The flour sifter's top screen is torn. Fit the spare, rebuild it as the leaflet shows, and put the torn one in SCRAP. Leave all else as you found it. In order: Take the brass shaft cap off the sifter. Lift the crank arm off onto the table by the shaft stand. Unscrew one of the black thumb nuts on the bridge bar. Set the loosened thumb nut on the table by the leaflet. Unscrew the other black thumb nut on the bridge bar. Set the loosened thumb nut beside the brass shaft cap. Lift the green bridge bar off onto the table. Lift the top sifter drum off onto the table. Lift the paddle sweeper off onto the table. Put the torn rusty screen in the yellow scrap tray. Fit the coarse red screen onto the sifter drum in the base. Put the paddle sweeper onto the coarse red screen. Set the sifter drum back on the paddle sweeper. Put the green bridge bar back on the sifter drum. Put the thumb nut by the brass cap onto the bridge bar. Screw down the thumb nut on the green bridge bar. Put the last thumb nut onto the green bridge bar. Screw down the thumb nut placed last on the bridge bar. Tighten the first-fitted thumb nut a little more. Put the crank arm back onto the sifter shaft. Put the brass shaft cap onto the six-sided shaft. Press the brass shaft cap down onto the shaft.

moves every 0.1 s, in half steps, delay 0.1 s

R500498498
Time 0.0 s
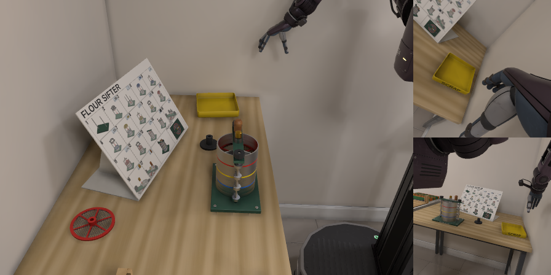C534 R566615580500600500402500521081t513490603i518589604m503590605r489590602l476588586e631520577

B502503501
B507511504
B513523509
B519534514
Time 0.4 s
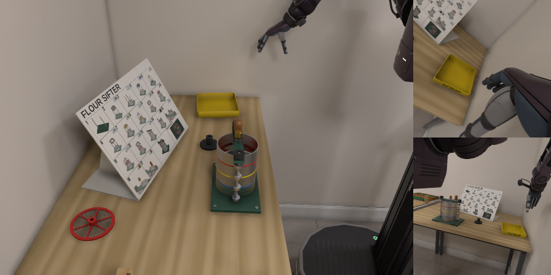C534 R563615578500600499402500520081t513490603i518589604m503590605r489590602l476588586e629520576

B524543517
B528550519
B531555521
B532557523
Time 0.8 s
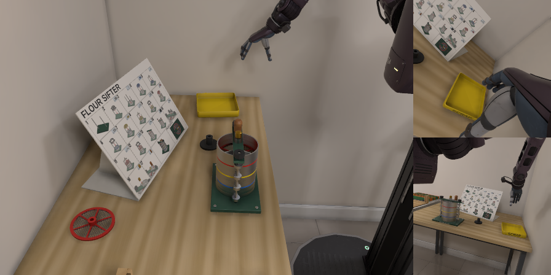C534 R543615555500600500401500515081t513490603i518589604m503590605r489590602l476588586e611520559

B531556522
B530553521
B526546518
B522539515
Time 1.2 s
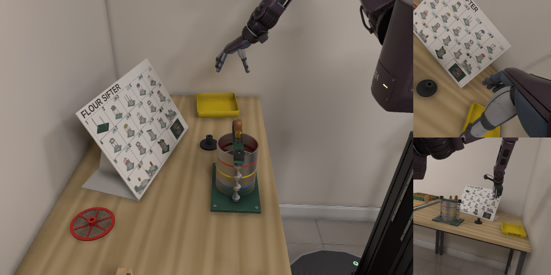C534 R520615527500600500400500509081t513490603i518589604m503590605r489590602l476588586e588520535

R504500501 B516529511
B511518507
B505507503
hold
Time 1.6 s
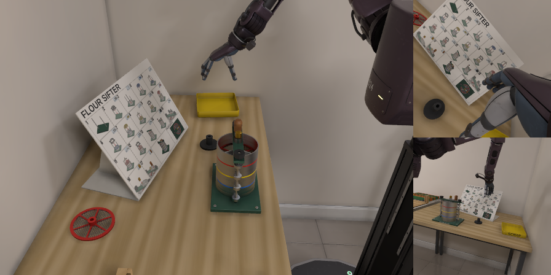C534 R510615513500600500400500506081t513490603i518589604m503590605r489590602l476588586e576520521

hold
hold
hold
hold
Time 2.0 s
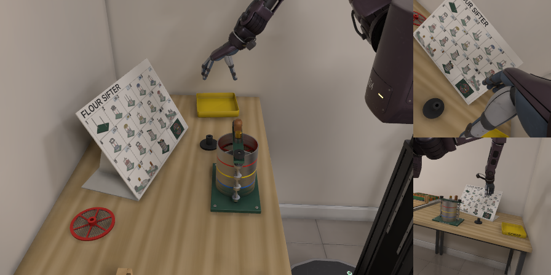C534 R511616514500600500400500506081t513490603i518589604m503590605r489590602l476588586e576520521

hold
hold
hold
hold
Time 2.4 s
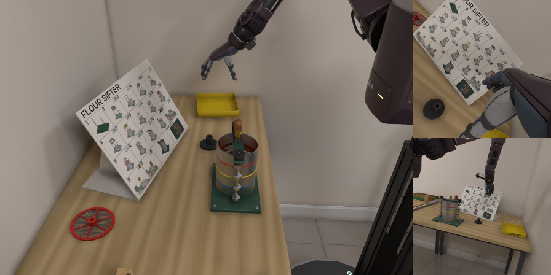C534 R511616514500600500400500506081t513490603i518589604m503590605r489590602l476588586e575520521

Ri501500500r500491501l500498501
Rm501500500r500464495l502480506
Ri502500500m502500500r502447473l505455497
Rr502458456l506449473
Rr502481463l503469461
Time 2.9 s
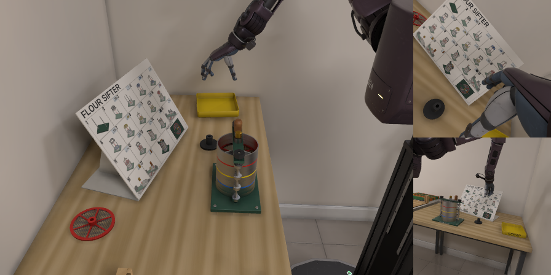C534 R511616514500600500400500506081t513490603i519589604m504590605r489552595l478564591e576520521

Rl501491471
Rl500500487
Rt500501500i500499500m500499500r500501496l501500495
R504496484500498500500t500512501i500485501m500488500
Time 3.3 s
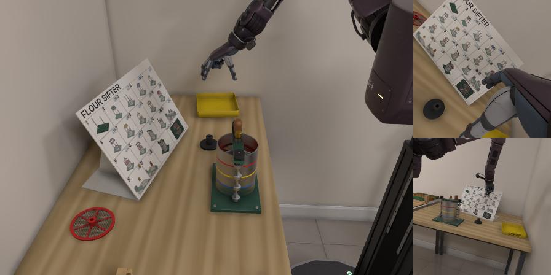C534 R511616514500600500400500506081t513489603i520589604m505590605r491533559l482533554e576520521

R507492465500494500500t500512501
R512486437500490500500t500514501i500488500m500488500
R516482413500488500500t500512500i500495500m500488500
R521480400500486500500t500506500i500495500m500493500
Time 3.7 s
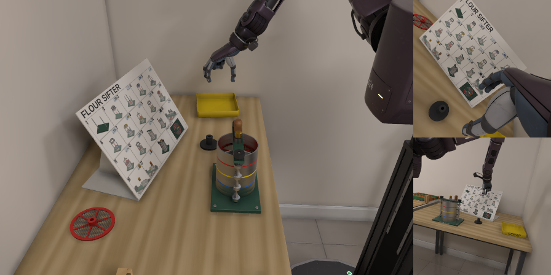C534 R512614507500600500400500502061t513502605i520574605m505577605r491534556l482533550e575519520

R522482396500484500500t500505500i500495500m500495500
R521484394500484500500t500507500m500497500e484496488
R521484394500484500500t502526495i499489499m500488497r500500498l500500498e483508496
R521486394500482500500t500510499i500494500m500494499r500500499l500500499e479520501
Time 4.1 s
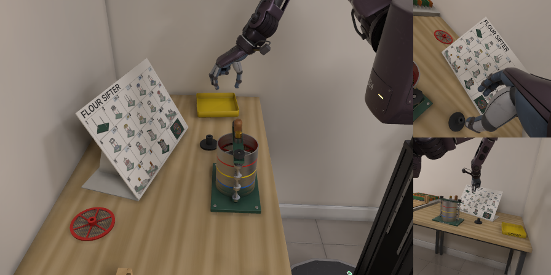C534 R516610486500600500400500491045t513511605i520568605m505569605r491534556l482533550e573516517

R523488392498482500500t499493500i500502500m500502500r500500501l500500501e471528499
R522492394498484500500t499485502r500500501l500500501e459530490
R520494396500484500500m500504501e447522472
R517504407500486500500e445526472
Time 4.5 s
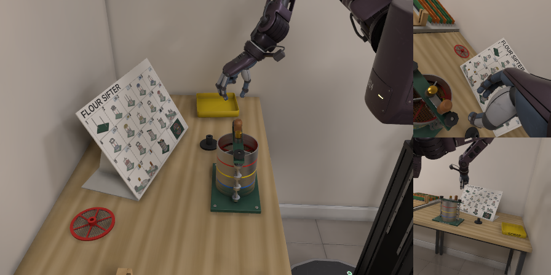C534 R520608464500600500402500479039t513515604i520566605m505566605r492534555l482533550e566520515

R514514427498488500500e452530476
R509526457498492500500
R504532483
R503528495
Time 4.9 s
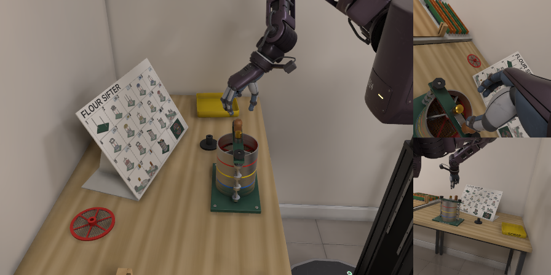C534 R523611449500600500404500471044t513511605i520567605m505568605r492534555l482533550e556526509

hold
R500502498
hold
hold
hold
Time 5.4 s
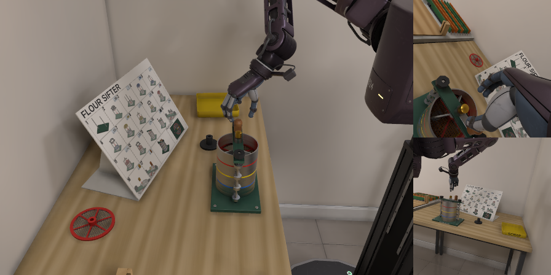C534 R523614449500600500404500471044t513511605i520567605m505568605r492534555l482533550e554529509

hold
hold
R503498497
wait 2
R500500498
hold
R498496501501496504500
R492490508504492507500
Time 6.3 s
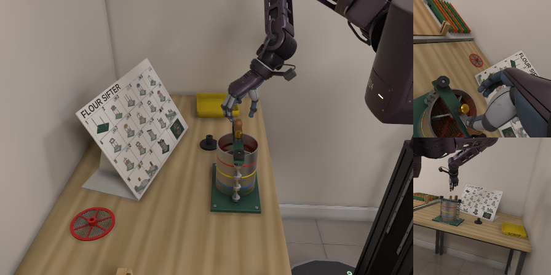C534 R523614449500600500404500471044t513511605i520567605m505568605r492534555l482533550e554529509

R487484517507486512500
R483478525510480517500
R480470532513474522500e537478524
R478464538518468527500e545474526
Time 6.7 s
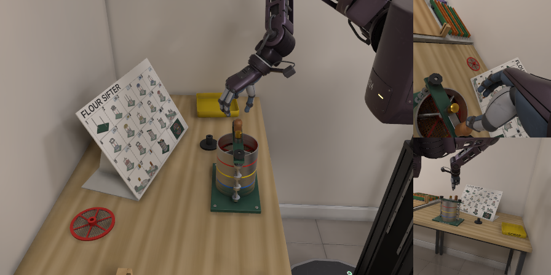C534 R520611453492600504408494462044t513511605i520567605m505568605r492534555l482533550e557527512

R479458544523464531500e556478533
R482454549527458534500e564482539
R485452552531454539500e572486541
R491450553537450542500
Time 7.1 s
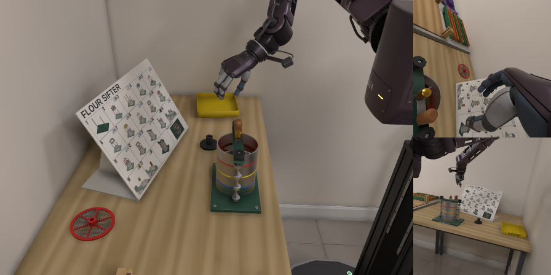C534 R515603462469594514423484438044t513511605i520567605m505568605r492534555l482533550e568523518

R498452551543446544500
R505454547548444547500
R511458540551440550500
R517464531557438553500
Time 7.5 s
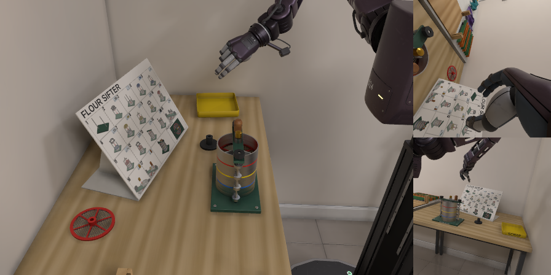C534 R513592474435573520459488410044t513511605i520567605m505568605r492534555l482533550e585522527

R522474520560434558500
R528484503561432561500
R530494489566430564500
R532504473570428567500
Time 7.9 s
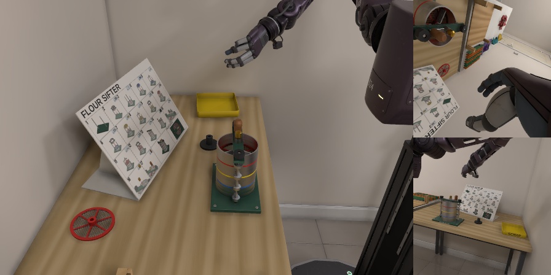C534 R516585478406533504504521402044t513511605i520567605m505568605r492534555l482533550e602532535

R534512457569424571500e528588519
R535520441570420575500e513594516
R534526430571418580500e487590509
R534534424572416582500e473584501
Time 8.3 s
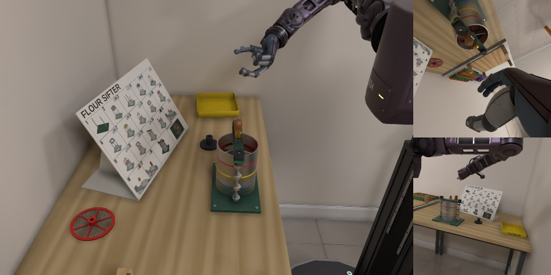C534 R524586468410493457525572436044t513511605i520567605m505568605r492534555l482533550e608550539

R532540421572414584500e457574498
R532546423571412586500e445566490
R528548429571412586500e434550485
R523552440572414584500e428536482
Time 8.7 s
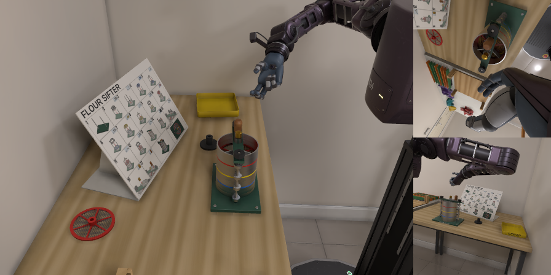C534 R533594451462488408493599490044t513511605i520567605m505568605r492534555l482533550e600566538

R514550452572416582500e423522479
R505548464571418580500e423512477
R495542478570422575500e426496475
R486538490569428569500e430490474
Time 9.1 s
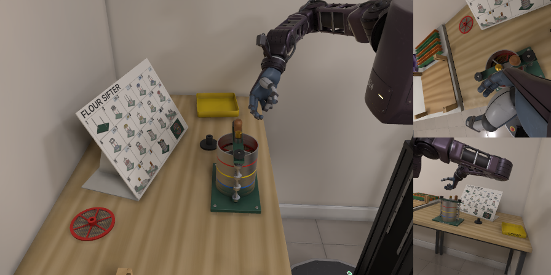C534 R538606441516533407435575515044t513511605i520567605m505568605r492534555l482533550e584572534

R477530500566432564500e435484471
R469520507563438559500e441474473
R467510510559446552500e448468477
R466502512554456547500e456470477
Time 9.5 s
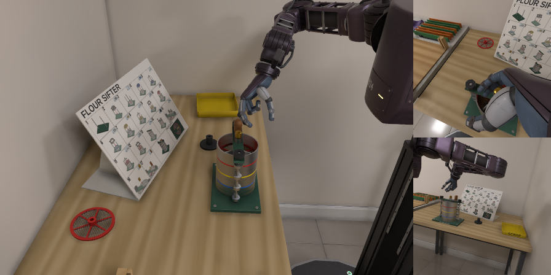C534 R533614442527581448405531500044t513511605i520567605m505568605r492534555l482533550e570569528

R468498513549462541500e464476479
R470494513541470533500e471472482
R475492510533476525500
R482492508526482519500
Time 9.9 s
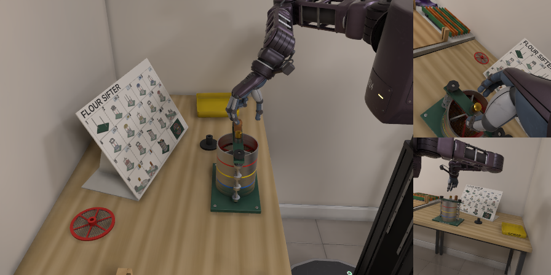C534 R526615447509599486403506478044t513511605i520567605m505568605r492534555l482533550e562563524

R489494503517490513500
R496496501509496506500
hold
hold
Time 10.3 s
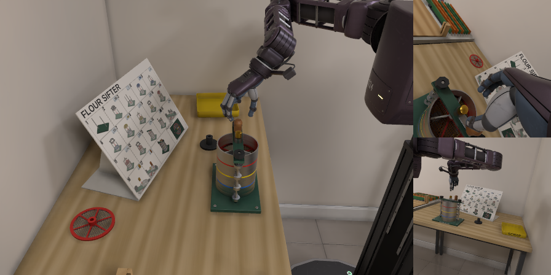C534 R522613449500600500405500470044t513511605i520567605m505568605r492534555l482533550e559561522

hold
R501516496t500506500i500495500m500495500
R501530496
R500538498i500495500m500495500
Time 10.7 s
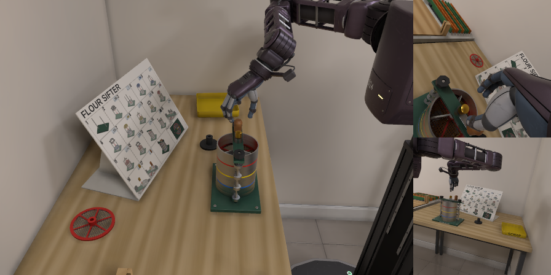C534 R523616449500600500405500470039t513513605i520565605m505565605r492534555l482533550e559562522

R500540498t500505500i500495500m500495500
R500538498t500504500i500495500m500495500
R501532496t500504500i500495500m500495500
R501528496t500505500i500495500m500495500
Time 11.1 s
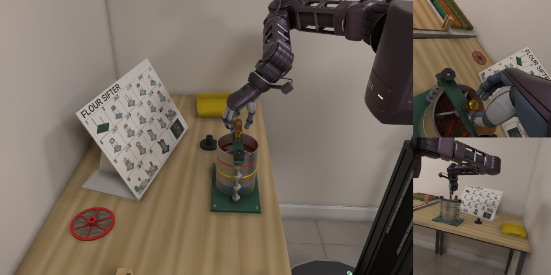C534 R522624449500600500405500470027t513519605i520559605m505559605r492534555l482533550e559567521

R502526499t500505500i500495500m500495500
R500516498t500505500i500495500m500495500
Rt500505500i500495500m500495500
Rt500505500i500495500m500495500
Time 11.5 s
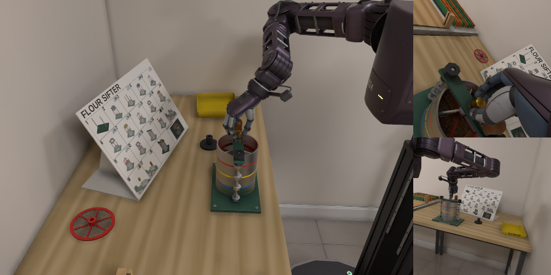C534 R522628449500600500405500470016t513525605i520553605m505553605r492534555l482533550e559570521

Rt500505500m500495500
Rt500505498i500498499m500498499
Rt501514495i499494497m500494496r500500498l500501498
R497500497t502521491i498490496m499491494l501500498
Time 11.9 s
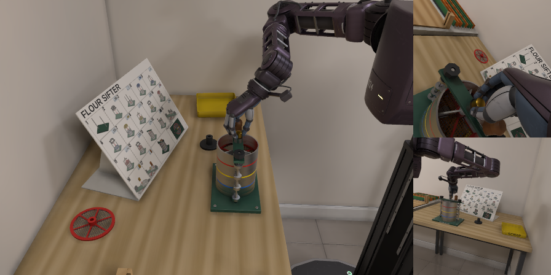C534 R522628449500600500405500470012t513526605i520551606m505550606r492534555l482533550e559570521

R491498496t502522491m499490495r500500497l501500498
R487496493i498489496l501500498e493492496
R485494494r500500498e493490496
R487490495500500502500i499491497r500500498l500500498e496490499
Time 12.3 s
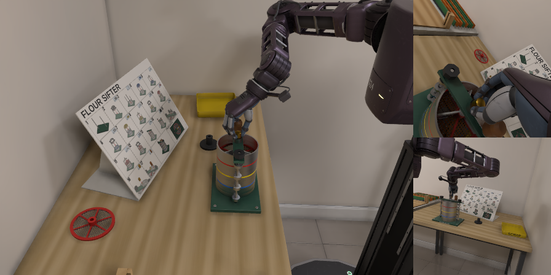C534 R522628448501600500405501470009t513527604i519549605m504548604r492534553l483533547e558569520

R489486495i499493497m501494497r500500498l500500498
R491484496
R493482496m500496498r500500498l500501498
R499484498
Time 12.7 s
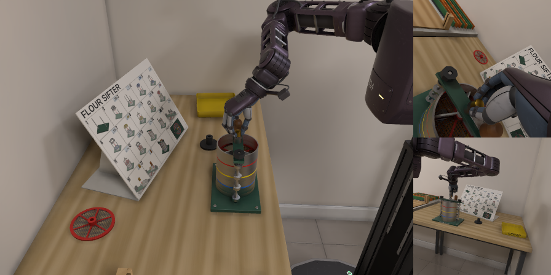C534 R521626448500600500405500470009t514525605i520547604m505547604r492534550l482533545e558568520

R504486501
R508488502t500524490m500494497r500501498l500501499
R512490503t500521492i498490497m500491496
R508490500
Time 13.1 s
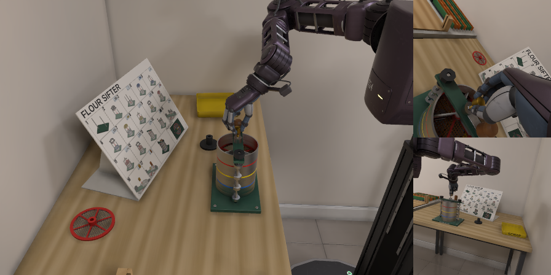C534 R522624448500600500405500470008t513529604i520550605m505550605r492534548l482535543e559567521

R504490499
hold
Ri497489496m500490495r500501500
hold
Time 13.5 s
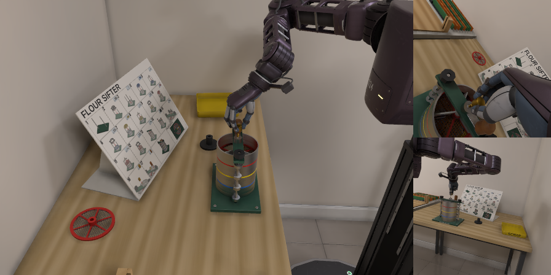C534 R522622449500600500405500470008t513529604i520550605m504550605r492535547l482535543e559566521

hold
R501490478500502500500
R500482452500506502500
R497480423500510502500e428480426
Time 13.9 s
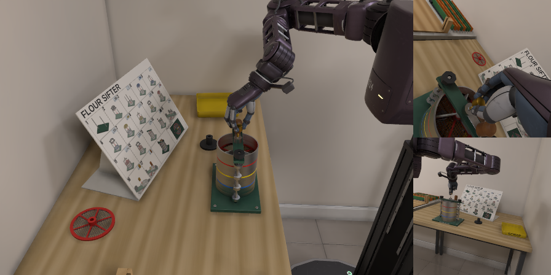C534 R522621446500600500404500471009t513529604i519550605m504550605r492535547l482535543e558566520

R497486404501512502500e410460397
R497504396501512504500e412458381
R498528401501512504500e426470368
R499554415501514504500
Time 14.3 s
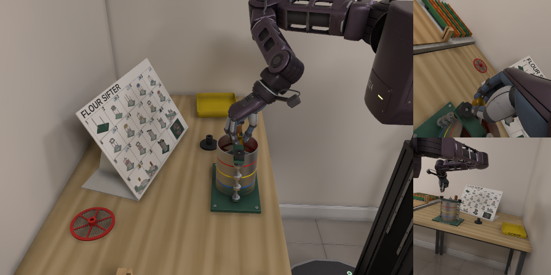C534 R521621427497600500402497479009t513529604i519550605m504550605r492535547l482535543e541560501

R499572430501514504500e460504381
R502588445499514504500e471506385
R499594456499512504500e486534410
R502604468499514504500e500578436
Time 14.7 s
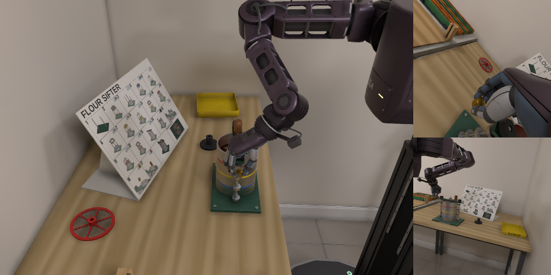C534 R521637413495600501401495489009t513529604i519550605m504550605r492535547l482535543e532560476

R501604478501514504500
R504608484501514504500
R503604488499512504500
R502588492499510504500
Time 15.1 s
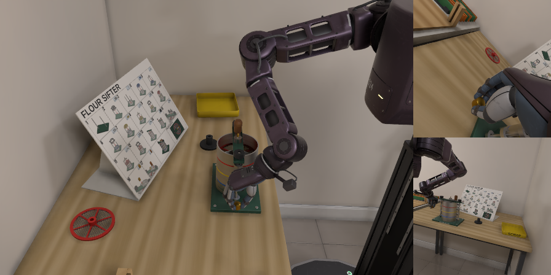C534 R521659409492600502400492499009t513529604i519550605m504550605r492535547l482535543e533577464

R503568497499508504500
R502548500
R502534500
R500516498
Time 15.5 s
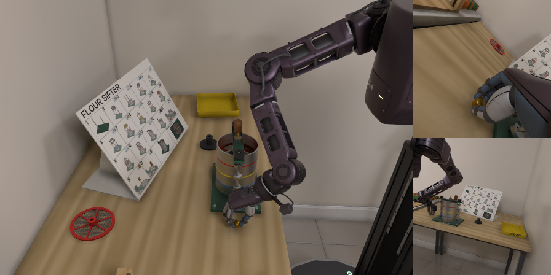C534 R521672408491600502401491503009t513529604i519550605m504550605r492535547l482535543e537589460

R502506499
hold
hold
R500500500t501510497i499494498m500495498
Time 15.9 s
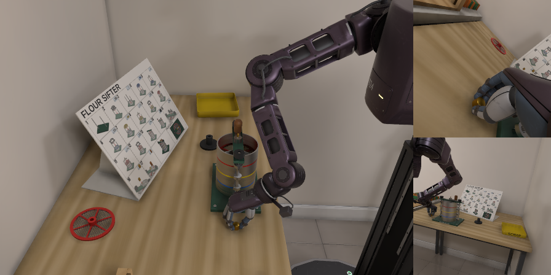C534 R521674408490600502401490503009t512529604i519550605m504550605r492535547l482535543e538591459

R500498500t500499500i500499500m500499500
Rt500498500i500502500m500502500
R502492500500502500500t500496500i500504500m500504500
R502472500500506500500t500490500i500511500m500511500r500500501l500500501
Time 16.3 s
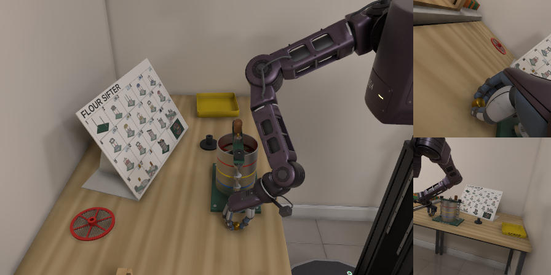C534 R520674408491600502401491503012t512527605i520551606m504551605r492535547l482535543e538591459

R498446500498514500500t500488500i500513500m500513500r500500503l500499503e482454491
R492418500497528497500t500492500i500508500m501508500r500499503e468398457
R486396505497544497500r500499505l500499504e468362440
R480386514497552497500e480358448
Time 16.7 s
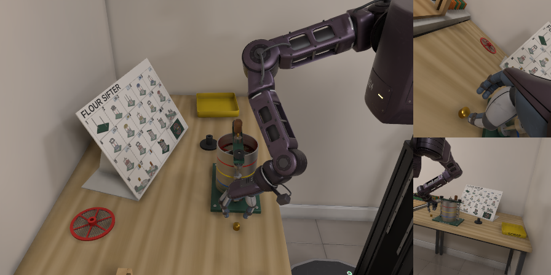C534 R519661409492600501402492518035t512516605i520564606m505564605r492535550l482534546e534580456

R474386520497554497500r500499504l500500502
R470388530497554497500r500500502l501499502e500386498
R467394539497552497500e506390510
R467396549499554498500r500500501l500500501e510402519
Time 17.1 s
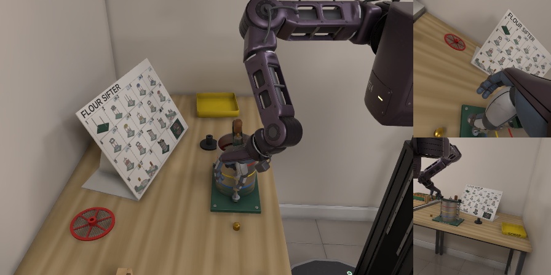C534 R514638414494600500416495553036t512515605i520564606m505564605r492534555l482533549e531554451

R473402559499554498500l500500501e512414534
R482414572499552498500e520412536
R493424585497552497500e529406532
R508438593499552498500e531418539
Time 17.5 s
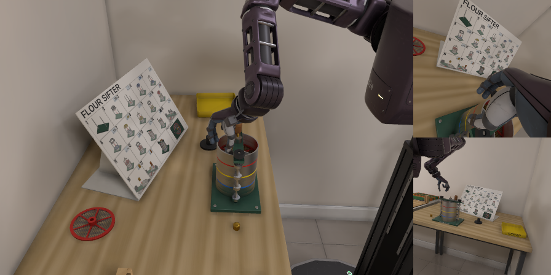C534 R509619428496600500442497581036t512515605i520564606m505564605r492534556l482533550e534535457

R523454597499552496500e525444556
R539478600499550496500e518470566
R548500597499550496500
R550524581501546496500
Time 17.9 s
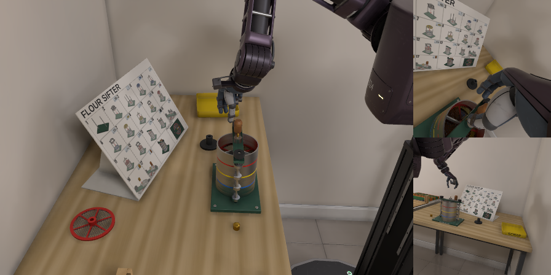C534 R515611448498600499475500597036t512515605i520564606m505564605r492534556l482533550e539522468

R543542558500540498500
R529552534500530498500
R516554517500522498500
R507548504
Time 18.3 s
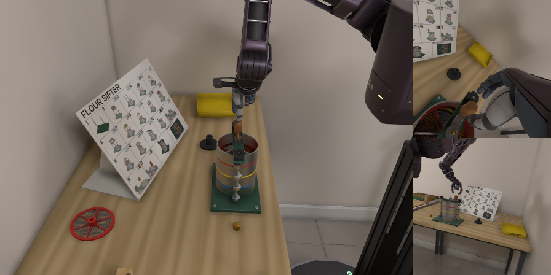C534 R522618458499600499499501600036t512515605i520564606m505564605r492534556l482533550e539526477

R502540499
R501522496500500500500
hold
R502500499
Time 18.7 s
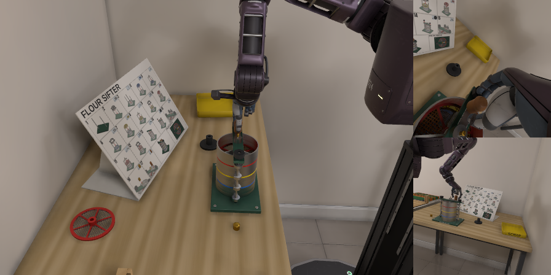C534 R522627459500600499504501600036t512515605i520564606m505564605r492534556l482533550e536532476

hold
Rt501505500i500494500m500495500
R501500496502502500500
R501500494502504500500t500505500i500494500m500495500
Rt500504500i500494500m500495500
R501498496t500504500i500494500m500495500
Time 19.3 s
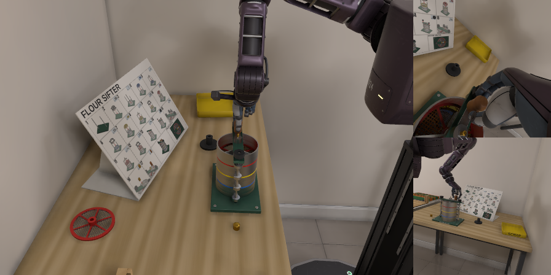C534 R522627459500600500505500600026t513520605i520558606m505559605r492534556l482533550e536533475

Rt500504500i500493500m500495500
Rt500504500i500498500m500494500
Rt500505500i500499499m500499500
Rt500505498i499494498m500497498
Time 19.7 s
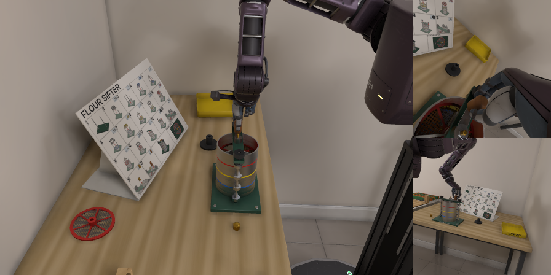C534 R522627459500600500506500600017t513524605i520553606m505553606r492534556l482533550e536533475

Rt501513496i499489497m500493497r500500498l500500498
R503498497t502520492i498486495m499489495
R503490497t502521492m499489495r500500497l501500498
R503480497t502522492i497487495l501501498
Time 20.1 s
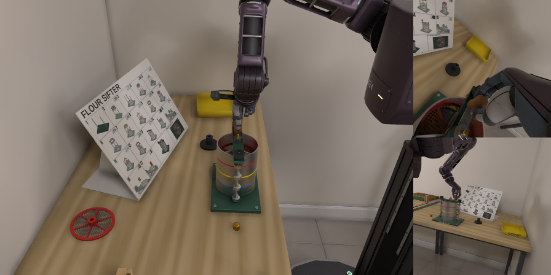C534 R522627459500600500506500600014t513525604i521551606m505552605r492534554l482533548e536533475

R503474497r500500498
R503470497t501515495i498491497m500493497r500500498l500500498
R500468498t501517494i499490497r500500498l500500498
R502472499t502519493i499489497m500492497r499500498
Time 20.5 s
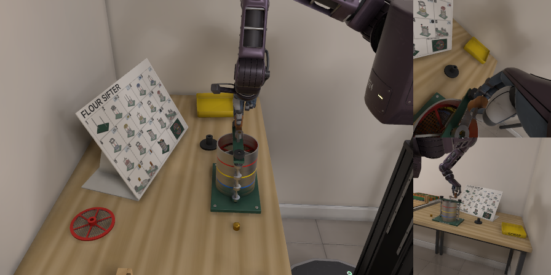C534 R523622459500600500506500600014t513525604i520551605m505552605r492534552l483534547e537529476

R502482499t502521492i498488496m500491496r499500498l500500498
Rt502522492m500490496r500500498
Rr500501498l500501498
Rt503522492
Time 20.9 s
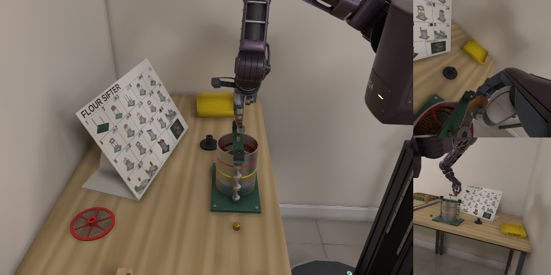C534 R523618459500600500506500600014t512525604i521550606m506552605r492534549l482533544e538527477

hold
R500498500
R498494518500496500500e508488510
R496488540500492500500t504522492r500501499l500501500e516476518
R493492568500488500500
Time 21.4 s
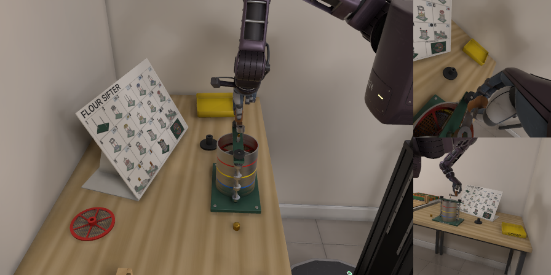C534 R522618460500600500505500600014t512525604i521550606m506552605r492534548l482534543e539526478

R490500590500484500500e528500585
R489510602498482500500e533528614
R488520606500482502500e542544622
R489530602500482502500e546556613
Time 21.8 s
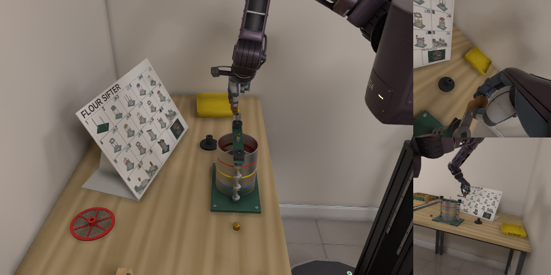C534 R520618477500600499494501600014t513525604i521550606m506552605r492535547l482535543e545526493

R488538596500482502500e549560599
R488546588500482502500e549562584
R489556586501480502500e548564572
R491568578501480502500e538562553
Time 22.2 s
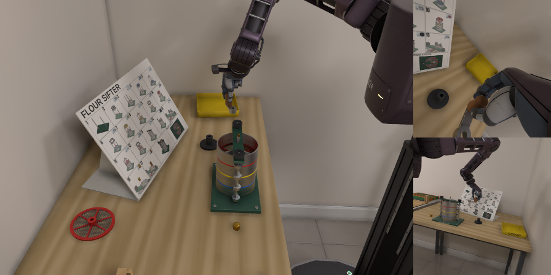C534 R517626498500600498481502598014t513525604i521550606m506552605r492535547l482535543e555538514

R493578570500482502500e534568544
R492586558500482502500e529578534
R495592546500480502500
R496600534500480502500
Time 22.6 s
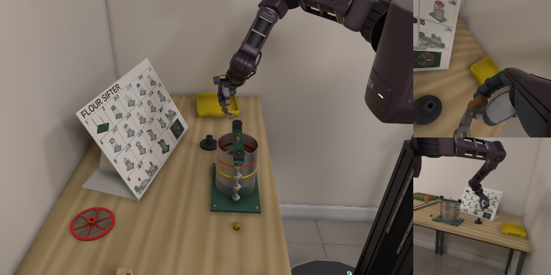C534 R515642513500600498468502595014t513525604i521550606m506552605r492535547l482535543e562552524

R497598522500482502500e522596510
R498586510500486502500e532594512
R502568509500490502500t504523491r500501500e524572504
R500546498e504546493
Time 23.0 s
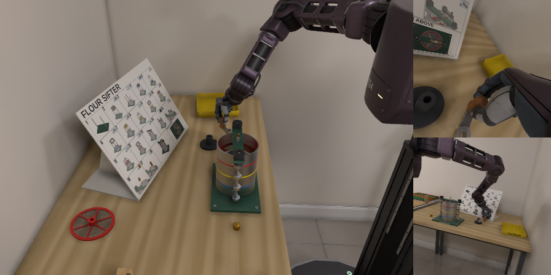C534 R515662519500600498456502590014t513525604i521550606m506552605r492535547l482535543e565569525

R501532494e503528495
R499516496
hold
R500498498
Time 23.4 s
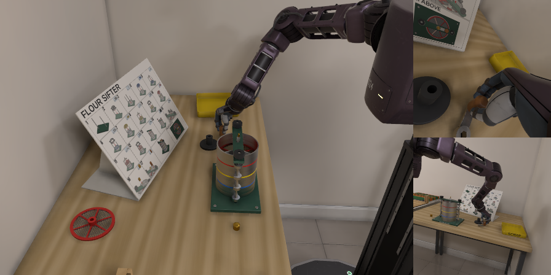C534 R515669520499600497454502589014t513525604i521550606m506552605r492536547l482535543e566576524

hold
hold
Rt503517494i498491497m499492497
R500496498t501506499i499497499m500497499
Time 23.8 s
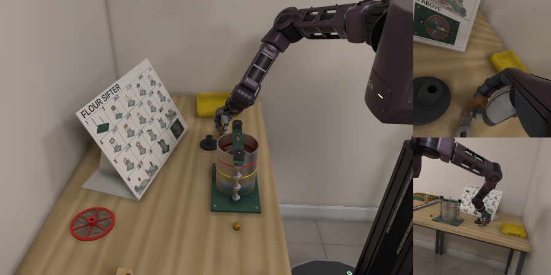C534 R515669520499600497454502589014t513525604i521550606m506552605r492536547l482535543e566576524

Rt500499500i500501500m500501500
R500490498t500497500i500503500m500503500
R500472498500504500500t500496500i500505500m500505500
R501450494500514500500t500487499i500516499m500514499r500498502l500498502
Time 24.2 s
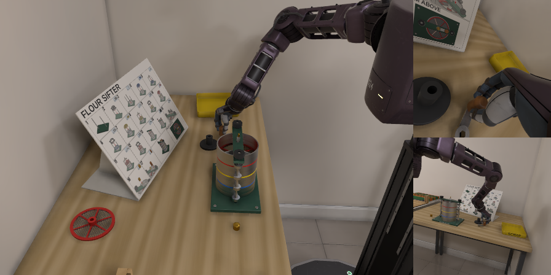C534 R515669519499600497454502589017t513523605i521552606m506553605r492536547l482535543e566575524

R506430475500546500500t500486499i499513499r500498503l500499502
R508416451500576502500t500493500i499508500m499507500r500498506l500499503e460464480
R510416426498594500500t499500500e418424448
R513416417498602500500
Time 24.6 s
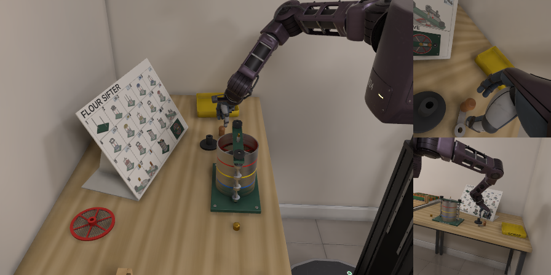C534 R515656515497600497482503598044t513510604i520566605m506567605r492534551l482534545e564570524

R516420413500606498500t500502500r500500502l501498503
R517426407500606498500e430412410
R519430402498606500500r500500502e450426421
R518436397496606501500l500500501e470444441
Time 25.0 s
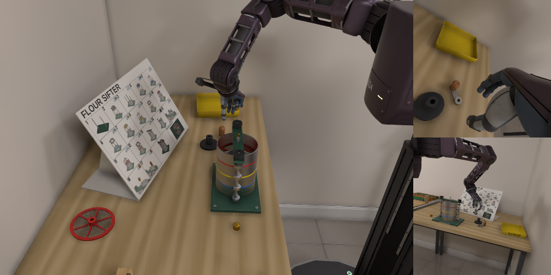C534 R518640497495600498552504585041t513513604i520566606m505566605r492533554l482532548e546551508

R518444395496606501500e485464463
R518452397495602503500
R516470411494586500500l500501501
R513492431494566500500
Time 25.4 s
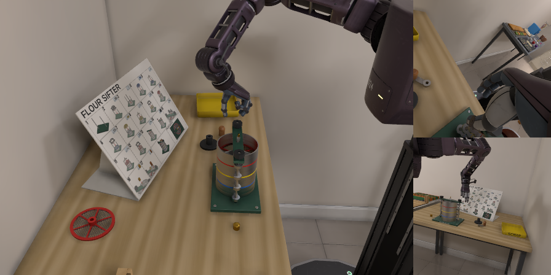C534 R521628477492600500596507528041t513513604i520566606m505566605r492534556l482532549e542542500

R508516461496538501500
R502528482500516500500
R501522494500506500500
hold
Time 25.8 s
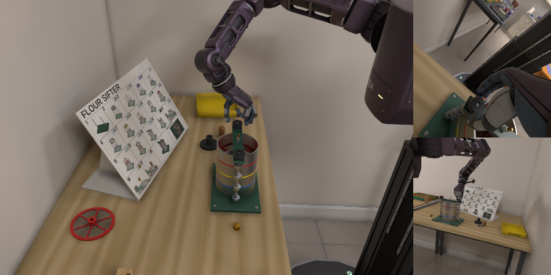C534 R523630467492600500600508497041t513513604i520566606m505566605r492534556l482533550e541544499

hold
hold
hold
Rt500505500i500494499m500495500
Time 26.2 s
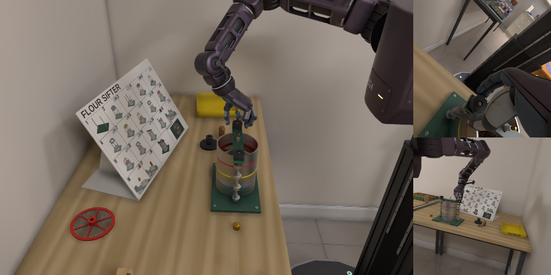C534 R523631467492600500600508495041t513513604i520566606m505566605r492534556l482533550e541545499

hold
Ri500494500m500495500
Rt500504500i500496500m500495500
Ri500496500m500495500
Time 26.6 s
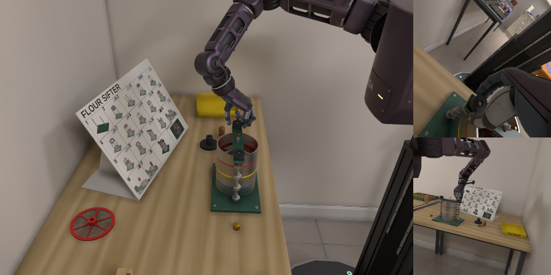C534 R523631467492600500600508496031t513517604i520560605m505561605r492534556l482533550e541545499

Rt500503500i500495500m500495500
Rt500503500i500495500m500495500
Rt500504500i500501500m501500500
Rt500505499i500497499m500497499
Rt501517495i499491497m500491496r500500498l500500498
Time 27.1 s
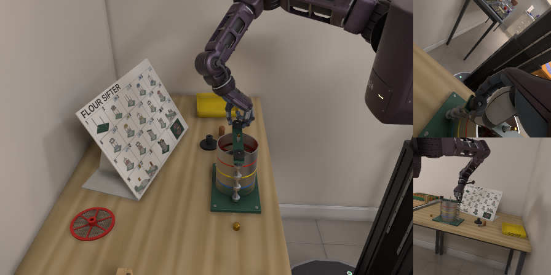C534 R523631467492600500600508495024t513520605i520557605m505557606r492534556l482533550e541545499

Rt502527489i498484495m499485493
Rt503529488i497484495m499484493r500500497l501500498
R500498498500498500500t502525490i498486495m499486494l501500498
R499498496500492500500t501523492i498487496m500487495r500500498
R497498495500484500500t501519494i499489497m500489496r500500498l500500498
R495498497500472500500t500520493i498488496m500488495r500500498l500500498
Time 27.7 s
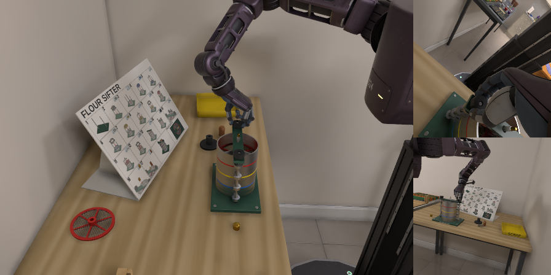C534 R523631467492600500600508498020t514523604i520555605m504556605r492533552l483533547e541545499

R494498499500464500500t500523491i498486495m500486494r500500498
R492498500500454502500t499526489i498483494m500485493r500500498l500500498
R491498502500448502500t498526489i498482493m501484493r500500498
R491498502501462502500t496526489i498481493l500501498
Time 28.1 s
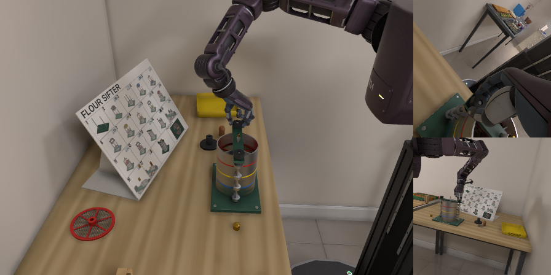C534 R522631467493600498597507521020t517524604i520557606m504556605r492533550l482533545e540545496

R491498502m501484493r499501499
hold
hold
R488498505500490502500t495524490r500501499l500501499e498494493
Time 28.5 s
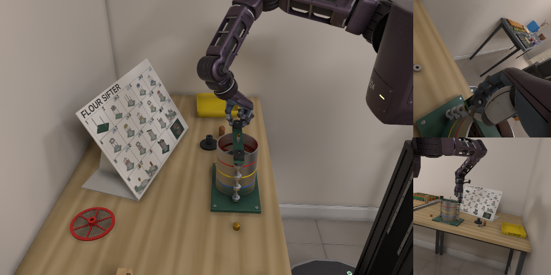C534 R522631467493600497593507536019t517525603i522557605m504556605r492534548l482534543e539545494

R486498507500482502500e497490489
R486498507501478502500e496496491
R483500508501476502500t494522490r500501499e498496493
R485500509501482502500
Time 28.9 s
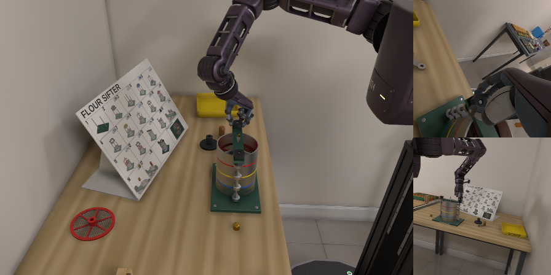C534 R522631467494600496589507544018t517527603i522557605m502557605r492535547l482535542e538544493

Rt499524489i496483495m503484493r500501500
hold
hold
R485500509501486502500
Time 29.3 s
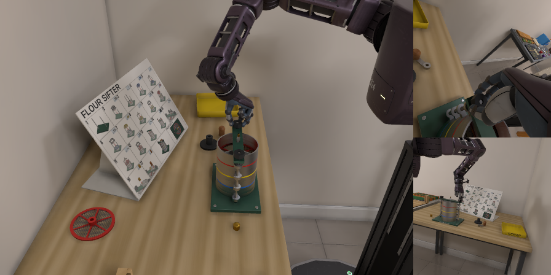C534 R522631467494600496586507550018t518527603i521558606m502558605r492536547l482535542e538544492

R484500506501474502500e498484485
R484500506501468502500e496478476
R484500506501470502500e497482481
R484500506500480502500e499488489
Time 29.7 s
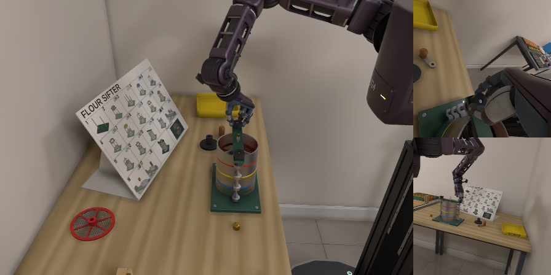C534 R522631467495600495579507561017t519528603i521558606m502558605r492536547l482535542e537542490

Re501490496
hold
hold
R482498506501478504500
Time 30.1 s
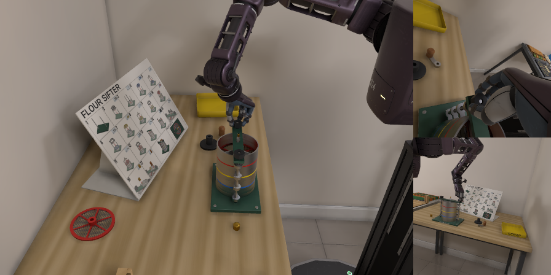C534 R522631466496600494574507566017t519528603i521558606m502558606r492536547l482535542e537540488

R483498504501454504500
R485498500501430504500
R488498497500410502500
R497498495500398502500
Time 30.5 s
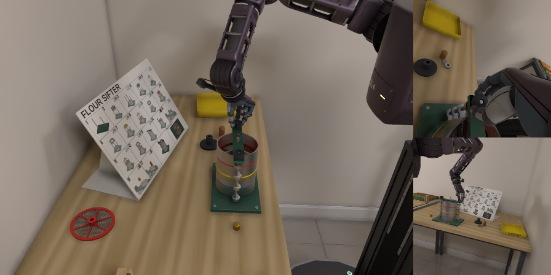C534 R522631467496600493553507584018t515527603i521556606m503560606r492536547l482535542e537538486

R503498495500392502500t504524489i497489496m501479492
R507498498500388502500
R508498502500390500500t504521491i497491497m500482493e517492537
R506498501500392500500t503524489i497490496m500482493e525510566
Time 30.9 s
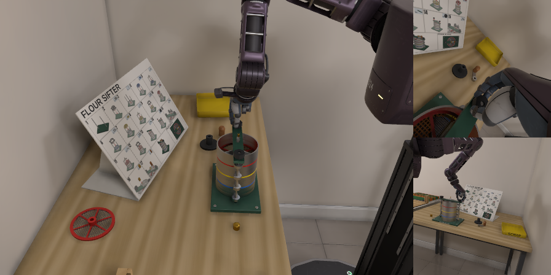C534 R522631466502600492481508598017t516527603i521553605m504559606r492536547l482535542e538533486

R504498501500392500500t501525488i497488496e534522587
R504498501500390502500t499525488i497488495m501485493e547530599
R502498500500392502500t497525488e560532604
R502498499500390500500e574532607
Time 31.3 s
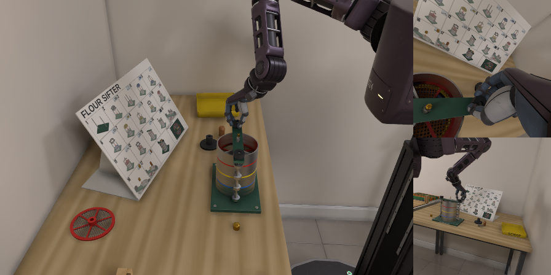C534 R523631467507600496418508556015t521527603i521554605m503556605r492536547l482535542e545537502

R500498500500392500500e579528596
R500498500500392500500e577526579
R500498500500394500500
R500498502500408500500t495524489m502486494
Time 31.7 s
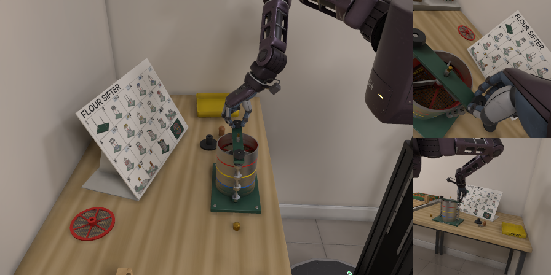C534 R523631467508600502402509483015t521528603i521555605m502556605r492536547l482535542e560543520

R498498501498426500500
R498498500498436500500
R496498499498452501500t494524489
hold
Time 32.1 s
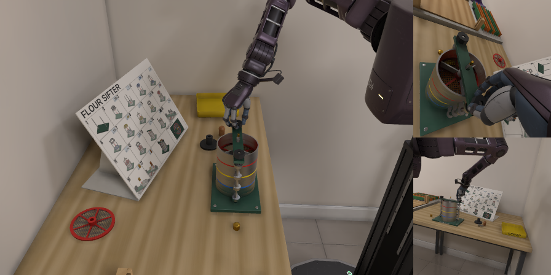C534 R523631467506600506428509431015t521528603i521555605m502556605r492536547l482535542e565543525

R496498499500496500500
hold
hold
Rt496513495i499494498m501492497e505508505
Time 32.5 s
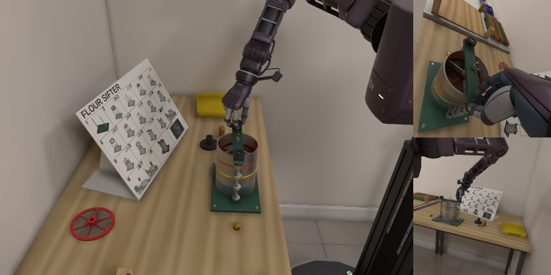C534 R523631467505600506436508424015t520528603i521555605m502556605r492536547l482535542e565543525

R496498499500504500500t500501500i500499500m500499500
R496498499500516500500t500498500i500502500m500502500e515530514
R497498497500530498500t500497500i499504500m500504500e522548520
R499500498499556498500t497492500i499508500m500509500r500500501l500499501e531568526
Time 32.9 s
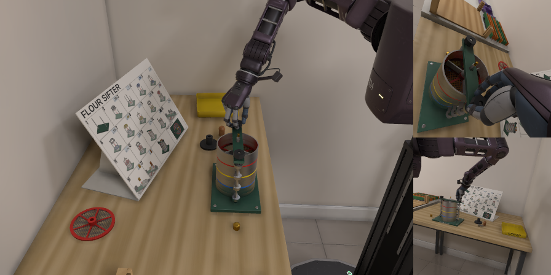C534 R523630467505600506433508426019t521525603i521556605m502557605r492536547l482535542e567546526

R500500500500578500500t494490501i499508500m502506500r500497503l500499503
R500500502502600500500t493492501i499504500m502503500r500498505l500498505
R499498498500612502500t495496501m502500500r500499503
R499500496500618502500t497500500r500500502e440520460
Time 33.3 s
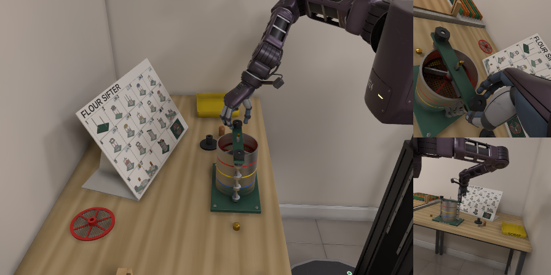C534 R523630467508600504409509460035t517517604i520564605m503564605r492534549l482534544e569558529

R500502494500618500500r500500502l501500501e411484434
R501502494500616498500m501500500l501500501
R500500500502612499500r500500502l500500501e396392379
R499496504504614499500r500500502l500500501e418402376
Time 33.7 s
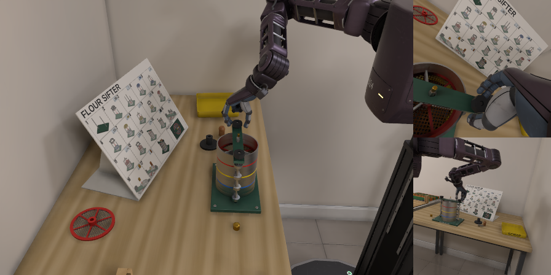C534 R523631466507600494413509549036t513515604i520564605m505564605r492534553l482533548e553555516

R501496504504618499500l500500502e443428389
R503498503502622499500e459436393
R502498500502620499500r500500501e473456417
R500496500502622500500
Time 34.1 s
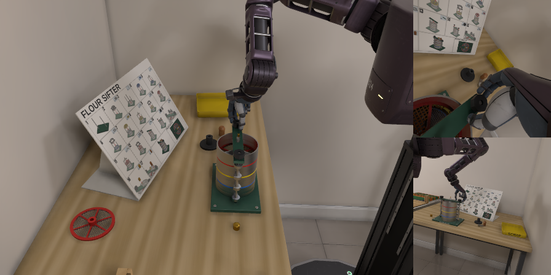C534 R523631467502600492478508597036t513515604i520564605m505564605r492534555l482533550e540539493

R500498498500622500500
R502500500500620500500e499526514
R500498500500618500500
R501498496500618500500
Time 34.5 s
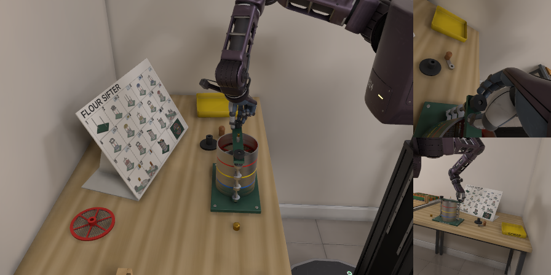C534 R523631467495600494560508579036t513515604i520564605m505564605r492534556l482533550e538540490

R501498496498618500500e514514536
R502500499500616500500e521518549
R502498499500618500500
R502500499500620500500e538520569
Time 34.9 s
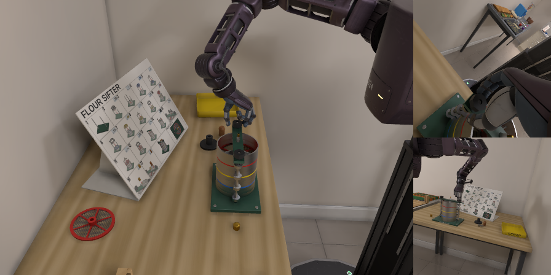C534 R522630467492600500599508507036t513515604i520564605m505564605r492534556l482533550e540544497

R502500499500618500500e553534584
R502500499500616500500e566548591
R502498499500618500500e572542584
R502498499500618502500
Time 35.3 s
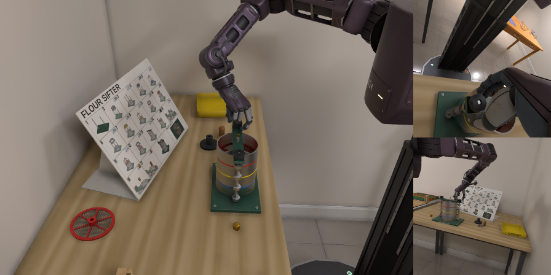C534 R522631467495600506570508429036t513515604i520564605m505564605r492534556l482533550e551551513

R503498497500616502500e570504559
R501498496500580500500
R501498496498534500500
hold
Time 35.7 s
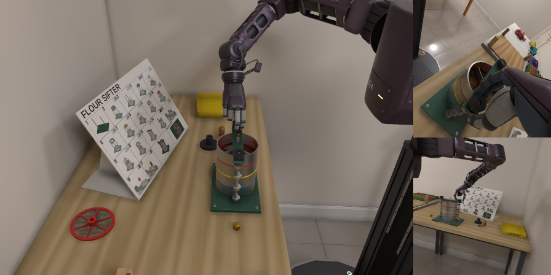C534 R523630467500600508503508400036t513515604i520564605m505564605r492534556l482533550e563553525

hold
R502500499t500503500i500497500m500496500
Rt500505500i500495500m500495500
Rm500495500
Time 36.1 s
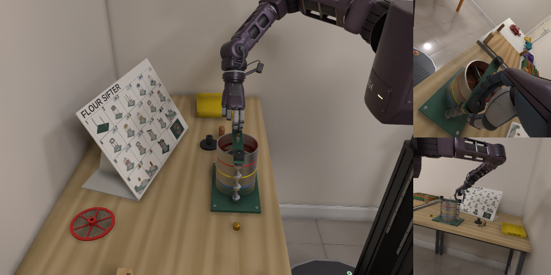C534 R522630467500600507499507400035t513516604i520563605m505563605r492534556l482533550e564553525

R500500498502498500500t500504500i500496500m500495500
R500500498502496500500t500503500i500496500m500495500
R500498498500494500500t500503500i500496500m500495500
R502498499500488500500t500504500i500501500m500499500
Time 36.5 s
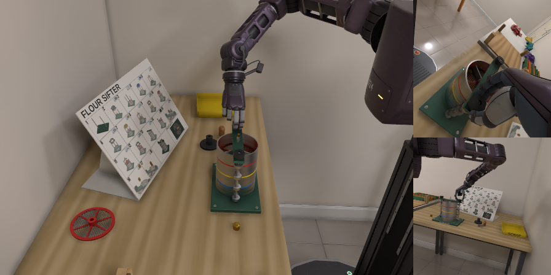C534 R523630467500600508501508400025t513521604i520558605m505557606r492534556l482533550e563553525

R502500499500476500500t500505499i500498500m500497499r500500499
R502500499500454500500t501512497i499494498m500494497r500500498l500500498
R502500499500432500500t501517495i499490497m500490496r500500497l501500498
R500498498502408500500t501516495
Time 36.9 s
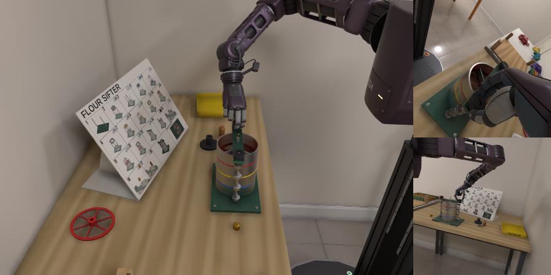C534 R523630467498600508519508402022t513522604i520558605m505556606r492534555l482533550e561555523

R502498499502392500500t501517495i499490498m500490497r500500498l501500498
R502498499500382500500t501516495m499490496r500500498e439494437
R502498500500380500500r500500498l500500498e438470427
R500498500502378500500i499490497r500500498l500500498e440452417
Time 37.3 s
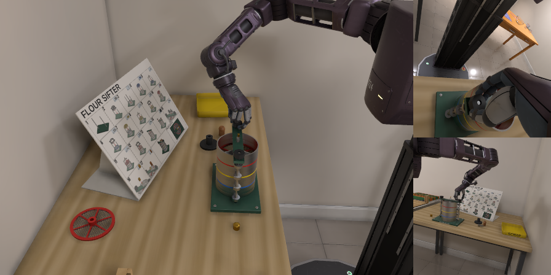C534 R523630467493600504580508440021t513523604i520557605m505555605r492533552l483533547e550556514

R500498500502380500500e451448417
R500498500500380500500r500500498l500500498e461444418
R498498500500380500500e474452432
R498498500501378502500e483452438
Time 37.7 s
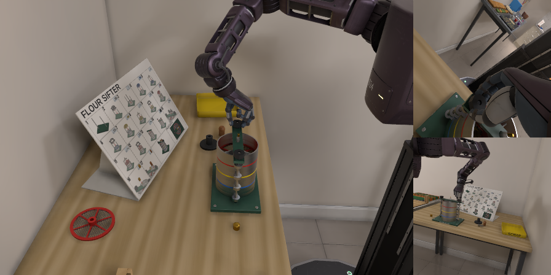C534 R523630467493600498597508522021t513523604i520557605m504555605r492533550l482533545e540546497

R498498500500380502500t501516495r500501499l500501499
R498498500500380500500e498464468
R499498498500380500500
R499498498500380502500
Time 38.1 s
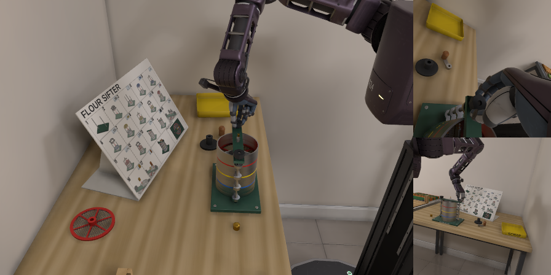C534 R523630467497600493546507588021t512523604i520557605m504555605r492534548l482534544e538538487

R499498498498378501500m501491497r499501499l500501499
R499498498498380500500e518488535
R499498496498380500500e526508568
R499498496498380501500e540524595
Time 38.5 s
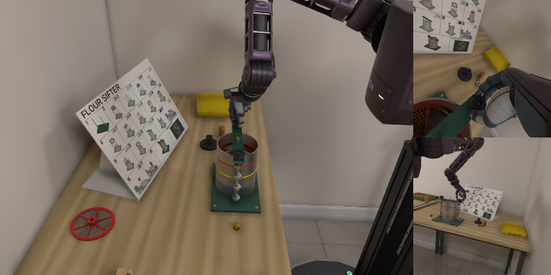C534 R523630467504600493462508592021t512522604i520556605m505555605r492535547l482535543e540533489

R500498494498378501500e557538611
R501498494500380500500e577552627
R501498494500382500500t503517495r500501500e593560622
R501498494500384500500e594554602
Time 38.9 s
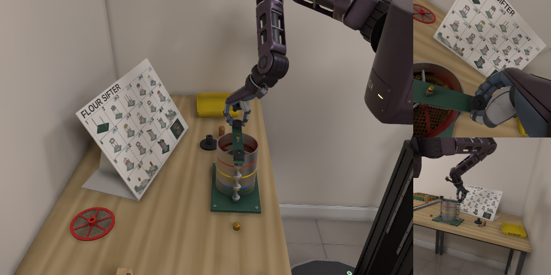C534 R523630467508600498406509532021t512522604i520556605m506555605r491535547l482535543e551540511

R503498497500388502500e583542572
R503498497500402502500e557520543
R503498497500420502500
R503500497500432500500e493464488
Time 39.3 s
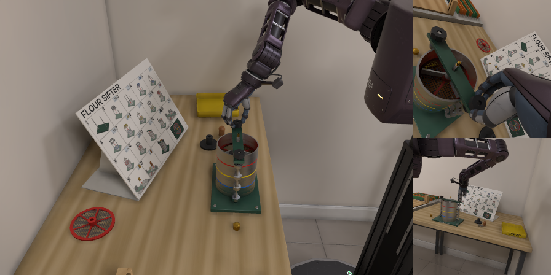C534 R523630467507600504411508456021t513522604i520556605m506555605r491536547l482535543e567549527

R503498497500440498500
R503498497500462500500
Rt503518495
hold
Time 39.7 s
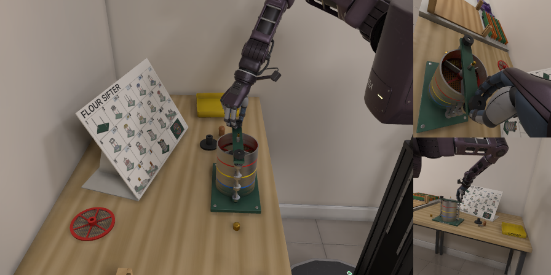C534 R522630467505600506435508425021t513522604i520556605m506555605r491536547l482535543e565543525

hold
Rt501509498i499495499m500496499e505508505
R503498497500504500500t499500500i500500501m500499500e508518508
R503498497500514500500t500498500i500502500m500502500e520532519
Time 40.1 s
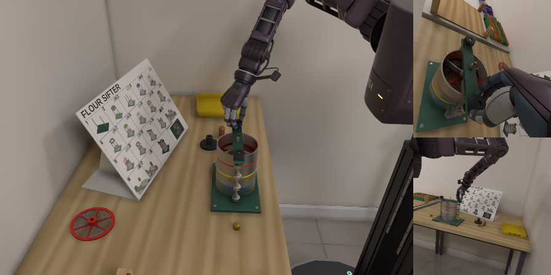C534 R522630467505600506435508424022t513522605i520557605m506555606r491536547l482535543e566543525

R503500497500530498500t500496500i500504500m500504500e522548520
R505500497500554498500t501494499i500507499m500509499r500500501l500500501e531566526
R502500499502578500500t501494500i500505500m500509499r500499504l500498504
R500500502501598502500t500497500m500504500r500499503l500499503
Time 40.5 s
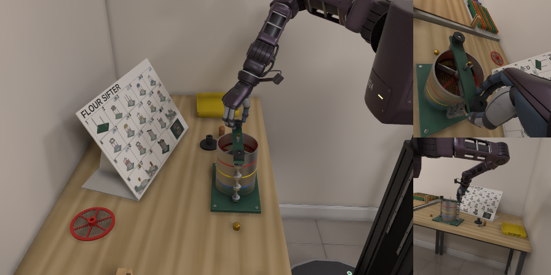C534 R523630467508600504417509445033t513516604i520562605m506562605r491536548l482535543e570553529

R498498500500612502500r500499505l501498503
R499498498500620502500r500499504l501499504e438520458
R500500494500618500500r500499504e409482434
R500502494500614498500r500500502
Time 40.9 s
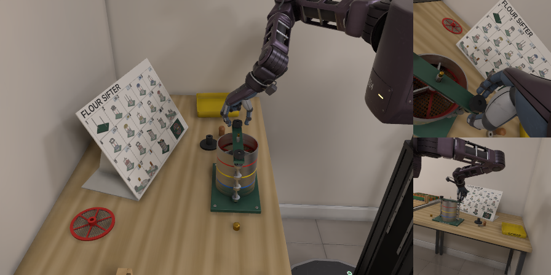C534 R523630467508600498403508521037t513514604i520563605m506564606r492534554l482532548e564561526

R499500498502612499500r500500501e393392374
R499496504504614499500l500500501e418402376
R501496504504618499500e442426384
R503498503502620499500e459436391
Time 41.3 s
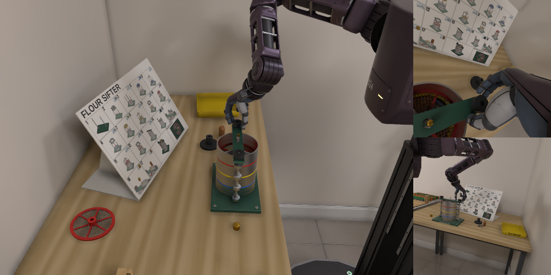C534 R523630466505600493440509579037t513514604i520563605m506564606r492534555l482532550e544545504

R501496502502622500500e473458417
R500496500502620500500
R500498498500622498500e492512490
R502500500500620498500e496506493
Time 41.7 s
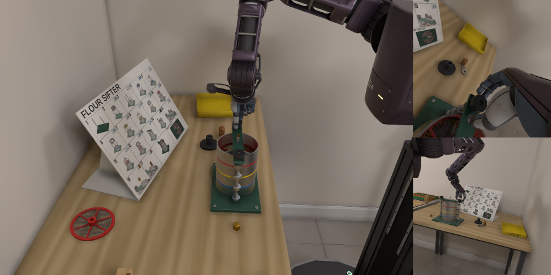C534 R523630467497600493531508595037t513514604i520563605m506564606r492534555l482532550e538537489

R500498498500620500500
R501498496500618502500
R501498496500618500500
R502500499500616500500
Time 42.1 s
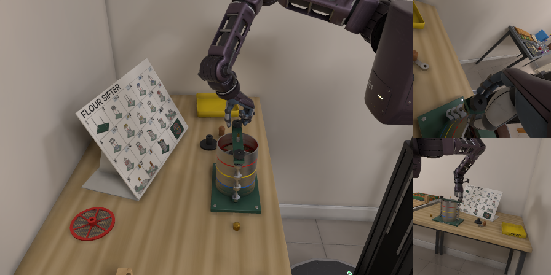C534 R522630467492600497592508538037t513514604i520563605m506564606r492534555l482532550e538540491

R502498499500618500500
R502498499500618500500e541536583
R502500499500618500500e558554599
R502500500500618500500e568556598
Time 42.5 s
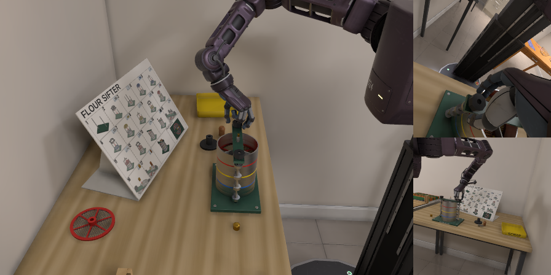C534 R522630467493600504589508455037t513514604i520563605m506564606r492534555l482532550e544545503

R502498499500618502500e572542584
R502498499500618502500
R503498497500616500500e566506556
R501498496498580500500
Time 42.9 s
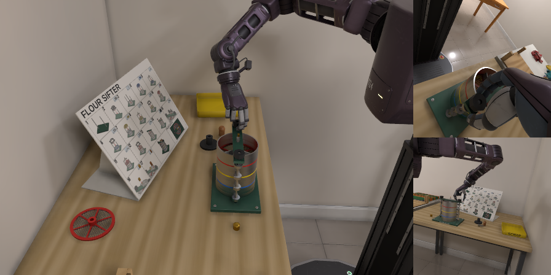C534 R522630468498600508525508404037t513514604i520563605m506564606r492534555l482532550e558553521

R501498496498536500500
hold
hold
Rt500504500i500496500m500496500
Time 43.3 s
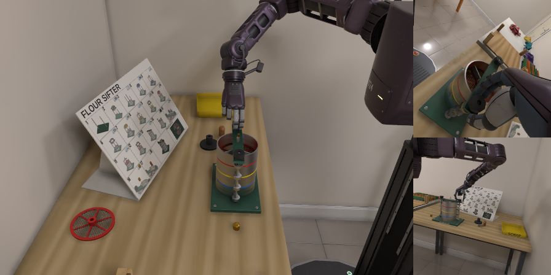C534 R522630467500600507499507400037t513514604i520563605m506564606r492534555l482532550e564553525

R502500499502498500500t500505500i500495500m500494500
Rt500505500i500495500m500494500
R502500499500498500500t500504500i500495500m500494500
R500498498500496500500t500504500i500495500m500494500
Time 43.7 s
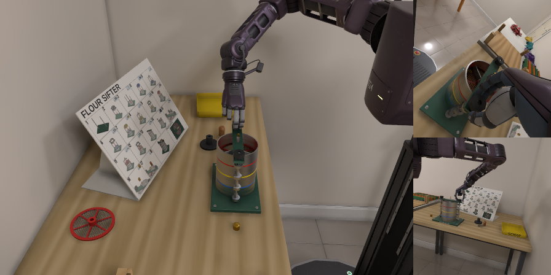C534 R523630467500600508500508400027t513519604i520559605m506558606r492534555l482532550e563553525

R500498498500494500500t500504500i500499500m500499500
R502500499500488500500t500502500
R502500499500478500500t500506499i499495499m499495498l500501499
R500500498500454500500t501513497i499491498m499491497r500500498l501500498
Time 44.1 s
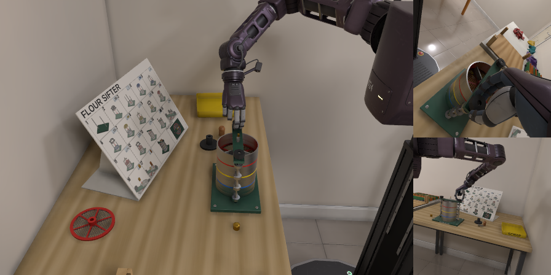C534 R523630467500600508507508401024t513521605i520558606m505557606r492534555l482532550e563554525

R500500498500432500500t501517495i498488497m500489496l501500498
R502500499502408500500m500490496r500500497l501500498
R502498500502390500500t501518494i498488497m500490496l501500498
R500498500500380500500r500500498l500500498e439494437
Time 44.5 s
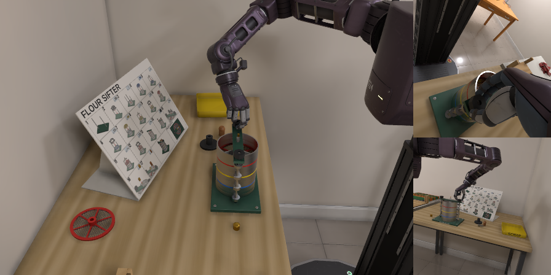C534 R523630467495600507557508418021t513523605i520557606m505555606r492534553l483533548e557556520

R500500500500380500500r500500498l500500498e437468424
R500498500500378500500e442446417
R500498500502380500500r500500498l500500498e453444418
R500498500501378502500e462446420
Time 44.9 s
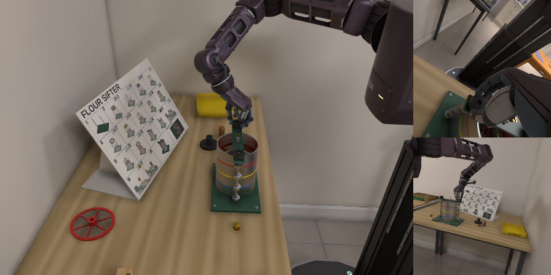C534 R523630467493600500599507490021t513523604i520557606m505555606r492534550l482533545e544551505

R498498500501380502500t500517495r500501498l500501498e474450432
R498498500500380500500e481452435
R498498500500378500500
R498498500500378502500
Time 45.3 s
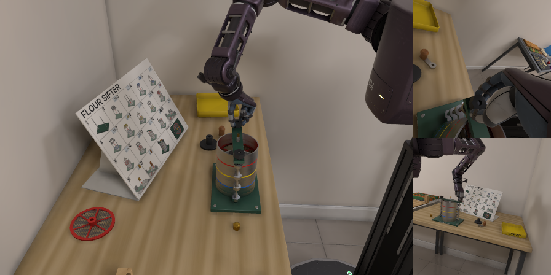C534 R523630467495600495572507569021t512523604i520557606m505555606r492534548l482534543e538541491

R498498500500380502500r500501499l500501500e503468480
R497498497500380502500
R499498496500380500500
R499498496498378500500e517490537
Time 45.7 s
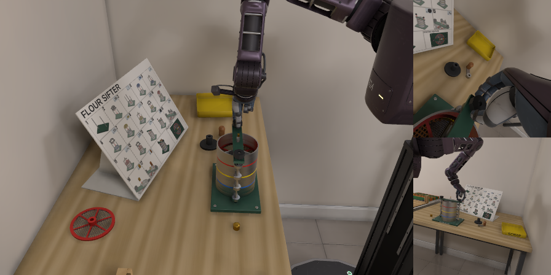C534 R523630467501600493494507600021t511522604i520556606m505555606r492535548l482535543e538534486

R499500496498378500500e527510573
R501500496498380501500t504518494r499501499e540526597
R501498496498382501500e557534611
R501500494500380500500e576548624
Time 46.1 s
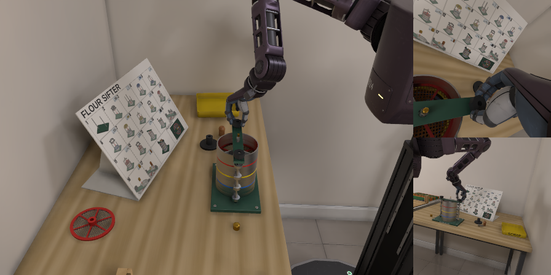C534 R523630467507600495420508559021t511522604i520556606m505555605r491536547l482535543e543535499

R501498494500380500500e592556620
R503498495500382500500e597558605
R503500497500388500500e582544574
R503498497500406502500
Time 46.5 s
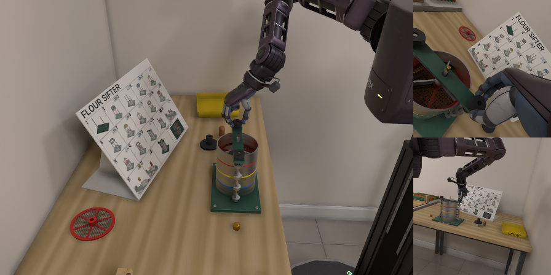C534 R523630467508600502402509480021t512522604i520556606m505555605r491536547l482535543e561546522

R503498497498424500500
R503500497499434498500
R503498497500440500500
R502498499500462502500
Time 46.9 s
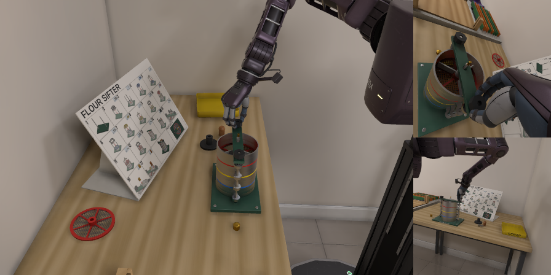C534 R523630467506600506427508432021t512522604i520556606m505555605r491536547l482535543e566543525

hold
hold
hold
Rt501509498i499494499m500496499e505508505
R503498497500502498500t500501500i500500501m500499500
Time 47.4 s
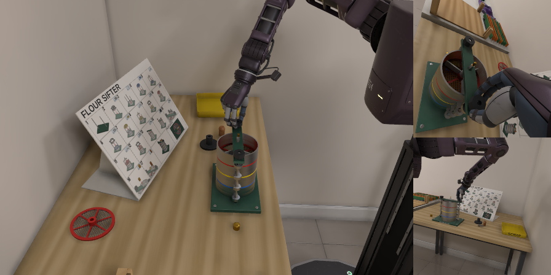C534 R523630467505600506435507424021t513522604i520556606m505555605r491536547l482535543e566543525

R503498497500514498500t500498500i500502500m500502500e516530517
R503500497502528500500t500496499i500504499m500504499
R502500499502554500500t500493500i500508499m500509500r500500501l500500501e531572526
R502500499500578500500m500509499r501497503l500499503
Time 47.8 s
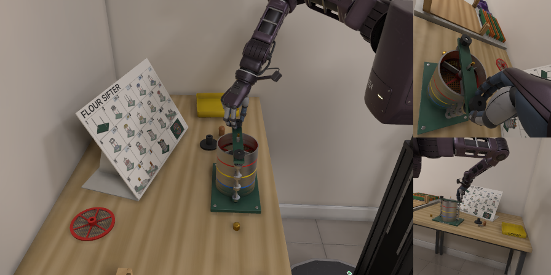C534 R523630467506600506428508431026t513520604i520558606m505557605r491536547l482535543e568549528

R500500500500600500500t500497501i500503500m500505500r500499504l500499502
R499498498500612502500m500501500r500499503l501499504
R499498498501620502500t500501500m500499500r500501504l500500503e438518460
R500500494500618500500e411482434
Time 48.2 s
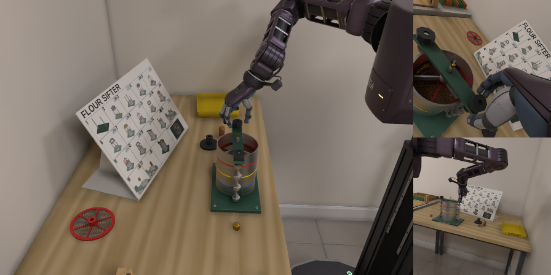C534 R523630467509600501401509489038t512514605i520564606m505565605r491534551l482534546e568560528

R500500494500614500500
R499498498502612500500r500500502l500500501e395390377
R499498504504614499500e418402376
R501496504504618499500l501500501e442426384
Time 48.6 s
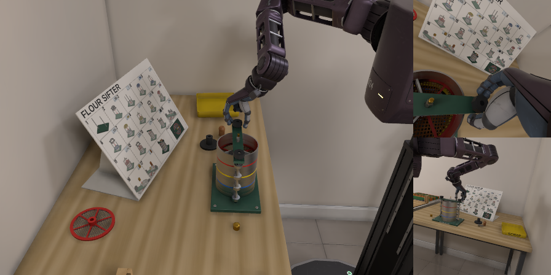C534 R523630466506600493425509565037t513515605i520564606m505564605r492535554l481534548e548549510

R503498503502618499500r500499501l501499501e459436391
R501496502502620499500e473458417
R500496500502620500500
R500498498500620500500e493510488
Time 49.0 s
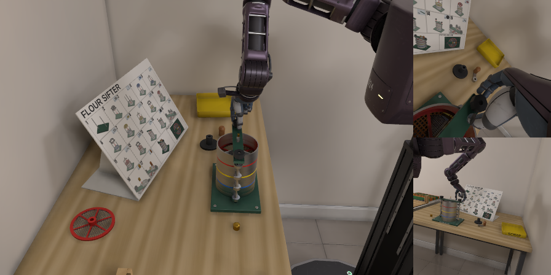C534 R523630467500600492499508600037t513515605i520564606m505564605r492534556l482533550e539537489

R502500500498620500500e496506493
R500498498500620500500
R501498496500618500500
R501498496500618500500
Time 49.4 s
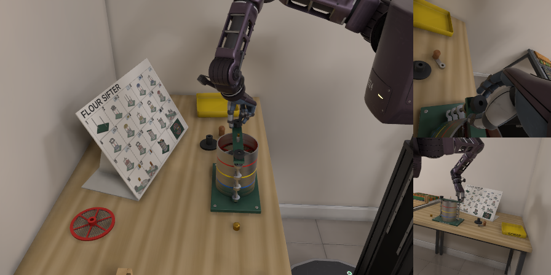C534 R522630467494600495575508565037t513515605i520564606m505564605r492534556l482533550e538539488

R502498499500618500500
R502498499500618500500e529522565
R502500499500616500500e541538583
R502500499500618500500e558548597
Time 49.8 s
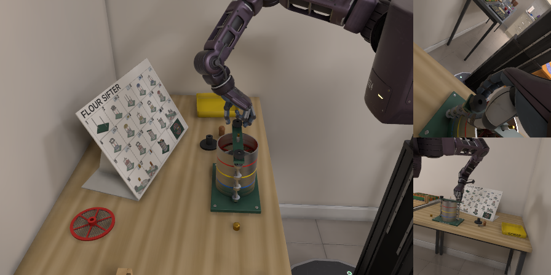C534 R522630467492600502599508486037t513515605i520564606m505564605r492534556l482533550e541543499

R502500499500618500500e569548596
R502498499500618502500e572540584
R502498499500618502500
R500498498500616502500e568510558
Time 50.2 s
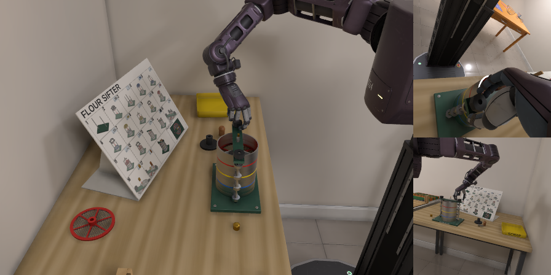C534 R522630467496600507554508417037t513515605i520564606m505564605r492534556l482533550e554552517

R501498496498582500500
R503498497498536500500
hold
hold
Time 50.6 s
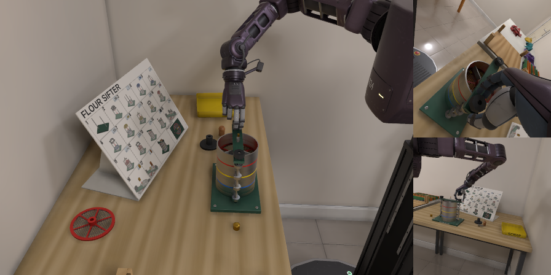C534 R523630467500600508500508400037t513515605i520564606m505564605r492534556l482533550e564553525

Rt500504500i500495500m500497500
Rt500505500i500494500m500495500
R500500498500498500500t500505500i500494500
Rt500505500i500494500m500495500
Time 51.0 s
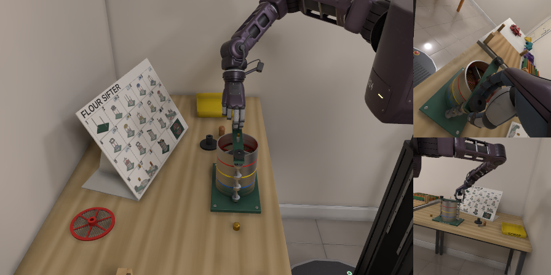C534 R523630467500600508500508400031t513518605i520560606m505562605r492534556l482533550e564553525

R500498498502496500500t500505500i500498500m500495501
R500498498502494500500t500505499m500495500
R502500499500488500500t500500499m500497500
R502500499500476500500t500507498i499493498m500497498r500500499
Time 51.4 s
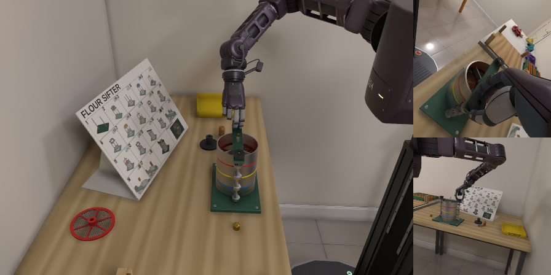C534 R522630467500600508502508400023t513522605i520558606m505557606r492534556l482533550e563553525

R500500498500454500500t501513496i499489497m500495497r500500497l500500498
R502500499500432500500t501513497l501500498
R502498499500408500500m500495498l501500498
R502498499502392500500r500500498l501500498
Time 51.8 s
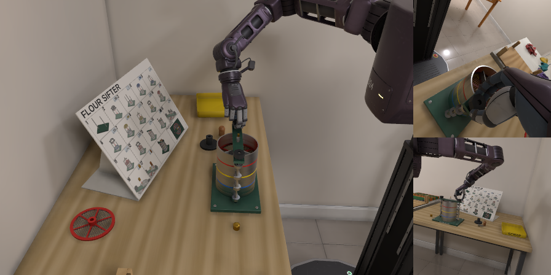C534 R522630467497600507533508406021t513523604i520557606m505556605r492534553l482533548e559555522

R500498498502382500500t501512497r500500498e439494437
R500498498500380500500t502513496m500494498r500500498l500500498e437466424
R500498500500380500500t502514496i498489497r500500498l500500498e442446417
R500498500502380500500t502516496i498488497m500493498r500500498e451442416
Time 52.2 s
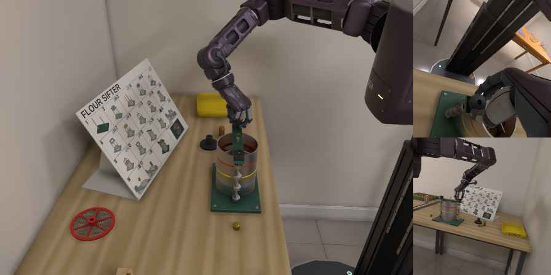C534 R522630467493600503591508460021t512523604i520557606m505556605r492534551l483533546e547554510

R500498500502380500500t502517495m500492497r500500498l500501498e462448420
R500498500502380500500r500501498e474454432
R500498500500380500500t502516495i498487496e483452438
R498498501500380500500l500501499
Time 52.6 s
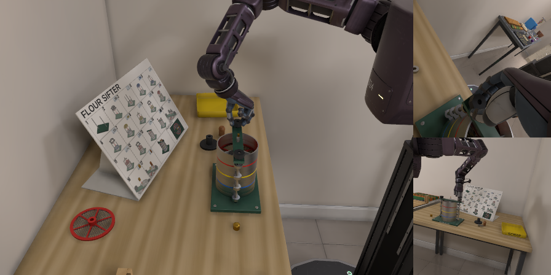C534 R523630467493600497590508543020t512524604i520558606m505556605r492534549l482534544e539543494

R498498500500380502500
R498498500500380502500r499501499e503468480
R498498500500378502500
R499498498500378500500
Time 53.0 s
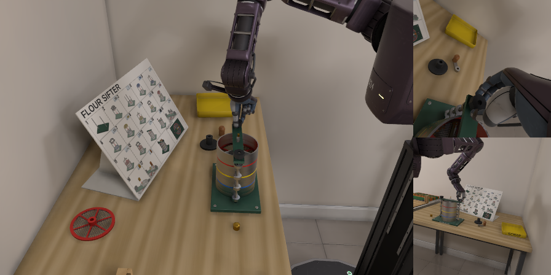C534 R523630467498600493526508596021t512523604i519557606m505556605r492535548l482535543e538536487

R499498498500380500500e517492537
R499498498498380500500e528510571
R499498498498380500500e541524599
R499500496498380500500e556534613
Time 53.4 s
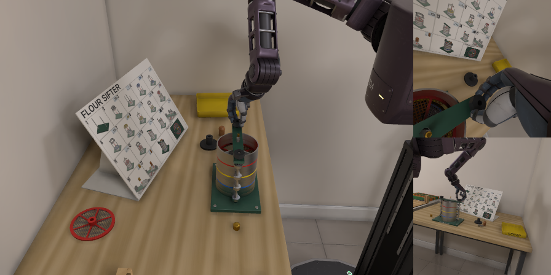C534 R523630467505600494443508582021t511523604i519556605m505555605r491535547l482535543e541534493

R500500494498380500500e576548624
R501498494498380500500e593556622
R501498496498382501500e599558605
R501498496500388502500t504518494i499489497m500494498r500501499e582540574
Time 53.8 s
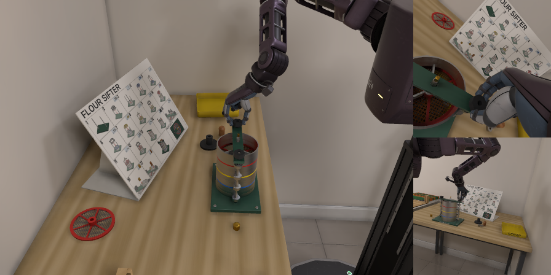C534 R523630467509600500401509511020t512523604i519556605m505555605r491535547l482535543e556543517

R501498496500404502500e547512535
R501498494500422500500
R503500497500432500500e500472494
R503498497500440500500
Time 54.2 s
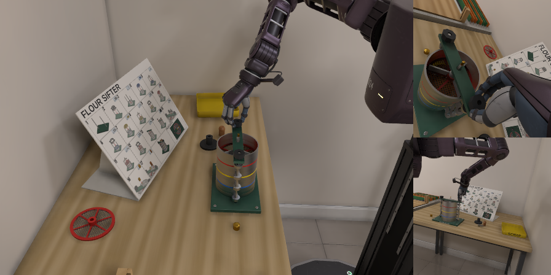C534 R523630467507600505417508445020t513523604i520557606m505555605r491536547l482535543e566545526

R501498496500462502500
hold
R503498497500496500500
hold
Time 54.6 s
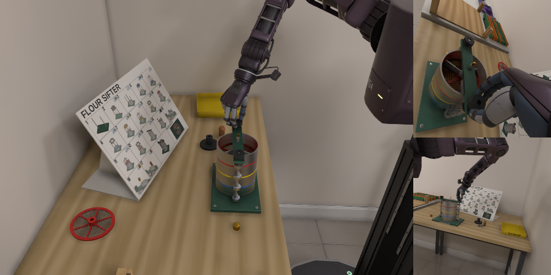C534 R522630467505600506436508424020t514523604i520557606m505555605r491536547l482535543e565543525

Rt501518495
Rt500514496i499491498m500496498
Rt500505499i500497499m500498499e505510505
R503498497500504500500t501499500i500501500m500501500
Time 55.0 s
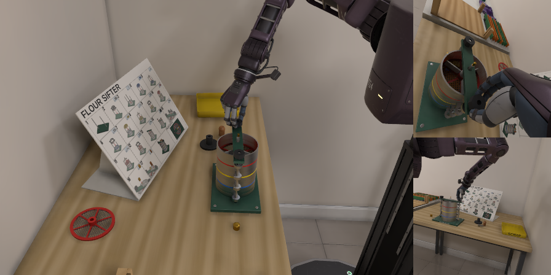C534 R522630467505600506436508424021t513523604i520557606m505555605r491536547l482535543e566543525

R503500497500514500500t501497500i500503500m500503500e516530517
R503500497500530500500t501495500i500505500m500505500e525548523
R503500497502554500500t500493500i500506500m500508500r500499503l500500502e527566523
R500500500502578500500t500495500l500499503
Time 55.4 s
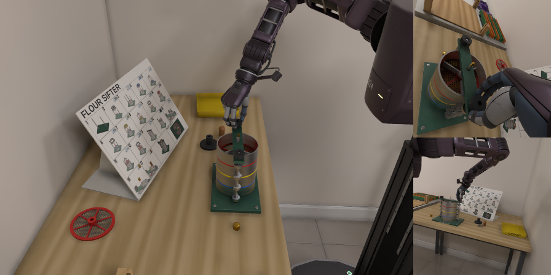C534 R523630467506600505429508430028t513519604i520560606m505558605r491536547l482535543e569549528

R500498500502598500500t499498500m500503500r500498506l500498505
R499498498500612500500r500500504l500499503
R499498496500620502500r500500503l500500503e438522458
R500500494500620502500r500500502e413486437
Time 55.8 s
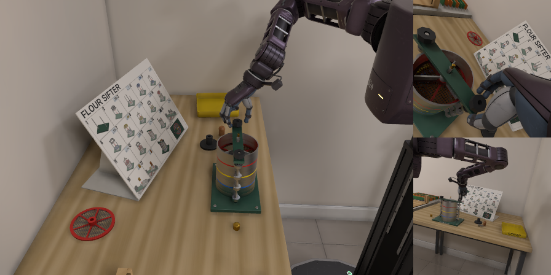C534 R523630467509600501401509488037t513515604i520564606m505564605r491534552l482533547e567559528

R501502494500614500500
R500500500502612499500r500500501l501500501e397394377
R499498504504614499500r500500501e418402376
R501496504504618499500e442424384
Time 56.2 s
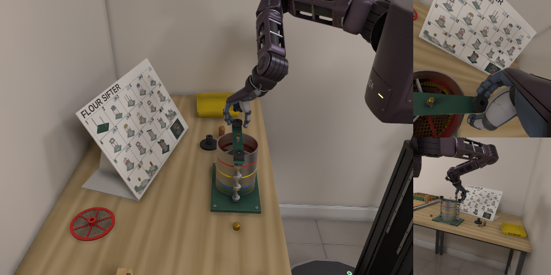C534 R523630466506600493424509565037t512515604i520564606m505564605r492534554l482533549e548549510

R503498503502620499500e459434391
R501496502502622499500e473458417
R500496500502622500500
R500498498500620500500e492506483
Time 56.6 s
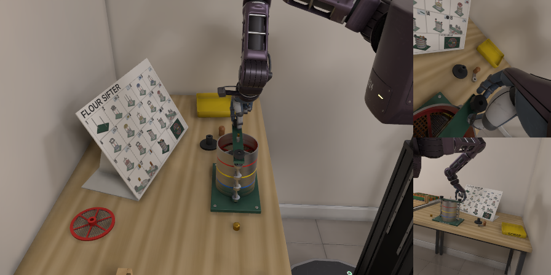C534 R523630467500600492499508600037t512515604i520564606m505564605r492534555l482533549e539536489

R502500500500620500500e496506493
R500498498500618500500
R501498496500618500500
R500498498500618500500
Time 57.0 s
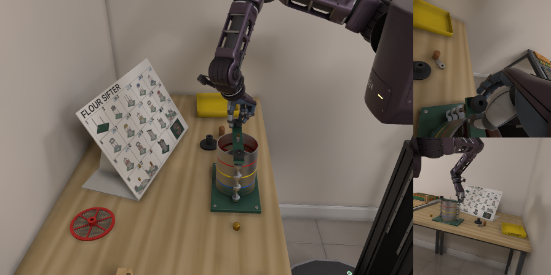C534 R522630467494600495575508565037t512515604i520564606m505564605r492534555l482533549e538539489

R502500499500620500500
R502500499500618500500e528520563
R503498497500618502500e541534583
R503498497500616502500e558546597
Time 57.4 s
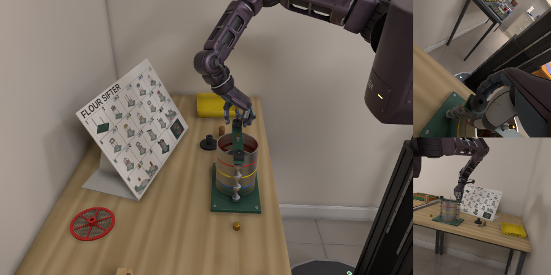C534 R522630467492600502599508485037t512515604i520564606m505564605r492534555l482533549e541543499

R502500499500616500500e567556595
R502500500500618500500e573546586
R502498500500618500500
R503498497500616502500e566502556
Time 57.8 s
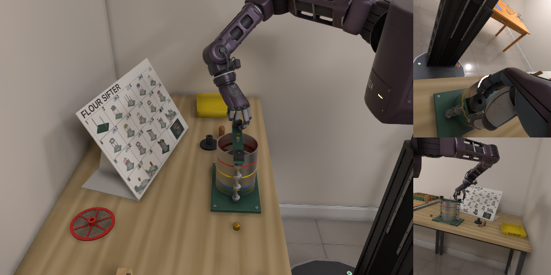C534 R522630467496600507554508416037t512515604i520564606m505564605r492534555l482533549e554553517

R501498494500580502500
R501496496498534500500
hold
R500500498
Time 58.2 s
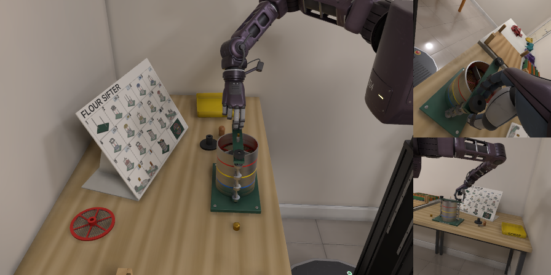C534 R523629467500600508500508400037t512515604i520564606m505564605r492534555l482533549e563552525

hold
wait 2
R503500497
hold
hold
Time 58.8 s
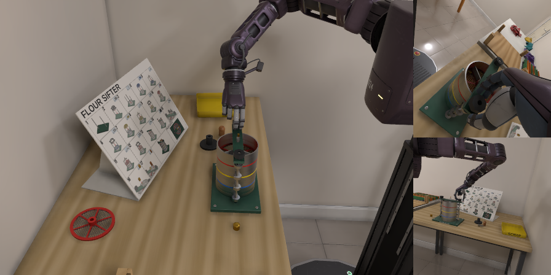C534 R523630467500600508500508400037t512515604i520564606m505564605r492534555l482533549e564553525

Rt500504500i500495500m500497501
Rt500505500i500494500m500496501
Rt500505500i500494500m500495500
R500498498502498500500t500504500i500493500m501494500
Rt500504500i500494500m501494500
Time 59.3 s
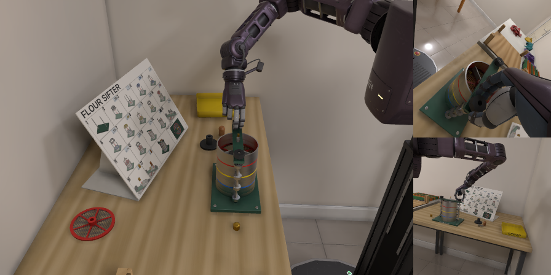C534 R523630467500600508500508400028t513519605i520559606m505560606r492534555l482533549e563553525

R500500498500494500500t500504500i500498500m500494500
R502500500500488500500t500503499i499495499m500498499
R502500500500476500500t501510498i499492498m500496498r500500499l500500499
R502500500500454500500t501513496i499490497m500494497r500500498l500500498
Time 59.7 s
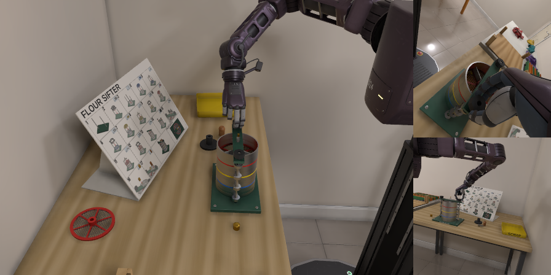C534 R523629467500600508505508400023t513521605i520557606m505556606r492534555l482533549e563553524

R502500500500432500500t501514496m500493497
R502500499500408500500t501515496i498489497m499492497r500500498l501500498
R502500499502390500500t502515496r500500498l501500498
R500500498502382500500t502516495i498488496r500500498e439494437
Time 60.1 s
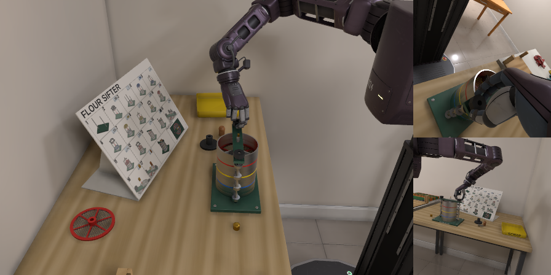C534 R523630467496600507549508413021t512522604i521556606m505556605r492534553l482533547e557555520

R500500498500380500500m500492497r500500498l500500498e437470424
R500498500500378500500r500500498e442448417
R500498500502378500500e451444416
R498498500502378500500r500500498l500501498e462446420
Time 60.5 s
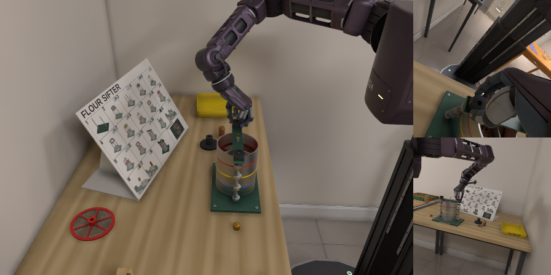C534 R523630467492600501598508480021t513522604i521556606m505555605r492534550l482533545e544550505

R498498500500380500500e472452429
R498498500500380500500e483448436
R499498498500380502500r500501499l500501499
R499498498500378502500
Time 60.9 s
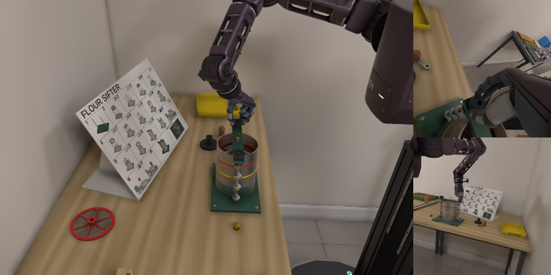C534 R523630467494600495579507561021t513523604i521556606m505555605r492534548l482534543e538540490

R499498498500380502500
R499498498500380502500e507468489
R499498498500380500500r500501499
R499498496500378500500e517490537
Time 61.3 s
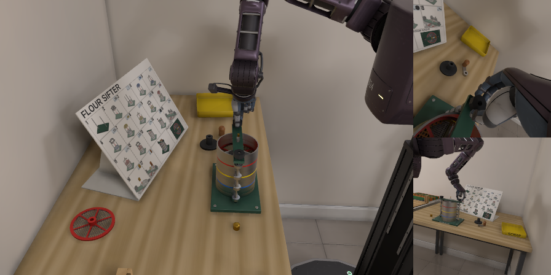C534 R523630467500600492505508600021t512522604i521556606m505555605r492535548l482535543e538534487

R501498496500382500500e527514573
R501498496498380500500e540526595
R501498494498380500500e557538611
R501498494500380500500e576554624
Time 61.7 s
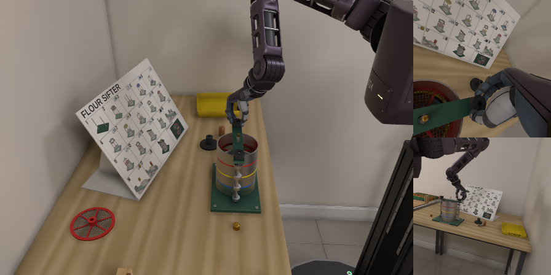C534 R523629467507600495427508568021t512522604i521556606m505555605r492536547l482535543e544535499

R503498495500380502500e594564625
R503498497500382502500e599560605
R503498497500390500500e581540572
R503498497498406500500e554516540
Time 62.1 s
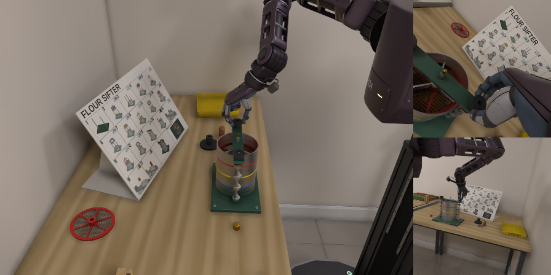C534 R523629467508600502401508489021t512522604i521556606m505555605r492536547l482535543e561546522

R503500497498422500500
R502500499498434500500e500466494
R502498499500442500500e494474490
R500492498500462500500e500488498
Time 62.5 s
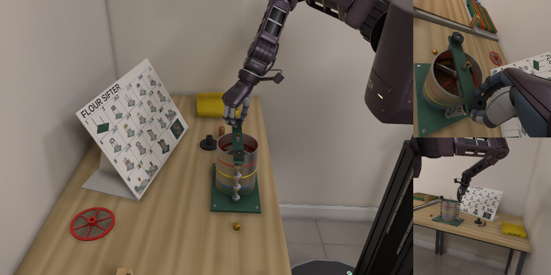C534 R523629467506600506424508435021t512522604i521556606m505555605r492536547l482535543e567545526

R500486498e509496506
R502478499e513496507
R502476499e511494505
R500484498e507496504
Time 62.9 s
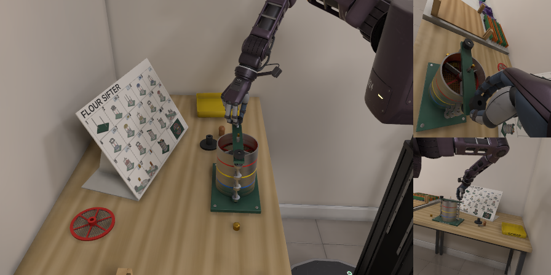C534 R523627467505600506436508423021t512522604i521556606m505555605r492536547l482535543e568543526

hold
hold
hold
hold
hold
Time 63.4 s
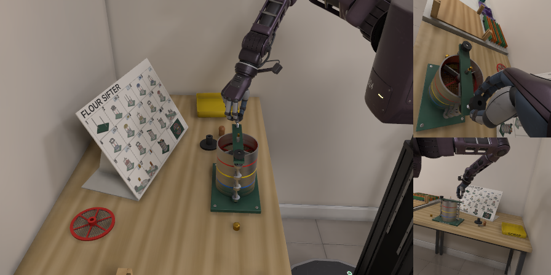C534 R523625467505600506436508424021t512522604i521556606m505555605r492536547l482535543e568542527

R501498496
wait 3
R486498507500510500500e508510508
R471498517500522502500e513524514
R453518531500536502500e507548512
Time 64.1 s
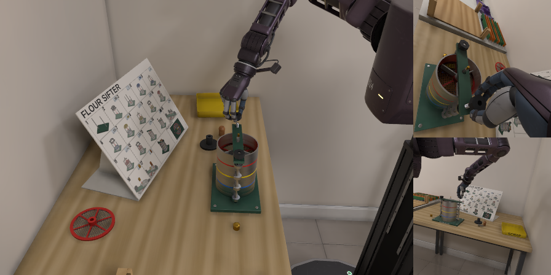C534 R521625468505600506433508427021t512522604i521556606m505555605r492536547l482535543e569543527

R438540542500548502500e498560508
R428560548500556502500e486562499
R428566550500558502500
R431572546500560502500
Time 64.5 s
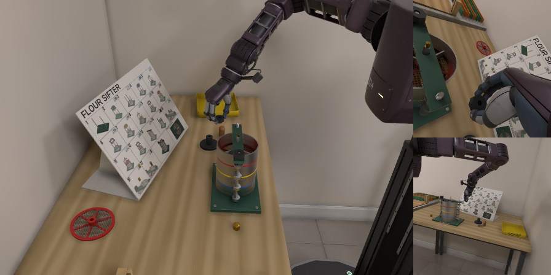C534 R508634477506600504412507454021t512522604i521556606m505555605r492536547l482535543e568554528

R431576545500560502500
R433578543500560502500
R438582542501560502500
R443586537502560500500
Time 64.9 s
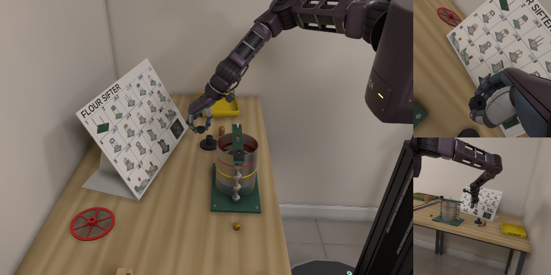C534 R494649487507600500400507494021t512522604i521556606m505555605r492536547l482535543e561565523

R449588532502558500500t503517495i497488496
R463580524502548500500
R478566513502536500500
R491550504500522502500
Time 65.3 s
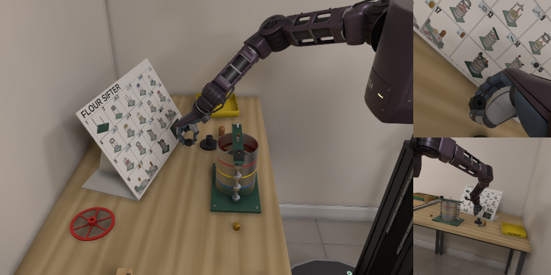C534 R485667494508600498405508531021t513522604i519556605m505555605r492536547l482535543e553579512

R498534500
R502516499
R502504499502500500500
hold
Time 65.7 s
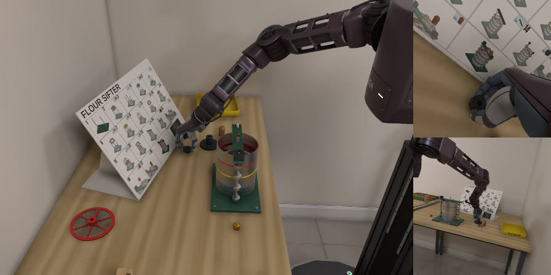C534 R484673494507600497408508537021t513522604i519556605m505555605r492536547l482535543e552585507

hold
R500496498t501513497i499491498m500495498
Rt500504499i500497499m500498499
R500494498t500499500i500501500m500501500
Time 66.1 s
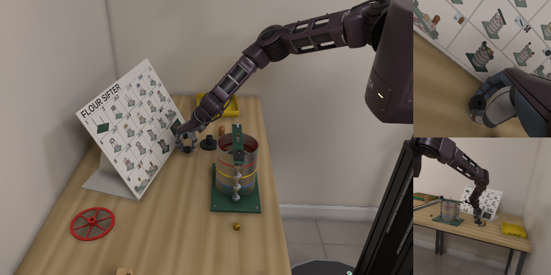C534 R484673494507600497408508537021t513522604i520556606m505555605r492536547l482535543e552585507

R502490499t500497500i500503500m500503500
R503474497502510500500t500496500i499505500m500505500
R504452491502526500500t500491500i500509500m500510500r500500503l500499503
R512428478504550501500t500494500r500499503
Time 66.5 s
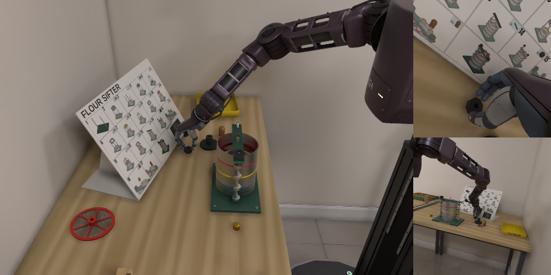C534 R484669494507600498410507542029t513518604i519560606m505559605r492536547l482535543e552584508

R521414464505572503500i501504500m500505500r500498506l500498505e481462495
R530410448505584503500r500499503l500500503e463454474
R537414435504588501500r500500503l500500502e445436449
R541422428504588501500r500500502l500500501e430402418
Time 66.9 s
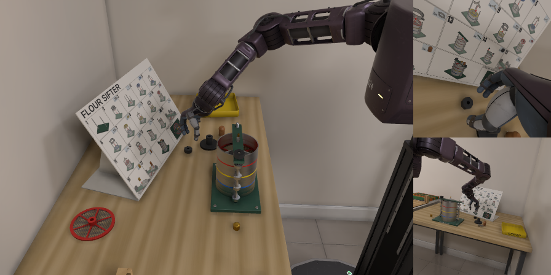C534 R488652486503600497442504581041t513513604i520566606m505566605r492534552l482534548e548576507

R543426428504588501500r500500503l501499502
R545426429506590501500
R546428425504590501500e464394380
R547434421501590502500e479412385
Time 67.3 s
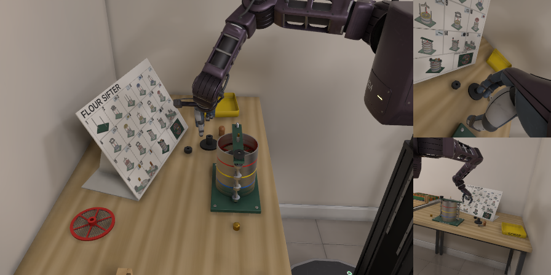C534 R497637471500600499501501600041t513513604i520566606m505566605r492534555l482533550e535555489

R550440418499590504500e492430401
R553446414500592502500e501446416
R552450410500592502500e507456432
R553458406497590503500e507468454
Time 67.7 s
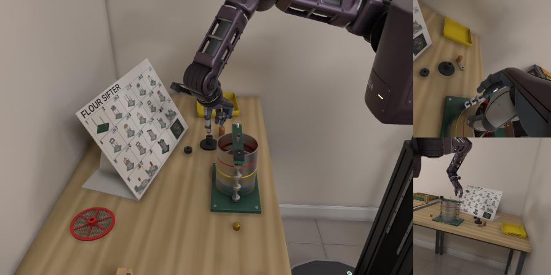C534 R506627457497600499554502584041t513513604i520566606m505566605r492534556l482533550e533539468

R555466405497590505500e504482483
R553484412495584503500e498504508
R546504423495576503500e494522523
R534528440495566503500e491540535
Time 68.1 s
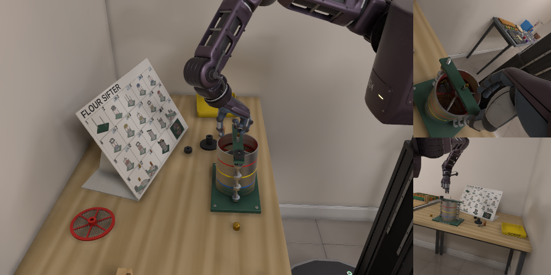C534 R517620436494600501595506531041t513513604i520566606m505566605r492534556l482533550e534535463

R522544460495556503500e490552539
R512548478495538503500e491556535
R504540491e494548523
R501522496
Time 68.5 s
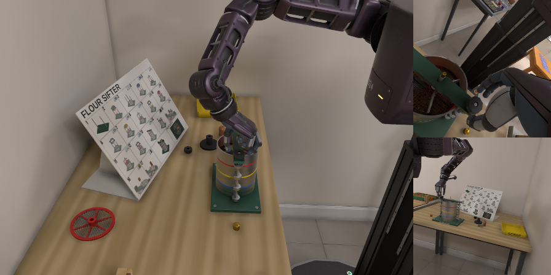C534 R521629430492600501600508497041t513513604i520566606m505566605r492534556l482533550e532544470

hold
R502502499
R502500499
hold
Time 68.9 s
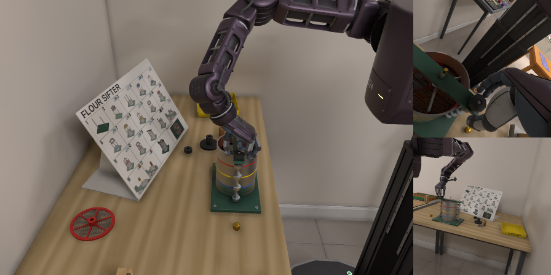C534 R521631429492600501600508497041t513513604i520566606m505566605r492534556l482533550e531548471

hold
R502498499500502500500t500505500i500494500m500495500
hold
R502500499500500500500i500494500m501495500
Rt500504500i500494500m501495500
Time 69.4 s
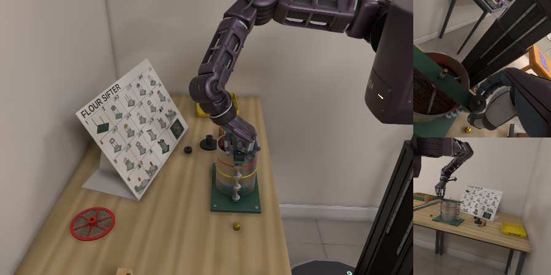C534 R521631429492600501600508496032t513516604i520561606m505562605r492534556l482533550e531548471

Rt500504500i500494500m500495500
Rt500504500i500493500m500495500
R500498498t500504500i499499499m500495500
Rt500501500i499496499m500499500
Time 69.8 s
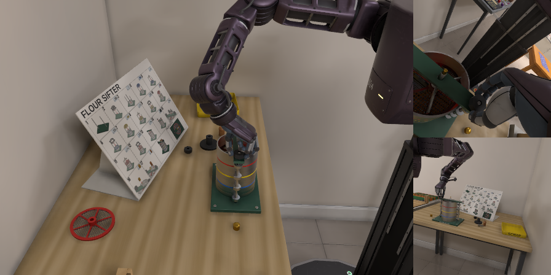C534 R521631429492600501600508497024t513520605i521556606m506556606r492534556l482533550e531548471

Rt501511497i499491497m500495497r500500499
Rt502521493i498485496m499489495r500500497l500500498
Rt503530487i497480493m499484493
Rl501500498
R500500498500496500500t504529488i497480493r500500498l501500498
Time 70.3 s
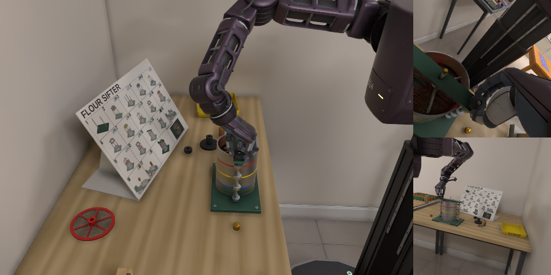C534 R521631429492600500600508497020t512523604i521556606m505555605r492534553l482533548e531548471

R500500498500490500500t505529488r499500498
R498500500500480500500r499500498l500500498
R496502501500470500500
R493502502500460502500r500500498l500500498
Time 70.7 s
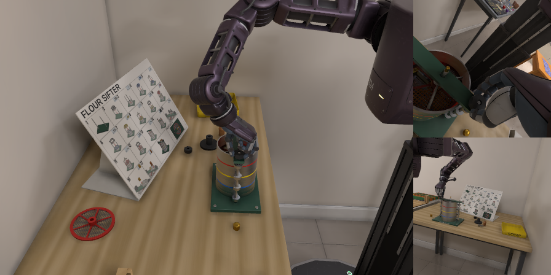C534 R521631429493600499600507507020t513523604i522556606m505555605r491534551l483533546e531548470

R491502504500450502500
R490502506501454502500t500528488i496478492r500501498l500501498
R490502506502472500500
hold
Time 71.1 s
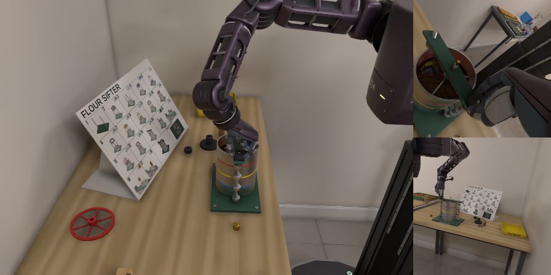C534 R521631429493600497593507535019t517524604i522557606m504554605r492534549l482533544e531549465

hold
Rm500483493r500501499l500501499
R493502502500492502500
R491500502500472502500
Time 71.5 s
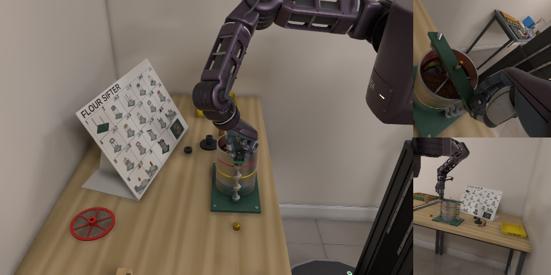C534 R521631429494600497593507537019t511525604i523556606m505556605r492535548l482534543e531549465

R492500500500448502500e503482472
R492500498500424502500e504476460
R495500497500406502500t507527489m499482492
R497500497500394502500
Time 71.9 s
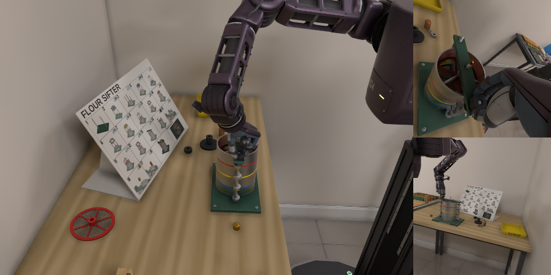C534 R521631429496600494569507572019t510525603i523555606m505557605r492536547l482535543e531546460

R499500498500388502500e503484486
R500500498500384502500e502486507
R500500498500384502500t507528488i494479491m500484493
R499500496500384500500
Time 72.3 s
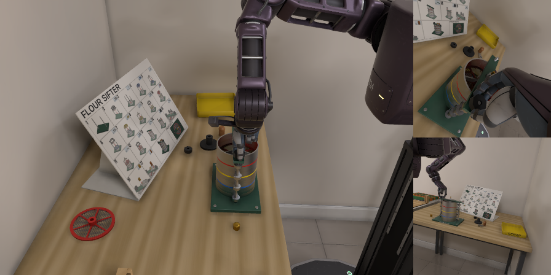C534 R521631430500600493507507599019t511523604i523555606m505555605r492536547l482535543e532542457

R499500496500384500500
R500500494500384500500
R500500494500384500500t504530487m500487494e503486546
R501500494500384498500e500516589
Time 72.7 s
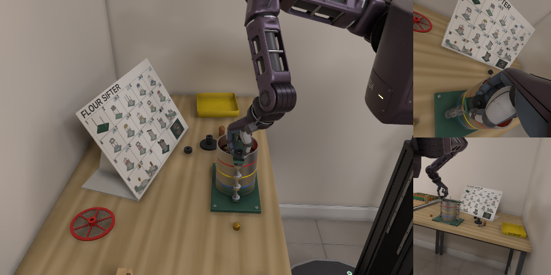C534 R521631430506600495425507566020t514523604i518556606m505554605r492536547l482535543e533537460

R501500494499384498500e505530613
R502500492498384500500e514536617
R504500493498384500500t502530487i499479492e525542622
R504500493500384500500e533546615
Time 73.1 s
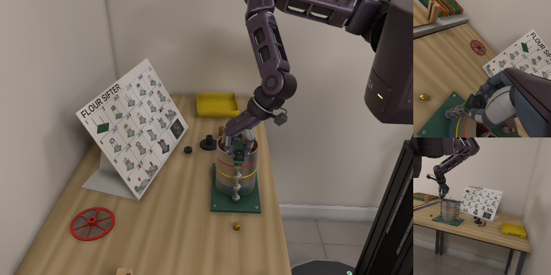C534 R521631430508600501401508490020t515522604i518556606m505554605r492536547l482535543e534541480

R505500495500384500500e536536596
R507500496500384500500e527508556
R505500495498406500500
R505500495498450500500e501476494
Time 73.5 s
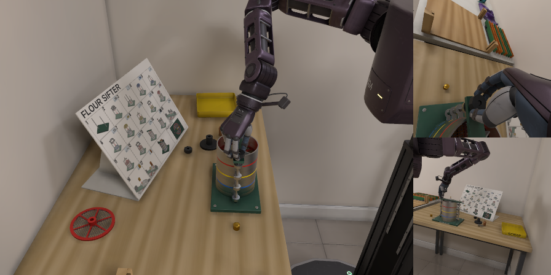C534 R521631430504600507439509421019t513522604i522555606m506554605r492536547l482535543e541546499

hold
R505500497
hold
Rt502518494i497489496m499493497
Rt500502500i500499500m500499500
R505500497500508498500t500498500i500502500m500502500e504520516
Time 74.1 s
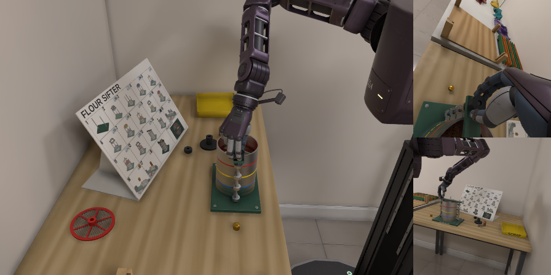C534 R521631430503600507450508413020t512522604i521554606m505554605r492536547l482535543e541543498

R505500497500520498500t500496500i500504500m501504500e506536524
R504500499500540500500t501493500i500510500m500509500r500500501l500500501
R502500499500564500500i499508500m500510500l500499503
R500500498500588500500t501497500m500505500r500499505l500498505
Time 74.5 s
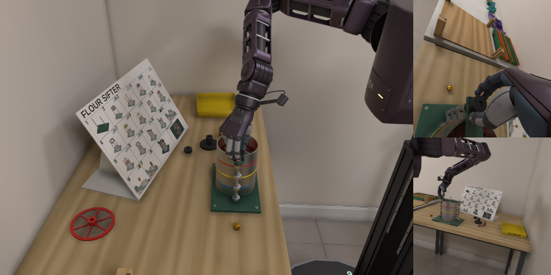C534 R521631429505600507439508421030t512517604i521560606m506559605r492536548l482535543e542550502

R500500498500608500500i499501499r500499503l500499503e481544470
R500500498500618500500t500501500i499499499m500499500e465516433
R501500496502622500500m500499500r500500502l501500501
R501500496502620500500
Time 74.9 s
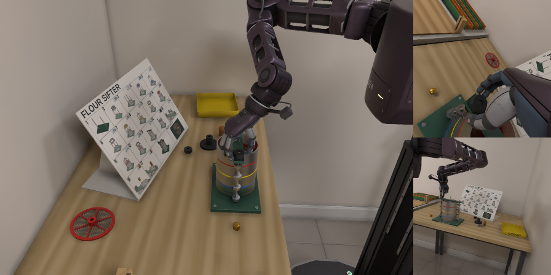C534 R522631430509600501402509482038t513514604i520564605m506565605r492535551l481533547e538558496

R502500499502622500500e466398347
R500496500504622501500r500500502l500500501e485398346
R500496500504624501500l500500501e501424372
R500498500502624500500l500500501e503470414
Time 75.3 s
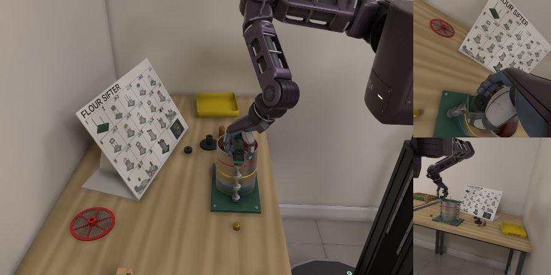C534 R521631429507600494422509562037t513515605i520563605m506564605r492535553l482533548e532544470

R500498500502624500500l500500501
R502500500500622500500r500499501l500500501e497518479
R502500500500620500500e500510485
R500498498500620500500
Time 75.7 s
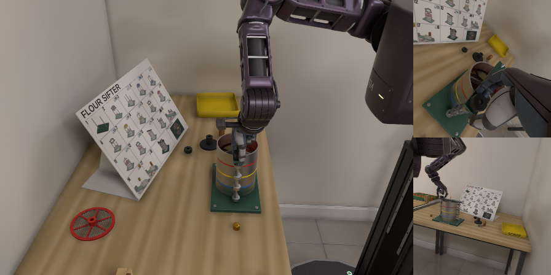C534 R521631429500600492500508600037t513515605i520563605m506564605r492534555l482533549e532543458

R503498497500620500500e496518516
R502500500500622500500
R502500500500620500500
R502500500500620500500
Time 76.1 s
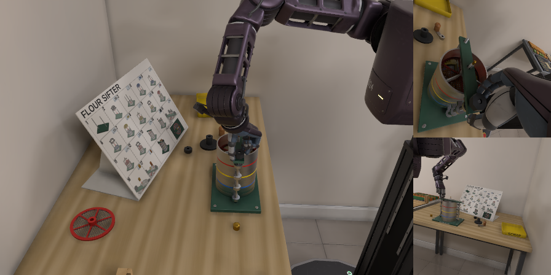C534 R521631429494600495576508565037t513515605i520563605m506564605r492534555l482533550e531546460

R502498499500620500500
R502500499500622500500e508518584
R502500499500620500500
R502500500500620502500e520498585
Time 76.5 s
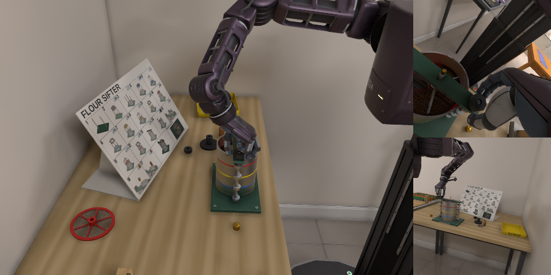C534 R521631429492600501599508494037t513515605i520563605m506564605r492534555l482533550e532549474

R502498499500622502500e527486583
R502498499500622502500e528480571
R502498499500620500500
R503498497498600500500
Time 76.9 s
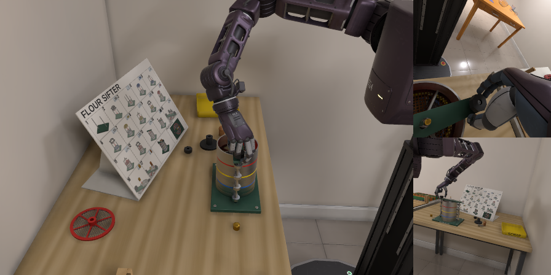C534 R521631430496600508550509414037t513515605i520563605m506564605r492534555l482533550e537547490

R503498497498554501500
R501498496
hold
hold
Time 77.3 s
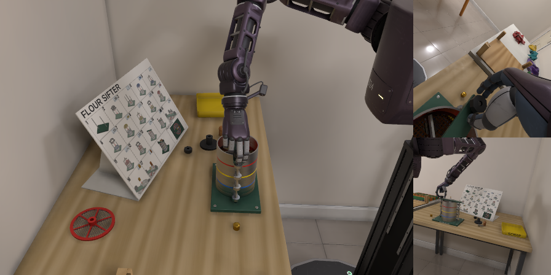C534 R521631430499600508507508401037t513515605i520563605m506564605r492534555l482533550e539539491

Rt500505500i500496500m500495500
hold
Rt500505500i500496500m500495500
R502500499500498500500t500505500i500496500m500495500
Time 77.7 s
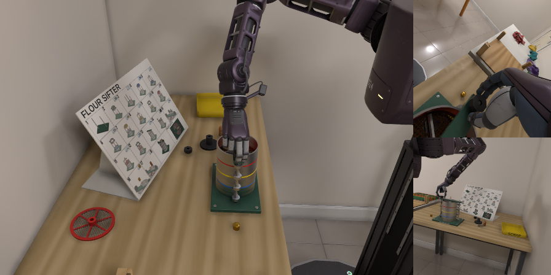C534 R521631430499600508507508401030t513518605i520561605m506560605r492534555l482533550e539539491

R502500499500496500500t500504500i500496500m500495500
R500500498500494500500t500499500i500496500m500495500
R501500496500488500500t500504499i500499500m500498499e501518513
R502500499500478500500t501512497i499497499m499496498r500500498l501500499
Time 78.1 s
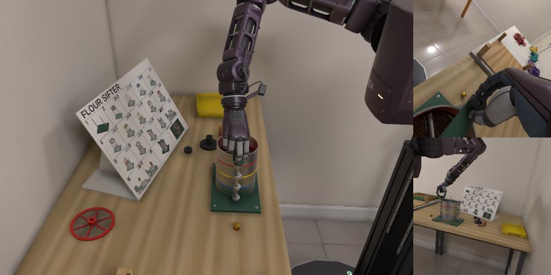C534 R521631430499600508510508401024t513520605i520557605m506557606r492534555l482533550e539540492

R502500500500456500500t501519494i499495498m499494497l501500498
R502500499502432500500t501519494i499493498m500493497r500500497
R501498496502406500500i499492498m500491497l500500498
R501498496502388500500t500516495r500500498l500500498
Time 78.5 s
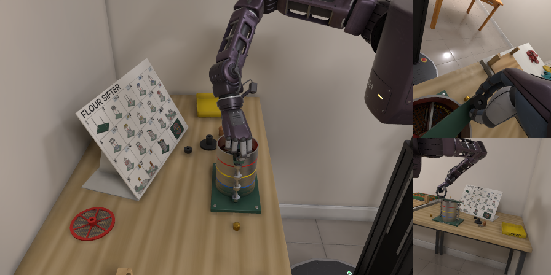C534 R521631430497600507539508408022t514523604i520557605m505557605r492534553l482533548e538547494

R503498497500380498500r500500498
R503498497500376498500r500500498l500501498
R503498497500376500500e478502414
R503498497501378502500t499517495r500500498l500501498e485478412
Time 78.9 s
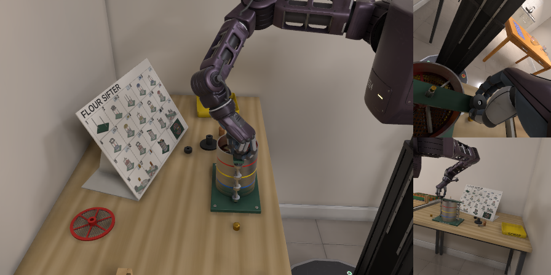C534 R521631430493600503590508457021t514523604i519557605m505556605r492533551l482533546e533555481

R503498497501378502500e492456407
R500498498502376500500e500450411
R500498498502378500500t498517495r500501499l500501499e504458427
R500498500502376500500
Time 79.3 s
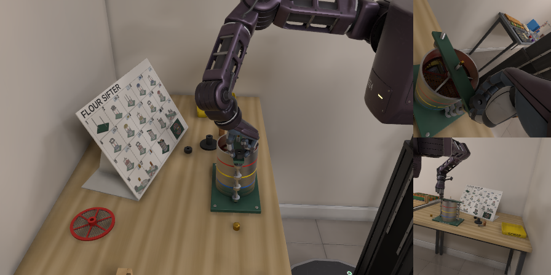C534 R521631429493600496590508542021t514523604i519557605m505556605r492533549l482534544e531548464

R500498500500376502500
R500498500500376502500e503482495
R500498498500376502500r499501499
R500500498500376500500
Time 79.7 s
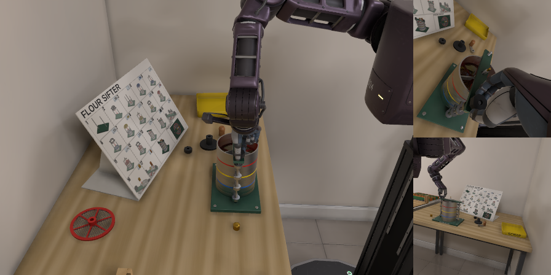C534 R521631429499600492514508599022t513523604i519557605m505556605r492534548l482535543e532542457

R500498498500378500500
R500498498500380500500
R500500498500378500500e504484550
R501500496500376500500e501514593
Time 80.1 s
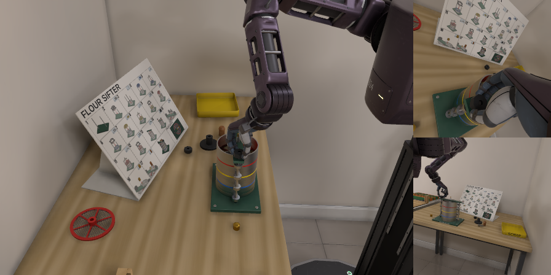C534 R521631429506600494433508574022t512523604i519557605m505556605r491535547l482535543e533537461

R501500496498378500500e506532617
R500498498498378500500e518540632
R503498497500378500500e529550637
R502500499500378502500e539554623
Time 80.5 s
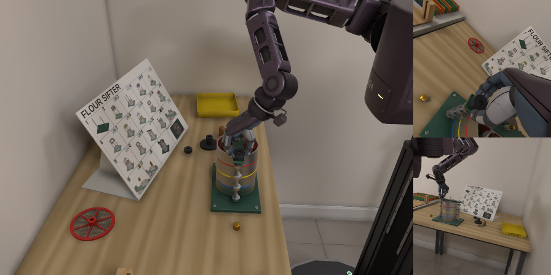C534 R521630429509600501401509494021t512523604i519557605m505557605r491535547l482535543e535541482

R500500498500376500500e533516581
R500500498500384500500
R499498496498428501500
R499498498498472500500
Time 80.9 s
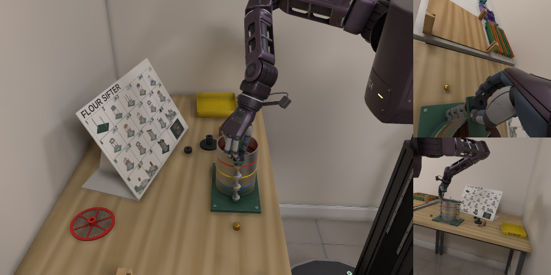C534 R522631430505600507440509420021t512523604i519556605m505557605r491535547l482535543e541544498

hold
hold
R500498498502502500500t500513497i500495499m500493498r500501499
R500500498502504500500t500504499i500498500m500498499r500501500e502514509
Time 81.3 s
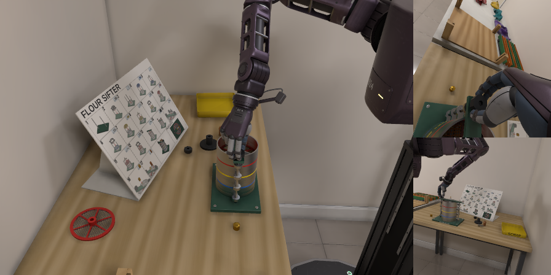C534 R521630430504600507451508413021t512522604i519556605m505556605r491535547l482535543e541541496

R501500496500516500500t500499500i500501500m500501500r500499500e505534522
R500500498500530500500t500497500i499504500m500503500r500499500e510554535
R500500498500554500500t500496500i499506500m500505500
R500500498500578500500t501494500i500507500m500506500r500500503l500498502
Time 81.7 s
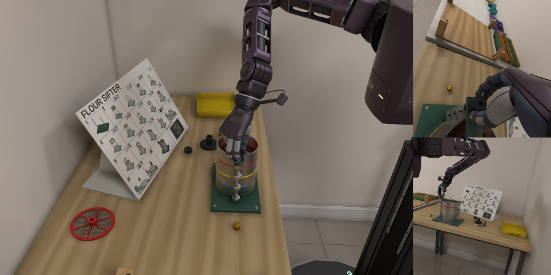C534 R521630429505600506442508419026t511520605i520557605m505558605r491535547l482535543e542547500

R500498498500600500500t501496500i501504500r500499503l500499502
R503500497502612500500r500499506l500499504e471532451
R503500497502620500500
R501500496501620502500
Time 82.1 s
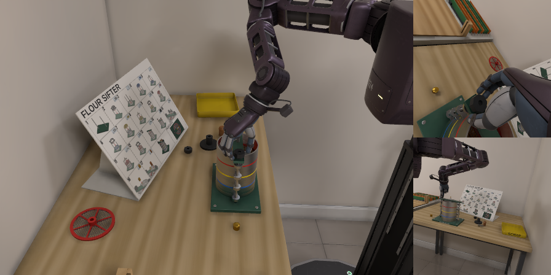C534 R521630430508600503407509463036t512515605i520564605m505563605r491534550l481534545e539558498

R500500498502620500500r500500502l500500501e460402354
R498498500504622501500l500500501e477392346
R502498500504624501500e496416359
R501498502502624500500r500500501l501500501e504454394
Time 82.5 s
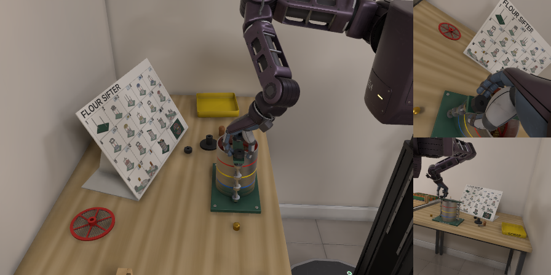C534 R521631429507600495417509555036t512515605i520564605m505564605r491534555l481534548e532546472

R500496502502624500500
R500498500500622500500e498514475
R502500500500622500500l500500501e499512481
R500500498500622500500e498512491
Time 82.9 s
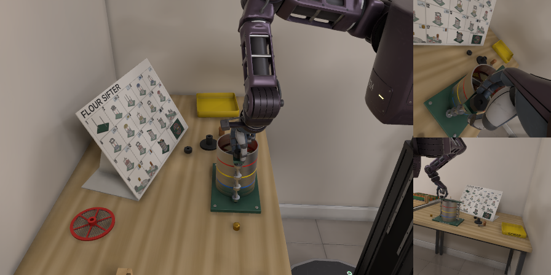C534 R521630429501600492490508599037t512515605i520564605m505564605r491534555l482534549e532542458

R501498496500622500500l500499501
R502500499500622500500e495522528
R502500500500620500500
R502500500500620500500
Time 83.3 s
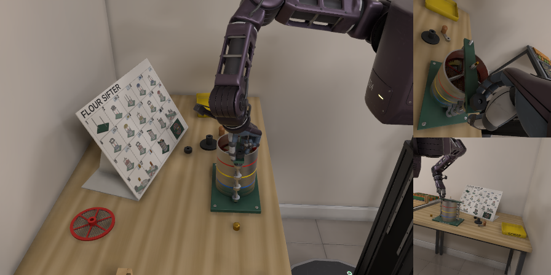C534 R521630429494600494570508571037t512515605i520564605m505564605r491534556l482533550e531545460

R502498500500620500500
R502498499500622500500e507512580
R502500499500620500500e513510588
R502500500500620500500
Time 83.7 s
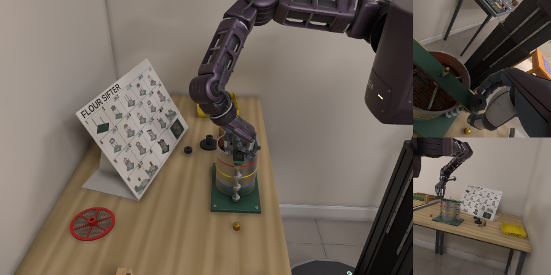C534 R521630429492600500600508502037t512515605i520564605m505564605r491533556l482533550e532548472

R502498500500620502500e524496586
R502498499500620502500
R505500497500620502500e527472558
R503498497498614500500
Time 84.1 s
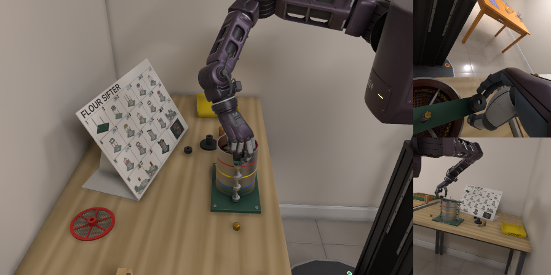C534 R521630430495600507557509419037t512515605i520564605m505564605r491533556l482533550e536547489

R503496497498572500500
R500498498498528500500
hold
R500500498
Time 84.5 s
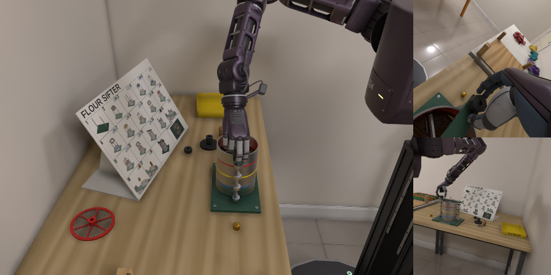C534 R521630430500600508508508401037t512515605i520564605m505564605r491533556l482533550e539540492

Rt500505500i500495500m500495500
hold
Rt500505500m500495500
R503500497502498500500t500505500i500496500m500495500
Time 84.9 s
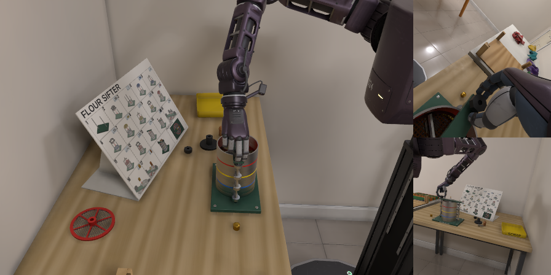C534 R521630430500600508507507401030t512518605i520560605m505560605r491533556l482533550e539540492

Rt500504500i500496500m500495500
R500500498500496500500t500502500i500496500m500499500
R500500498500494500500t501504499i499499500m500498499
R500500498500488500500t501511497i499497499m500495498r500501498l501500499
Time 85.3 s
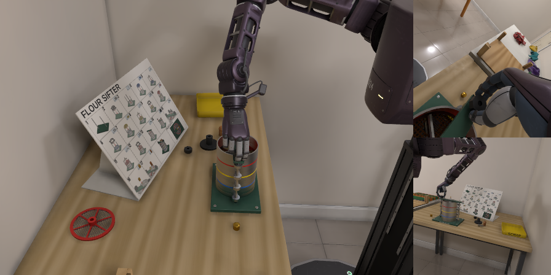C534 R521630429500600508509508401024t512520605i520557605m505557606r491533556l482533550e539540492

R502500499500478502500t501518495i499493498m500492497r500500497l501500498
R500498498500456502500t501518495i499492498m500491497
R500498498502432500500i499491498m500491497r500500498l501500498
R501500496502406500500r500500498l501500498
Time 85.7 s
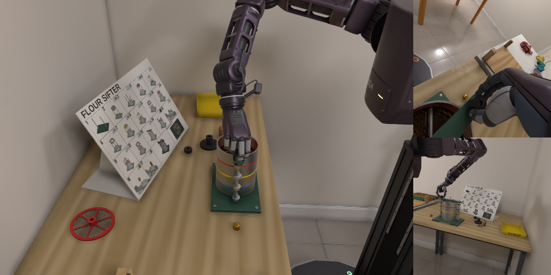C534 R521630430498600507526508404021t514523604i520557605m505556605r492534553l482533548e538544494

R501500496500388500500m500490496r500500498
R500498498500380498500t499517494r500500498l500500498
R500498498502378500500
R500500498502378500500r500500498l500500498e481500419
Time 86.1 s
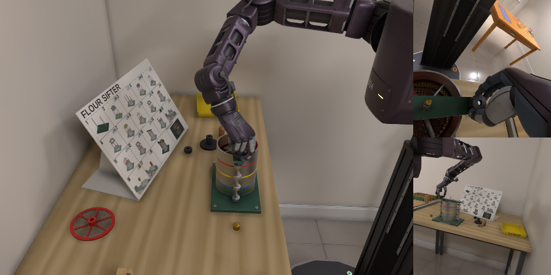C534 R521630430493600504585508448021t514523604i520557605m505556605r492533551l483533546e534553485

R502500499502376500500e487480414
R500498498502378500500e492460407
R500498498502376500500t498517495m500491497r500501498l500501499e500450411
R500498498501376502500e504456427
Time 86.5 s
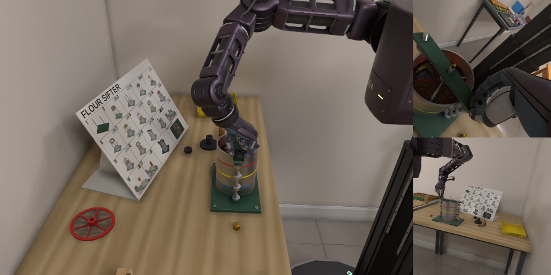C534 R521630429493600497594508532021t514523604i520557605m505556605r492533549l482533544e531550468

R500498498500376502500
R500498498500378500500
R500498498500376500500e504480491
R500498498500376502500e503484505
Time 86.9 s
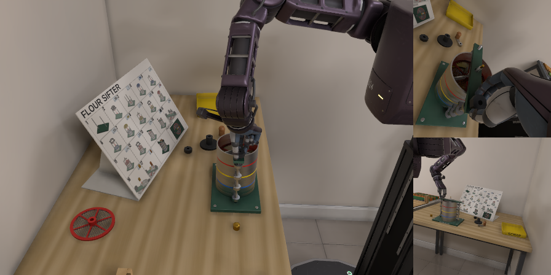C534 R521630429498600493536508593021t513523604i520557605m505557605r492534548l482534543e532543457

R500498498500376502500
R501498496500376502500
R501498496500376500500
R501500496500378500500e505482547
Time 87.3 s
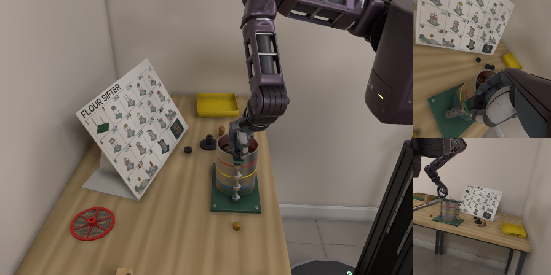C534 R521630429504600494450507586021t512523604i520556605m505557606r492534548l482534543e533538459

R503500497500378500500e502512589
R501498496500380500500e506530617
R500498498499378498500e518542632
R503500497500378500500e529548637
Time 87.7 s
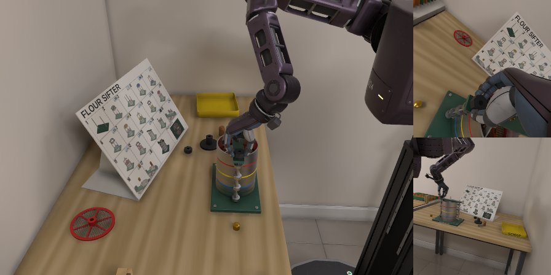C534 R521630429508600499402508516021t511523604i520556605m505557606r492534548l482534543e534539475

R502500499500376500500e539554623
R502500499500376500500e535520583
R502500499500386500500
R500498498500426502500
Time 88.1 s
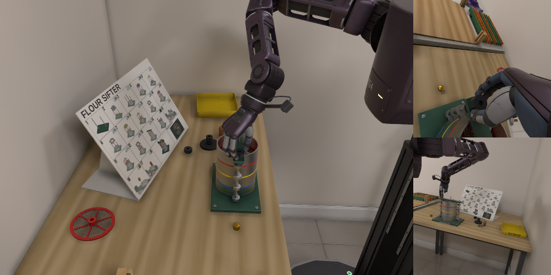C534 R521630430506600506425509434021t511523604i520556605m505557606r492534548l482534543e540547498

hold
hold
hold
Rt500509498i499496499m500495498r500501500
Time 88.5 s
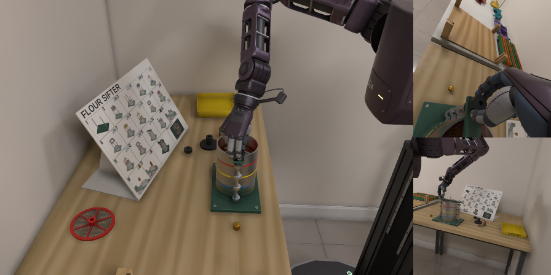C534 R521630430503600507450508414021t512523604i520556605m505556606r492534548l482534543e541541497

R500500498500504498500t500499500i500499500m500499500r500500499e502510509
R500500498500514500500t500498500i500502500m500502500r500499500e505530522
R500500498500530500500t500496500i500504500m500504500r500499500e508552533
R500500498500554500500t500494500i500508500m500508500r500500502l500500501
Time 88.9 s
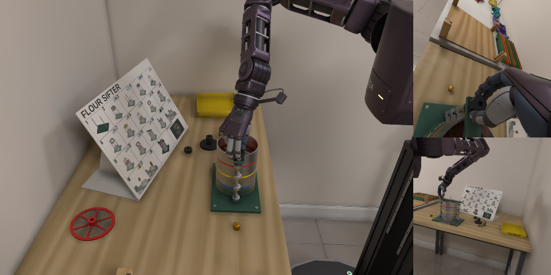C534 R521630429504600507447508416024t512520605i520556605m505557606r492534547l482534543e541544499

R500500498500576500500t501494500m500506500r500500503l500498502
R500498498500598500500t501497500i500504500m500503500r500501504l500499504
R503500497500614500500i500501500r500500504e471534451
R503500497502620500500r500500503l501500502
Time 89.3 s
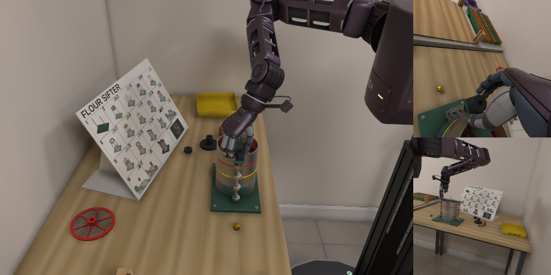C534 R521630430508600504412508453037t512515605i520564606m505564606r492534551l482532546e541556501

R501500496502620500500r500500503l500500501
R500500498502622500500l500500501e460402348
R498498500503622503500l500500502e476396348
R500496500504624501500r500500501e493434379
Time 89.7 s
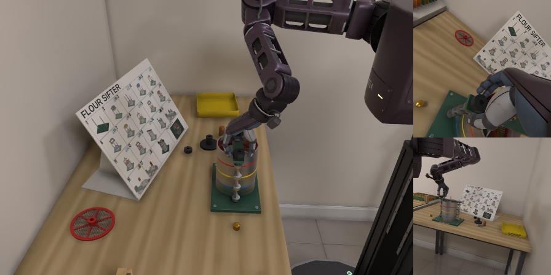C534 R521630429508600496407509536037t512515605i520564606m505564606r492534554l482533548e533550480

R501498502502624500500e500472411
R501498502502622500500e501488438
R502500500500622500500e501500455
R500498498500620500500e501504473
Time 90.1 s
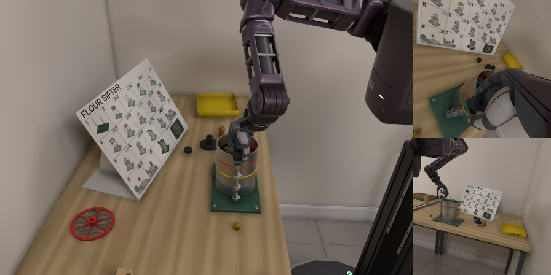C534 R521630429502600493469508595037t512515605i520564606m505564606r492534555l482532550e532542460

R500498498500620500500e499510489
R502498499500620500500
R502500499500622500500e496520526
R502500500500620500500
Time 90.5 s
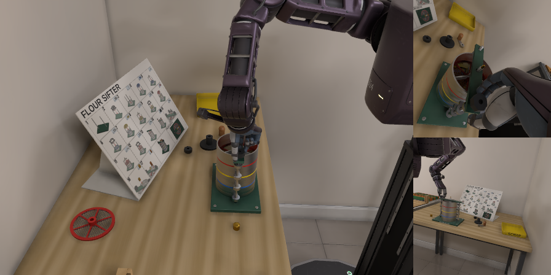C534 R521630429495600494553508584037t512515605i520564606m505564606r492534555l482532550e532544458

R502500500500620500500
R502500499498620500500
R502498499498620501500e506514582
R502498499500620500500e513522596
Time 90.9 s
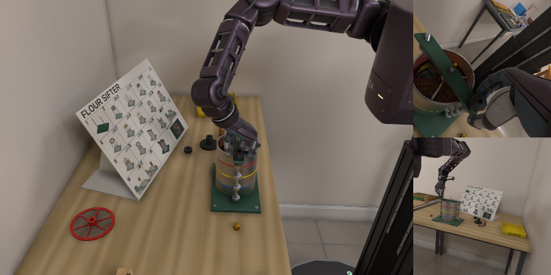C534 R521630429492600499599508513037t512515605i520564606m505564606r492534555l482532550e531547468

R502500500500620500500
R502500500500622500500
R502498499500622500500e528474571
R503498497500620502500e527468556
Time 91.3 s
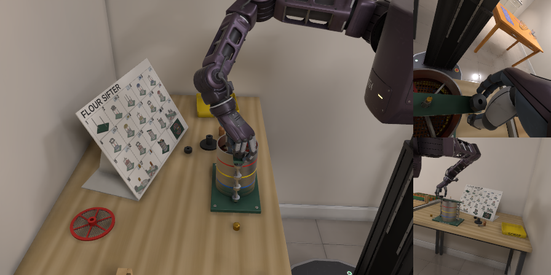C534 R521630430494600506573508432037t512515605i520564606m505564606r492534555l482532550e535548486

R503498497500612502500
R503498497498572500500e512460509
R501498496498528500500
R500500498
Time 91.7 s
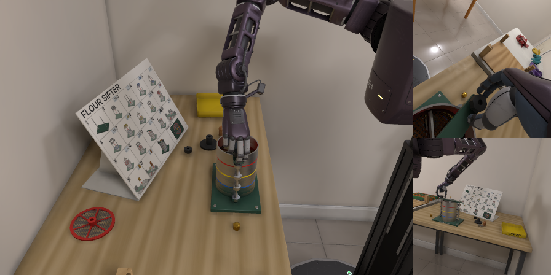C534 R521630430499600508509508401037t512515605i520564606m505564606r492534555l482532550e539540492

hold
hold
hold
R503500497
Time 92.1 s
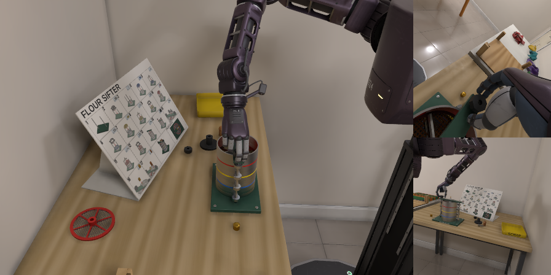C534 R521630430499600508507508401037t512515605i520564606m505564606r492534555l482532550e539540493

R503500497
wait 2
Rt500506500i500494500m500494500
hold
Rt500505500i500494500m500494500
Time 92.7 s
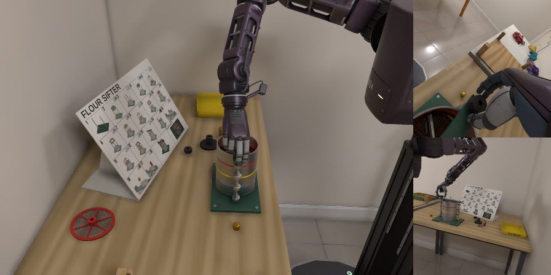C534 R521630430499600508507508401034t512516605i520563606m505563606r492534555l482532550e539540493

R503498497500498500500t500505500i500494500m500494500
Rt500505500i500494500m500494500
R502500499500494500500t500503499i499498499m500498499
R502500499500488500500t501510497i499496498m500496497r500500499l500501499
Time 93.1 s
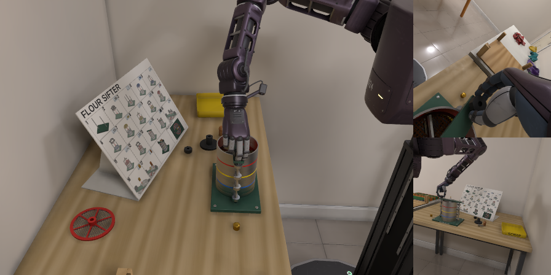C534 R521630429499600508508508401024t512520605i521556606m505557606r492534555l482532550e539540493

R502500499502476500500t502517495i498493497m500493496r500500497l501500498
R500498498502456500500t502519494i499491497m500491496l501500498
R500498498500432500500t500515496i499492498m500492497l501500498
R500498498500406500500t499512497i499494499m500494498r499500498l500500498
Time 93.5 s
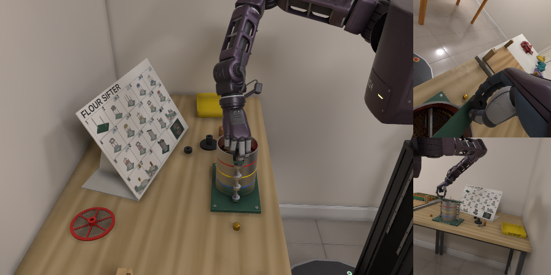C534 R521630430498600508526508404022t514522604i520556605m505556605r492534553l483533548e539545494

R502498499500388500500r499500498l500500498
R502498499500380500500i499492498m500493498r500500498l500500498
R501498496502376500500t499514496i499491498m500492497r500500498
R501498496502376500500t499516495m500491497r500500498l500501498e479496412
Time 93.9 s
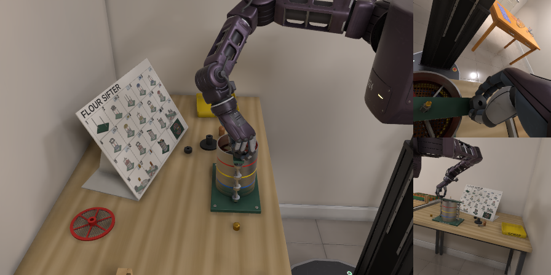C534 R521630430493600504584508447022t514522604i520557605m505557605r492534551l482533546e534554486

R501498496502378500500t499517495i499490498r500501498e486474410
R501498496502376500500r500501498e493456405
R501498496501376502500i498490497l500501499e500448411
R500498498502376500500e505454429
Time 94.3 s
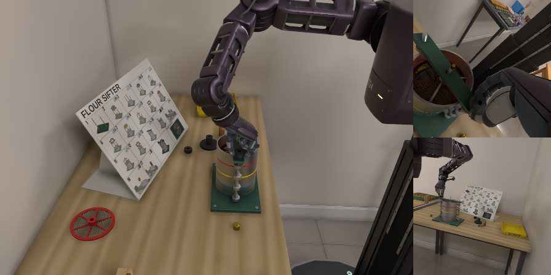C534 R521630429493600497595508532021t514523604i521556606m505556605r492535548l482534544e531550468

R500498498500376500500
R500498498500376500500t498516495r500501499
R500498498500378502500e504480491
R501498496500376502500
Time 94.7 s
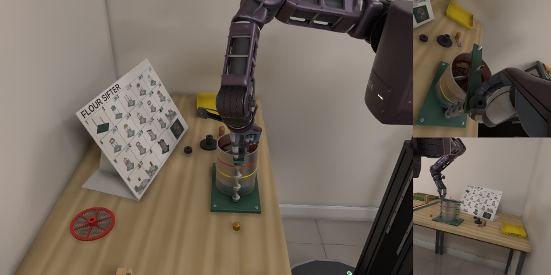C534 R521630430497600493546507589021t514523604i520557606m505557605r492535548l482535543e532543458

R501498496500376502500
R501498496500376502500
R503498497500376500500e506474534
R503498497500376500500e504486550
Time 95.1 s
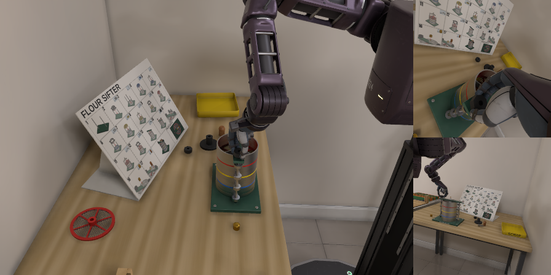C534 R521630429504600494451507587021t513523604i520556605m505557606r492536547l482535543e533538459

R503500497499376498500e502510589
R505498497499376498500e507536628
R505498497498378500500e518554643
R505500497500378500500e531560640
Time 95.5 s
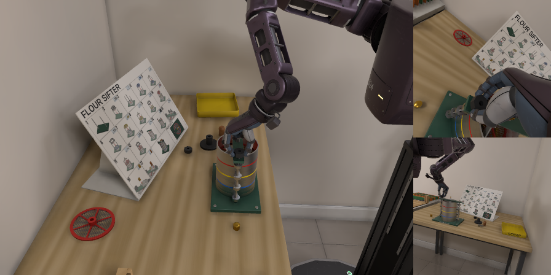C534 R521630429509600499402509517021t512523604i520556605m505557606r492536547l482535543e534539476

R505498497500378500500e541556624
R502498499500380500500e537522583
R502500499498386500500
R500498498498424500500
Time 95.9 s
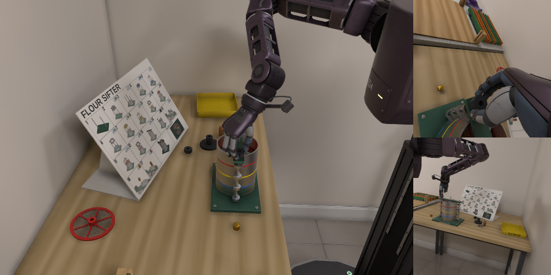C534 R521630429506600506424509435021t512523604i520556605m505557606r492536547l482535543e541549499

R500498498498468500500
Rt499514496i499493498m500492497r499501500
Rt499512497i499495499
Rt499511497m500493498
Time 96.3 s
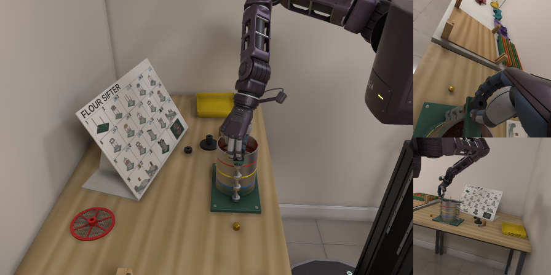C534 R521630429504600507450508413021t512522604i520555605m505557605r492536547l482535543e541543498

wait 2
R500498500
hold
Rt499512497m500492497
Rt499514496i499493498m500491497
Rt499516495i499492497m500490496
Rt500509498i499495499m500495498
Rt500501500i499500500m500499500
R500498498502508500500t500498500i500502500m500502500e503518513
R500500498502520500500t500496500i500504500m500504500e505538522
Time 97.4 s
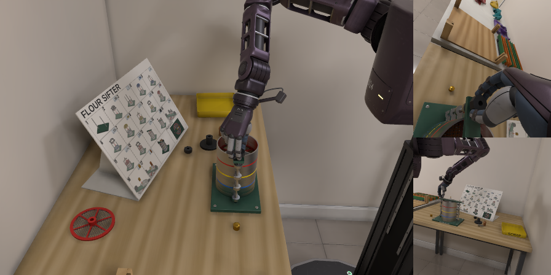C534 R521630430504600507450508414023t513522605i520556606m505557606r491536547l482535543e541542498

R502500500500540500500t500493500i500508500m500507500r500500501l500500501
R502500499500562500500r500498503l500499503
R500498498500584500500t500497500i500503500m500503500r500498506
R501498496500602502500r500499504l501499504e481544470
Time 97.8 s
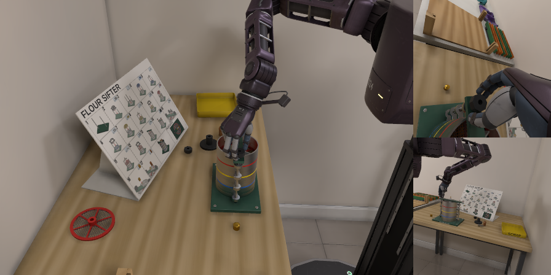C534 R521630430506600506429508430036t513516605i520564606m505564606r491536548l482534544e542552503

R501500496500612502500r500500503l500500503
R501500496500614500500
R502500499502614500500r500500502l500500501e456446386
R502500499502612500500m500499500l501500501e461388350
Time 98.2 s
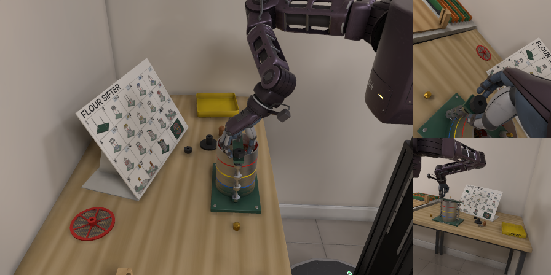C534 R521630429508600499400508499037t513515605i520564606m505564606r491534553l481534548e537560494

R498498500504614501500e480398357
R500498500502616500500e497430373
R501498502502614500500r500499501l500500501e505450396
R500498500502614500500
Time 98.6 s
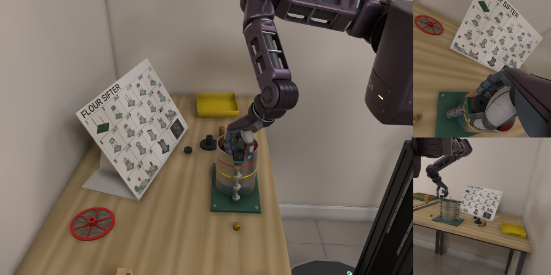C534 R521630429505600494431508572037t513515605i520564606m505564606r491534555l482534549e532542466

R500498498500616500500e499512473
R500498500500616500500l501499500e498516485
R502500500500612500500e498512491
R502500499500612500500
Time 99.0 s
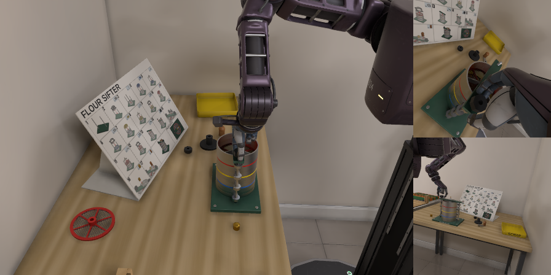C534 R521630429499600492507508599036t513515605i520564606m505564606r491534556l482533550e532541458

R502500499500612500500e496518517
R502500499500612500500
R502498499500612500500
R502500500498612500500
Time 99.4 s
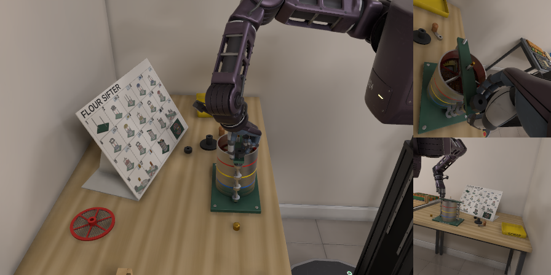C534 R521630429493600496577508563036t513515605i520564606m505564606r491533556l482533550e531545460

R502500500498614501500
R502500499500614502500e508520584
R502498499500612500500
R502498500500612500500
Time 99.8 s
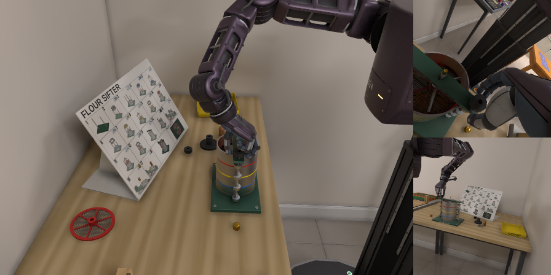C534 R521630429491600501599509487036t513515605i520564606m505564606r491533556l482533550e532548474

R502498499500592500500
R502498499498550500500
hold
R501500496500502500500
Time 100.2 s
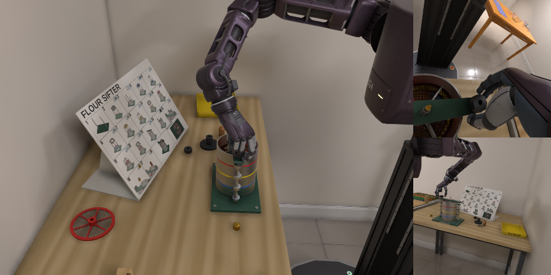C534 R521630430494600506574508433036t513515605i520564606m505564606r491533556l482533550e535547486

hold
hold
R502498499500498500500t500505500i500494500m500494500
R502498499
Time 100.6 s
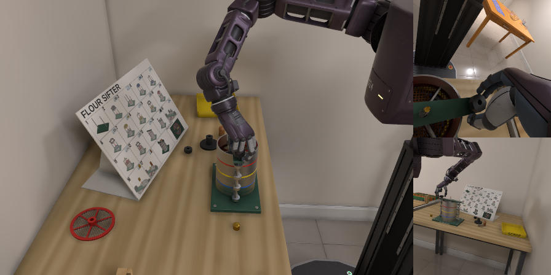C534 R521630430494600505572508431036t513515605i520564606m505563606r491533556l482533550e535547486

Rt500505500i500494500m500494500
R502500499502498500500t500505500i500494500m500494500
R502500499502496500500t500504500i500498500m500493500
R500500498500494500500t500505500m500499499
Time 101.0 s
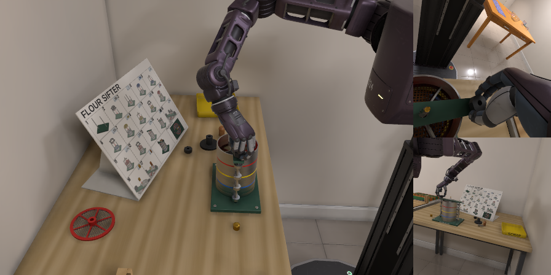C534 R521630430494600506573508432024t513521605i520557606m505556606r491533556l482533550e535547486

R500500500500488500500t500506499i499495499m500496498
R500500500500478500500t501513496i499491497m500493496r500500498l500500498
R502500499500454500500t501517494i498487496m500489495
R502500499500432500500m500489496r500500497l501500498
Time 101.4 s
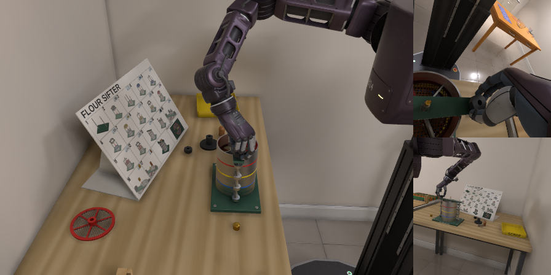C534 R521630430494600505581508441021t513523604i520557606m505556606r491533554l482533549e534548484

R500498500500410500500i498489497l501500498
R500498500502394500500m500491497r500500498
R500498500502386500500i499489497r500500498l500500498
R500498498500384500500e496478427
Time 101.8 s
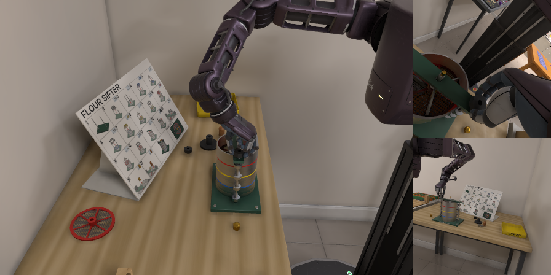C534 R521630429492600500600508504021t513523604i520557606m505556606r492533552l483533546e532551474

R500498500500384502500r500500498l500500498e501458424
R500498500501384502500
R498498500502386500500m499490496r500501498l500501498
R498498500500386500500
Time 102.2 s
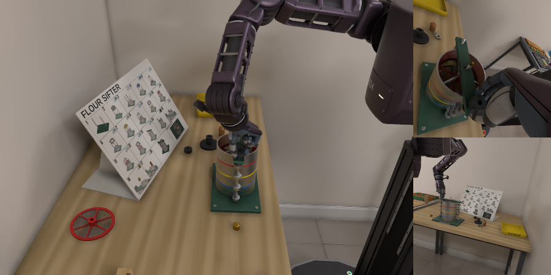C534 R521630429495600494564508577021t512523604i521557606m505556606r492533550l482533544e531545460

R498498500500386500500e504480491
R499498498500384500500
R499498496500384500500t503517495r500501499l500501499
R501498496498384500500
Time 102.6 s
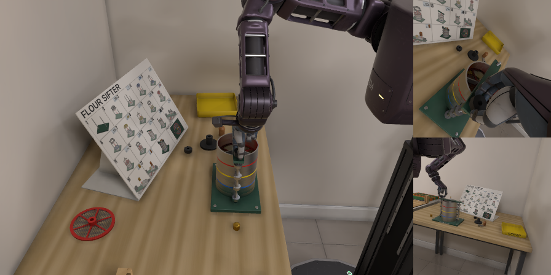C534 R521630430501600493487507599021t512523604i520556605m504555605r492534549l482534543e532541457

R501498496498386500500
R501498496498386500500e506478543
R501498496500386500500r500501499e501504577
R501498496500386500500e501532610
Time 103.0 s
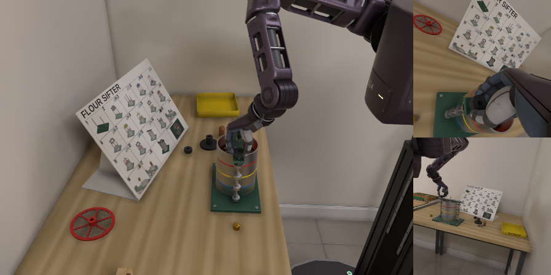C534 R521630430507600496418508557021t512523604i520556605m504555605r492535548l482535542e533536462

R501498496498384500500e510534616
R503498497498384500500e522532619
R503498495500384500500e531538621
R503498497500384500500e537540606
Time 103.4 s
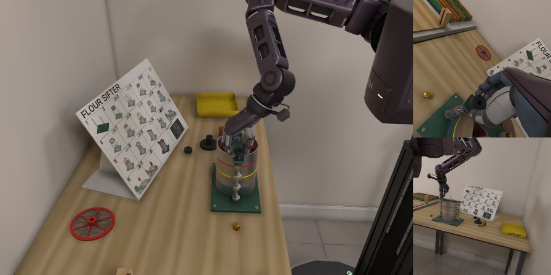C534 R521630430508600502403508478021t513522604i520556605m504555605r492536547l482535542e536541485

R504500499500384500500e533520574
R505500497500390500500
R503492497500432500500e505460495
R502484499500474500500
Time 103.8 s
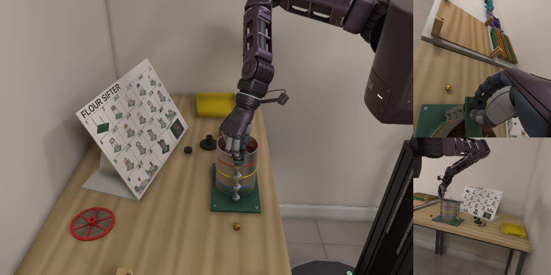C534 R521629430504600507446508416020t512523604i520556605m505555605r492536547l482535542e541544499

R502478499
R502476500500500500500e507484506
R500484498m500492497r500501500
R500494498
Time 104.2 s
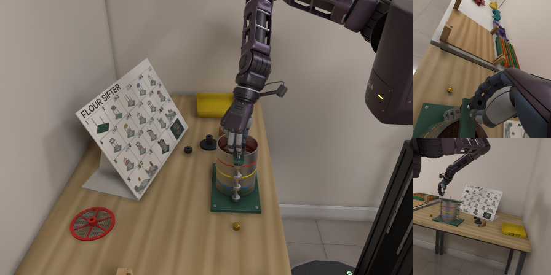C534 R521625430504600507450508414020t513522604i520556605m505555605r492536547l482535542e542539499

hold
hold
R501494486500506500500e498514501
R501494469500512500500e492532500
R499512448500520500500
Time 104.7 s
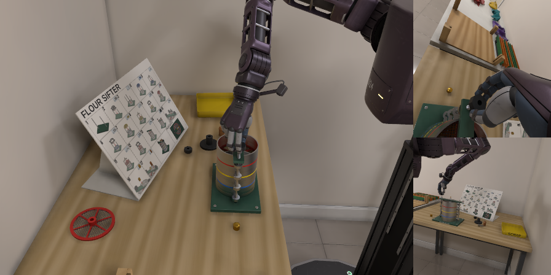C534 R521625429504600507449508414020t513522604i520556605m505555605r492536547l482535542e542540499

R497536431500526502500
R497556421498532501500
R498566419498536501500
R499574423498536501500
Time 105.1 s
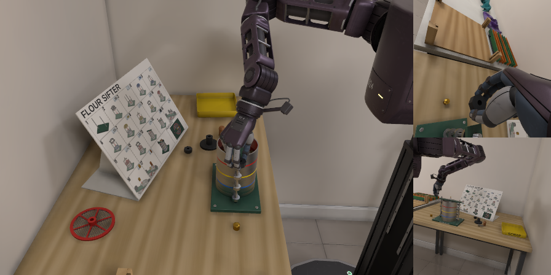C534 R520631416505600506435508425020t513522604i520556605m505555605r492536547l482535542e536554491

R499580430498536501500
R500586436498536501500
R500590442498536500500
R500594452500534500500
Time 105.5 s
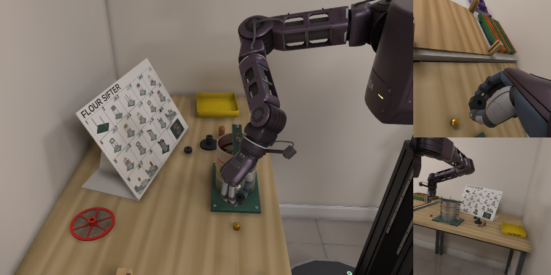C534 R520647402506600503417507444020t513522604i520556605m505555605r492536547l482535542e533574476

R499596463500534500500
R500582477500528502500
R501566488500520502500
R503546497
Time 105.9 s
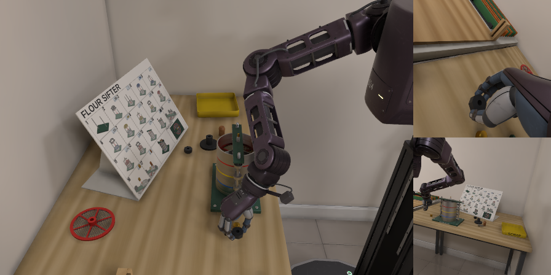C534 R519666394508600501407508465020t513522604i520556605m505555605r492536547l482535542e538590463

R502532499500504500500
R500516500
hold
hold
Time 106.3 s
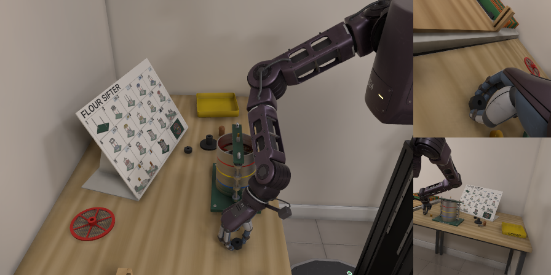C534 R519673393508600500405507469020t513522604i520556605m505555605r492536547l482535542e540595461

R502500499
Rt501513496i498492497m500495498
Rt500505499i499497499m500498499
R500496500t500499500i500501500m500501500
Rt500497500i501503500m500503500
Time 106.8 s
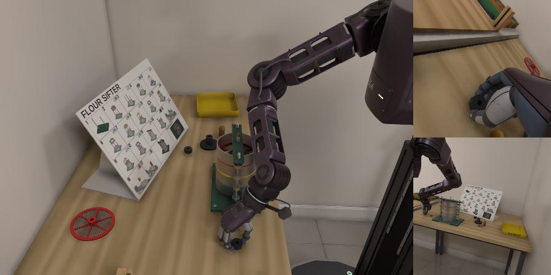C534 R519673393508600500405507469021t513522604i520556605m505555605r492536547l482535542e540596461

R500492500t500496500i500505500m500505500
R502474500t500489500i500511500m500513500r500498502l500500501
R501452502500504502500t500491500i500509500m500510500r500499503l500499504
R501426511500508502500t500495500i500505500r500498505l500499503
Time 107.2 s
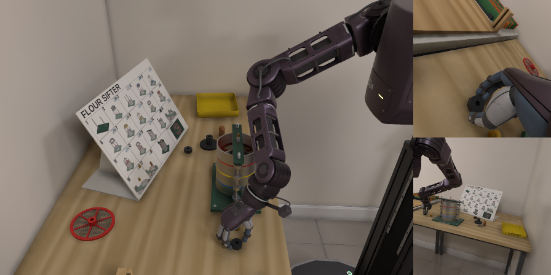C534 R519671394508600500405507469033t512516604i520563605m505562605r492536547l482535543e539594462

R503408521501512502500m501501500r500500504l501499505
R503400536501512502500r500500502l500500503e472424536
R504402550501514502500r500500502e469396533
R504412565501514502500l500500501e476390537
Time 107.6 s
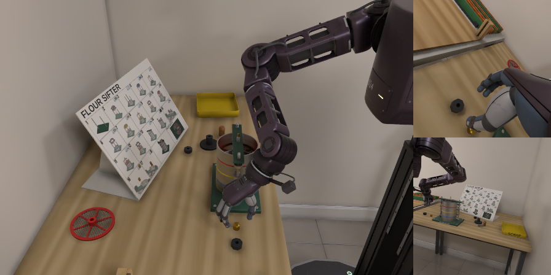C534 R520653398506600500403505476044t512511604i520568605m505568605r492535552l482533548e535583467

R504420575501514502500r500500502e488394548
R504428583501514502500r500499502l501499502e498398555
R504436590501514502500r500500501l500500501
R505448596501514502500r500500501l500500501e518406560
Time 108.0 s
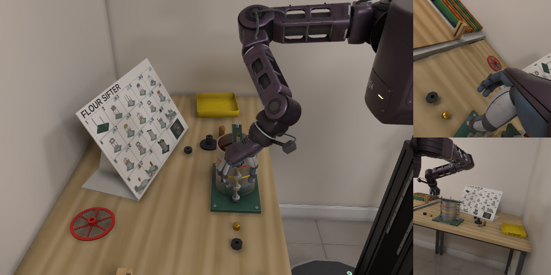C534 R520636413503600499401503486044t512511604i520568605m506568605r492534555l482533549e532561477

R505458602502514500500e528422569
R505470604502514500500e538450586
R505486602501514502500e545488598
R505508586501512502500e540512578
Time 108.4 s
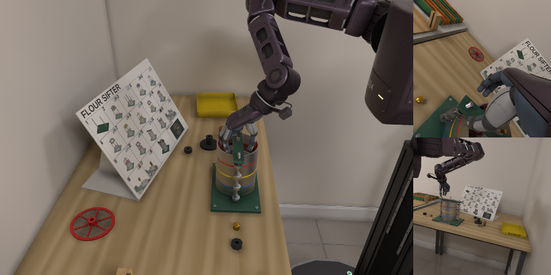C534 R521627434502600499400501496044t512511604i520568605m506568605r492534555l482533550e538547493

R503526563501510502500e529524557
R502536532
R501536511502502500500
R500524500
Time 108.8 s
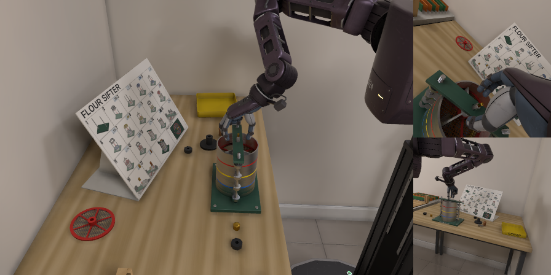C534 R522631448500600499400500503044t512511604i520568605m506568605r492534555l482533550e544551505

hold
hold
hold
R502498499t500505500i500495500m500495500
hold
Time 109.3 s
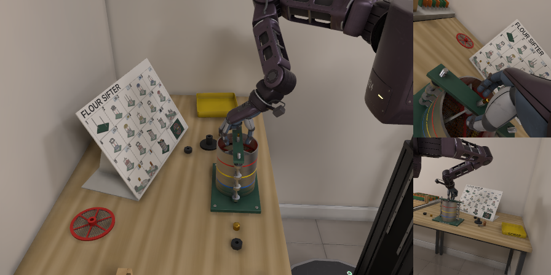C534 R522634448500600500400500503044t512511604i520568605m506568605r492534555l482533550e544553505

R502498500500502500500t500505500i500495500m500495500
Rt500504500i500495500m500495500
Rt500504500i500495500m500495500
Rt500504500i500495500m500494500
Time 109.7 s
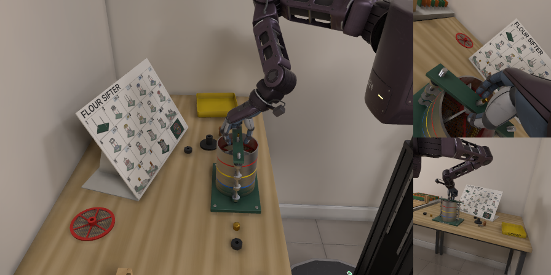C534 R522634449500600500400500504032t513517605i520561605m506561605r492534555l482533550e544553505

Rt500504500i500494500m500494500
Rt500499500i499494500m500494500
Rt500504499i499498499m500498499
Rt501513497i499496498m499496497r500500498l501500499
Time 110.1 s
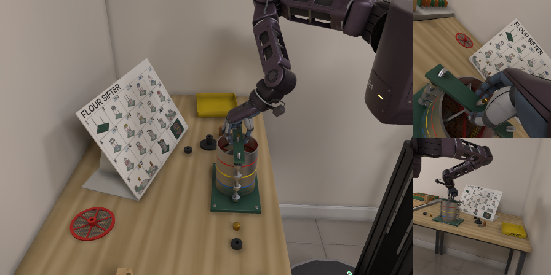C534 R522634449500600500400500504026t512517605i520556606m506556606r492534555l482533550e544553505

R503500497t502520494i499493497m499493496l501500498
R503498497t502521494i499491498m499491497r500500497
R500492498m500491497l500500498
R500484498r500500498l500500498
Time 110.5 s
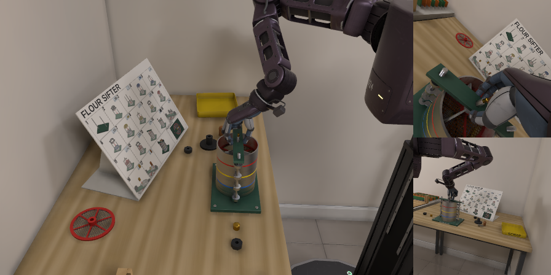C534 R522634449500600500400500504023t513521604i520556605m505556605r492534553l483533548e544553505

R502476499i499490497m500490496r500500498
R502474499r500500498l500500498
R502472499
R500472498r499500498l500501498
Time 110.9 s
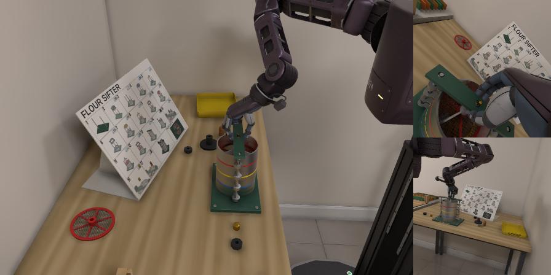C534 R522629449500600500400500504023t513520604i520556605m505556605r492534551l482533546e545550506

R501472496
R501476496r500501498l500501498
R502484499
hold
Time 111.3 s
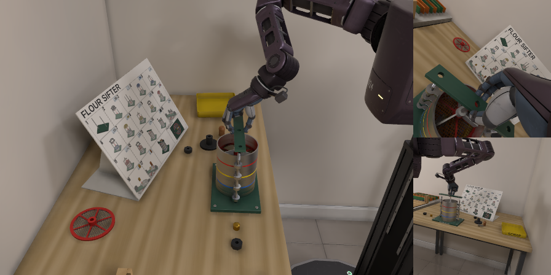C534 R522624449500600500400500504023t513520604i520556605m506556605r492535548l482534544e546547507

hold
Rr499501499l500501499
R499498496
R486490490500502500500
R469486484500504500500
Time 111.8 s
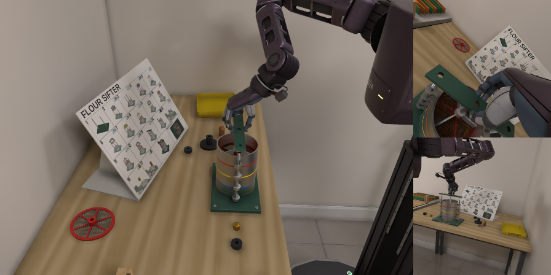C534 R521624448500600500400500504023t513520604i520556605m506556605r491536547l482535543e546546507

R443496473500508500500
R420512464500512502500e468504449
R411530459500514502500
R409542459500514502500
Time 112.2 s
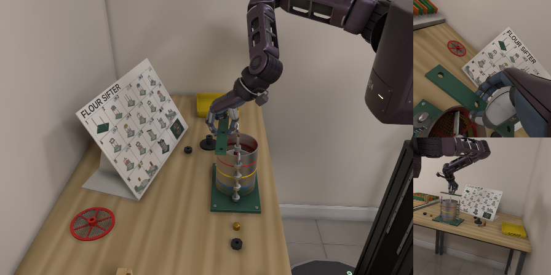C534 R508624443500600500401500511023t513520604i520556605m506556605r491536547l482535543e542545500

R413552462500514500500
R417558463500514502500
R422566464498514501500
R428574467498514501500
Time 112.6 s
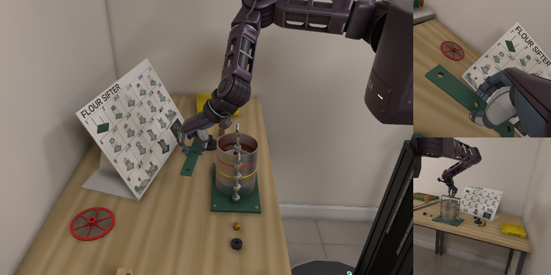C534 R492634436500600500402500520023t513520604i520556605m506556605r491536547l482535543e534554486

R435582471500514502500e491588436
R445590474500514502500e502596436
R457596481500514502500
R468600486499512504500
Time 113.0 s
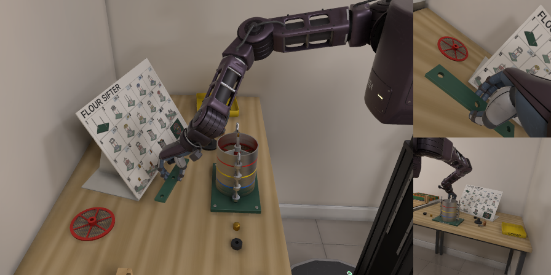C534 R476654430501600498405501531023t513520604i520556605m506556605r491536547l482535543e532571473

R482588491499510504500
R493572494500508502500
R499550498
R502534500
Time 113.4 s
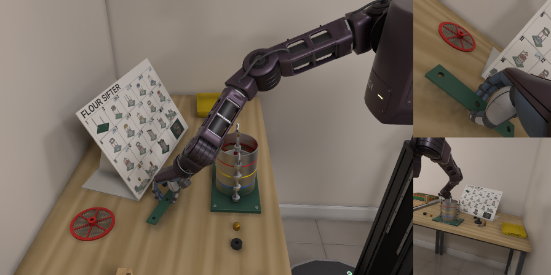C534 R473671428500600498407501537023t513520604i520556605m506556605r491536547l482535543e536587460

R502516500
hold
hold
hold
Rt500510498i499495499m500495499e503508505
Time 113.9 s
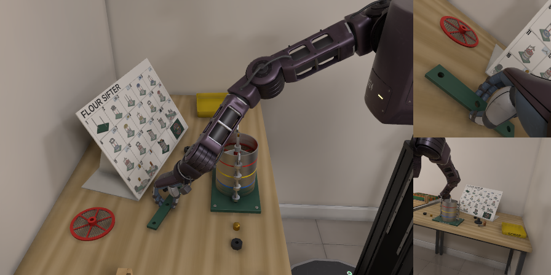C534 R473674428499600498407500537023t513520604i520556605m506556605r491536547l482535543e538591456

Rt500501500i500499500m500499500
R502496500t500498500i500502500m500502500
R502490500t500496500i500504500m500504500
R504472501t500495500i500507500m500507500r500500501l500500501e491486527
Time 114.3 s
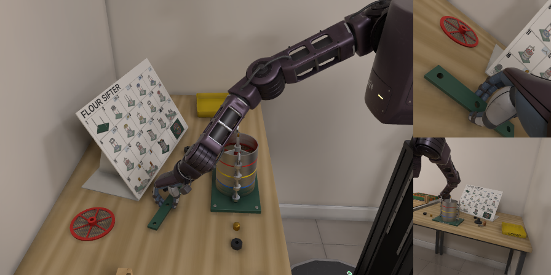C534 R473674428499600498407500537026t512518605i520557606m506557606r491536547l482535543e538592457

R511452505500498498500t500497500r501497503l501497503
R525430517501496496500t500499500m500503500r500499505l500499503
R543414527501494496500r500499503l501499505
R557410537499492496500r500500502e488418596
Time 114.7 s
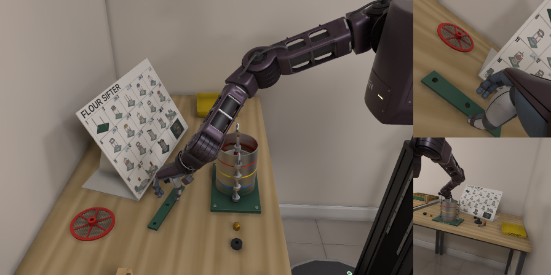C534 R475665430500600498407501536036t512515604i520563606m506563606r492534550l482533545e535585466

R564412541500492494500r500500502l500499503e498418590
R569420544500492492500l500499502
R573426547500492492500i499499500r500500502l500500501
R575430548500494492500r500500502
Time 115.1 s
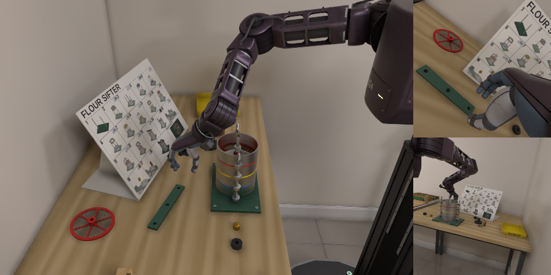C534 R487647438503600498405504530036t512515604i520564606m506563606r492534553l482533549e535569486

R577436548500494494500
R571452545500494494500r500500501
R562472540501494494500r500500501
R539500524
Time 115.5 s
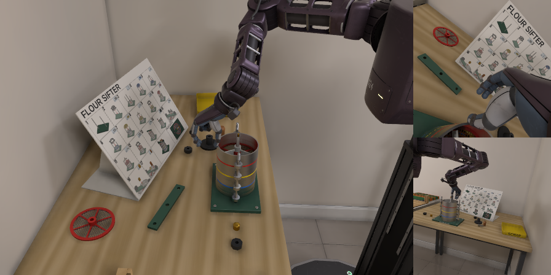C534 R501635447506600497404507526036t512515604i520563606m506563606r492534555l482533550e542559502

R520522511501498496500
R508536502
R502536499
R501522496
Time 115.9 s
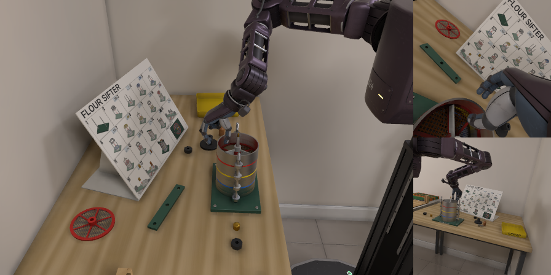C534 R508637452509600498403510524035t512515604i520563606m506563606r492534556l482533550e544561506

hold
R502500499
hold
Rt500505500i500494500m500494500
R504498501
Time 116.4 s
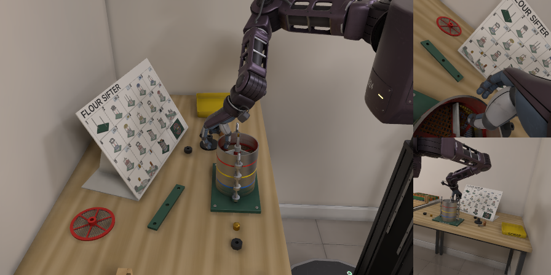C534 R508640452510600498403510524035t512515604i520563606m506563606r492534556l482533550e544563505

Rt500505500i500494500m500494500
R504498501t500504500i500494500m500494500
Rt500504500i500494500m500494500
Rt500504500i500494500m500494500
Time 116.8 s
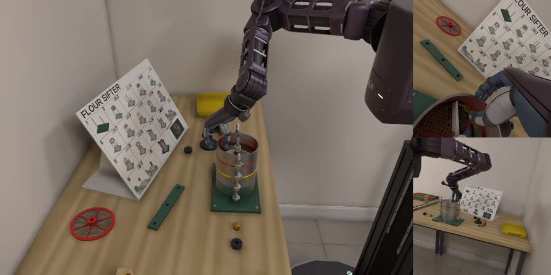C534 R508640452510600498403510524024t512520605i520556606m506557606r492534556l482533550e544562506

Rt500504500i500494500m500494500
Rt500505500i500494500m500494500
Rt500505500i500493500m500494500
Rt500505500i500494499m500494499
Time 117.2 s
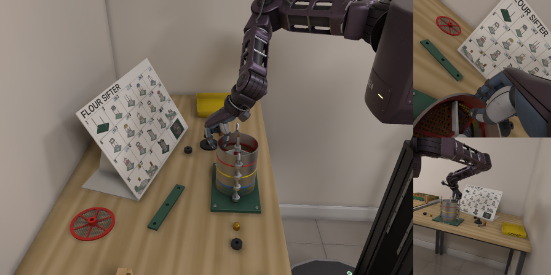C534 R508640452510600498403510524010t513525605i520548606m506548606r492534556l482533550e544562506

Rt500505500
Rt500505500m499499499
Rt500505500
Rt502520492i497489496m499490495r500500499
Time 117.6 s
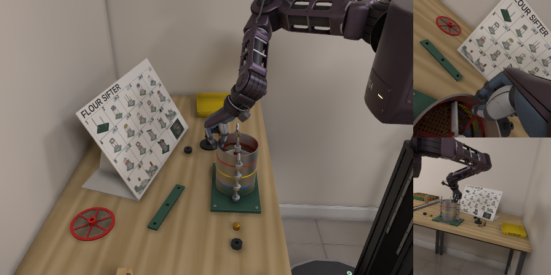C534 R508640452510600498403510524001t513530605i520544606m506544606r492534556l482533550e544562506

Rt506537476i494479489m498480487r500500497l500500498
Rt509545460i491472481m497474480l501500498
Rt509544461m496475481
R503488497t509545461i491473482m496475481r500500498l501501498
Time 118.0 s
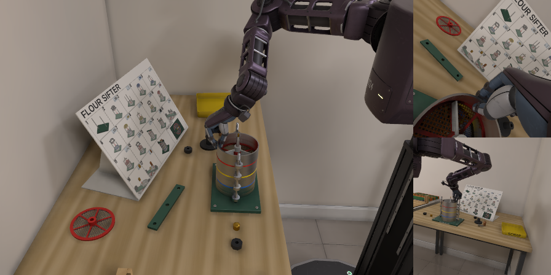C534 R508640452509600498403510524000t513533604i520542605m506542605r492534553l482533548e544562506

R503476497r500500498l500500498
R503464497i491474483r500500498l500500498
R503460497
R502458499500500500500r500500498l500500498
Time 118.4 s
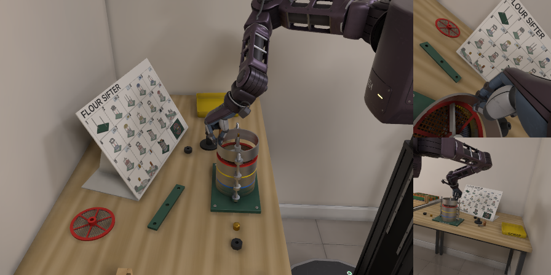C534 R508636452509600498403509524000t513533604i520542605m506542605r492534551l482533546e544560506

R502456499
R502456499e505464505
R503458497r500501498l500501499e501456496
R503458497e501452494
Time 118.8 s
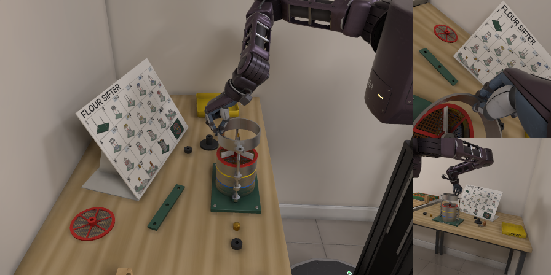C534 R508627452509600498403509524000t513533604i520542605m506542605r492534549l482533544e545554507

R500464498e504462499
R500476498
hold
hold
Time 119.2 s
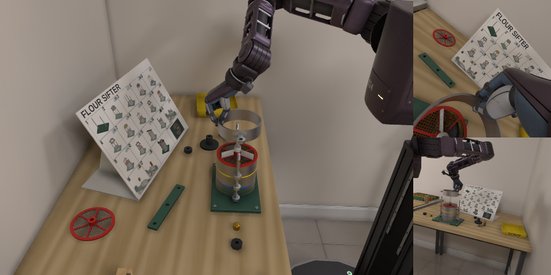C534 R508620452509600498403509524000t513533604i520542605m506542605r492534548l482534543e546547507

hold
R494486482500498500500
R483476463500496500500
R465482433500494500500
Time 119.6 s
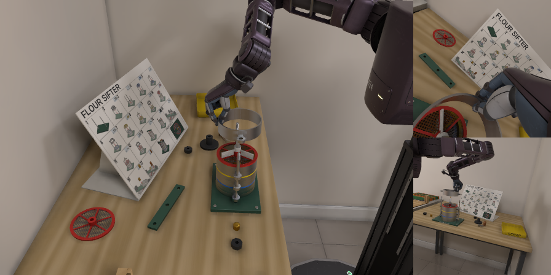C534 R508620451509600498403509524000t513533604i520542605m506542605r492534548l482534543e545546506

R450498411500494502500
R445516400500492502500
R447532400500492502500
R450546405500492502500i491473482m497476482r500501499l500501499
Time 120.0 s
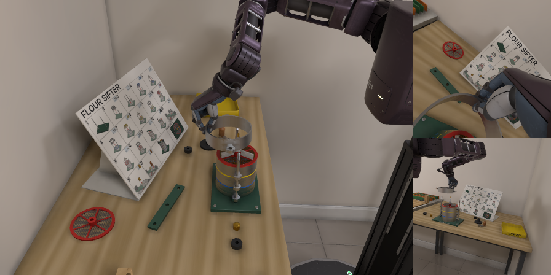C534 R500618438509600498402509520000t513533604i520542605m506542605r492534548l482534543e537547492

R453558410500492502500
R457572417499492504500
R463584427499492504500
R468594440499492504500
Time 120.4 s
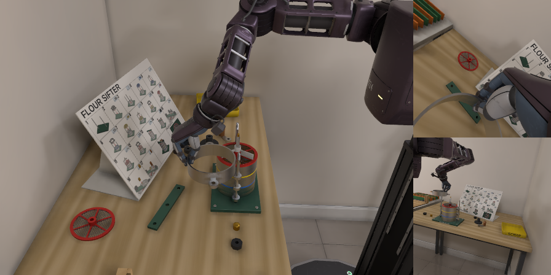C534 R488631417508600499401508514000t513533604i520542605m505542605r492535547l482535542e531558472

R473602450499492504500
R481608462499490504500e519596443
R488612472500490502500e530612454
R493602486500494502500e538606464
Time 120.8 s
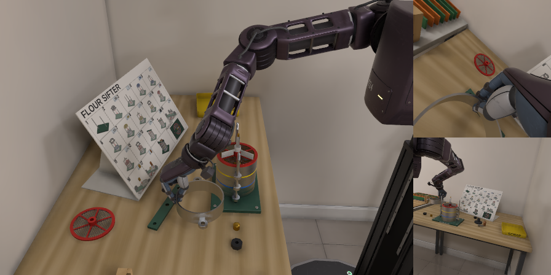C534 R482651406506600499400506508000t513533604i520542605m505542605r492535547l482535542e532575458

R497586495500496502500e538586470
R500562500e533562477
R501542502e523540483
R502522500e515522489
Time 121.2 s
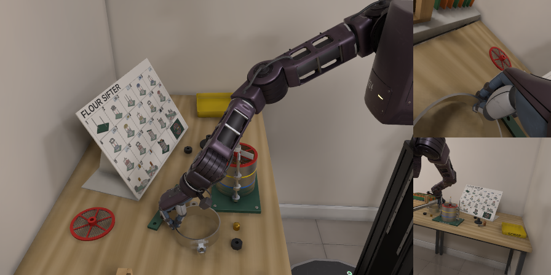C534 R480669403506600499400506504000t513533604i520542605m505542605r492535547l482535542e539593451

hold
hold
hold
R502498500t503528486i495485493m499487493
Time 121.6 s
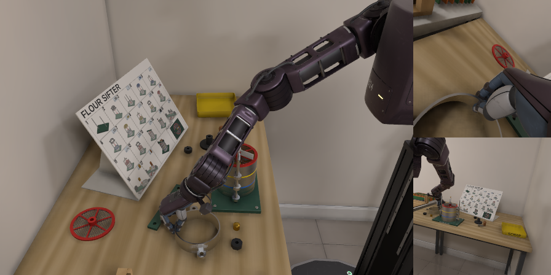C534 R480672404506600499400506504000t513533604i520542605m505542605r492535547l482535542e541596449

R502496500t500501500i500499500m500499500
Rt500498500i500502500m500502500e502506507
R502492500t500497499i500504499m500504499
R504476501t500492499i499512499m500511499r500500501l500500501
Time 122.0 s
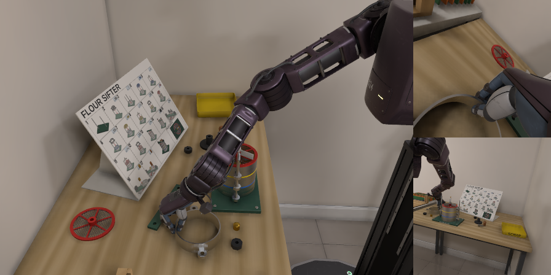C534 R481672404506600499400506504001t513529605i520543606m505543605r492535547l482535542e541596450

R504452501500498502500t500482499i499524497m500520500r500499505l501497503
R516432512500492502500t500486501i500519500m500516501r500499504l500499503
R526418527500488502500t500493501i500510501l500499505
R539412541500486500500i500501501r500500502l500499504
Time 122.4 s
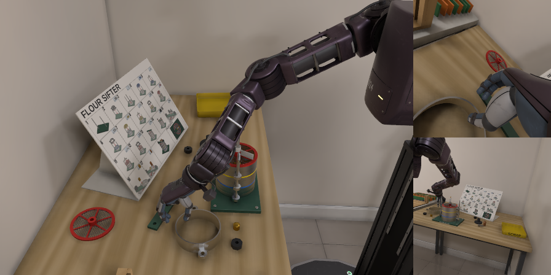C534 R482661405504600499400504501036t512515604i520564605m505562605r492534551l482534545e538592457

R546410549500484500500t500501500l500500502
R551412552500482500500r500500502l500500501
R553414552500482502500l501500501
R556416555502484500500r500500502
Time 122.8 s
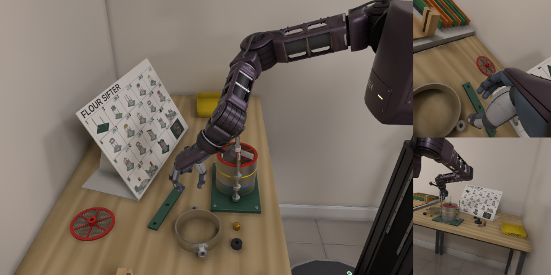C534 R491643415503600499401503489035t513515605i520563605m505563605r492534553l482533549e536581478

R556420557502484500500
R557424560500484500500r500500502l500500501
R561428563500484500500
R566436566502482500500
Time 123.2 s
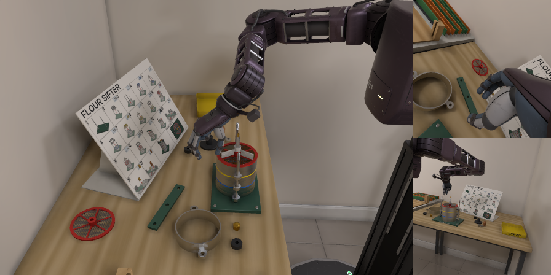C534 R503626428502600499402501478035t513515605i520563605m505563605r492534555l482533550e540571497

R565450568502484500500
R562472563500486500500
R556498555500486498500
R547530545500486498500
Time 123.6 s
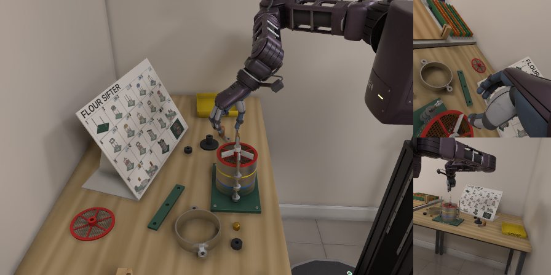C534 R516618441500600499405500467035t513515605i520563605m505563605r492534555l482533550e551564514

R533556533502488500500
R521574522502488500500
R512582511500488500500
R505570503500492500500
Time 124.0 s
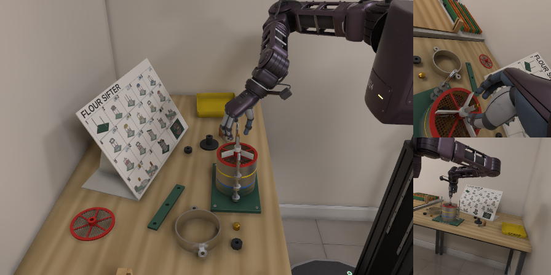C534 R522630448500600500409500459035t513515605i520563605m505563605r492534555l482533550e560569521

R502546500
R502524499
hold
R500500498
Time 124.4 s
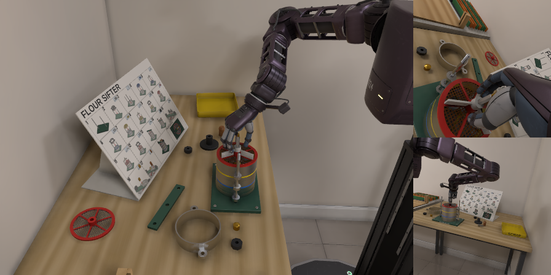C534 R523639449500600500410500457035t513515605i520563605m505563605r492534555l482533550e561575521

hold
hold
hold
Rt500505500i500495500m500495500
hold
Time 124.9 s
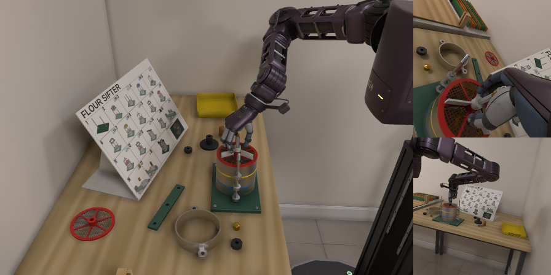C534 R522639449500600500410500457035t513515605i520563605m505563605r492534555l482533550e561575521

Rt500505500i500495500m500495500
Rt500505500i500495500m500495500
Rt500504500i500496500m500495500
Rt500505500i500495500m500495500
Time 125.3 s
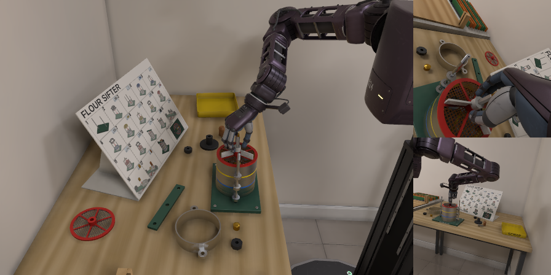C534 R522639449500600500410500457023t513521605i520557605m505557605r492534555l482533550e561575521

Rt500504500i500495500m500495500
Rt500505500i500495500m500495500
Rt500503500i500499500m500494500
Rt500505498i500498499m500498498
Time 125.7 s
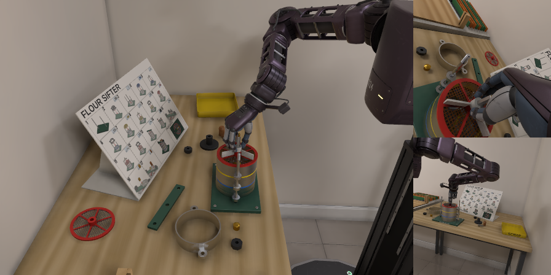C534 R522639449500600500410500457014t513525605i520552606m505551606r492534555l482533550e561575521

Rt501512496i499495498m500496497r500500498l500500498
Rt501514496i499494498m500495497
Rt501512496i499493498r500500497l501500498
Rl501500498
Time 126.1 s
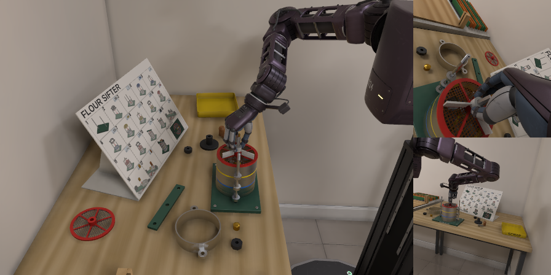C534 R522639449500600500410500457011t513528604i520552605m505550605r492534554l482533549e561575521

Rr500500498
Ri498492498r499500498l500500498
hold
Rr500500498l500500498
R500494498
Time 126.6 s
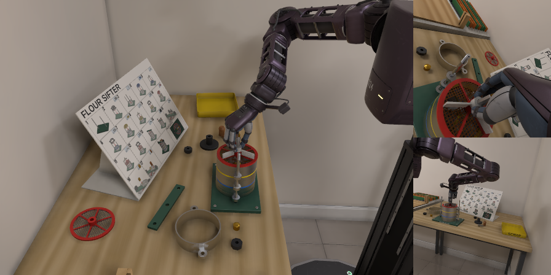C534 R522639449500600500410500457011t512528604i520552606m505550605r491534551l482533546e561575521

R500486498t502511497r500501498l500501498
R500472498
R502456499
R502446499r500501498l500501499
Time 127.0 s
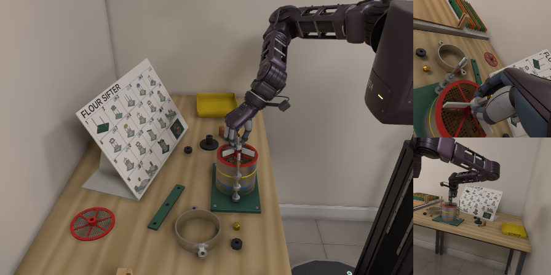C534 R522636449500600500410500457011t513528604i520552606m505549605r492535549l482534544e561573522

R502444499
R500446498
R501452496
R500466498
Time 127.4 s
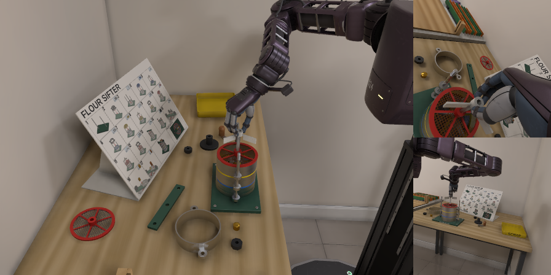C534 R522625449500600500410500457011t513528604i520552606m505549605r492536547l482535543e562567523

R500484498
R500496498
hold
hold
hold
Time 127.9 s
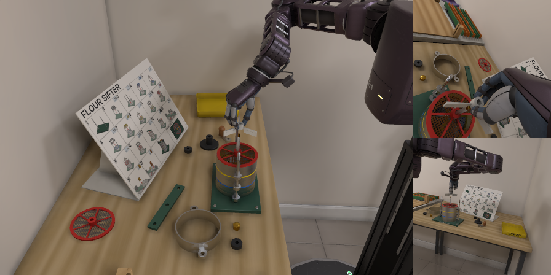C534 R522620449500600500410500457011t513528604i520552606m505549605r492536547l482535543e561565523

R493484502500510502500
R482472508500522502500
R458480518501534502500
R437500530501544502500
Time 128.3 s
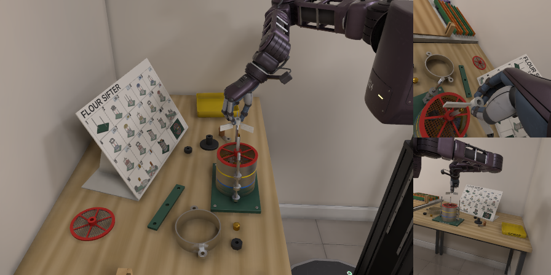C534 R520617450499600500406499466011t513528604i520552606m505549605r492536547l482535543e561564523

R420524538500554502500
R416544541499560504500t502513496i498491497e472520472
R418560539499562504500t502515495i498490496m500494498e464514464
R425570537499564504500t503516494i498489496m500494497e454502453
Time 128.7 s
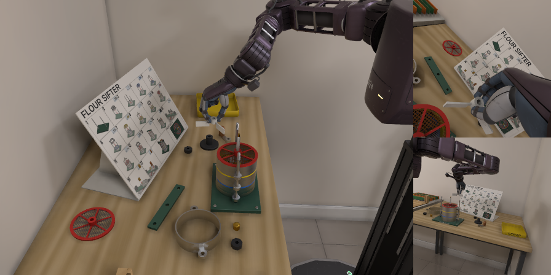C534 R503623458498600500400498504011t513528604i520552606m505549605r492536547l482535543e557566519

R430578534499564504500e448500444
R436584531499564506500e448508435
R444590527499564506500t502516494e449516425
R453594523499562504500e451528416
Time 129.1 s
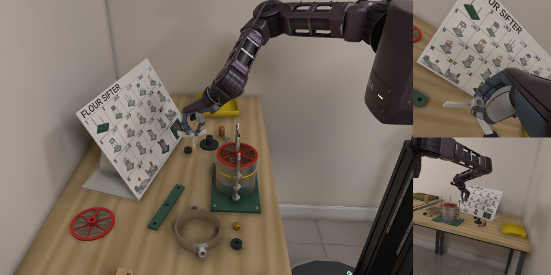C534 R489640466496600500413497549010t513528604i520552605m505549605r492536547l482535543e547567508

R463600517499562504500e464552415
R472604514499560506500
R484590506499552506500
R495574503497540503500
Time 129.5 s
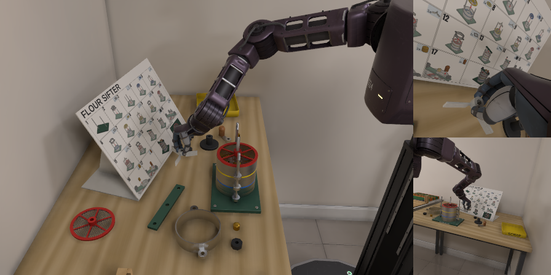C534 R481660470493600501441496581010t513528604i520552605m505549605r492536547l482535543e539577491

R500552500500522502500
R502534499
R503516497t502513495i499491496m500495498
R502506499500500500500t502511497i499492497m500497499r500501500
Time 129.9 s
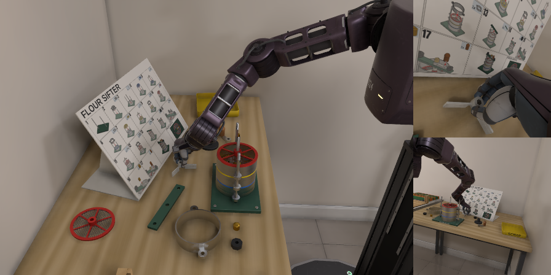C534 R481670470493600501453496588010t513528604i520552605m505549605r492536547l482535543e539587482

hold
hold
hold
hold
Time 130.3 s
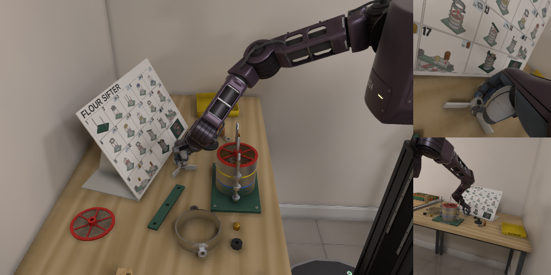C534 R481671470493600501453496588011t513528604i520552605m505549605r492536547l482535543e539588481

R500496498t501506498i499496499m500498499
Rt500500499i500499500m500499500
R500494498t500498500i500502500m500502500
R502490499t500496500i500504500m500504500
R503474497500498500500t500490500i500511500m500513500r500500501l500500501
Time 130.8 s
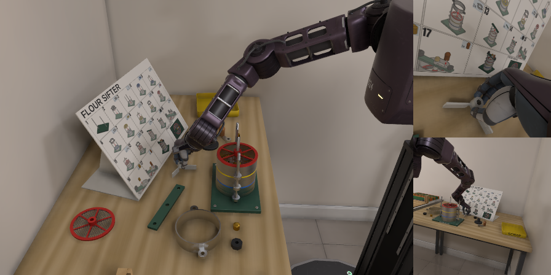C534 R480671470493600501453496588012t513526604i521552605m505550605r492536547l482535543e539588481

R507452498500494500500t500489500i500512500m500514500r500498505l501498502
R518428494500488498500i499507500m500509500r500499503l500498504e490434541
R531412491500484498500r500498505l500499503e487408542
R547406487500482498500t500499500r500499504e492398539
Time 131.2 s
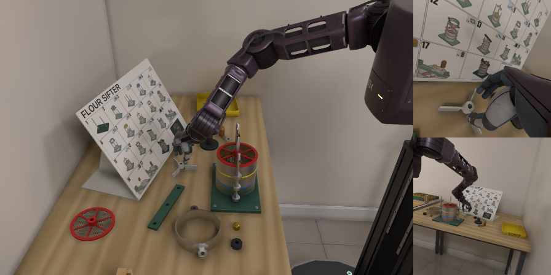C534 R482661470493600500449496586036t513516604i520564605m505564605r492535550l482533545e538580487

R560408484503482497500r500499504l500500501e498398532
R569414480501482496500l500500501
R574420477501482496500l500500501
R579424474501482496500l501500503e505396497
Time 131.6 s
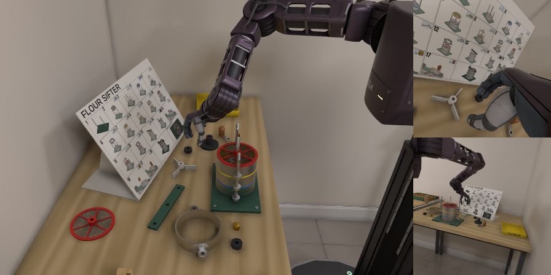C534 R493643467494600500438496579037t513514604i520564605m505564605r492534555l482533547e538560495

R582428471501480494500e502384476
R583432463501482494500e504396466
R583440457501482496500e507416465
R573458455501484496500e502434453
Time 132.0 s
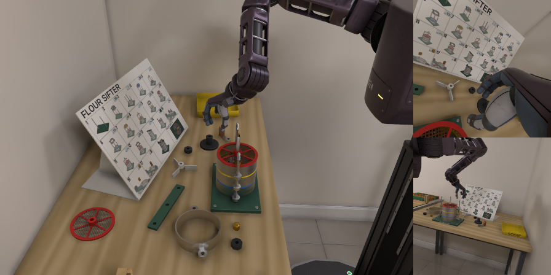C534 R507630462496600500429497571037t513514604i520564605m505564605r492534555l482533550e539540493

R561480454501486496500e495452439
R538514456501486496500e484492442
R520544462501486496500e476528455
R506572475501486496500e472562470
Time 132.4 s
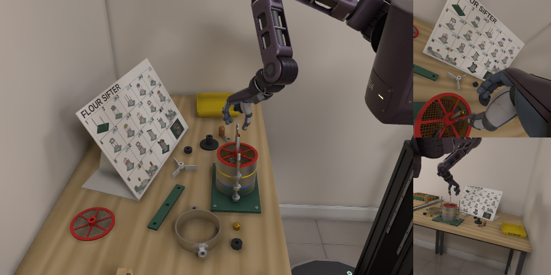C534 R521624452498600500421498561037t513514604i520564605m505564605r492534555l482533550e538531482

R500582485500486498500e476578488
R498570493500490500500e484568498
R501546496
R503522497500498500500
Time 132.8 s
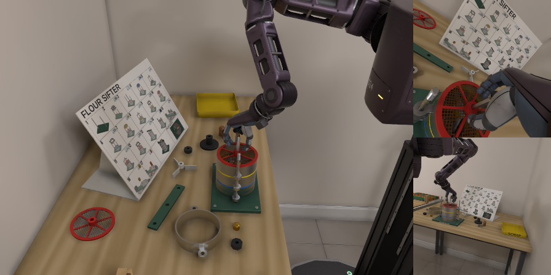C534 R522637448500600501416499554037t513514604i520564605m505564605r492534555l482533550e533545478

hold
R500500498
hold
Rt500505500i500495500m500495500
R504498499
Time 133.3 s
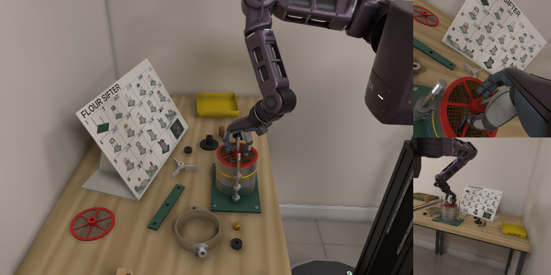C534 R522642448500600501415499553037t513514604i520564605m505564605r492534555l482533550e533547478

Ri500495500m500495500
R504498499t500504500i500495500m500495500
Ri500495500m500495500
Rt500503500i500495500m500495500
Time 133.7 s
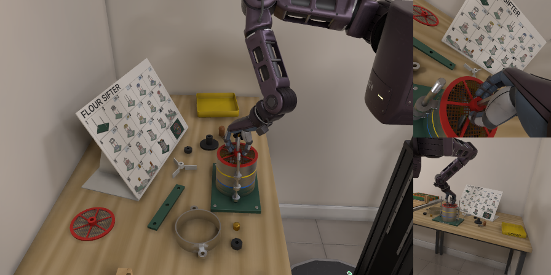C534 R522642448500600501415499553026t513520604i520558605m505558605r492534555l482533550e533547478

Rt500504500i500495500m500495500
Rt500504500i500495500m500495500
Rt500504500i500494500m500495500
Rt500503499i500498499m500498499
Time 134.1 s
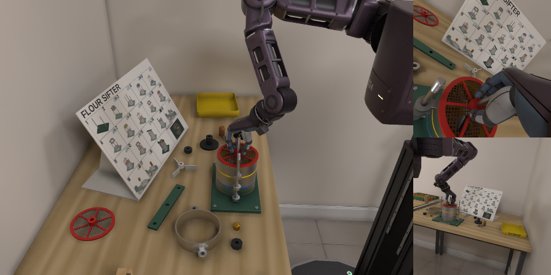C534 R522642448500600501415499553017t513523605i520553606m505552606r492534555l482533550e533547478

Rt501509498i499496498m500496498r500500499l500500498
R502490499t501515495i499494497m499494496r500500497
R502476499i499493498
R502460499t501515495i499492497m500493497r500500498l501500498
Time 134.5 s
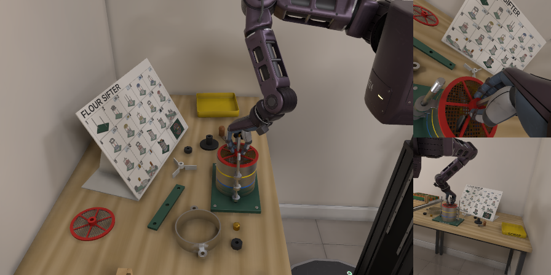C534 R522642448500600501415500553016t513523604i520552605m506551605r492534555l482533549e533547478

R501448496t501514496r500500498
R501442496i498491497r500500498l500500498
R502442499r500500498l500500498
R502446499
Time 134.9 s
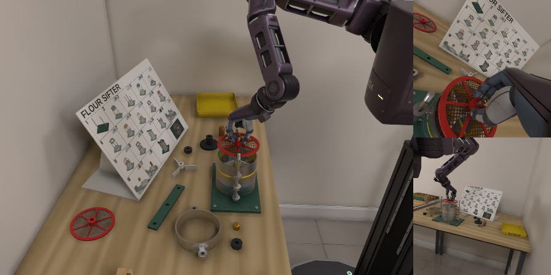C534 R522631448500600500415499553014t513524604i520551605m506551605r492534551l483533547e535538480

R500454498m499493497r500500498l500500498
R500472498
hold
Rr499501499l500501499
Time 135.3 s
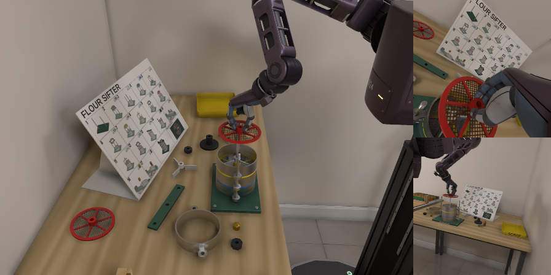C534 R522622448500600500415499553014t513524604i520551605m505551605r492533549l482533544e538531482

hold
hold
hold
R500490516500502500500r500501499l500501499e509486513
R498484543500506500500
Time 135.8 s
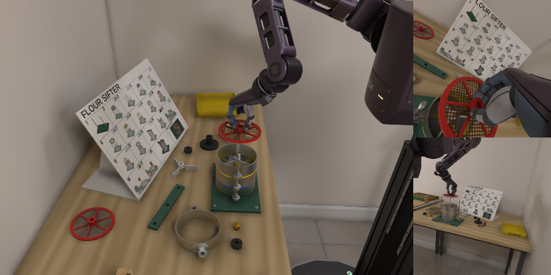C534 R522622449500600500415500553014t513524604i520551605m505551605r491534548l482534544e538531482

R494486575500510500500
R490492597500512500500
R489498609500514500500e556512613
R491502611500514500500e568536622
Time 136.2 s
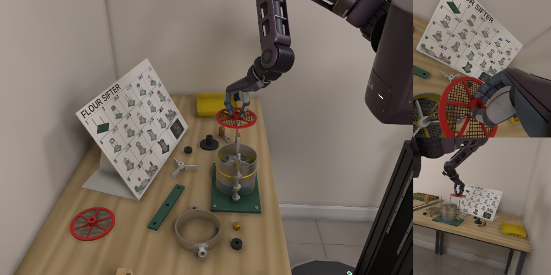C534 R521620465500600500419500559014t513524604i520551605m505551605r492535547l482535543e545527495

R491504611500514500500e579546621
R489506609502512500500e581548603
R489506609502512500500e582548585
R490508607502514500500e583546572
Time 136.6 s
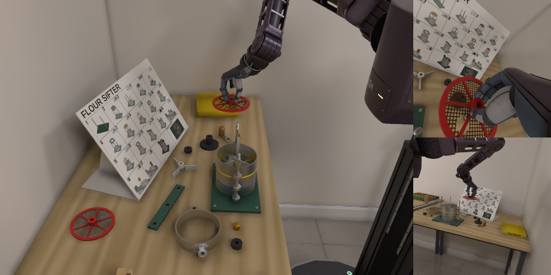C534 R518621489500600500425500566014t513524604i520551605m505551605r492535547l482535543e560536519

R490508607500514502500e583552562
R489510609500514502500e583560554
R489510611502514500500e574558541
R489510611502514500500e559552527
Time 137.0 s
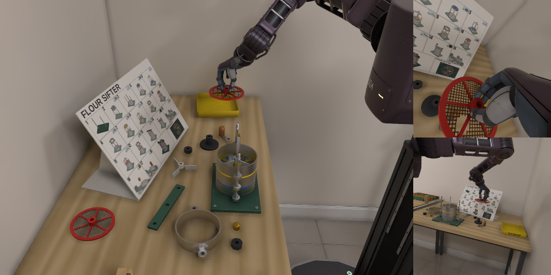C534 R516623512500600499432500573014t513524604i520551605m505551605r492535547l482535543e578546532

R488508606502512500500e548540520
R487510608502512500500e536534513
R489512611502514500500
R487512608501514502500
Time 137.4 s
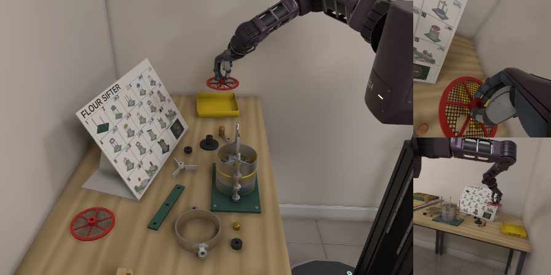C534 R514625535500600500439500579014t513524604i520551605m505551605r492535547l482535543e588555536

R488510606501514502500
R488510606500512500500
R488510606500512500500
R487510602501512502500
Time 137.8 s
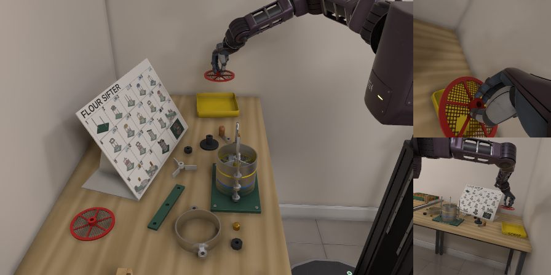C534 R512628559501600499447501585014t513524604i520551605m505551605r492535547l482535543e588557536

R488508580501510502500
R490506555502508500500
R493502527
hold
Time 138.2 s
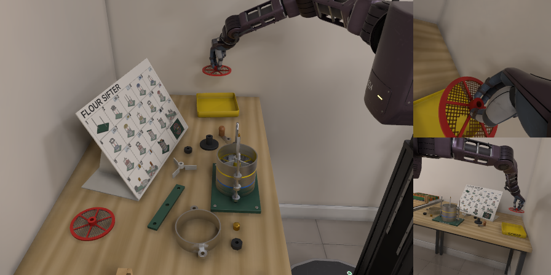C534 R510630575500600500453500588014t513524604i520551605m505551605r492535547l482535543e582559534

hold
R501498496
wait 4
R501498496
hold
hold
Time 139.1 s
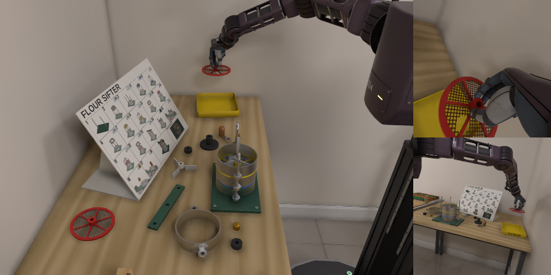C534 R510630575500600500453500588014t513524604i520551605m505551605r492535547l482535543e581559534

R501500496
R501506496e500512498
R500520498e500526500
R502534499e500538500
R500546498e498546500
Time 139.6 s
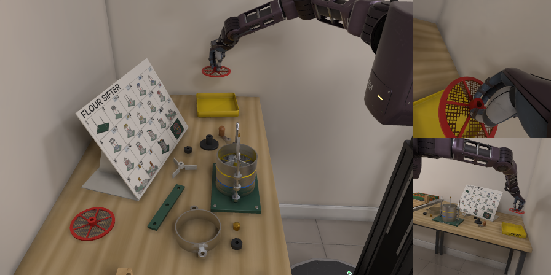C534 R510632575500600500453500588014t513524604i520551605m505551605r492535547l482535543e580561534

R500556498e496552499
R500554498e496552499
R500548498e498550500
R501544496e500548500
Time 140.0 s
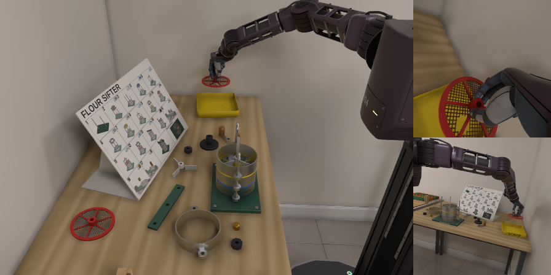C534 R510643575500600500453500588014t513524604i520551605m505551605r492535547l482535543e580572534

R503544497e500548500
R502536499e500540500
R502530499e500534500
R500528498e498530500
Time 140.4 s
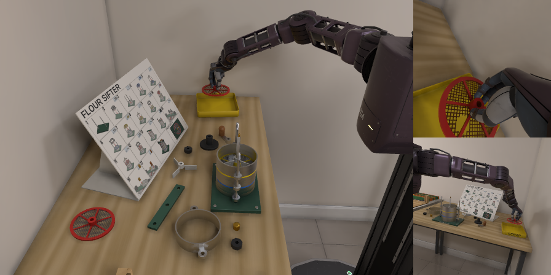C534 R510653575500600500453500588014t513524604i520551605m505551605r492535547l482535543e580581534

R500532498e498534500
R500530498e502538500
R501522496e506534501
Re501518502
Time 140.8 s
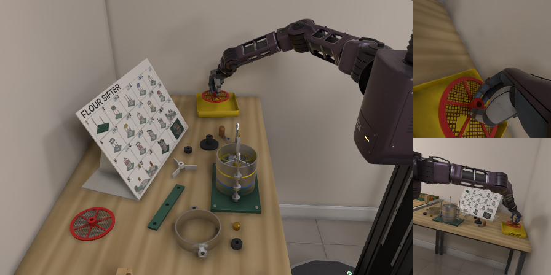C534 R509659575500600500453500588014t513524604i520551605m505551605r492535547l482535543e580588534

hold
hold
hold
hold
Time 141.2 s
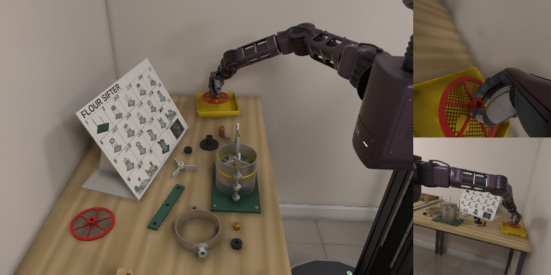C534 R510660575500600500453500588014t513524604i520551605m505551605r492535547l482535543e581590534

R502514499
R500530498
R500542498
R500542498
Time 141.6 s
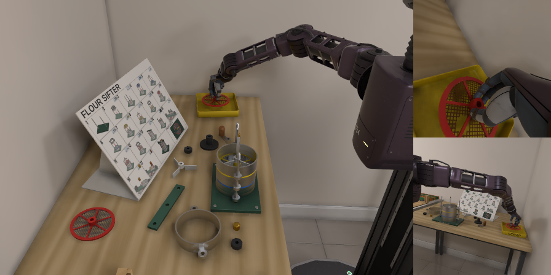C534 R510665575500600500453500588014t513524604i520551605m505551605r492535547l482535543e580591534

R502534499
R501524496
R500512498
hold
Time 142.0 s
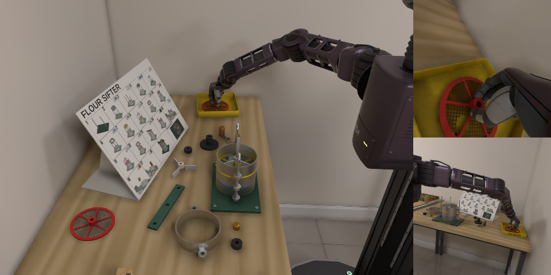C534 R510672575500600500453500588014t513524604i520551605m505551605r492535547l482535543e577595532

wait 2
Rt501508498i499496499m500497499
R503496497t500501500i500499500m500499500
Rt500498500i500502500m500502500
R500492498t500496500i500504500m500504500
R500474498t500490500i500512500m500513500r500500501l500500501
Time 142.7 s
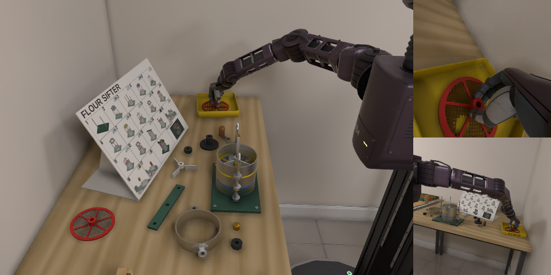C534 R510671575500600500453500588017t513522604i520552605m505552605r492535547l482535543e577595532

R500454492498498500500t500486500i500516500m500517500l501498502
R497446472500494500500t500490500m500513500r500499505l500499503
R492448449500490500500t500496500i500506500m500506500r500499504l501498503
R487456420500486500500l500499504
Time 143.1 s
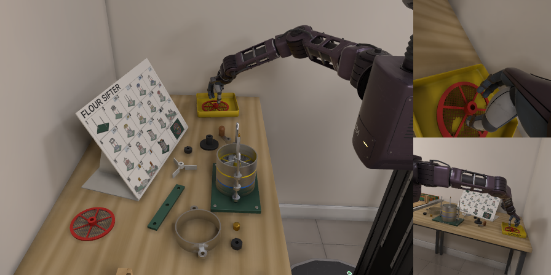C534 R509664573500600500451500587045t513510605i520567606m505568605r492535549l482534545e580591534

R484464401500482500500r500500502
R480472390500480500500l500500502
R481476388498482500500r500500502
R479480387498482500500l501500502
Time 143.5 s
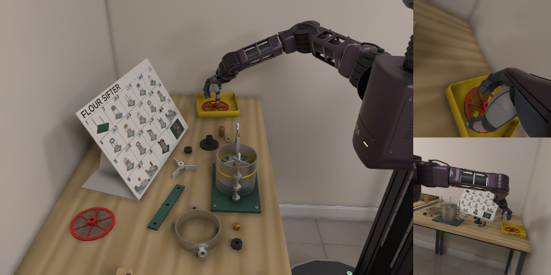C534 R506656554500600500441500581047t513510605i520569606m505569605r492534553l482533548e584588535

R479484387500482500500r500500502
R481488386500480500500l500500501e468484486
R481488386498480500500e457480481
R481488388498482500500
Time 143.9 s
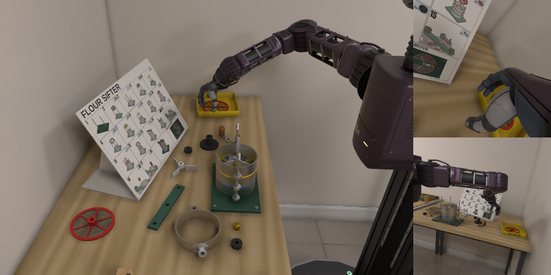C534 R501653531500600500431500572047t513510605i520569606m505569605r492534555l482533550e579586534

R479488387500482500500
R479490385500482500500
R479492385500482500500
R481492386500480500500
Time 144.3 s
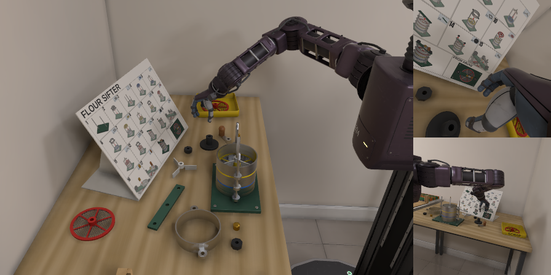C534 R497651507500600500422500563047t513510605i520569606m505569605r492534555l482533550e569584528

R481492388500480500500
R481494388498482500500
R482496392498482500500e445492449
R486496410500486500500
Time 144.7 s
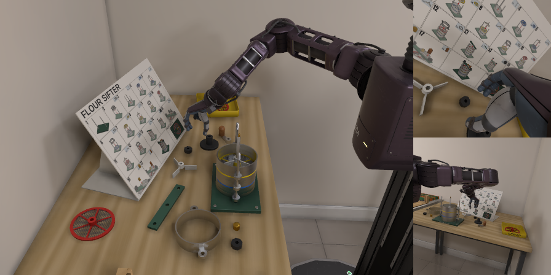C534 R493649487500600500415500553047t513510605i520569606m505569605r492534555l482533550e556583519

R489496437500490500500
R496498466
hold
hold
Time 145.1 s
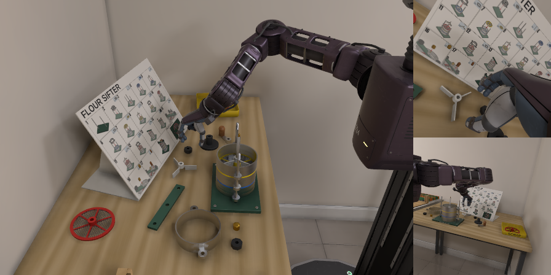C534 R489649470500600500411500545047t513510605i520569606m505569605r492534555l482533550e549582512

R500498498
B500500501
B503498509
B509495523
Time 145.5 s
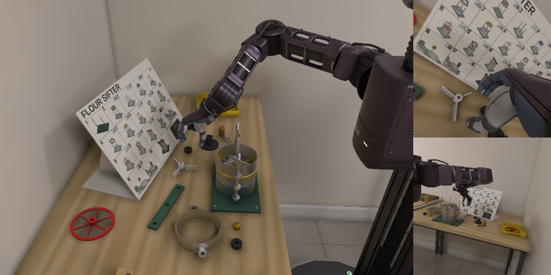C534 R489649470500600500411500545047t513510605i520569606m505569605r492534555l482533550e549582511

B516492539
B521489552
B525487563
B528487570
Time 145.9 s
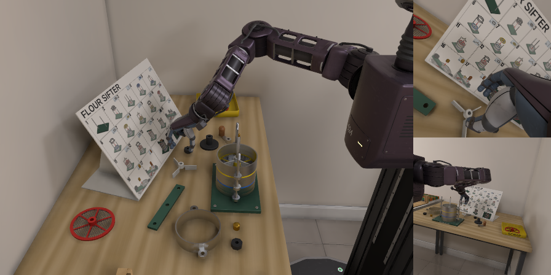C534 R480649459500600500406500535047t513510605i520569606m505569605r492534555l482533550e534582507

B528487571
B527487569
B525488563
B521490551
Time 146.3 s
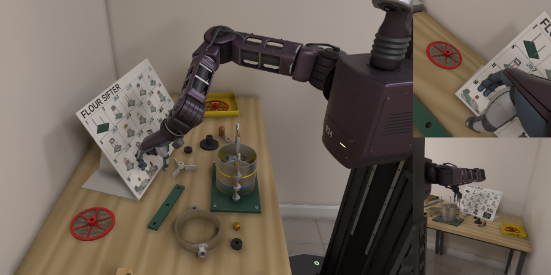C534 R463649435500600500401500515047t513510605i520569606m505569605r492534555l482533550e507582492

B515492538
B508496521
hold
hold
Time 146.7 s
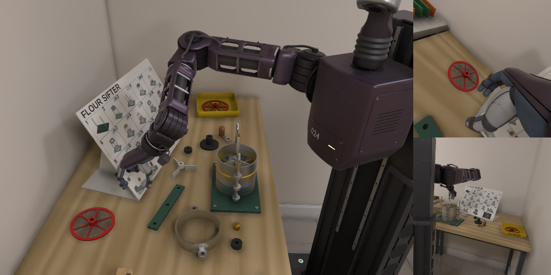C534 R455649420501600500400501504047t513510605i520569606m505569605r492534555l482533550e492582482

hold
hold
hold
hold
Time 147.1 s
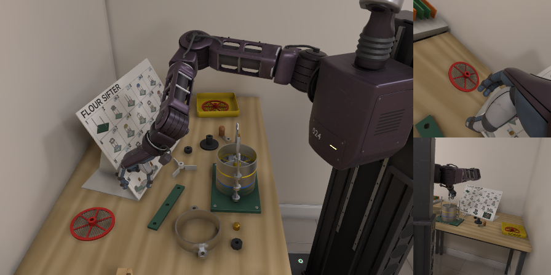C534 R456649420500600500400500504047t513510605i520569606m505569605r492534555l482533550e493582482

hold
R483512494
R458526487
R433542481
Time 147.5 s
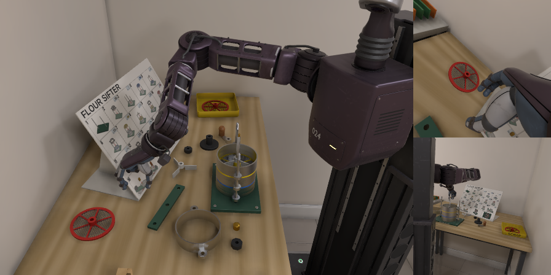C534 R454650419500600500400500504047t513510605i520569606m505569605r492534555l482533550e492583481

R415552477
R408558473500502502500
R410556473
R425546479
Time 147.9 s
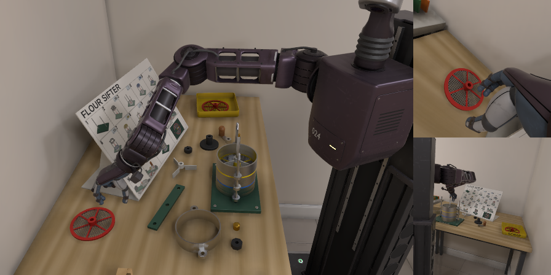C534 R440659416501600500400501504047t513510605i520569606m505569605r492534555l482533550e490590470

R448532485
R473516491
hold
hold
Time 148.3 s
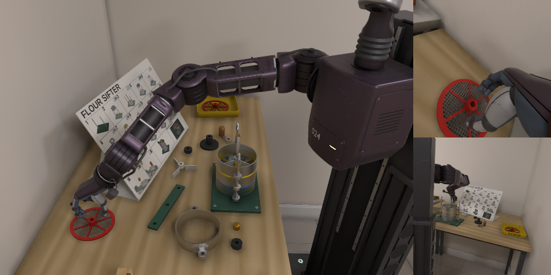C534 R426668412500600500400500505047t513510605i520569606m505569605r492534555l482533550e490597459

hold
hold
R500510500t500505500i500495500m500495500
R500520500
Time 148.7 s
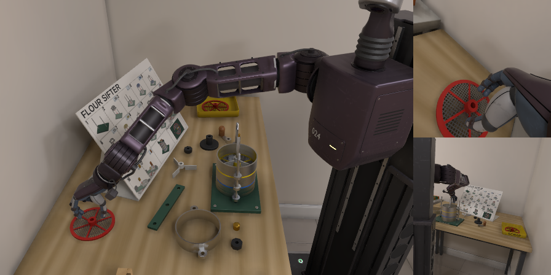C534 R426668412500600500400500505047t513510605i520569606m505569605r492534555l482533550e490598459

R500524498t500505500i500495500m500495500
R502520499502500500500t500504500i500494500m500495500
R502512499t500504500i500494500m500495500
Rt500504500i500494500m500495500
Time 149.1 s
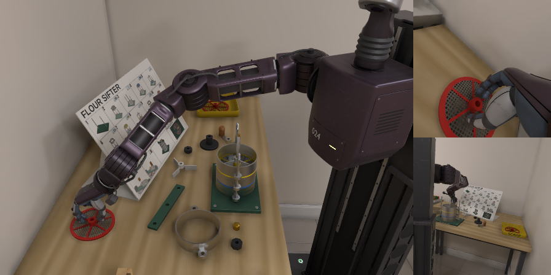C534 R425672412500600500400500505035t513515605i520563606m505563605r492534555l482533550e491601457

Rt500504500i500494500m500495500
Rt500505500i500494500m500495500
Rt500505500i500494500m500495500
Rt500505500i500493500m500495500
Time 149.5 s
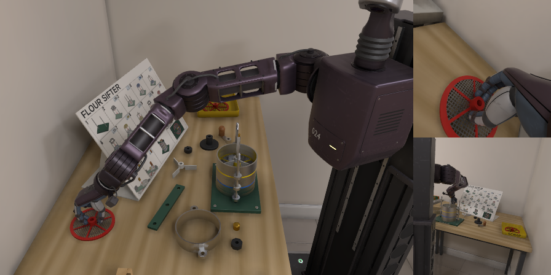C534 R425673412500600500400500505023t513520605i520555606m505556605r492534555l482533550e491601457

Rt500505500i500493500m500495500
Rt500500499i499499500m500494500
Rt500504499i499496499m500499499
R502496500t501510498i499494498m500498498r500500499l501500499
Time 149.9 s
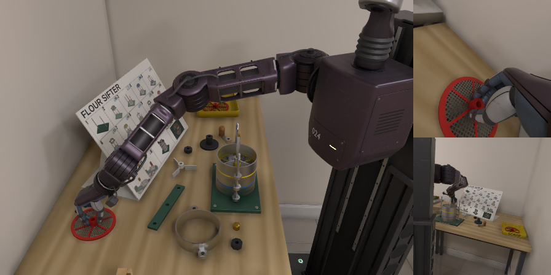C534 R425673412500600500400500505017t513522605i521550607m505551606r492534555l482533550e491601457

R502484500t501516496i499492497m500496497r500500497l501500498
R506468500t501516496i498491497m500494498
R520452503t502515496l501500498
R537444507m500493497r500500498l501500498
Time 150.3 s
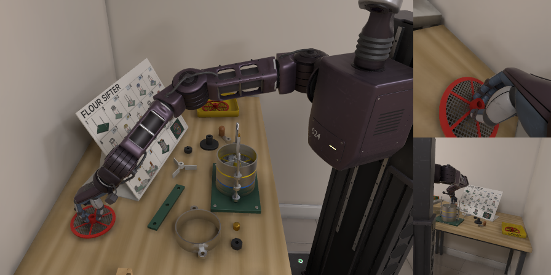C534 R425670412500600500400500505014t512524605i521549606m505551605r492534553l482533549e490599458

R562442516500498500500t503516495i498491497r500500498
R583446521500496500500t503517495m499492497r500500498l500500498
R595454526r500500498l500500498
R601462525500498498500r500500498l500500498
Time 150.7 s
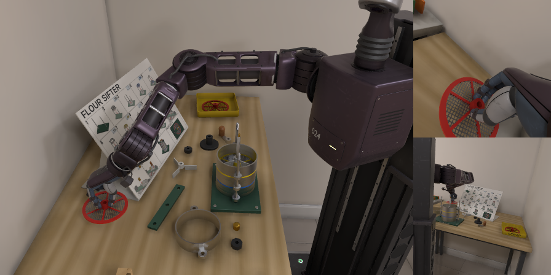C534 R437659415499600500400499503014t512524605i520549606m505551605r492534551l483533546e490590470

R603468526500496498500e513468555
R603472526r500501498l500501499e514472551
R603474526500498498500e514464536
R605478526500498498500e513454530
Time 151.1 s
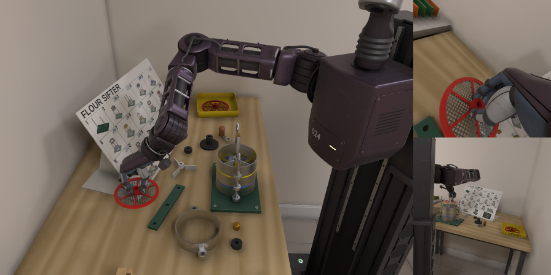C534 R455652419499600500400499501014t512524605i520549606m504551606r492534549l482533545e493583483

R605480526500496498500e513446514
R601482525r499501499l500501499e511450505
R581486520502498499500e508460500
R558492515e505470495
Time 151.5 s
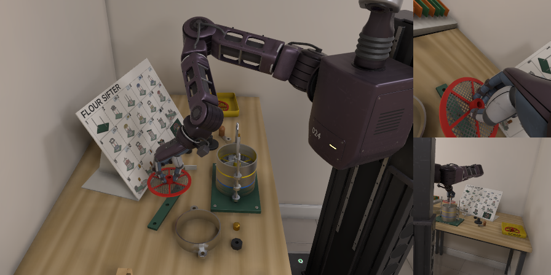C534 R478647426499600499400499499014t512524605i520549606m504551606r492535548l482534544e495573487

R532496506e502482492
Re500494500
hold
hold
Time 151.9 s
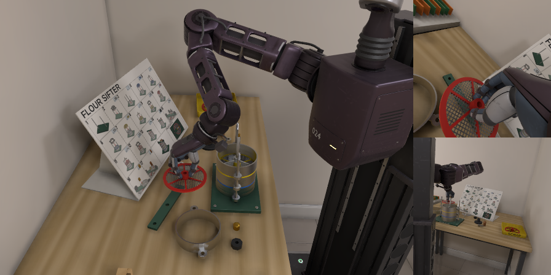C534 R486646427500600500400500499014t512524605i520549606m504551606r491535547l482535543e496569486

hold
R502490499e500490500
R502476499e500476500
R502462499e501460502
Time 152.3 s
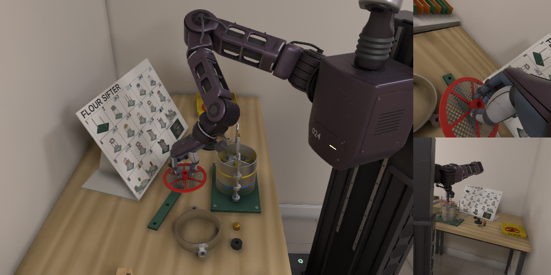C534 R486646428500600500400500499014t512524605i520549606m504551606r491535547l482535543e496569486

R500450498e505454505
R500454498e503458505
R502460500e501462504
R502462500e500462502
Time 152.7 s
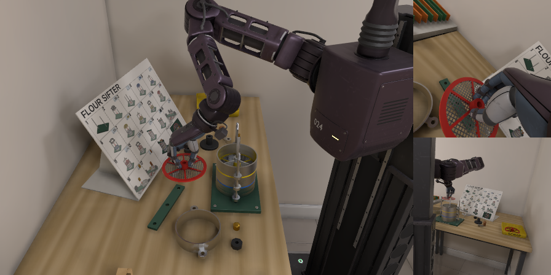C534 R486636428500600500400500499014t512524605i520549606m504551606r491535547l482535543e497560486

R502458499e500458502
R502458499e500458500
R502460499e500460502
R500460498e500460502
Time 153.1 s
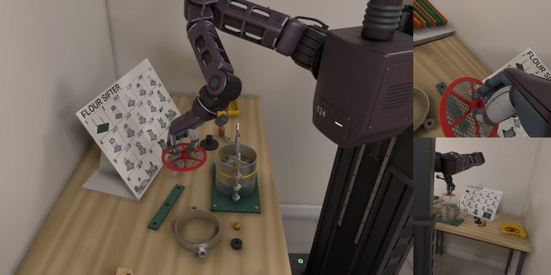C534 R486628428500600500400500499014t512524605i520549606m504551606r491535547l482535543e496552486

R500460498e500460502
R502466499e498464500
R502480499e498476500
Re498490500
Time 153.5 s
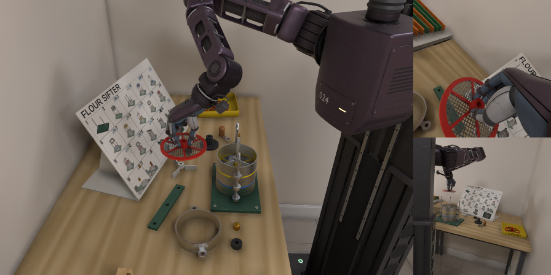C534 R486620428500600500400500499014t512524605i520549606m504551606r491535547l482535543e496544486

hold
hold
hold
hold
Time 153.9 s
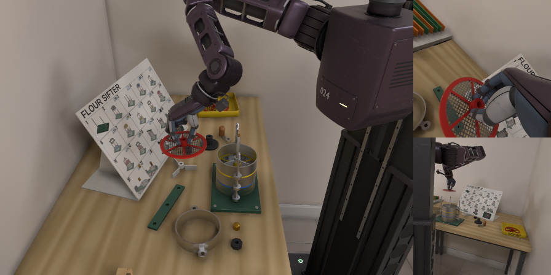C534 R486619428500600500400500499014t512524605i520549606m504551606r491535547l482535543e496542486

B498501495
B494504483
B488508467
B482512452
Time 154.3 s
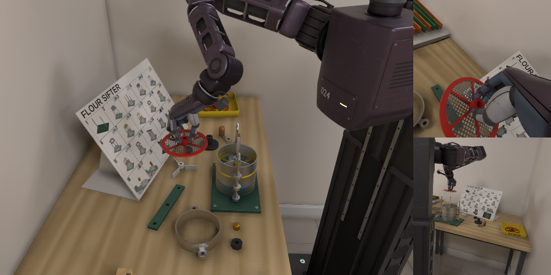C534 R487620431500600500400500502014t512524605i520549606m504551606r491535547l482535543e498542487

R509496498t501517495r500501500 B478515440
B476517432
B475517429
B475517430
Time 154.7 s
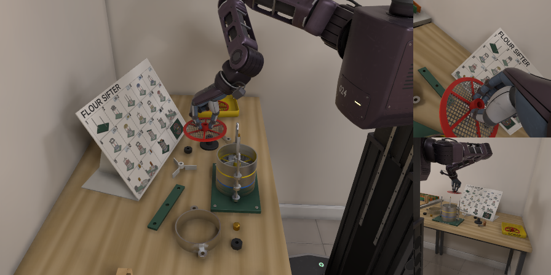C534 R501619448500600500402500520014t512524605i520549606m504551606r491536547l482535543e519542500

B477515436
B481513446
B486510459
B491506474
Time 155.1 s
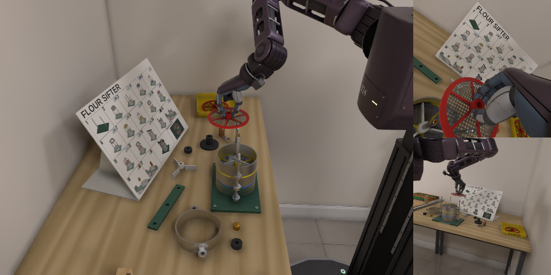C534 R517619462500600500407500537014t512524605i520549606m504551606r491536547l482535543e545542511

hold
hold
hold
hold
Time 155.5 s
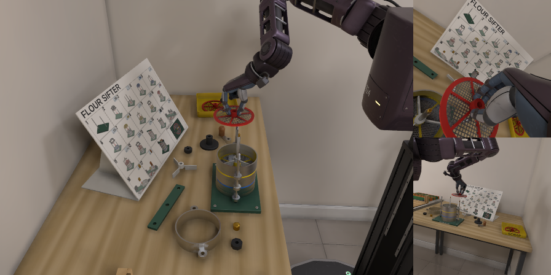C534 R519619464500600500408500540014t512524605i520549606m504551606r491536547l482535543e552542513

hold
hold
hold
hold
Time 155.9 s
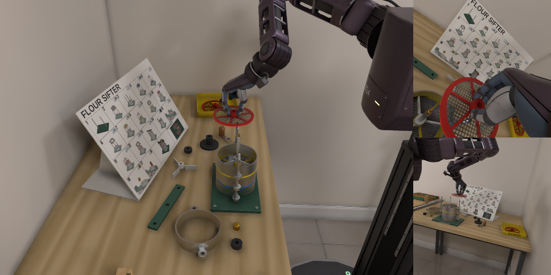C534 R519619464500600500408500540014t512524605i520549606m504551606r491536547l482535543e551542513

R504502483e485492478
R509506465t503517495m500492496e469482457
R512508453500500502500e463478441
R510508451e464480437
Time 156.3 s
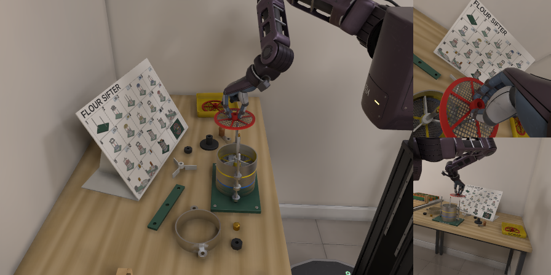C534 R519620461500600500408500540014t512524605i520549606m504551606r491536547l482535543e548541508

R512508453501500502500e465482433
R511510455e468484432
R509512463e474490440
R507514473e481496454
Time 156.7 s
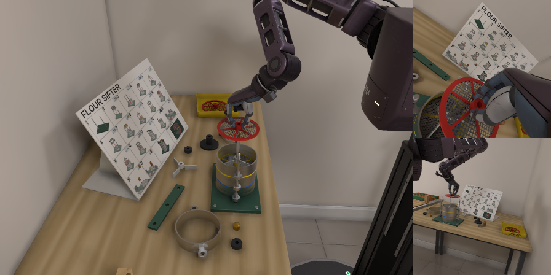C534 R522623450498600501408498540014t512524605i520549606m504551605r491536547l482535543e541537494

R504516484e488502474
R503516495e492504482
R502516499e494506490
R502514499e495510497
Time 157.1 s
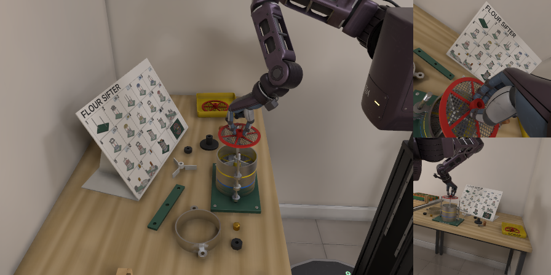C534 R522626448498600501408498540014t512524605i520549606m504551605r491536547l482535543e538537487

R500510498e497510497
R500502498500500502500e499502498
hold
hold
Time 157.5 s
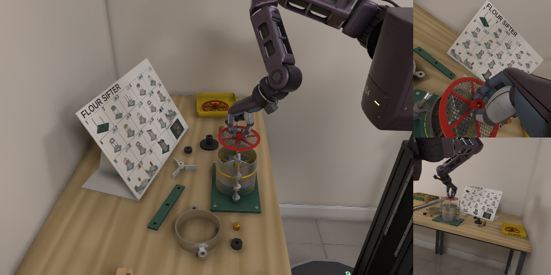C534 R522628448498600500408498540014t512524605i520549606m504551605r491536547l482535543e537538487

R500514498
R500530498
R500538500498500500500
R500540500
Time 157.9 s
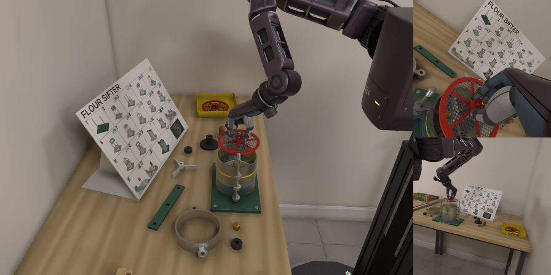C534 R522632448498600500408498540014t512524605i520549606m504551605r491536547l482535543e536541486

R500540500498500500500
R500538498498500500500
R500530498
R500520498
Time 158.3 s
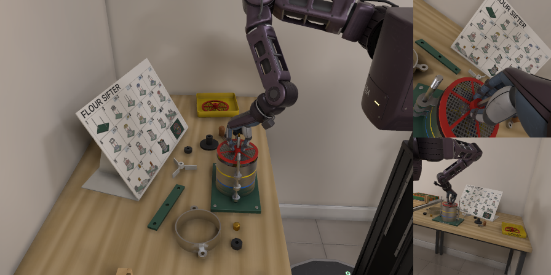C534 R522640448499600499408499540014t512524605i520549606m504551605r491536547l482535543e534548486

hold
R502502499
hold
hold
R500498498t501513497i499493498m500495498
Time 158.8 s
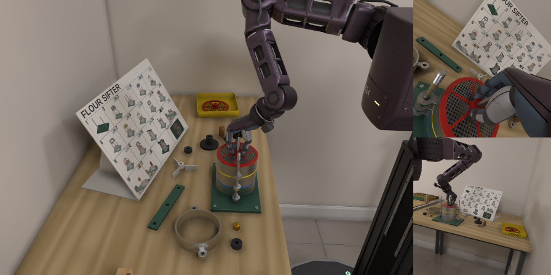C534 R522642448499600499408499540014t512524605i520549606m504551605r491536547l482535543e534551486

R500496498t500504499i500498499m500498499
Rt500499500i500501500m500501500
R502492499t500497500i499503500m500503500
R502472499500504500500t500495500i500505500m500505500
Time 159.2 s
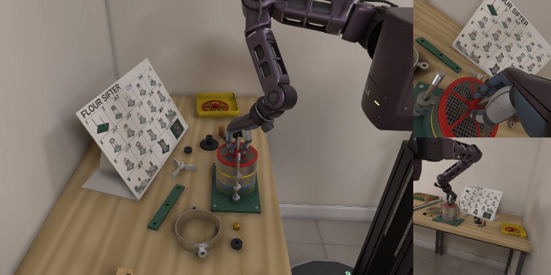C534 R522641449499600499408499540017t512522605i520550606m504552605r491536547l482535543e534551486

R502448499500508500500t501485499i500519499m500516500r500498502l500500501
R503424505500514500500t501489499i500517499m500514500r500499502l500499504e519422499
R500414515500518500500t500494499i499511499r500498506e528400497
R491428527500518500500m501503500l500499502e534418513
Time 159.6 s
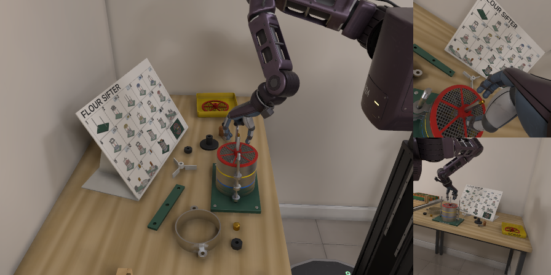C534 R522630450498600498411499546044t513510604i520567605m505566605r491535549l482534545e536542487

R477458535500514498500t500501500r500500503l500500501
R452498544500516498500i500499500r500500502l500500501e515504537
R431528546502520499500r500500502e499532531
R419550544502522500500l501500501e486550513
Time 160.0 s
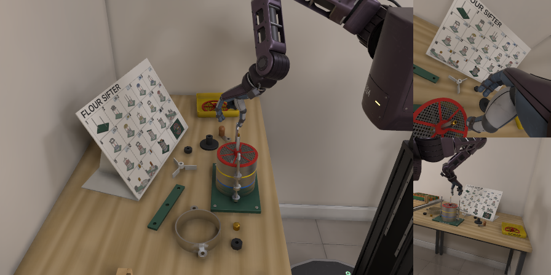C534 R517623456499600498417500555045t513511604i519568605m505568606r491534553l481533547e542531492

R415562534502522500500l501500501e480562505
R417568527502522500500l500500501e477578500
R421574526500522500500l500500501e478590497
R424582522500522500500l500500501e480596489
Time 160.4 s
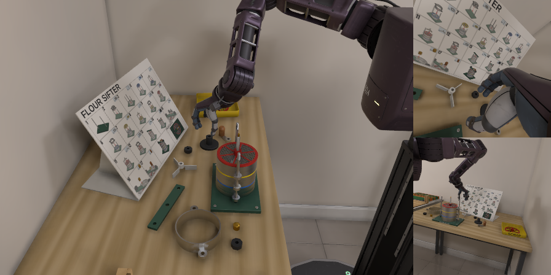C534 R497636465500600499428500569044t513511604i520567605m505568606r491534555l482533549e538544493

R432588518502522500500e481600479
R441594512501522502500e484604465
R455594507501522502500e493606463
R472578503500518502500e498588467
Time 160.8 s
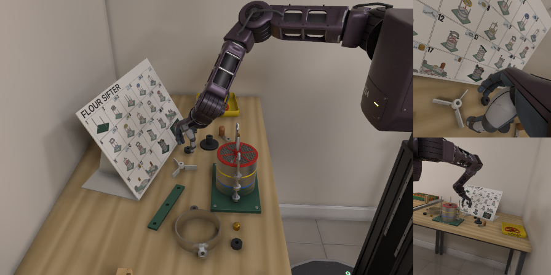C534 R484655470501600500440501580044t513511604i520567605m505568606r491534555l482533549e534564489

R489560501500512502500
R499534498501506502500
R501512496
R501500496
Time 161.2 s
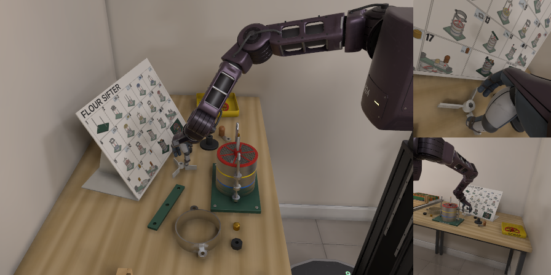C534 R481666470500600500447500585044t513511604i520567605m505568606r491534555l482533549e534578483

R501498496500500500500
hold
hold
R499508496t500505500i500495500m500494499l501499501
R498520493e506522493
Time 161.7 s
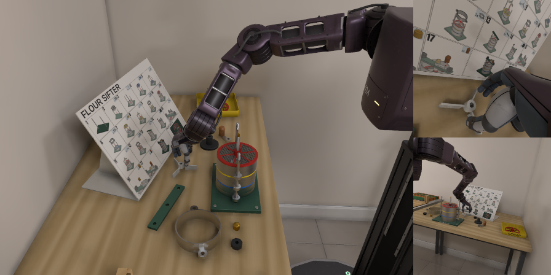C534 R481666470500600500447500585044t513511604i520567605m505568606r491534555l482533549e534578483

R500524494t500505500i500495500m500495500e507530496
R501522496t500504500i500495500m500496500e507528496
R500512498t500503500i500495500m500496500
Rt500503500i500495500m500495500
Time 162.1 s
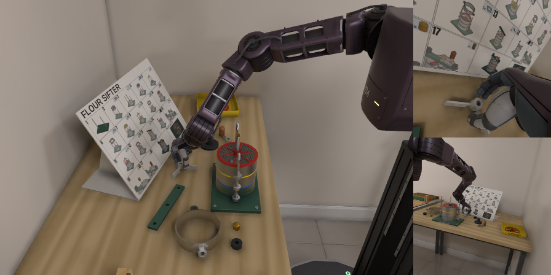C534 R480670469500600500447500585033t513516604i520561605m505561605r492534555l482532550e535583481

Rt500503500i500495500m500496500
R502498499t500504500i500495500m500496500
Ri500495500m500495500
Rt500504500i500495500
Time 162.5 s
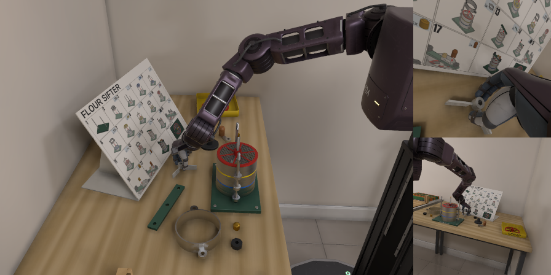C534 R480671469500600500447500585023t513520604i520555605m505556605r492534555l482532550e535584481

Rt500504500i500495500m500495500
Rt500504500i500495500m500495500
Rt500504500i500495500m500495500
R502496499t500501500i500499500m500499500
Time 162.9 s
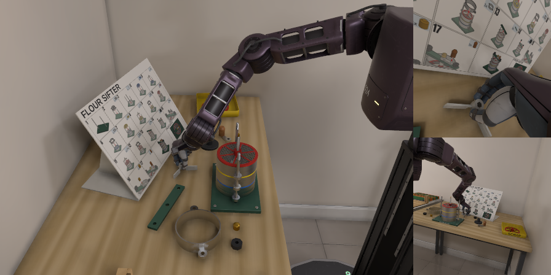C534 R480671469500600500447500585014t513523604i520550606m505551605r492534555l482532550e535584481

R502484499t500508498i499497498m500498498r500500499l500500499
R502464499500502500500t501516495i499494497m499495497r500500497l500500498
R503436497500508500500t502519493i498491496m499492496
R507414496500516500500t502517494l501500498e491438518
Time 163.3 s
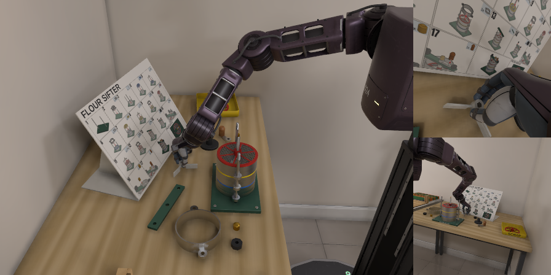C534 R480668470500600500447500585012t513525604i520548605m505550605r492534554l482533549e535581483

R515396491500522500500i498491497m500491496r500500498l501500498e489420512
R524388487500526500500r500500498e489402501
R538386481500526500500r500500498l500500498
R550394475500526498500e499382479
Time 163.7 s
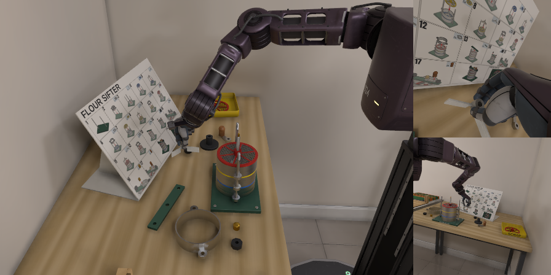C534 R483648468499600500460500591010t513526604i520548605m505550605r492534551l483533547e533565486

R563404470500526498500t500516495r500500498l500500498e503374462
R573410465502528499500e510380451
R586426460500528498500e517398451
R593442457500526498500r500501499l500501499e518422459
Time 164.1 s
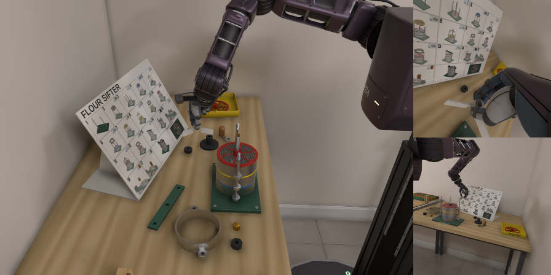C534 R495627462499600500477500597010t513526604i520548605m505550605r492533549l482533545e534541480

R600458453500526498500e515444465
R601474451500526498500e514454454
R583492459500522498500e507470454
R561506470500516498500r500501499l500501499e502490468
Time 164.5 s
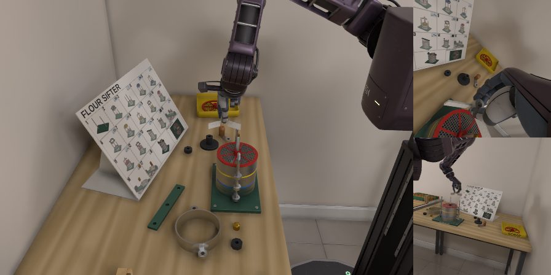C534 R514618453499600500495500600010t513526604i520547605m505550605r492534548l482534544e537528472

R533508484
R514506493500504498500
hold
R500500498r499501499l500501500
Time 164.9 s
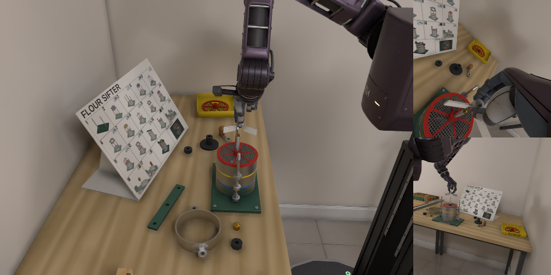C534 R522619450500600500503500600010t513526604i520547605m505550605r492535548l482535543e537526467

R500500498
R499514496502496499500
R500526494505490497500
R500530494507492498500
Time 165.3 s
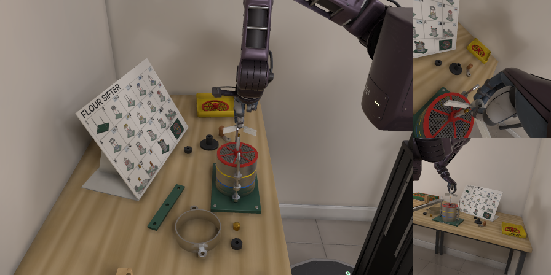C534 R522620449500600501502499600010t513526604i520547605m505550605r491536547l481535543e537527466

R500524494504496499500
R501518496
R502516499
R502516499
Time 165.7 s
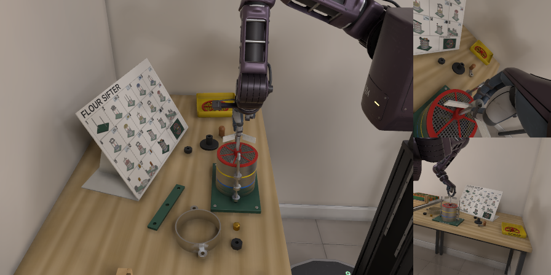C534 R522626449502600504498496600010t513526604i520547605m505550605r491536547l481535543e535532463

R500514498
R500508498
hold
hold
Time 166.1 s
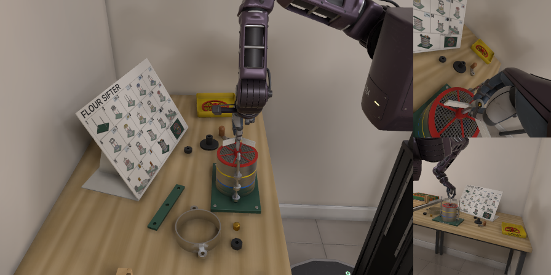C534 R522629449502600504498496600010t513526604i520547605m505550605r491536547l481535543e534534463

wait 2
R502514499
R500528498
R500538498500500498500
R500538498
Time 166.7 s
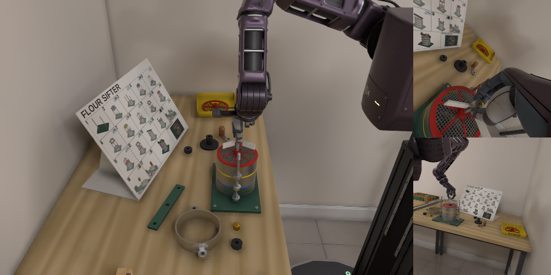C534 R522631449502600504498496600010t513526604i520547605m505550605r491536547l481535543e533536462

R502532499
R502522499
R502510499
hold
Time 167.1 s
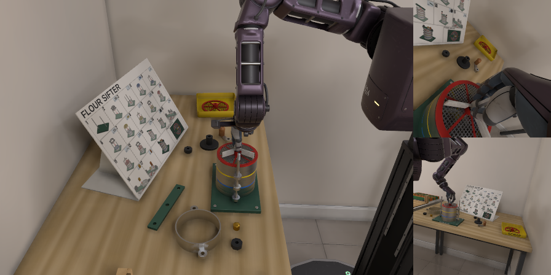C534 R522638449503600504498496600010t513526604i520547605m505550605r491536547l481535543e531542461

hold
Rt500508498i499496499m500495498
R500496498t500499500i500499500m500499500
Rt500498500i500502500m500502500
R500494498t500496500i500504500m500504500
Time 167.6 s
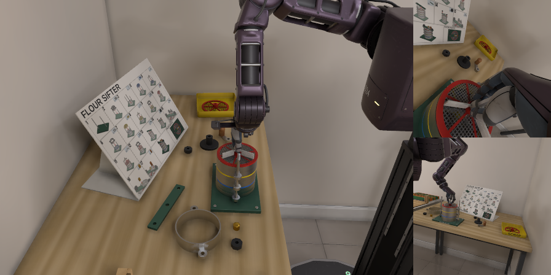C534 R522638449503600504498496600012t513525604i520548606m505550605r491536547l481535543e531542461

R497482495500494500500t500493500i500512500m500509500r500500501l500500501
R488470489500484500500t500494500i500511500m500509500r501497503l501498504
R466474473499470498500t500498500i500507500m500506500r500498505l500499503
R441488456497456495500m500502500r500499503l501498504
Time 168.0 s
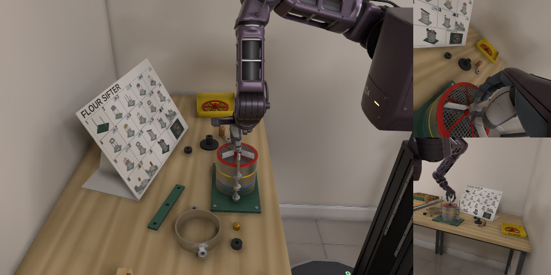C534 R520635448502600504493496600027t513518604i520558606m505558605r491535548l481535544e532539461

R421504443497444495500r500500502l500499503e493524486
R417516436495440497500r500500502l501499502e489542493
R418528432495438497500l500500501e487560495
R421536431495436497500r500500502l500500501e487572501
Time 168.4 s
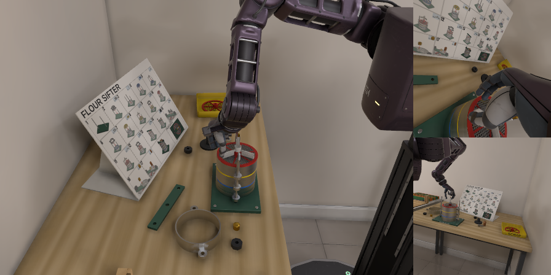C534 R506635437505600503458500591029t513519604i520560606m505560605r492534552l482533548e531543458

R425544430494434499500r500500502l500500501e489580501
R429550429492436498500e494582499
R438556427492436498500r500500502l501500501
R447564425492436498500r500500501e506598491
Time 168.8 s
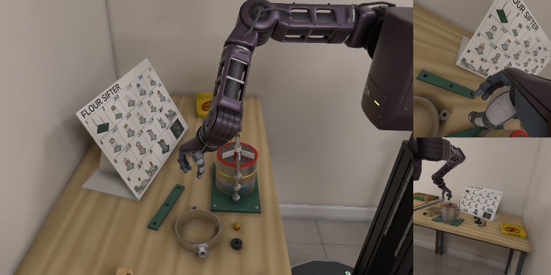C534 R490644423507600502422505563029t513519604i520560606m505560605r492534554l482533549e529559457

R459570424492436500500e514610495
R473576434492440500500e521608491
R491566446492450500500e521582489
R505550464494464500500e516558494
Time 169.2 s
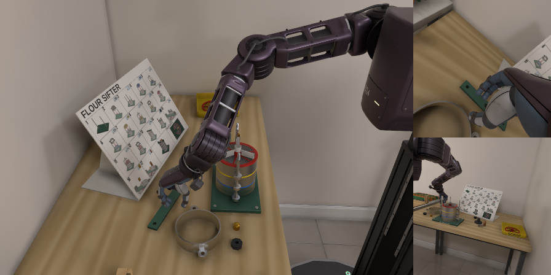C534 R481657408509600500403509522029t513519604i520560606m505560605r492534555l482533550e531579454

R509528482496480501500e508532500
R506512493
hold
R502500499500500500500
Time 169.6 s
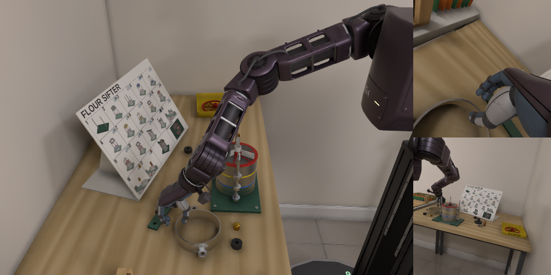C534 R481664404510600499401510505029t513519604i520560606m505560605r492534555l482533550e534587453

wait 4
R502498500
hold
hold
hold
R502514499t500505500i500494500m500495500e507518498
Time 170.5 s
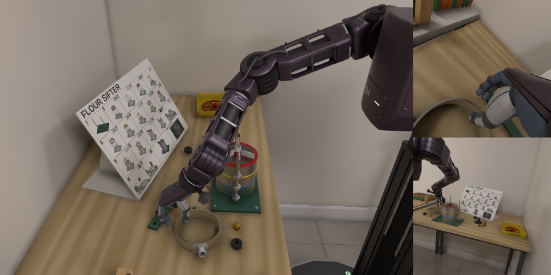C534 R481664404510600499401510505029t513519604i520560606m505560605r492534555l482533550e533587454

R502528499500498500500e514534495
R502536499t500505500i500494500m500495500e518542492
R502532500t500504500i500494500m500495500e518536492
R502520499t500504500i500494500m500495500e514526495
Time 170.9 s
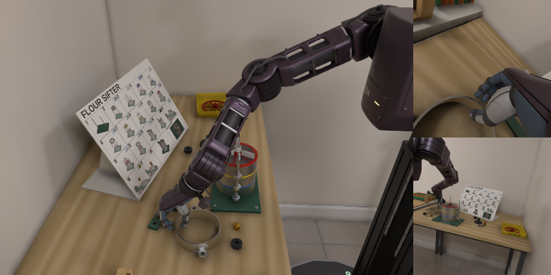C534 R481669404510600499401510505019t513523604i520554606m505555605r492534555l482533550e536592453

Rt500504500i500494500m500495500e506514500
Rt500504500i500493500m500495500
R502500500t500504500i500493500m500495500
Rt500504500m500495500
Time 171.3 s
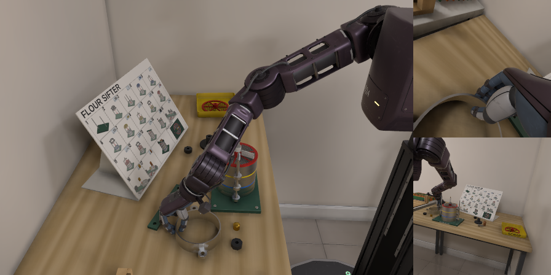C534 R481672403510600499401510504008t513528604i520547606m505549605r492534555l482533550e537596452

Rt500505500i500498499m500495500
Rt500501500i500497499m500499500
Rt502521491i496488495m499492495r500500499l500500499
Rt506538475i493479489m498483488r500500497l500500498
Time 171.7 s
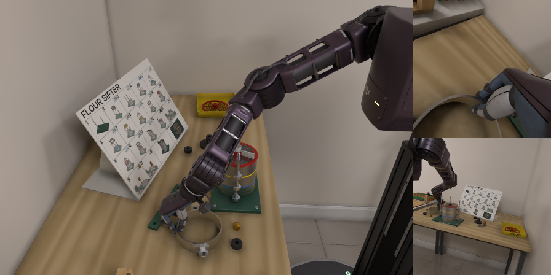C534 R481672404510600499401510504001t513530605i520542606m505544606r492534555l482533550e537596452

R502496500500498500500t509546460i491473482m498478482
R502484500t510545462i492472482m498479484l501500498
R502466500t510545461i490473482m498478484r500500498l501500498
R502444500500502500500i490474483r500500498
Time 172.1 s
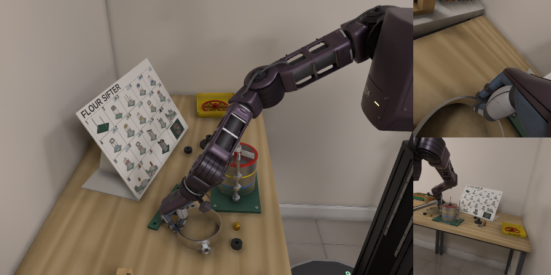C534 R481671404510600499401510504000t512533604i520541605m505542604r492533553l482533548e537595453

R503424503500506500500r500500498l500500498
R508410508500506500500
R512398517500506500500r500500498l500500498
R518394527500508500500
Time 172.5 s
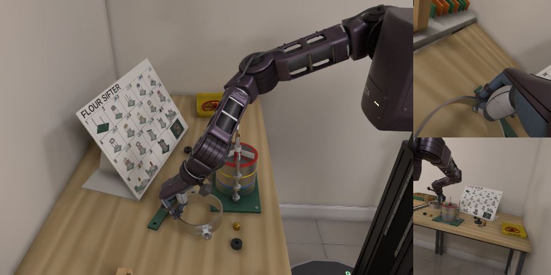C534 R482657405509600499401509507000t512533604i520541605m505543604r492533551l482533546e533587460

R522396536500508498500e484422554
R526404546502508499500r500501499l500501499e487402550
R532410553502506499500e494386550
R538418561500506498500
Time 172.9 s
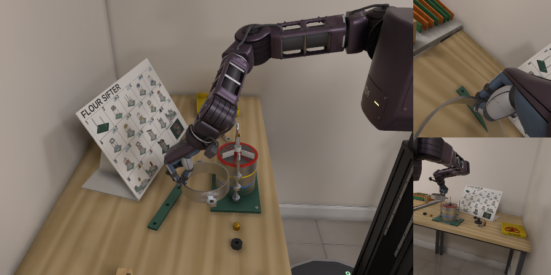C534 R486636412509600499401509512000t512533604i520541605m505543604r492533549l482533544e530571471

R542426570500508498500e517384556
R545438577500508498500r500501499l500501499e525390556
R547446584500508498500e534420568
R550462587500508498500
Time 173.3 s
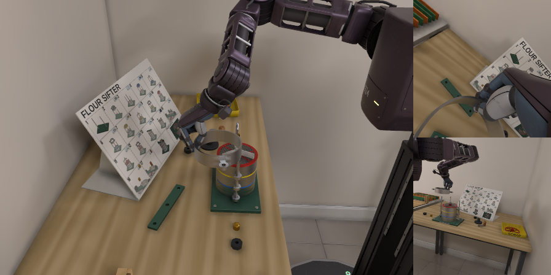C534 R494621426508600498402508517000t512533604i520541605m505543604r492534548l482534544e533548483

R550474589500508498500
R549494584500508498500r499501499
R545512575500506498500
R530528551500504498500
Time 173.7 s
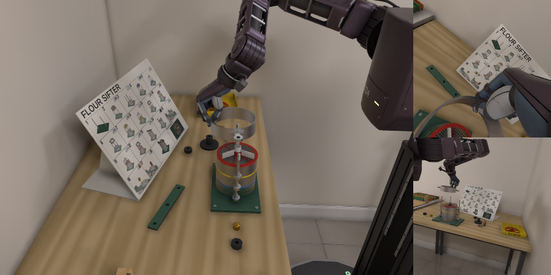C534 R504615444508600497403509522000t512533604i520541605m505543604r492535547l482535543e542543500

R518534527500504498500
R508524510
hold
hold
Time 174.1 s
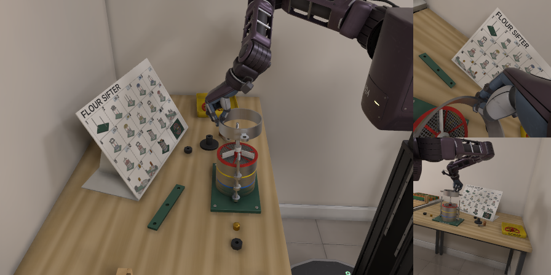C534 R509621452509600497404510525000t512533604i520541605m505543604r491536547l482535543e545547507

hold
R500500498503508503500e494494492
R500504498505516505500e485490476
R501510496504516507500e484490473
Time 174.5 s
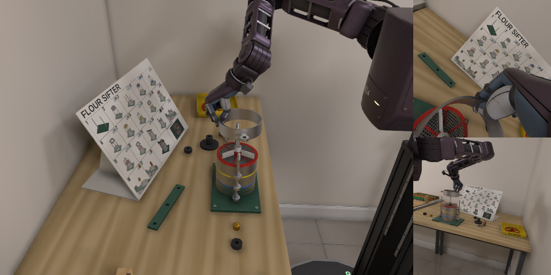C534 R508621452508600498404509527000t512533604i520541605m505543604r491536547l482535543e545547506

R501516496501510504500e488498481
R500520500e493506488
R502520500500502500500
R502520499
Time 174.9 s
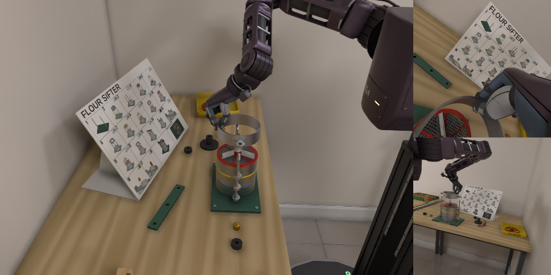C534 R508625452505600499406505534000t512533604i520541605m505543604r491536547l482535543e542546502

R500518498
R500518498
R502516499
hold
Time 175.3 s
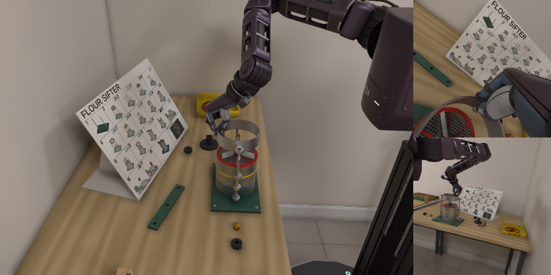C534 R508629452505600499406505535000t512533604i520541605m505543604r491536547l482535543e541549501

hold
hold
R502508499
R502518499
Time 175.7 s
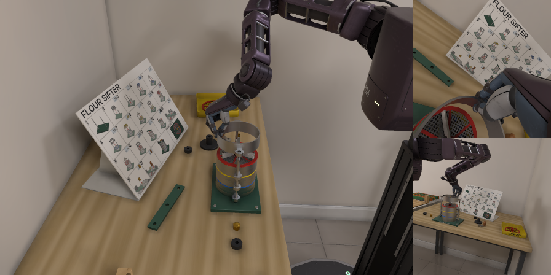C534 R508630452505600499406505535000t512533604i520541605m505543604r491536547l482535543e541550501

R502526499
R502526499
R502524499
R502524499500500502500
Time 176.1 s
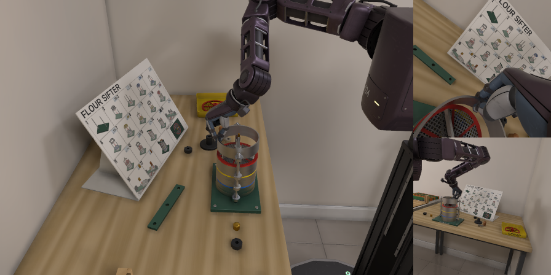C534 R508635452505600499406505535000t512533604i520541605m505543604r491536547l482535543e540553501

R500520498
R500516498
hold
hold
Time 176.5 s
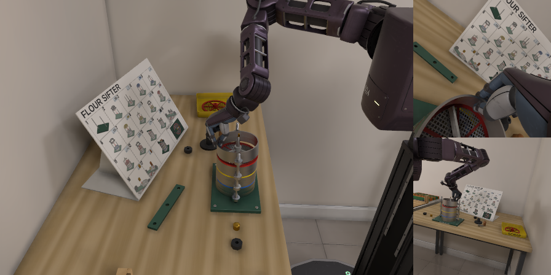C534 R508639452504600499406505535000t512533603i520541605m505543604r491536547l482535543e539557500

hold
R502498499501500502500
R502498499501500504500
R502500499503500505500
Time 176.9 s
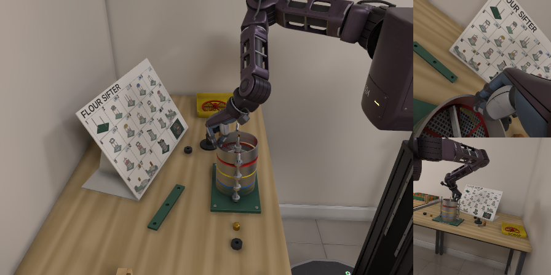C534 R508640452503600499406504535000t513533603i520541605m505543604r491536547l482535543e539557500

R502500499503500505500
R503498497505500505500
R505498497505500505500
R505498497503498505500
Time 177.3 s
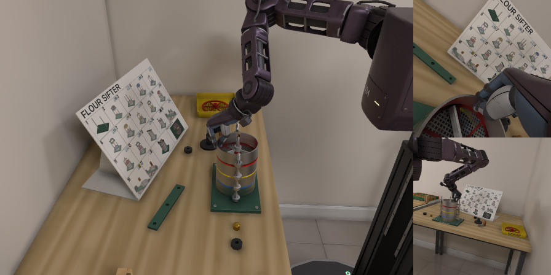C534 R508640452500600501406499535000t512533603i520541605m505543604r491536547l482535543e539558499

R502498499503500505500
R502498499
hold
hold
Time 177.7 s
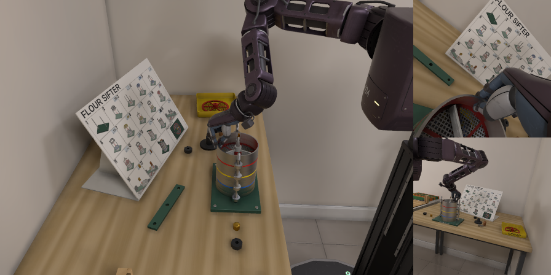C534 R508640452496600503406495535000t513533603i520541605m505543604r491536547l482535543e538558498

Rt505527486i495485493m499487493
R502496499t501500500i500501500m500499500
Rt500498500i500502501m500502500
R502492499t500497499i500504500m500504499
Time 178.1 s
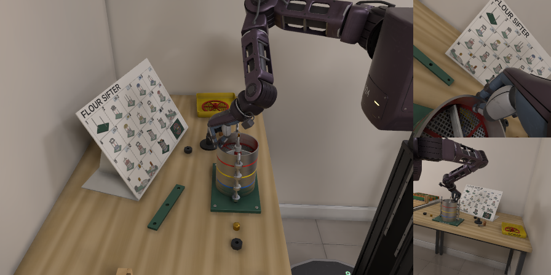C534 R508639452496600503406495535000t513531604i520542605m505544605r491536547l482535543e538558498

R502472499t500492499i501513499m500510499r500500501l500500501
R499450496t500477500i500526498m500523500r501497503l500500503e503448497
R485432486499500498500t500481501i500524499m500520501r500498505l500499503e503424488
R469424476497500495500t500489501i499515500r500499503l501498504e504426483
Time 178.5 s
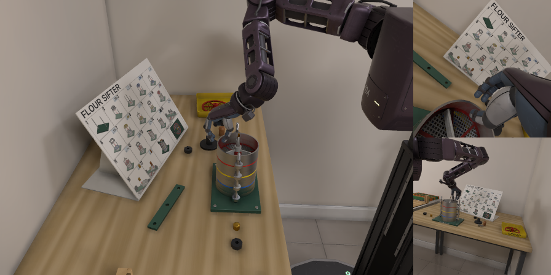C534 R508633452496600503406496535031t513517604i520560605m505561605r492534549l481535545e539553498

R460436469495500495500i500504500m500503500r500500502l500499503
R462458470495500495500r500500502
R476478482i500499500l500500501
Rr500500502l501500501
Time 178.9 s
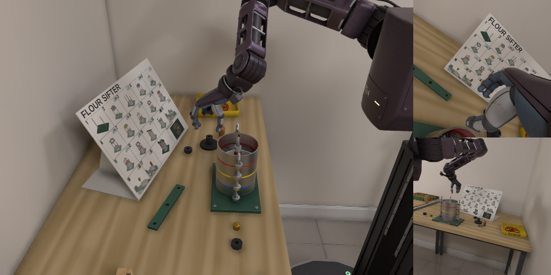C534 R500621446500600500406500535045t513511605i520568605m505568605r492533552l481534548e539542495

Rr500500502
Rl500500501
hold
R501500496t500498500i499503500m500496499r500500501
Rt500491501i497510501m499485491
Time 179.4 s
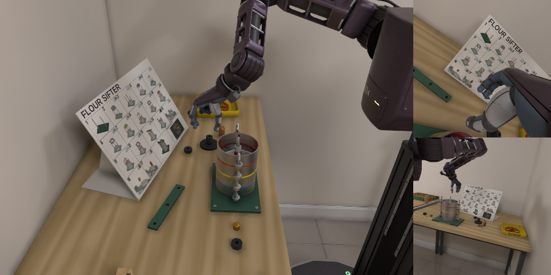C534 R500621446500600500406500535044t513511605i520567605m505567605r492533555l482533549e539542494

Rt500484500i495517500m499474476
Rt500482498i494517498m500475465
Rm501487470l501499501
Rm501495485
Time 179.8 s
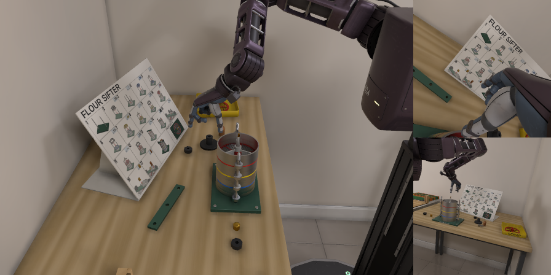C534 R500621446500600500406500535054t512496605i515584605m504541581r492533555l482533549e539542494

Rm501498494
Ri500501500m500499496
hold
hold
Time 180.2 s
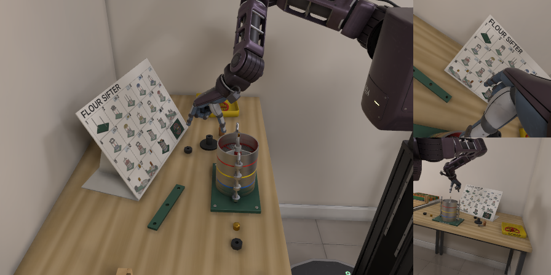C534 R500621446500600500406500535060t512490603i513589604m505536564r492533555l482532550e539542494

hold
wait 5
R492520492t501507500i500492500
R479544484t501513496i500488496
R465568475t500516489i500488491
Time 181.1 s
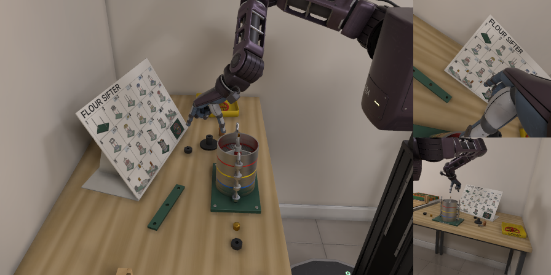C534 R499621446500600500406500535060t512490603i513588604m505536562r492533555l482532550e538543493

R456584468502502500500t500513488i500489487
R453594465t500509495i500493497
R452598463t500515498i501484496m500500498r500501498l500500498
R452598463t500504499i500497499m500501500r500501500l500500499
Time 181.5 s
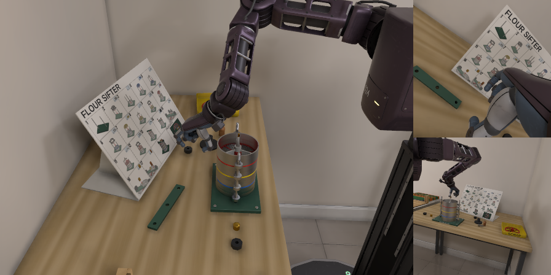C534 R490639440501600500407501535031t513510593i513570594m505536562r492533555l482532550e532556484

R452596463500502502500t501513496i502487494m500500499r500500499l500501499e498606450
R453594465t500494498i500506498m500500501r500500501l500500501e508614452
R456592470
R463576474
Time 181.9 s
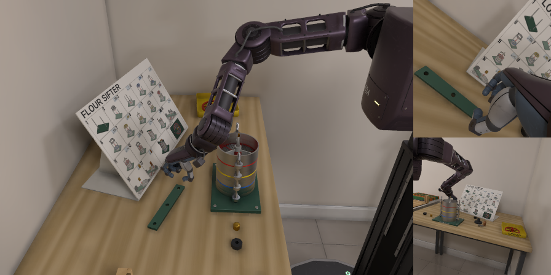C534 R481657434501600500407501536015t514520591i514559591m505537561r492534555l482533549e531577472

R472554479
R486528488
hold
R500500500
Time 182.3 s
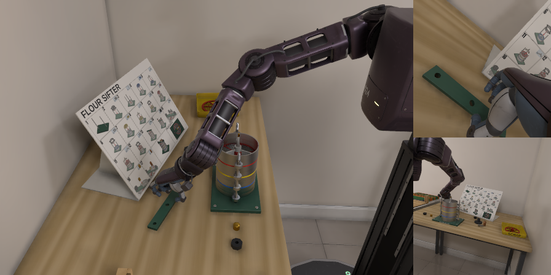C534 R474671429501600500407501536028t513511591i513567591m505536562r492534555l482533550e534588462

hold
hold
R500512498t500505500i500495500
R500524498t500506500
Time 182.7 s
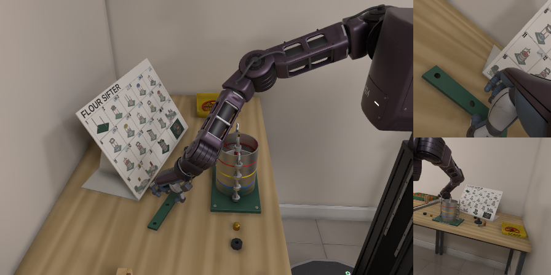C534 R474672429500600500407500536028t513511591i513567591m505536562r492534555l482533550e534588461

R503530497i500495500
R500526498500498502500i501495500
R501516496i501495500
Ri501495500
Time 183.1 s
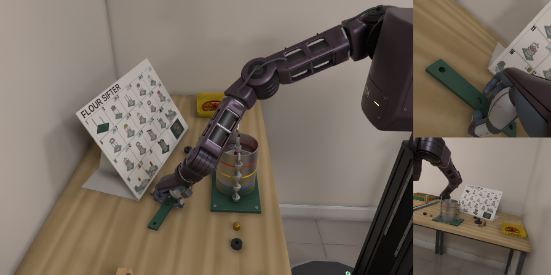C534 R473677429500600500407500536019t513517591i514561591m505536562r492534555l482533550e536593458

R502500499t501502500i500495501
Rt501504500i500495501
Ri500501500
Rt501504498i501497498l500500499
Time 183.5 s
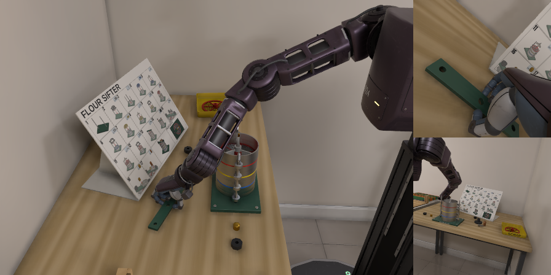C534 R473678429499600500406500535015t514519591i514556592m505536562r492534555l482533550e536593458

Rt501507497i502492496m500500498r500500497l500500498
Rt501510496i502488495m500500497l501500498
Rt500509497l501501498
Rt500510496i501488495m500500497r500500498l501501498
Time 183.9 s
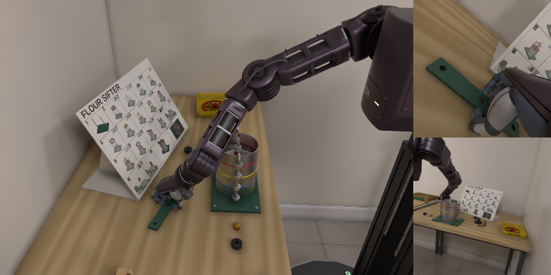C534 R473678429500600500406500535014t514520590i515556591m505536560r492534553l482533548e536594458

Rr500500498
R502498500i502488495m500500497r500500498l500500498
R502484500
R502466500m500500497r500500498l500500498
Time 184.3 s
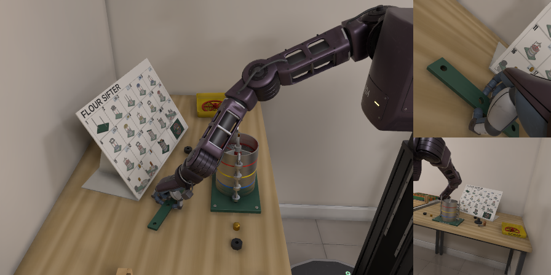C534 R474678429500600500406500535014t514520591i514556592m505537557r492534551l482533546e536593458

R510438502500496500500
R518416509500490500500
R535404517500486498500m500501498r500501498l500501499
R549400525500486498500e494424589
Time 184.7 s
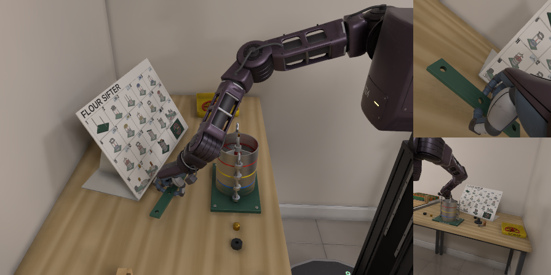C534 R476664430499600500405499531014t514520591i514557592m505537554r492534549l482534544e532584466

R561404530500486500500e506428592
R568408534500486500500
R575414537500486498500
R579422538500486498500t500510496i502487494r499501499l500501499
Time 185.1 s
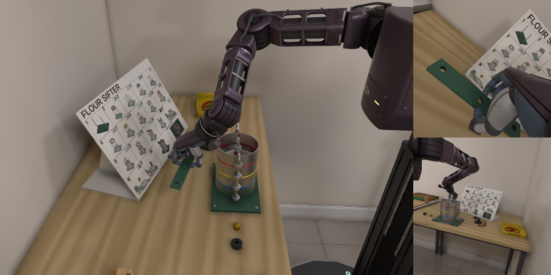C534 R488645437499600500402499521014t514520591i514557592m505538553r492535548l482534544e533568484

R584426542500484498500
R588430545500484498500
R590440545500486498500
R586452542500488498500
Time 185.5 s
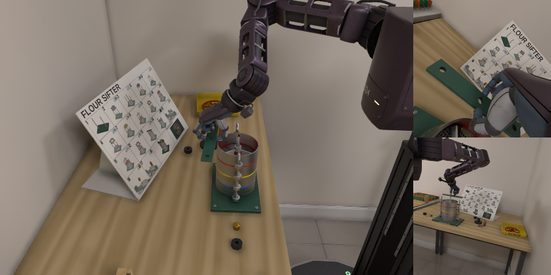C534 R505630446499600500401499511014t514520591i514556592m505538553r491536547l482535543e540557501

R568474532500490498500
R546494522500492498500
R522504510e513498514
R508504502
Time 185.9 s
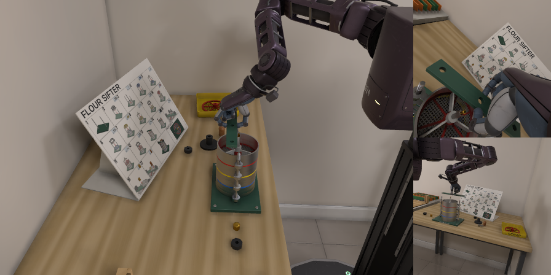C534 R518626452500600500400500504014t514520591i514556592m505538553r491536547l482535543e549553512

hold
hold
R513502491498498501500
R525508484494498500500
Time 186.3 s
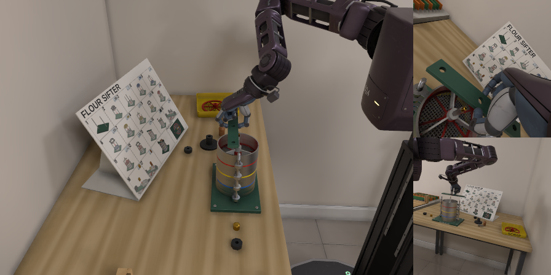C534 R518626452500600500400500504014t514520591i514556592m505538553r491536547l482535543e549553512

R523512483494498500500
R516516487
R506516493
R503518497
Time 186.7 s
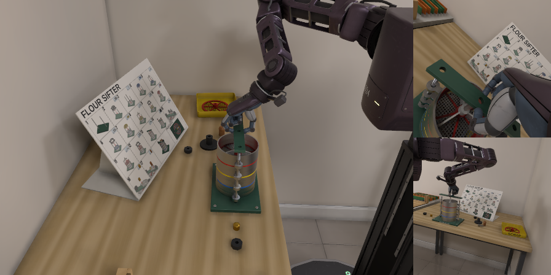C534 R522629449500600496400500503014t514520591i514556592m505538553r491536547l482535543e548556512

R500516498
R502514499
R502508499
hold
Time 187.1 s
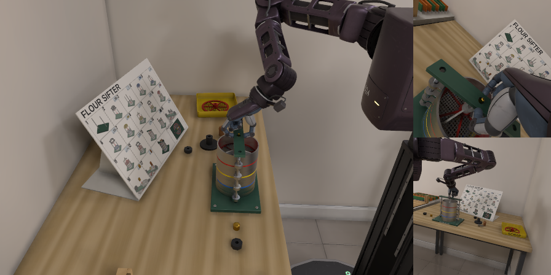C534 R522633449500600496400500503014t514520591i514556592m505538553r491536547l482535543e548559512

hold
R500498498
R500500498
R500508498
R502516499
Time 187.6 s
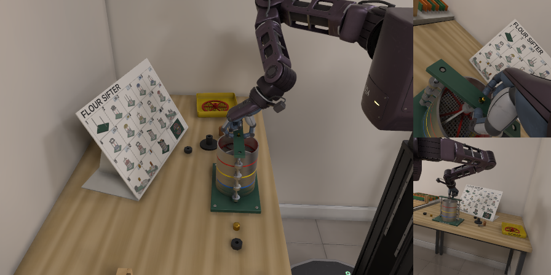C534 R522633449500600496400500503014t514520591i514556592m505538553r491536547l482535543e548559512

R500518498
R500516498
R500510498
hold
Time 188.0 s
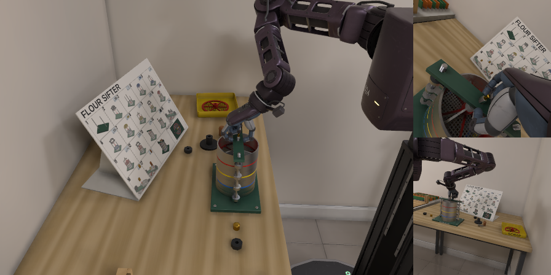C534 R522636449500600496400500503014t514520591i514556592m505538553r491536547l482535543e547562511

hold
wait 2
Rt499508497i502490496
R500496498t500503499i501496499
Rt500499500i500501500
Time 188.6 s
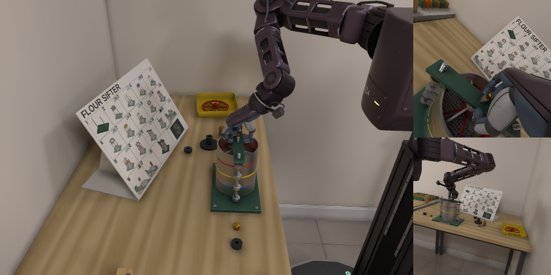C534 R522637449500600496400500503014t513520591i514556592m505538553r491536547l482535543e547562511

R503492497t500496500i500503500
R501474494502498500500t499494500i499505499
R501454486502496500500t498490500i498511499m500499504r500500503l500498502
R500442461504494499500t499494500i499509500m500498506r500499503l500499502e479454470
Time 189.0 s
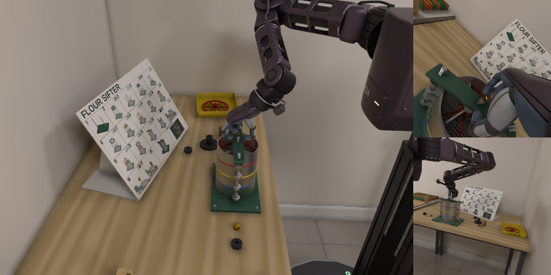C534 R522633449500600497400500502021t513515591i514561591m505537553r491536547l482535543e547561511

R502438436504492499500t500497499i499505500m500499507r500498506l501498505e462436439
R501450432504492499500m500500505r500500504l501499502e461432426
R499468446504494501500m500501503r500500503l501498503e472444437
R501484471m500501502r500500502e486470464
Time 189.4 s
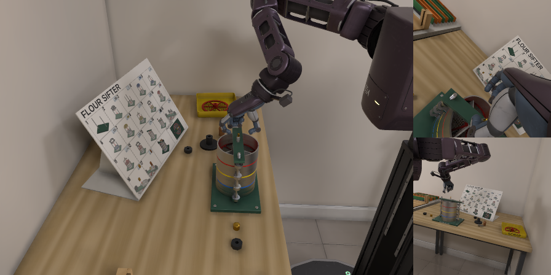C534 R522622438500600499400500497029t513511591i513568592m505536561r491534553l482533547e541549501

Rl500500501
Rm500500501r500500502l500500501
R500500498
Rr500500501
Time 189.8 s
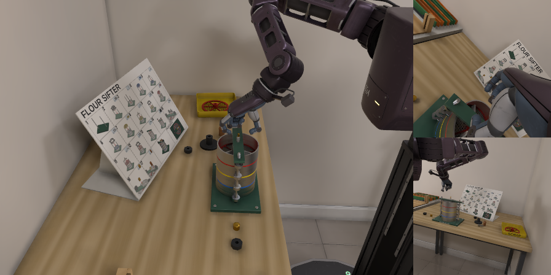C534 R522621436500600500400500496029t513511590i513568592m505537562r491534555l482532549e539545496

Rt501499503i500502504m500500503
Rt503493510i502509511m499504519
Rt501486513i502516512m499521536l500501501
Rt499482509i504517507m500541536
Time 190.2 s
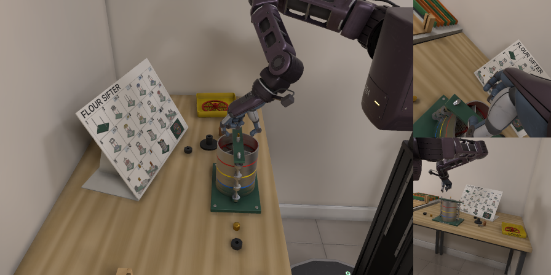C534 R521621435500600500400500496037t515507598i513575600m504537575r491534555l482532549e539545496

Rt498486503i505508503m501543523
Ri505504500m501533507
Rm501517500
hold
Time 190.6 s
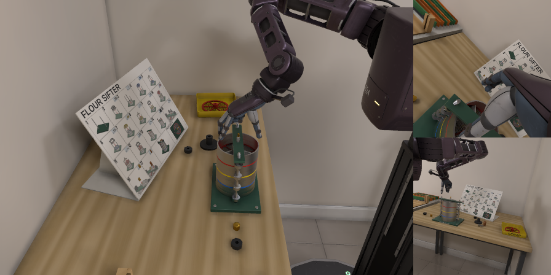C534 R521621435500600500400500496081t513490603i519588605m505585606r491534555l482533550e539545496

R501502496t500504501i500495501m500494500
R500514484500498498500t500511501i500488501m500488500
R500528467500494498500t500515501i500487501m500488500
R499546446502492499500t500512500i500489500m500490500
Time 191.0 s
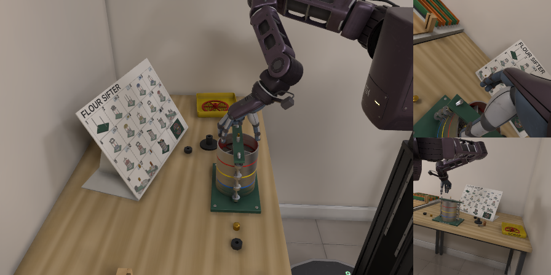C534 R521623434501600500400501495070t513497605i520580606m505580605r491534555l482533550e538546495

R499562432502490499500t500504500i500499500m500498500
R498570425501488496500t500502500i500498500m500497500
R500572426499486496500t500507500m500497500
R500572428500486498500t500515499i500494500m500493499r500500498l501500498
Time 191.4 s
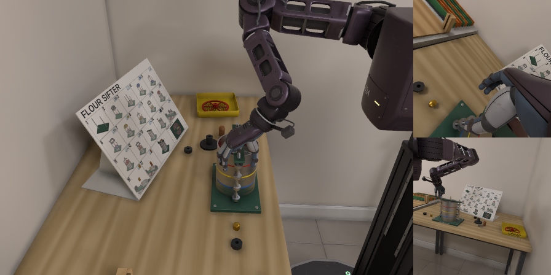C534 R521636420503600501401503487056t513506605i520574606m505574605r491534555l482533550e532556482

R500574428500488498500t500502500i500500499m500498500r500499500l501500500
R500574428501488496500t500495500i500500499m500502500r500500501
R499576430499488496500i500501500r500500501l500500501e503566441
R500578434499486498500e510578451
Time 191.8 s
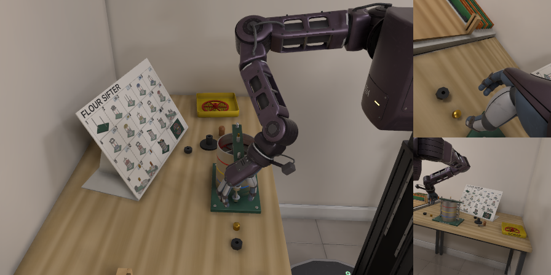C534 R520652405506600502403506478050t513509605i520572605m505571605r491534555l482533550e529569468

R498576442499488498500e518584463
R501564457500490498500e520574476
R500546475500494500500e516550485
R500524490e509526496
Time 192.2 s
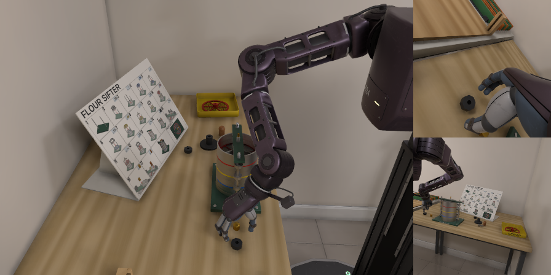C534 R520666394508600503405508471053t513507605i520572605m505572605r491534556l482533550e532584459

hold
R500500500500500500500
hold
hold
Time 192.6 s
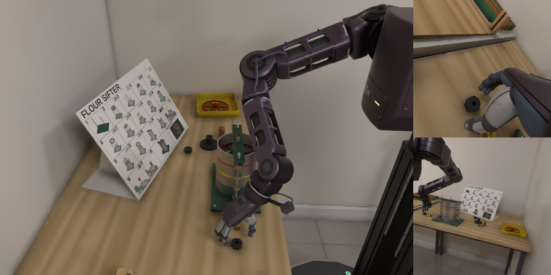C534 R520668394507600503405508470053t513507605i520572605m505572605r491534556l482533550e534588458

R500510498t500505500i500495500m500495500
R500518498
R500522498t500505500i500495500m500495500
R500520498t500504500i500495500m500495500
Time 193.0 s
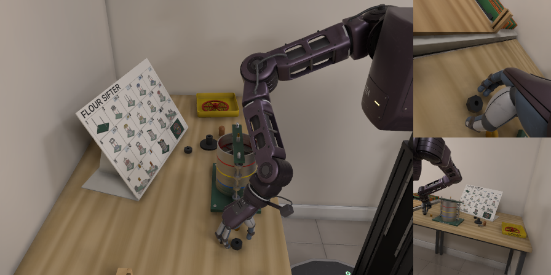C534 R520671394507600503405508470044t513511605i520568605m505568605r491534556l482533550e534589458

R500514498t500504500i500495500m500495500
Rt500504500i500495500m500495500
Rt500504500i500494500m500495500
Rt499504500i500495500m500495500
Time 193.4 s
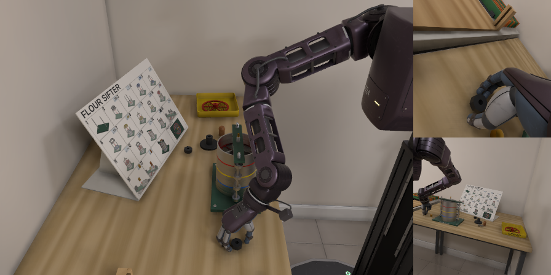C534 R520673393507600503405508470034t513516605i520562605m505562605r491534556l482533550e535591457

Rt499505500i500494500m500495500
Rt500505500i500494500m500495500
Rt500505500i500494500m500495500
Rt500501500i500499500m500495500
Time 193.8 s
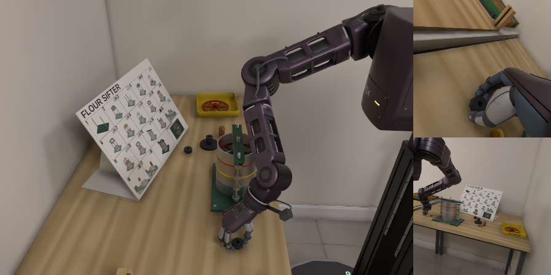C534 R520673393507600503405508470024t512519605i520556606m505556605r491534556l482533550e535591457

Rt501506499i500497499m500499499
R500496500t501514496i499494498m500497498r500500498l500500498
R500484500500498500500t502519495i499492497m500495497
R502466500500496500500t502517495i499491497m500493497r500500497l501500498
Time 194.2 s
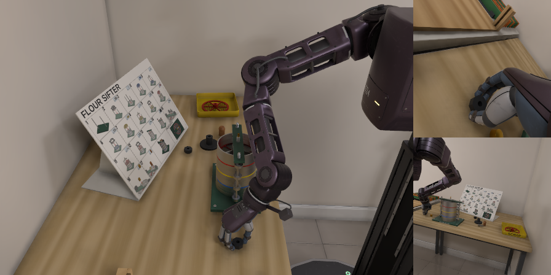C534 R520673394507600503405508470022t512521605i520555606m505556605r491534554l482533549e535591457

R503444505500488500500i498489497m500492497l501501498
R501424513500480500500t502517495i498489497r500500498e485456544
R500410525500472500500t502518495m499492497r500500498l500500498e485444560
R500404539500468500500r500500498l500500498
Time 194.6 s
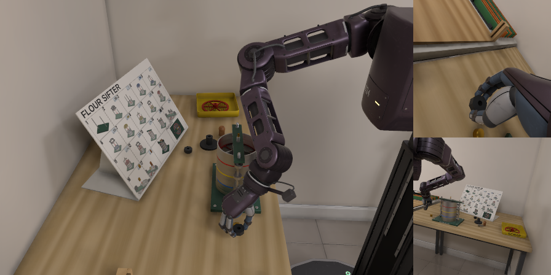C534 R520660395507600503409508460021t512521604i520555606m506555605r492534552l482534547e532584462

R499402553500466500500r500500498
R499406562500466500500r500500498l500500498
R499412570500466500500
R499418576500466498500
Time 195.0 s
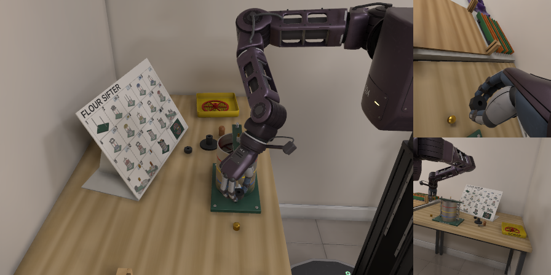C534 R519640407505600504421507439021t512521604i520555606m505555605r492534549l482534544e531567478

R500424581500466498500i498488496r500501498l500501499
R500432581500468498500
R499452568500474498500e543446567
R500472549500480498500e533470548
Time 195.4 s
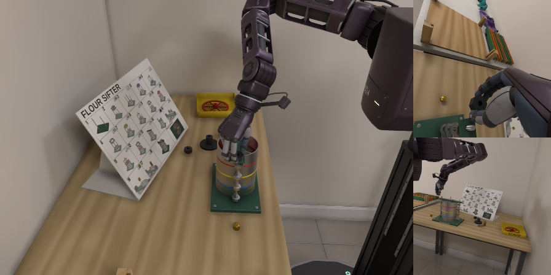C534 R519625424504600505437507423021t512521604i520555605m505555605r492534548l482534543e538548495

R499490527
hold
R500500498502500500500
hold
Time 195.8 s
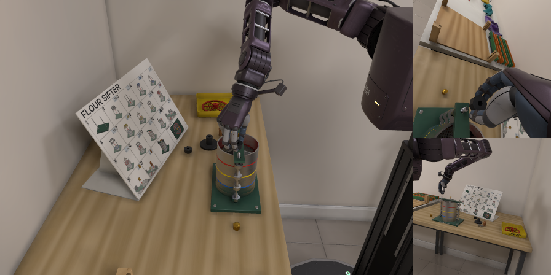C534 R519623429505600506442508419021t512521604i520555605m505555605r492535547l482534543e543544502

R500498498
hold
hold
R510506502499500498500
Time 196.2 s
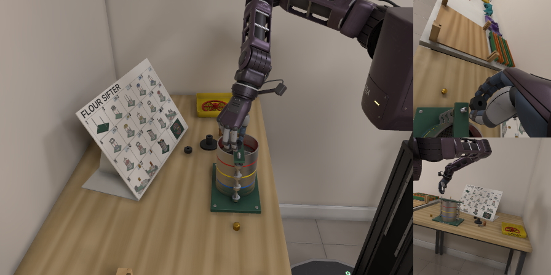C534 R519623429504600506442508419021t512521604i520555605m505555605r492535547l482534543e543544502

R515512506497500495500
R513516505
R506518500
R503518497
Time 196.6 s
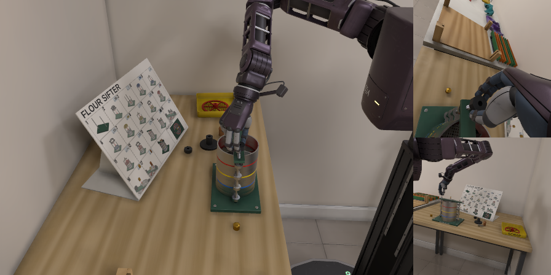C534 R521626430506600505442508419021t512521604i520555605m505555605r492535547l482534543e543546503

R501516496
R500508498
hold
hold
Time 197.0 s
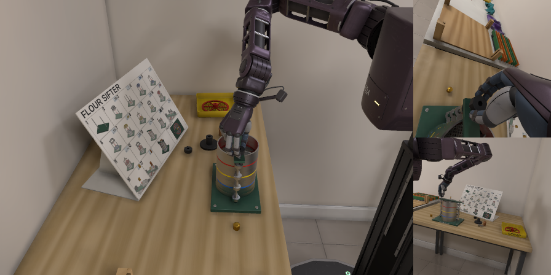C534 R521628430507600505442508419021t512521604i520555605m505555605r492535547l482534543e543549503

R502502499
R502506500501500502500
R502508500
R504506501503504503500
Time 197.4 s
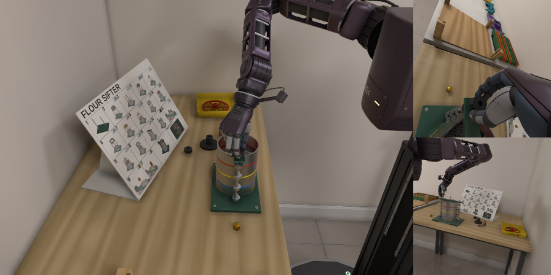C534 R521629430506600505442508419021t512521604i520555605m505555605r492535547l482534543e542549503

R504504501503520503500
R502502500502540500500
R501500502500566500500
R502502500500588500500e484540482
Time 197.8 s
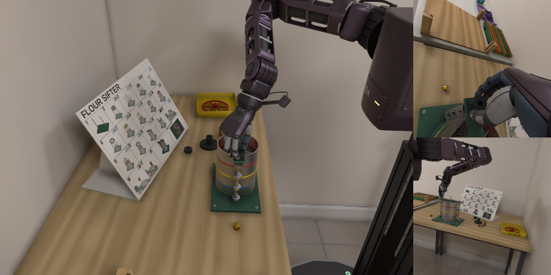C534 R521630430506600505428508431021t512522604i520555606m505555605r492535547l482534543e542554504

R502502500502604500500e469526451
R504502499502614500500e455486417
R504502499500618500500e453444383
R504502499502620500500e461422367
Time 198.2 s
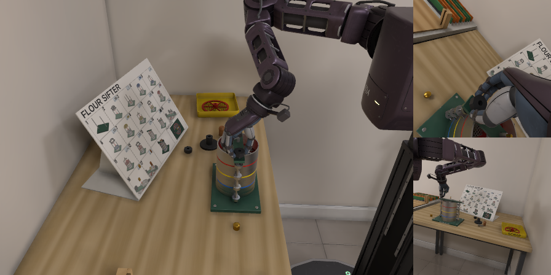C534 R521630430508600499400508499021t512522604i520555606m505555605r492535547l482534543e537558495

R504500499502618500500e478426367
R504500499502618499500e493436372
R504500501502620499500e506440380
R502500499502622500500e505470413
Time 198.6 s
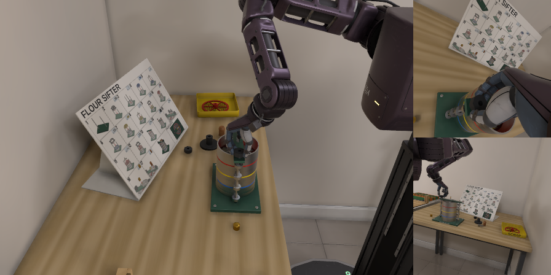C534 R521630430506600494433508574021t512522604i520555605m505555605r492535547l482534543e531543469

R502500499502620500500
R502500499500618500500e493528488
R502500499498618500500e495522497
R502502499500616500500e498510500
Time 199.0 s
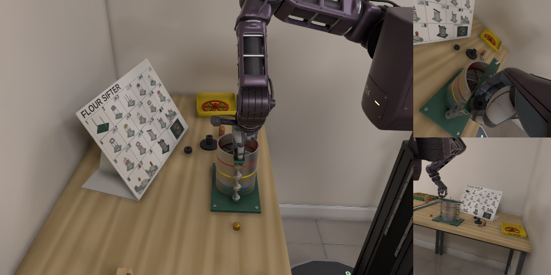C534 R521630430499600492512508599021t511522604i520555605m505555605r492535547l482534543e531542458

R500500498500618500500
R500500498500618500500e495516528
R500502498498616500500
R500502498500616500500
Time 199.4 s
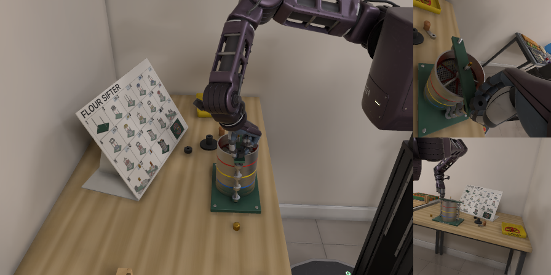C534 R521630430494600496582508557021t511522604i520555605m505555605r492535547l482534543e531544460

R500502498500616502500e502518573
R500502498500618502500e508526593
R498500500498616501500
R498502501498616500500e520514592
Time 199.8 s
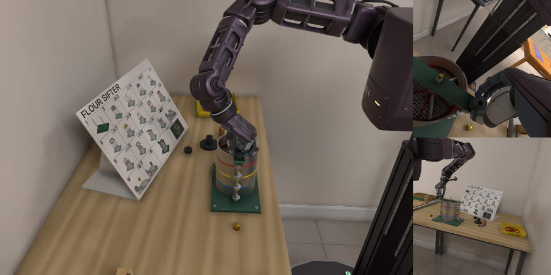C534 R521630430492600503597508476021t511522604i520555605m505555605r492535547l482534543e531548474

R498502500500618502500
R500502502500616502500e530486576
R500502502500616502500e531482566
R500502502500608502500e526472544
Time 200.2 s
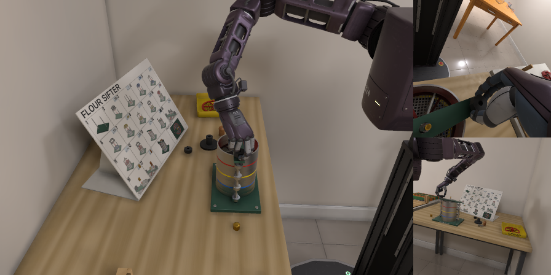C534 R521630430497600508547508412021t511522604i520555605m505555605r492535547l482534543e536548491

R500500502498572501500
R501500502498528501500t504517495i498486496m500492498r500501500l500501500
hold
hold
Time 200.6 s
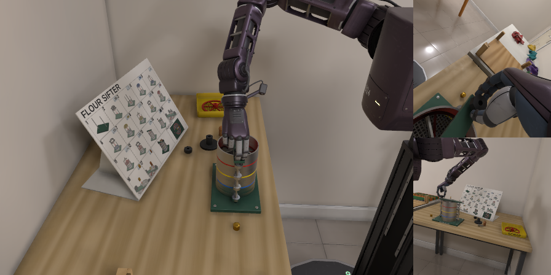C534 R521630430500600507506507400021t511523604i520556606m505556605r492535547l482535543e539543496

R502500500t503514496i498489497m500493498
R502500500502496500500t501505499i499496499m500497499
R501500502502484500500t500499500i500501500m500501500
R501500502501468502500t500497500i500503500m500503500
R502500500500444502500t500495500i500504500m500505500
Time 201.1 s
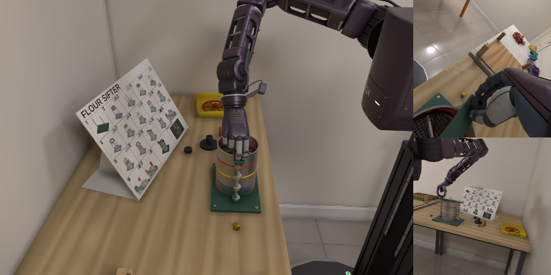C534 R521630430500600508507508401022t512522605i520556606m505556605r492535548l481535543e539544496

R502500500500420500500t500493500i500507499m500508500r500499503l501498502
R502500499500398500500m501507500l500499502
R503500497500386502500t501497500i500503500m501504500l500498504
R503500497500380500500i499500500m501500500r500499505
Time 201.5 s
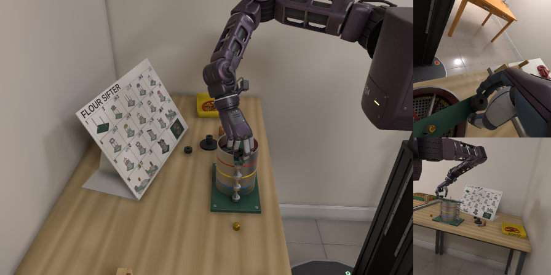C534 R521630430496600506559508419036t512515605i520564605m505564605r492534550l482534545e537553494

R503500497502378500500i500499500m500498500l500500502e471494410
R502500499502378500500l501500501e477466401
R502498499501378502500i500499500l501500501e484466407
R502498499500380500500t500501500r500500501l500500501e493462412
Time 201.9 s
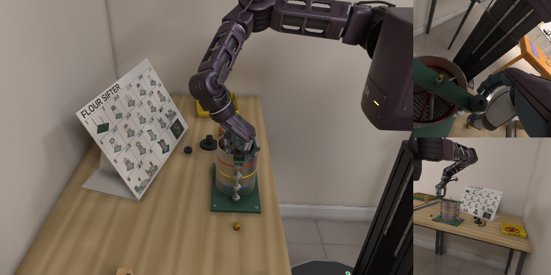C534 R521630430492600500599508493037t513514604i520564605m505564605r492533554l482533547e531554477

R502498499500380500500l500500501e501454416
R500498500502378500500l500500502e505458429
R500498500502380500500
R502500499500378500500
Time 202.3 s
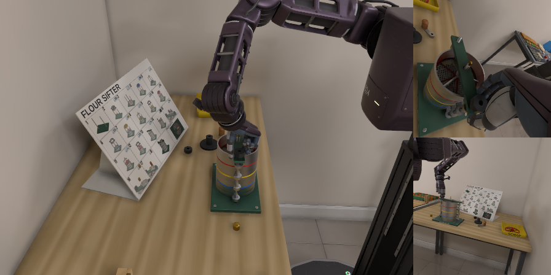C534 R521630430494600495577508563036t513515605i520564605m505564605r492533555l482533549e530545461

R502500499500378500500
R502498499500380500500
R502498499500380500500
R500498498500380500500
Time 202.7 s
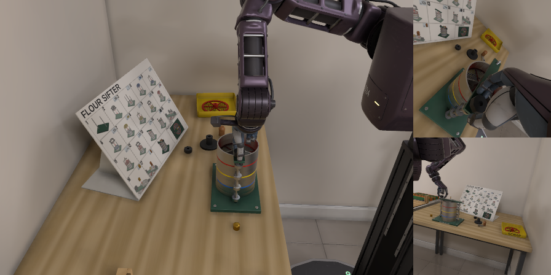C534 R521630430500600492500508600036t513515605i520564605m505564605r492533555l482533550e532540457

R500500500500380500500
R500500498500380500500e502492558
R502500499498380500500e499522601
R502500499498380500500e505536621
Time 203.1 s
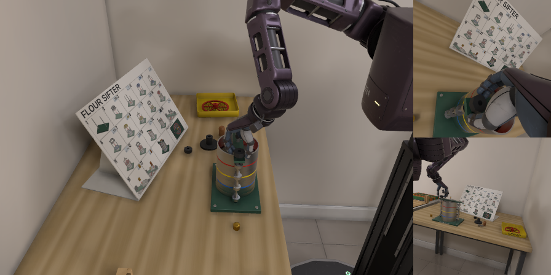C534 R521630430507600496417508556036t513515605i520564605m505564605r492533555l482533550e533535464

R500500500498378500500e518550641
R500498498500378502500e530562642
R500500500500380502500e540560628
R498500500498380500500e536518579
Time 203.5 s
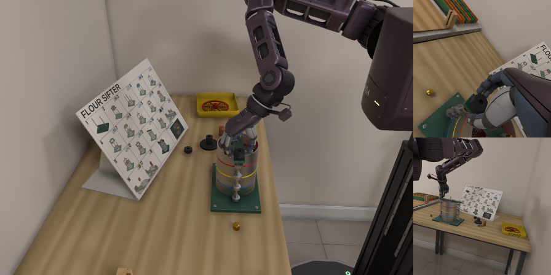C534 R522630430509600503404509472036t513515605i520564605m505564605r492533555l482533550e536545490

R499500498498388500500
R497498497498428501500
R495498497498474501500
hold
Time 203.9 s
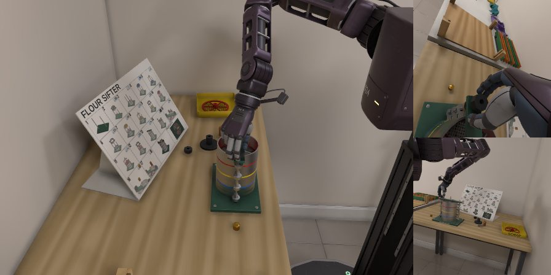C534 R522630430504600507448508415036t513515605i520564605m505564605r492533555l482533550e541542498

hold
hold
hold
hold
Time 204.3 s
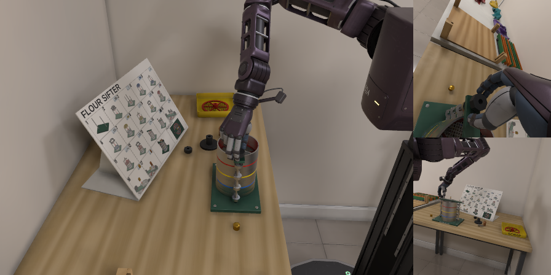C534 R521630430504600506450508414036t513515605i520564605m505564605r492533555l482533550e541542498

hold
hold
R501498496t500505500i500495500m500495500
hold
Rt500505500i500495500m500495500e502508509
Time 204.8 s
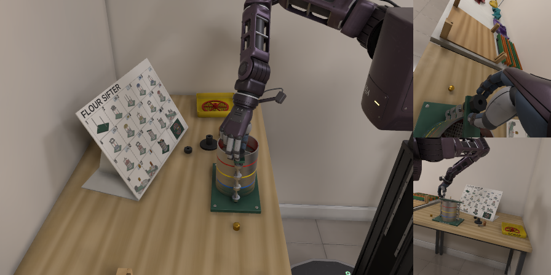C534 R521630430504600507449508414031t513517605i520561605m505561605r492533555l482533550e541542498

R502498499500502500500t500504500i500495500m500494500
R502500500500504500500t500504500i500495500m500495500e503516513
R502500499502506500500t500505500i500499500m500499500e501518511
R502500499500512500500t500503499i500497499m500497498e504530517
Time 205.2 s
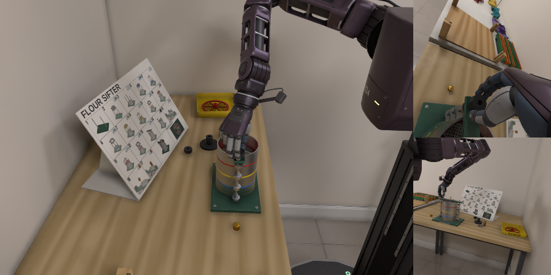C534 R521630430504600506448508415024t513521605i520558606m505557606r492533555l482533550e541544500

R502500499500522500500t501510497i499494498m500494497r500501498l500500499
R502500499500544500500t502516495i499490498m500490497r500500497l500500498
R502500499500568500500t503517495i498490498m499490497l501500498
R502500499500594500500i498490497r500500498l501500498
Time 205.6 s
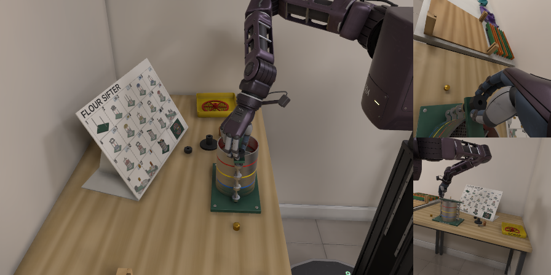C534 R521630430506600506429508430021t512523604i520557606m506556605r492534553l482533549e542551503

R502500499500612500500r500500498l501500498e470530449
R503500497500622500500r500500498l500500498e454480404
R503500497502622500500m500492497r500500498l500500498e453442375
R503500497502624500500e464422355
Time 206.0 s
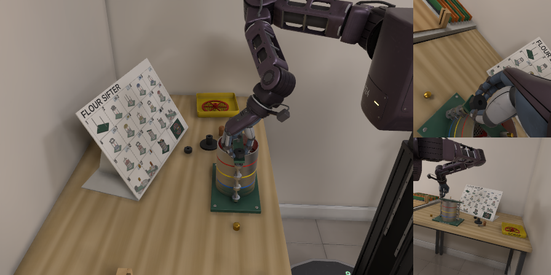C534 R521630430508600499400508501021t512523604i520557605m504555605r492533551l482533546e536556494

R502500499502624500500r500500498l500500498e483418353
R502500499502626499500e501422358
R500498498502624500500e507456390
R500498498502624500500r499501499l500501499
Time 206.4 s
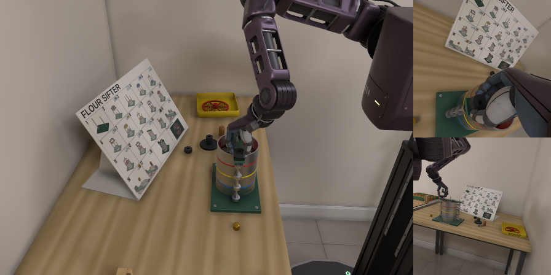C534 R521630430505600494437508577021t512523604i520556605m505555605r492533549l482533544e532540466

R500500498500626500500e494524474
R500500498500626500500
R500498498500622500500e495520497
R500500498500622500500r500501499l500501499
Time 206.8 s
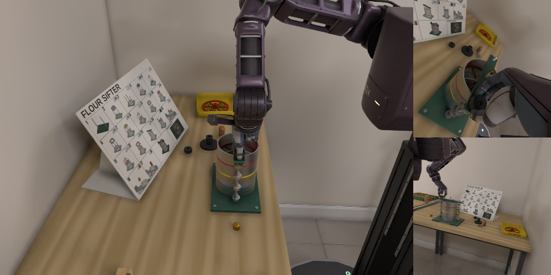C534 R521630430498600492521508598021t512523604i520556605m505555605r491534548l482534544e531542458

R500500498500624500500
R500500498500622500500e497518538
R499500498500622502500
R500500498500622502500
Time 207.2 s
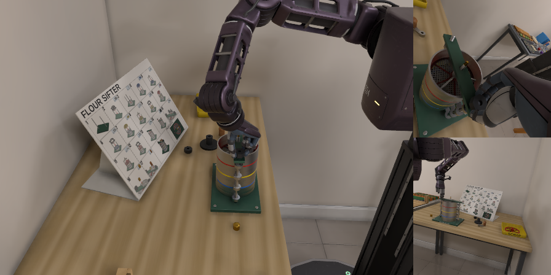C534 R521630430493600497588507546021t512523604i520556605m505555605r491535547l482535543e530546463

R500500500500624502500e507518586
R500500500500624500500
R500500500498622500500e520510594
R500500500500624502500
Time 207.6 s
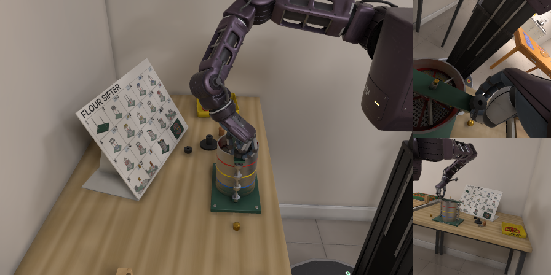C534 R521630430493600504592508461021t512523604i520557605m505555605r491535547l482535543e532549478

R500500500500622502500e530486578
R500500500500620502500e532480568
R500500502500612502500e528470546
R502498500498576501500
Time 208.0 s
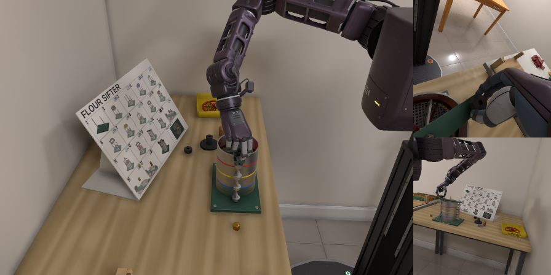C534 R521630430498600508530508405021t512523604i520557605m505556605r491535547l482535543e537547493

R502498499498532501500
hold
hold
hold
hold
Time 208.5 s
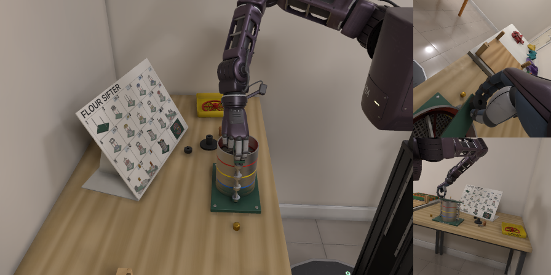C534 R521630430500600507506507400021t512523604i520557605m505556605r491535547l482535543e539542495

Rt502509498i499494499m500495499r500501500
R502500499502496500500t500501500i500499500m500499500r500501500
R502500499502486500500t500498500i500502500m500502500r500499500
R502500499500470500500t500496500i500504500m500504500r500499500
R502500499500446500500t500493500i500507500m500507500r500500501l500500501
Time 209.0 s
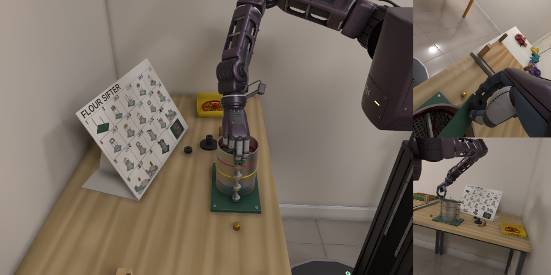C534 R521630430499600508513508401025t512521604i520559605m504557606r492535547l482535543e539543495

R500500500500422500500m501507500r500500503l500499503
R500500498500402500500i500502500m501504499r500499503l501497504
R501500496500386500500r500499505l500499503
R503498497500378500500m500499500
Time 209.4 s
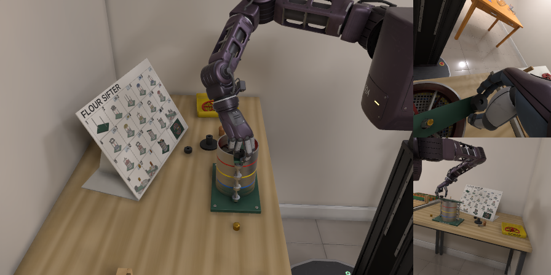C534 R521630430495600506566508425037t512515604i520565606m505564605r492534550l482533546e537553494

R503498497502378500500t501500500r500500504l500500501e472500415
R502500499502378500500r500500502l501500501e477470401
R502498499502378500500r500500502l501500501e485464405
R502498499502378500500l500500501e494458410
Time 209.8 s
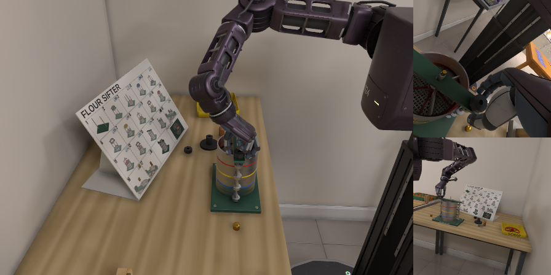C534 R521630430492600499600508503036t513515604i520564606m505563605r492534554l482533547e531554477

R500500498502380500500l500500501e501454414
R500498500500376500500l500500501e505456429
R502498500500378500500l500500501
R502500500500378500500l500500501
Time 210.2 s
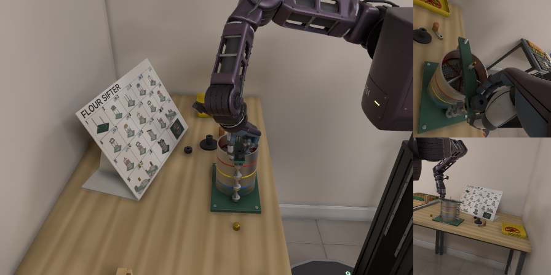C534 R521630429496600494561508579036t513515604i520564606m505563605r492534555l482533549e530546461

R502500499500380500500
R502498499500380500500
R502498499500380500500
R500498498500378502500
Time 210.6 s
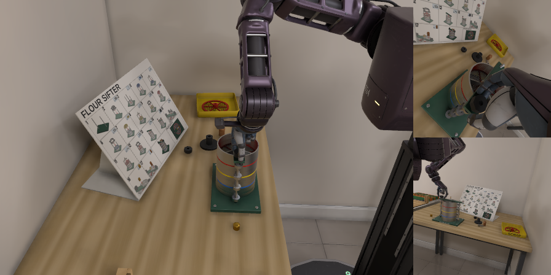C534 R521630430502600492479508597036t513515604i520564606m505563605r492534555l482533549e532540457

R500500498500380502500
R502500499500380500500e501496560
R502500499500380498500e498526605
R500500500498380500500e505540627
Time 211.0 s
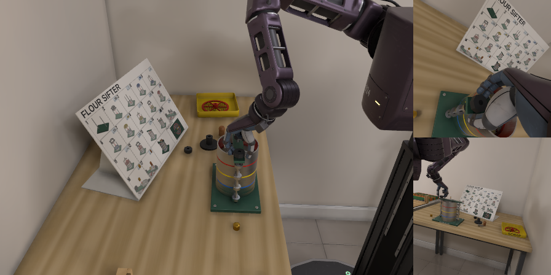C534 R522630429508600497412508546036t513515604i520564606m505563605r492534555l482533549e533535463

R500500500498380501500e517548636
R500498498498380501500e531558640
R500500498500380500500e540562628
R498500500500382500500e536530585
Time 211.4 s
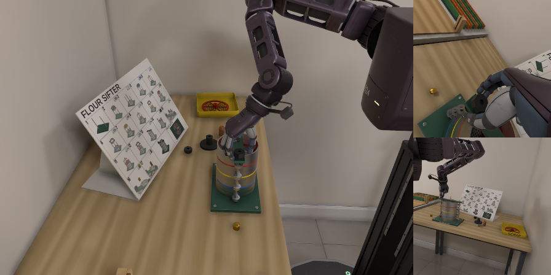C534 R522630430508600503408509462036t513515604i520564606m505563605r492534555l482533549e536545490

R498500500498388500500
R497498497498426501500
R495496497498472501500
hold
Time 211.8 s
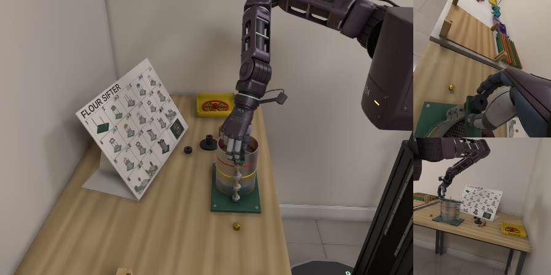C534 R522630430504600507449508414036t513515604i520564606m505563605r492534555l482533549e541544499

hold
hold
hold
R501500496t500505500i500494500m500495500
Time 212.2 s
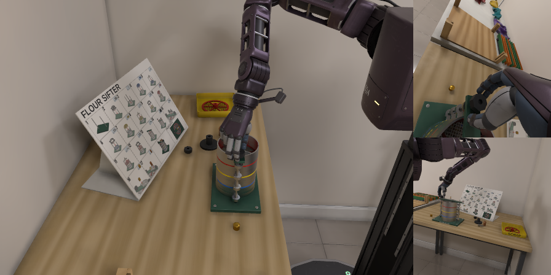C534 R521630430504600507450508414036t513515604i520564606m505563605r492534555l482533549e541543499

Re502508509
Rt500505500i500494500m500495500
R502500499500502500500t500504500i500494500m500495500e502514509
R502500499500504500500t500504500i500499500m500499500e502516509
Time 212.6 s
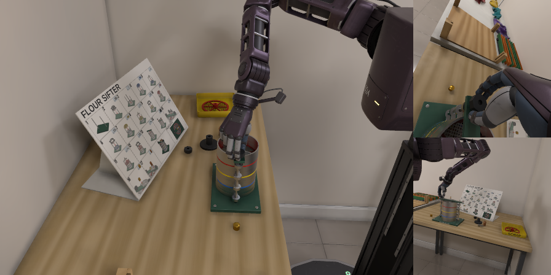C534 R521630430504600507449508414027t513519605i520559606m505559606r492534555l482533549e541544499

R502500499500506500500t500504500e504520516
R502500500500512500500t500504499i499495499m500496499e506530518
R502500499500522500500t501510497i499490497m500492497r500500498l501500499
R502500499502544500500t502516495i499487497m500489496l501500498
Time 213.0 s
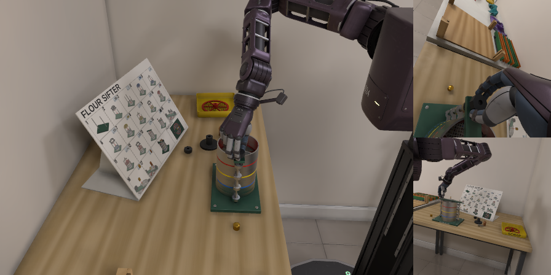C534 R521630430505600506444508418023t512522604i520558606m505558606r492534555l482533549e542548502

R502500499502568500500t502516495r500500497
R502500499500594500500l500500498e485550480
R502500499500614500500t504516495r500500498l500500498e468528447
R503500497500624500500r500500498e454484406
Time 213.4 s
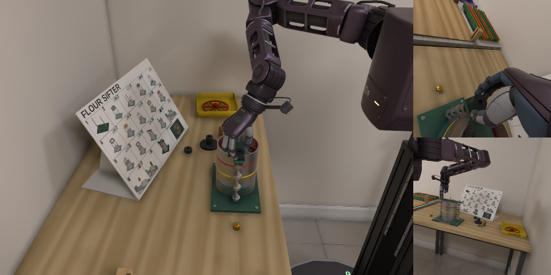C534 R521630430508600503410509458021t511523604i521557606m506556605r492534552l482533547e541557503

R503500497502624500500r500500498l500500498e453448377
R503500497502624500500e463426359
R502498499504624501500t505516495r500500498l500501498e479428361
R502500499504624501500e495434371
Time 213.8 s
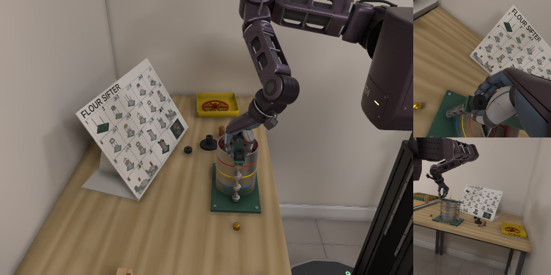C534 R521630430508600496410509543021t511523604i521556606m506556605r492534550l482533545e532550481

R500500498502624500500e507446382
R500498498501624502500m499493497r500501498l500501499e505476421
R500498498501626502500
R500500498500624500500e494526490
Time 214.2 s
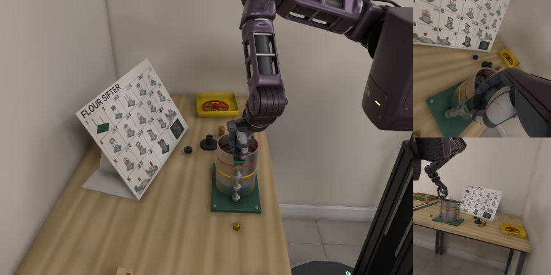C534 R521630430502600493476507597021t512523604i521556606m505555605r492534548l482535543e532539459

R499500498500624500500e496518499
R500498498500624500500t505517495i497489496m500493498r499501499e497512503
R499500498500624502500
R499500498500624502500
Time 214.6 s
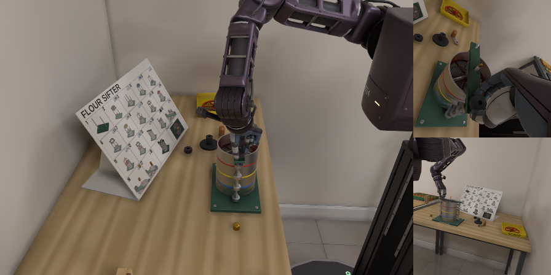C534 R521631430496600494560507580021t513523604i520556606m505555605r491535547l482535543e531544458

R498500500500624500500
R498500500500624500500
R500500500500624502500e506522590
R500500500500624502500
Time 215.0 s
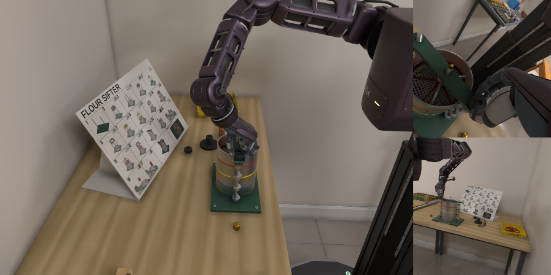C534 R521631429492600500600508504021t513523604i520557605m505555605r491535547l482535543e530547468

R500500502500624500500e521512598
R500500500500624500500
R500500502500624502500e530484578
R500500502500626502500e531474564
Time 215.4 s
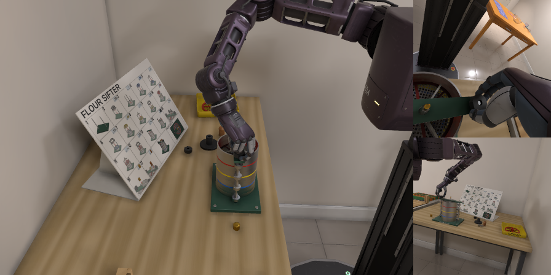C534 R521631430495600506567508426021t513523604i520557605m505555605r491535547l482535543e534549486

R502500500500616502500e526456535
R502498500498574500500
R502498500498530500500
hold
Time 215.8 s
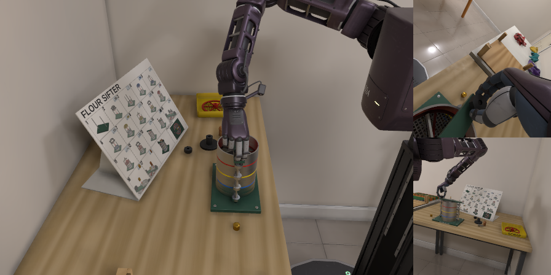C534 R521631430500600508507508401021t513523604i520557605m504555605r491535547l482535543e539542494

hold
Rt502512497i499491498m500495499r500501500
R502500499502496500500t501504499i500497499m500498499r500501500
R502500500502484500500t500499500i500501500m500501500r500499500
R504500501500468500500t500497500i500503500m500503500r500499500
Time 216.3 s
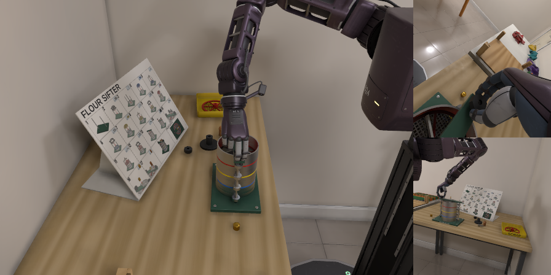C534 R521631430500600508508508401022t513522604i520558605m504556605r491536547l482535543e539542494

R504500499500446500500t500495500i499505500m500505500
R502500499500424502500t500493500i499506500m501507500r500500503l501498502
R500500498500400502500t500495500i500503500m501506500r500499503l500499502
R501498496500386500500m501503500r500499506l500499505
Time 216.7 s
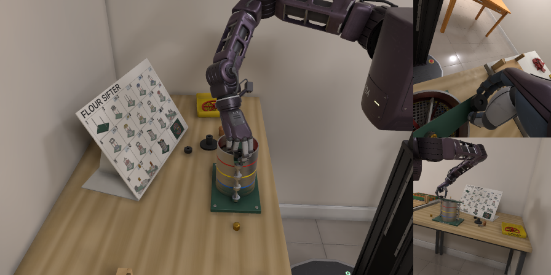C534 R521631430497600507542508409032t513518604i520563606m504561605r491535548l482535543e538550495

R503498497502380500500l500499504
R502500499502380500500r500500502l500500502e474506421
R502500499502378500500r500500502l500500501e477488410
R502498499502378500500l501500501e484472407
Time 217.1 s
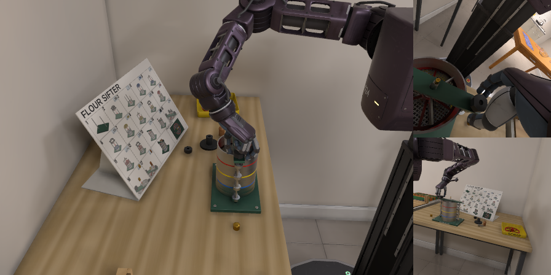C534 R521631430492600501598508481037t513515604i520564606m505564605r491534553l481533548e532556482

R502498499502378500500r500500502l501499502e492458407
R500498498500378500500l501500501e501448414
R502498499500380500500l500500501
R502500500502378500500e508464451
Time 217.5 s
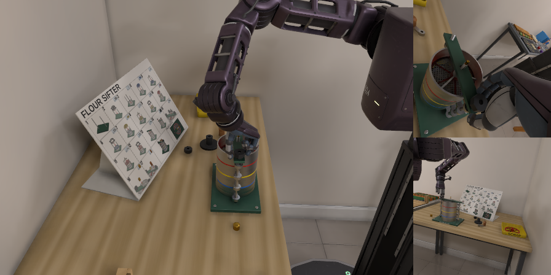C534 R521631429494600495577508563037t513515604i520564606m505564605r491534555l482533550e530548464

R502500500502378500500
R500498498500378500500e506476491
R502498499500380500500
R502500499500380500500
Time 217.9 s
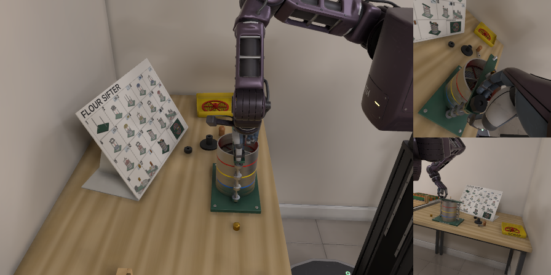C534 R521631429500600492500508600037t513515604i520564606m505564605r491534555l482533550e531542457

R500500498500380500500
R500498498500380500500
R500498500500380500500e505486555
R502500499498378500500e499524601
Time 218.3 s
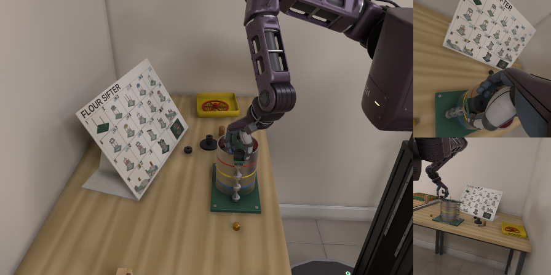C534 R521631429506600496424508564037t513515604i520564606m505564605r491534555l482533550e533537460

R500500498498380500500e504544631
R500500500498380500500e518552641
R500500500500378500500e532558642
R500500498500378502500e541560626
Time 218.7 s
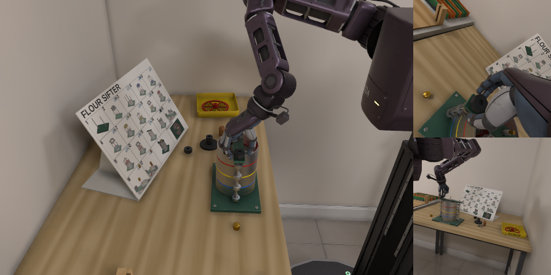C534 R522631430509600502402509483037t513515604i520564606m505564605r491534555l482533550e534543484

R500500500498382501500e538530586
R498500500498388500500
R497498497498428501500
R495496495498472501500
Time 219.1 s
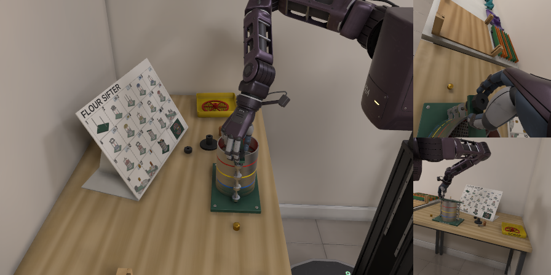C534 R522631430504600507445509417037t513515604i520564606m505564605r491534555l482533550e541547500

hold
hold
hold
hold
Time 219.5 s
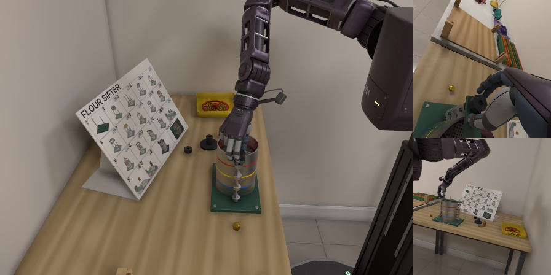C534 R521631430504600507450508414037t513515604i520564606m505564605r491534555l482533550e541544499

Rt500505500i500494500m500495500
Re502510509
Ri500494500m500495500
R500500498500502500500t500503500i500494500m500495500e502514509
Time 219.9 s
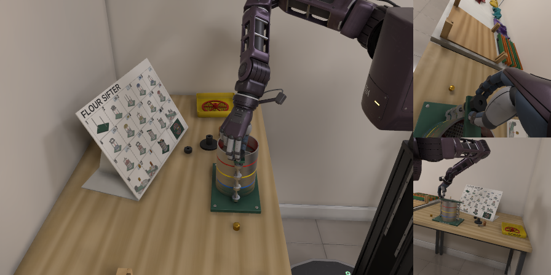C534 R521631430504600507450508414028t513519604i520559606m505560605r491534555l482533550e541545500

R500500500500504500500t499503500i500498500m500495500e503516511
R502500500500506500500t499503500m500499500e506520518
R502500500500512500500t500501500i499496499m500498499e506530518
R502500499500522500500t501507498i499491498m500494498r500500499l501500499
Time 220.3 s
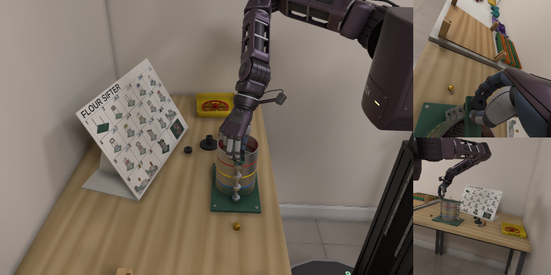C534 R521631430504600506447508416025t513521604i520558606m506558606r491534555l482533550e542548502

R502500499502544500500t502514496i498488497m499491497r500500497l501500498
R502500500502568500500t502516495i498488496m499490496
R502500500500594500500l501500498e486548482
R502500500500614500500r500500498l500500498e469528451
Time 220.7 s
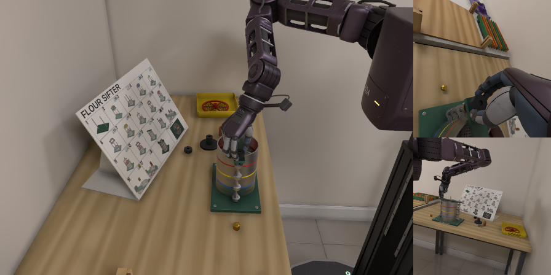C534 R521631430507600505420508441021t513523604i521557606m505557605r492534553l482533548e542556504

R502500499500624500500i498488497r500500498e454486412
R503500497502624500500m500492497r500500498l500500498e450444378
R502498499502624500500e462416356
R502498499504624501500r500500498l500501498e479414353
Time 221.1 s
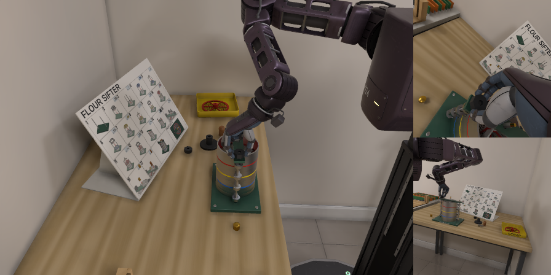C534 R521631430509600498401509511021t512523604i521556606m505556605r492534551l482533546e534555488

R502498499504626501500e496422359
R502498499502626500500e506444384
R502498499501624502500m500493498r500501498l500501499e503484429
R502498499501622502500
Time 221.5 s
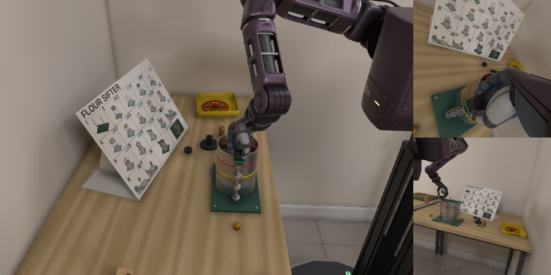C534 R521631430504600493456508590021t512522604i521556606m505556605r492534549l482534544e532540461

R502500499500624500500e494526492
R502500499498624500500e496518501
R502498499500622500500e497512505
R500498498500622500500
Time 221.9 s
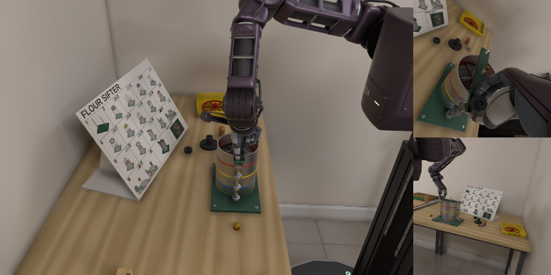C534 R521631430496600493542508590021t511522604i521556606m505556605r492534548l482535543e531543458

R500500498500622500500t504516496r500501499l500500499
R500500498498622500500
R500500498498622500500
R500500498500622502500e506516582
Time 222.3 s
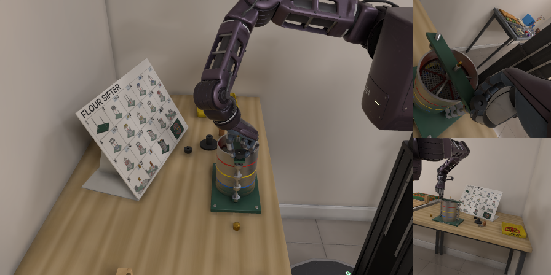C534 R521631430493600498597507525021t512523604i521556606m505556605r492535547l481535543e530547465

R500500498500622502500e512516592
R500500500500622502500e520508594
R500500500500622500500e526498587
R500500500500622502500e529490580
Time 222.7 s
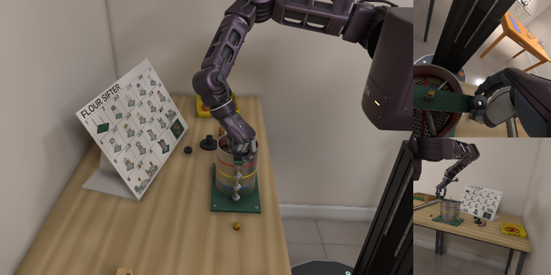C534 R521631430494600505581508442021t512523604i521556606m504556605r492535547l481535542e533549482

R500500500500622502500e531476566
R500500500498614501500e527462542
R500500500498574501500
Rt504515495i497487496r500501500
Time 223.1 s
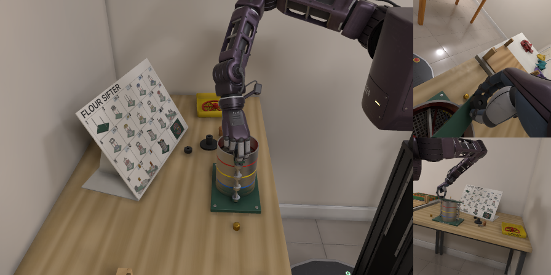C534 R521631430500600508512508401021t513523604i521557606m505556605r492535547l481535542e538545494

hold
hold
R502498500t502512497i498489497m501494498
R502496500t500505499i499496499m500498499
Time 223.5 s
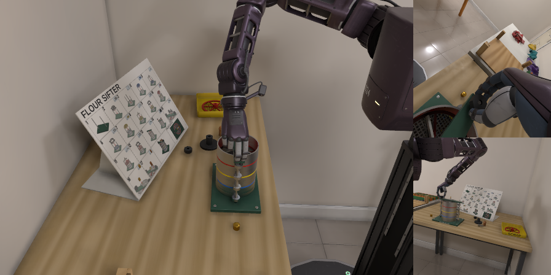C534 R521631430500600508506508400022t514523604i520557606m505556605r492536547l481535542e539542494

Rt499499500i500501500m500501500
R504492499t499497500i500502500m499503500
R506474500500486500500t500495500i500504500m500504500
R509458504500470498500t499485500i500515499m500515500r500500502l500500501
R518452517499448496500i500514499m501515499r500499504l501499504
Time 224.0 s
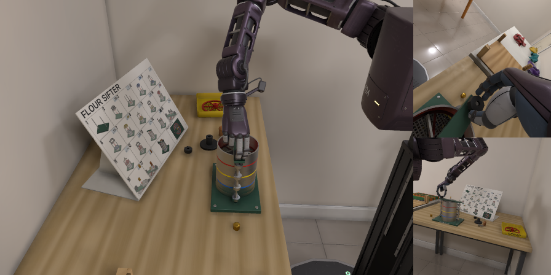C534 R521627430500600508512508401030t514519604i520562606m504561605r492536547l481535543e540541495

R529454532498428493500i499508499m501509499r500497504
R534466552498414493500m501502500r500498505l501499505
R535480567498408493500i500499500r500500503
R522498578498404491500r500501503l500499503
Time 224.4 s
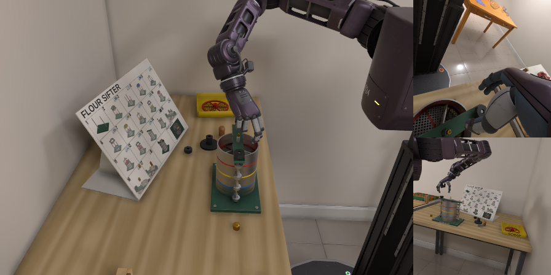C534 R527619439500600506560505420053t513507604i520573605m505573605r492534552l482533548e542545502

R508512584498400491500r500500502
R492526582498396493500e481498468
R480534580498394493500e471456429
R467536574498396493500e466444405
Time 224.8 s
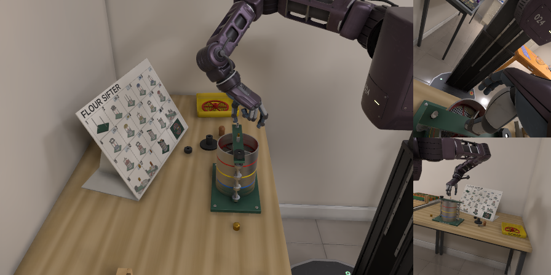C534 R528622456502600504598499479054t513506604i520572605m506573605r492534555l482532550e541548501

R455538571497394495500e471464410
R452542566496394499500e480494441
R448546565496392499500e486520474
R441546562497394497500
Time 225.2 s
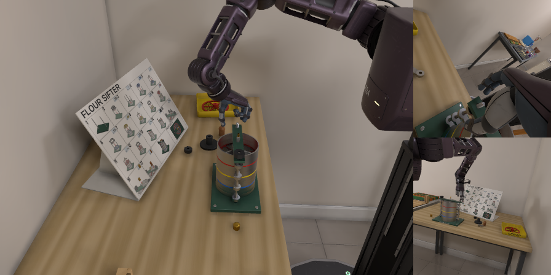C534 R520630468503600502590497543054t513506604i520572605m506572605r492534555l482532550e535542485

R434546556497394497500
R434548547495394497500
R435550544494392499500
R436552542494394500500e510540544
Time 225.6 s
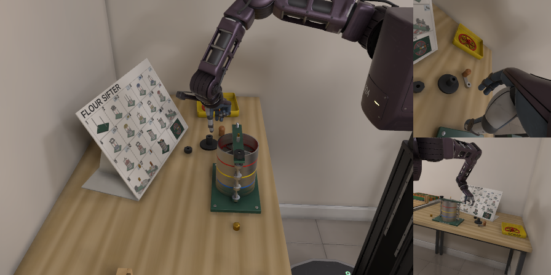C534 R506641482506600500528498596054t513506604i520572605m506572605r492534555l482532550e534548485

R436558540492394500500e521552565
R440562532491394502500e531570580
R441566529491394502500
R449568524491396504500
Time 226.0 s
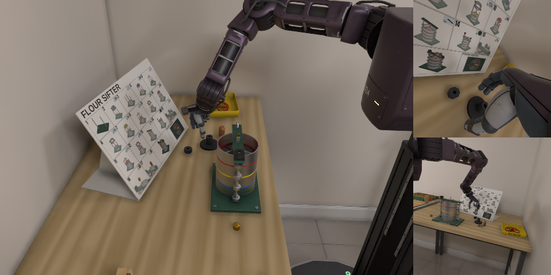C534 R493653490507600499455504589054t513506604i520572605m506572605r492534555l482532550e538559497

R458568518491404502500e557590570
R475560510491420502500e556596564
R488546516495442505500e544568540
R496524501497466505500e521532516
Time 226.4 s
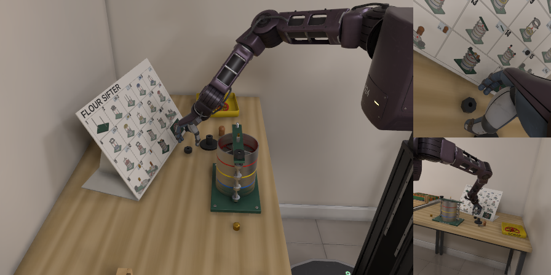C534 R485666494508600497412509547054t513506604i520572605m506572605r492534555l482532550e546575508

R499510496500486502500
hold
hold
R503508497t500506500i500495500m500495500
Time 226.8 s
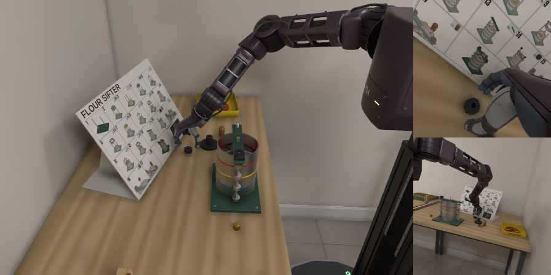C534 R485668494508600498408508538054t513506604i520572605m506572605r492534555l482532550e549578510

R505518497
R503522495t500506500i500495500m500495500
R503520495t500504500i500495500m500495500
R503512497t500504500i500495500m500495500
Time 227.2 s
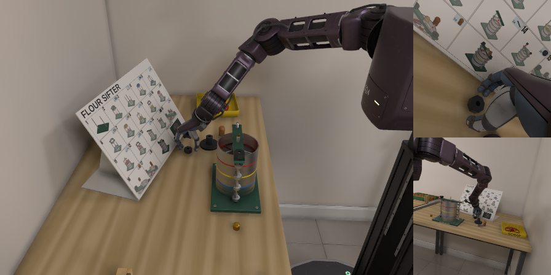C534 R485672494508600497408508538043t513512604i520567605m506568605r492534555l482532550e548581509

R500504498t500504500i500495500m500495500
Rt500504500i500495500m500495500
Rt500503500i500495500m500495500
Rt499504500i500495500m500495500
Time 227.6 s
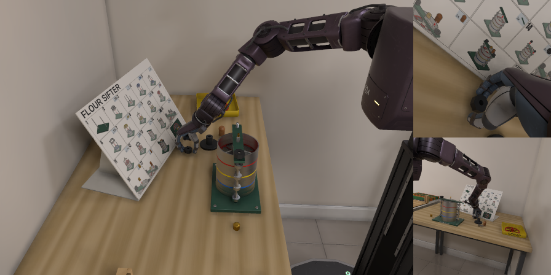C534 R485674493508600497408508538031t513517604i520560605m506561605r492534555l482532550e548582508

Ri500495500m500494500
Rt500504500i500495500m500494500
Rt500499500i500495500m500499500
Rt500501500i500499500m500498499
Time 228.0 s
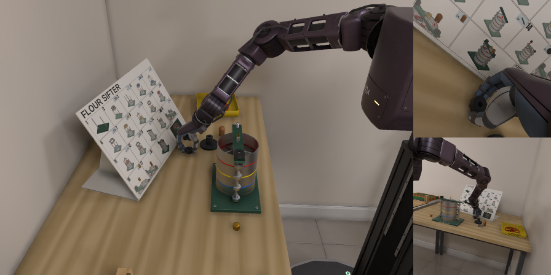C534 R485673493508600497408508538024t512519605i520555606m506555606r492534555l482532550e548582508

R502496499t501509498i499497499m500496498
R502482499t502516496i499495498m499493497r500500498l501500498
R503464497500494502500t501514497
R513440489500478502500i499494498m500493498r500500497
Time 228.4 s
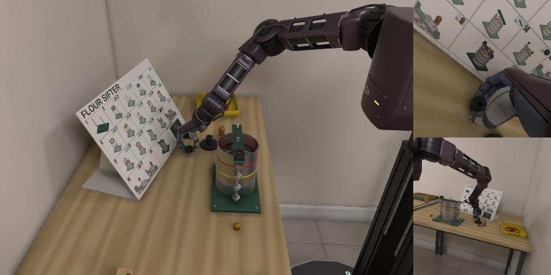C534 R485672493508600497408508538022t513520604i520554605m505555605r492534554l482532549e548581509

R528424480500462500500i499493498m500493498l500500498
R545412470500448500500t501513497r500500498e547446559
R557410461500442500500t501515496i499492498m500492497r500500498l500500498e555450559
R565410454500438502500t501517496r500500498l501501498e559456554
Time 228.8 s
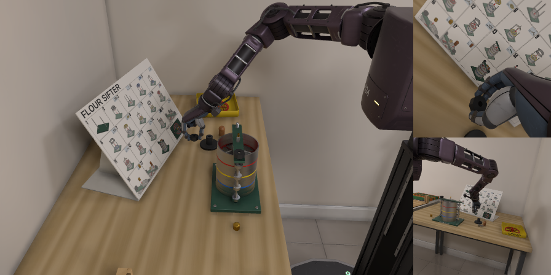C534 R491656489507600499401507509022t513520604i520554605m505554605r492534551l482533547e554571518

R568414451500438500500t501518495i498491497m500491496r500500498e557462545
R571418448500438500500r499500498l500501498e552462538
R571422446500438498500r499501498
R574424444500438498500
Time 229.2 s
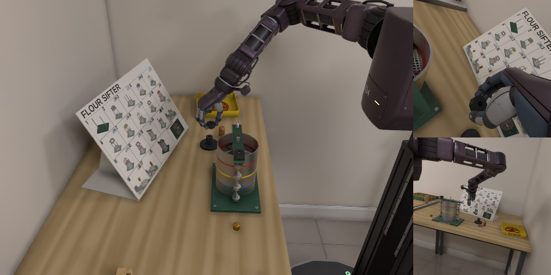C534 R505638479505600503406506466021t512520604i520554605m506554605r492534549l482534544e566563527

R573430446501440496500
R563442456501450496500
R543460468499464498500m499492497r500501499l500501499
R523480481499480498500
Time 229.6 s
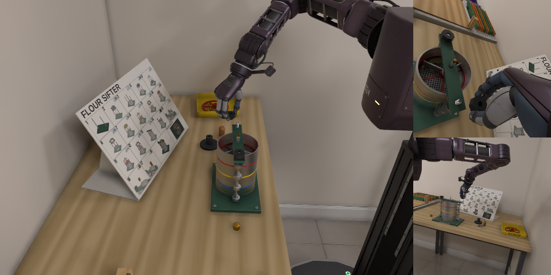C534 R518625470505600506425507434021t512520604i520554605m506554605r491535548l482534544e572555531

R508492492
hold
R500500498
R503502497
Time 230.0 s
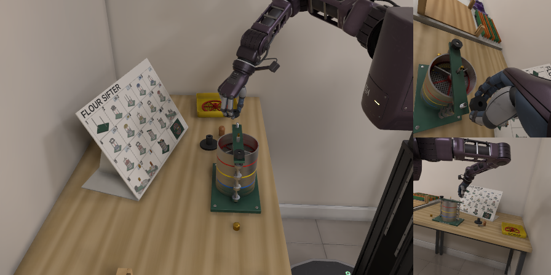C534 R520623468505600505429508430021t512521604i520554605m505554605r492535547l482535543e573554531

R510504492
R516508487502500499500
R513514489
R506518493
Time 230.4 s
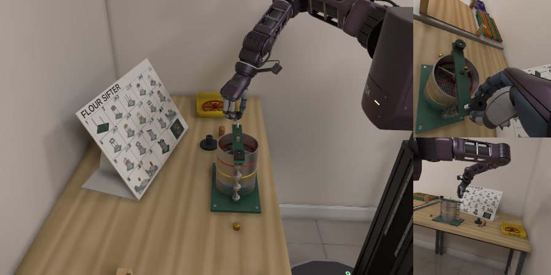C534 R522625467506600506430509430021t512521604i520554605m505554605r492535547l482535543e573554531

R503520497
R500516498
R500508498
R502504499
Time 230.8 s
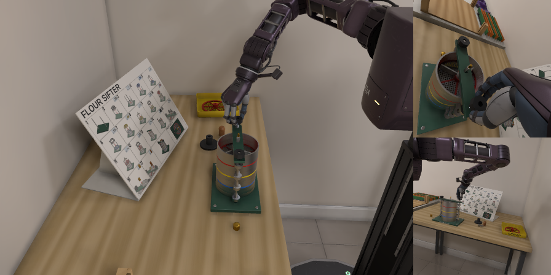C534 R523628467506600506429509430021t512521604i520554605m505554605r492535547l482535543e572556530

hold
hold
R502506500
R503510503500504502500
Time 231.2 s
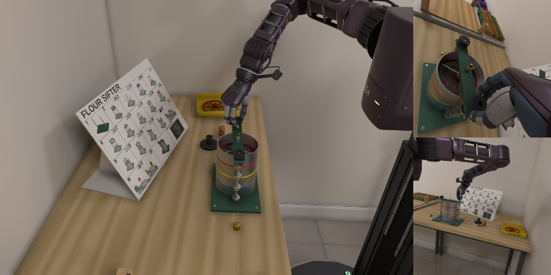C534 R523629467506600506429509430021t512521604i520554605m505554605r492535547l482535543e572556530

R503508503500520502500
R504504501500540500500
R504502501500566498500
R504500501500588500500
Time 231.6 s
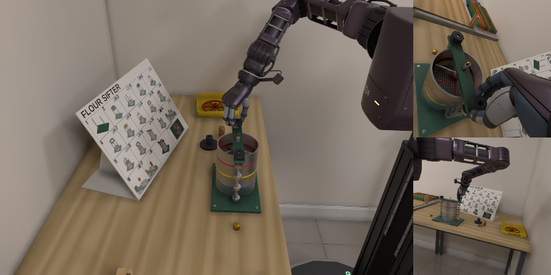C534 R523630467506600505421508440021t512522604i520555605m505555605r492535547l482535543e573558531

R502500500500606500500e464520481
R502500500500612500500
R502500499500608500500e424496450
R503502495500598500500
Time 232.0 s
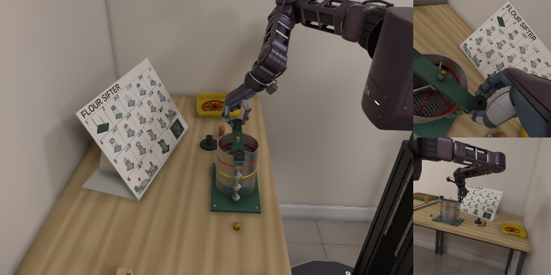C534 R523630467508600498401509514021t512522604i520555605m505555605r492535547l482535543e566563527

R503500497502598500500e395394393
R504500499502608499500t504515496i499489497m500489496r500501500e404384375
R504500499502614499500e427408372
R504500499502616499500e450434388
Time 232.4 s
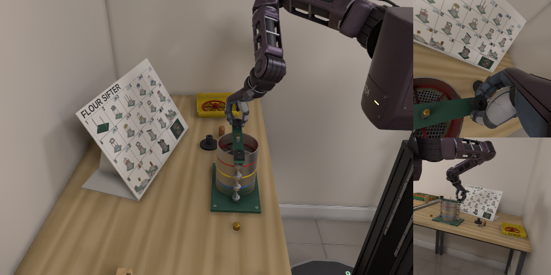C534 R523630467505600493436508576021t511522604i521555605m505555605r492536547l482535543e546547508

R502500499502618499500e465450402
R501500496500618500500e477472428
R501500496500616500500
R501500496500618500500
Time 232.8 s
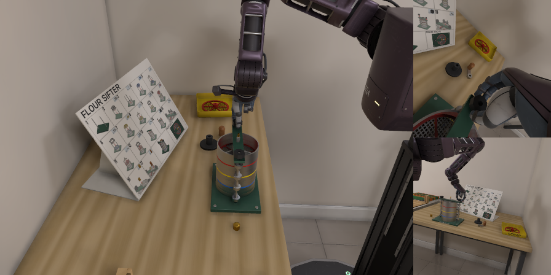C534 R523630467499600492513508599021t512521604i521554605m505554605r492536547l482535543e539536489

R499500496500616500500
R499500496500618500500e503520521
R499500496500618500500
R499500498500616502500t504517495m499491496
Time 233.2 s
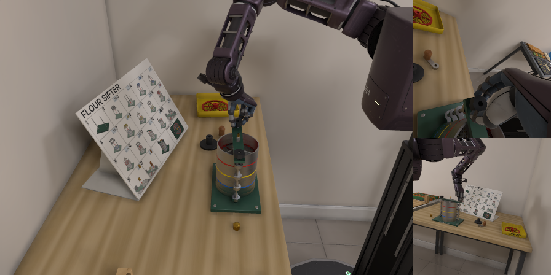C534 R523630467494600496582507556021t511521604i521554605m505554605r492536547l482535543e538541491

R499500498500616502500
R497500497500618502500
R497500497500618500500e540536578
R498500500500616502500e552546589
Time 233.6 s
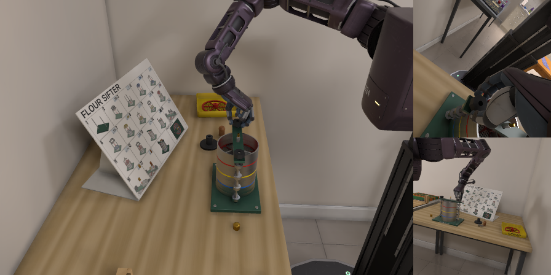C534 R523630467492600503597508478021t511522604i521555605m505555605r492536547l482535543e541544500

R498500501498618501500e567554595
R498500500500618502500e575544587
R498500501500618502500e576534575
R500500502500616502500t505516496i497489497m500491497e573522562
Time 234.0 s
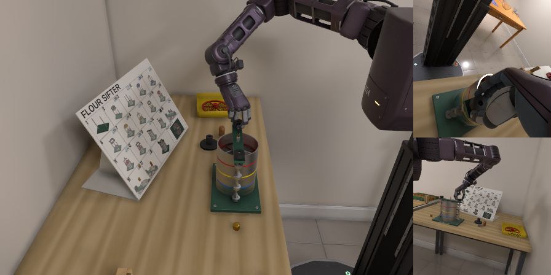C534 R523630467496600508549508413020t511522604i521555605m505555605r492536547l482535543e554554517

R500500502498590501500
R500500502498548500500
R500500500500516500500
hold
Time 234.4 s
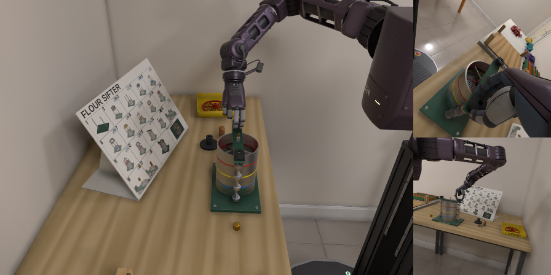C534 R523630467501600508500508400021t513522604i520556606m505555605r492536547l482535543e564556526

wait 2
R501498502t501508498i499494498m500495498
R501498502500498500500t500499500i500499500m500499500
R502498500500486500500t500498500i500502500m500502500
R502498500500470500500t500496500i500504500m500504500
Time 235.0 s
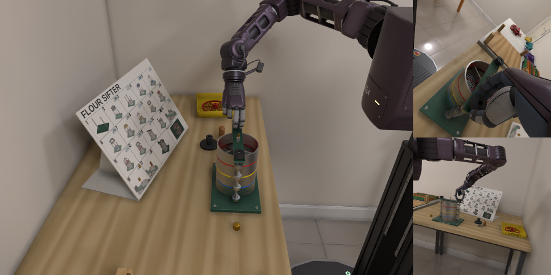C534 R523630467500600508500508400022t513521604i520557606m504556606r492536547l482535543e564556526

R502500500502446500500t500492500i500508499m500508499r500500501l500500501
R502500499501422502500t500495500m501508499r500500503l501498502
R500498498500402500500m501506499r500499503l500498504
R501498496500388500500i499500500m501501500r500498505l500499503
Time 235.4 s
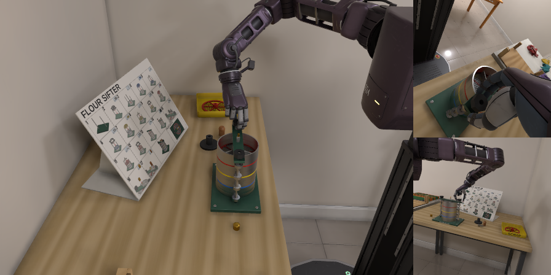C534 R523630468497600508536508407036t513515604i520564605m505563605r492536548l482534544e559557523

R501500496500382500500i500499500r500499503e438484437
R501500496500380500500r500500503l500500501e435454422
R500498498502382500500m500499500r500500502l500500501e441440415
R500496498502382500500l500500501e455440418
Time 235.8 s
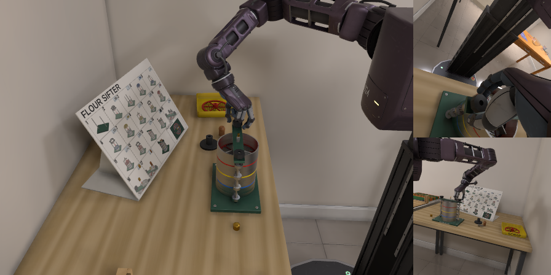C534 R523630467493600502593508463037t513515604i520564605m506564605r492535553l482533547e547554510

R500498498500380500500r500500501l500500501e464444421
R502498500500380500500r500500501l501500501e474452430
R502498500500380500500l501500501
R502498499500382500500r500499501l500500501e493462455
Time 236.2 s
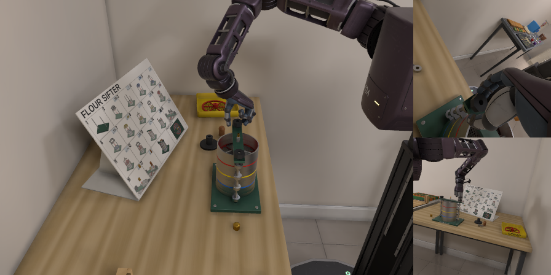C534 R522630467493600497593508536037t513515604i520564605m505564605r492534554l482533548e538543494

R500500498500382500500l500500502e497456456
R501498496502382500500
R503498497500382500500
R502500499500382500500e514486520
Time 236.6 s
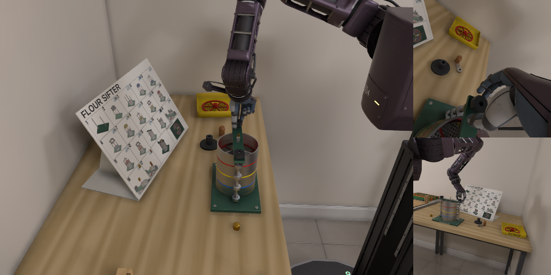C534 R523630467498600493523508597037t513515604i520564605m505564605r492534556l482533550e538535486

R500500498500384500500e519502548
R500500498500382502500e529518575
R500498498498382501500e544528598
R501498496498382500500e562546621
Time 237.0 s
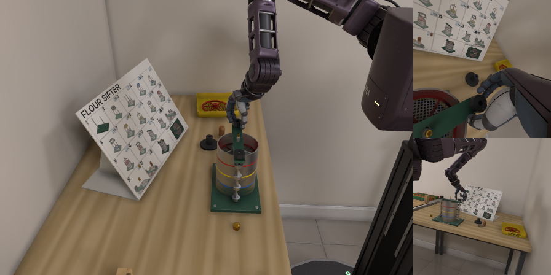C534 R523630467505600493451508587037t513515604i520564605m505564605r492534556l482533550e542535495

R501498496500382500500e584564634
R500500498500384502500e599574624
R500500500500384502500e602568602
R500500502500390502500e587548571
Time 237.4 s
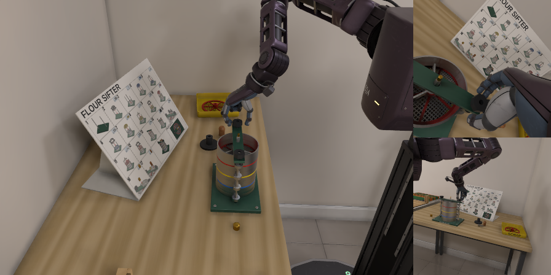C534 R523630467509600499401509510037t513515604i520564605m505564605r492534556l482533550e557546519

R498498501498404501500e556514539
R496498499498422501500
R497500497498432500500e498466493
R499500498500442500500e492472490
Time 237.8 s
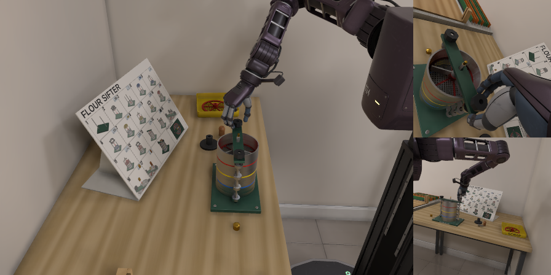C534 R523630467507600505418508444037t513515604i520564605m505564605r492534556l482533550e569550528

R498498500500466502500
hold
hold
hold
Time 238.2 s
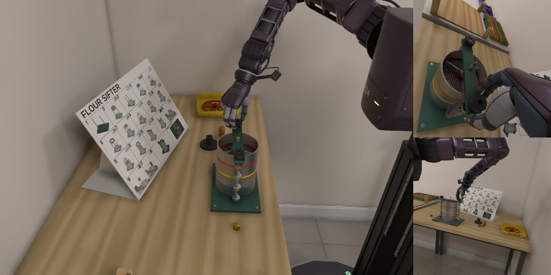C534 R523630468505600506436508424037t513515604i520564605m505564605r492534556l482533550e568546526

Rt500505500i500495500m500495500e505506505
hold
Ri500496500m500495500e508512508
Rt500504500i500496500m500495500
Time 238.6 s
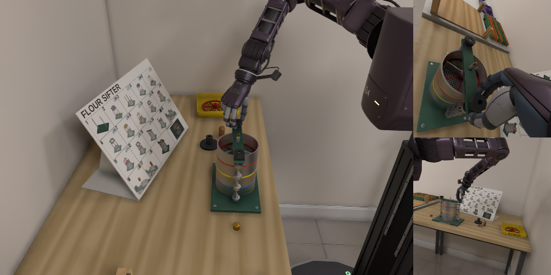C534 R523630468505600506435508424030t513518604i520561605m505560605r492534556l482533550e568547527

R500498498500504500500i500496500m500495500e507514506
R501498496500506500500t500504500i500501500m500501500e507518506
R502500499500512500500t500504500m500501500e514526512
R502500499500522500500t500504499i499497499m500497499e517532515
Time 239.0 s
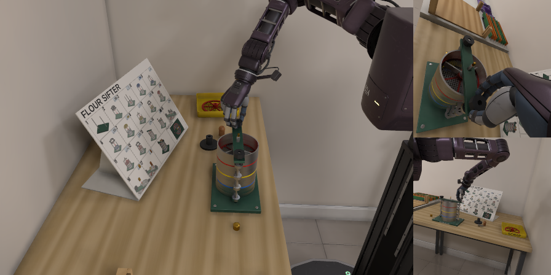C534 R523630467505600506434508425024t513521604i520558605m506557606r492534556l482533550e569550528

R503500497500544500500t501510497i499493499m500492498r500500498l500500498e519548515
R503500497502568500500t502515495i499490498m499489497
R502500499502594500500t503516495r500500497l501500498
R500500498500612500500l501500498
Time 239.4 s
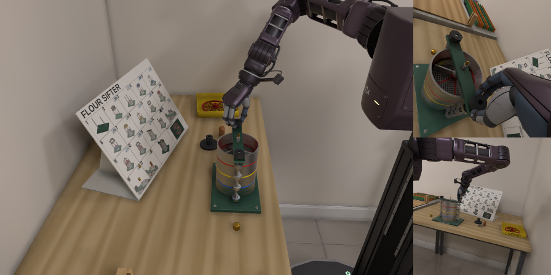C534 R523630467507600504415508448021t511524604i520558605m505557605r492534554l482533549e572558531

R500500498500620500500r500500498e437516464
R501500496500620500500r500500498l500500498
R501500494500614500500m500492497r500500498l500500498e396438412
R501500496502606500500e390378381
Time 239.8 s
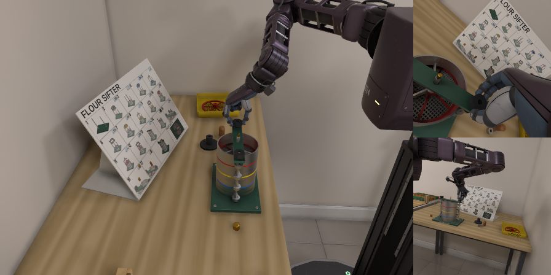C534 R523630467508600497404509527021t512523604i520557605m505556605r492533552l483533547e561562524

R500498500504606499500t505515496r500500498l500500498e410384372
R500498500504614499500e437420383
R500500500502620499500e454432387
R500498500502622499500r500501499l500501499e468450405
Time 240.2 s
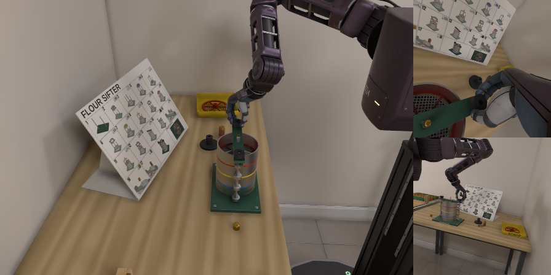C534 R523630467504600493450508586021t511524604i520557605m505556605r492533549l482533544e542542501

R500498500502624500500
R500498500500624500500e491512487
R500498500500622500500t504516495r499501499l500501499
R500500500500622500500
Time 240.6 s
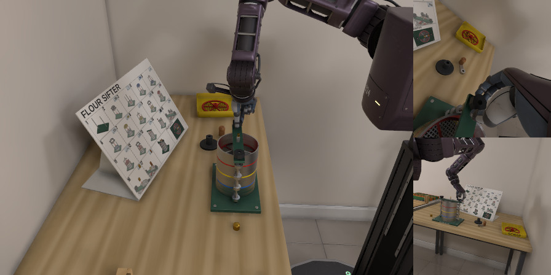C534 R523630467497600493534508594021t512523604i520557605m505556605r492534548l482534544e538538489

R500500500500622500500
R500498500500620500500
R500498500500624500500i498492498r500501499
R500500500500622500500
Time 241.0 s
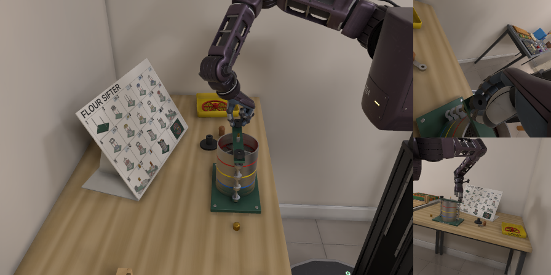C534 R523630467493600498593508535021t512523604i520557605m505556605r491535548l482535543e539543495

R500500500500622502500e538520569
R500500500500622502500e556540590
R502500500498622501500e567552595
R502500500498624500500e573544586
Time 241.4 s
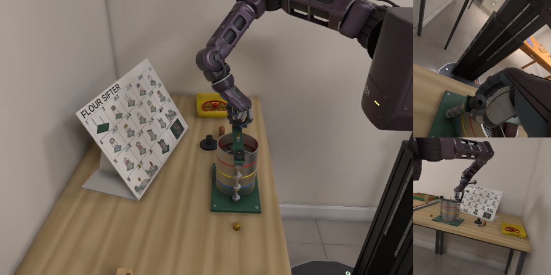C534 R523630467493600505587508452021t512523604i520557605m505556605r491536547l482535543e546549508

R502500500500622500500e576532575
R502500500500622500500e577522565
R502498500498592501500
R502498499498546501500
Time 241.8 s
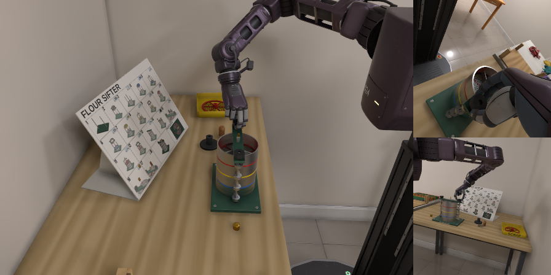C534 R523630467498600508530509405021t512523604i519557605m505556605r491536547l482535543e561556524

hold
hold
Rt504515496
Rt502507498i500496499m500496499
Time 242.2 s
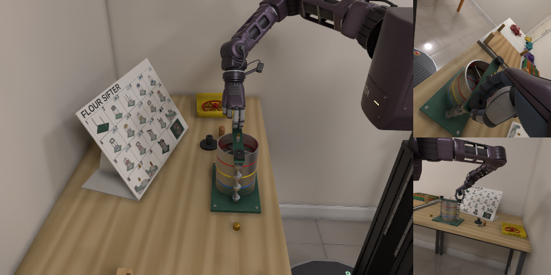C534 R523630467500600508500508400021t512524604i519557605m505556605r491536547l482535543e565556526

R502498499500496500500t500499500i500501500m500501500
R502498499500486500500t500498500i500502500m500502500
R502500499500470500500t500496500i500504500m500504500
R502500499502446500500t500493500i500506500m500507500r500500501l500499502
R500500498502424500500t501494500m501507499r500499503l500499503
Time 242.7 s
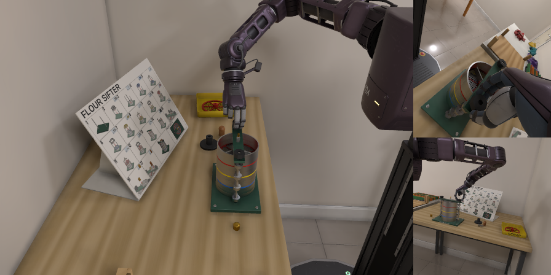C534 R523630467499600507510507401026t512521604i520560605m504559606r491536547l482535543e563556525

R499498498500402500500i500502500m501504499r500497504l501498503
R500500498500390500500m501500500r500499505l501499504
R501500496500382500500i500499500l500500503e438486437
R501498496500382500500r500500502l500500503e437456424
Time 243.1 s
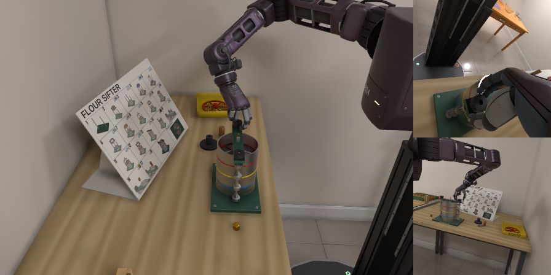C534 R523630468495600506569508428037t513515604i520564605m505565605r492533551l482533546e553558518

R501498496502380500500r500500502e441440415
R500498498502380500500e453440416
R502498500500382500500r500500502l500500501e464444421
R502498500500382500500e477450434
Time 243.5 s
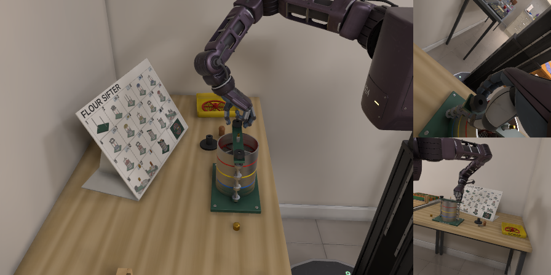C534 R522630467492600500600508505036t513515604i520564605m506564605r492534554l482533549e541548501

R502498499500382500500e485458445
R502500499500382500500e492458451
R500498498500380500500l501500500
R501498496500382500500
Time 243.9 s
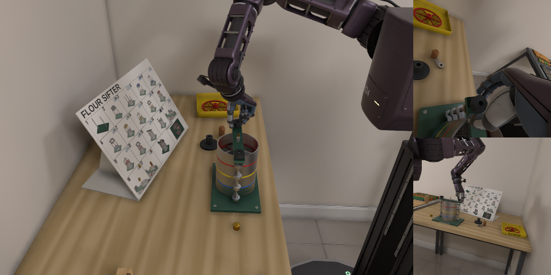C534 R523630467495600494561508579036t513515604i520564605m506564605r492534555l482533550e538539489

R503498497500382500500e508472492
R502500499500382500500e512480511
R500500498500382500500e518500544
R500498498500382502500e529518575
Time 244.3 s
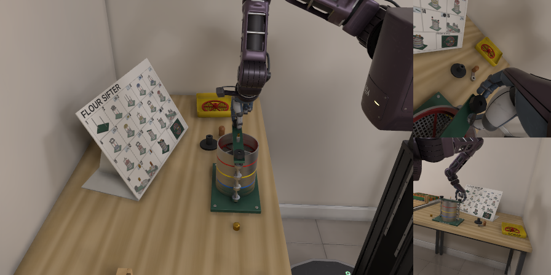C534 R523630467502600492481508598036t513515604i520564605m506564605r492534555l482533550e539533487

R500498498500382502500e542530597
R501500496500382502500e560546620
R501500496498382501500e585566631
R500500498500382500500e602572629
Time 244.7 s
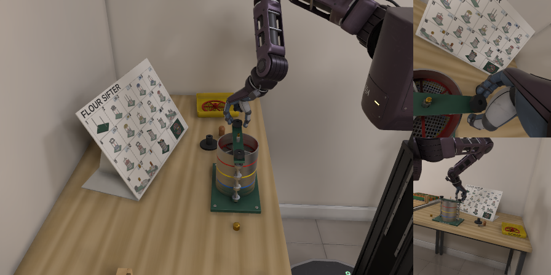C534 R523630467508600496414509549036t513515604i520564605m506564605r492534555l482533550e547539506

R500498502500386502500e601562600
R498498501500390502500e587548571
R498498500498406501500
R499500498498422501500
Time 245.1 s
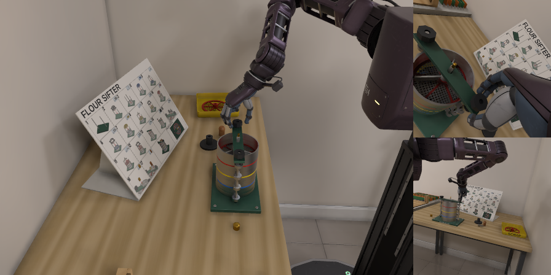C534 R524630467508600503405509470036t513515604i520564605m506564605r492534555l482533550e566551527

R499500498500432500500e498468493
R498498500500442500500e496476493
R498498500500466502500
hold
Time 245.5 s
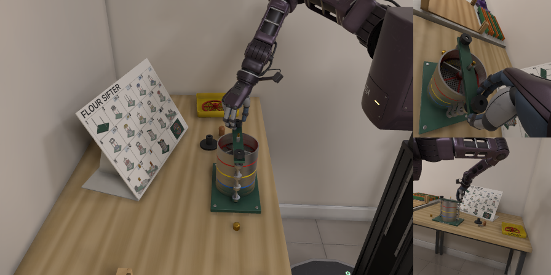C534 R523630467506600506432508427036t513515604i520564605m506564605r492534555l482533550e568547527

R500500498
hold
Rt500504500i500495500m500495500
hold
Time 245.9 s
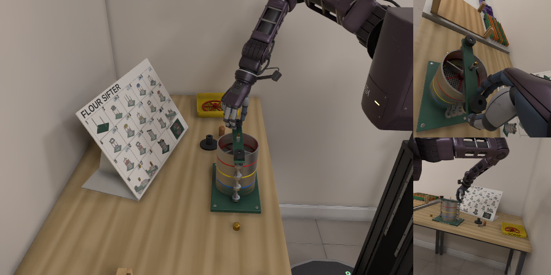C534 R523630467505600506436508424036t513515604i520563605m506564605r492534555l482533550e567546526

Rt500504500i500495500m500495500e508510508
R502498499500502498500t500503500i500495500m500495500
Rt500503500i500495500m500495500e508514508
R500500498500504500500t500503501i500500499m500500499
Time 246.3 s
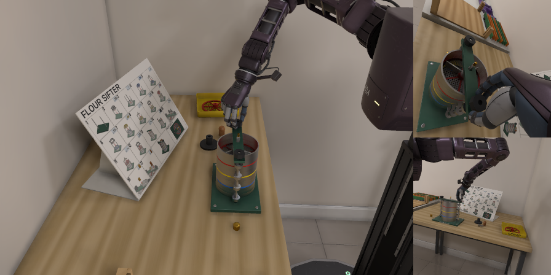C534 R523630467505600506435508424026t513520604i520558606m506558606r492534555l482533550e568548527

R502500499500506502500t500503500i500500499m500500499e510516509
R502500499500514500500t500501499i500497499m500497499e514526512
R502500499500526500500t501507498i499492499m499493499r500500499l500500499e519540515
R502500499500550500500t501513496i499489498m499490497r500500497l500500498e521552516
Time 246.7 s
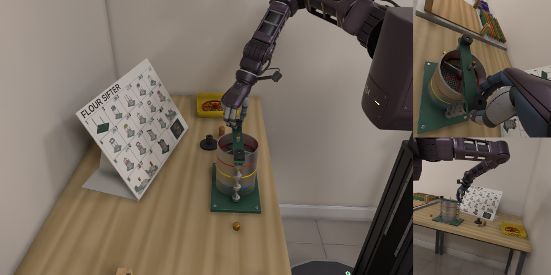C534 R523630467506600505430508429024t512521604i520558605m506558605r492534555l482533550e570551529

R502500499502572500500t502516495i498489497m499490496
R502500500502598500500l501500498
R502500499500614500500t503515496m500491497r500500498l501500498
R502500499500622500500r500500498e432510460
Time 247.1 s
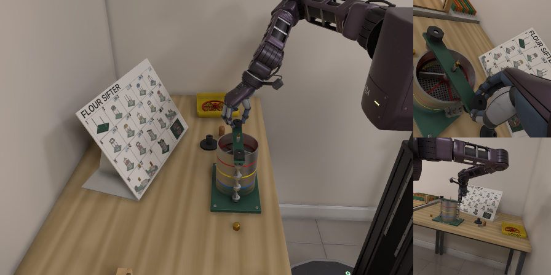C534 R523630467508600502403509478021t512523604i520556605m505556605r492534553l482533548e570560530

R503500497500618500500r500500498l500500498
R503500495502612500500e391426407
R503500497502606500500r500500498l500500498
R502498500504608499500e417394378
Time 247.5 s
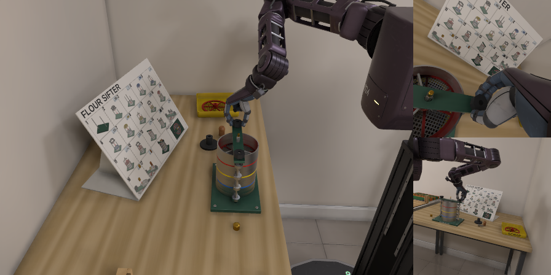C534 R523630467507600494418509556021t511523604i520556605m505556605r492533550l482533545e554557518

R502498499502616499500e440424384
R502500499502622499500r500501498l500501499e455432384
R500498498502622500500e471456410
R500498498502624500500
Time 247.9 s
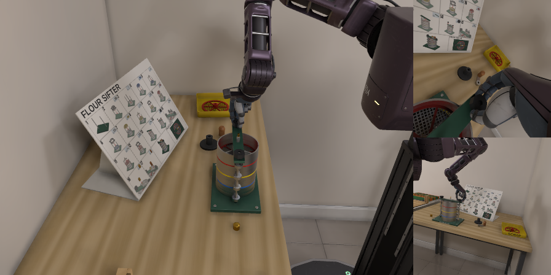C534 R523630467501600492485508599021t512522604i520556605m505555605r492534548l482534544e540539494

R500498498500622500500
R500500498500622500500e497524512
R500500498500622500500t504516495r500501499l500501499
R500498498500622500500
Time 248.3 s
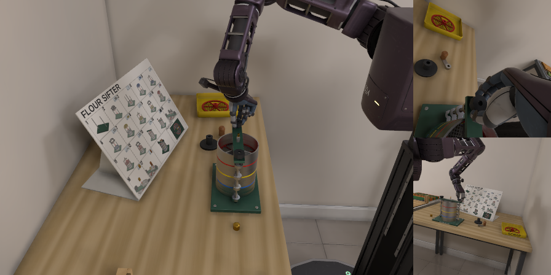C534 R523630467495600494566508575021t511522604i520556605m505555605r492534548l482534543e538540490

R500498498500622500500
R498500500500622500500
R500500500500620502500r499501500
R500500500500620502500e540522572
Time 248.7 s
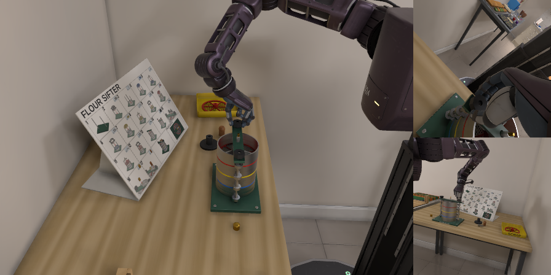C534 R523631467493600500600507498021t512522604i520556605m505555605r492535547l482535543e540545498

R500500500500622502500e556546590
R500500500500622500500e569558596
R500498502500622502500e576540585
R500500500500622502500e575524570
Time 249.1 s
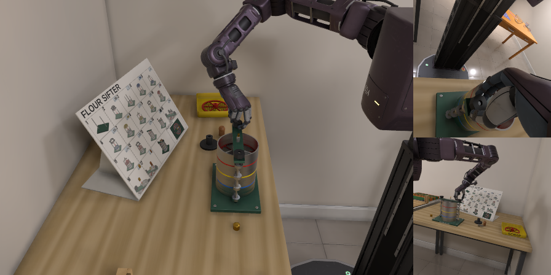C534 R523631467496600506564508423021t512522604i520556605m505555605r491536547l482535543e551553514

R500500500500620502500e577518563
R502498500498584501500
R502498500498536501500
R500500500500508500500
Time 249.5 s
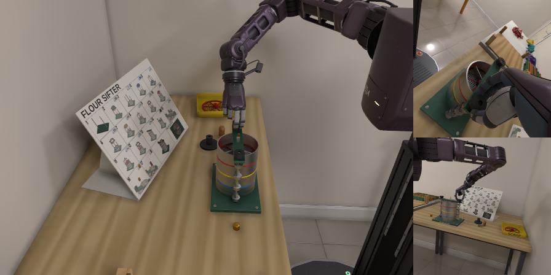C534 R523631467500600507501507400021t512523604i520556605m505556605r491536547l482535543e564556526

hold
Rt503514496i499491498m500493497
Rt501506499i500496499m500497499
R502498500502498500500t500499500i500501500m500501500
R502498499502488500500t500497500i500503500m500503500
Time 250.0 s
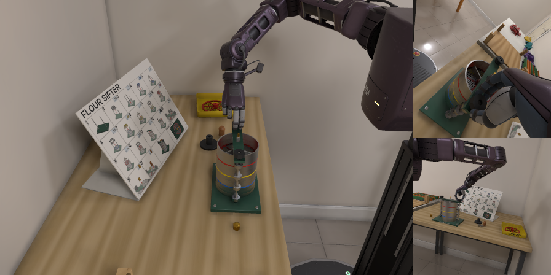C534 R523631467501600507499507400022t512522604i520557605m505556605r491536547l482535543e565556526

R502500499500472502500t500495500i499504500m500504500
R502500499500450502500t500493500i500506500m500507500r500500502l500499503
R500500498502428500500t500495501i500504500m500507500r500499503
R500500498502406500500m500504500r500498506l501498505
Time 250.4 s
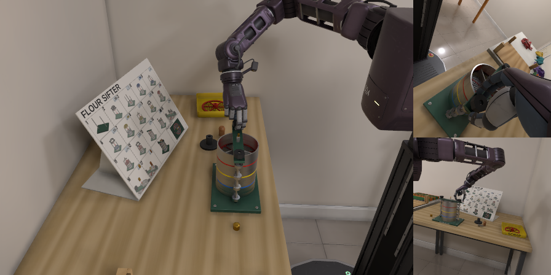C534 R523630468498600507525508403034t512516604i520563605m505563606r491536548l481534544e562557525

R500500498500390500500m501500500
R501500496500382500500m500499500r500500503l500500502e437490439
R501498496500382500500m500499500r500500502l500500501e436458426
R501498496500382500500l500500501e440440417
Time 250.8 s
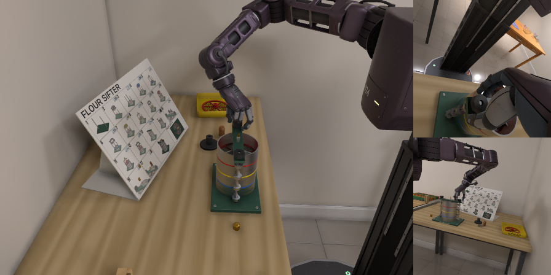C534 R523631467493600504586508450037t512515605i520564605m505564605r491534553l482533548e551558515

R500498498502382500500r500500502e451438416
R500498500502380500500l501500501e461444418
R502498500502380500500e472452429
R502498499500382500500e483460444
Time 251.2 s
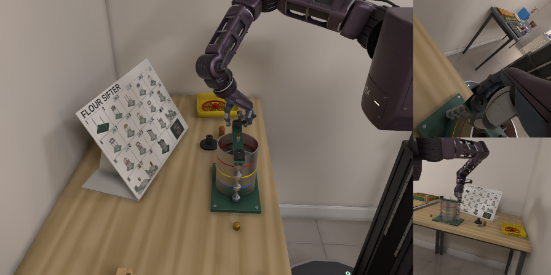C534 R522631467493600498594508532037t512515605i520564605m505564605r491534555l482533549e540546498

R502498499500382500500e490456448
R502498499500382500500
R500498498500382500500
R500500498500382500500e507472489
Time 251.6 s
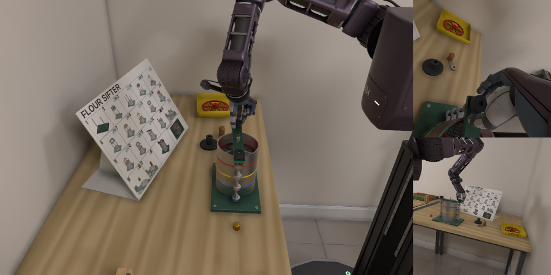C534 R523630467497600493537508593037t512515605i520564605m505564605r491534555l482533550e537537487

R502500499500384500500e511478505
R503498497500382500500e517496537
R501498496500382500500e526516570
R500500498500382502500e538528594
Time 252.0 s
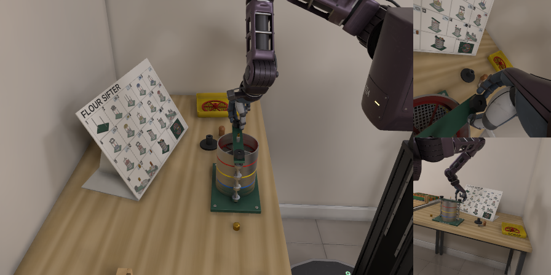C534 R523631467504600493454508589037t512515605i520564605m505564605r491534555l482533550e540534490

R500500498500382502500e556542613
R501500496498382500500e579560629
R500498498500382500500e599570630
R500498500500386502500e601564606
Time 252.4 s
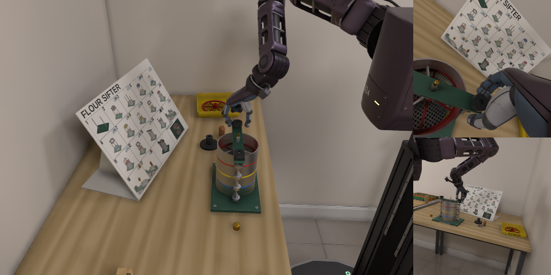C534 R523631467509600498403509524037t512515605i520564605m505564605r491534555l482533550e551542512

R498500500500388502500e593556581
R498500500498402501500
R498500500498418501500e529490516
R498498500498430500500
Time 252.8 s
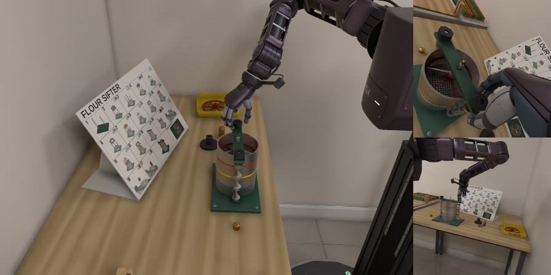C534 R524631467507600504413508451037t512515605i520564605m505564605r491534555l482533550e568552528

R498498500500438500500
R496498499500462502500
hold
hold
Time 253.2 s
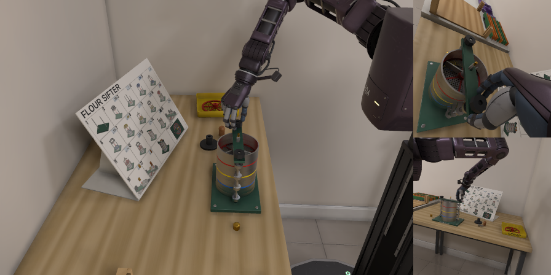C534 R523631467505600506435508424037t512515605i520564605m505564605r491534555l482533550e567546526

hold
R500498498t500506500i500495500m500495500e503510503
Re508514508
R500498498t500506500i500495500m500495500
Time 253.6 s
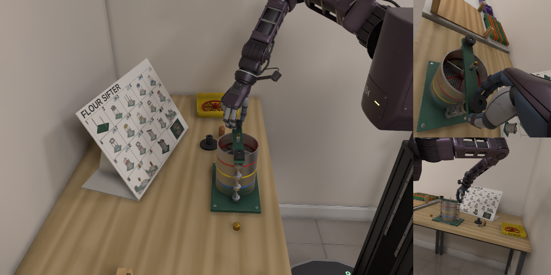C534 R523630467505600506436508424032t512517605i520561605m505562606r491534555l482533550e567546526

R500498498500502500500t500506500i500495500m500494500e507512506
R501500496500504500500t500505500i500497500m500495500e508516508
R502500499500506500500t500500499i500500499m500494500e510518509
R502500499500512500500t501507498i499496499m500497499e514522512
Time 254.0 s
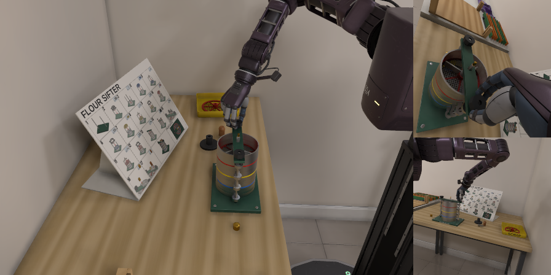C534 R523630467505600506434508425023t512522605i520558606m505557606r491534555l482533550e569549528

R502500499500522500500t502513496i499493498m500495497r500500497l500500498e516534512
R503500497500544498500t503518495i499490498m500492496e520548517
R502500499502568500500t503513497i499493499m500494498
R502500499502594500500t503513497m500494498r500500498l501500498
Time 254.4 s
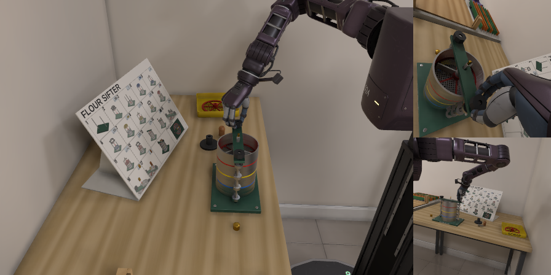C534 R523630467507600504419509442021t511523604i520557605m505556605r491534553l482533548e571556530

R502500499500612500500t503514496i499491498m500492497r500500498
R501500496500620500500t503516495i499490497r500500498l501500498e437516464
R501500494500620500500t503517495m499491496r500500498l500500498
R501500494502614500500r500500498
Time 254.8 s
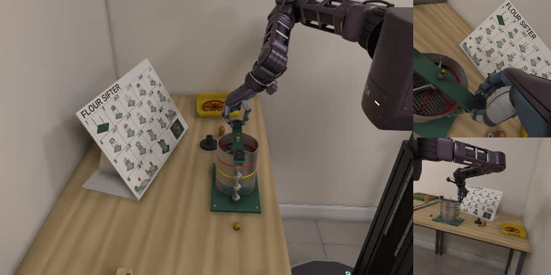C534 R523630467509600498402509516021t511524604i520557605m506556605r492534551l483533546e565562527

R501500496502606500500t504517495r500500498l500501498e389380377
R500498500504608499500e409384370
R500498500502616499500e437422381
R500500500502620499500t506517495r500501499l500501499e454434387
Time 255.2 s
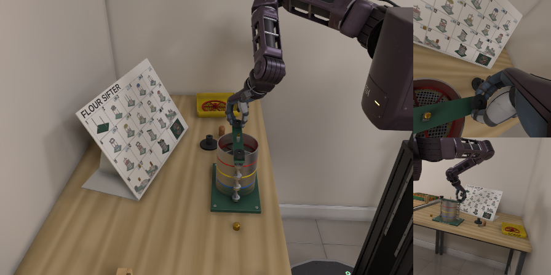C534 R523631467505600493434509574020t510524604i520557605m505556605r492534549l482534544e545546506

R500498500502622500500e470452408
R500498500502622500500
R498498500502622500500e489514485
R500500500500622498500r500501499
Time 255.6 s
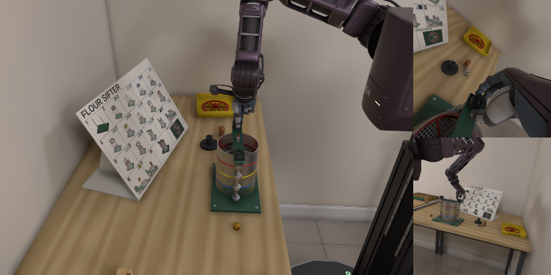C534 R523631467498600492523508597020t512523604i520557605m505556605r492535548l482535543e538538489

R500500500500624500500
R500498500500622500500
R500500500500622500500e512518536
R500500500500622500500t505518494m500493498r500501500
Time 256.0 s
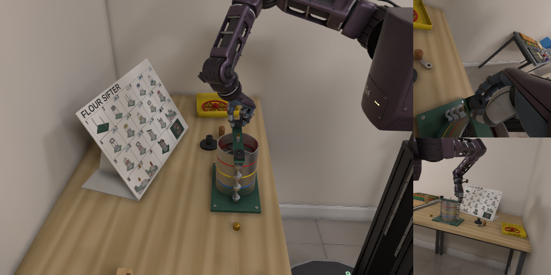C534 R523631467493600497589508544020t512523604i520557605m504555605r492535547l482535543e538543493

R500498500500622500500
R500500500500622500500e538526571
R502500500500622502500e555546592
R502500500500622502500e568554598
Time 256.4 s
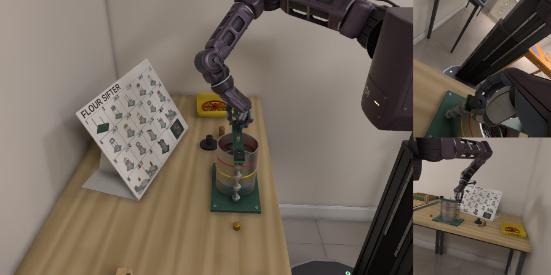C534 R522631467493600504592508461020t512524604i520557605m504556605r492536547l482535543e543546503

R501500502500624502500e577542589
R502500500500624500500e579530578
R502500500500622500500e577522565
R502498500498592501500
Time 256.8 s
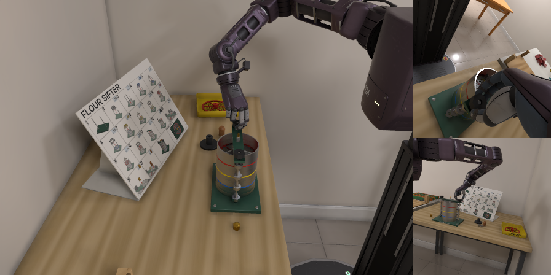C534 R522631467498600509530509405020t512524604i520557605m504556605r492536547l482535543e557555521

R502498499498546501500
Rt505517495i498489497
R502500499500502500500
Rt505516495i498490497
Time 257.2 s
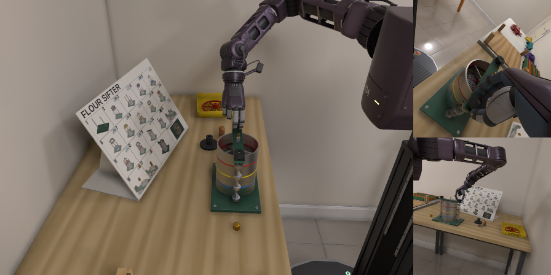C534 R522631467500600508500508400020t512524604i520557605m504556605r492536547l482535543e564556526

Rt502508498i499495499m500496499
Rt499500500i501500500m500501500
R502500499500490500500t500498500i501502500m500503500
R502500499500478500500t500496500i500504500m500504500
R502500499500456500500t501492500i499507500m500507500r500499502l500500501
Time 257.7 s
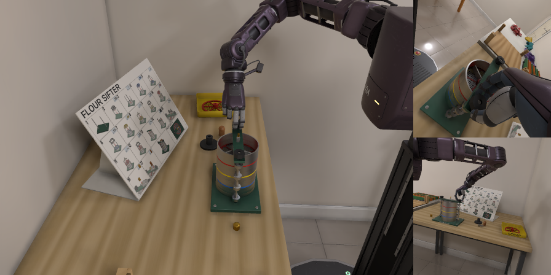C534 R523631467500600508502508400024t511522604i521559605m504558605r492536547l482535543e564556526

R500498498500432502500m501507500r500498503l500499503
R500498498500410500500i500502500m501504500r500497504l501498504
R501500496502394500500t500499500i500499500m501500500r500499505l500499504
R501500496502384500500e435494438
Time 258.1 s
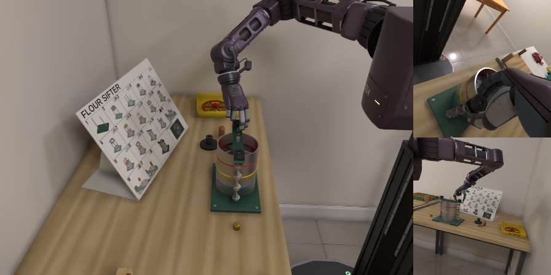C534 R523631468497600507545508411038t512515604i520565605m505565605r492534550l482534545e558558522

R501500496500384500500r500501503l500500502e436464428
R500498498500382500500r500500502e439448421
R500496498500382500500l500500501e448444419
R500498498502384500500l500500501e460448422
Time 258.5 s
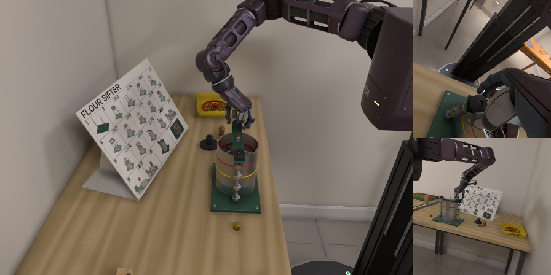C534 R523631467492600502596508474036t512515604i520564605m505564605r492534555l482533549e545553508

R502498499502384500500e470446424
R502498500500384500500e480456439
R502498499500382500500e487454443
R500500498500384500500
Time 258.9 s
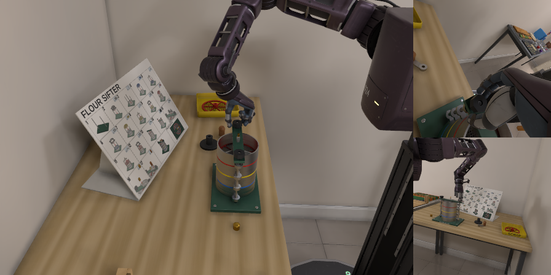C534 R523631467493600496584508554036t512515604i520564605m505564605r492534555l482533549e538543493

R502498499500384500500e501466471
R502498499500384500500
R500498498500386500500
R501500496500384500500e513490524
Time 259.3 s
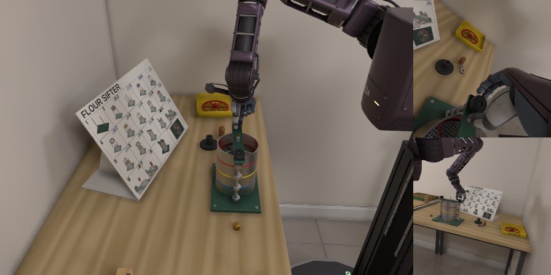C534 R523631467498600492525508596036t512515604i520564605m505564605r492534555l482533549e538535486

R501500496500384500500e519508554
R500498498500386500500e531522582
R500498498500384502500e546534602
R501500496498384501500e568548624
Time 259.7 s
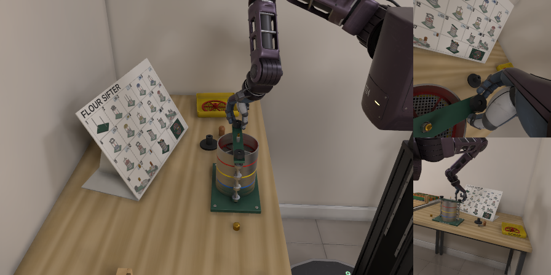C534 R523631467506600494437508577036t512515604i520564605m505564605r492534555l482533549e542536496

R501500496498382500500e589568630
R500498500500412502500e578554598
R500498502501458504500
hold
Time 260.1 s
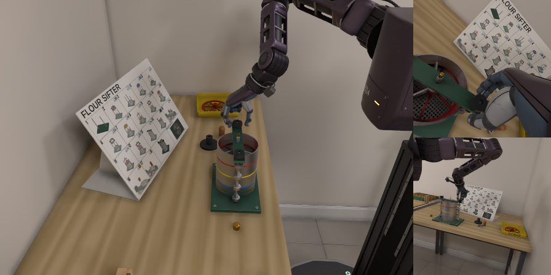C534 R523631467509600499401509511036t512515604i520564605m505564605r492534555l482533549e557546519

hold
hold
hold
hold
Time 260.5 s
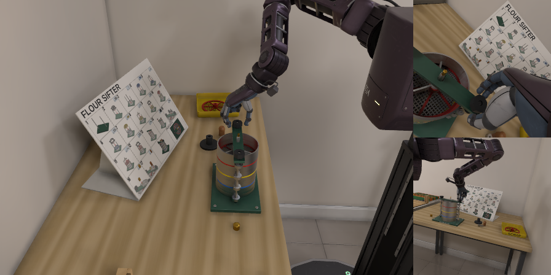C534 R523631467508600500400508506036t512515604i520564605m505564605r492534555l482533549e558547520

R502500500
R500500500
hold
hold
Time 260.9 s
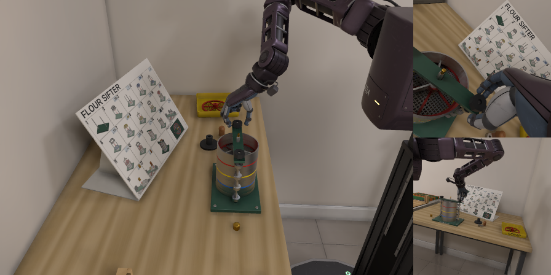C534 R523631468508600500400507506036t512515604i520564605m505564605r492534555l482533549e558547520

Rt500501500i500499500m500498500
Rt500505500i500495500m500495500e506508508
Ri500495500m500495500
R500498498500502500500t500505500i500495500m500495500e506512508
R500498498t500504500i500495500m500495500e506514508
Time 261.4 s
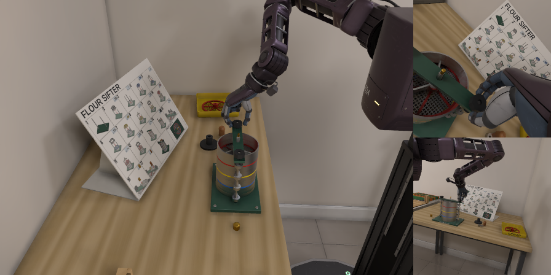C534 R523631468508600500400508506028t512519605i520559605m505559605r492534555l482533549e559548521

R500500498500504500500t500504500i500495500m500495500e506518508
R502500499500506500500t500499500i500499500m500494500e505516505
R502500499500512500500t501511497i499494498m500495498r500500499e501514504
R503500497500522500500t503522492i498489496m499491495r500500498l501500498
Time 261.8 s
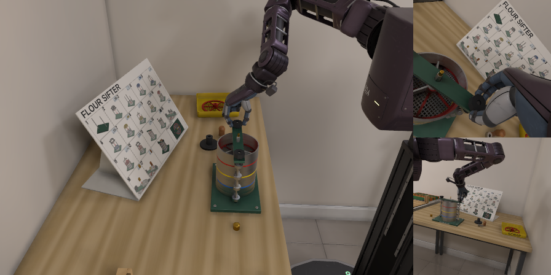C534 R523631468508600499401508510023t512520605i520557606m506555606r492534555l482533549e560551522

R503500497500546500500t504532486i498484494m499486492r500500497
R503500497500568500500t503523491i498488496m499489495e453500457
R501500496500590498500t503520493i498488497m500491496r500500498l500500498e433470430
R501500496500608498500t504523491i498487496m500489495r500500498e423438398
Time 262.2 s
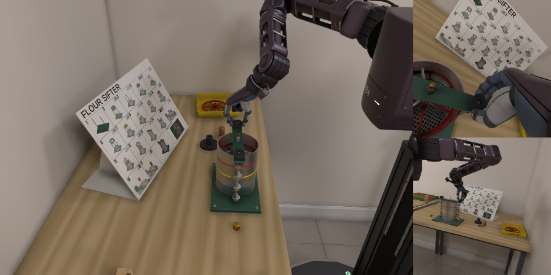C534 R523631468507600496411508546019t511524604i520556605m505555605r492534552l483533547e554553518

R500500498502618500500t505527490i498485496m500488495r500500498l500500498e429426381
R500498498502620500500t506529488i498484495m499486494r500500498l500501498e448426380
R500498500502622500500r499500498e465446401
R498498500500620500500i497484494r499500498l500501498e481482444
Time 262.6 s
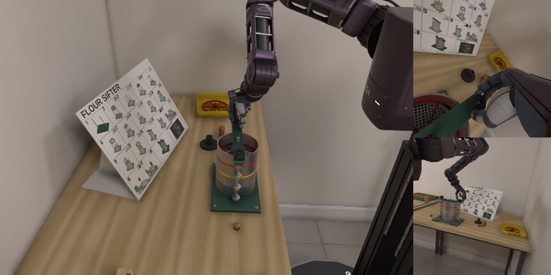C534 R523631467502600492474508596019t511523604i521556605m505554605r492534550l482534545e541540496

R498498500500620500500t506530487r500501498e489504477
R498500500500618500500e493506488
R498500500500618500500
R498498500500620500500
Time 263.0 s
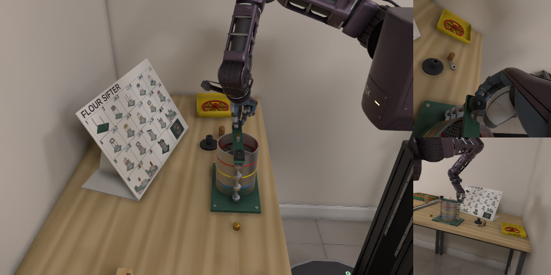C534 R523631467497600493546508589019t510523604i520555605m504554605r492534548l482534543e537538488

R498498501500622500500
R500500502500620502500t508530487r499501499l500501499
R500500502500620502500
R500500502500620502500e532524568
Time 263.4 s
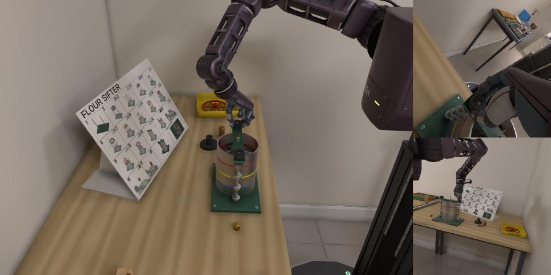C534 R523631467492600499599508513019t510523604i520555605m504554605r492535547l482535543e539543495

R500500502500620500500e548542588
R500500502500620500500e563558600
R501500504500620502500e575556597
R501500504501622502500e578534584
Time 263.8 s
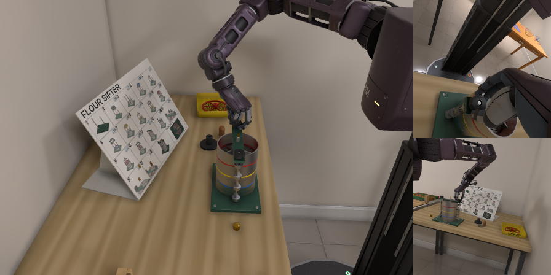C534 R523631467495600505575508435019t510523604i520555605m504554605r491535547l482535542e548551511

R501500504500620502500e576522568
R501500502500612502500e572518557
R501498502498574501500t510529487r500501500
hold
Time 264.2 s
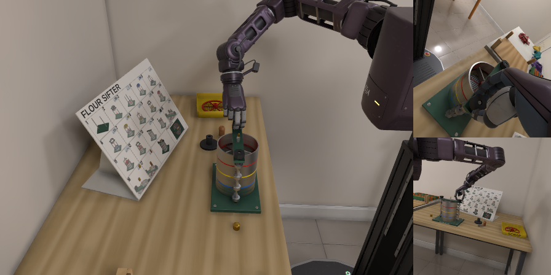C534 R523631467500600508505508400019t510524604i520556605m504555605r491535547l482535542e562556525

R502500500500506500500
hold
hold
Rt506522492i498487496m500489496
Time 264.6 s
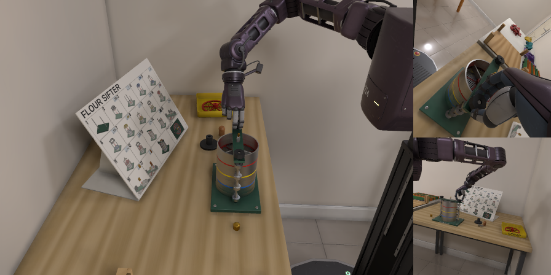C534 R522631467501600507500507400019t512524604i520556605m504555605r491536547l482535542e565557526

R504498501501498502500t502508498i499495499m500496499
R504498501501486502500t500499500i500501500m500501500
R504500501500470500500t500497500i500503500m500503500
R504500501500446500500t500495500i500504500m500504500
R502500500502422500500t501492500i500507500m501507500r500499504l500499503
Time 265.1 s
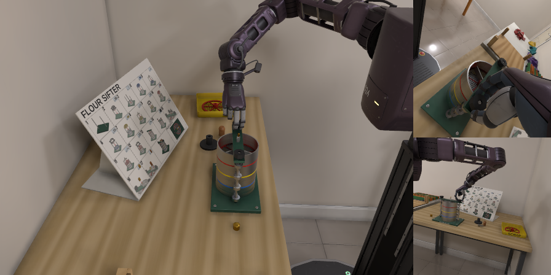C534 R523631468500600508510508401024t511522604i520559605m504557605r491536547l482535542e563557526

R500500498502400500500i500507499m501507499r500499503l501497503
R501500496500384500500t501496500i500502500m502506499r500498505l500499504e438502445
R501498496500378500500m501501500r500500503l501498503e433478432
R500498498500376500500i500498500m500498500r500501503e434450419
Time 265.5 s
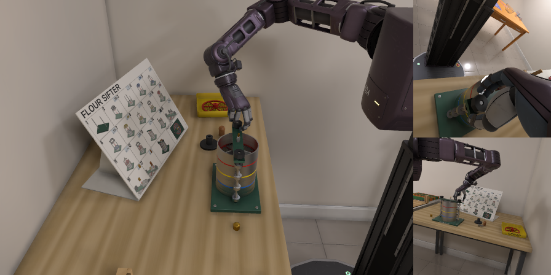C534 R523631468495600506570508429039t512515604i520566605m505566605r491535551l482533546e553559517

R500498498500374500500r500500502l501499502e439442413
R500498498502376500500e453442416
R500498498502376500500r500500501l500500501e465442419
R502498500500378500500r500500501e477452434
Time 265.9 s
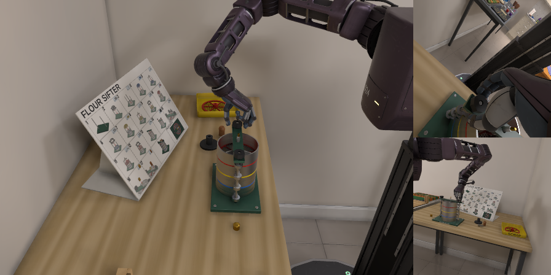C534 R523631467492600499599508510037t512514604i520564605m505564605r492535554l482532549e541549501

R502498499500376500500l500500501e486452441
R502498499500378500500e493456453
R500498498500378500500r500499501l500501501
R500500498500376500500
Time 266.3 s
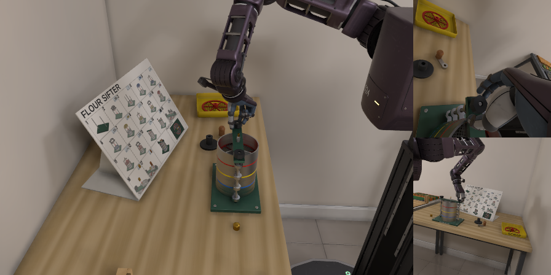C534 R523631467495600494564508577037t512514604i520564605m505564605r492535555l482532549e537539488

R500500498500376500500
R502498499500378500500e516488527
R503498497500376500500e526508562
R501500496500386500500e534526587
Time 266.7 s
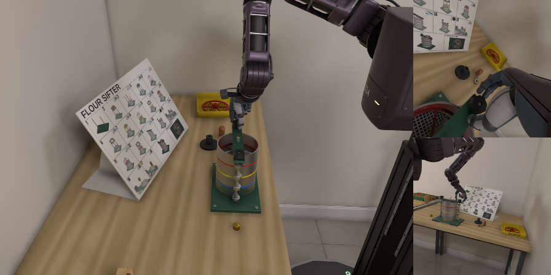C534 R523631467503600493470508595037t512514604i520564605m505564605r492534556l482533550e539534489

R501498496500426502500
R500498498500470502500
hold
hold
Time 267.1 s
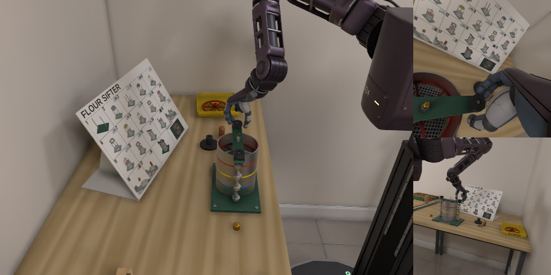C534 R523631468506600495424508565037t512514604i520564605m505564605r492534556l482533550e544537501

hold
hold
Rt500504500i500496500m500496500
hold
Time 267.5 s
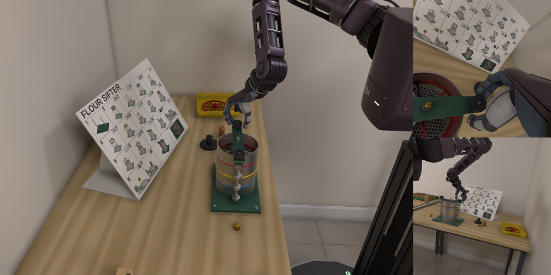C534 R523631467506600495424508565037t512514604i520564605m505564605r492534556l482533550e544537501

Ri500496500m500496500
Rt500503500i500496500m500496500
Rt500503500i500496500m500496500
Ri500496500m500496500
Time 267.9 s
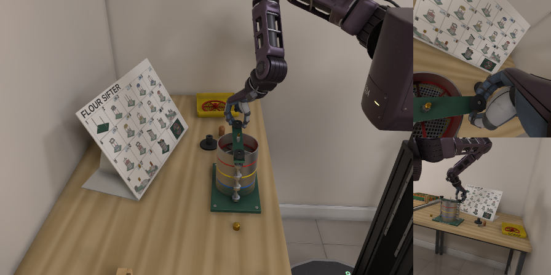C534 R523631467506600495424508565028t512518604i520559605m505559605r492534556l482533550e544537501

Rt500503500i499501500m500496500
Rt500503500m500501500
Rt500499500i500499500m501500500
Rt501510498i499493499m500494498r500500499l500500499
Rt502522493i499487497m499488496r500500497l501500498
Rt504530488i498483494m499485493
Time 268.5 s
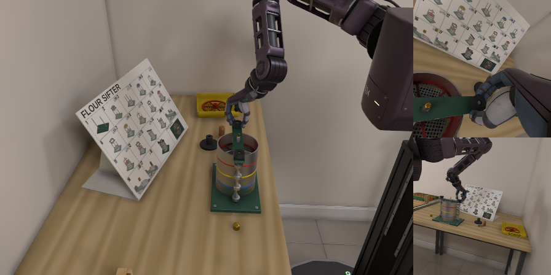C534 R523631467506600495424508565022t512522604i520557605m505556605r492534555l482533550e544537501

R500500498500504500500t503522493i499488497m500490496l501500498
R500498498500510500500t503521493m500490496r500500498l500500498
R500498498500518500500r500500498
R501500496500528500500r500500498l500500498
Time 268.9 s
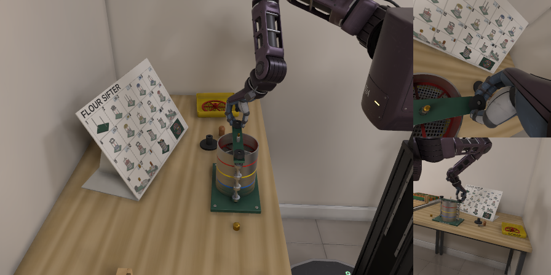C534 R523631467506600495427508568020t511523604i521556605m505555605r492534552l482533547e544537500

R500500498500544500500
R500500498500562500500t506524491i497487496m499488495r500500498l501501498e483504471
R502500499500574500500t508527489i497486495m499486494r500500498e480490456
R502500499502580500500t508530487i497485494m499485493r500501498l500501498e480482448
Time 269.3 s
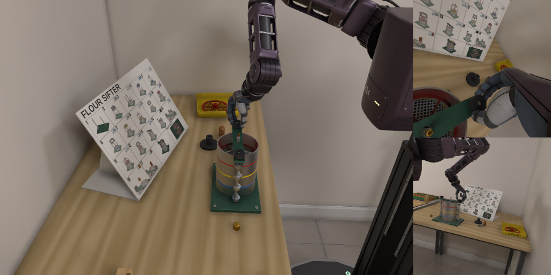C534 R523631467504600493456508589020t509523604i520555605m505555605r492533550l482534545e541539497

R500500498502580500500
R500500498500578500500t509530487r500501499e490506481
R500500498498560500500r500501499l500501499e495502488
R500498498500532500500
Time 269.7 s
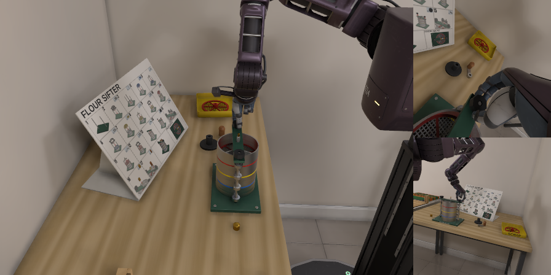C534 R523631467499600492510508599019t508523604i520554605m505555605r492535548l482534543e538538489

hold
Rt511530487r499501499
hold
R500500498500510500500
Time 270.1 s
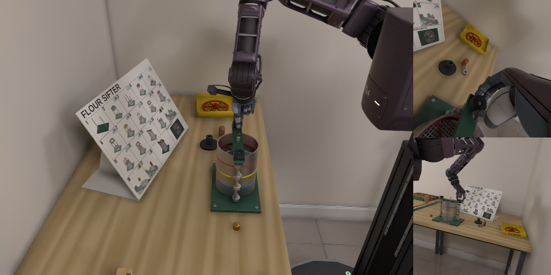C534 R523631467498600493518508598019t508523604i520554605m505555605r491536547l482535543e538537488

R500500498500528500500
R500500498500554500500t512530487m500485494
R500500498500578500500
R500500498500574500500e500512510
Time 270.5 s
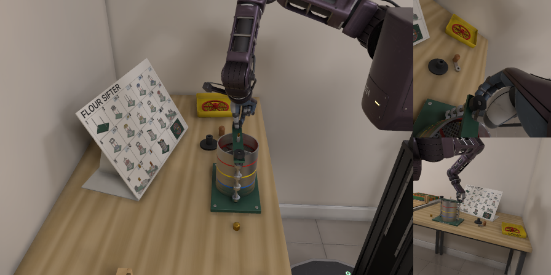C534 R523631467497600493543508590019t509523604i520555605m506555605r491536547l482535543e537539489

R498500500500546500500
R498500500500518500500t513531486i497484494
R500500500500506500500
hold
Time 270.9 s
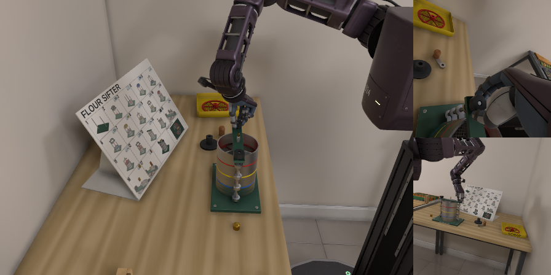C534 R523631467495600494567507574019t509523604i520555605m506555605r491536547l482535543e537541490

R498500500
hold
R498500500500510500500
R498500500500530500500
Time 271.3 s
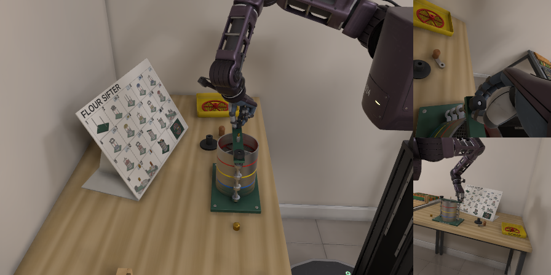C534 R523631467495600494567507573019t510523604i520555605m506555605r491536547l482535543e537541490

R498500500500554502500t514531486m498484493
R500500500500578502500
R498500500500574500500
R498500501500546500500
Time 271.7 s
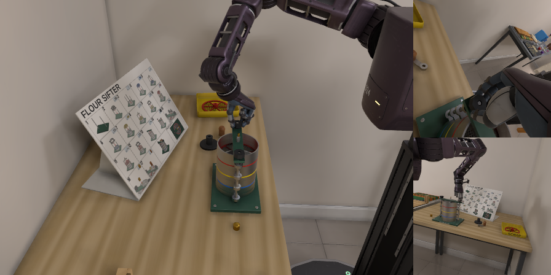C534 R523631467493600497591508540019t511523604i520555605m504554605r491536547l482535543e538543493

R500500502500518500500
hold
hold
R500500502502522500500
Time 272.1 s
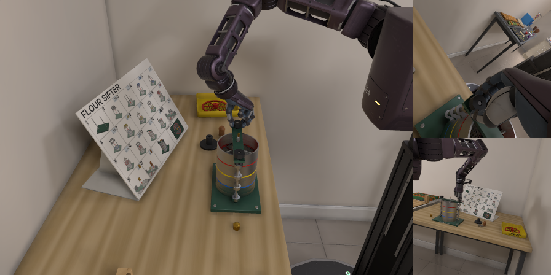C534 R523631467493600498596507528019t511523604i520555605m504554605r491536547l482535543e539544495

R500500502501544502500
R500500502500570502500e514502526
R500500502500582500500e523506541
R500500502500562500500
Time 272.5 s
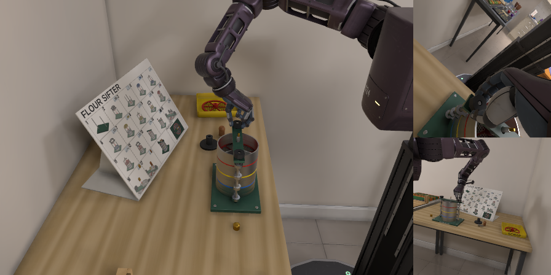C534 R523631467492600501599508493019t511523604i520555605m504554605r491536547l482535543e540545498

R500500502500532500500e514516528
hold
hold
hold
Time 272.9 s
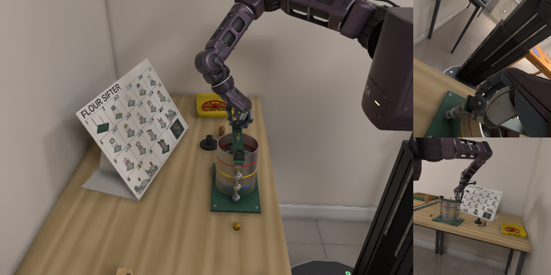C534 R523631467493600502596507473019t510523604i520555605m504555605r491536547l482535543e543547503

R500500502500522502500
R500500502500544502500e521508532
R500500502500570500500t515531485i497483494m501485493e536526554
R500500500500582500500e549540568
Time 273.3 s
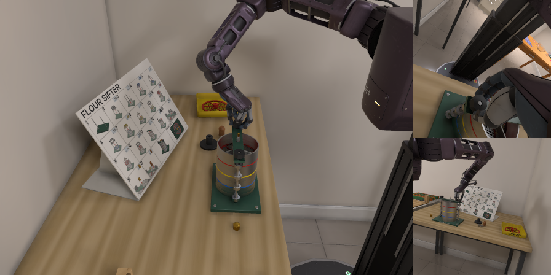C534 R523631467493600503589508455019t507523603i520554605m504556605r491536547l482535543e545548506

R500500500500564500500t521531485m499482492e542534554
R497500497500534502500
Rt506524489i498488495m498479491
R486498497t491505499m500485493
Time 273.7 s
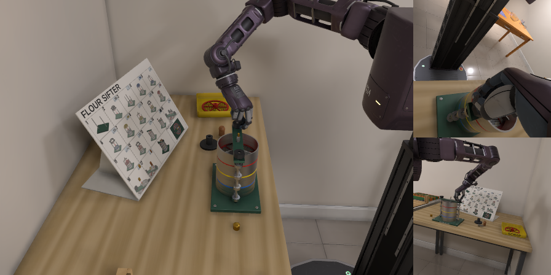C534 R525631468496600506567507426000t526547594i518548603m504554605r491536547l482535543e552554516

Rt490499502i500493497m501487494
Rt491500501
hold
hold
hold
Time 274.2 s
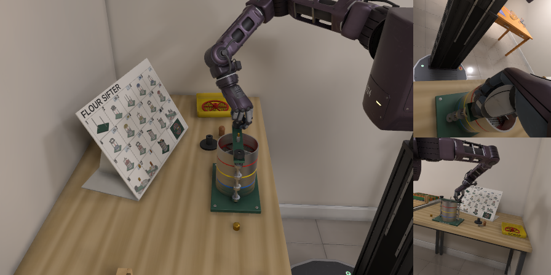C534 R525631467496600506567507426000t525547595i519548603m506553604r491536547l482535543e552554516

Rt491500501
Rt490493504i500497498m499491496r500501498l500501499
Rt489485507i500502501m499495499
Rt488477508i500506502m499499500l500501499
Rt489478508r500500501l500499501
Rt492485506i500501500m500495498
Rt492483507i501500500m500498499
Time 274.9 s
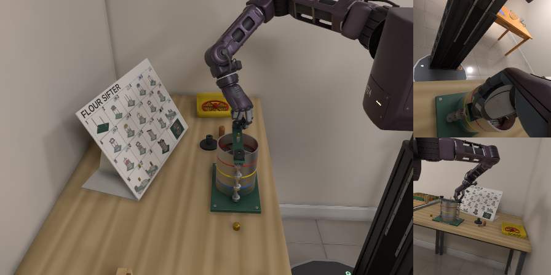C534 R525631467496600506566507426000t524543596i519553605m505555605r491536546l481536542e552554516

R484498500t491477508i501506500m500505500r500499503l501497503
Rt490471508i501512500m500510500r500497506l501499505
R485496500t489469508i500512500m500511500r500498505l501499506
R485486500501488502500t487463507m500507500
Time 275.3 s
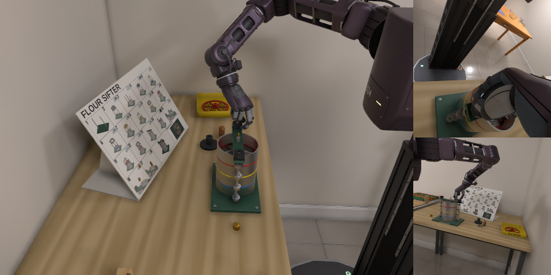C534 R525631467496600506566507425004t524542597i520559605m505559605r491535550l482533545e552554516

R484478498502472500500t485460506r500500502l500499502
R493476486503440495500t489478500l500500501
R501472473504406493500t498500500r500500502l500500501e444478428
R502476466504386491500t502509500r500500502e434448393
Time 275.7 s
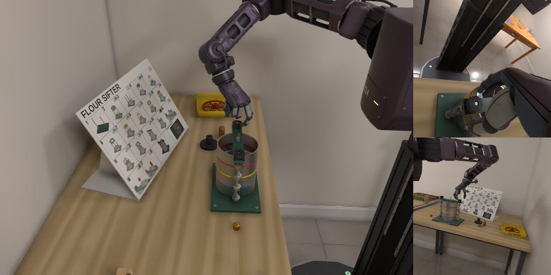C534 R522627467495600506581507441050t510503604i520566605m505566605r491534553l482533549e549551512

R502480461504382491500t503509501e438424363
R500484461504380491500e455422352
R500488461502380490500e473438363
R502492461502380490500e487458387
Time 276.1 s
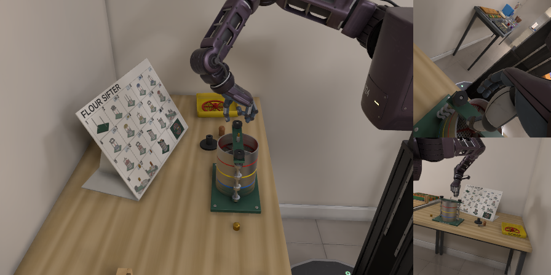C534 R522623461497600505599502510042t512511604i520566605m505566605r492534555l482533550e537538487

R502492459500380490500e495470412
R502494459500380490500e501478432
R500496459500378492500e505476446
R500498459498380491500e510474459
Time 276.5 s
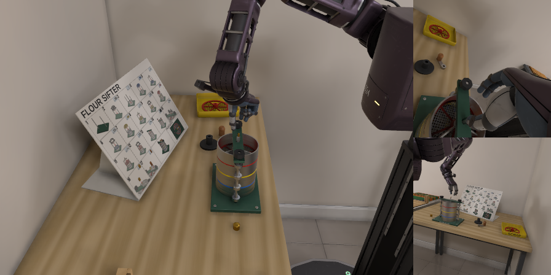C534 R522621452501600505547495588041t513512605i520566605m505566605r492534555l482533550e535531467

R501500457496380491500e512474470
R501502457496380491500
R500502459496382493500e509482506
R500504459494380492500e505492528
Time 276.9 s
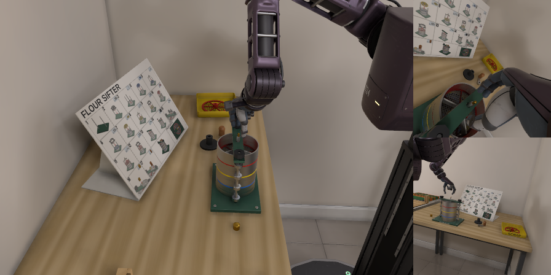C534 R522621443503600505462497592041t513512605i520566605m505566605r492534555l482533550e537526460

R500508459494380492500e493520568
R500510461494380492500e490540598
R499514465492380492500e496550613
R499520471489388493500e506566625
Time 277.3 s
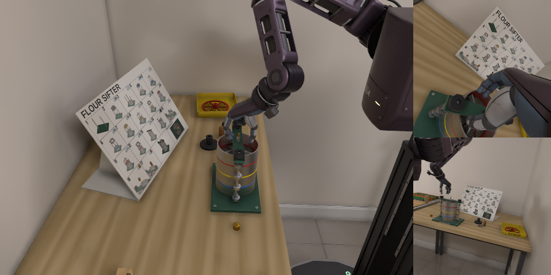C534 R522623435506600505405504530041t513512605i520566605m505566605r492534555l482533550e537529472

R500524477491398494500e512584625
R499528487495430497500e512584594
R497532497496468499500e507568555
R499524498e502544525
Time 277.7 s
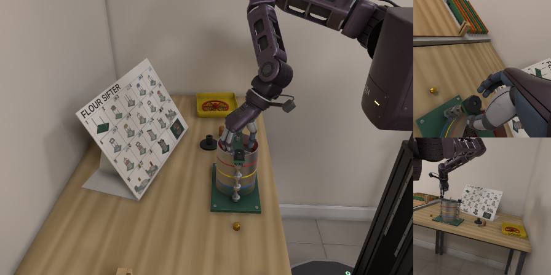C534 R522628430507600504408508461041t513512605i520566605m505566605r492534555l482533550e538544493

R499512498
hold
R502500500500500500500
hold
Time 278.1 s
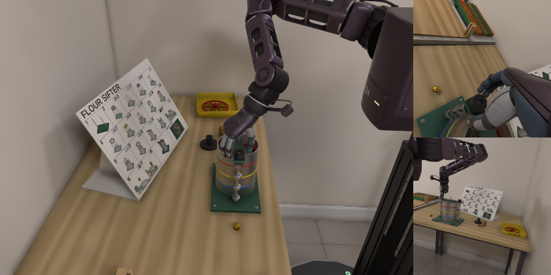C534 R521631430507600504410508458041t513512605i520566605m505566605r492534555l482533550e538549496

Rt500503500i500497500m500496500
Rt500504500i500495500m500495500
Rt500504500m500495500e502508509
R500498498500502500500t500505500i500496500m500495500
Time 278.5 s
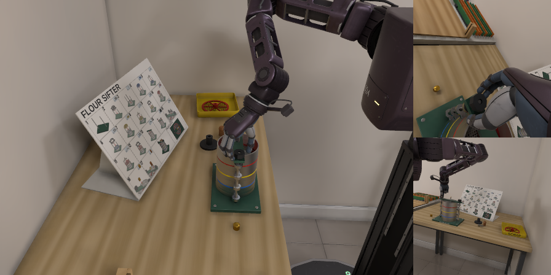C534 R522631430507600504410508457036t513514605i520563605m505563605r492534555l482533550e538549497

Rt500505500i500496500m500495500e502516507
R501498496500502500500t500505500i500496500m500495500
R502500499500504500500t500505500i500496500m500497500
R502500499500512500500t500505500i500501500m500501500
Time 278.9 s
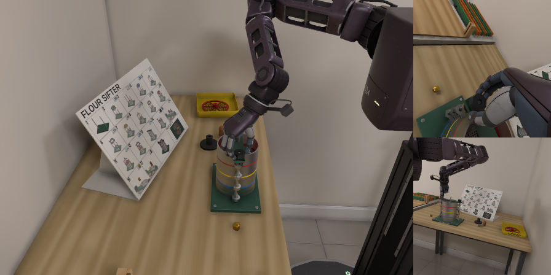C534 R521631430507600503409508458027t513519605i520559605m505558605r492534555l482533550e539552498

R502500499500520500500t500504499i500499500m500497499
R502500499500540500500t501516495i499492498m500491496r500500499l501500499e488512474
R502500499500562500500t503526490i498485496m499484494r500500497l501500498e479498453
R501500496500584500500t505530487i498483495m499482493e471474420
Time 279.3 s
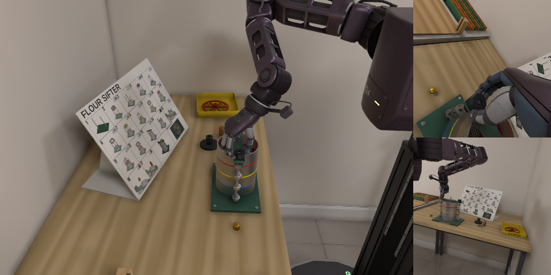C534 R522631430508600502404508473023t512523604i520559605m505558605r492534555l482533550e537553496

R500500498502598500500i498483495m499482493l501500498e470448389
R502500499502604500500t505529488i498485495r500500498l500500498e480436375
R502500499502608500500t505526490i498488496m500485494r500500498e492436374
R502500500502606500500t505522492i498490497m500487495r500500498l500500498e502452393
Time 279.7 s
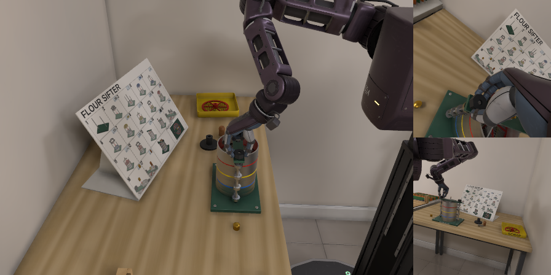C534 R521631430508600497408508538020t511524604i521556605m505557605r492534552l482533547e532545475

R502498500500608500500r500500498e504476417
R502498500500608500500t506522492r500500498l500501498e502496451
R502500500500608500500
R502500500500606500500t507523492r500501498l500501498
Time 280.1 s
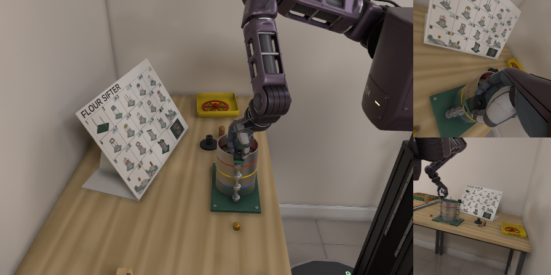C534 R521631430503600493460508591021t510523604i521556605m506557605r492533550l482533545e532539458

R502500500500606500500e493524502
R502500500500604500500t509525491i497490497m499486495r500501499l500501499e496514499
R502500500500602500500t509528489i497489497m499485494r500501499
R502500499500572500500t510531487i497487496m499483493e498508510
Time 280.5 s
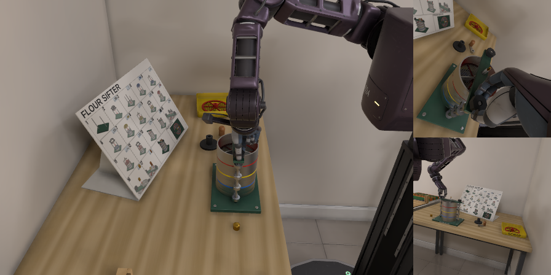C534 R521631430497600493534508594021t510523604i521555605m506557605r492534548l482535543e531543458

R502500500500532500500t510532486i498486495m498482492r500501500
hold
Rt511532485r499501500
hold
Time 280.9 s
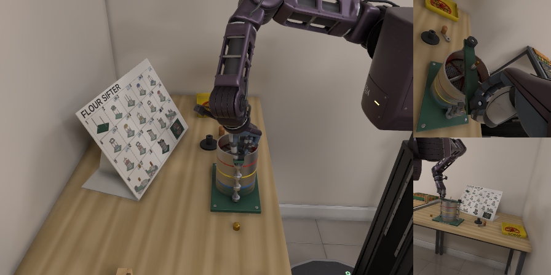C534 R521631430495600494562507578020t510523604i520555605m504556605r492535547l482535543e531544459

R500498500500516500500i497486495m501485493
R500498502500536500500
R501500502500562500500
R501500502500580500500i496484495
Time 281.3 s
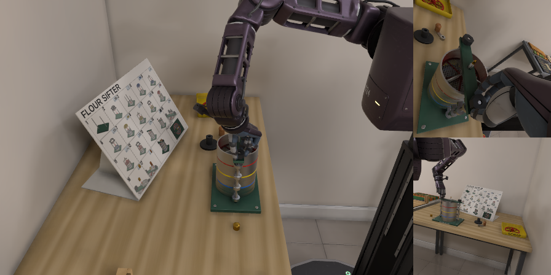C534 R521631429495600495571507571019t512524604i521556605m503555605r491536547l481535543e530545460

R501498502500568500500
R501498502500536500500
R502500500500514502500
hold
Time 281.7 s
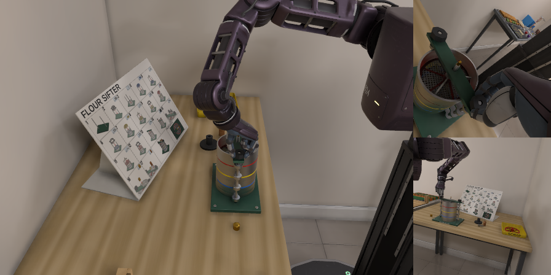C534 R521631430493600498593507536019t512524604i520556605m503555605r491536547l481535543e530547465

hold
R502498500500520500500
R502498500500542500500
R502500499500568500500
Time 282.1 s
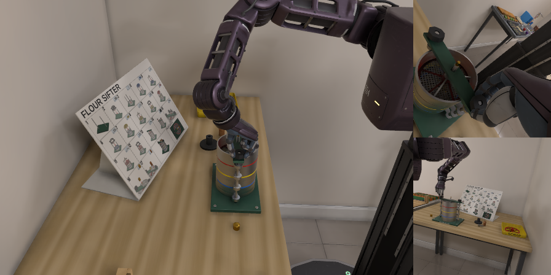C534 R521631430493600498595508530019t511524604i520556605m503555605r491536547l481535543e530547466

R502500499500582502500e505514561
R502500500500562502500e506520559
R502498500498532500500t515530486i498484494
hold
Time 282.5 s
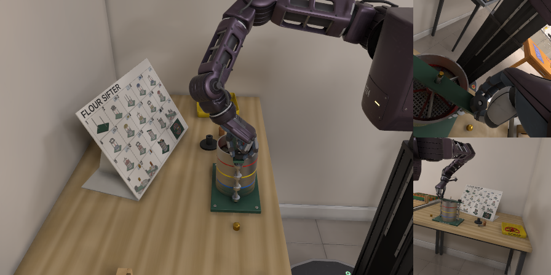C534 R521631430492600502598508484018t505525603i519555605m504555605r491536547l481535543e531549476

R500498498500504502500t520530486m501484493
hold
hold
R500498502500502500500t516524491i497489496m499488495
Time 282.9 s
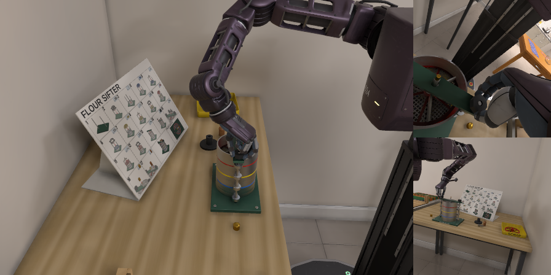C534 R521631430492600502598508480018t506525603i521554605m506555605r491536547l481535543e531550477

R500496502t506508499i499496499m499496499
Rt500499500i500501500m500501500
R502490500t500497500i500503500m500503500
R501474502500494500500t501495500i500505500m500504500
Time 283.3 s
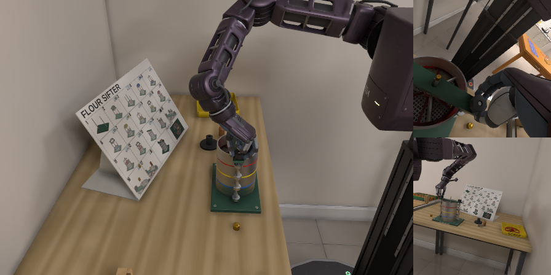C534 R521631430493600502598507479021t504523604i521556605m505558606r491536547l481535543e531550477

R500458508502482500500t505484500i500515500m500514499r500500501l501498502
R499450527502468499500t506486500i500511500m500515499r500498505l500499502
R498454547502458499500t505491501m500507500r500499504l500499504e510464511
R496472575503448497500t503498500i499501500e514458512
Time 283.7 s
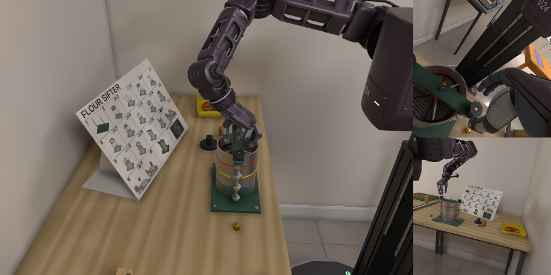C534 R521622434493600501600507495048t510509604i521569605m505572605r491534550l482534545e532545478

R495488596505438497500m500497500r500500502e516452504
R495502604505432497500t502501500m500498500l500500501e515460506
R494512606505432497500r500500502l500500501e513474516
R494524608505430497500l501500501
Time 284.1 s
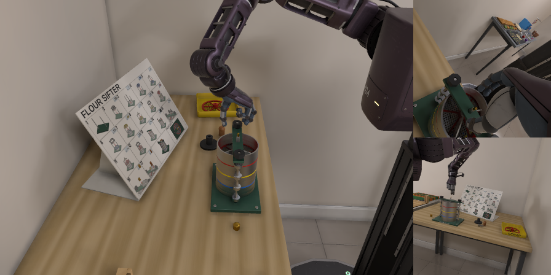C534 R519620454494600500592505538048t512509604i520569605m505569605r491534553l481534548e535537480

R494532608505430497500r500500502l501500501
R494536608505430497500l501500501
R495540604505430497500l500500501e518520560
R495544600502430499500e524534576
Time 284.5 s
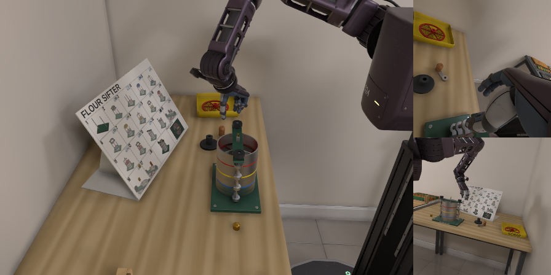C534 R518627477497600501563502578047t513509604i520569605m505569605r491534555l482534549e538536488

R494548599502430499500r500499501e532544586
R494554597502430499500e540552588
R495558596502430499500e546558586
R496564590502430499500e555562584
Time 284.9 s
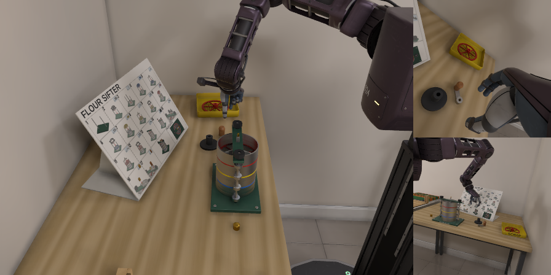C534 R517637497499600500518500598047t513509604i520569605m505569605r491534556l482534549e544544505

R495570585502430500500e561562577
R496578575500432500500e560568565
R497580563500436500500
R499572543500446500500
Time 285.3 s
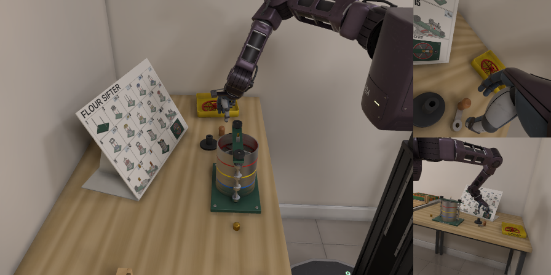C534 R515652515500600500470500595047t513509604i520569605m505569605r491533556l482534549e556557520

R500554523500460500500e539554526
R500530506500478500500e530540520
hold
R500502498
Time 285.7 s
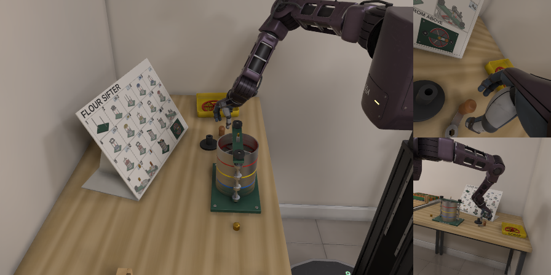C534 R515662519501600500448500585047t513509604i520569605m505569605r491533556l482534549e563566525

hold
R502502499t500505500i500495500m500495500l501499501
R500514498e504516501
R500526498t500505500i500495500m500495500e504532499
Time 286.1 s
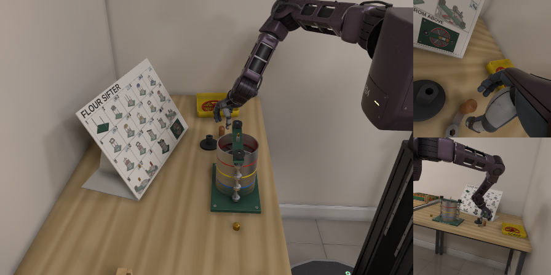C534 R515662519500600500448500585043t513512604i520567605m505566605r491533556l482533550e563567525

R500532498t500504500i500495500m500495500e501532496
R500532498t500504500i500495500m500495500e503532497
R499520498t500504500i500495500m500495500e506526500
Rt500504500i500495500m500495500e508516502
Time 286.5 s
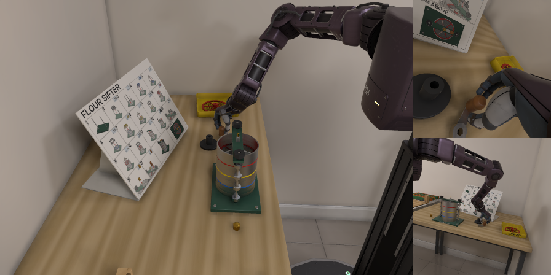C534 R515669519501600500448500585031t513517604i520560605m505560605r491533556l482533550e564573525

R502498499500502502500t500504500i500495500m500495500
Rt500504500i500495500m500495500
Rt500504500i500495500m500495500
Rt500504500i500494500m500495500
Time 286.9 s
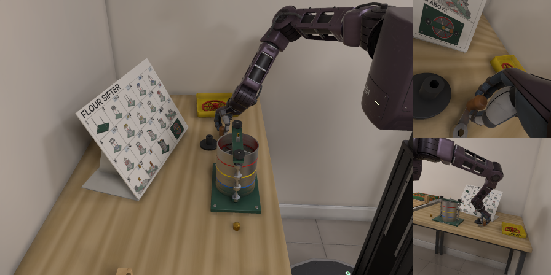C534 R515669519500600500448500586021t513521604i520555606m505554605r491533556l482533550e565575525

Rt500504500i500494500m500495500
Rt500501500i500498500m500499500
Rt500510497i499496498m500497498r500501498l500500499
R500496498t501518494i498492496m500493496r500500497l500500498
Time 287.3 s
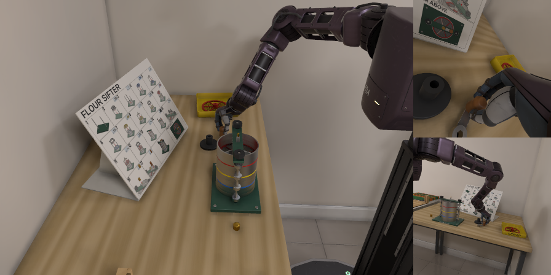C534 R515669519500600500448500586017t513522605i520552606m505551606r491533556l482533550e565575525

R500484498t502523492i498489496m499490495
R500464498i498489496r500500498l501500498
R501440494500508500500t502518494m499492496r500500498l501501498
R502420490500514500500t502516495i499491497m500493497r500500498
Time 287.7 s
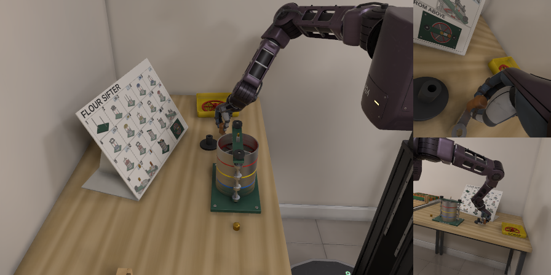C534 R515664519500600500449500586014t513525604i520552605m504550605r491534553l482533548e566573526

R503404480500518500500t502518494i499489496m500492497r500500498l500500498
R505394470500520500500t502520493r500500498l500500498
R507396454500522498500t502521492i498488496m500491496r500500498
R509402440500522498500r500501498l500500498
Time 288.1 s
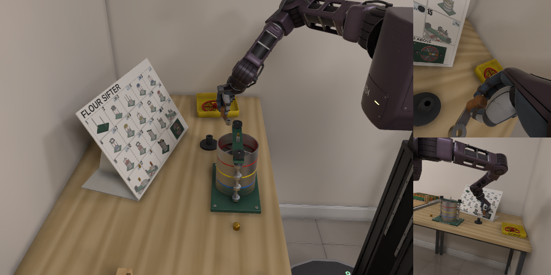C534 R516647516499600500459500591014t513524604i521551605m505550605r492533551l482533546e570565529

R512410427500520498500r500501498l500501498e432374444
R514420421502522499500e433374430
R514434411500524498500e436402418
R518444403500524500500r500501499l500501499e440418409
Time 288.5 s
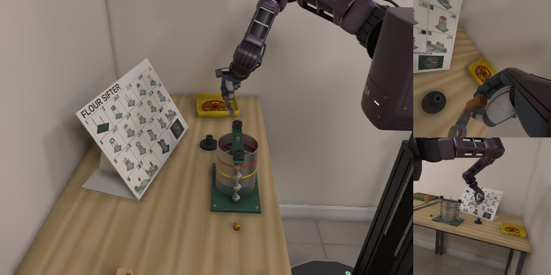C534 R518627500500600500475500597013t513525604i521551605m505550605r492534548l482534543e559545520

R522456396500522500500e443432399
R523466390500522498500e447442390
R520476387500522498500e453446377
R520482389500520500500e461452368
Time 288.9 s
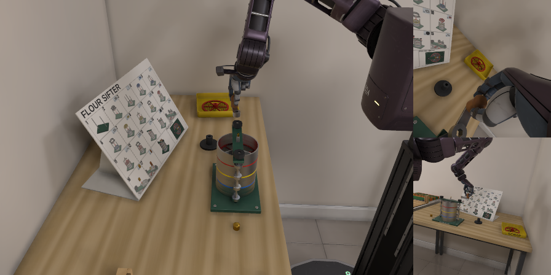C534 R522619479500600500491500600013t513525604i521551605m505550605r492535547l482535542e547530500

R517492409498518500500e474472397
R513498433498514500500
R507500465
R503500486
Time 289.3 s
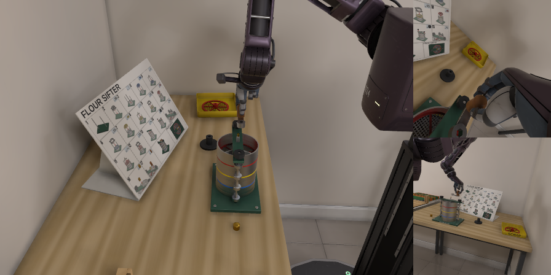C534 R525617463500600500501500600013t513525604i521551605m505550605r492535547l482535542e541523480

R501500496
hold
hold
Rt503521493i497487495r500501499
hold
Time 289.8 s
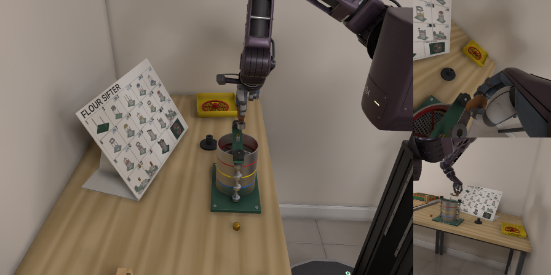C534 R525617462500600500502500600013t513525604i521551605m505550605r492535547l482535542e541524478

R501498496
hold
hold
hold
R498508491500502502500
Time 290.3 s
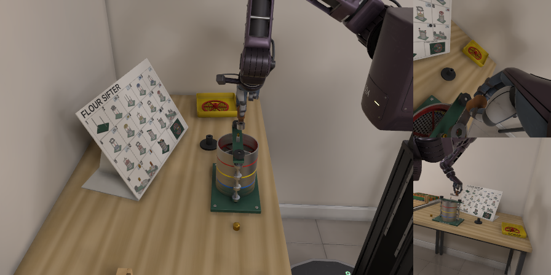C534 R525617461500600500502500600014t513525604i520551605m505550605r492536547l482535542e541524478

R493518486497502505500
R495522488
R498518493
R501514496
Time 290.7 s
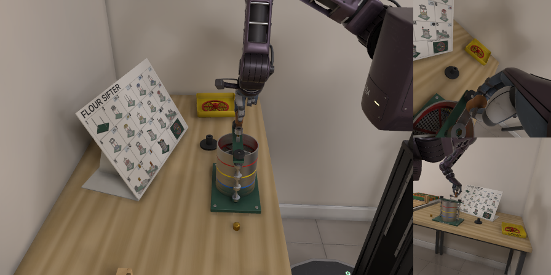C534 R524621460498600499503502600014t513525604i520551605m505550605r492536547l482535542e539526477

R503514497
R502514499
R500512498
hold
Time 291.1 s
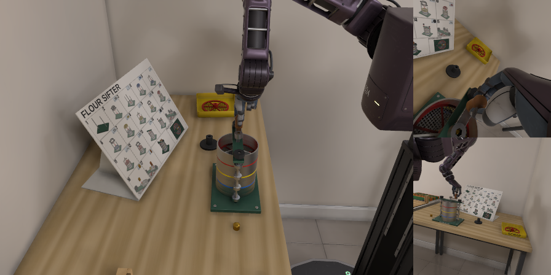C534 R523624460498600498503502600014t513525604i520551605m505550605r492536547l482535542e538529476

R503502497
hold
hold
R500504498500496500500
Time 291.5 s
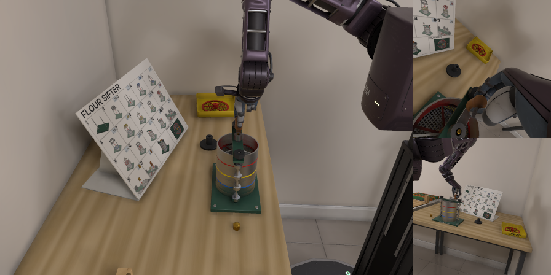C534 R524625460498600498503502600014t514525604i520551605m505550605r492536547l482535542e537529476

R501508496500492500500
R499510496498492501500
R499510496
R501508496500498500500
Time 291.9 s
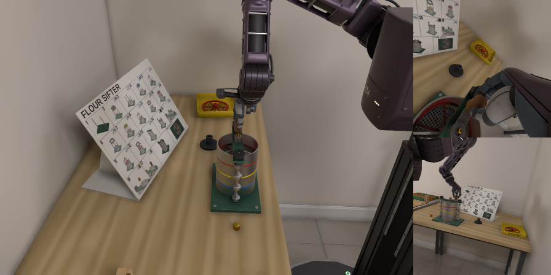C534 R523626460498600498499502600013t514525604i520551606m505550605r492536547l482535542e537530476

hold
Rt501521492m500492497
R501500496
Rt500516494i498490496m500494497
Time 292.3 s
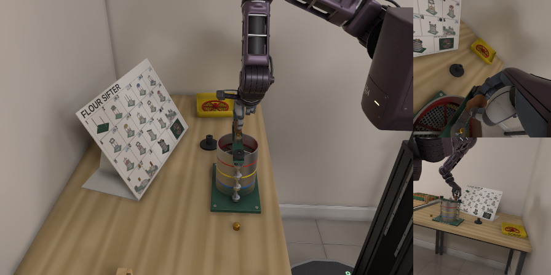C534 R523627460498600498498502600013t514525604i520552606m505550605r492536547l482535542e536531475

R501498496t500505499i499496499m500498499
Rt500499500i500501500m500501500
R501496496t500497500i500503500m500503500
R503492497t500495500i500504500m500504500
R501476496t500485500i500515499m500516499r500499503l500499503
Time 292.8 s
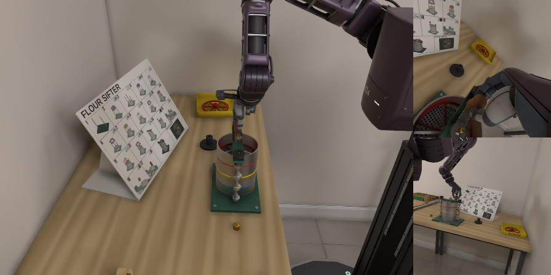C534 R523627459498600498498502600018t514523604i521554606m505553605r492536547l482535542e536531475

R497458495500496500500t499489500i499514499
R486450480502484500500i499509500m500510500r500498506l501498505
R473456460502472500500i500501500m500502500r500499503l500499502
R457470433502460500500i500499500l500500501e501482455
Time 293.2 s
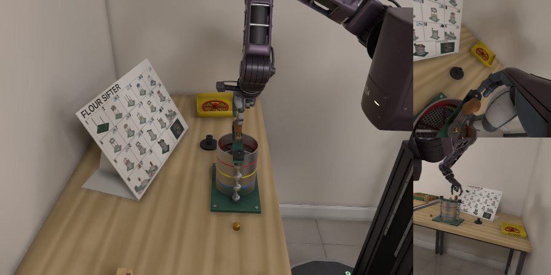C534 R522620458498600498493502600044t513512604i520568605m505567605r492535550l482534546e539526476

R449484415502452500500r500500502l500500501
R453500401502448500500
R464516396502448500500
R480534400500450500500t500501500r500500502l500500501e480542439
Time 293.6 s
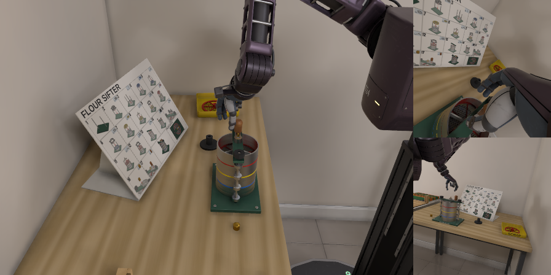C534 R512616442499600499462501592044t513511604i520567605m505567605r492534553l482533548e538525465

R495550404500450500500l500500501e473566458
R510564412500450502500l500500501e469590478
R521574423500450502500l501500502e471602484
R528584437500448500500e478604488
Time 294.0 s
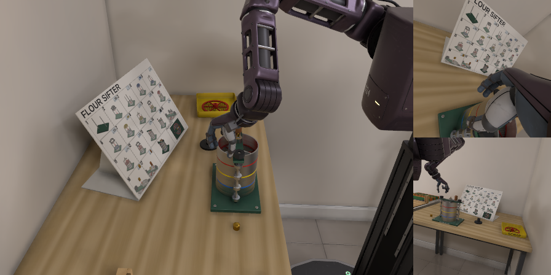C534 R510626422499600500431500573043t513511604i520567605m505567605r492534555l482533549e533538455

R534592447500448500500e486600490
R537600460500448500500e491604496
R536604470500448500500
R530606481500450500500e505614522
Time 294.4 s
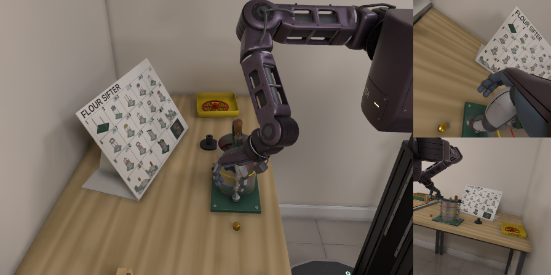C534 R516644411500600500410500543043t513512604i520567605m505567605r492534555l482533550e529559453

R524604485500452500500e511620538
R516586496498462500500e515592533
R508562500498472500500e512554519
R504532499500484500500e507528514
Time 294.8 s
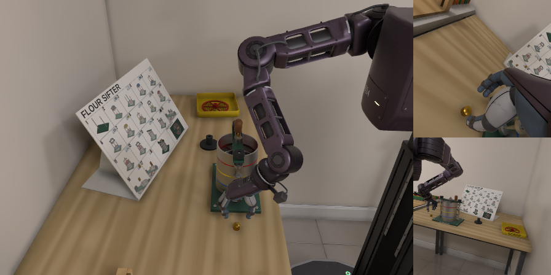C534 R520665407500600500401500511043t513512604i520567605m505567605r492534555l482533550e531580457

R502512500
hold
hold
hold
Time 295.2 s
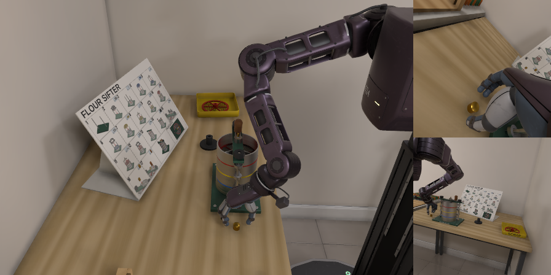C534 R521669408500600500400500504043t513512604i520567605m505567605r492534555l482533550e532583459

hold
R501510502t500505500i500495500m500496500
R501520504
R501524502t500505500i500495500m500496500
R502522500t500504500i500495500m500496500
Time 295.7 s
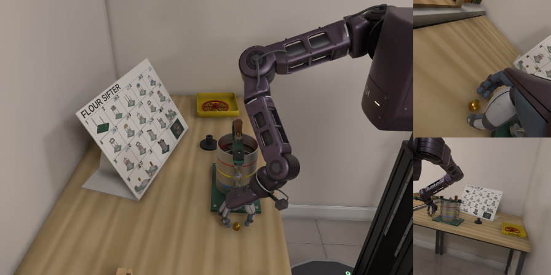C534 R521672408500600500400500504035t513515604i520563605m505564605r492534555l482533550e533585459

R502514499t500504500i500495500m500496500
Ri500495500m500496500
Rt500504500i500495500m500496500
Rt500504500i500495500m500496500
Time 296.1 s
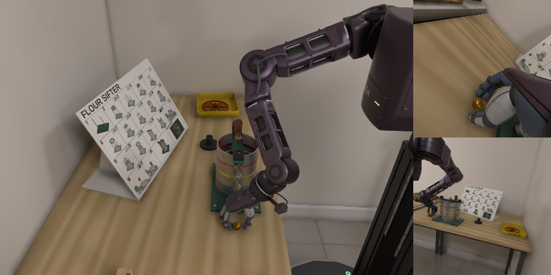C534 R521674408500600500400500504027t513519604i520558605m505559605r492534555l482533550e533587458

Rt500504500i500495500m500496500
Rt500504500i500495500m500496500
R500500500t500504500i500495500m500496500
Rt500504500i500495500m500496500
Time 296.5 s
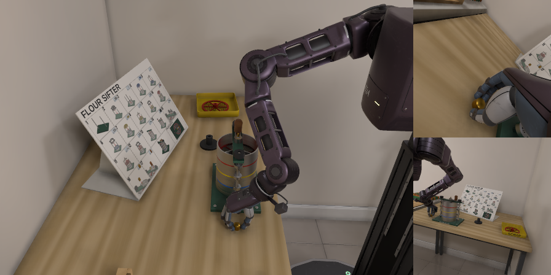C534 R521674408500600500400500504017t513524604i520552605m505554605r492534555l482533550e533587458

Rt500504500i500494500m500496500
R502498499t500499500m500500501
R502486499t500509497i499496498m500497498r500500499l500500499
R500470498t501518494i498494497m500494497r500500497l500500498
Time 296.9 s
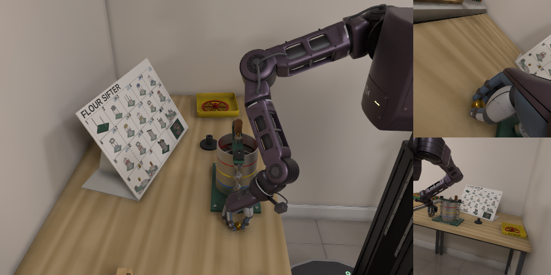C534 R521674408500600500400500504013t513524605i520547606m505552606r492534555l482533550e533587458

R500446500500496502500
R502426500500492500500t502516495i498493497m499493497l500500498
R501410504500488500500i498492497m499492497r500500498l501500498
R500400508500486500500t503517494i498490496m500491496r500500498
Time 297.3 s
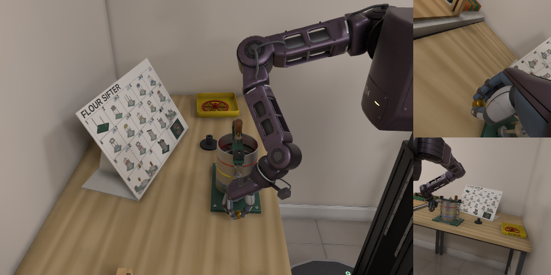C534 R521661409500600500400500500009t512528604i520548605m505552605r492534553l482533548e531579461

R501394513500486500500t503519493i498489496m500490496r500500498l500500498
R501394519500486500500t503521492r500500498l500500498
R503398530500486500500r500500498
R503402538500488500500i498489495r500500498l500500498
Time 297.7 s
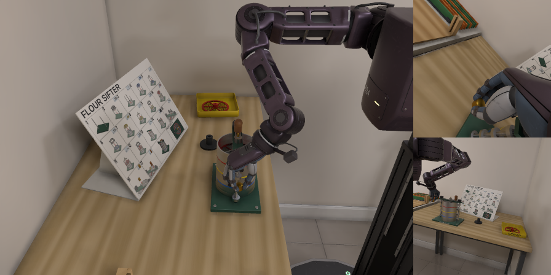C534 R521642411500600500400500492009t513528604i520548606m505551605r492534550l482533546e529562468

R501410552500488498500
R500422564502486499500
R501440579502486500500r499501499l500501499e546436596
R500462589500488500500e555470609
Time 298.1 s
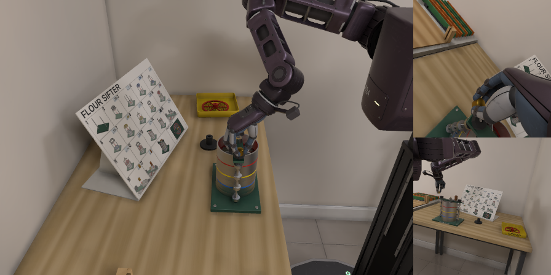C534 R521622424500600500402500481008t513528604i521547605m505551605r492534548l482533544e534544484

R501488595500488500500e564520630
R500508597500488500500e574554632
R501518579500490500500r500501499l500501499e567558601
R501518554502492499500e551546567
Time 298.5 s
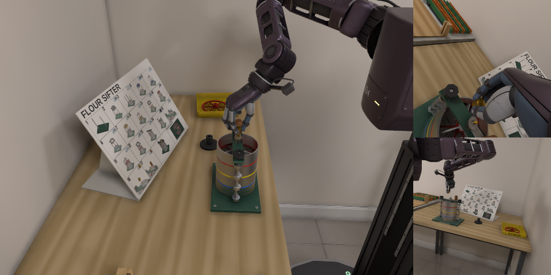C534 R521620444500600499404499472008t513528604i521547605m505551605r491535548l482534543e547546509

R500512523
R501506504
hold
hold
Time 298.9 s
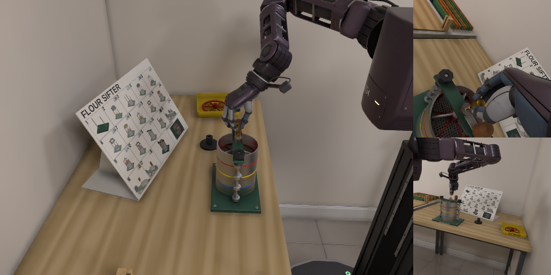C534 R521622449500600500405500469008t513528604i521547605m505551605r491535547l482535542e554552518

R507508496503500505500
R510518492504500509500
R508522492
R505518495501500502500e497524497
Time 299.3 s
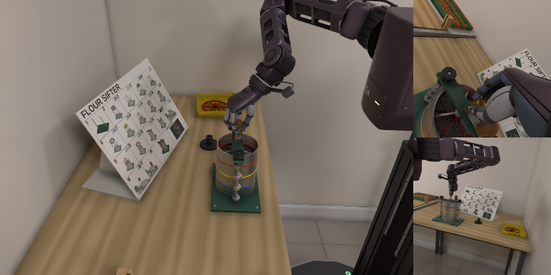C534 R522625448497600502405497469008t513528604i521547605m505551605r491535547l482535542e553554517

R502510499e501516502
hold
hold
hold
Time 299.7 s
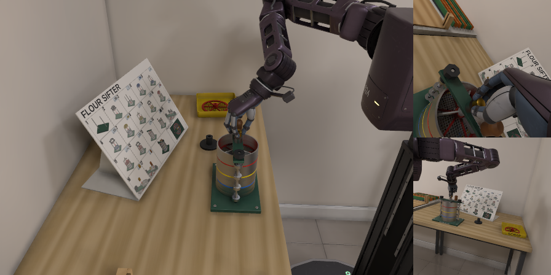C534 R522627448496600503405497469008t513528604i521547605m505551605r491535547l482535542e553557517

R501500496
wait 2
Rt502516494i497491497m500493497r500501500
Rt501505498i499497499m500497499r500501500
Rt500499500i500501500m500501500r500499500
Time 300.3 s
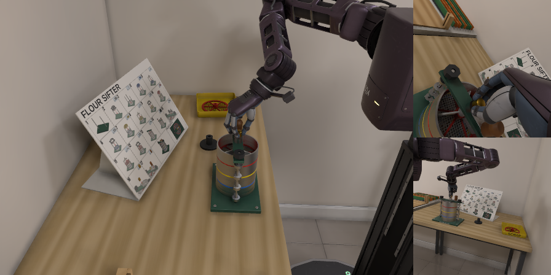C534 R522627448496600502405497470009t513528604i520547605m505551605r491536547l482535542e552557517

Rt500497500i501503500m500503500r500499500
Rt500496500i500505500m500505500
Rt500494500i500509500m500507500r500499503l501498502
Rt500496500m500504500l500498505
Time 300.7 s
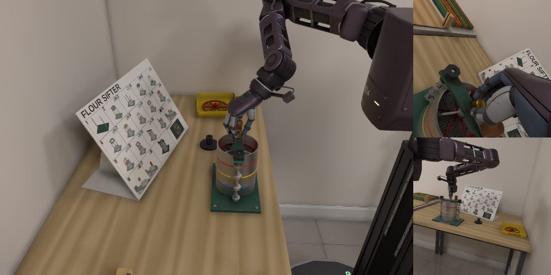C534 R522627448496600502405497469014t513525604i521550606m505554605r492535547l482535542e552557517

Ri499504500m500501500r500499506l500499503
Rl500500505
Rl501500503
R500498498r500500502l501500503
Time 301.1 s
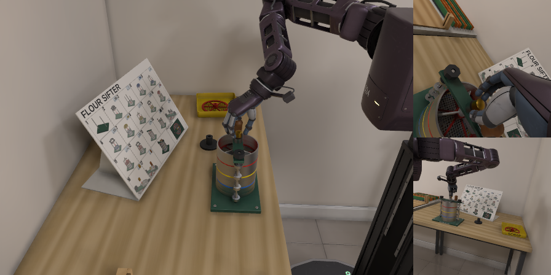C534 R522627448496600502405497469024t512521604i520558606m505558605r492534553l482533547e552557517

R500490498r500500502l500500501
R502482499l500500501
R502480500
R501482502
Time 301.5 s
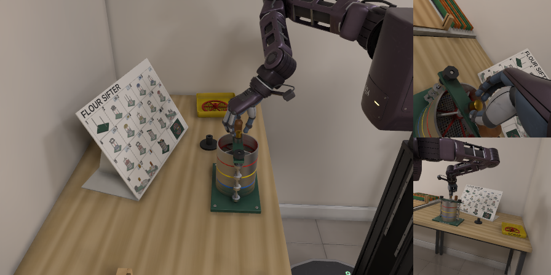C534 R522625448496600502405497469024t512521604i520558605m505558605r492534555l482533550e553556517

R500488500
hold
hold
hold
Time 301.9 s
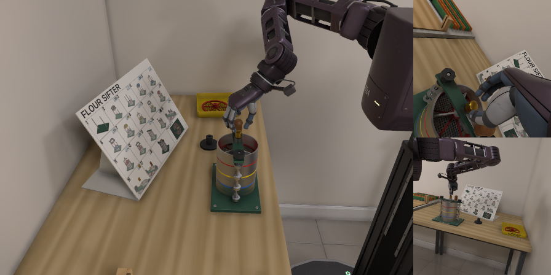C534 R522623448496600502405497470024t512521604i520558605m505558605r492534555l482533550e554554518

R502500499t500504500i500494500m500495500
hold
Rt500504500i500494500m500495500
Rt500504500i500494500m500495500
Ri500495500m500495500
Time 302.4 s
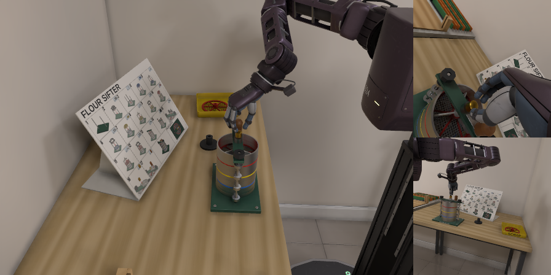C534 R523623449496600502405497469016t513524604i520552606m505553605r492534555l482533550e554554518

Rt500504500m500495500
Rt500504500
Rt500504500
Rt500504499i500497499m500497499
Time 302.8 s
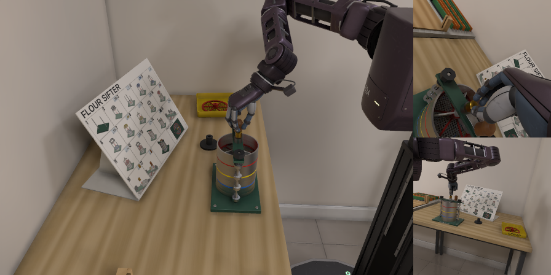C534 R523623449496600502405497469006t513529604i520547606m505547605r492534555l482533550e554554518

Rt501514495i499492497m500493496r500500498l500500498
R500504498t500501500i500501500m501500500r500500501l500499500
R500510498i500503501m500503501r500500501l500500501
R500516498
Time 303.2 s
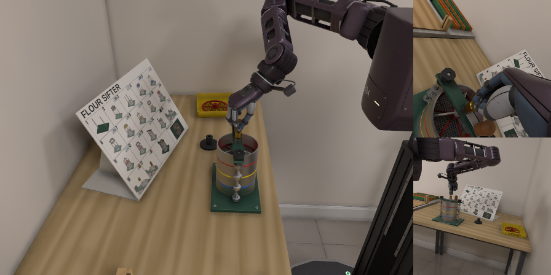C534 R523623449496600502405497469000t513536603i520544604m505543604r492534554l482533549e554554518

R500518498m500502501
R502524500t500499501
R502530500t500499501m501504503
R502532500m501505504
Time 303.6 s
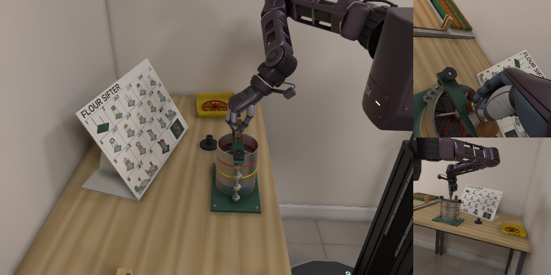C534 R522624448495600502405496469000t513532604i520547605m505543602r492534556l482533550e553556517

Rm501506506
Rm501507506
Rm501508507
Rm501509507
R501526502t500486500i501513499m500524506
R501516502t500481500i501517499m500529506
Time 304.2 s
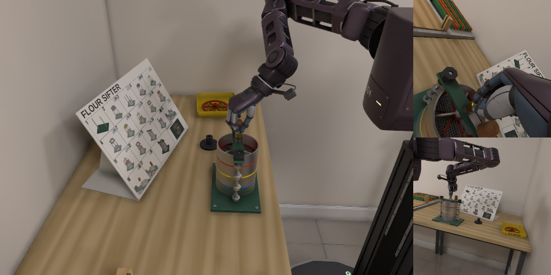C534 R522625448494600502405495469001t513532605i520547606m505543602r492534556l482533550e553556517

R500504502t500481499i500517499m500532506
R498492500t500494499i500505500m500532507
R497490497t500502500i499499501m500517503
Rm500492499
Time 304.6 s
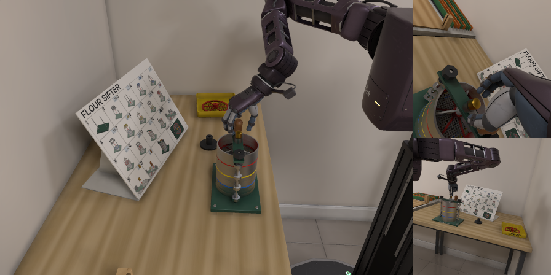C534 R523625449496600503405497469042t513514604i520564605m505572608r492534556l482533550e554556518

R500494498i500498500m500486498
Rm500488498
hold
hold
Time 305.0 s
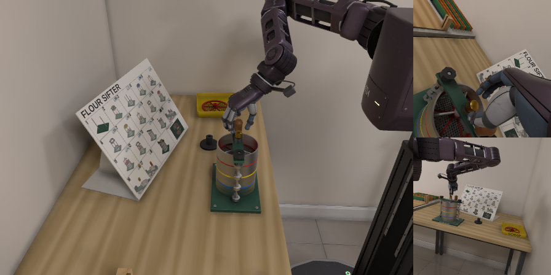C534 R522623449496600503405497469032t513517605i520561605m505563606r492534556l482533550e554555518

R500504498
R502512499
R503518497
R500522498
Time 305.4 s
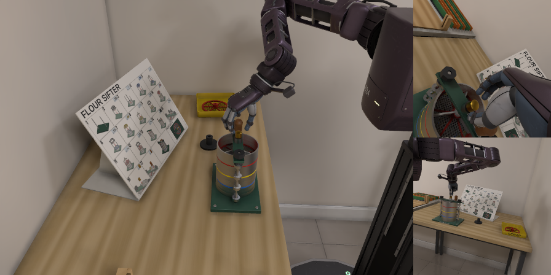C534 R522624449496600502405497469031t513518605i520561605m505561606r492534556l482533550e554556518

R500518498
hold
hold
hold
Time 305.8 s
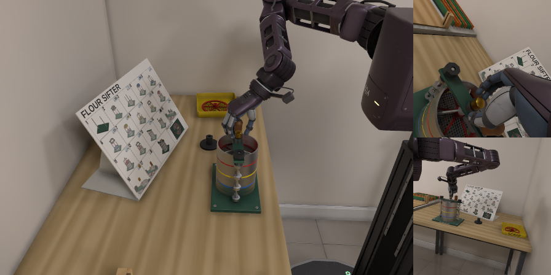C534 R522628449496600503405497469031t513518605i520561605m505561606r492534556l482533550e553558517

Rt500505500i500496500m500495500
hold
Rt500505500i500496500m500494500
Rt500505500i500496500m500494500
Rt500504500i500496500m500494500
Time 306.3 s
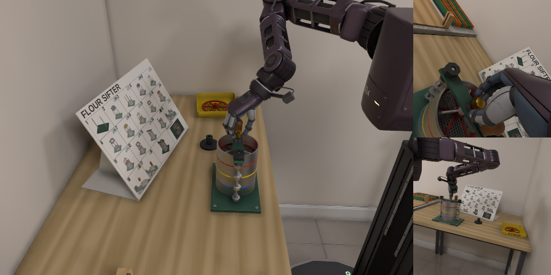C534 R522628449496600502405497469022t513522605i520557605m505556606r492534556l482533550e553558517

Rt500504500i500496500m500494500
Rt500505500i500496500m500499499
Rt500505500i500495500
Rt499500500i500495500
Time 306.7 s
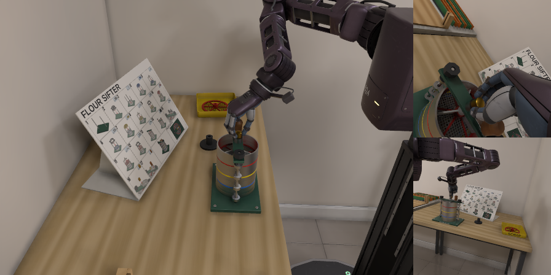C534 R522628449496600502405497469013t513526605i520552605m505551606r492534556l482533550e553558517

Rt500504498i499499499m500495499l500500499
Rt501509497i499497498m500493498r500500498l500500498
Rt501510497l501500498
Ri499497499r500500497l501500498
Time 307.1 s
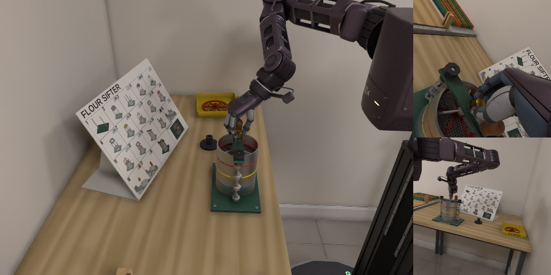C534 R522628449496600502405497469011t513528604i520551605m505551606r492534555l482533550e553558517

Rl501500498
Rr500500498
Ri499496499r500500498l500500498
Rr500500498
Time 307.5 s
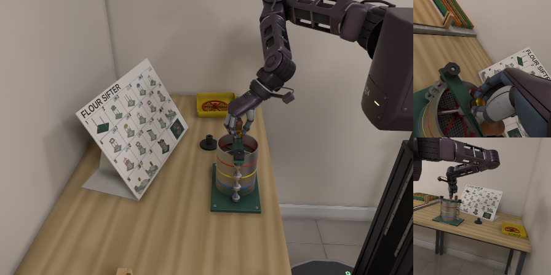C534 R522628449496600502405497469010t513528604i520551605m505550605r492533552l483533547e553558517

Rr500500498l500500498
R500496498t501510497r500500498
R500488498m500494498r500500498l500501498
R500482498r500501498
R502482499t500510497
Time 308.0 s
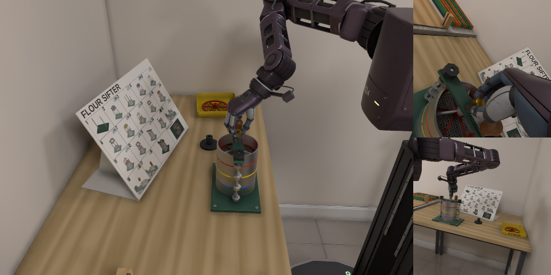C534 R522626449496600502405497469010t513528604i520551605m505550606r492533549l482534544e553558518

R502486499l500501499
R501492496t500511496i499495498m500494497r500501499
R501496496m500493497
hold
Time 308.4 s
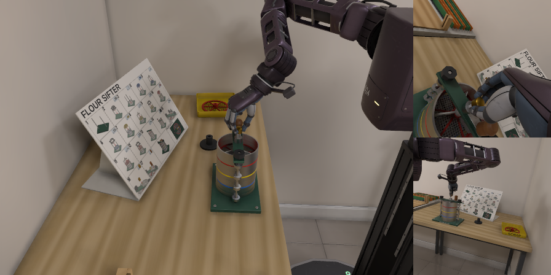C534 R522624449496600502405497469010t513528604i520551605m505550606r492535548l482535543e554556518

Rr499501499
hold
R502502499
R502510499
R500516498e497506497
R500518498e495506495
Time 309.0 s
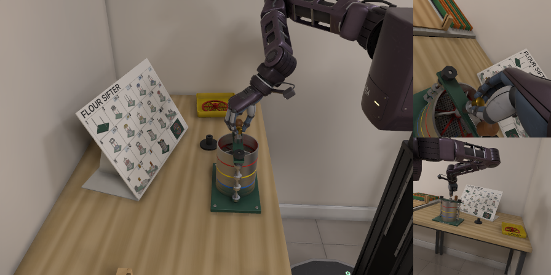C534 R522625449496600503405497470010t513528604i520551605m505550606r491536547l482535543e554557518

R500512498
R503506497
hold
hold
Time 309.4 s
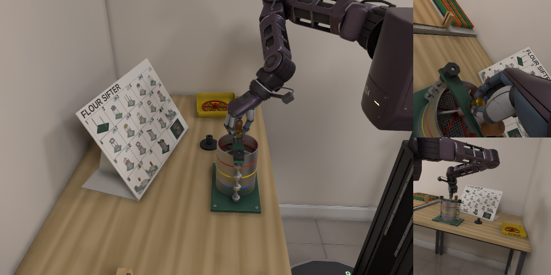C534 R522628449496600503405497469010t513528604i520551605m505550606r491536547l482535543e553558517

Rt500508498i499496499m500495498
R502498499t500503499i500499499m500498499
R502496499t500499500i500501500m500501500
R500492498t500497500i500503500m500503500
R498478500500502500500t500495500i500505500m500505500
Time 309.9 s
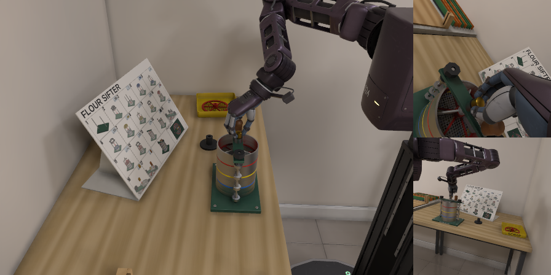C534 R522628449496600503405497469013t513527604i520553605m505552606r491536547l482535543e553558517

R493464504500504500500t500483500i500518500m500519499r500500503l501498502
R474456520500508500500t500480500i500518500m500519499r500499503l501498503
R455454538498510500500t500486500i500512500r500499506l500499504
R450454560499514498500m500505500r500500504
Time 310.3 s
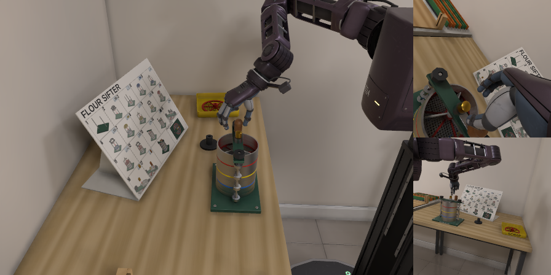C534 R520621451496600503404497472042t513513605i520568605m505567605r491535549l482533545e555553519

R460458577499516498500r500500502l500500502
R492462582499516498500r500500502
R523468582498516500500l500500501
R553474575499516498500r500500502l500500501
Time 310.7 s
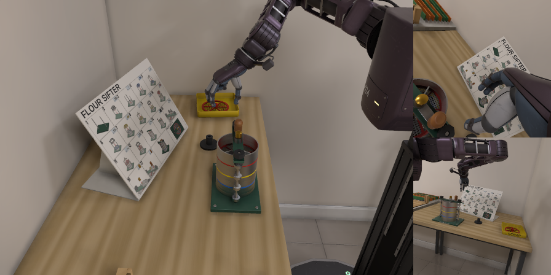C534 R513613466498600501402499483053t513507604i520571605m505573605r491535553l482533548e567549527

R571478563500516498500l500500501
R567486544500512498500l501500501
R551492527500508498500r500499501
R526496511500506498500
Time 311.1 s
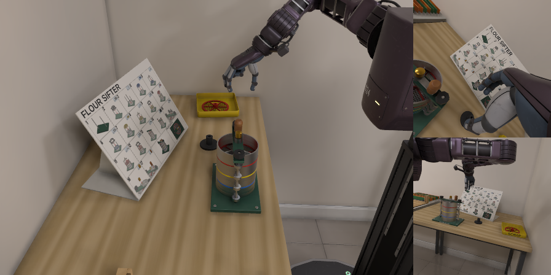C534 R526608480499600500400499494053t513507604i520571605m505572605r491534555l482533549e587554536

Rl500500501
R499500498
hold
hold
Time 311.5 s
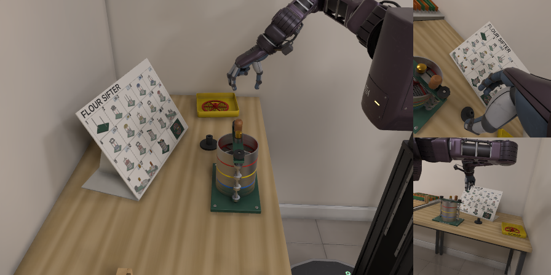C534 R528608481500600500400500496053t513507604i520571605m505572605r491534556l482533550e591556537

hold
hold
hold
hold
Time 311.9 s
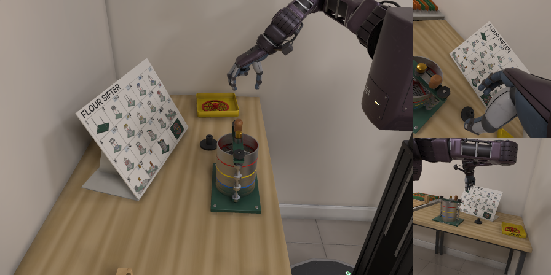C534 R528608481500600500400500496053t513507604i520571605m505572605r491534556l482533550e591556537

hold
hold
hold
hold
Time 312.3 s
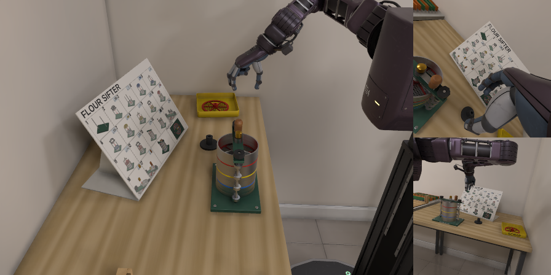C534 R528608481500600500400500496053t513507604i520571605m505572605r491534556l482533550e591556537

done
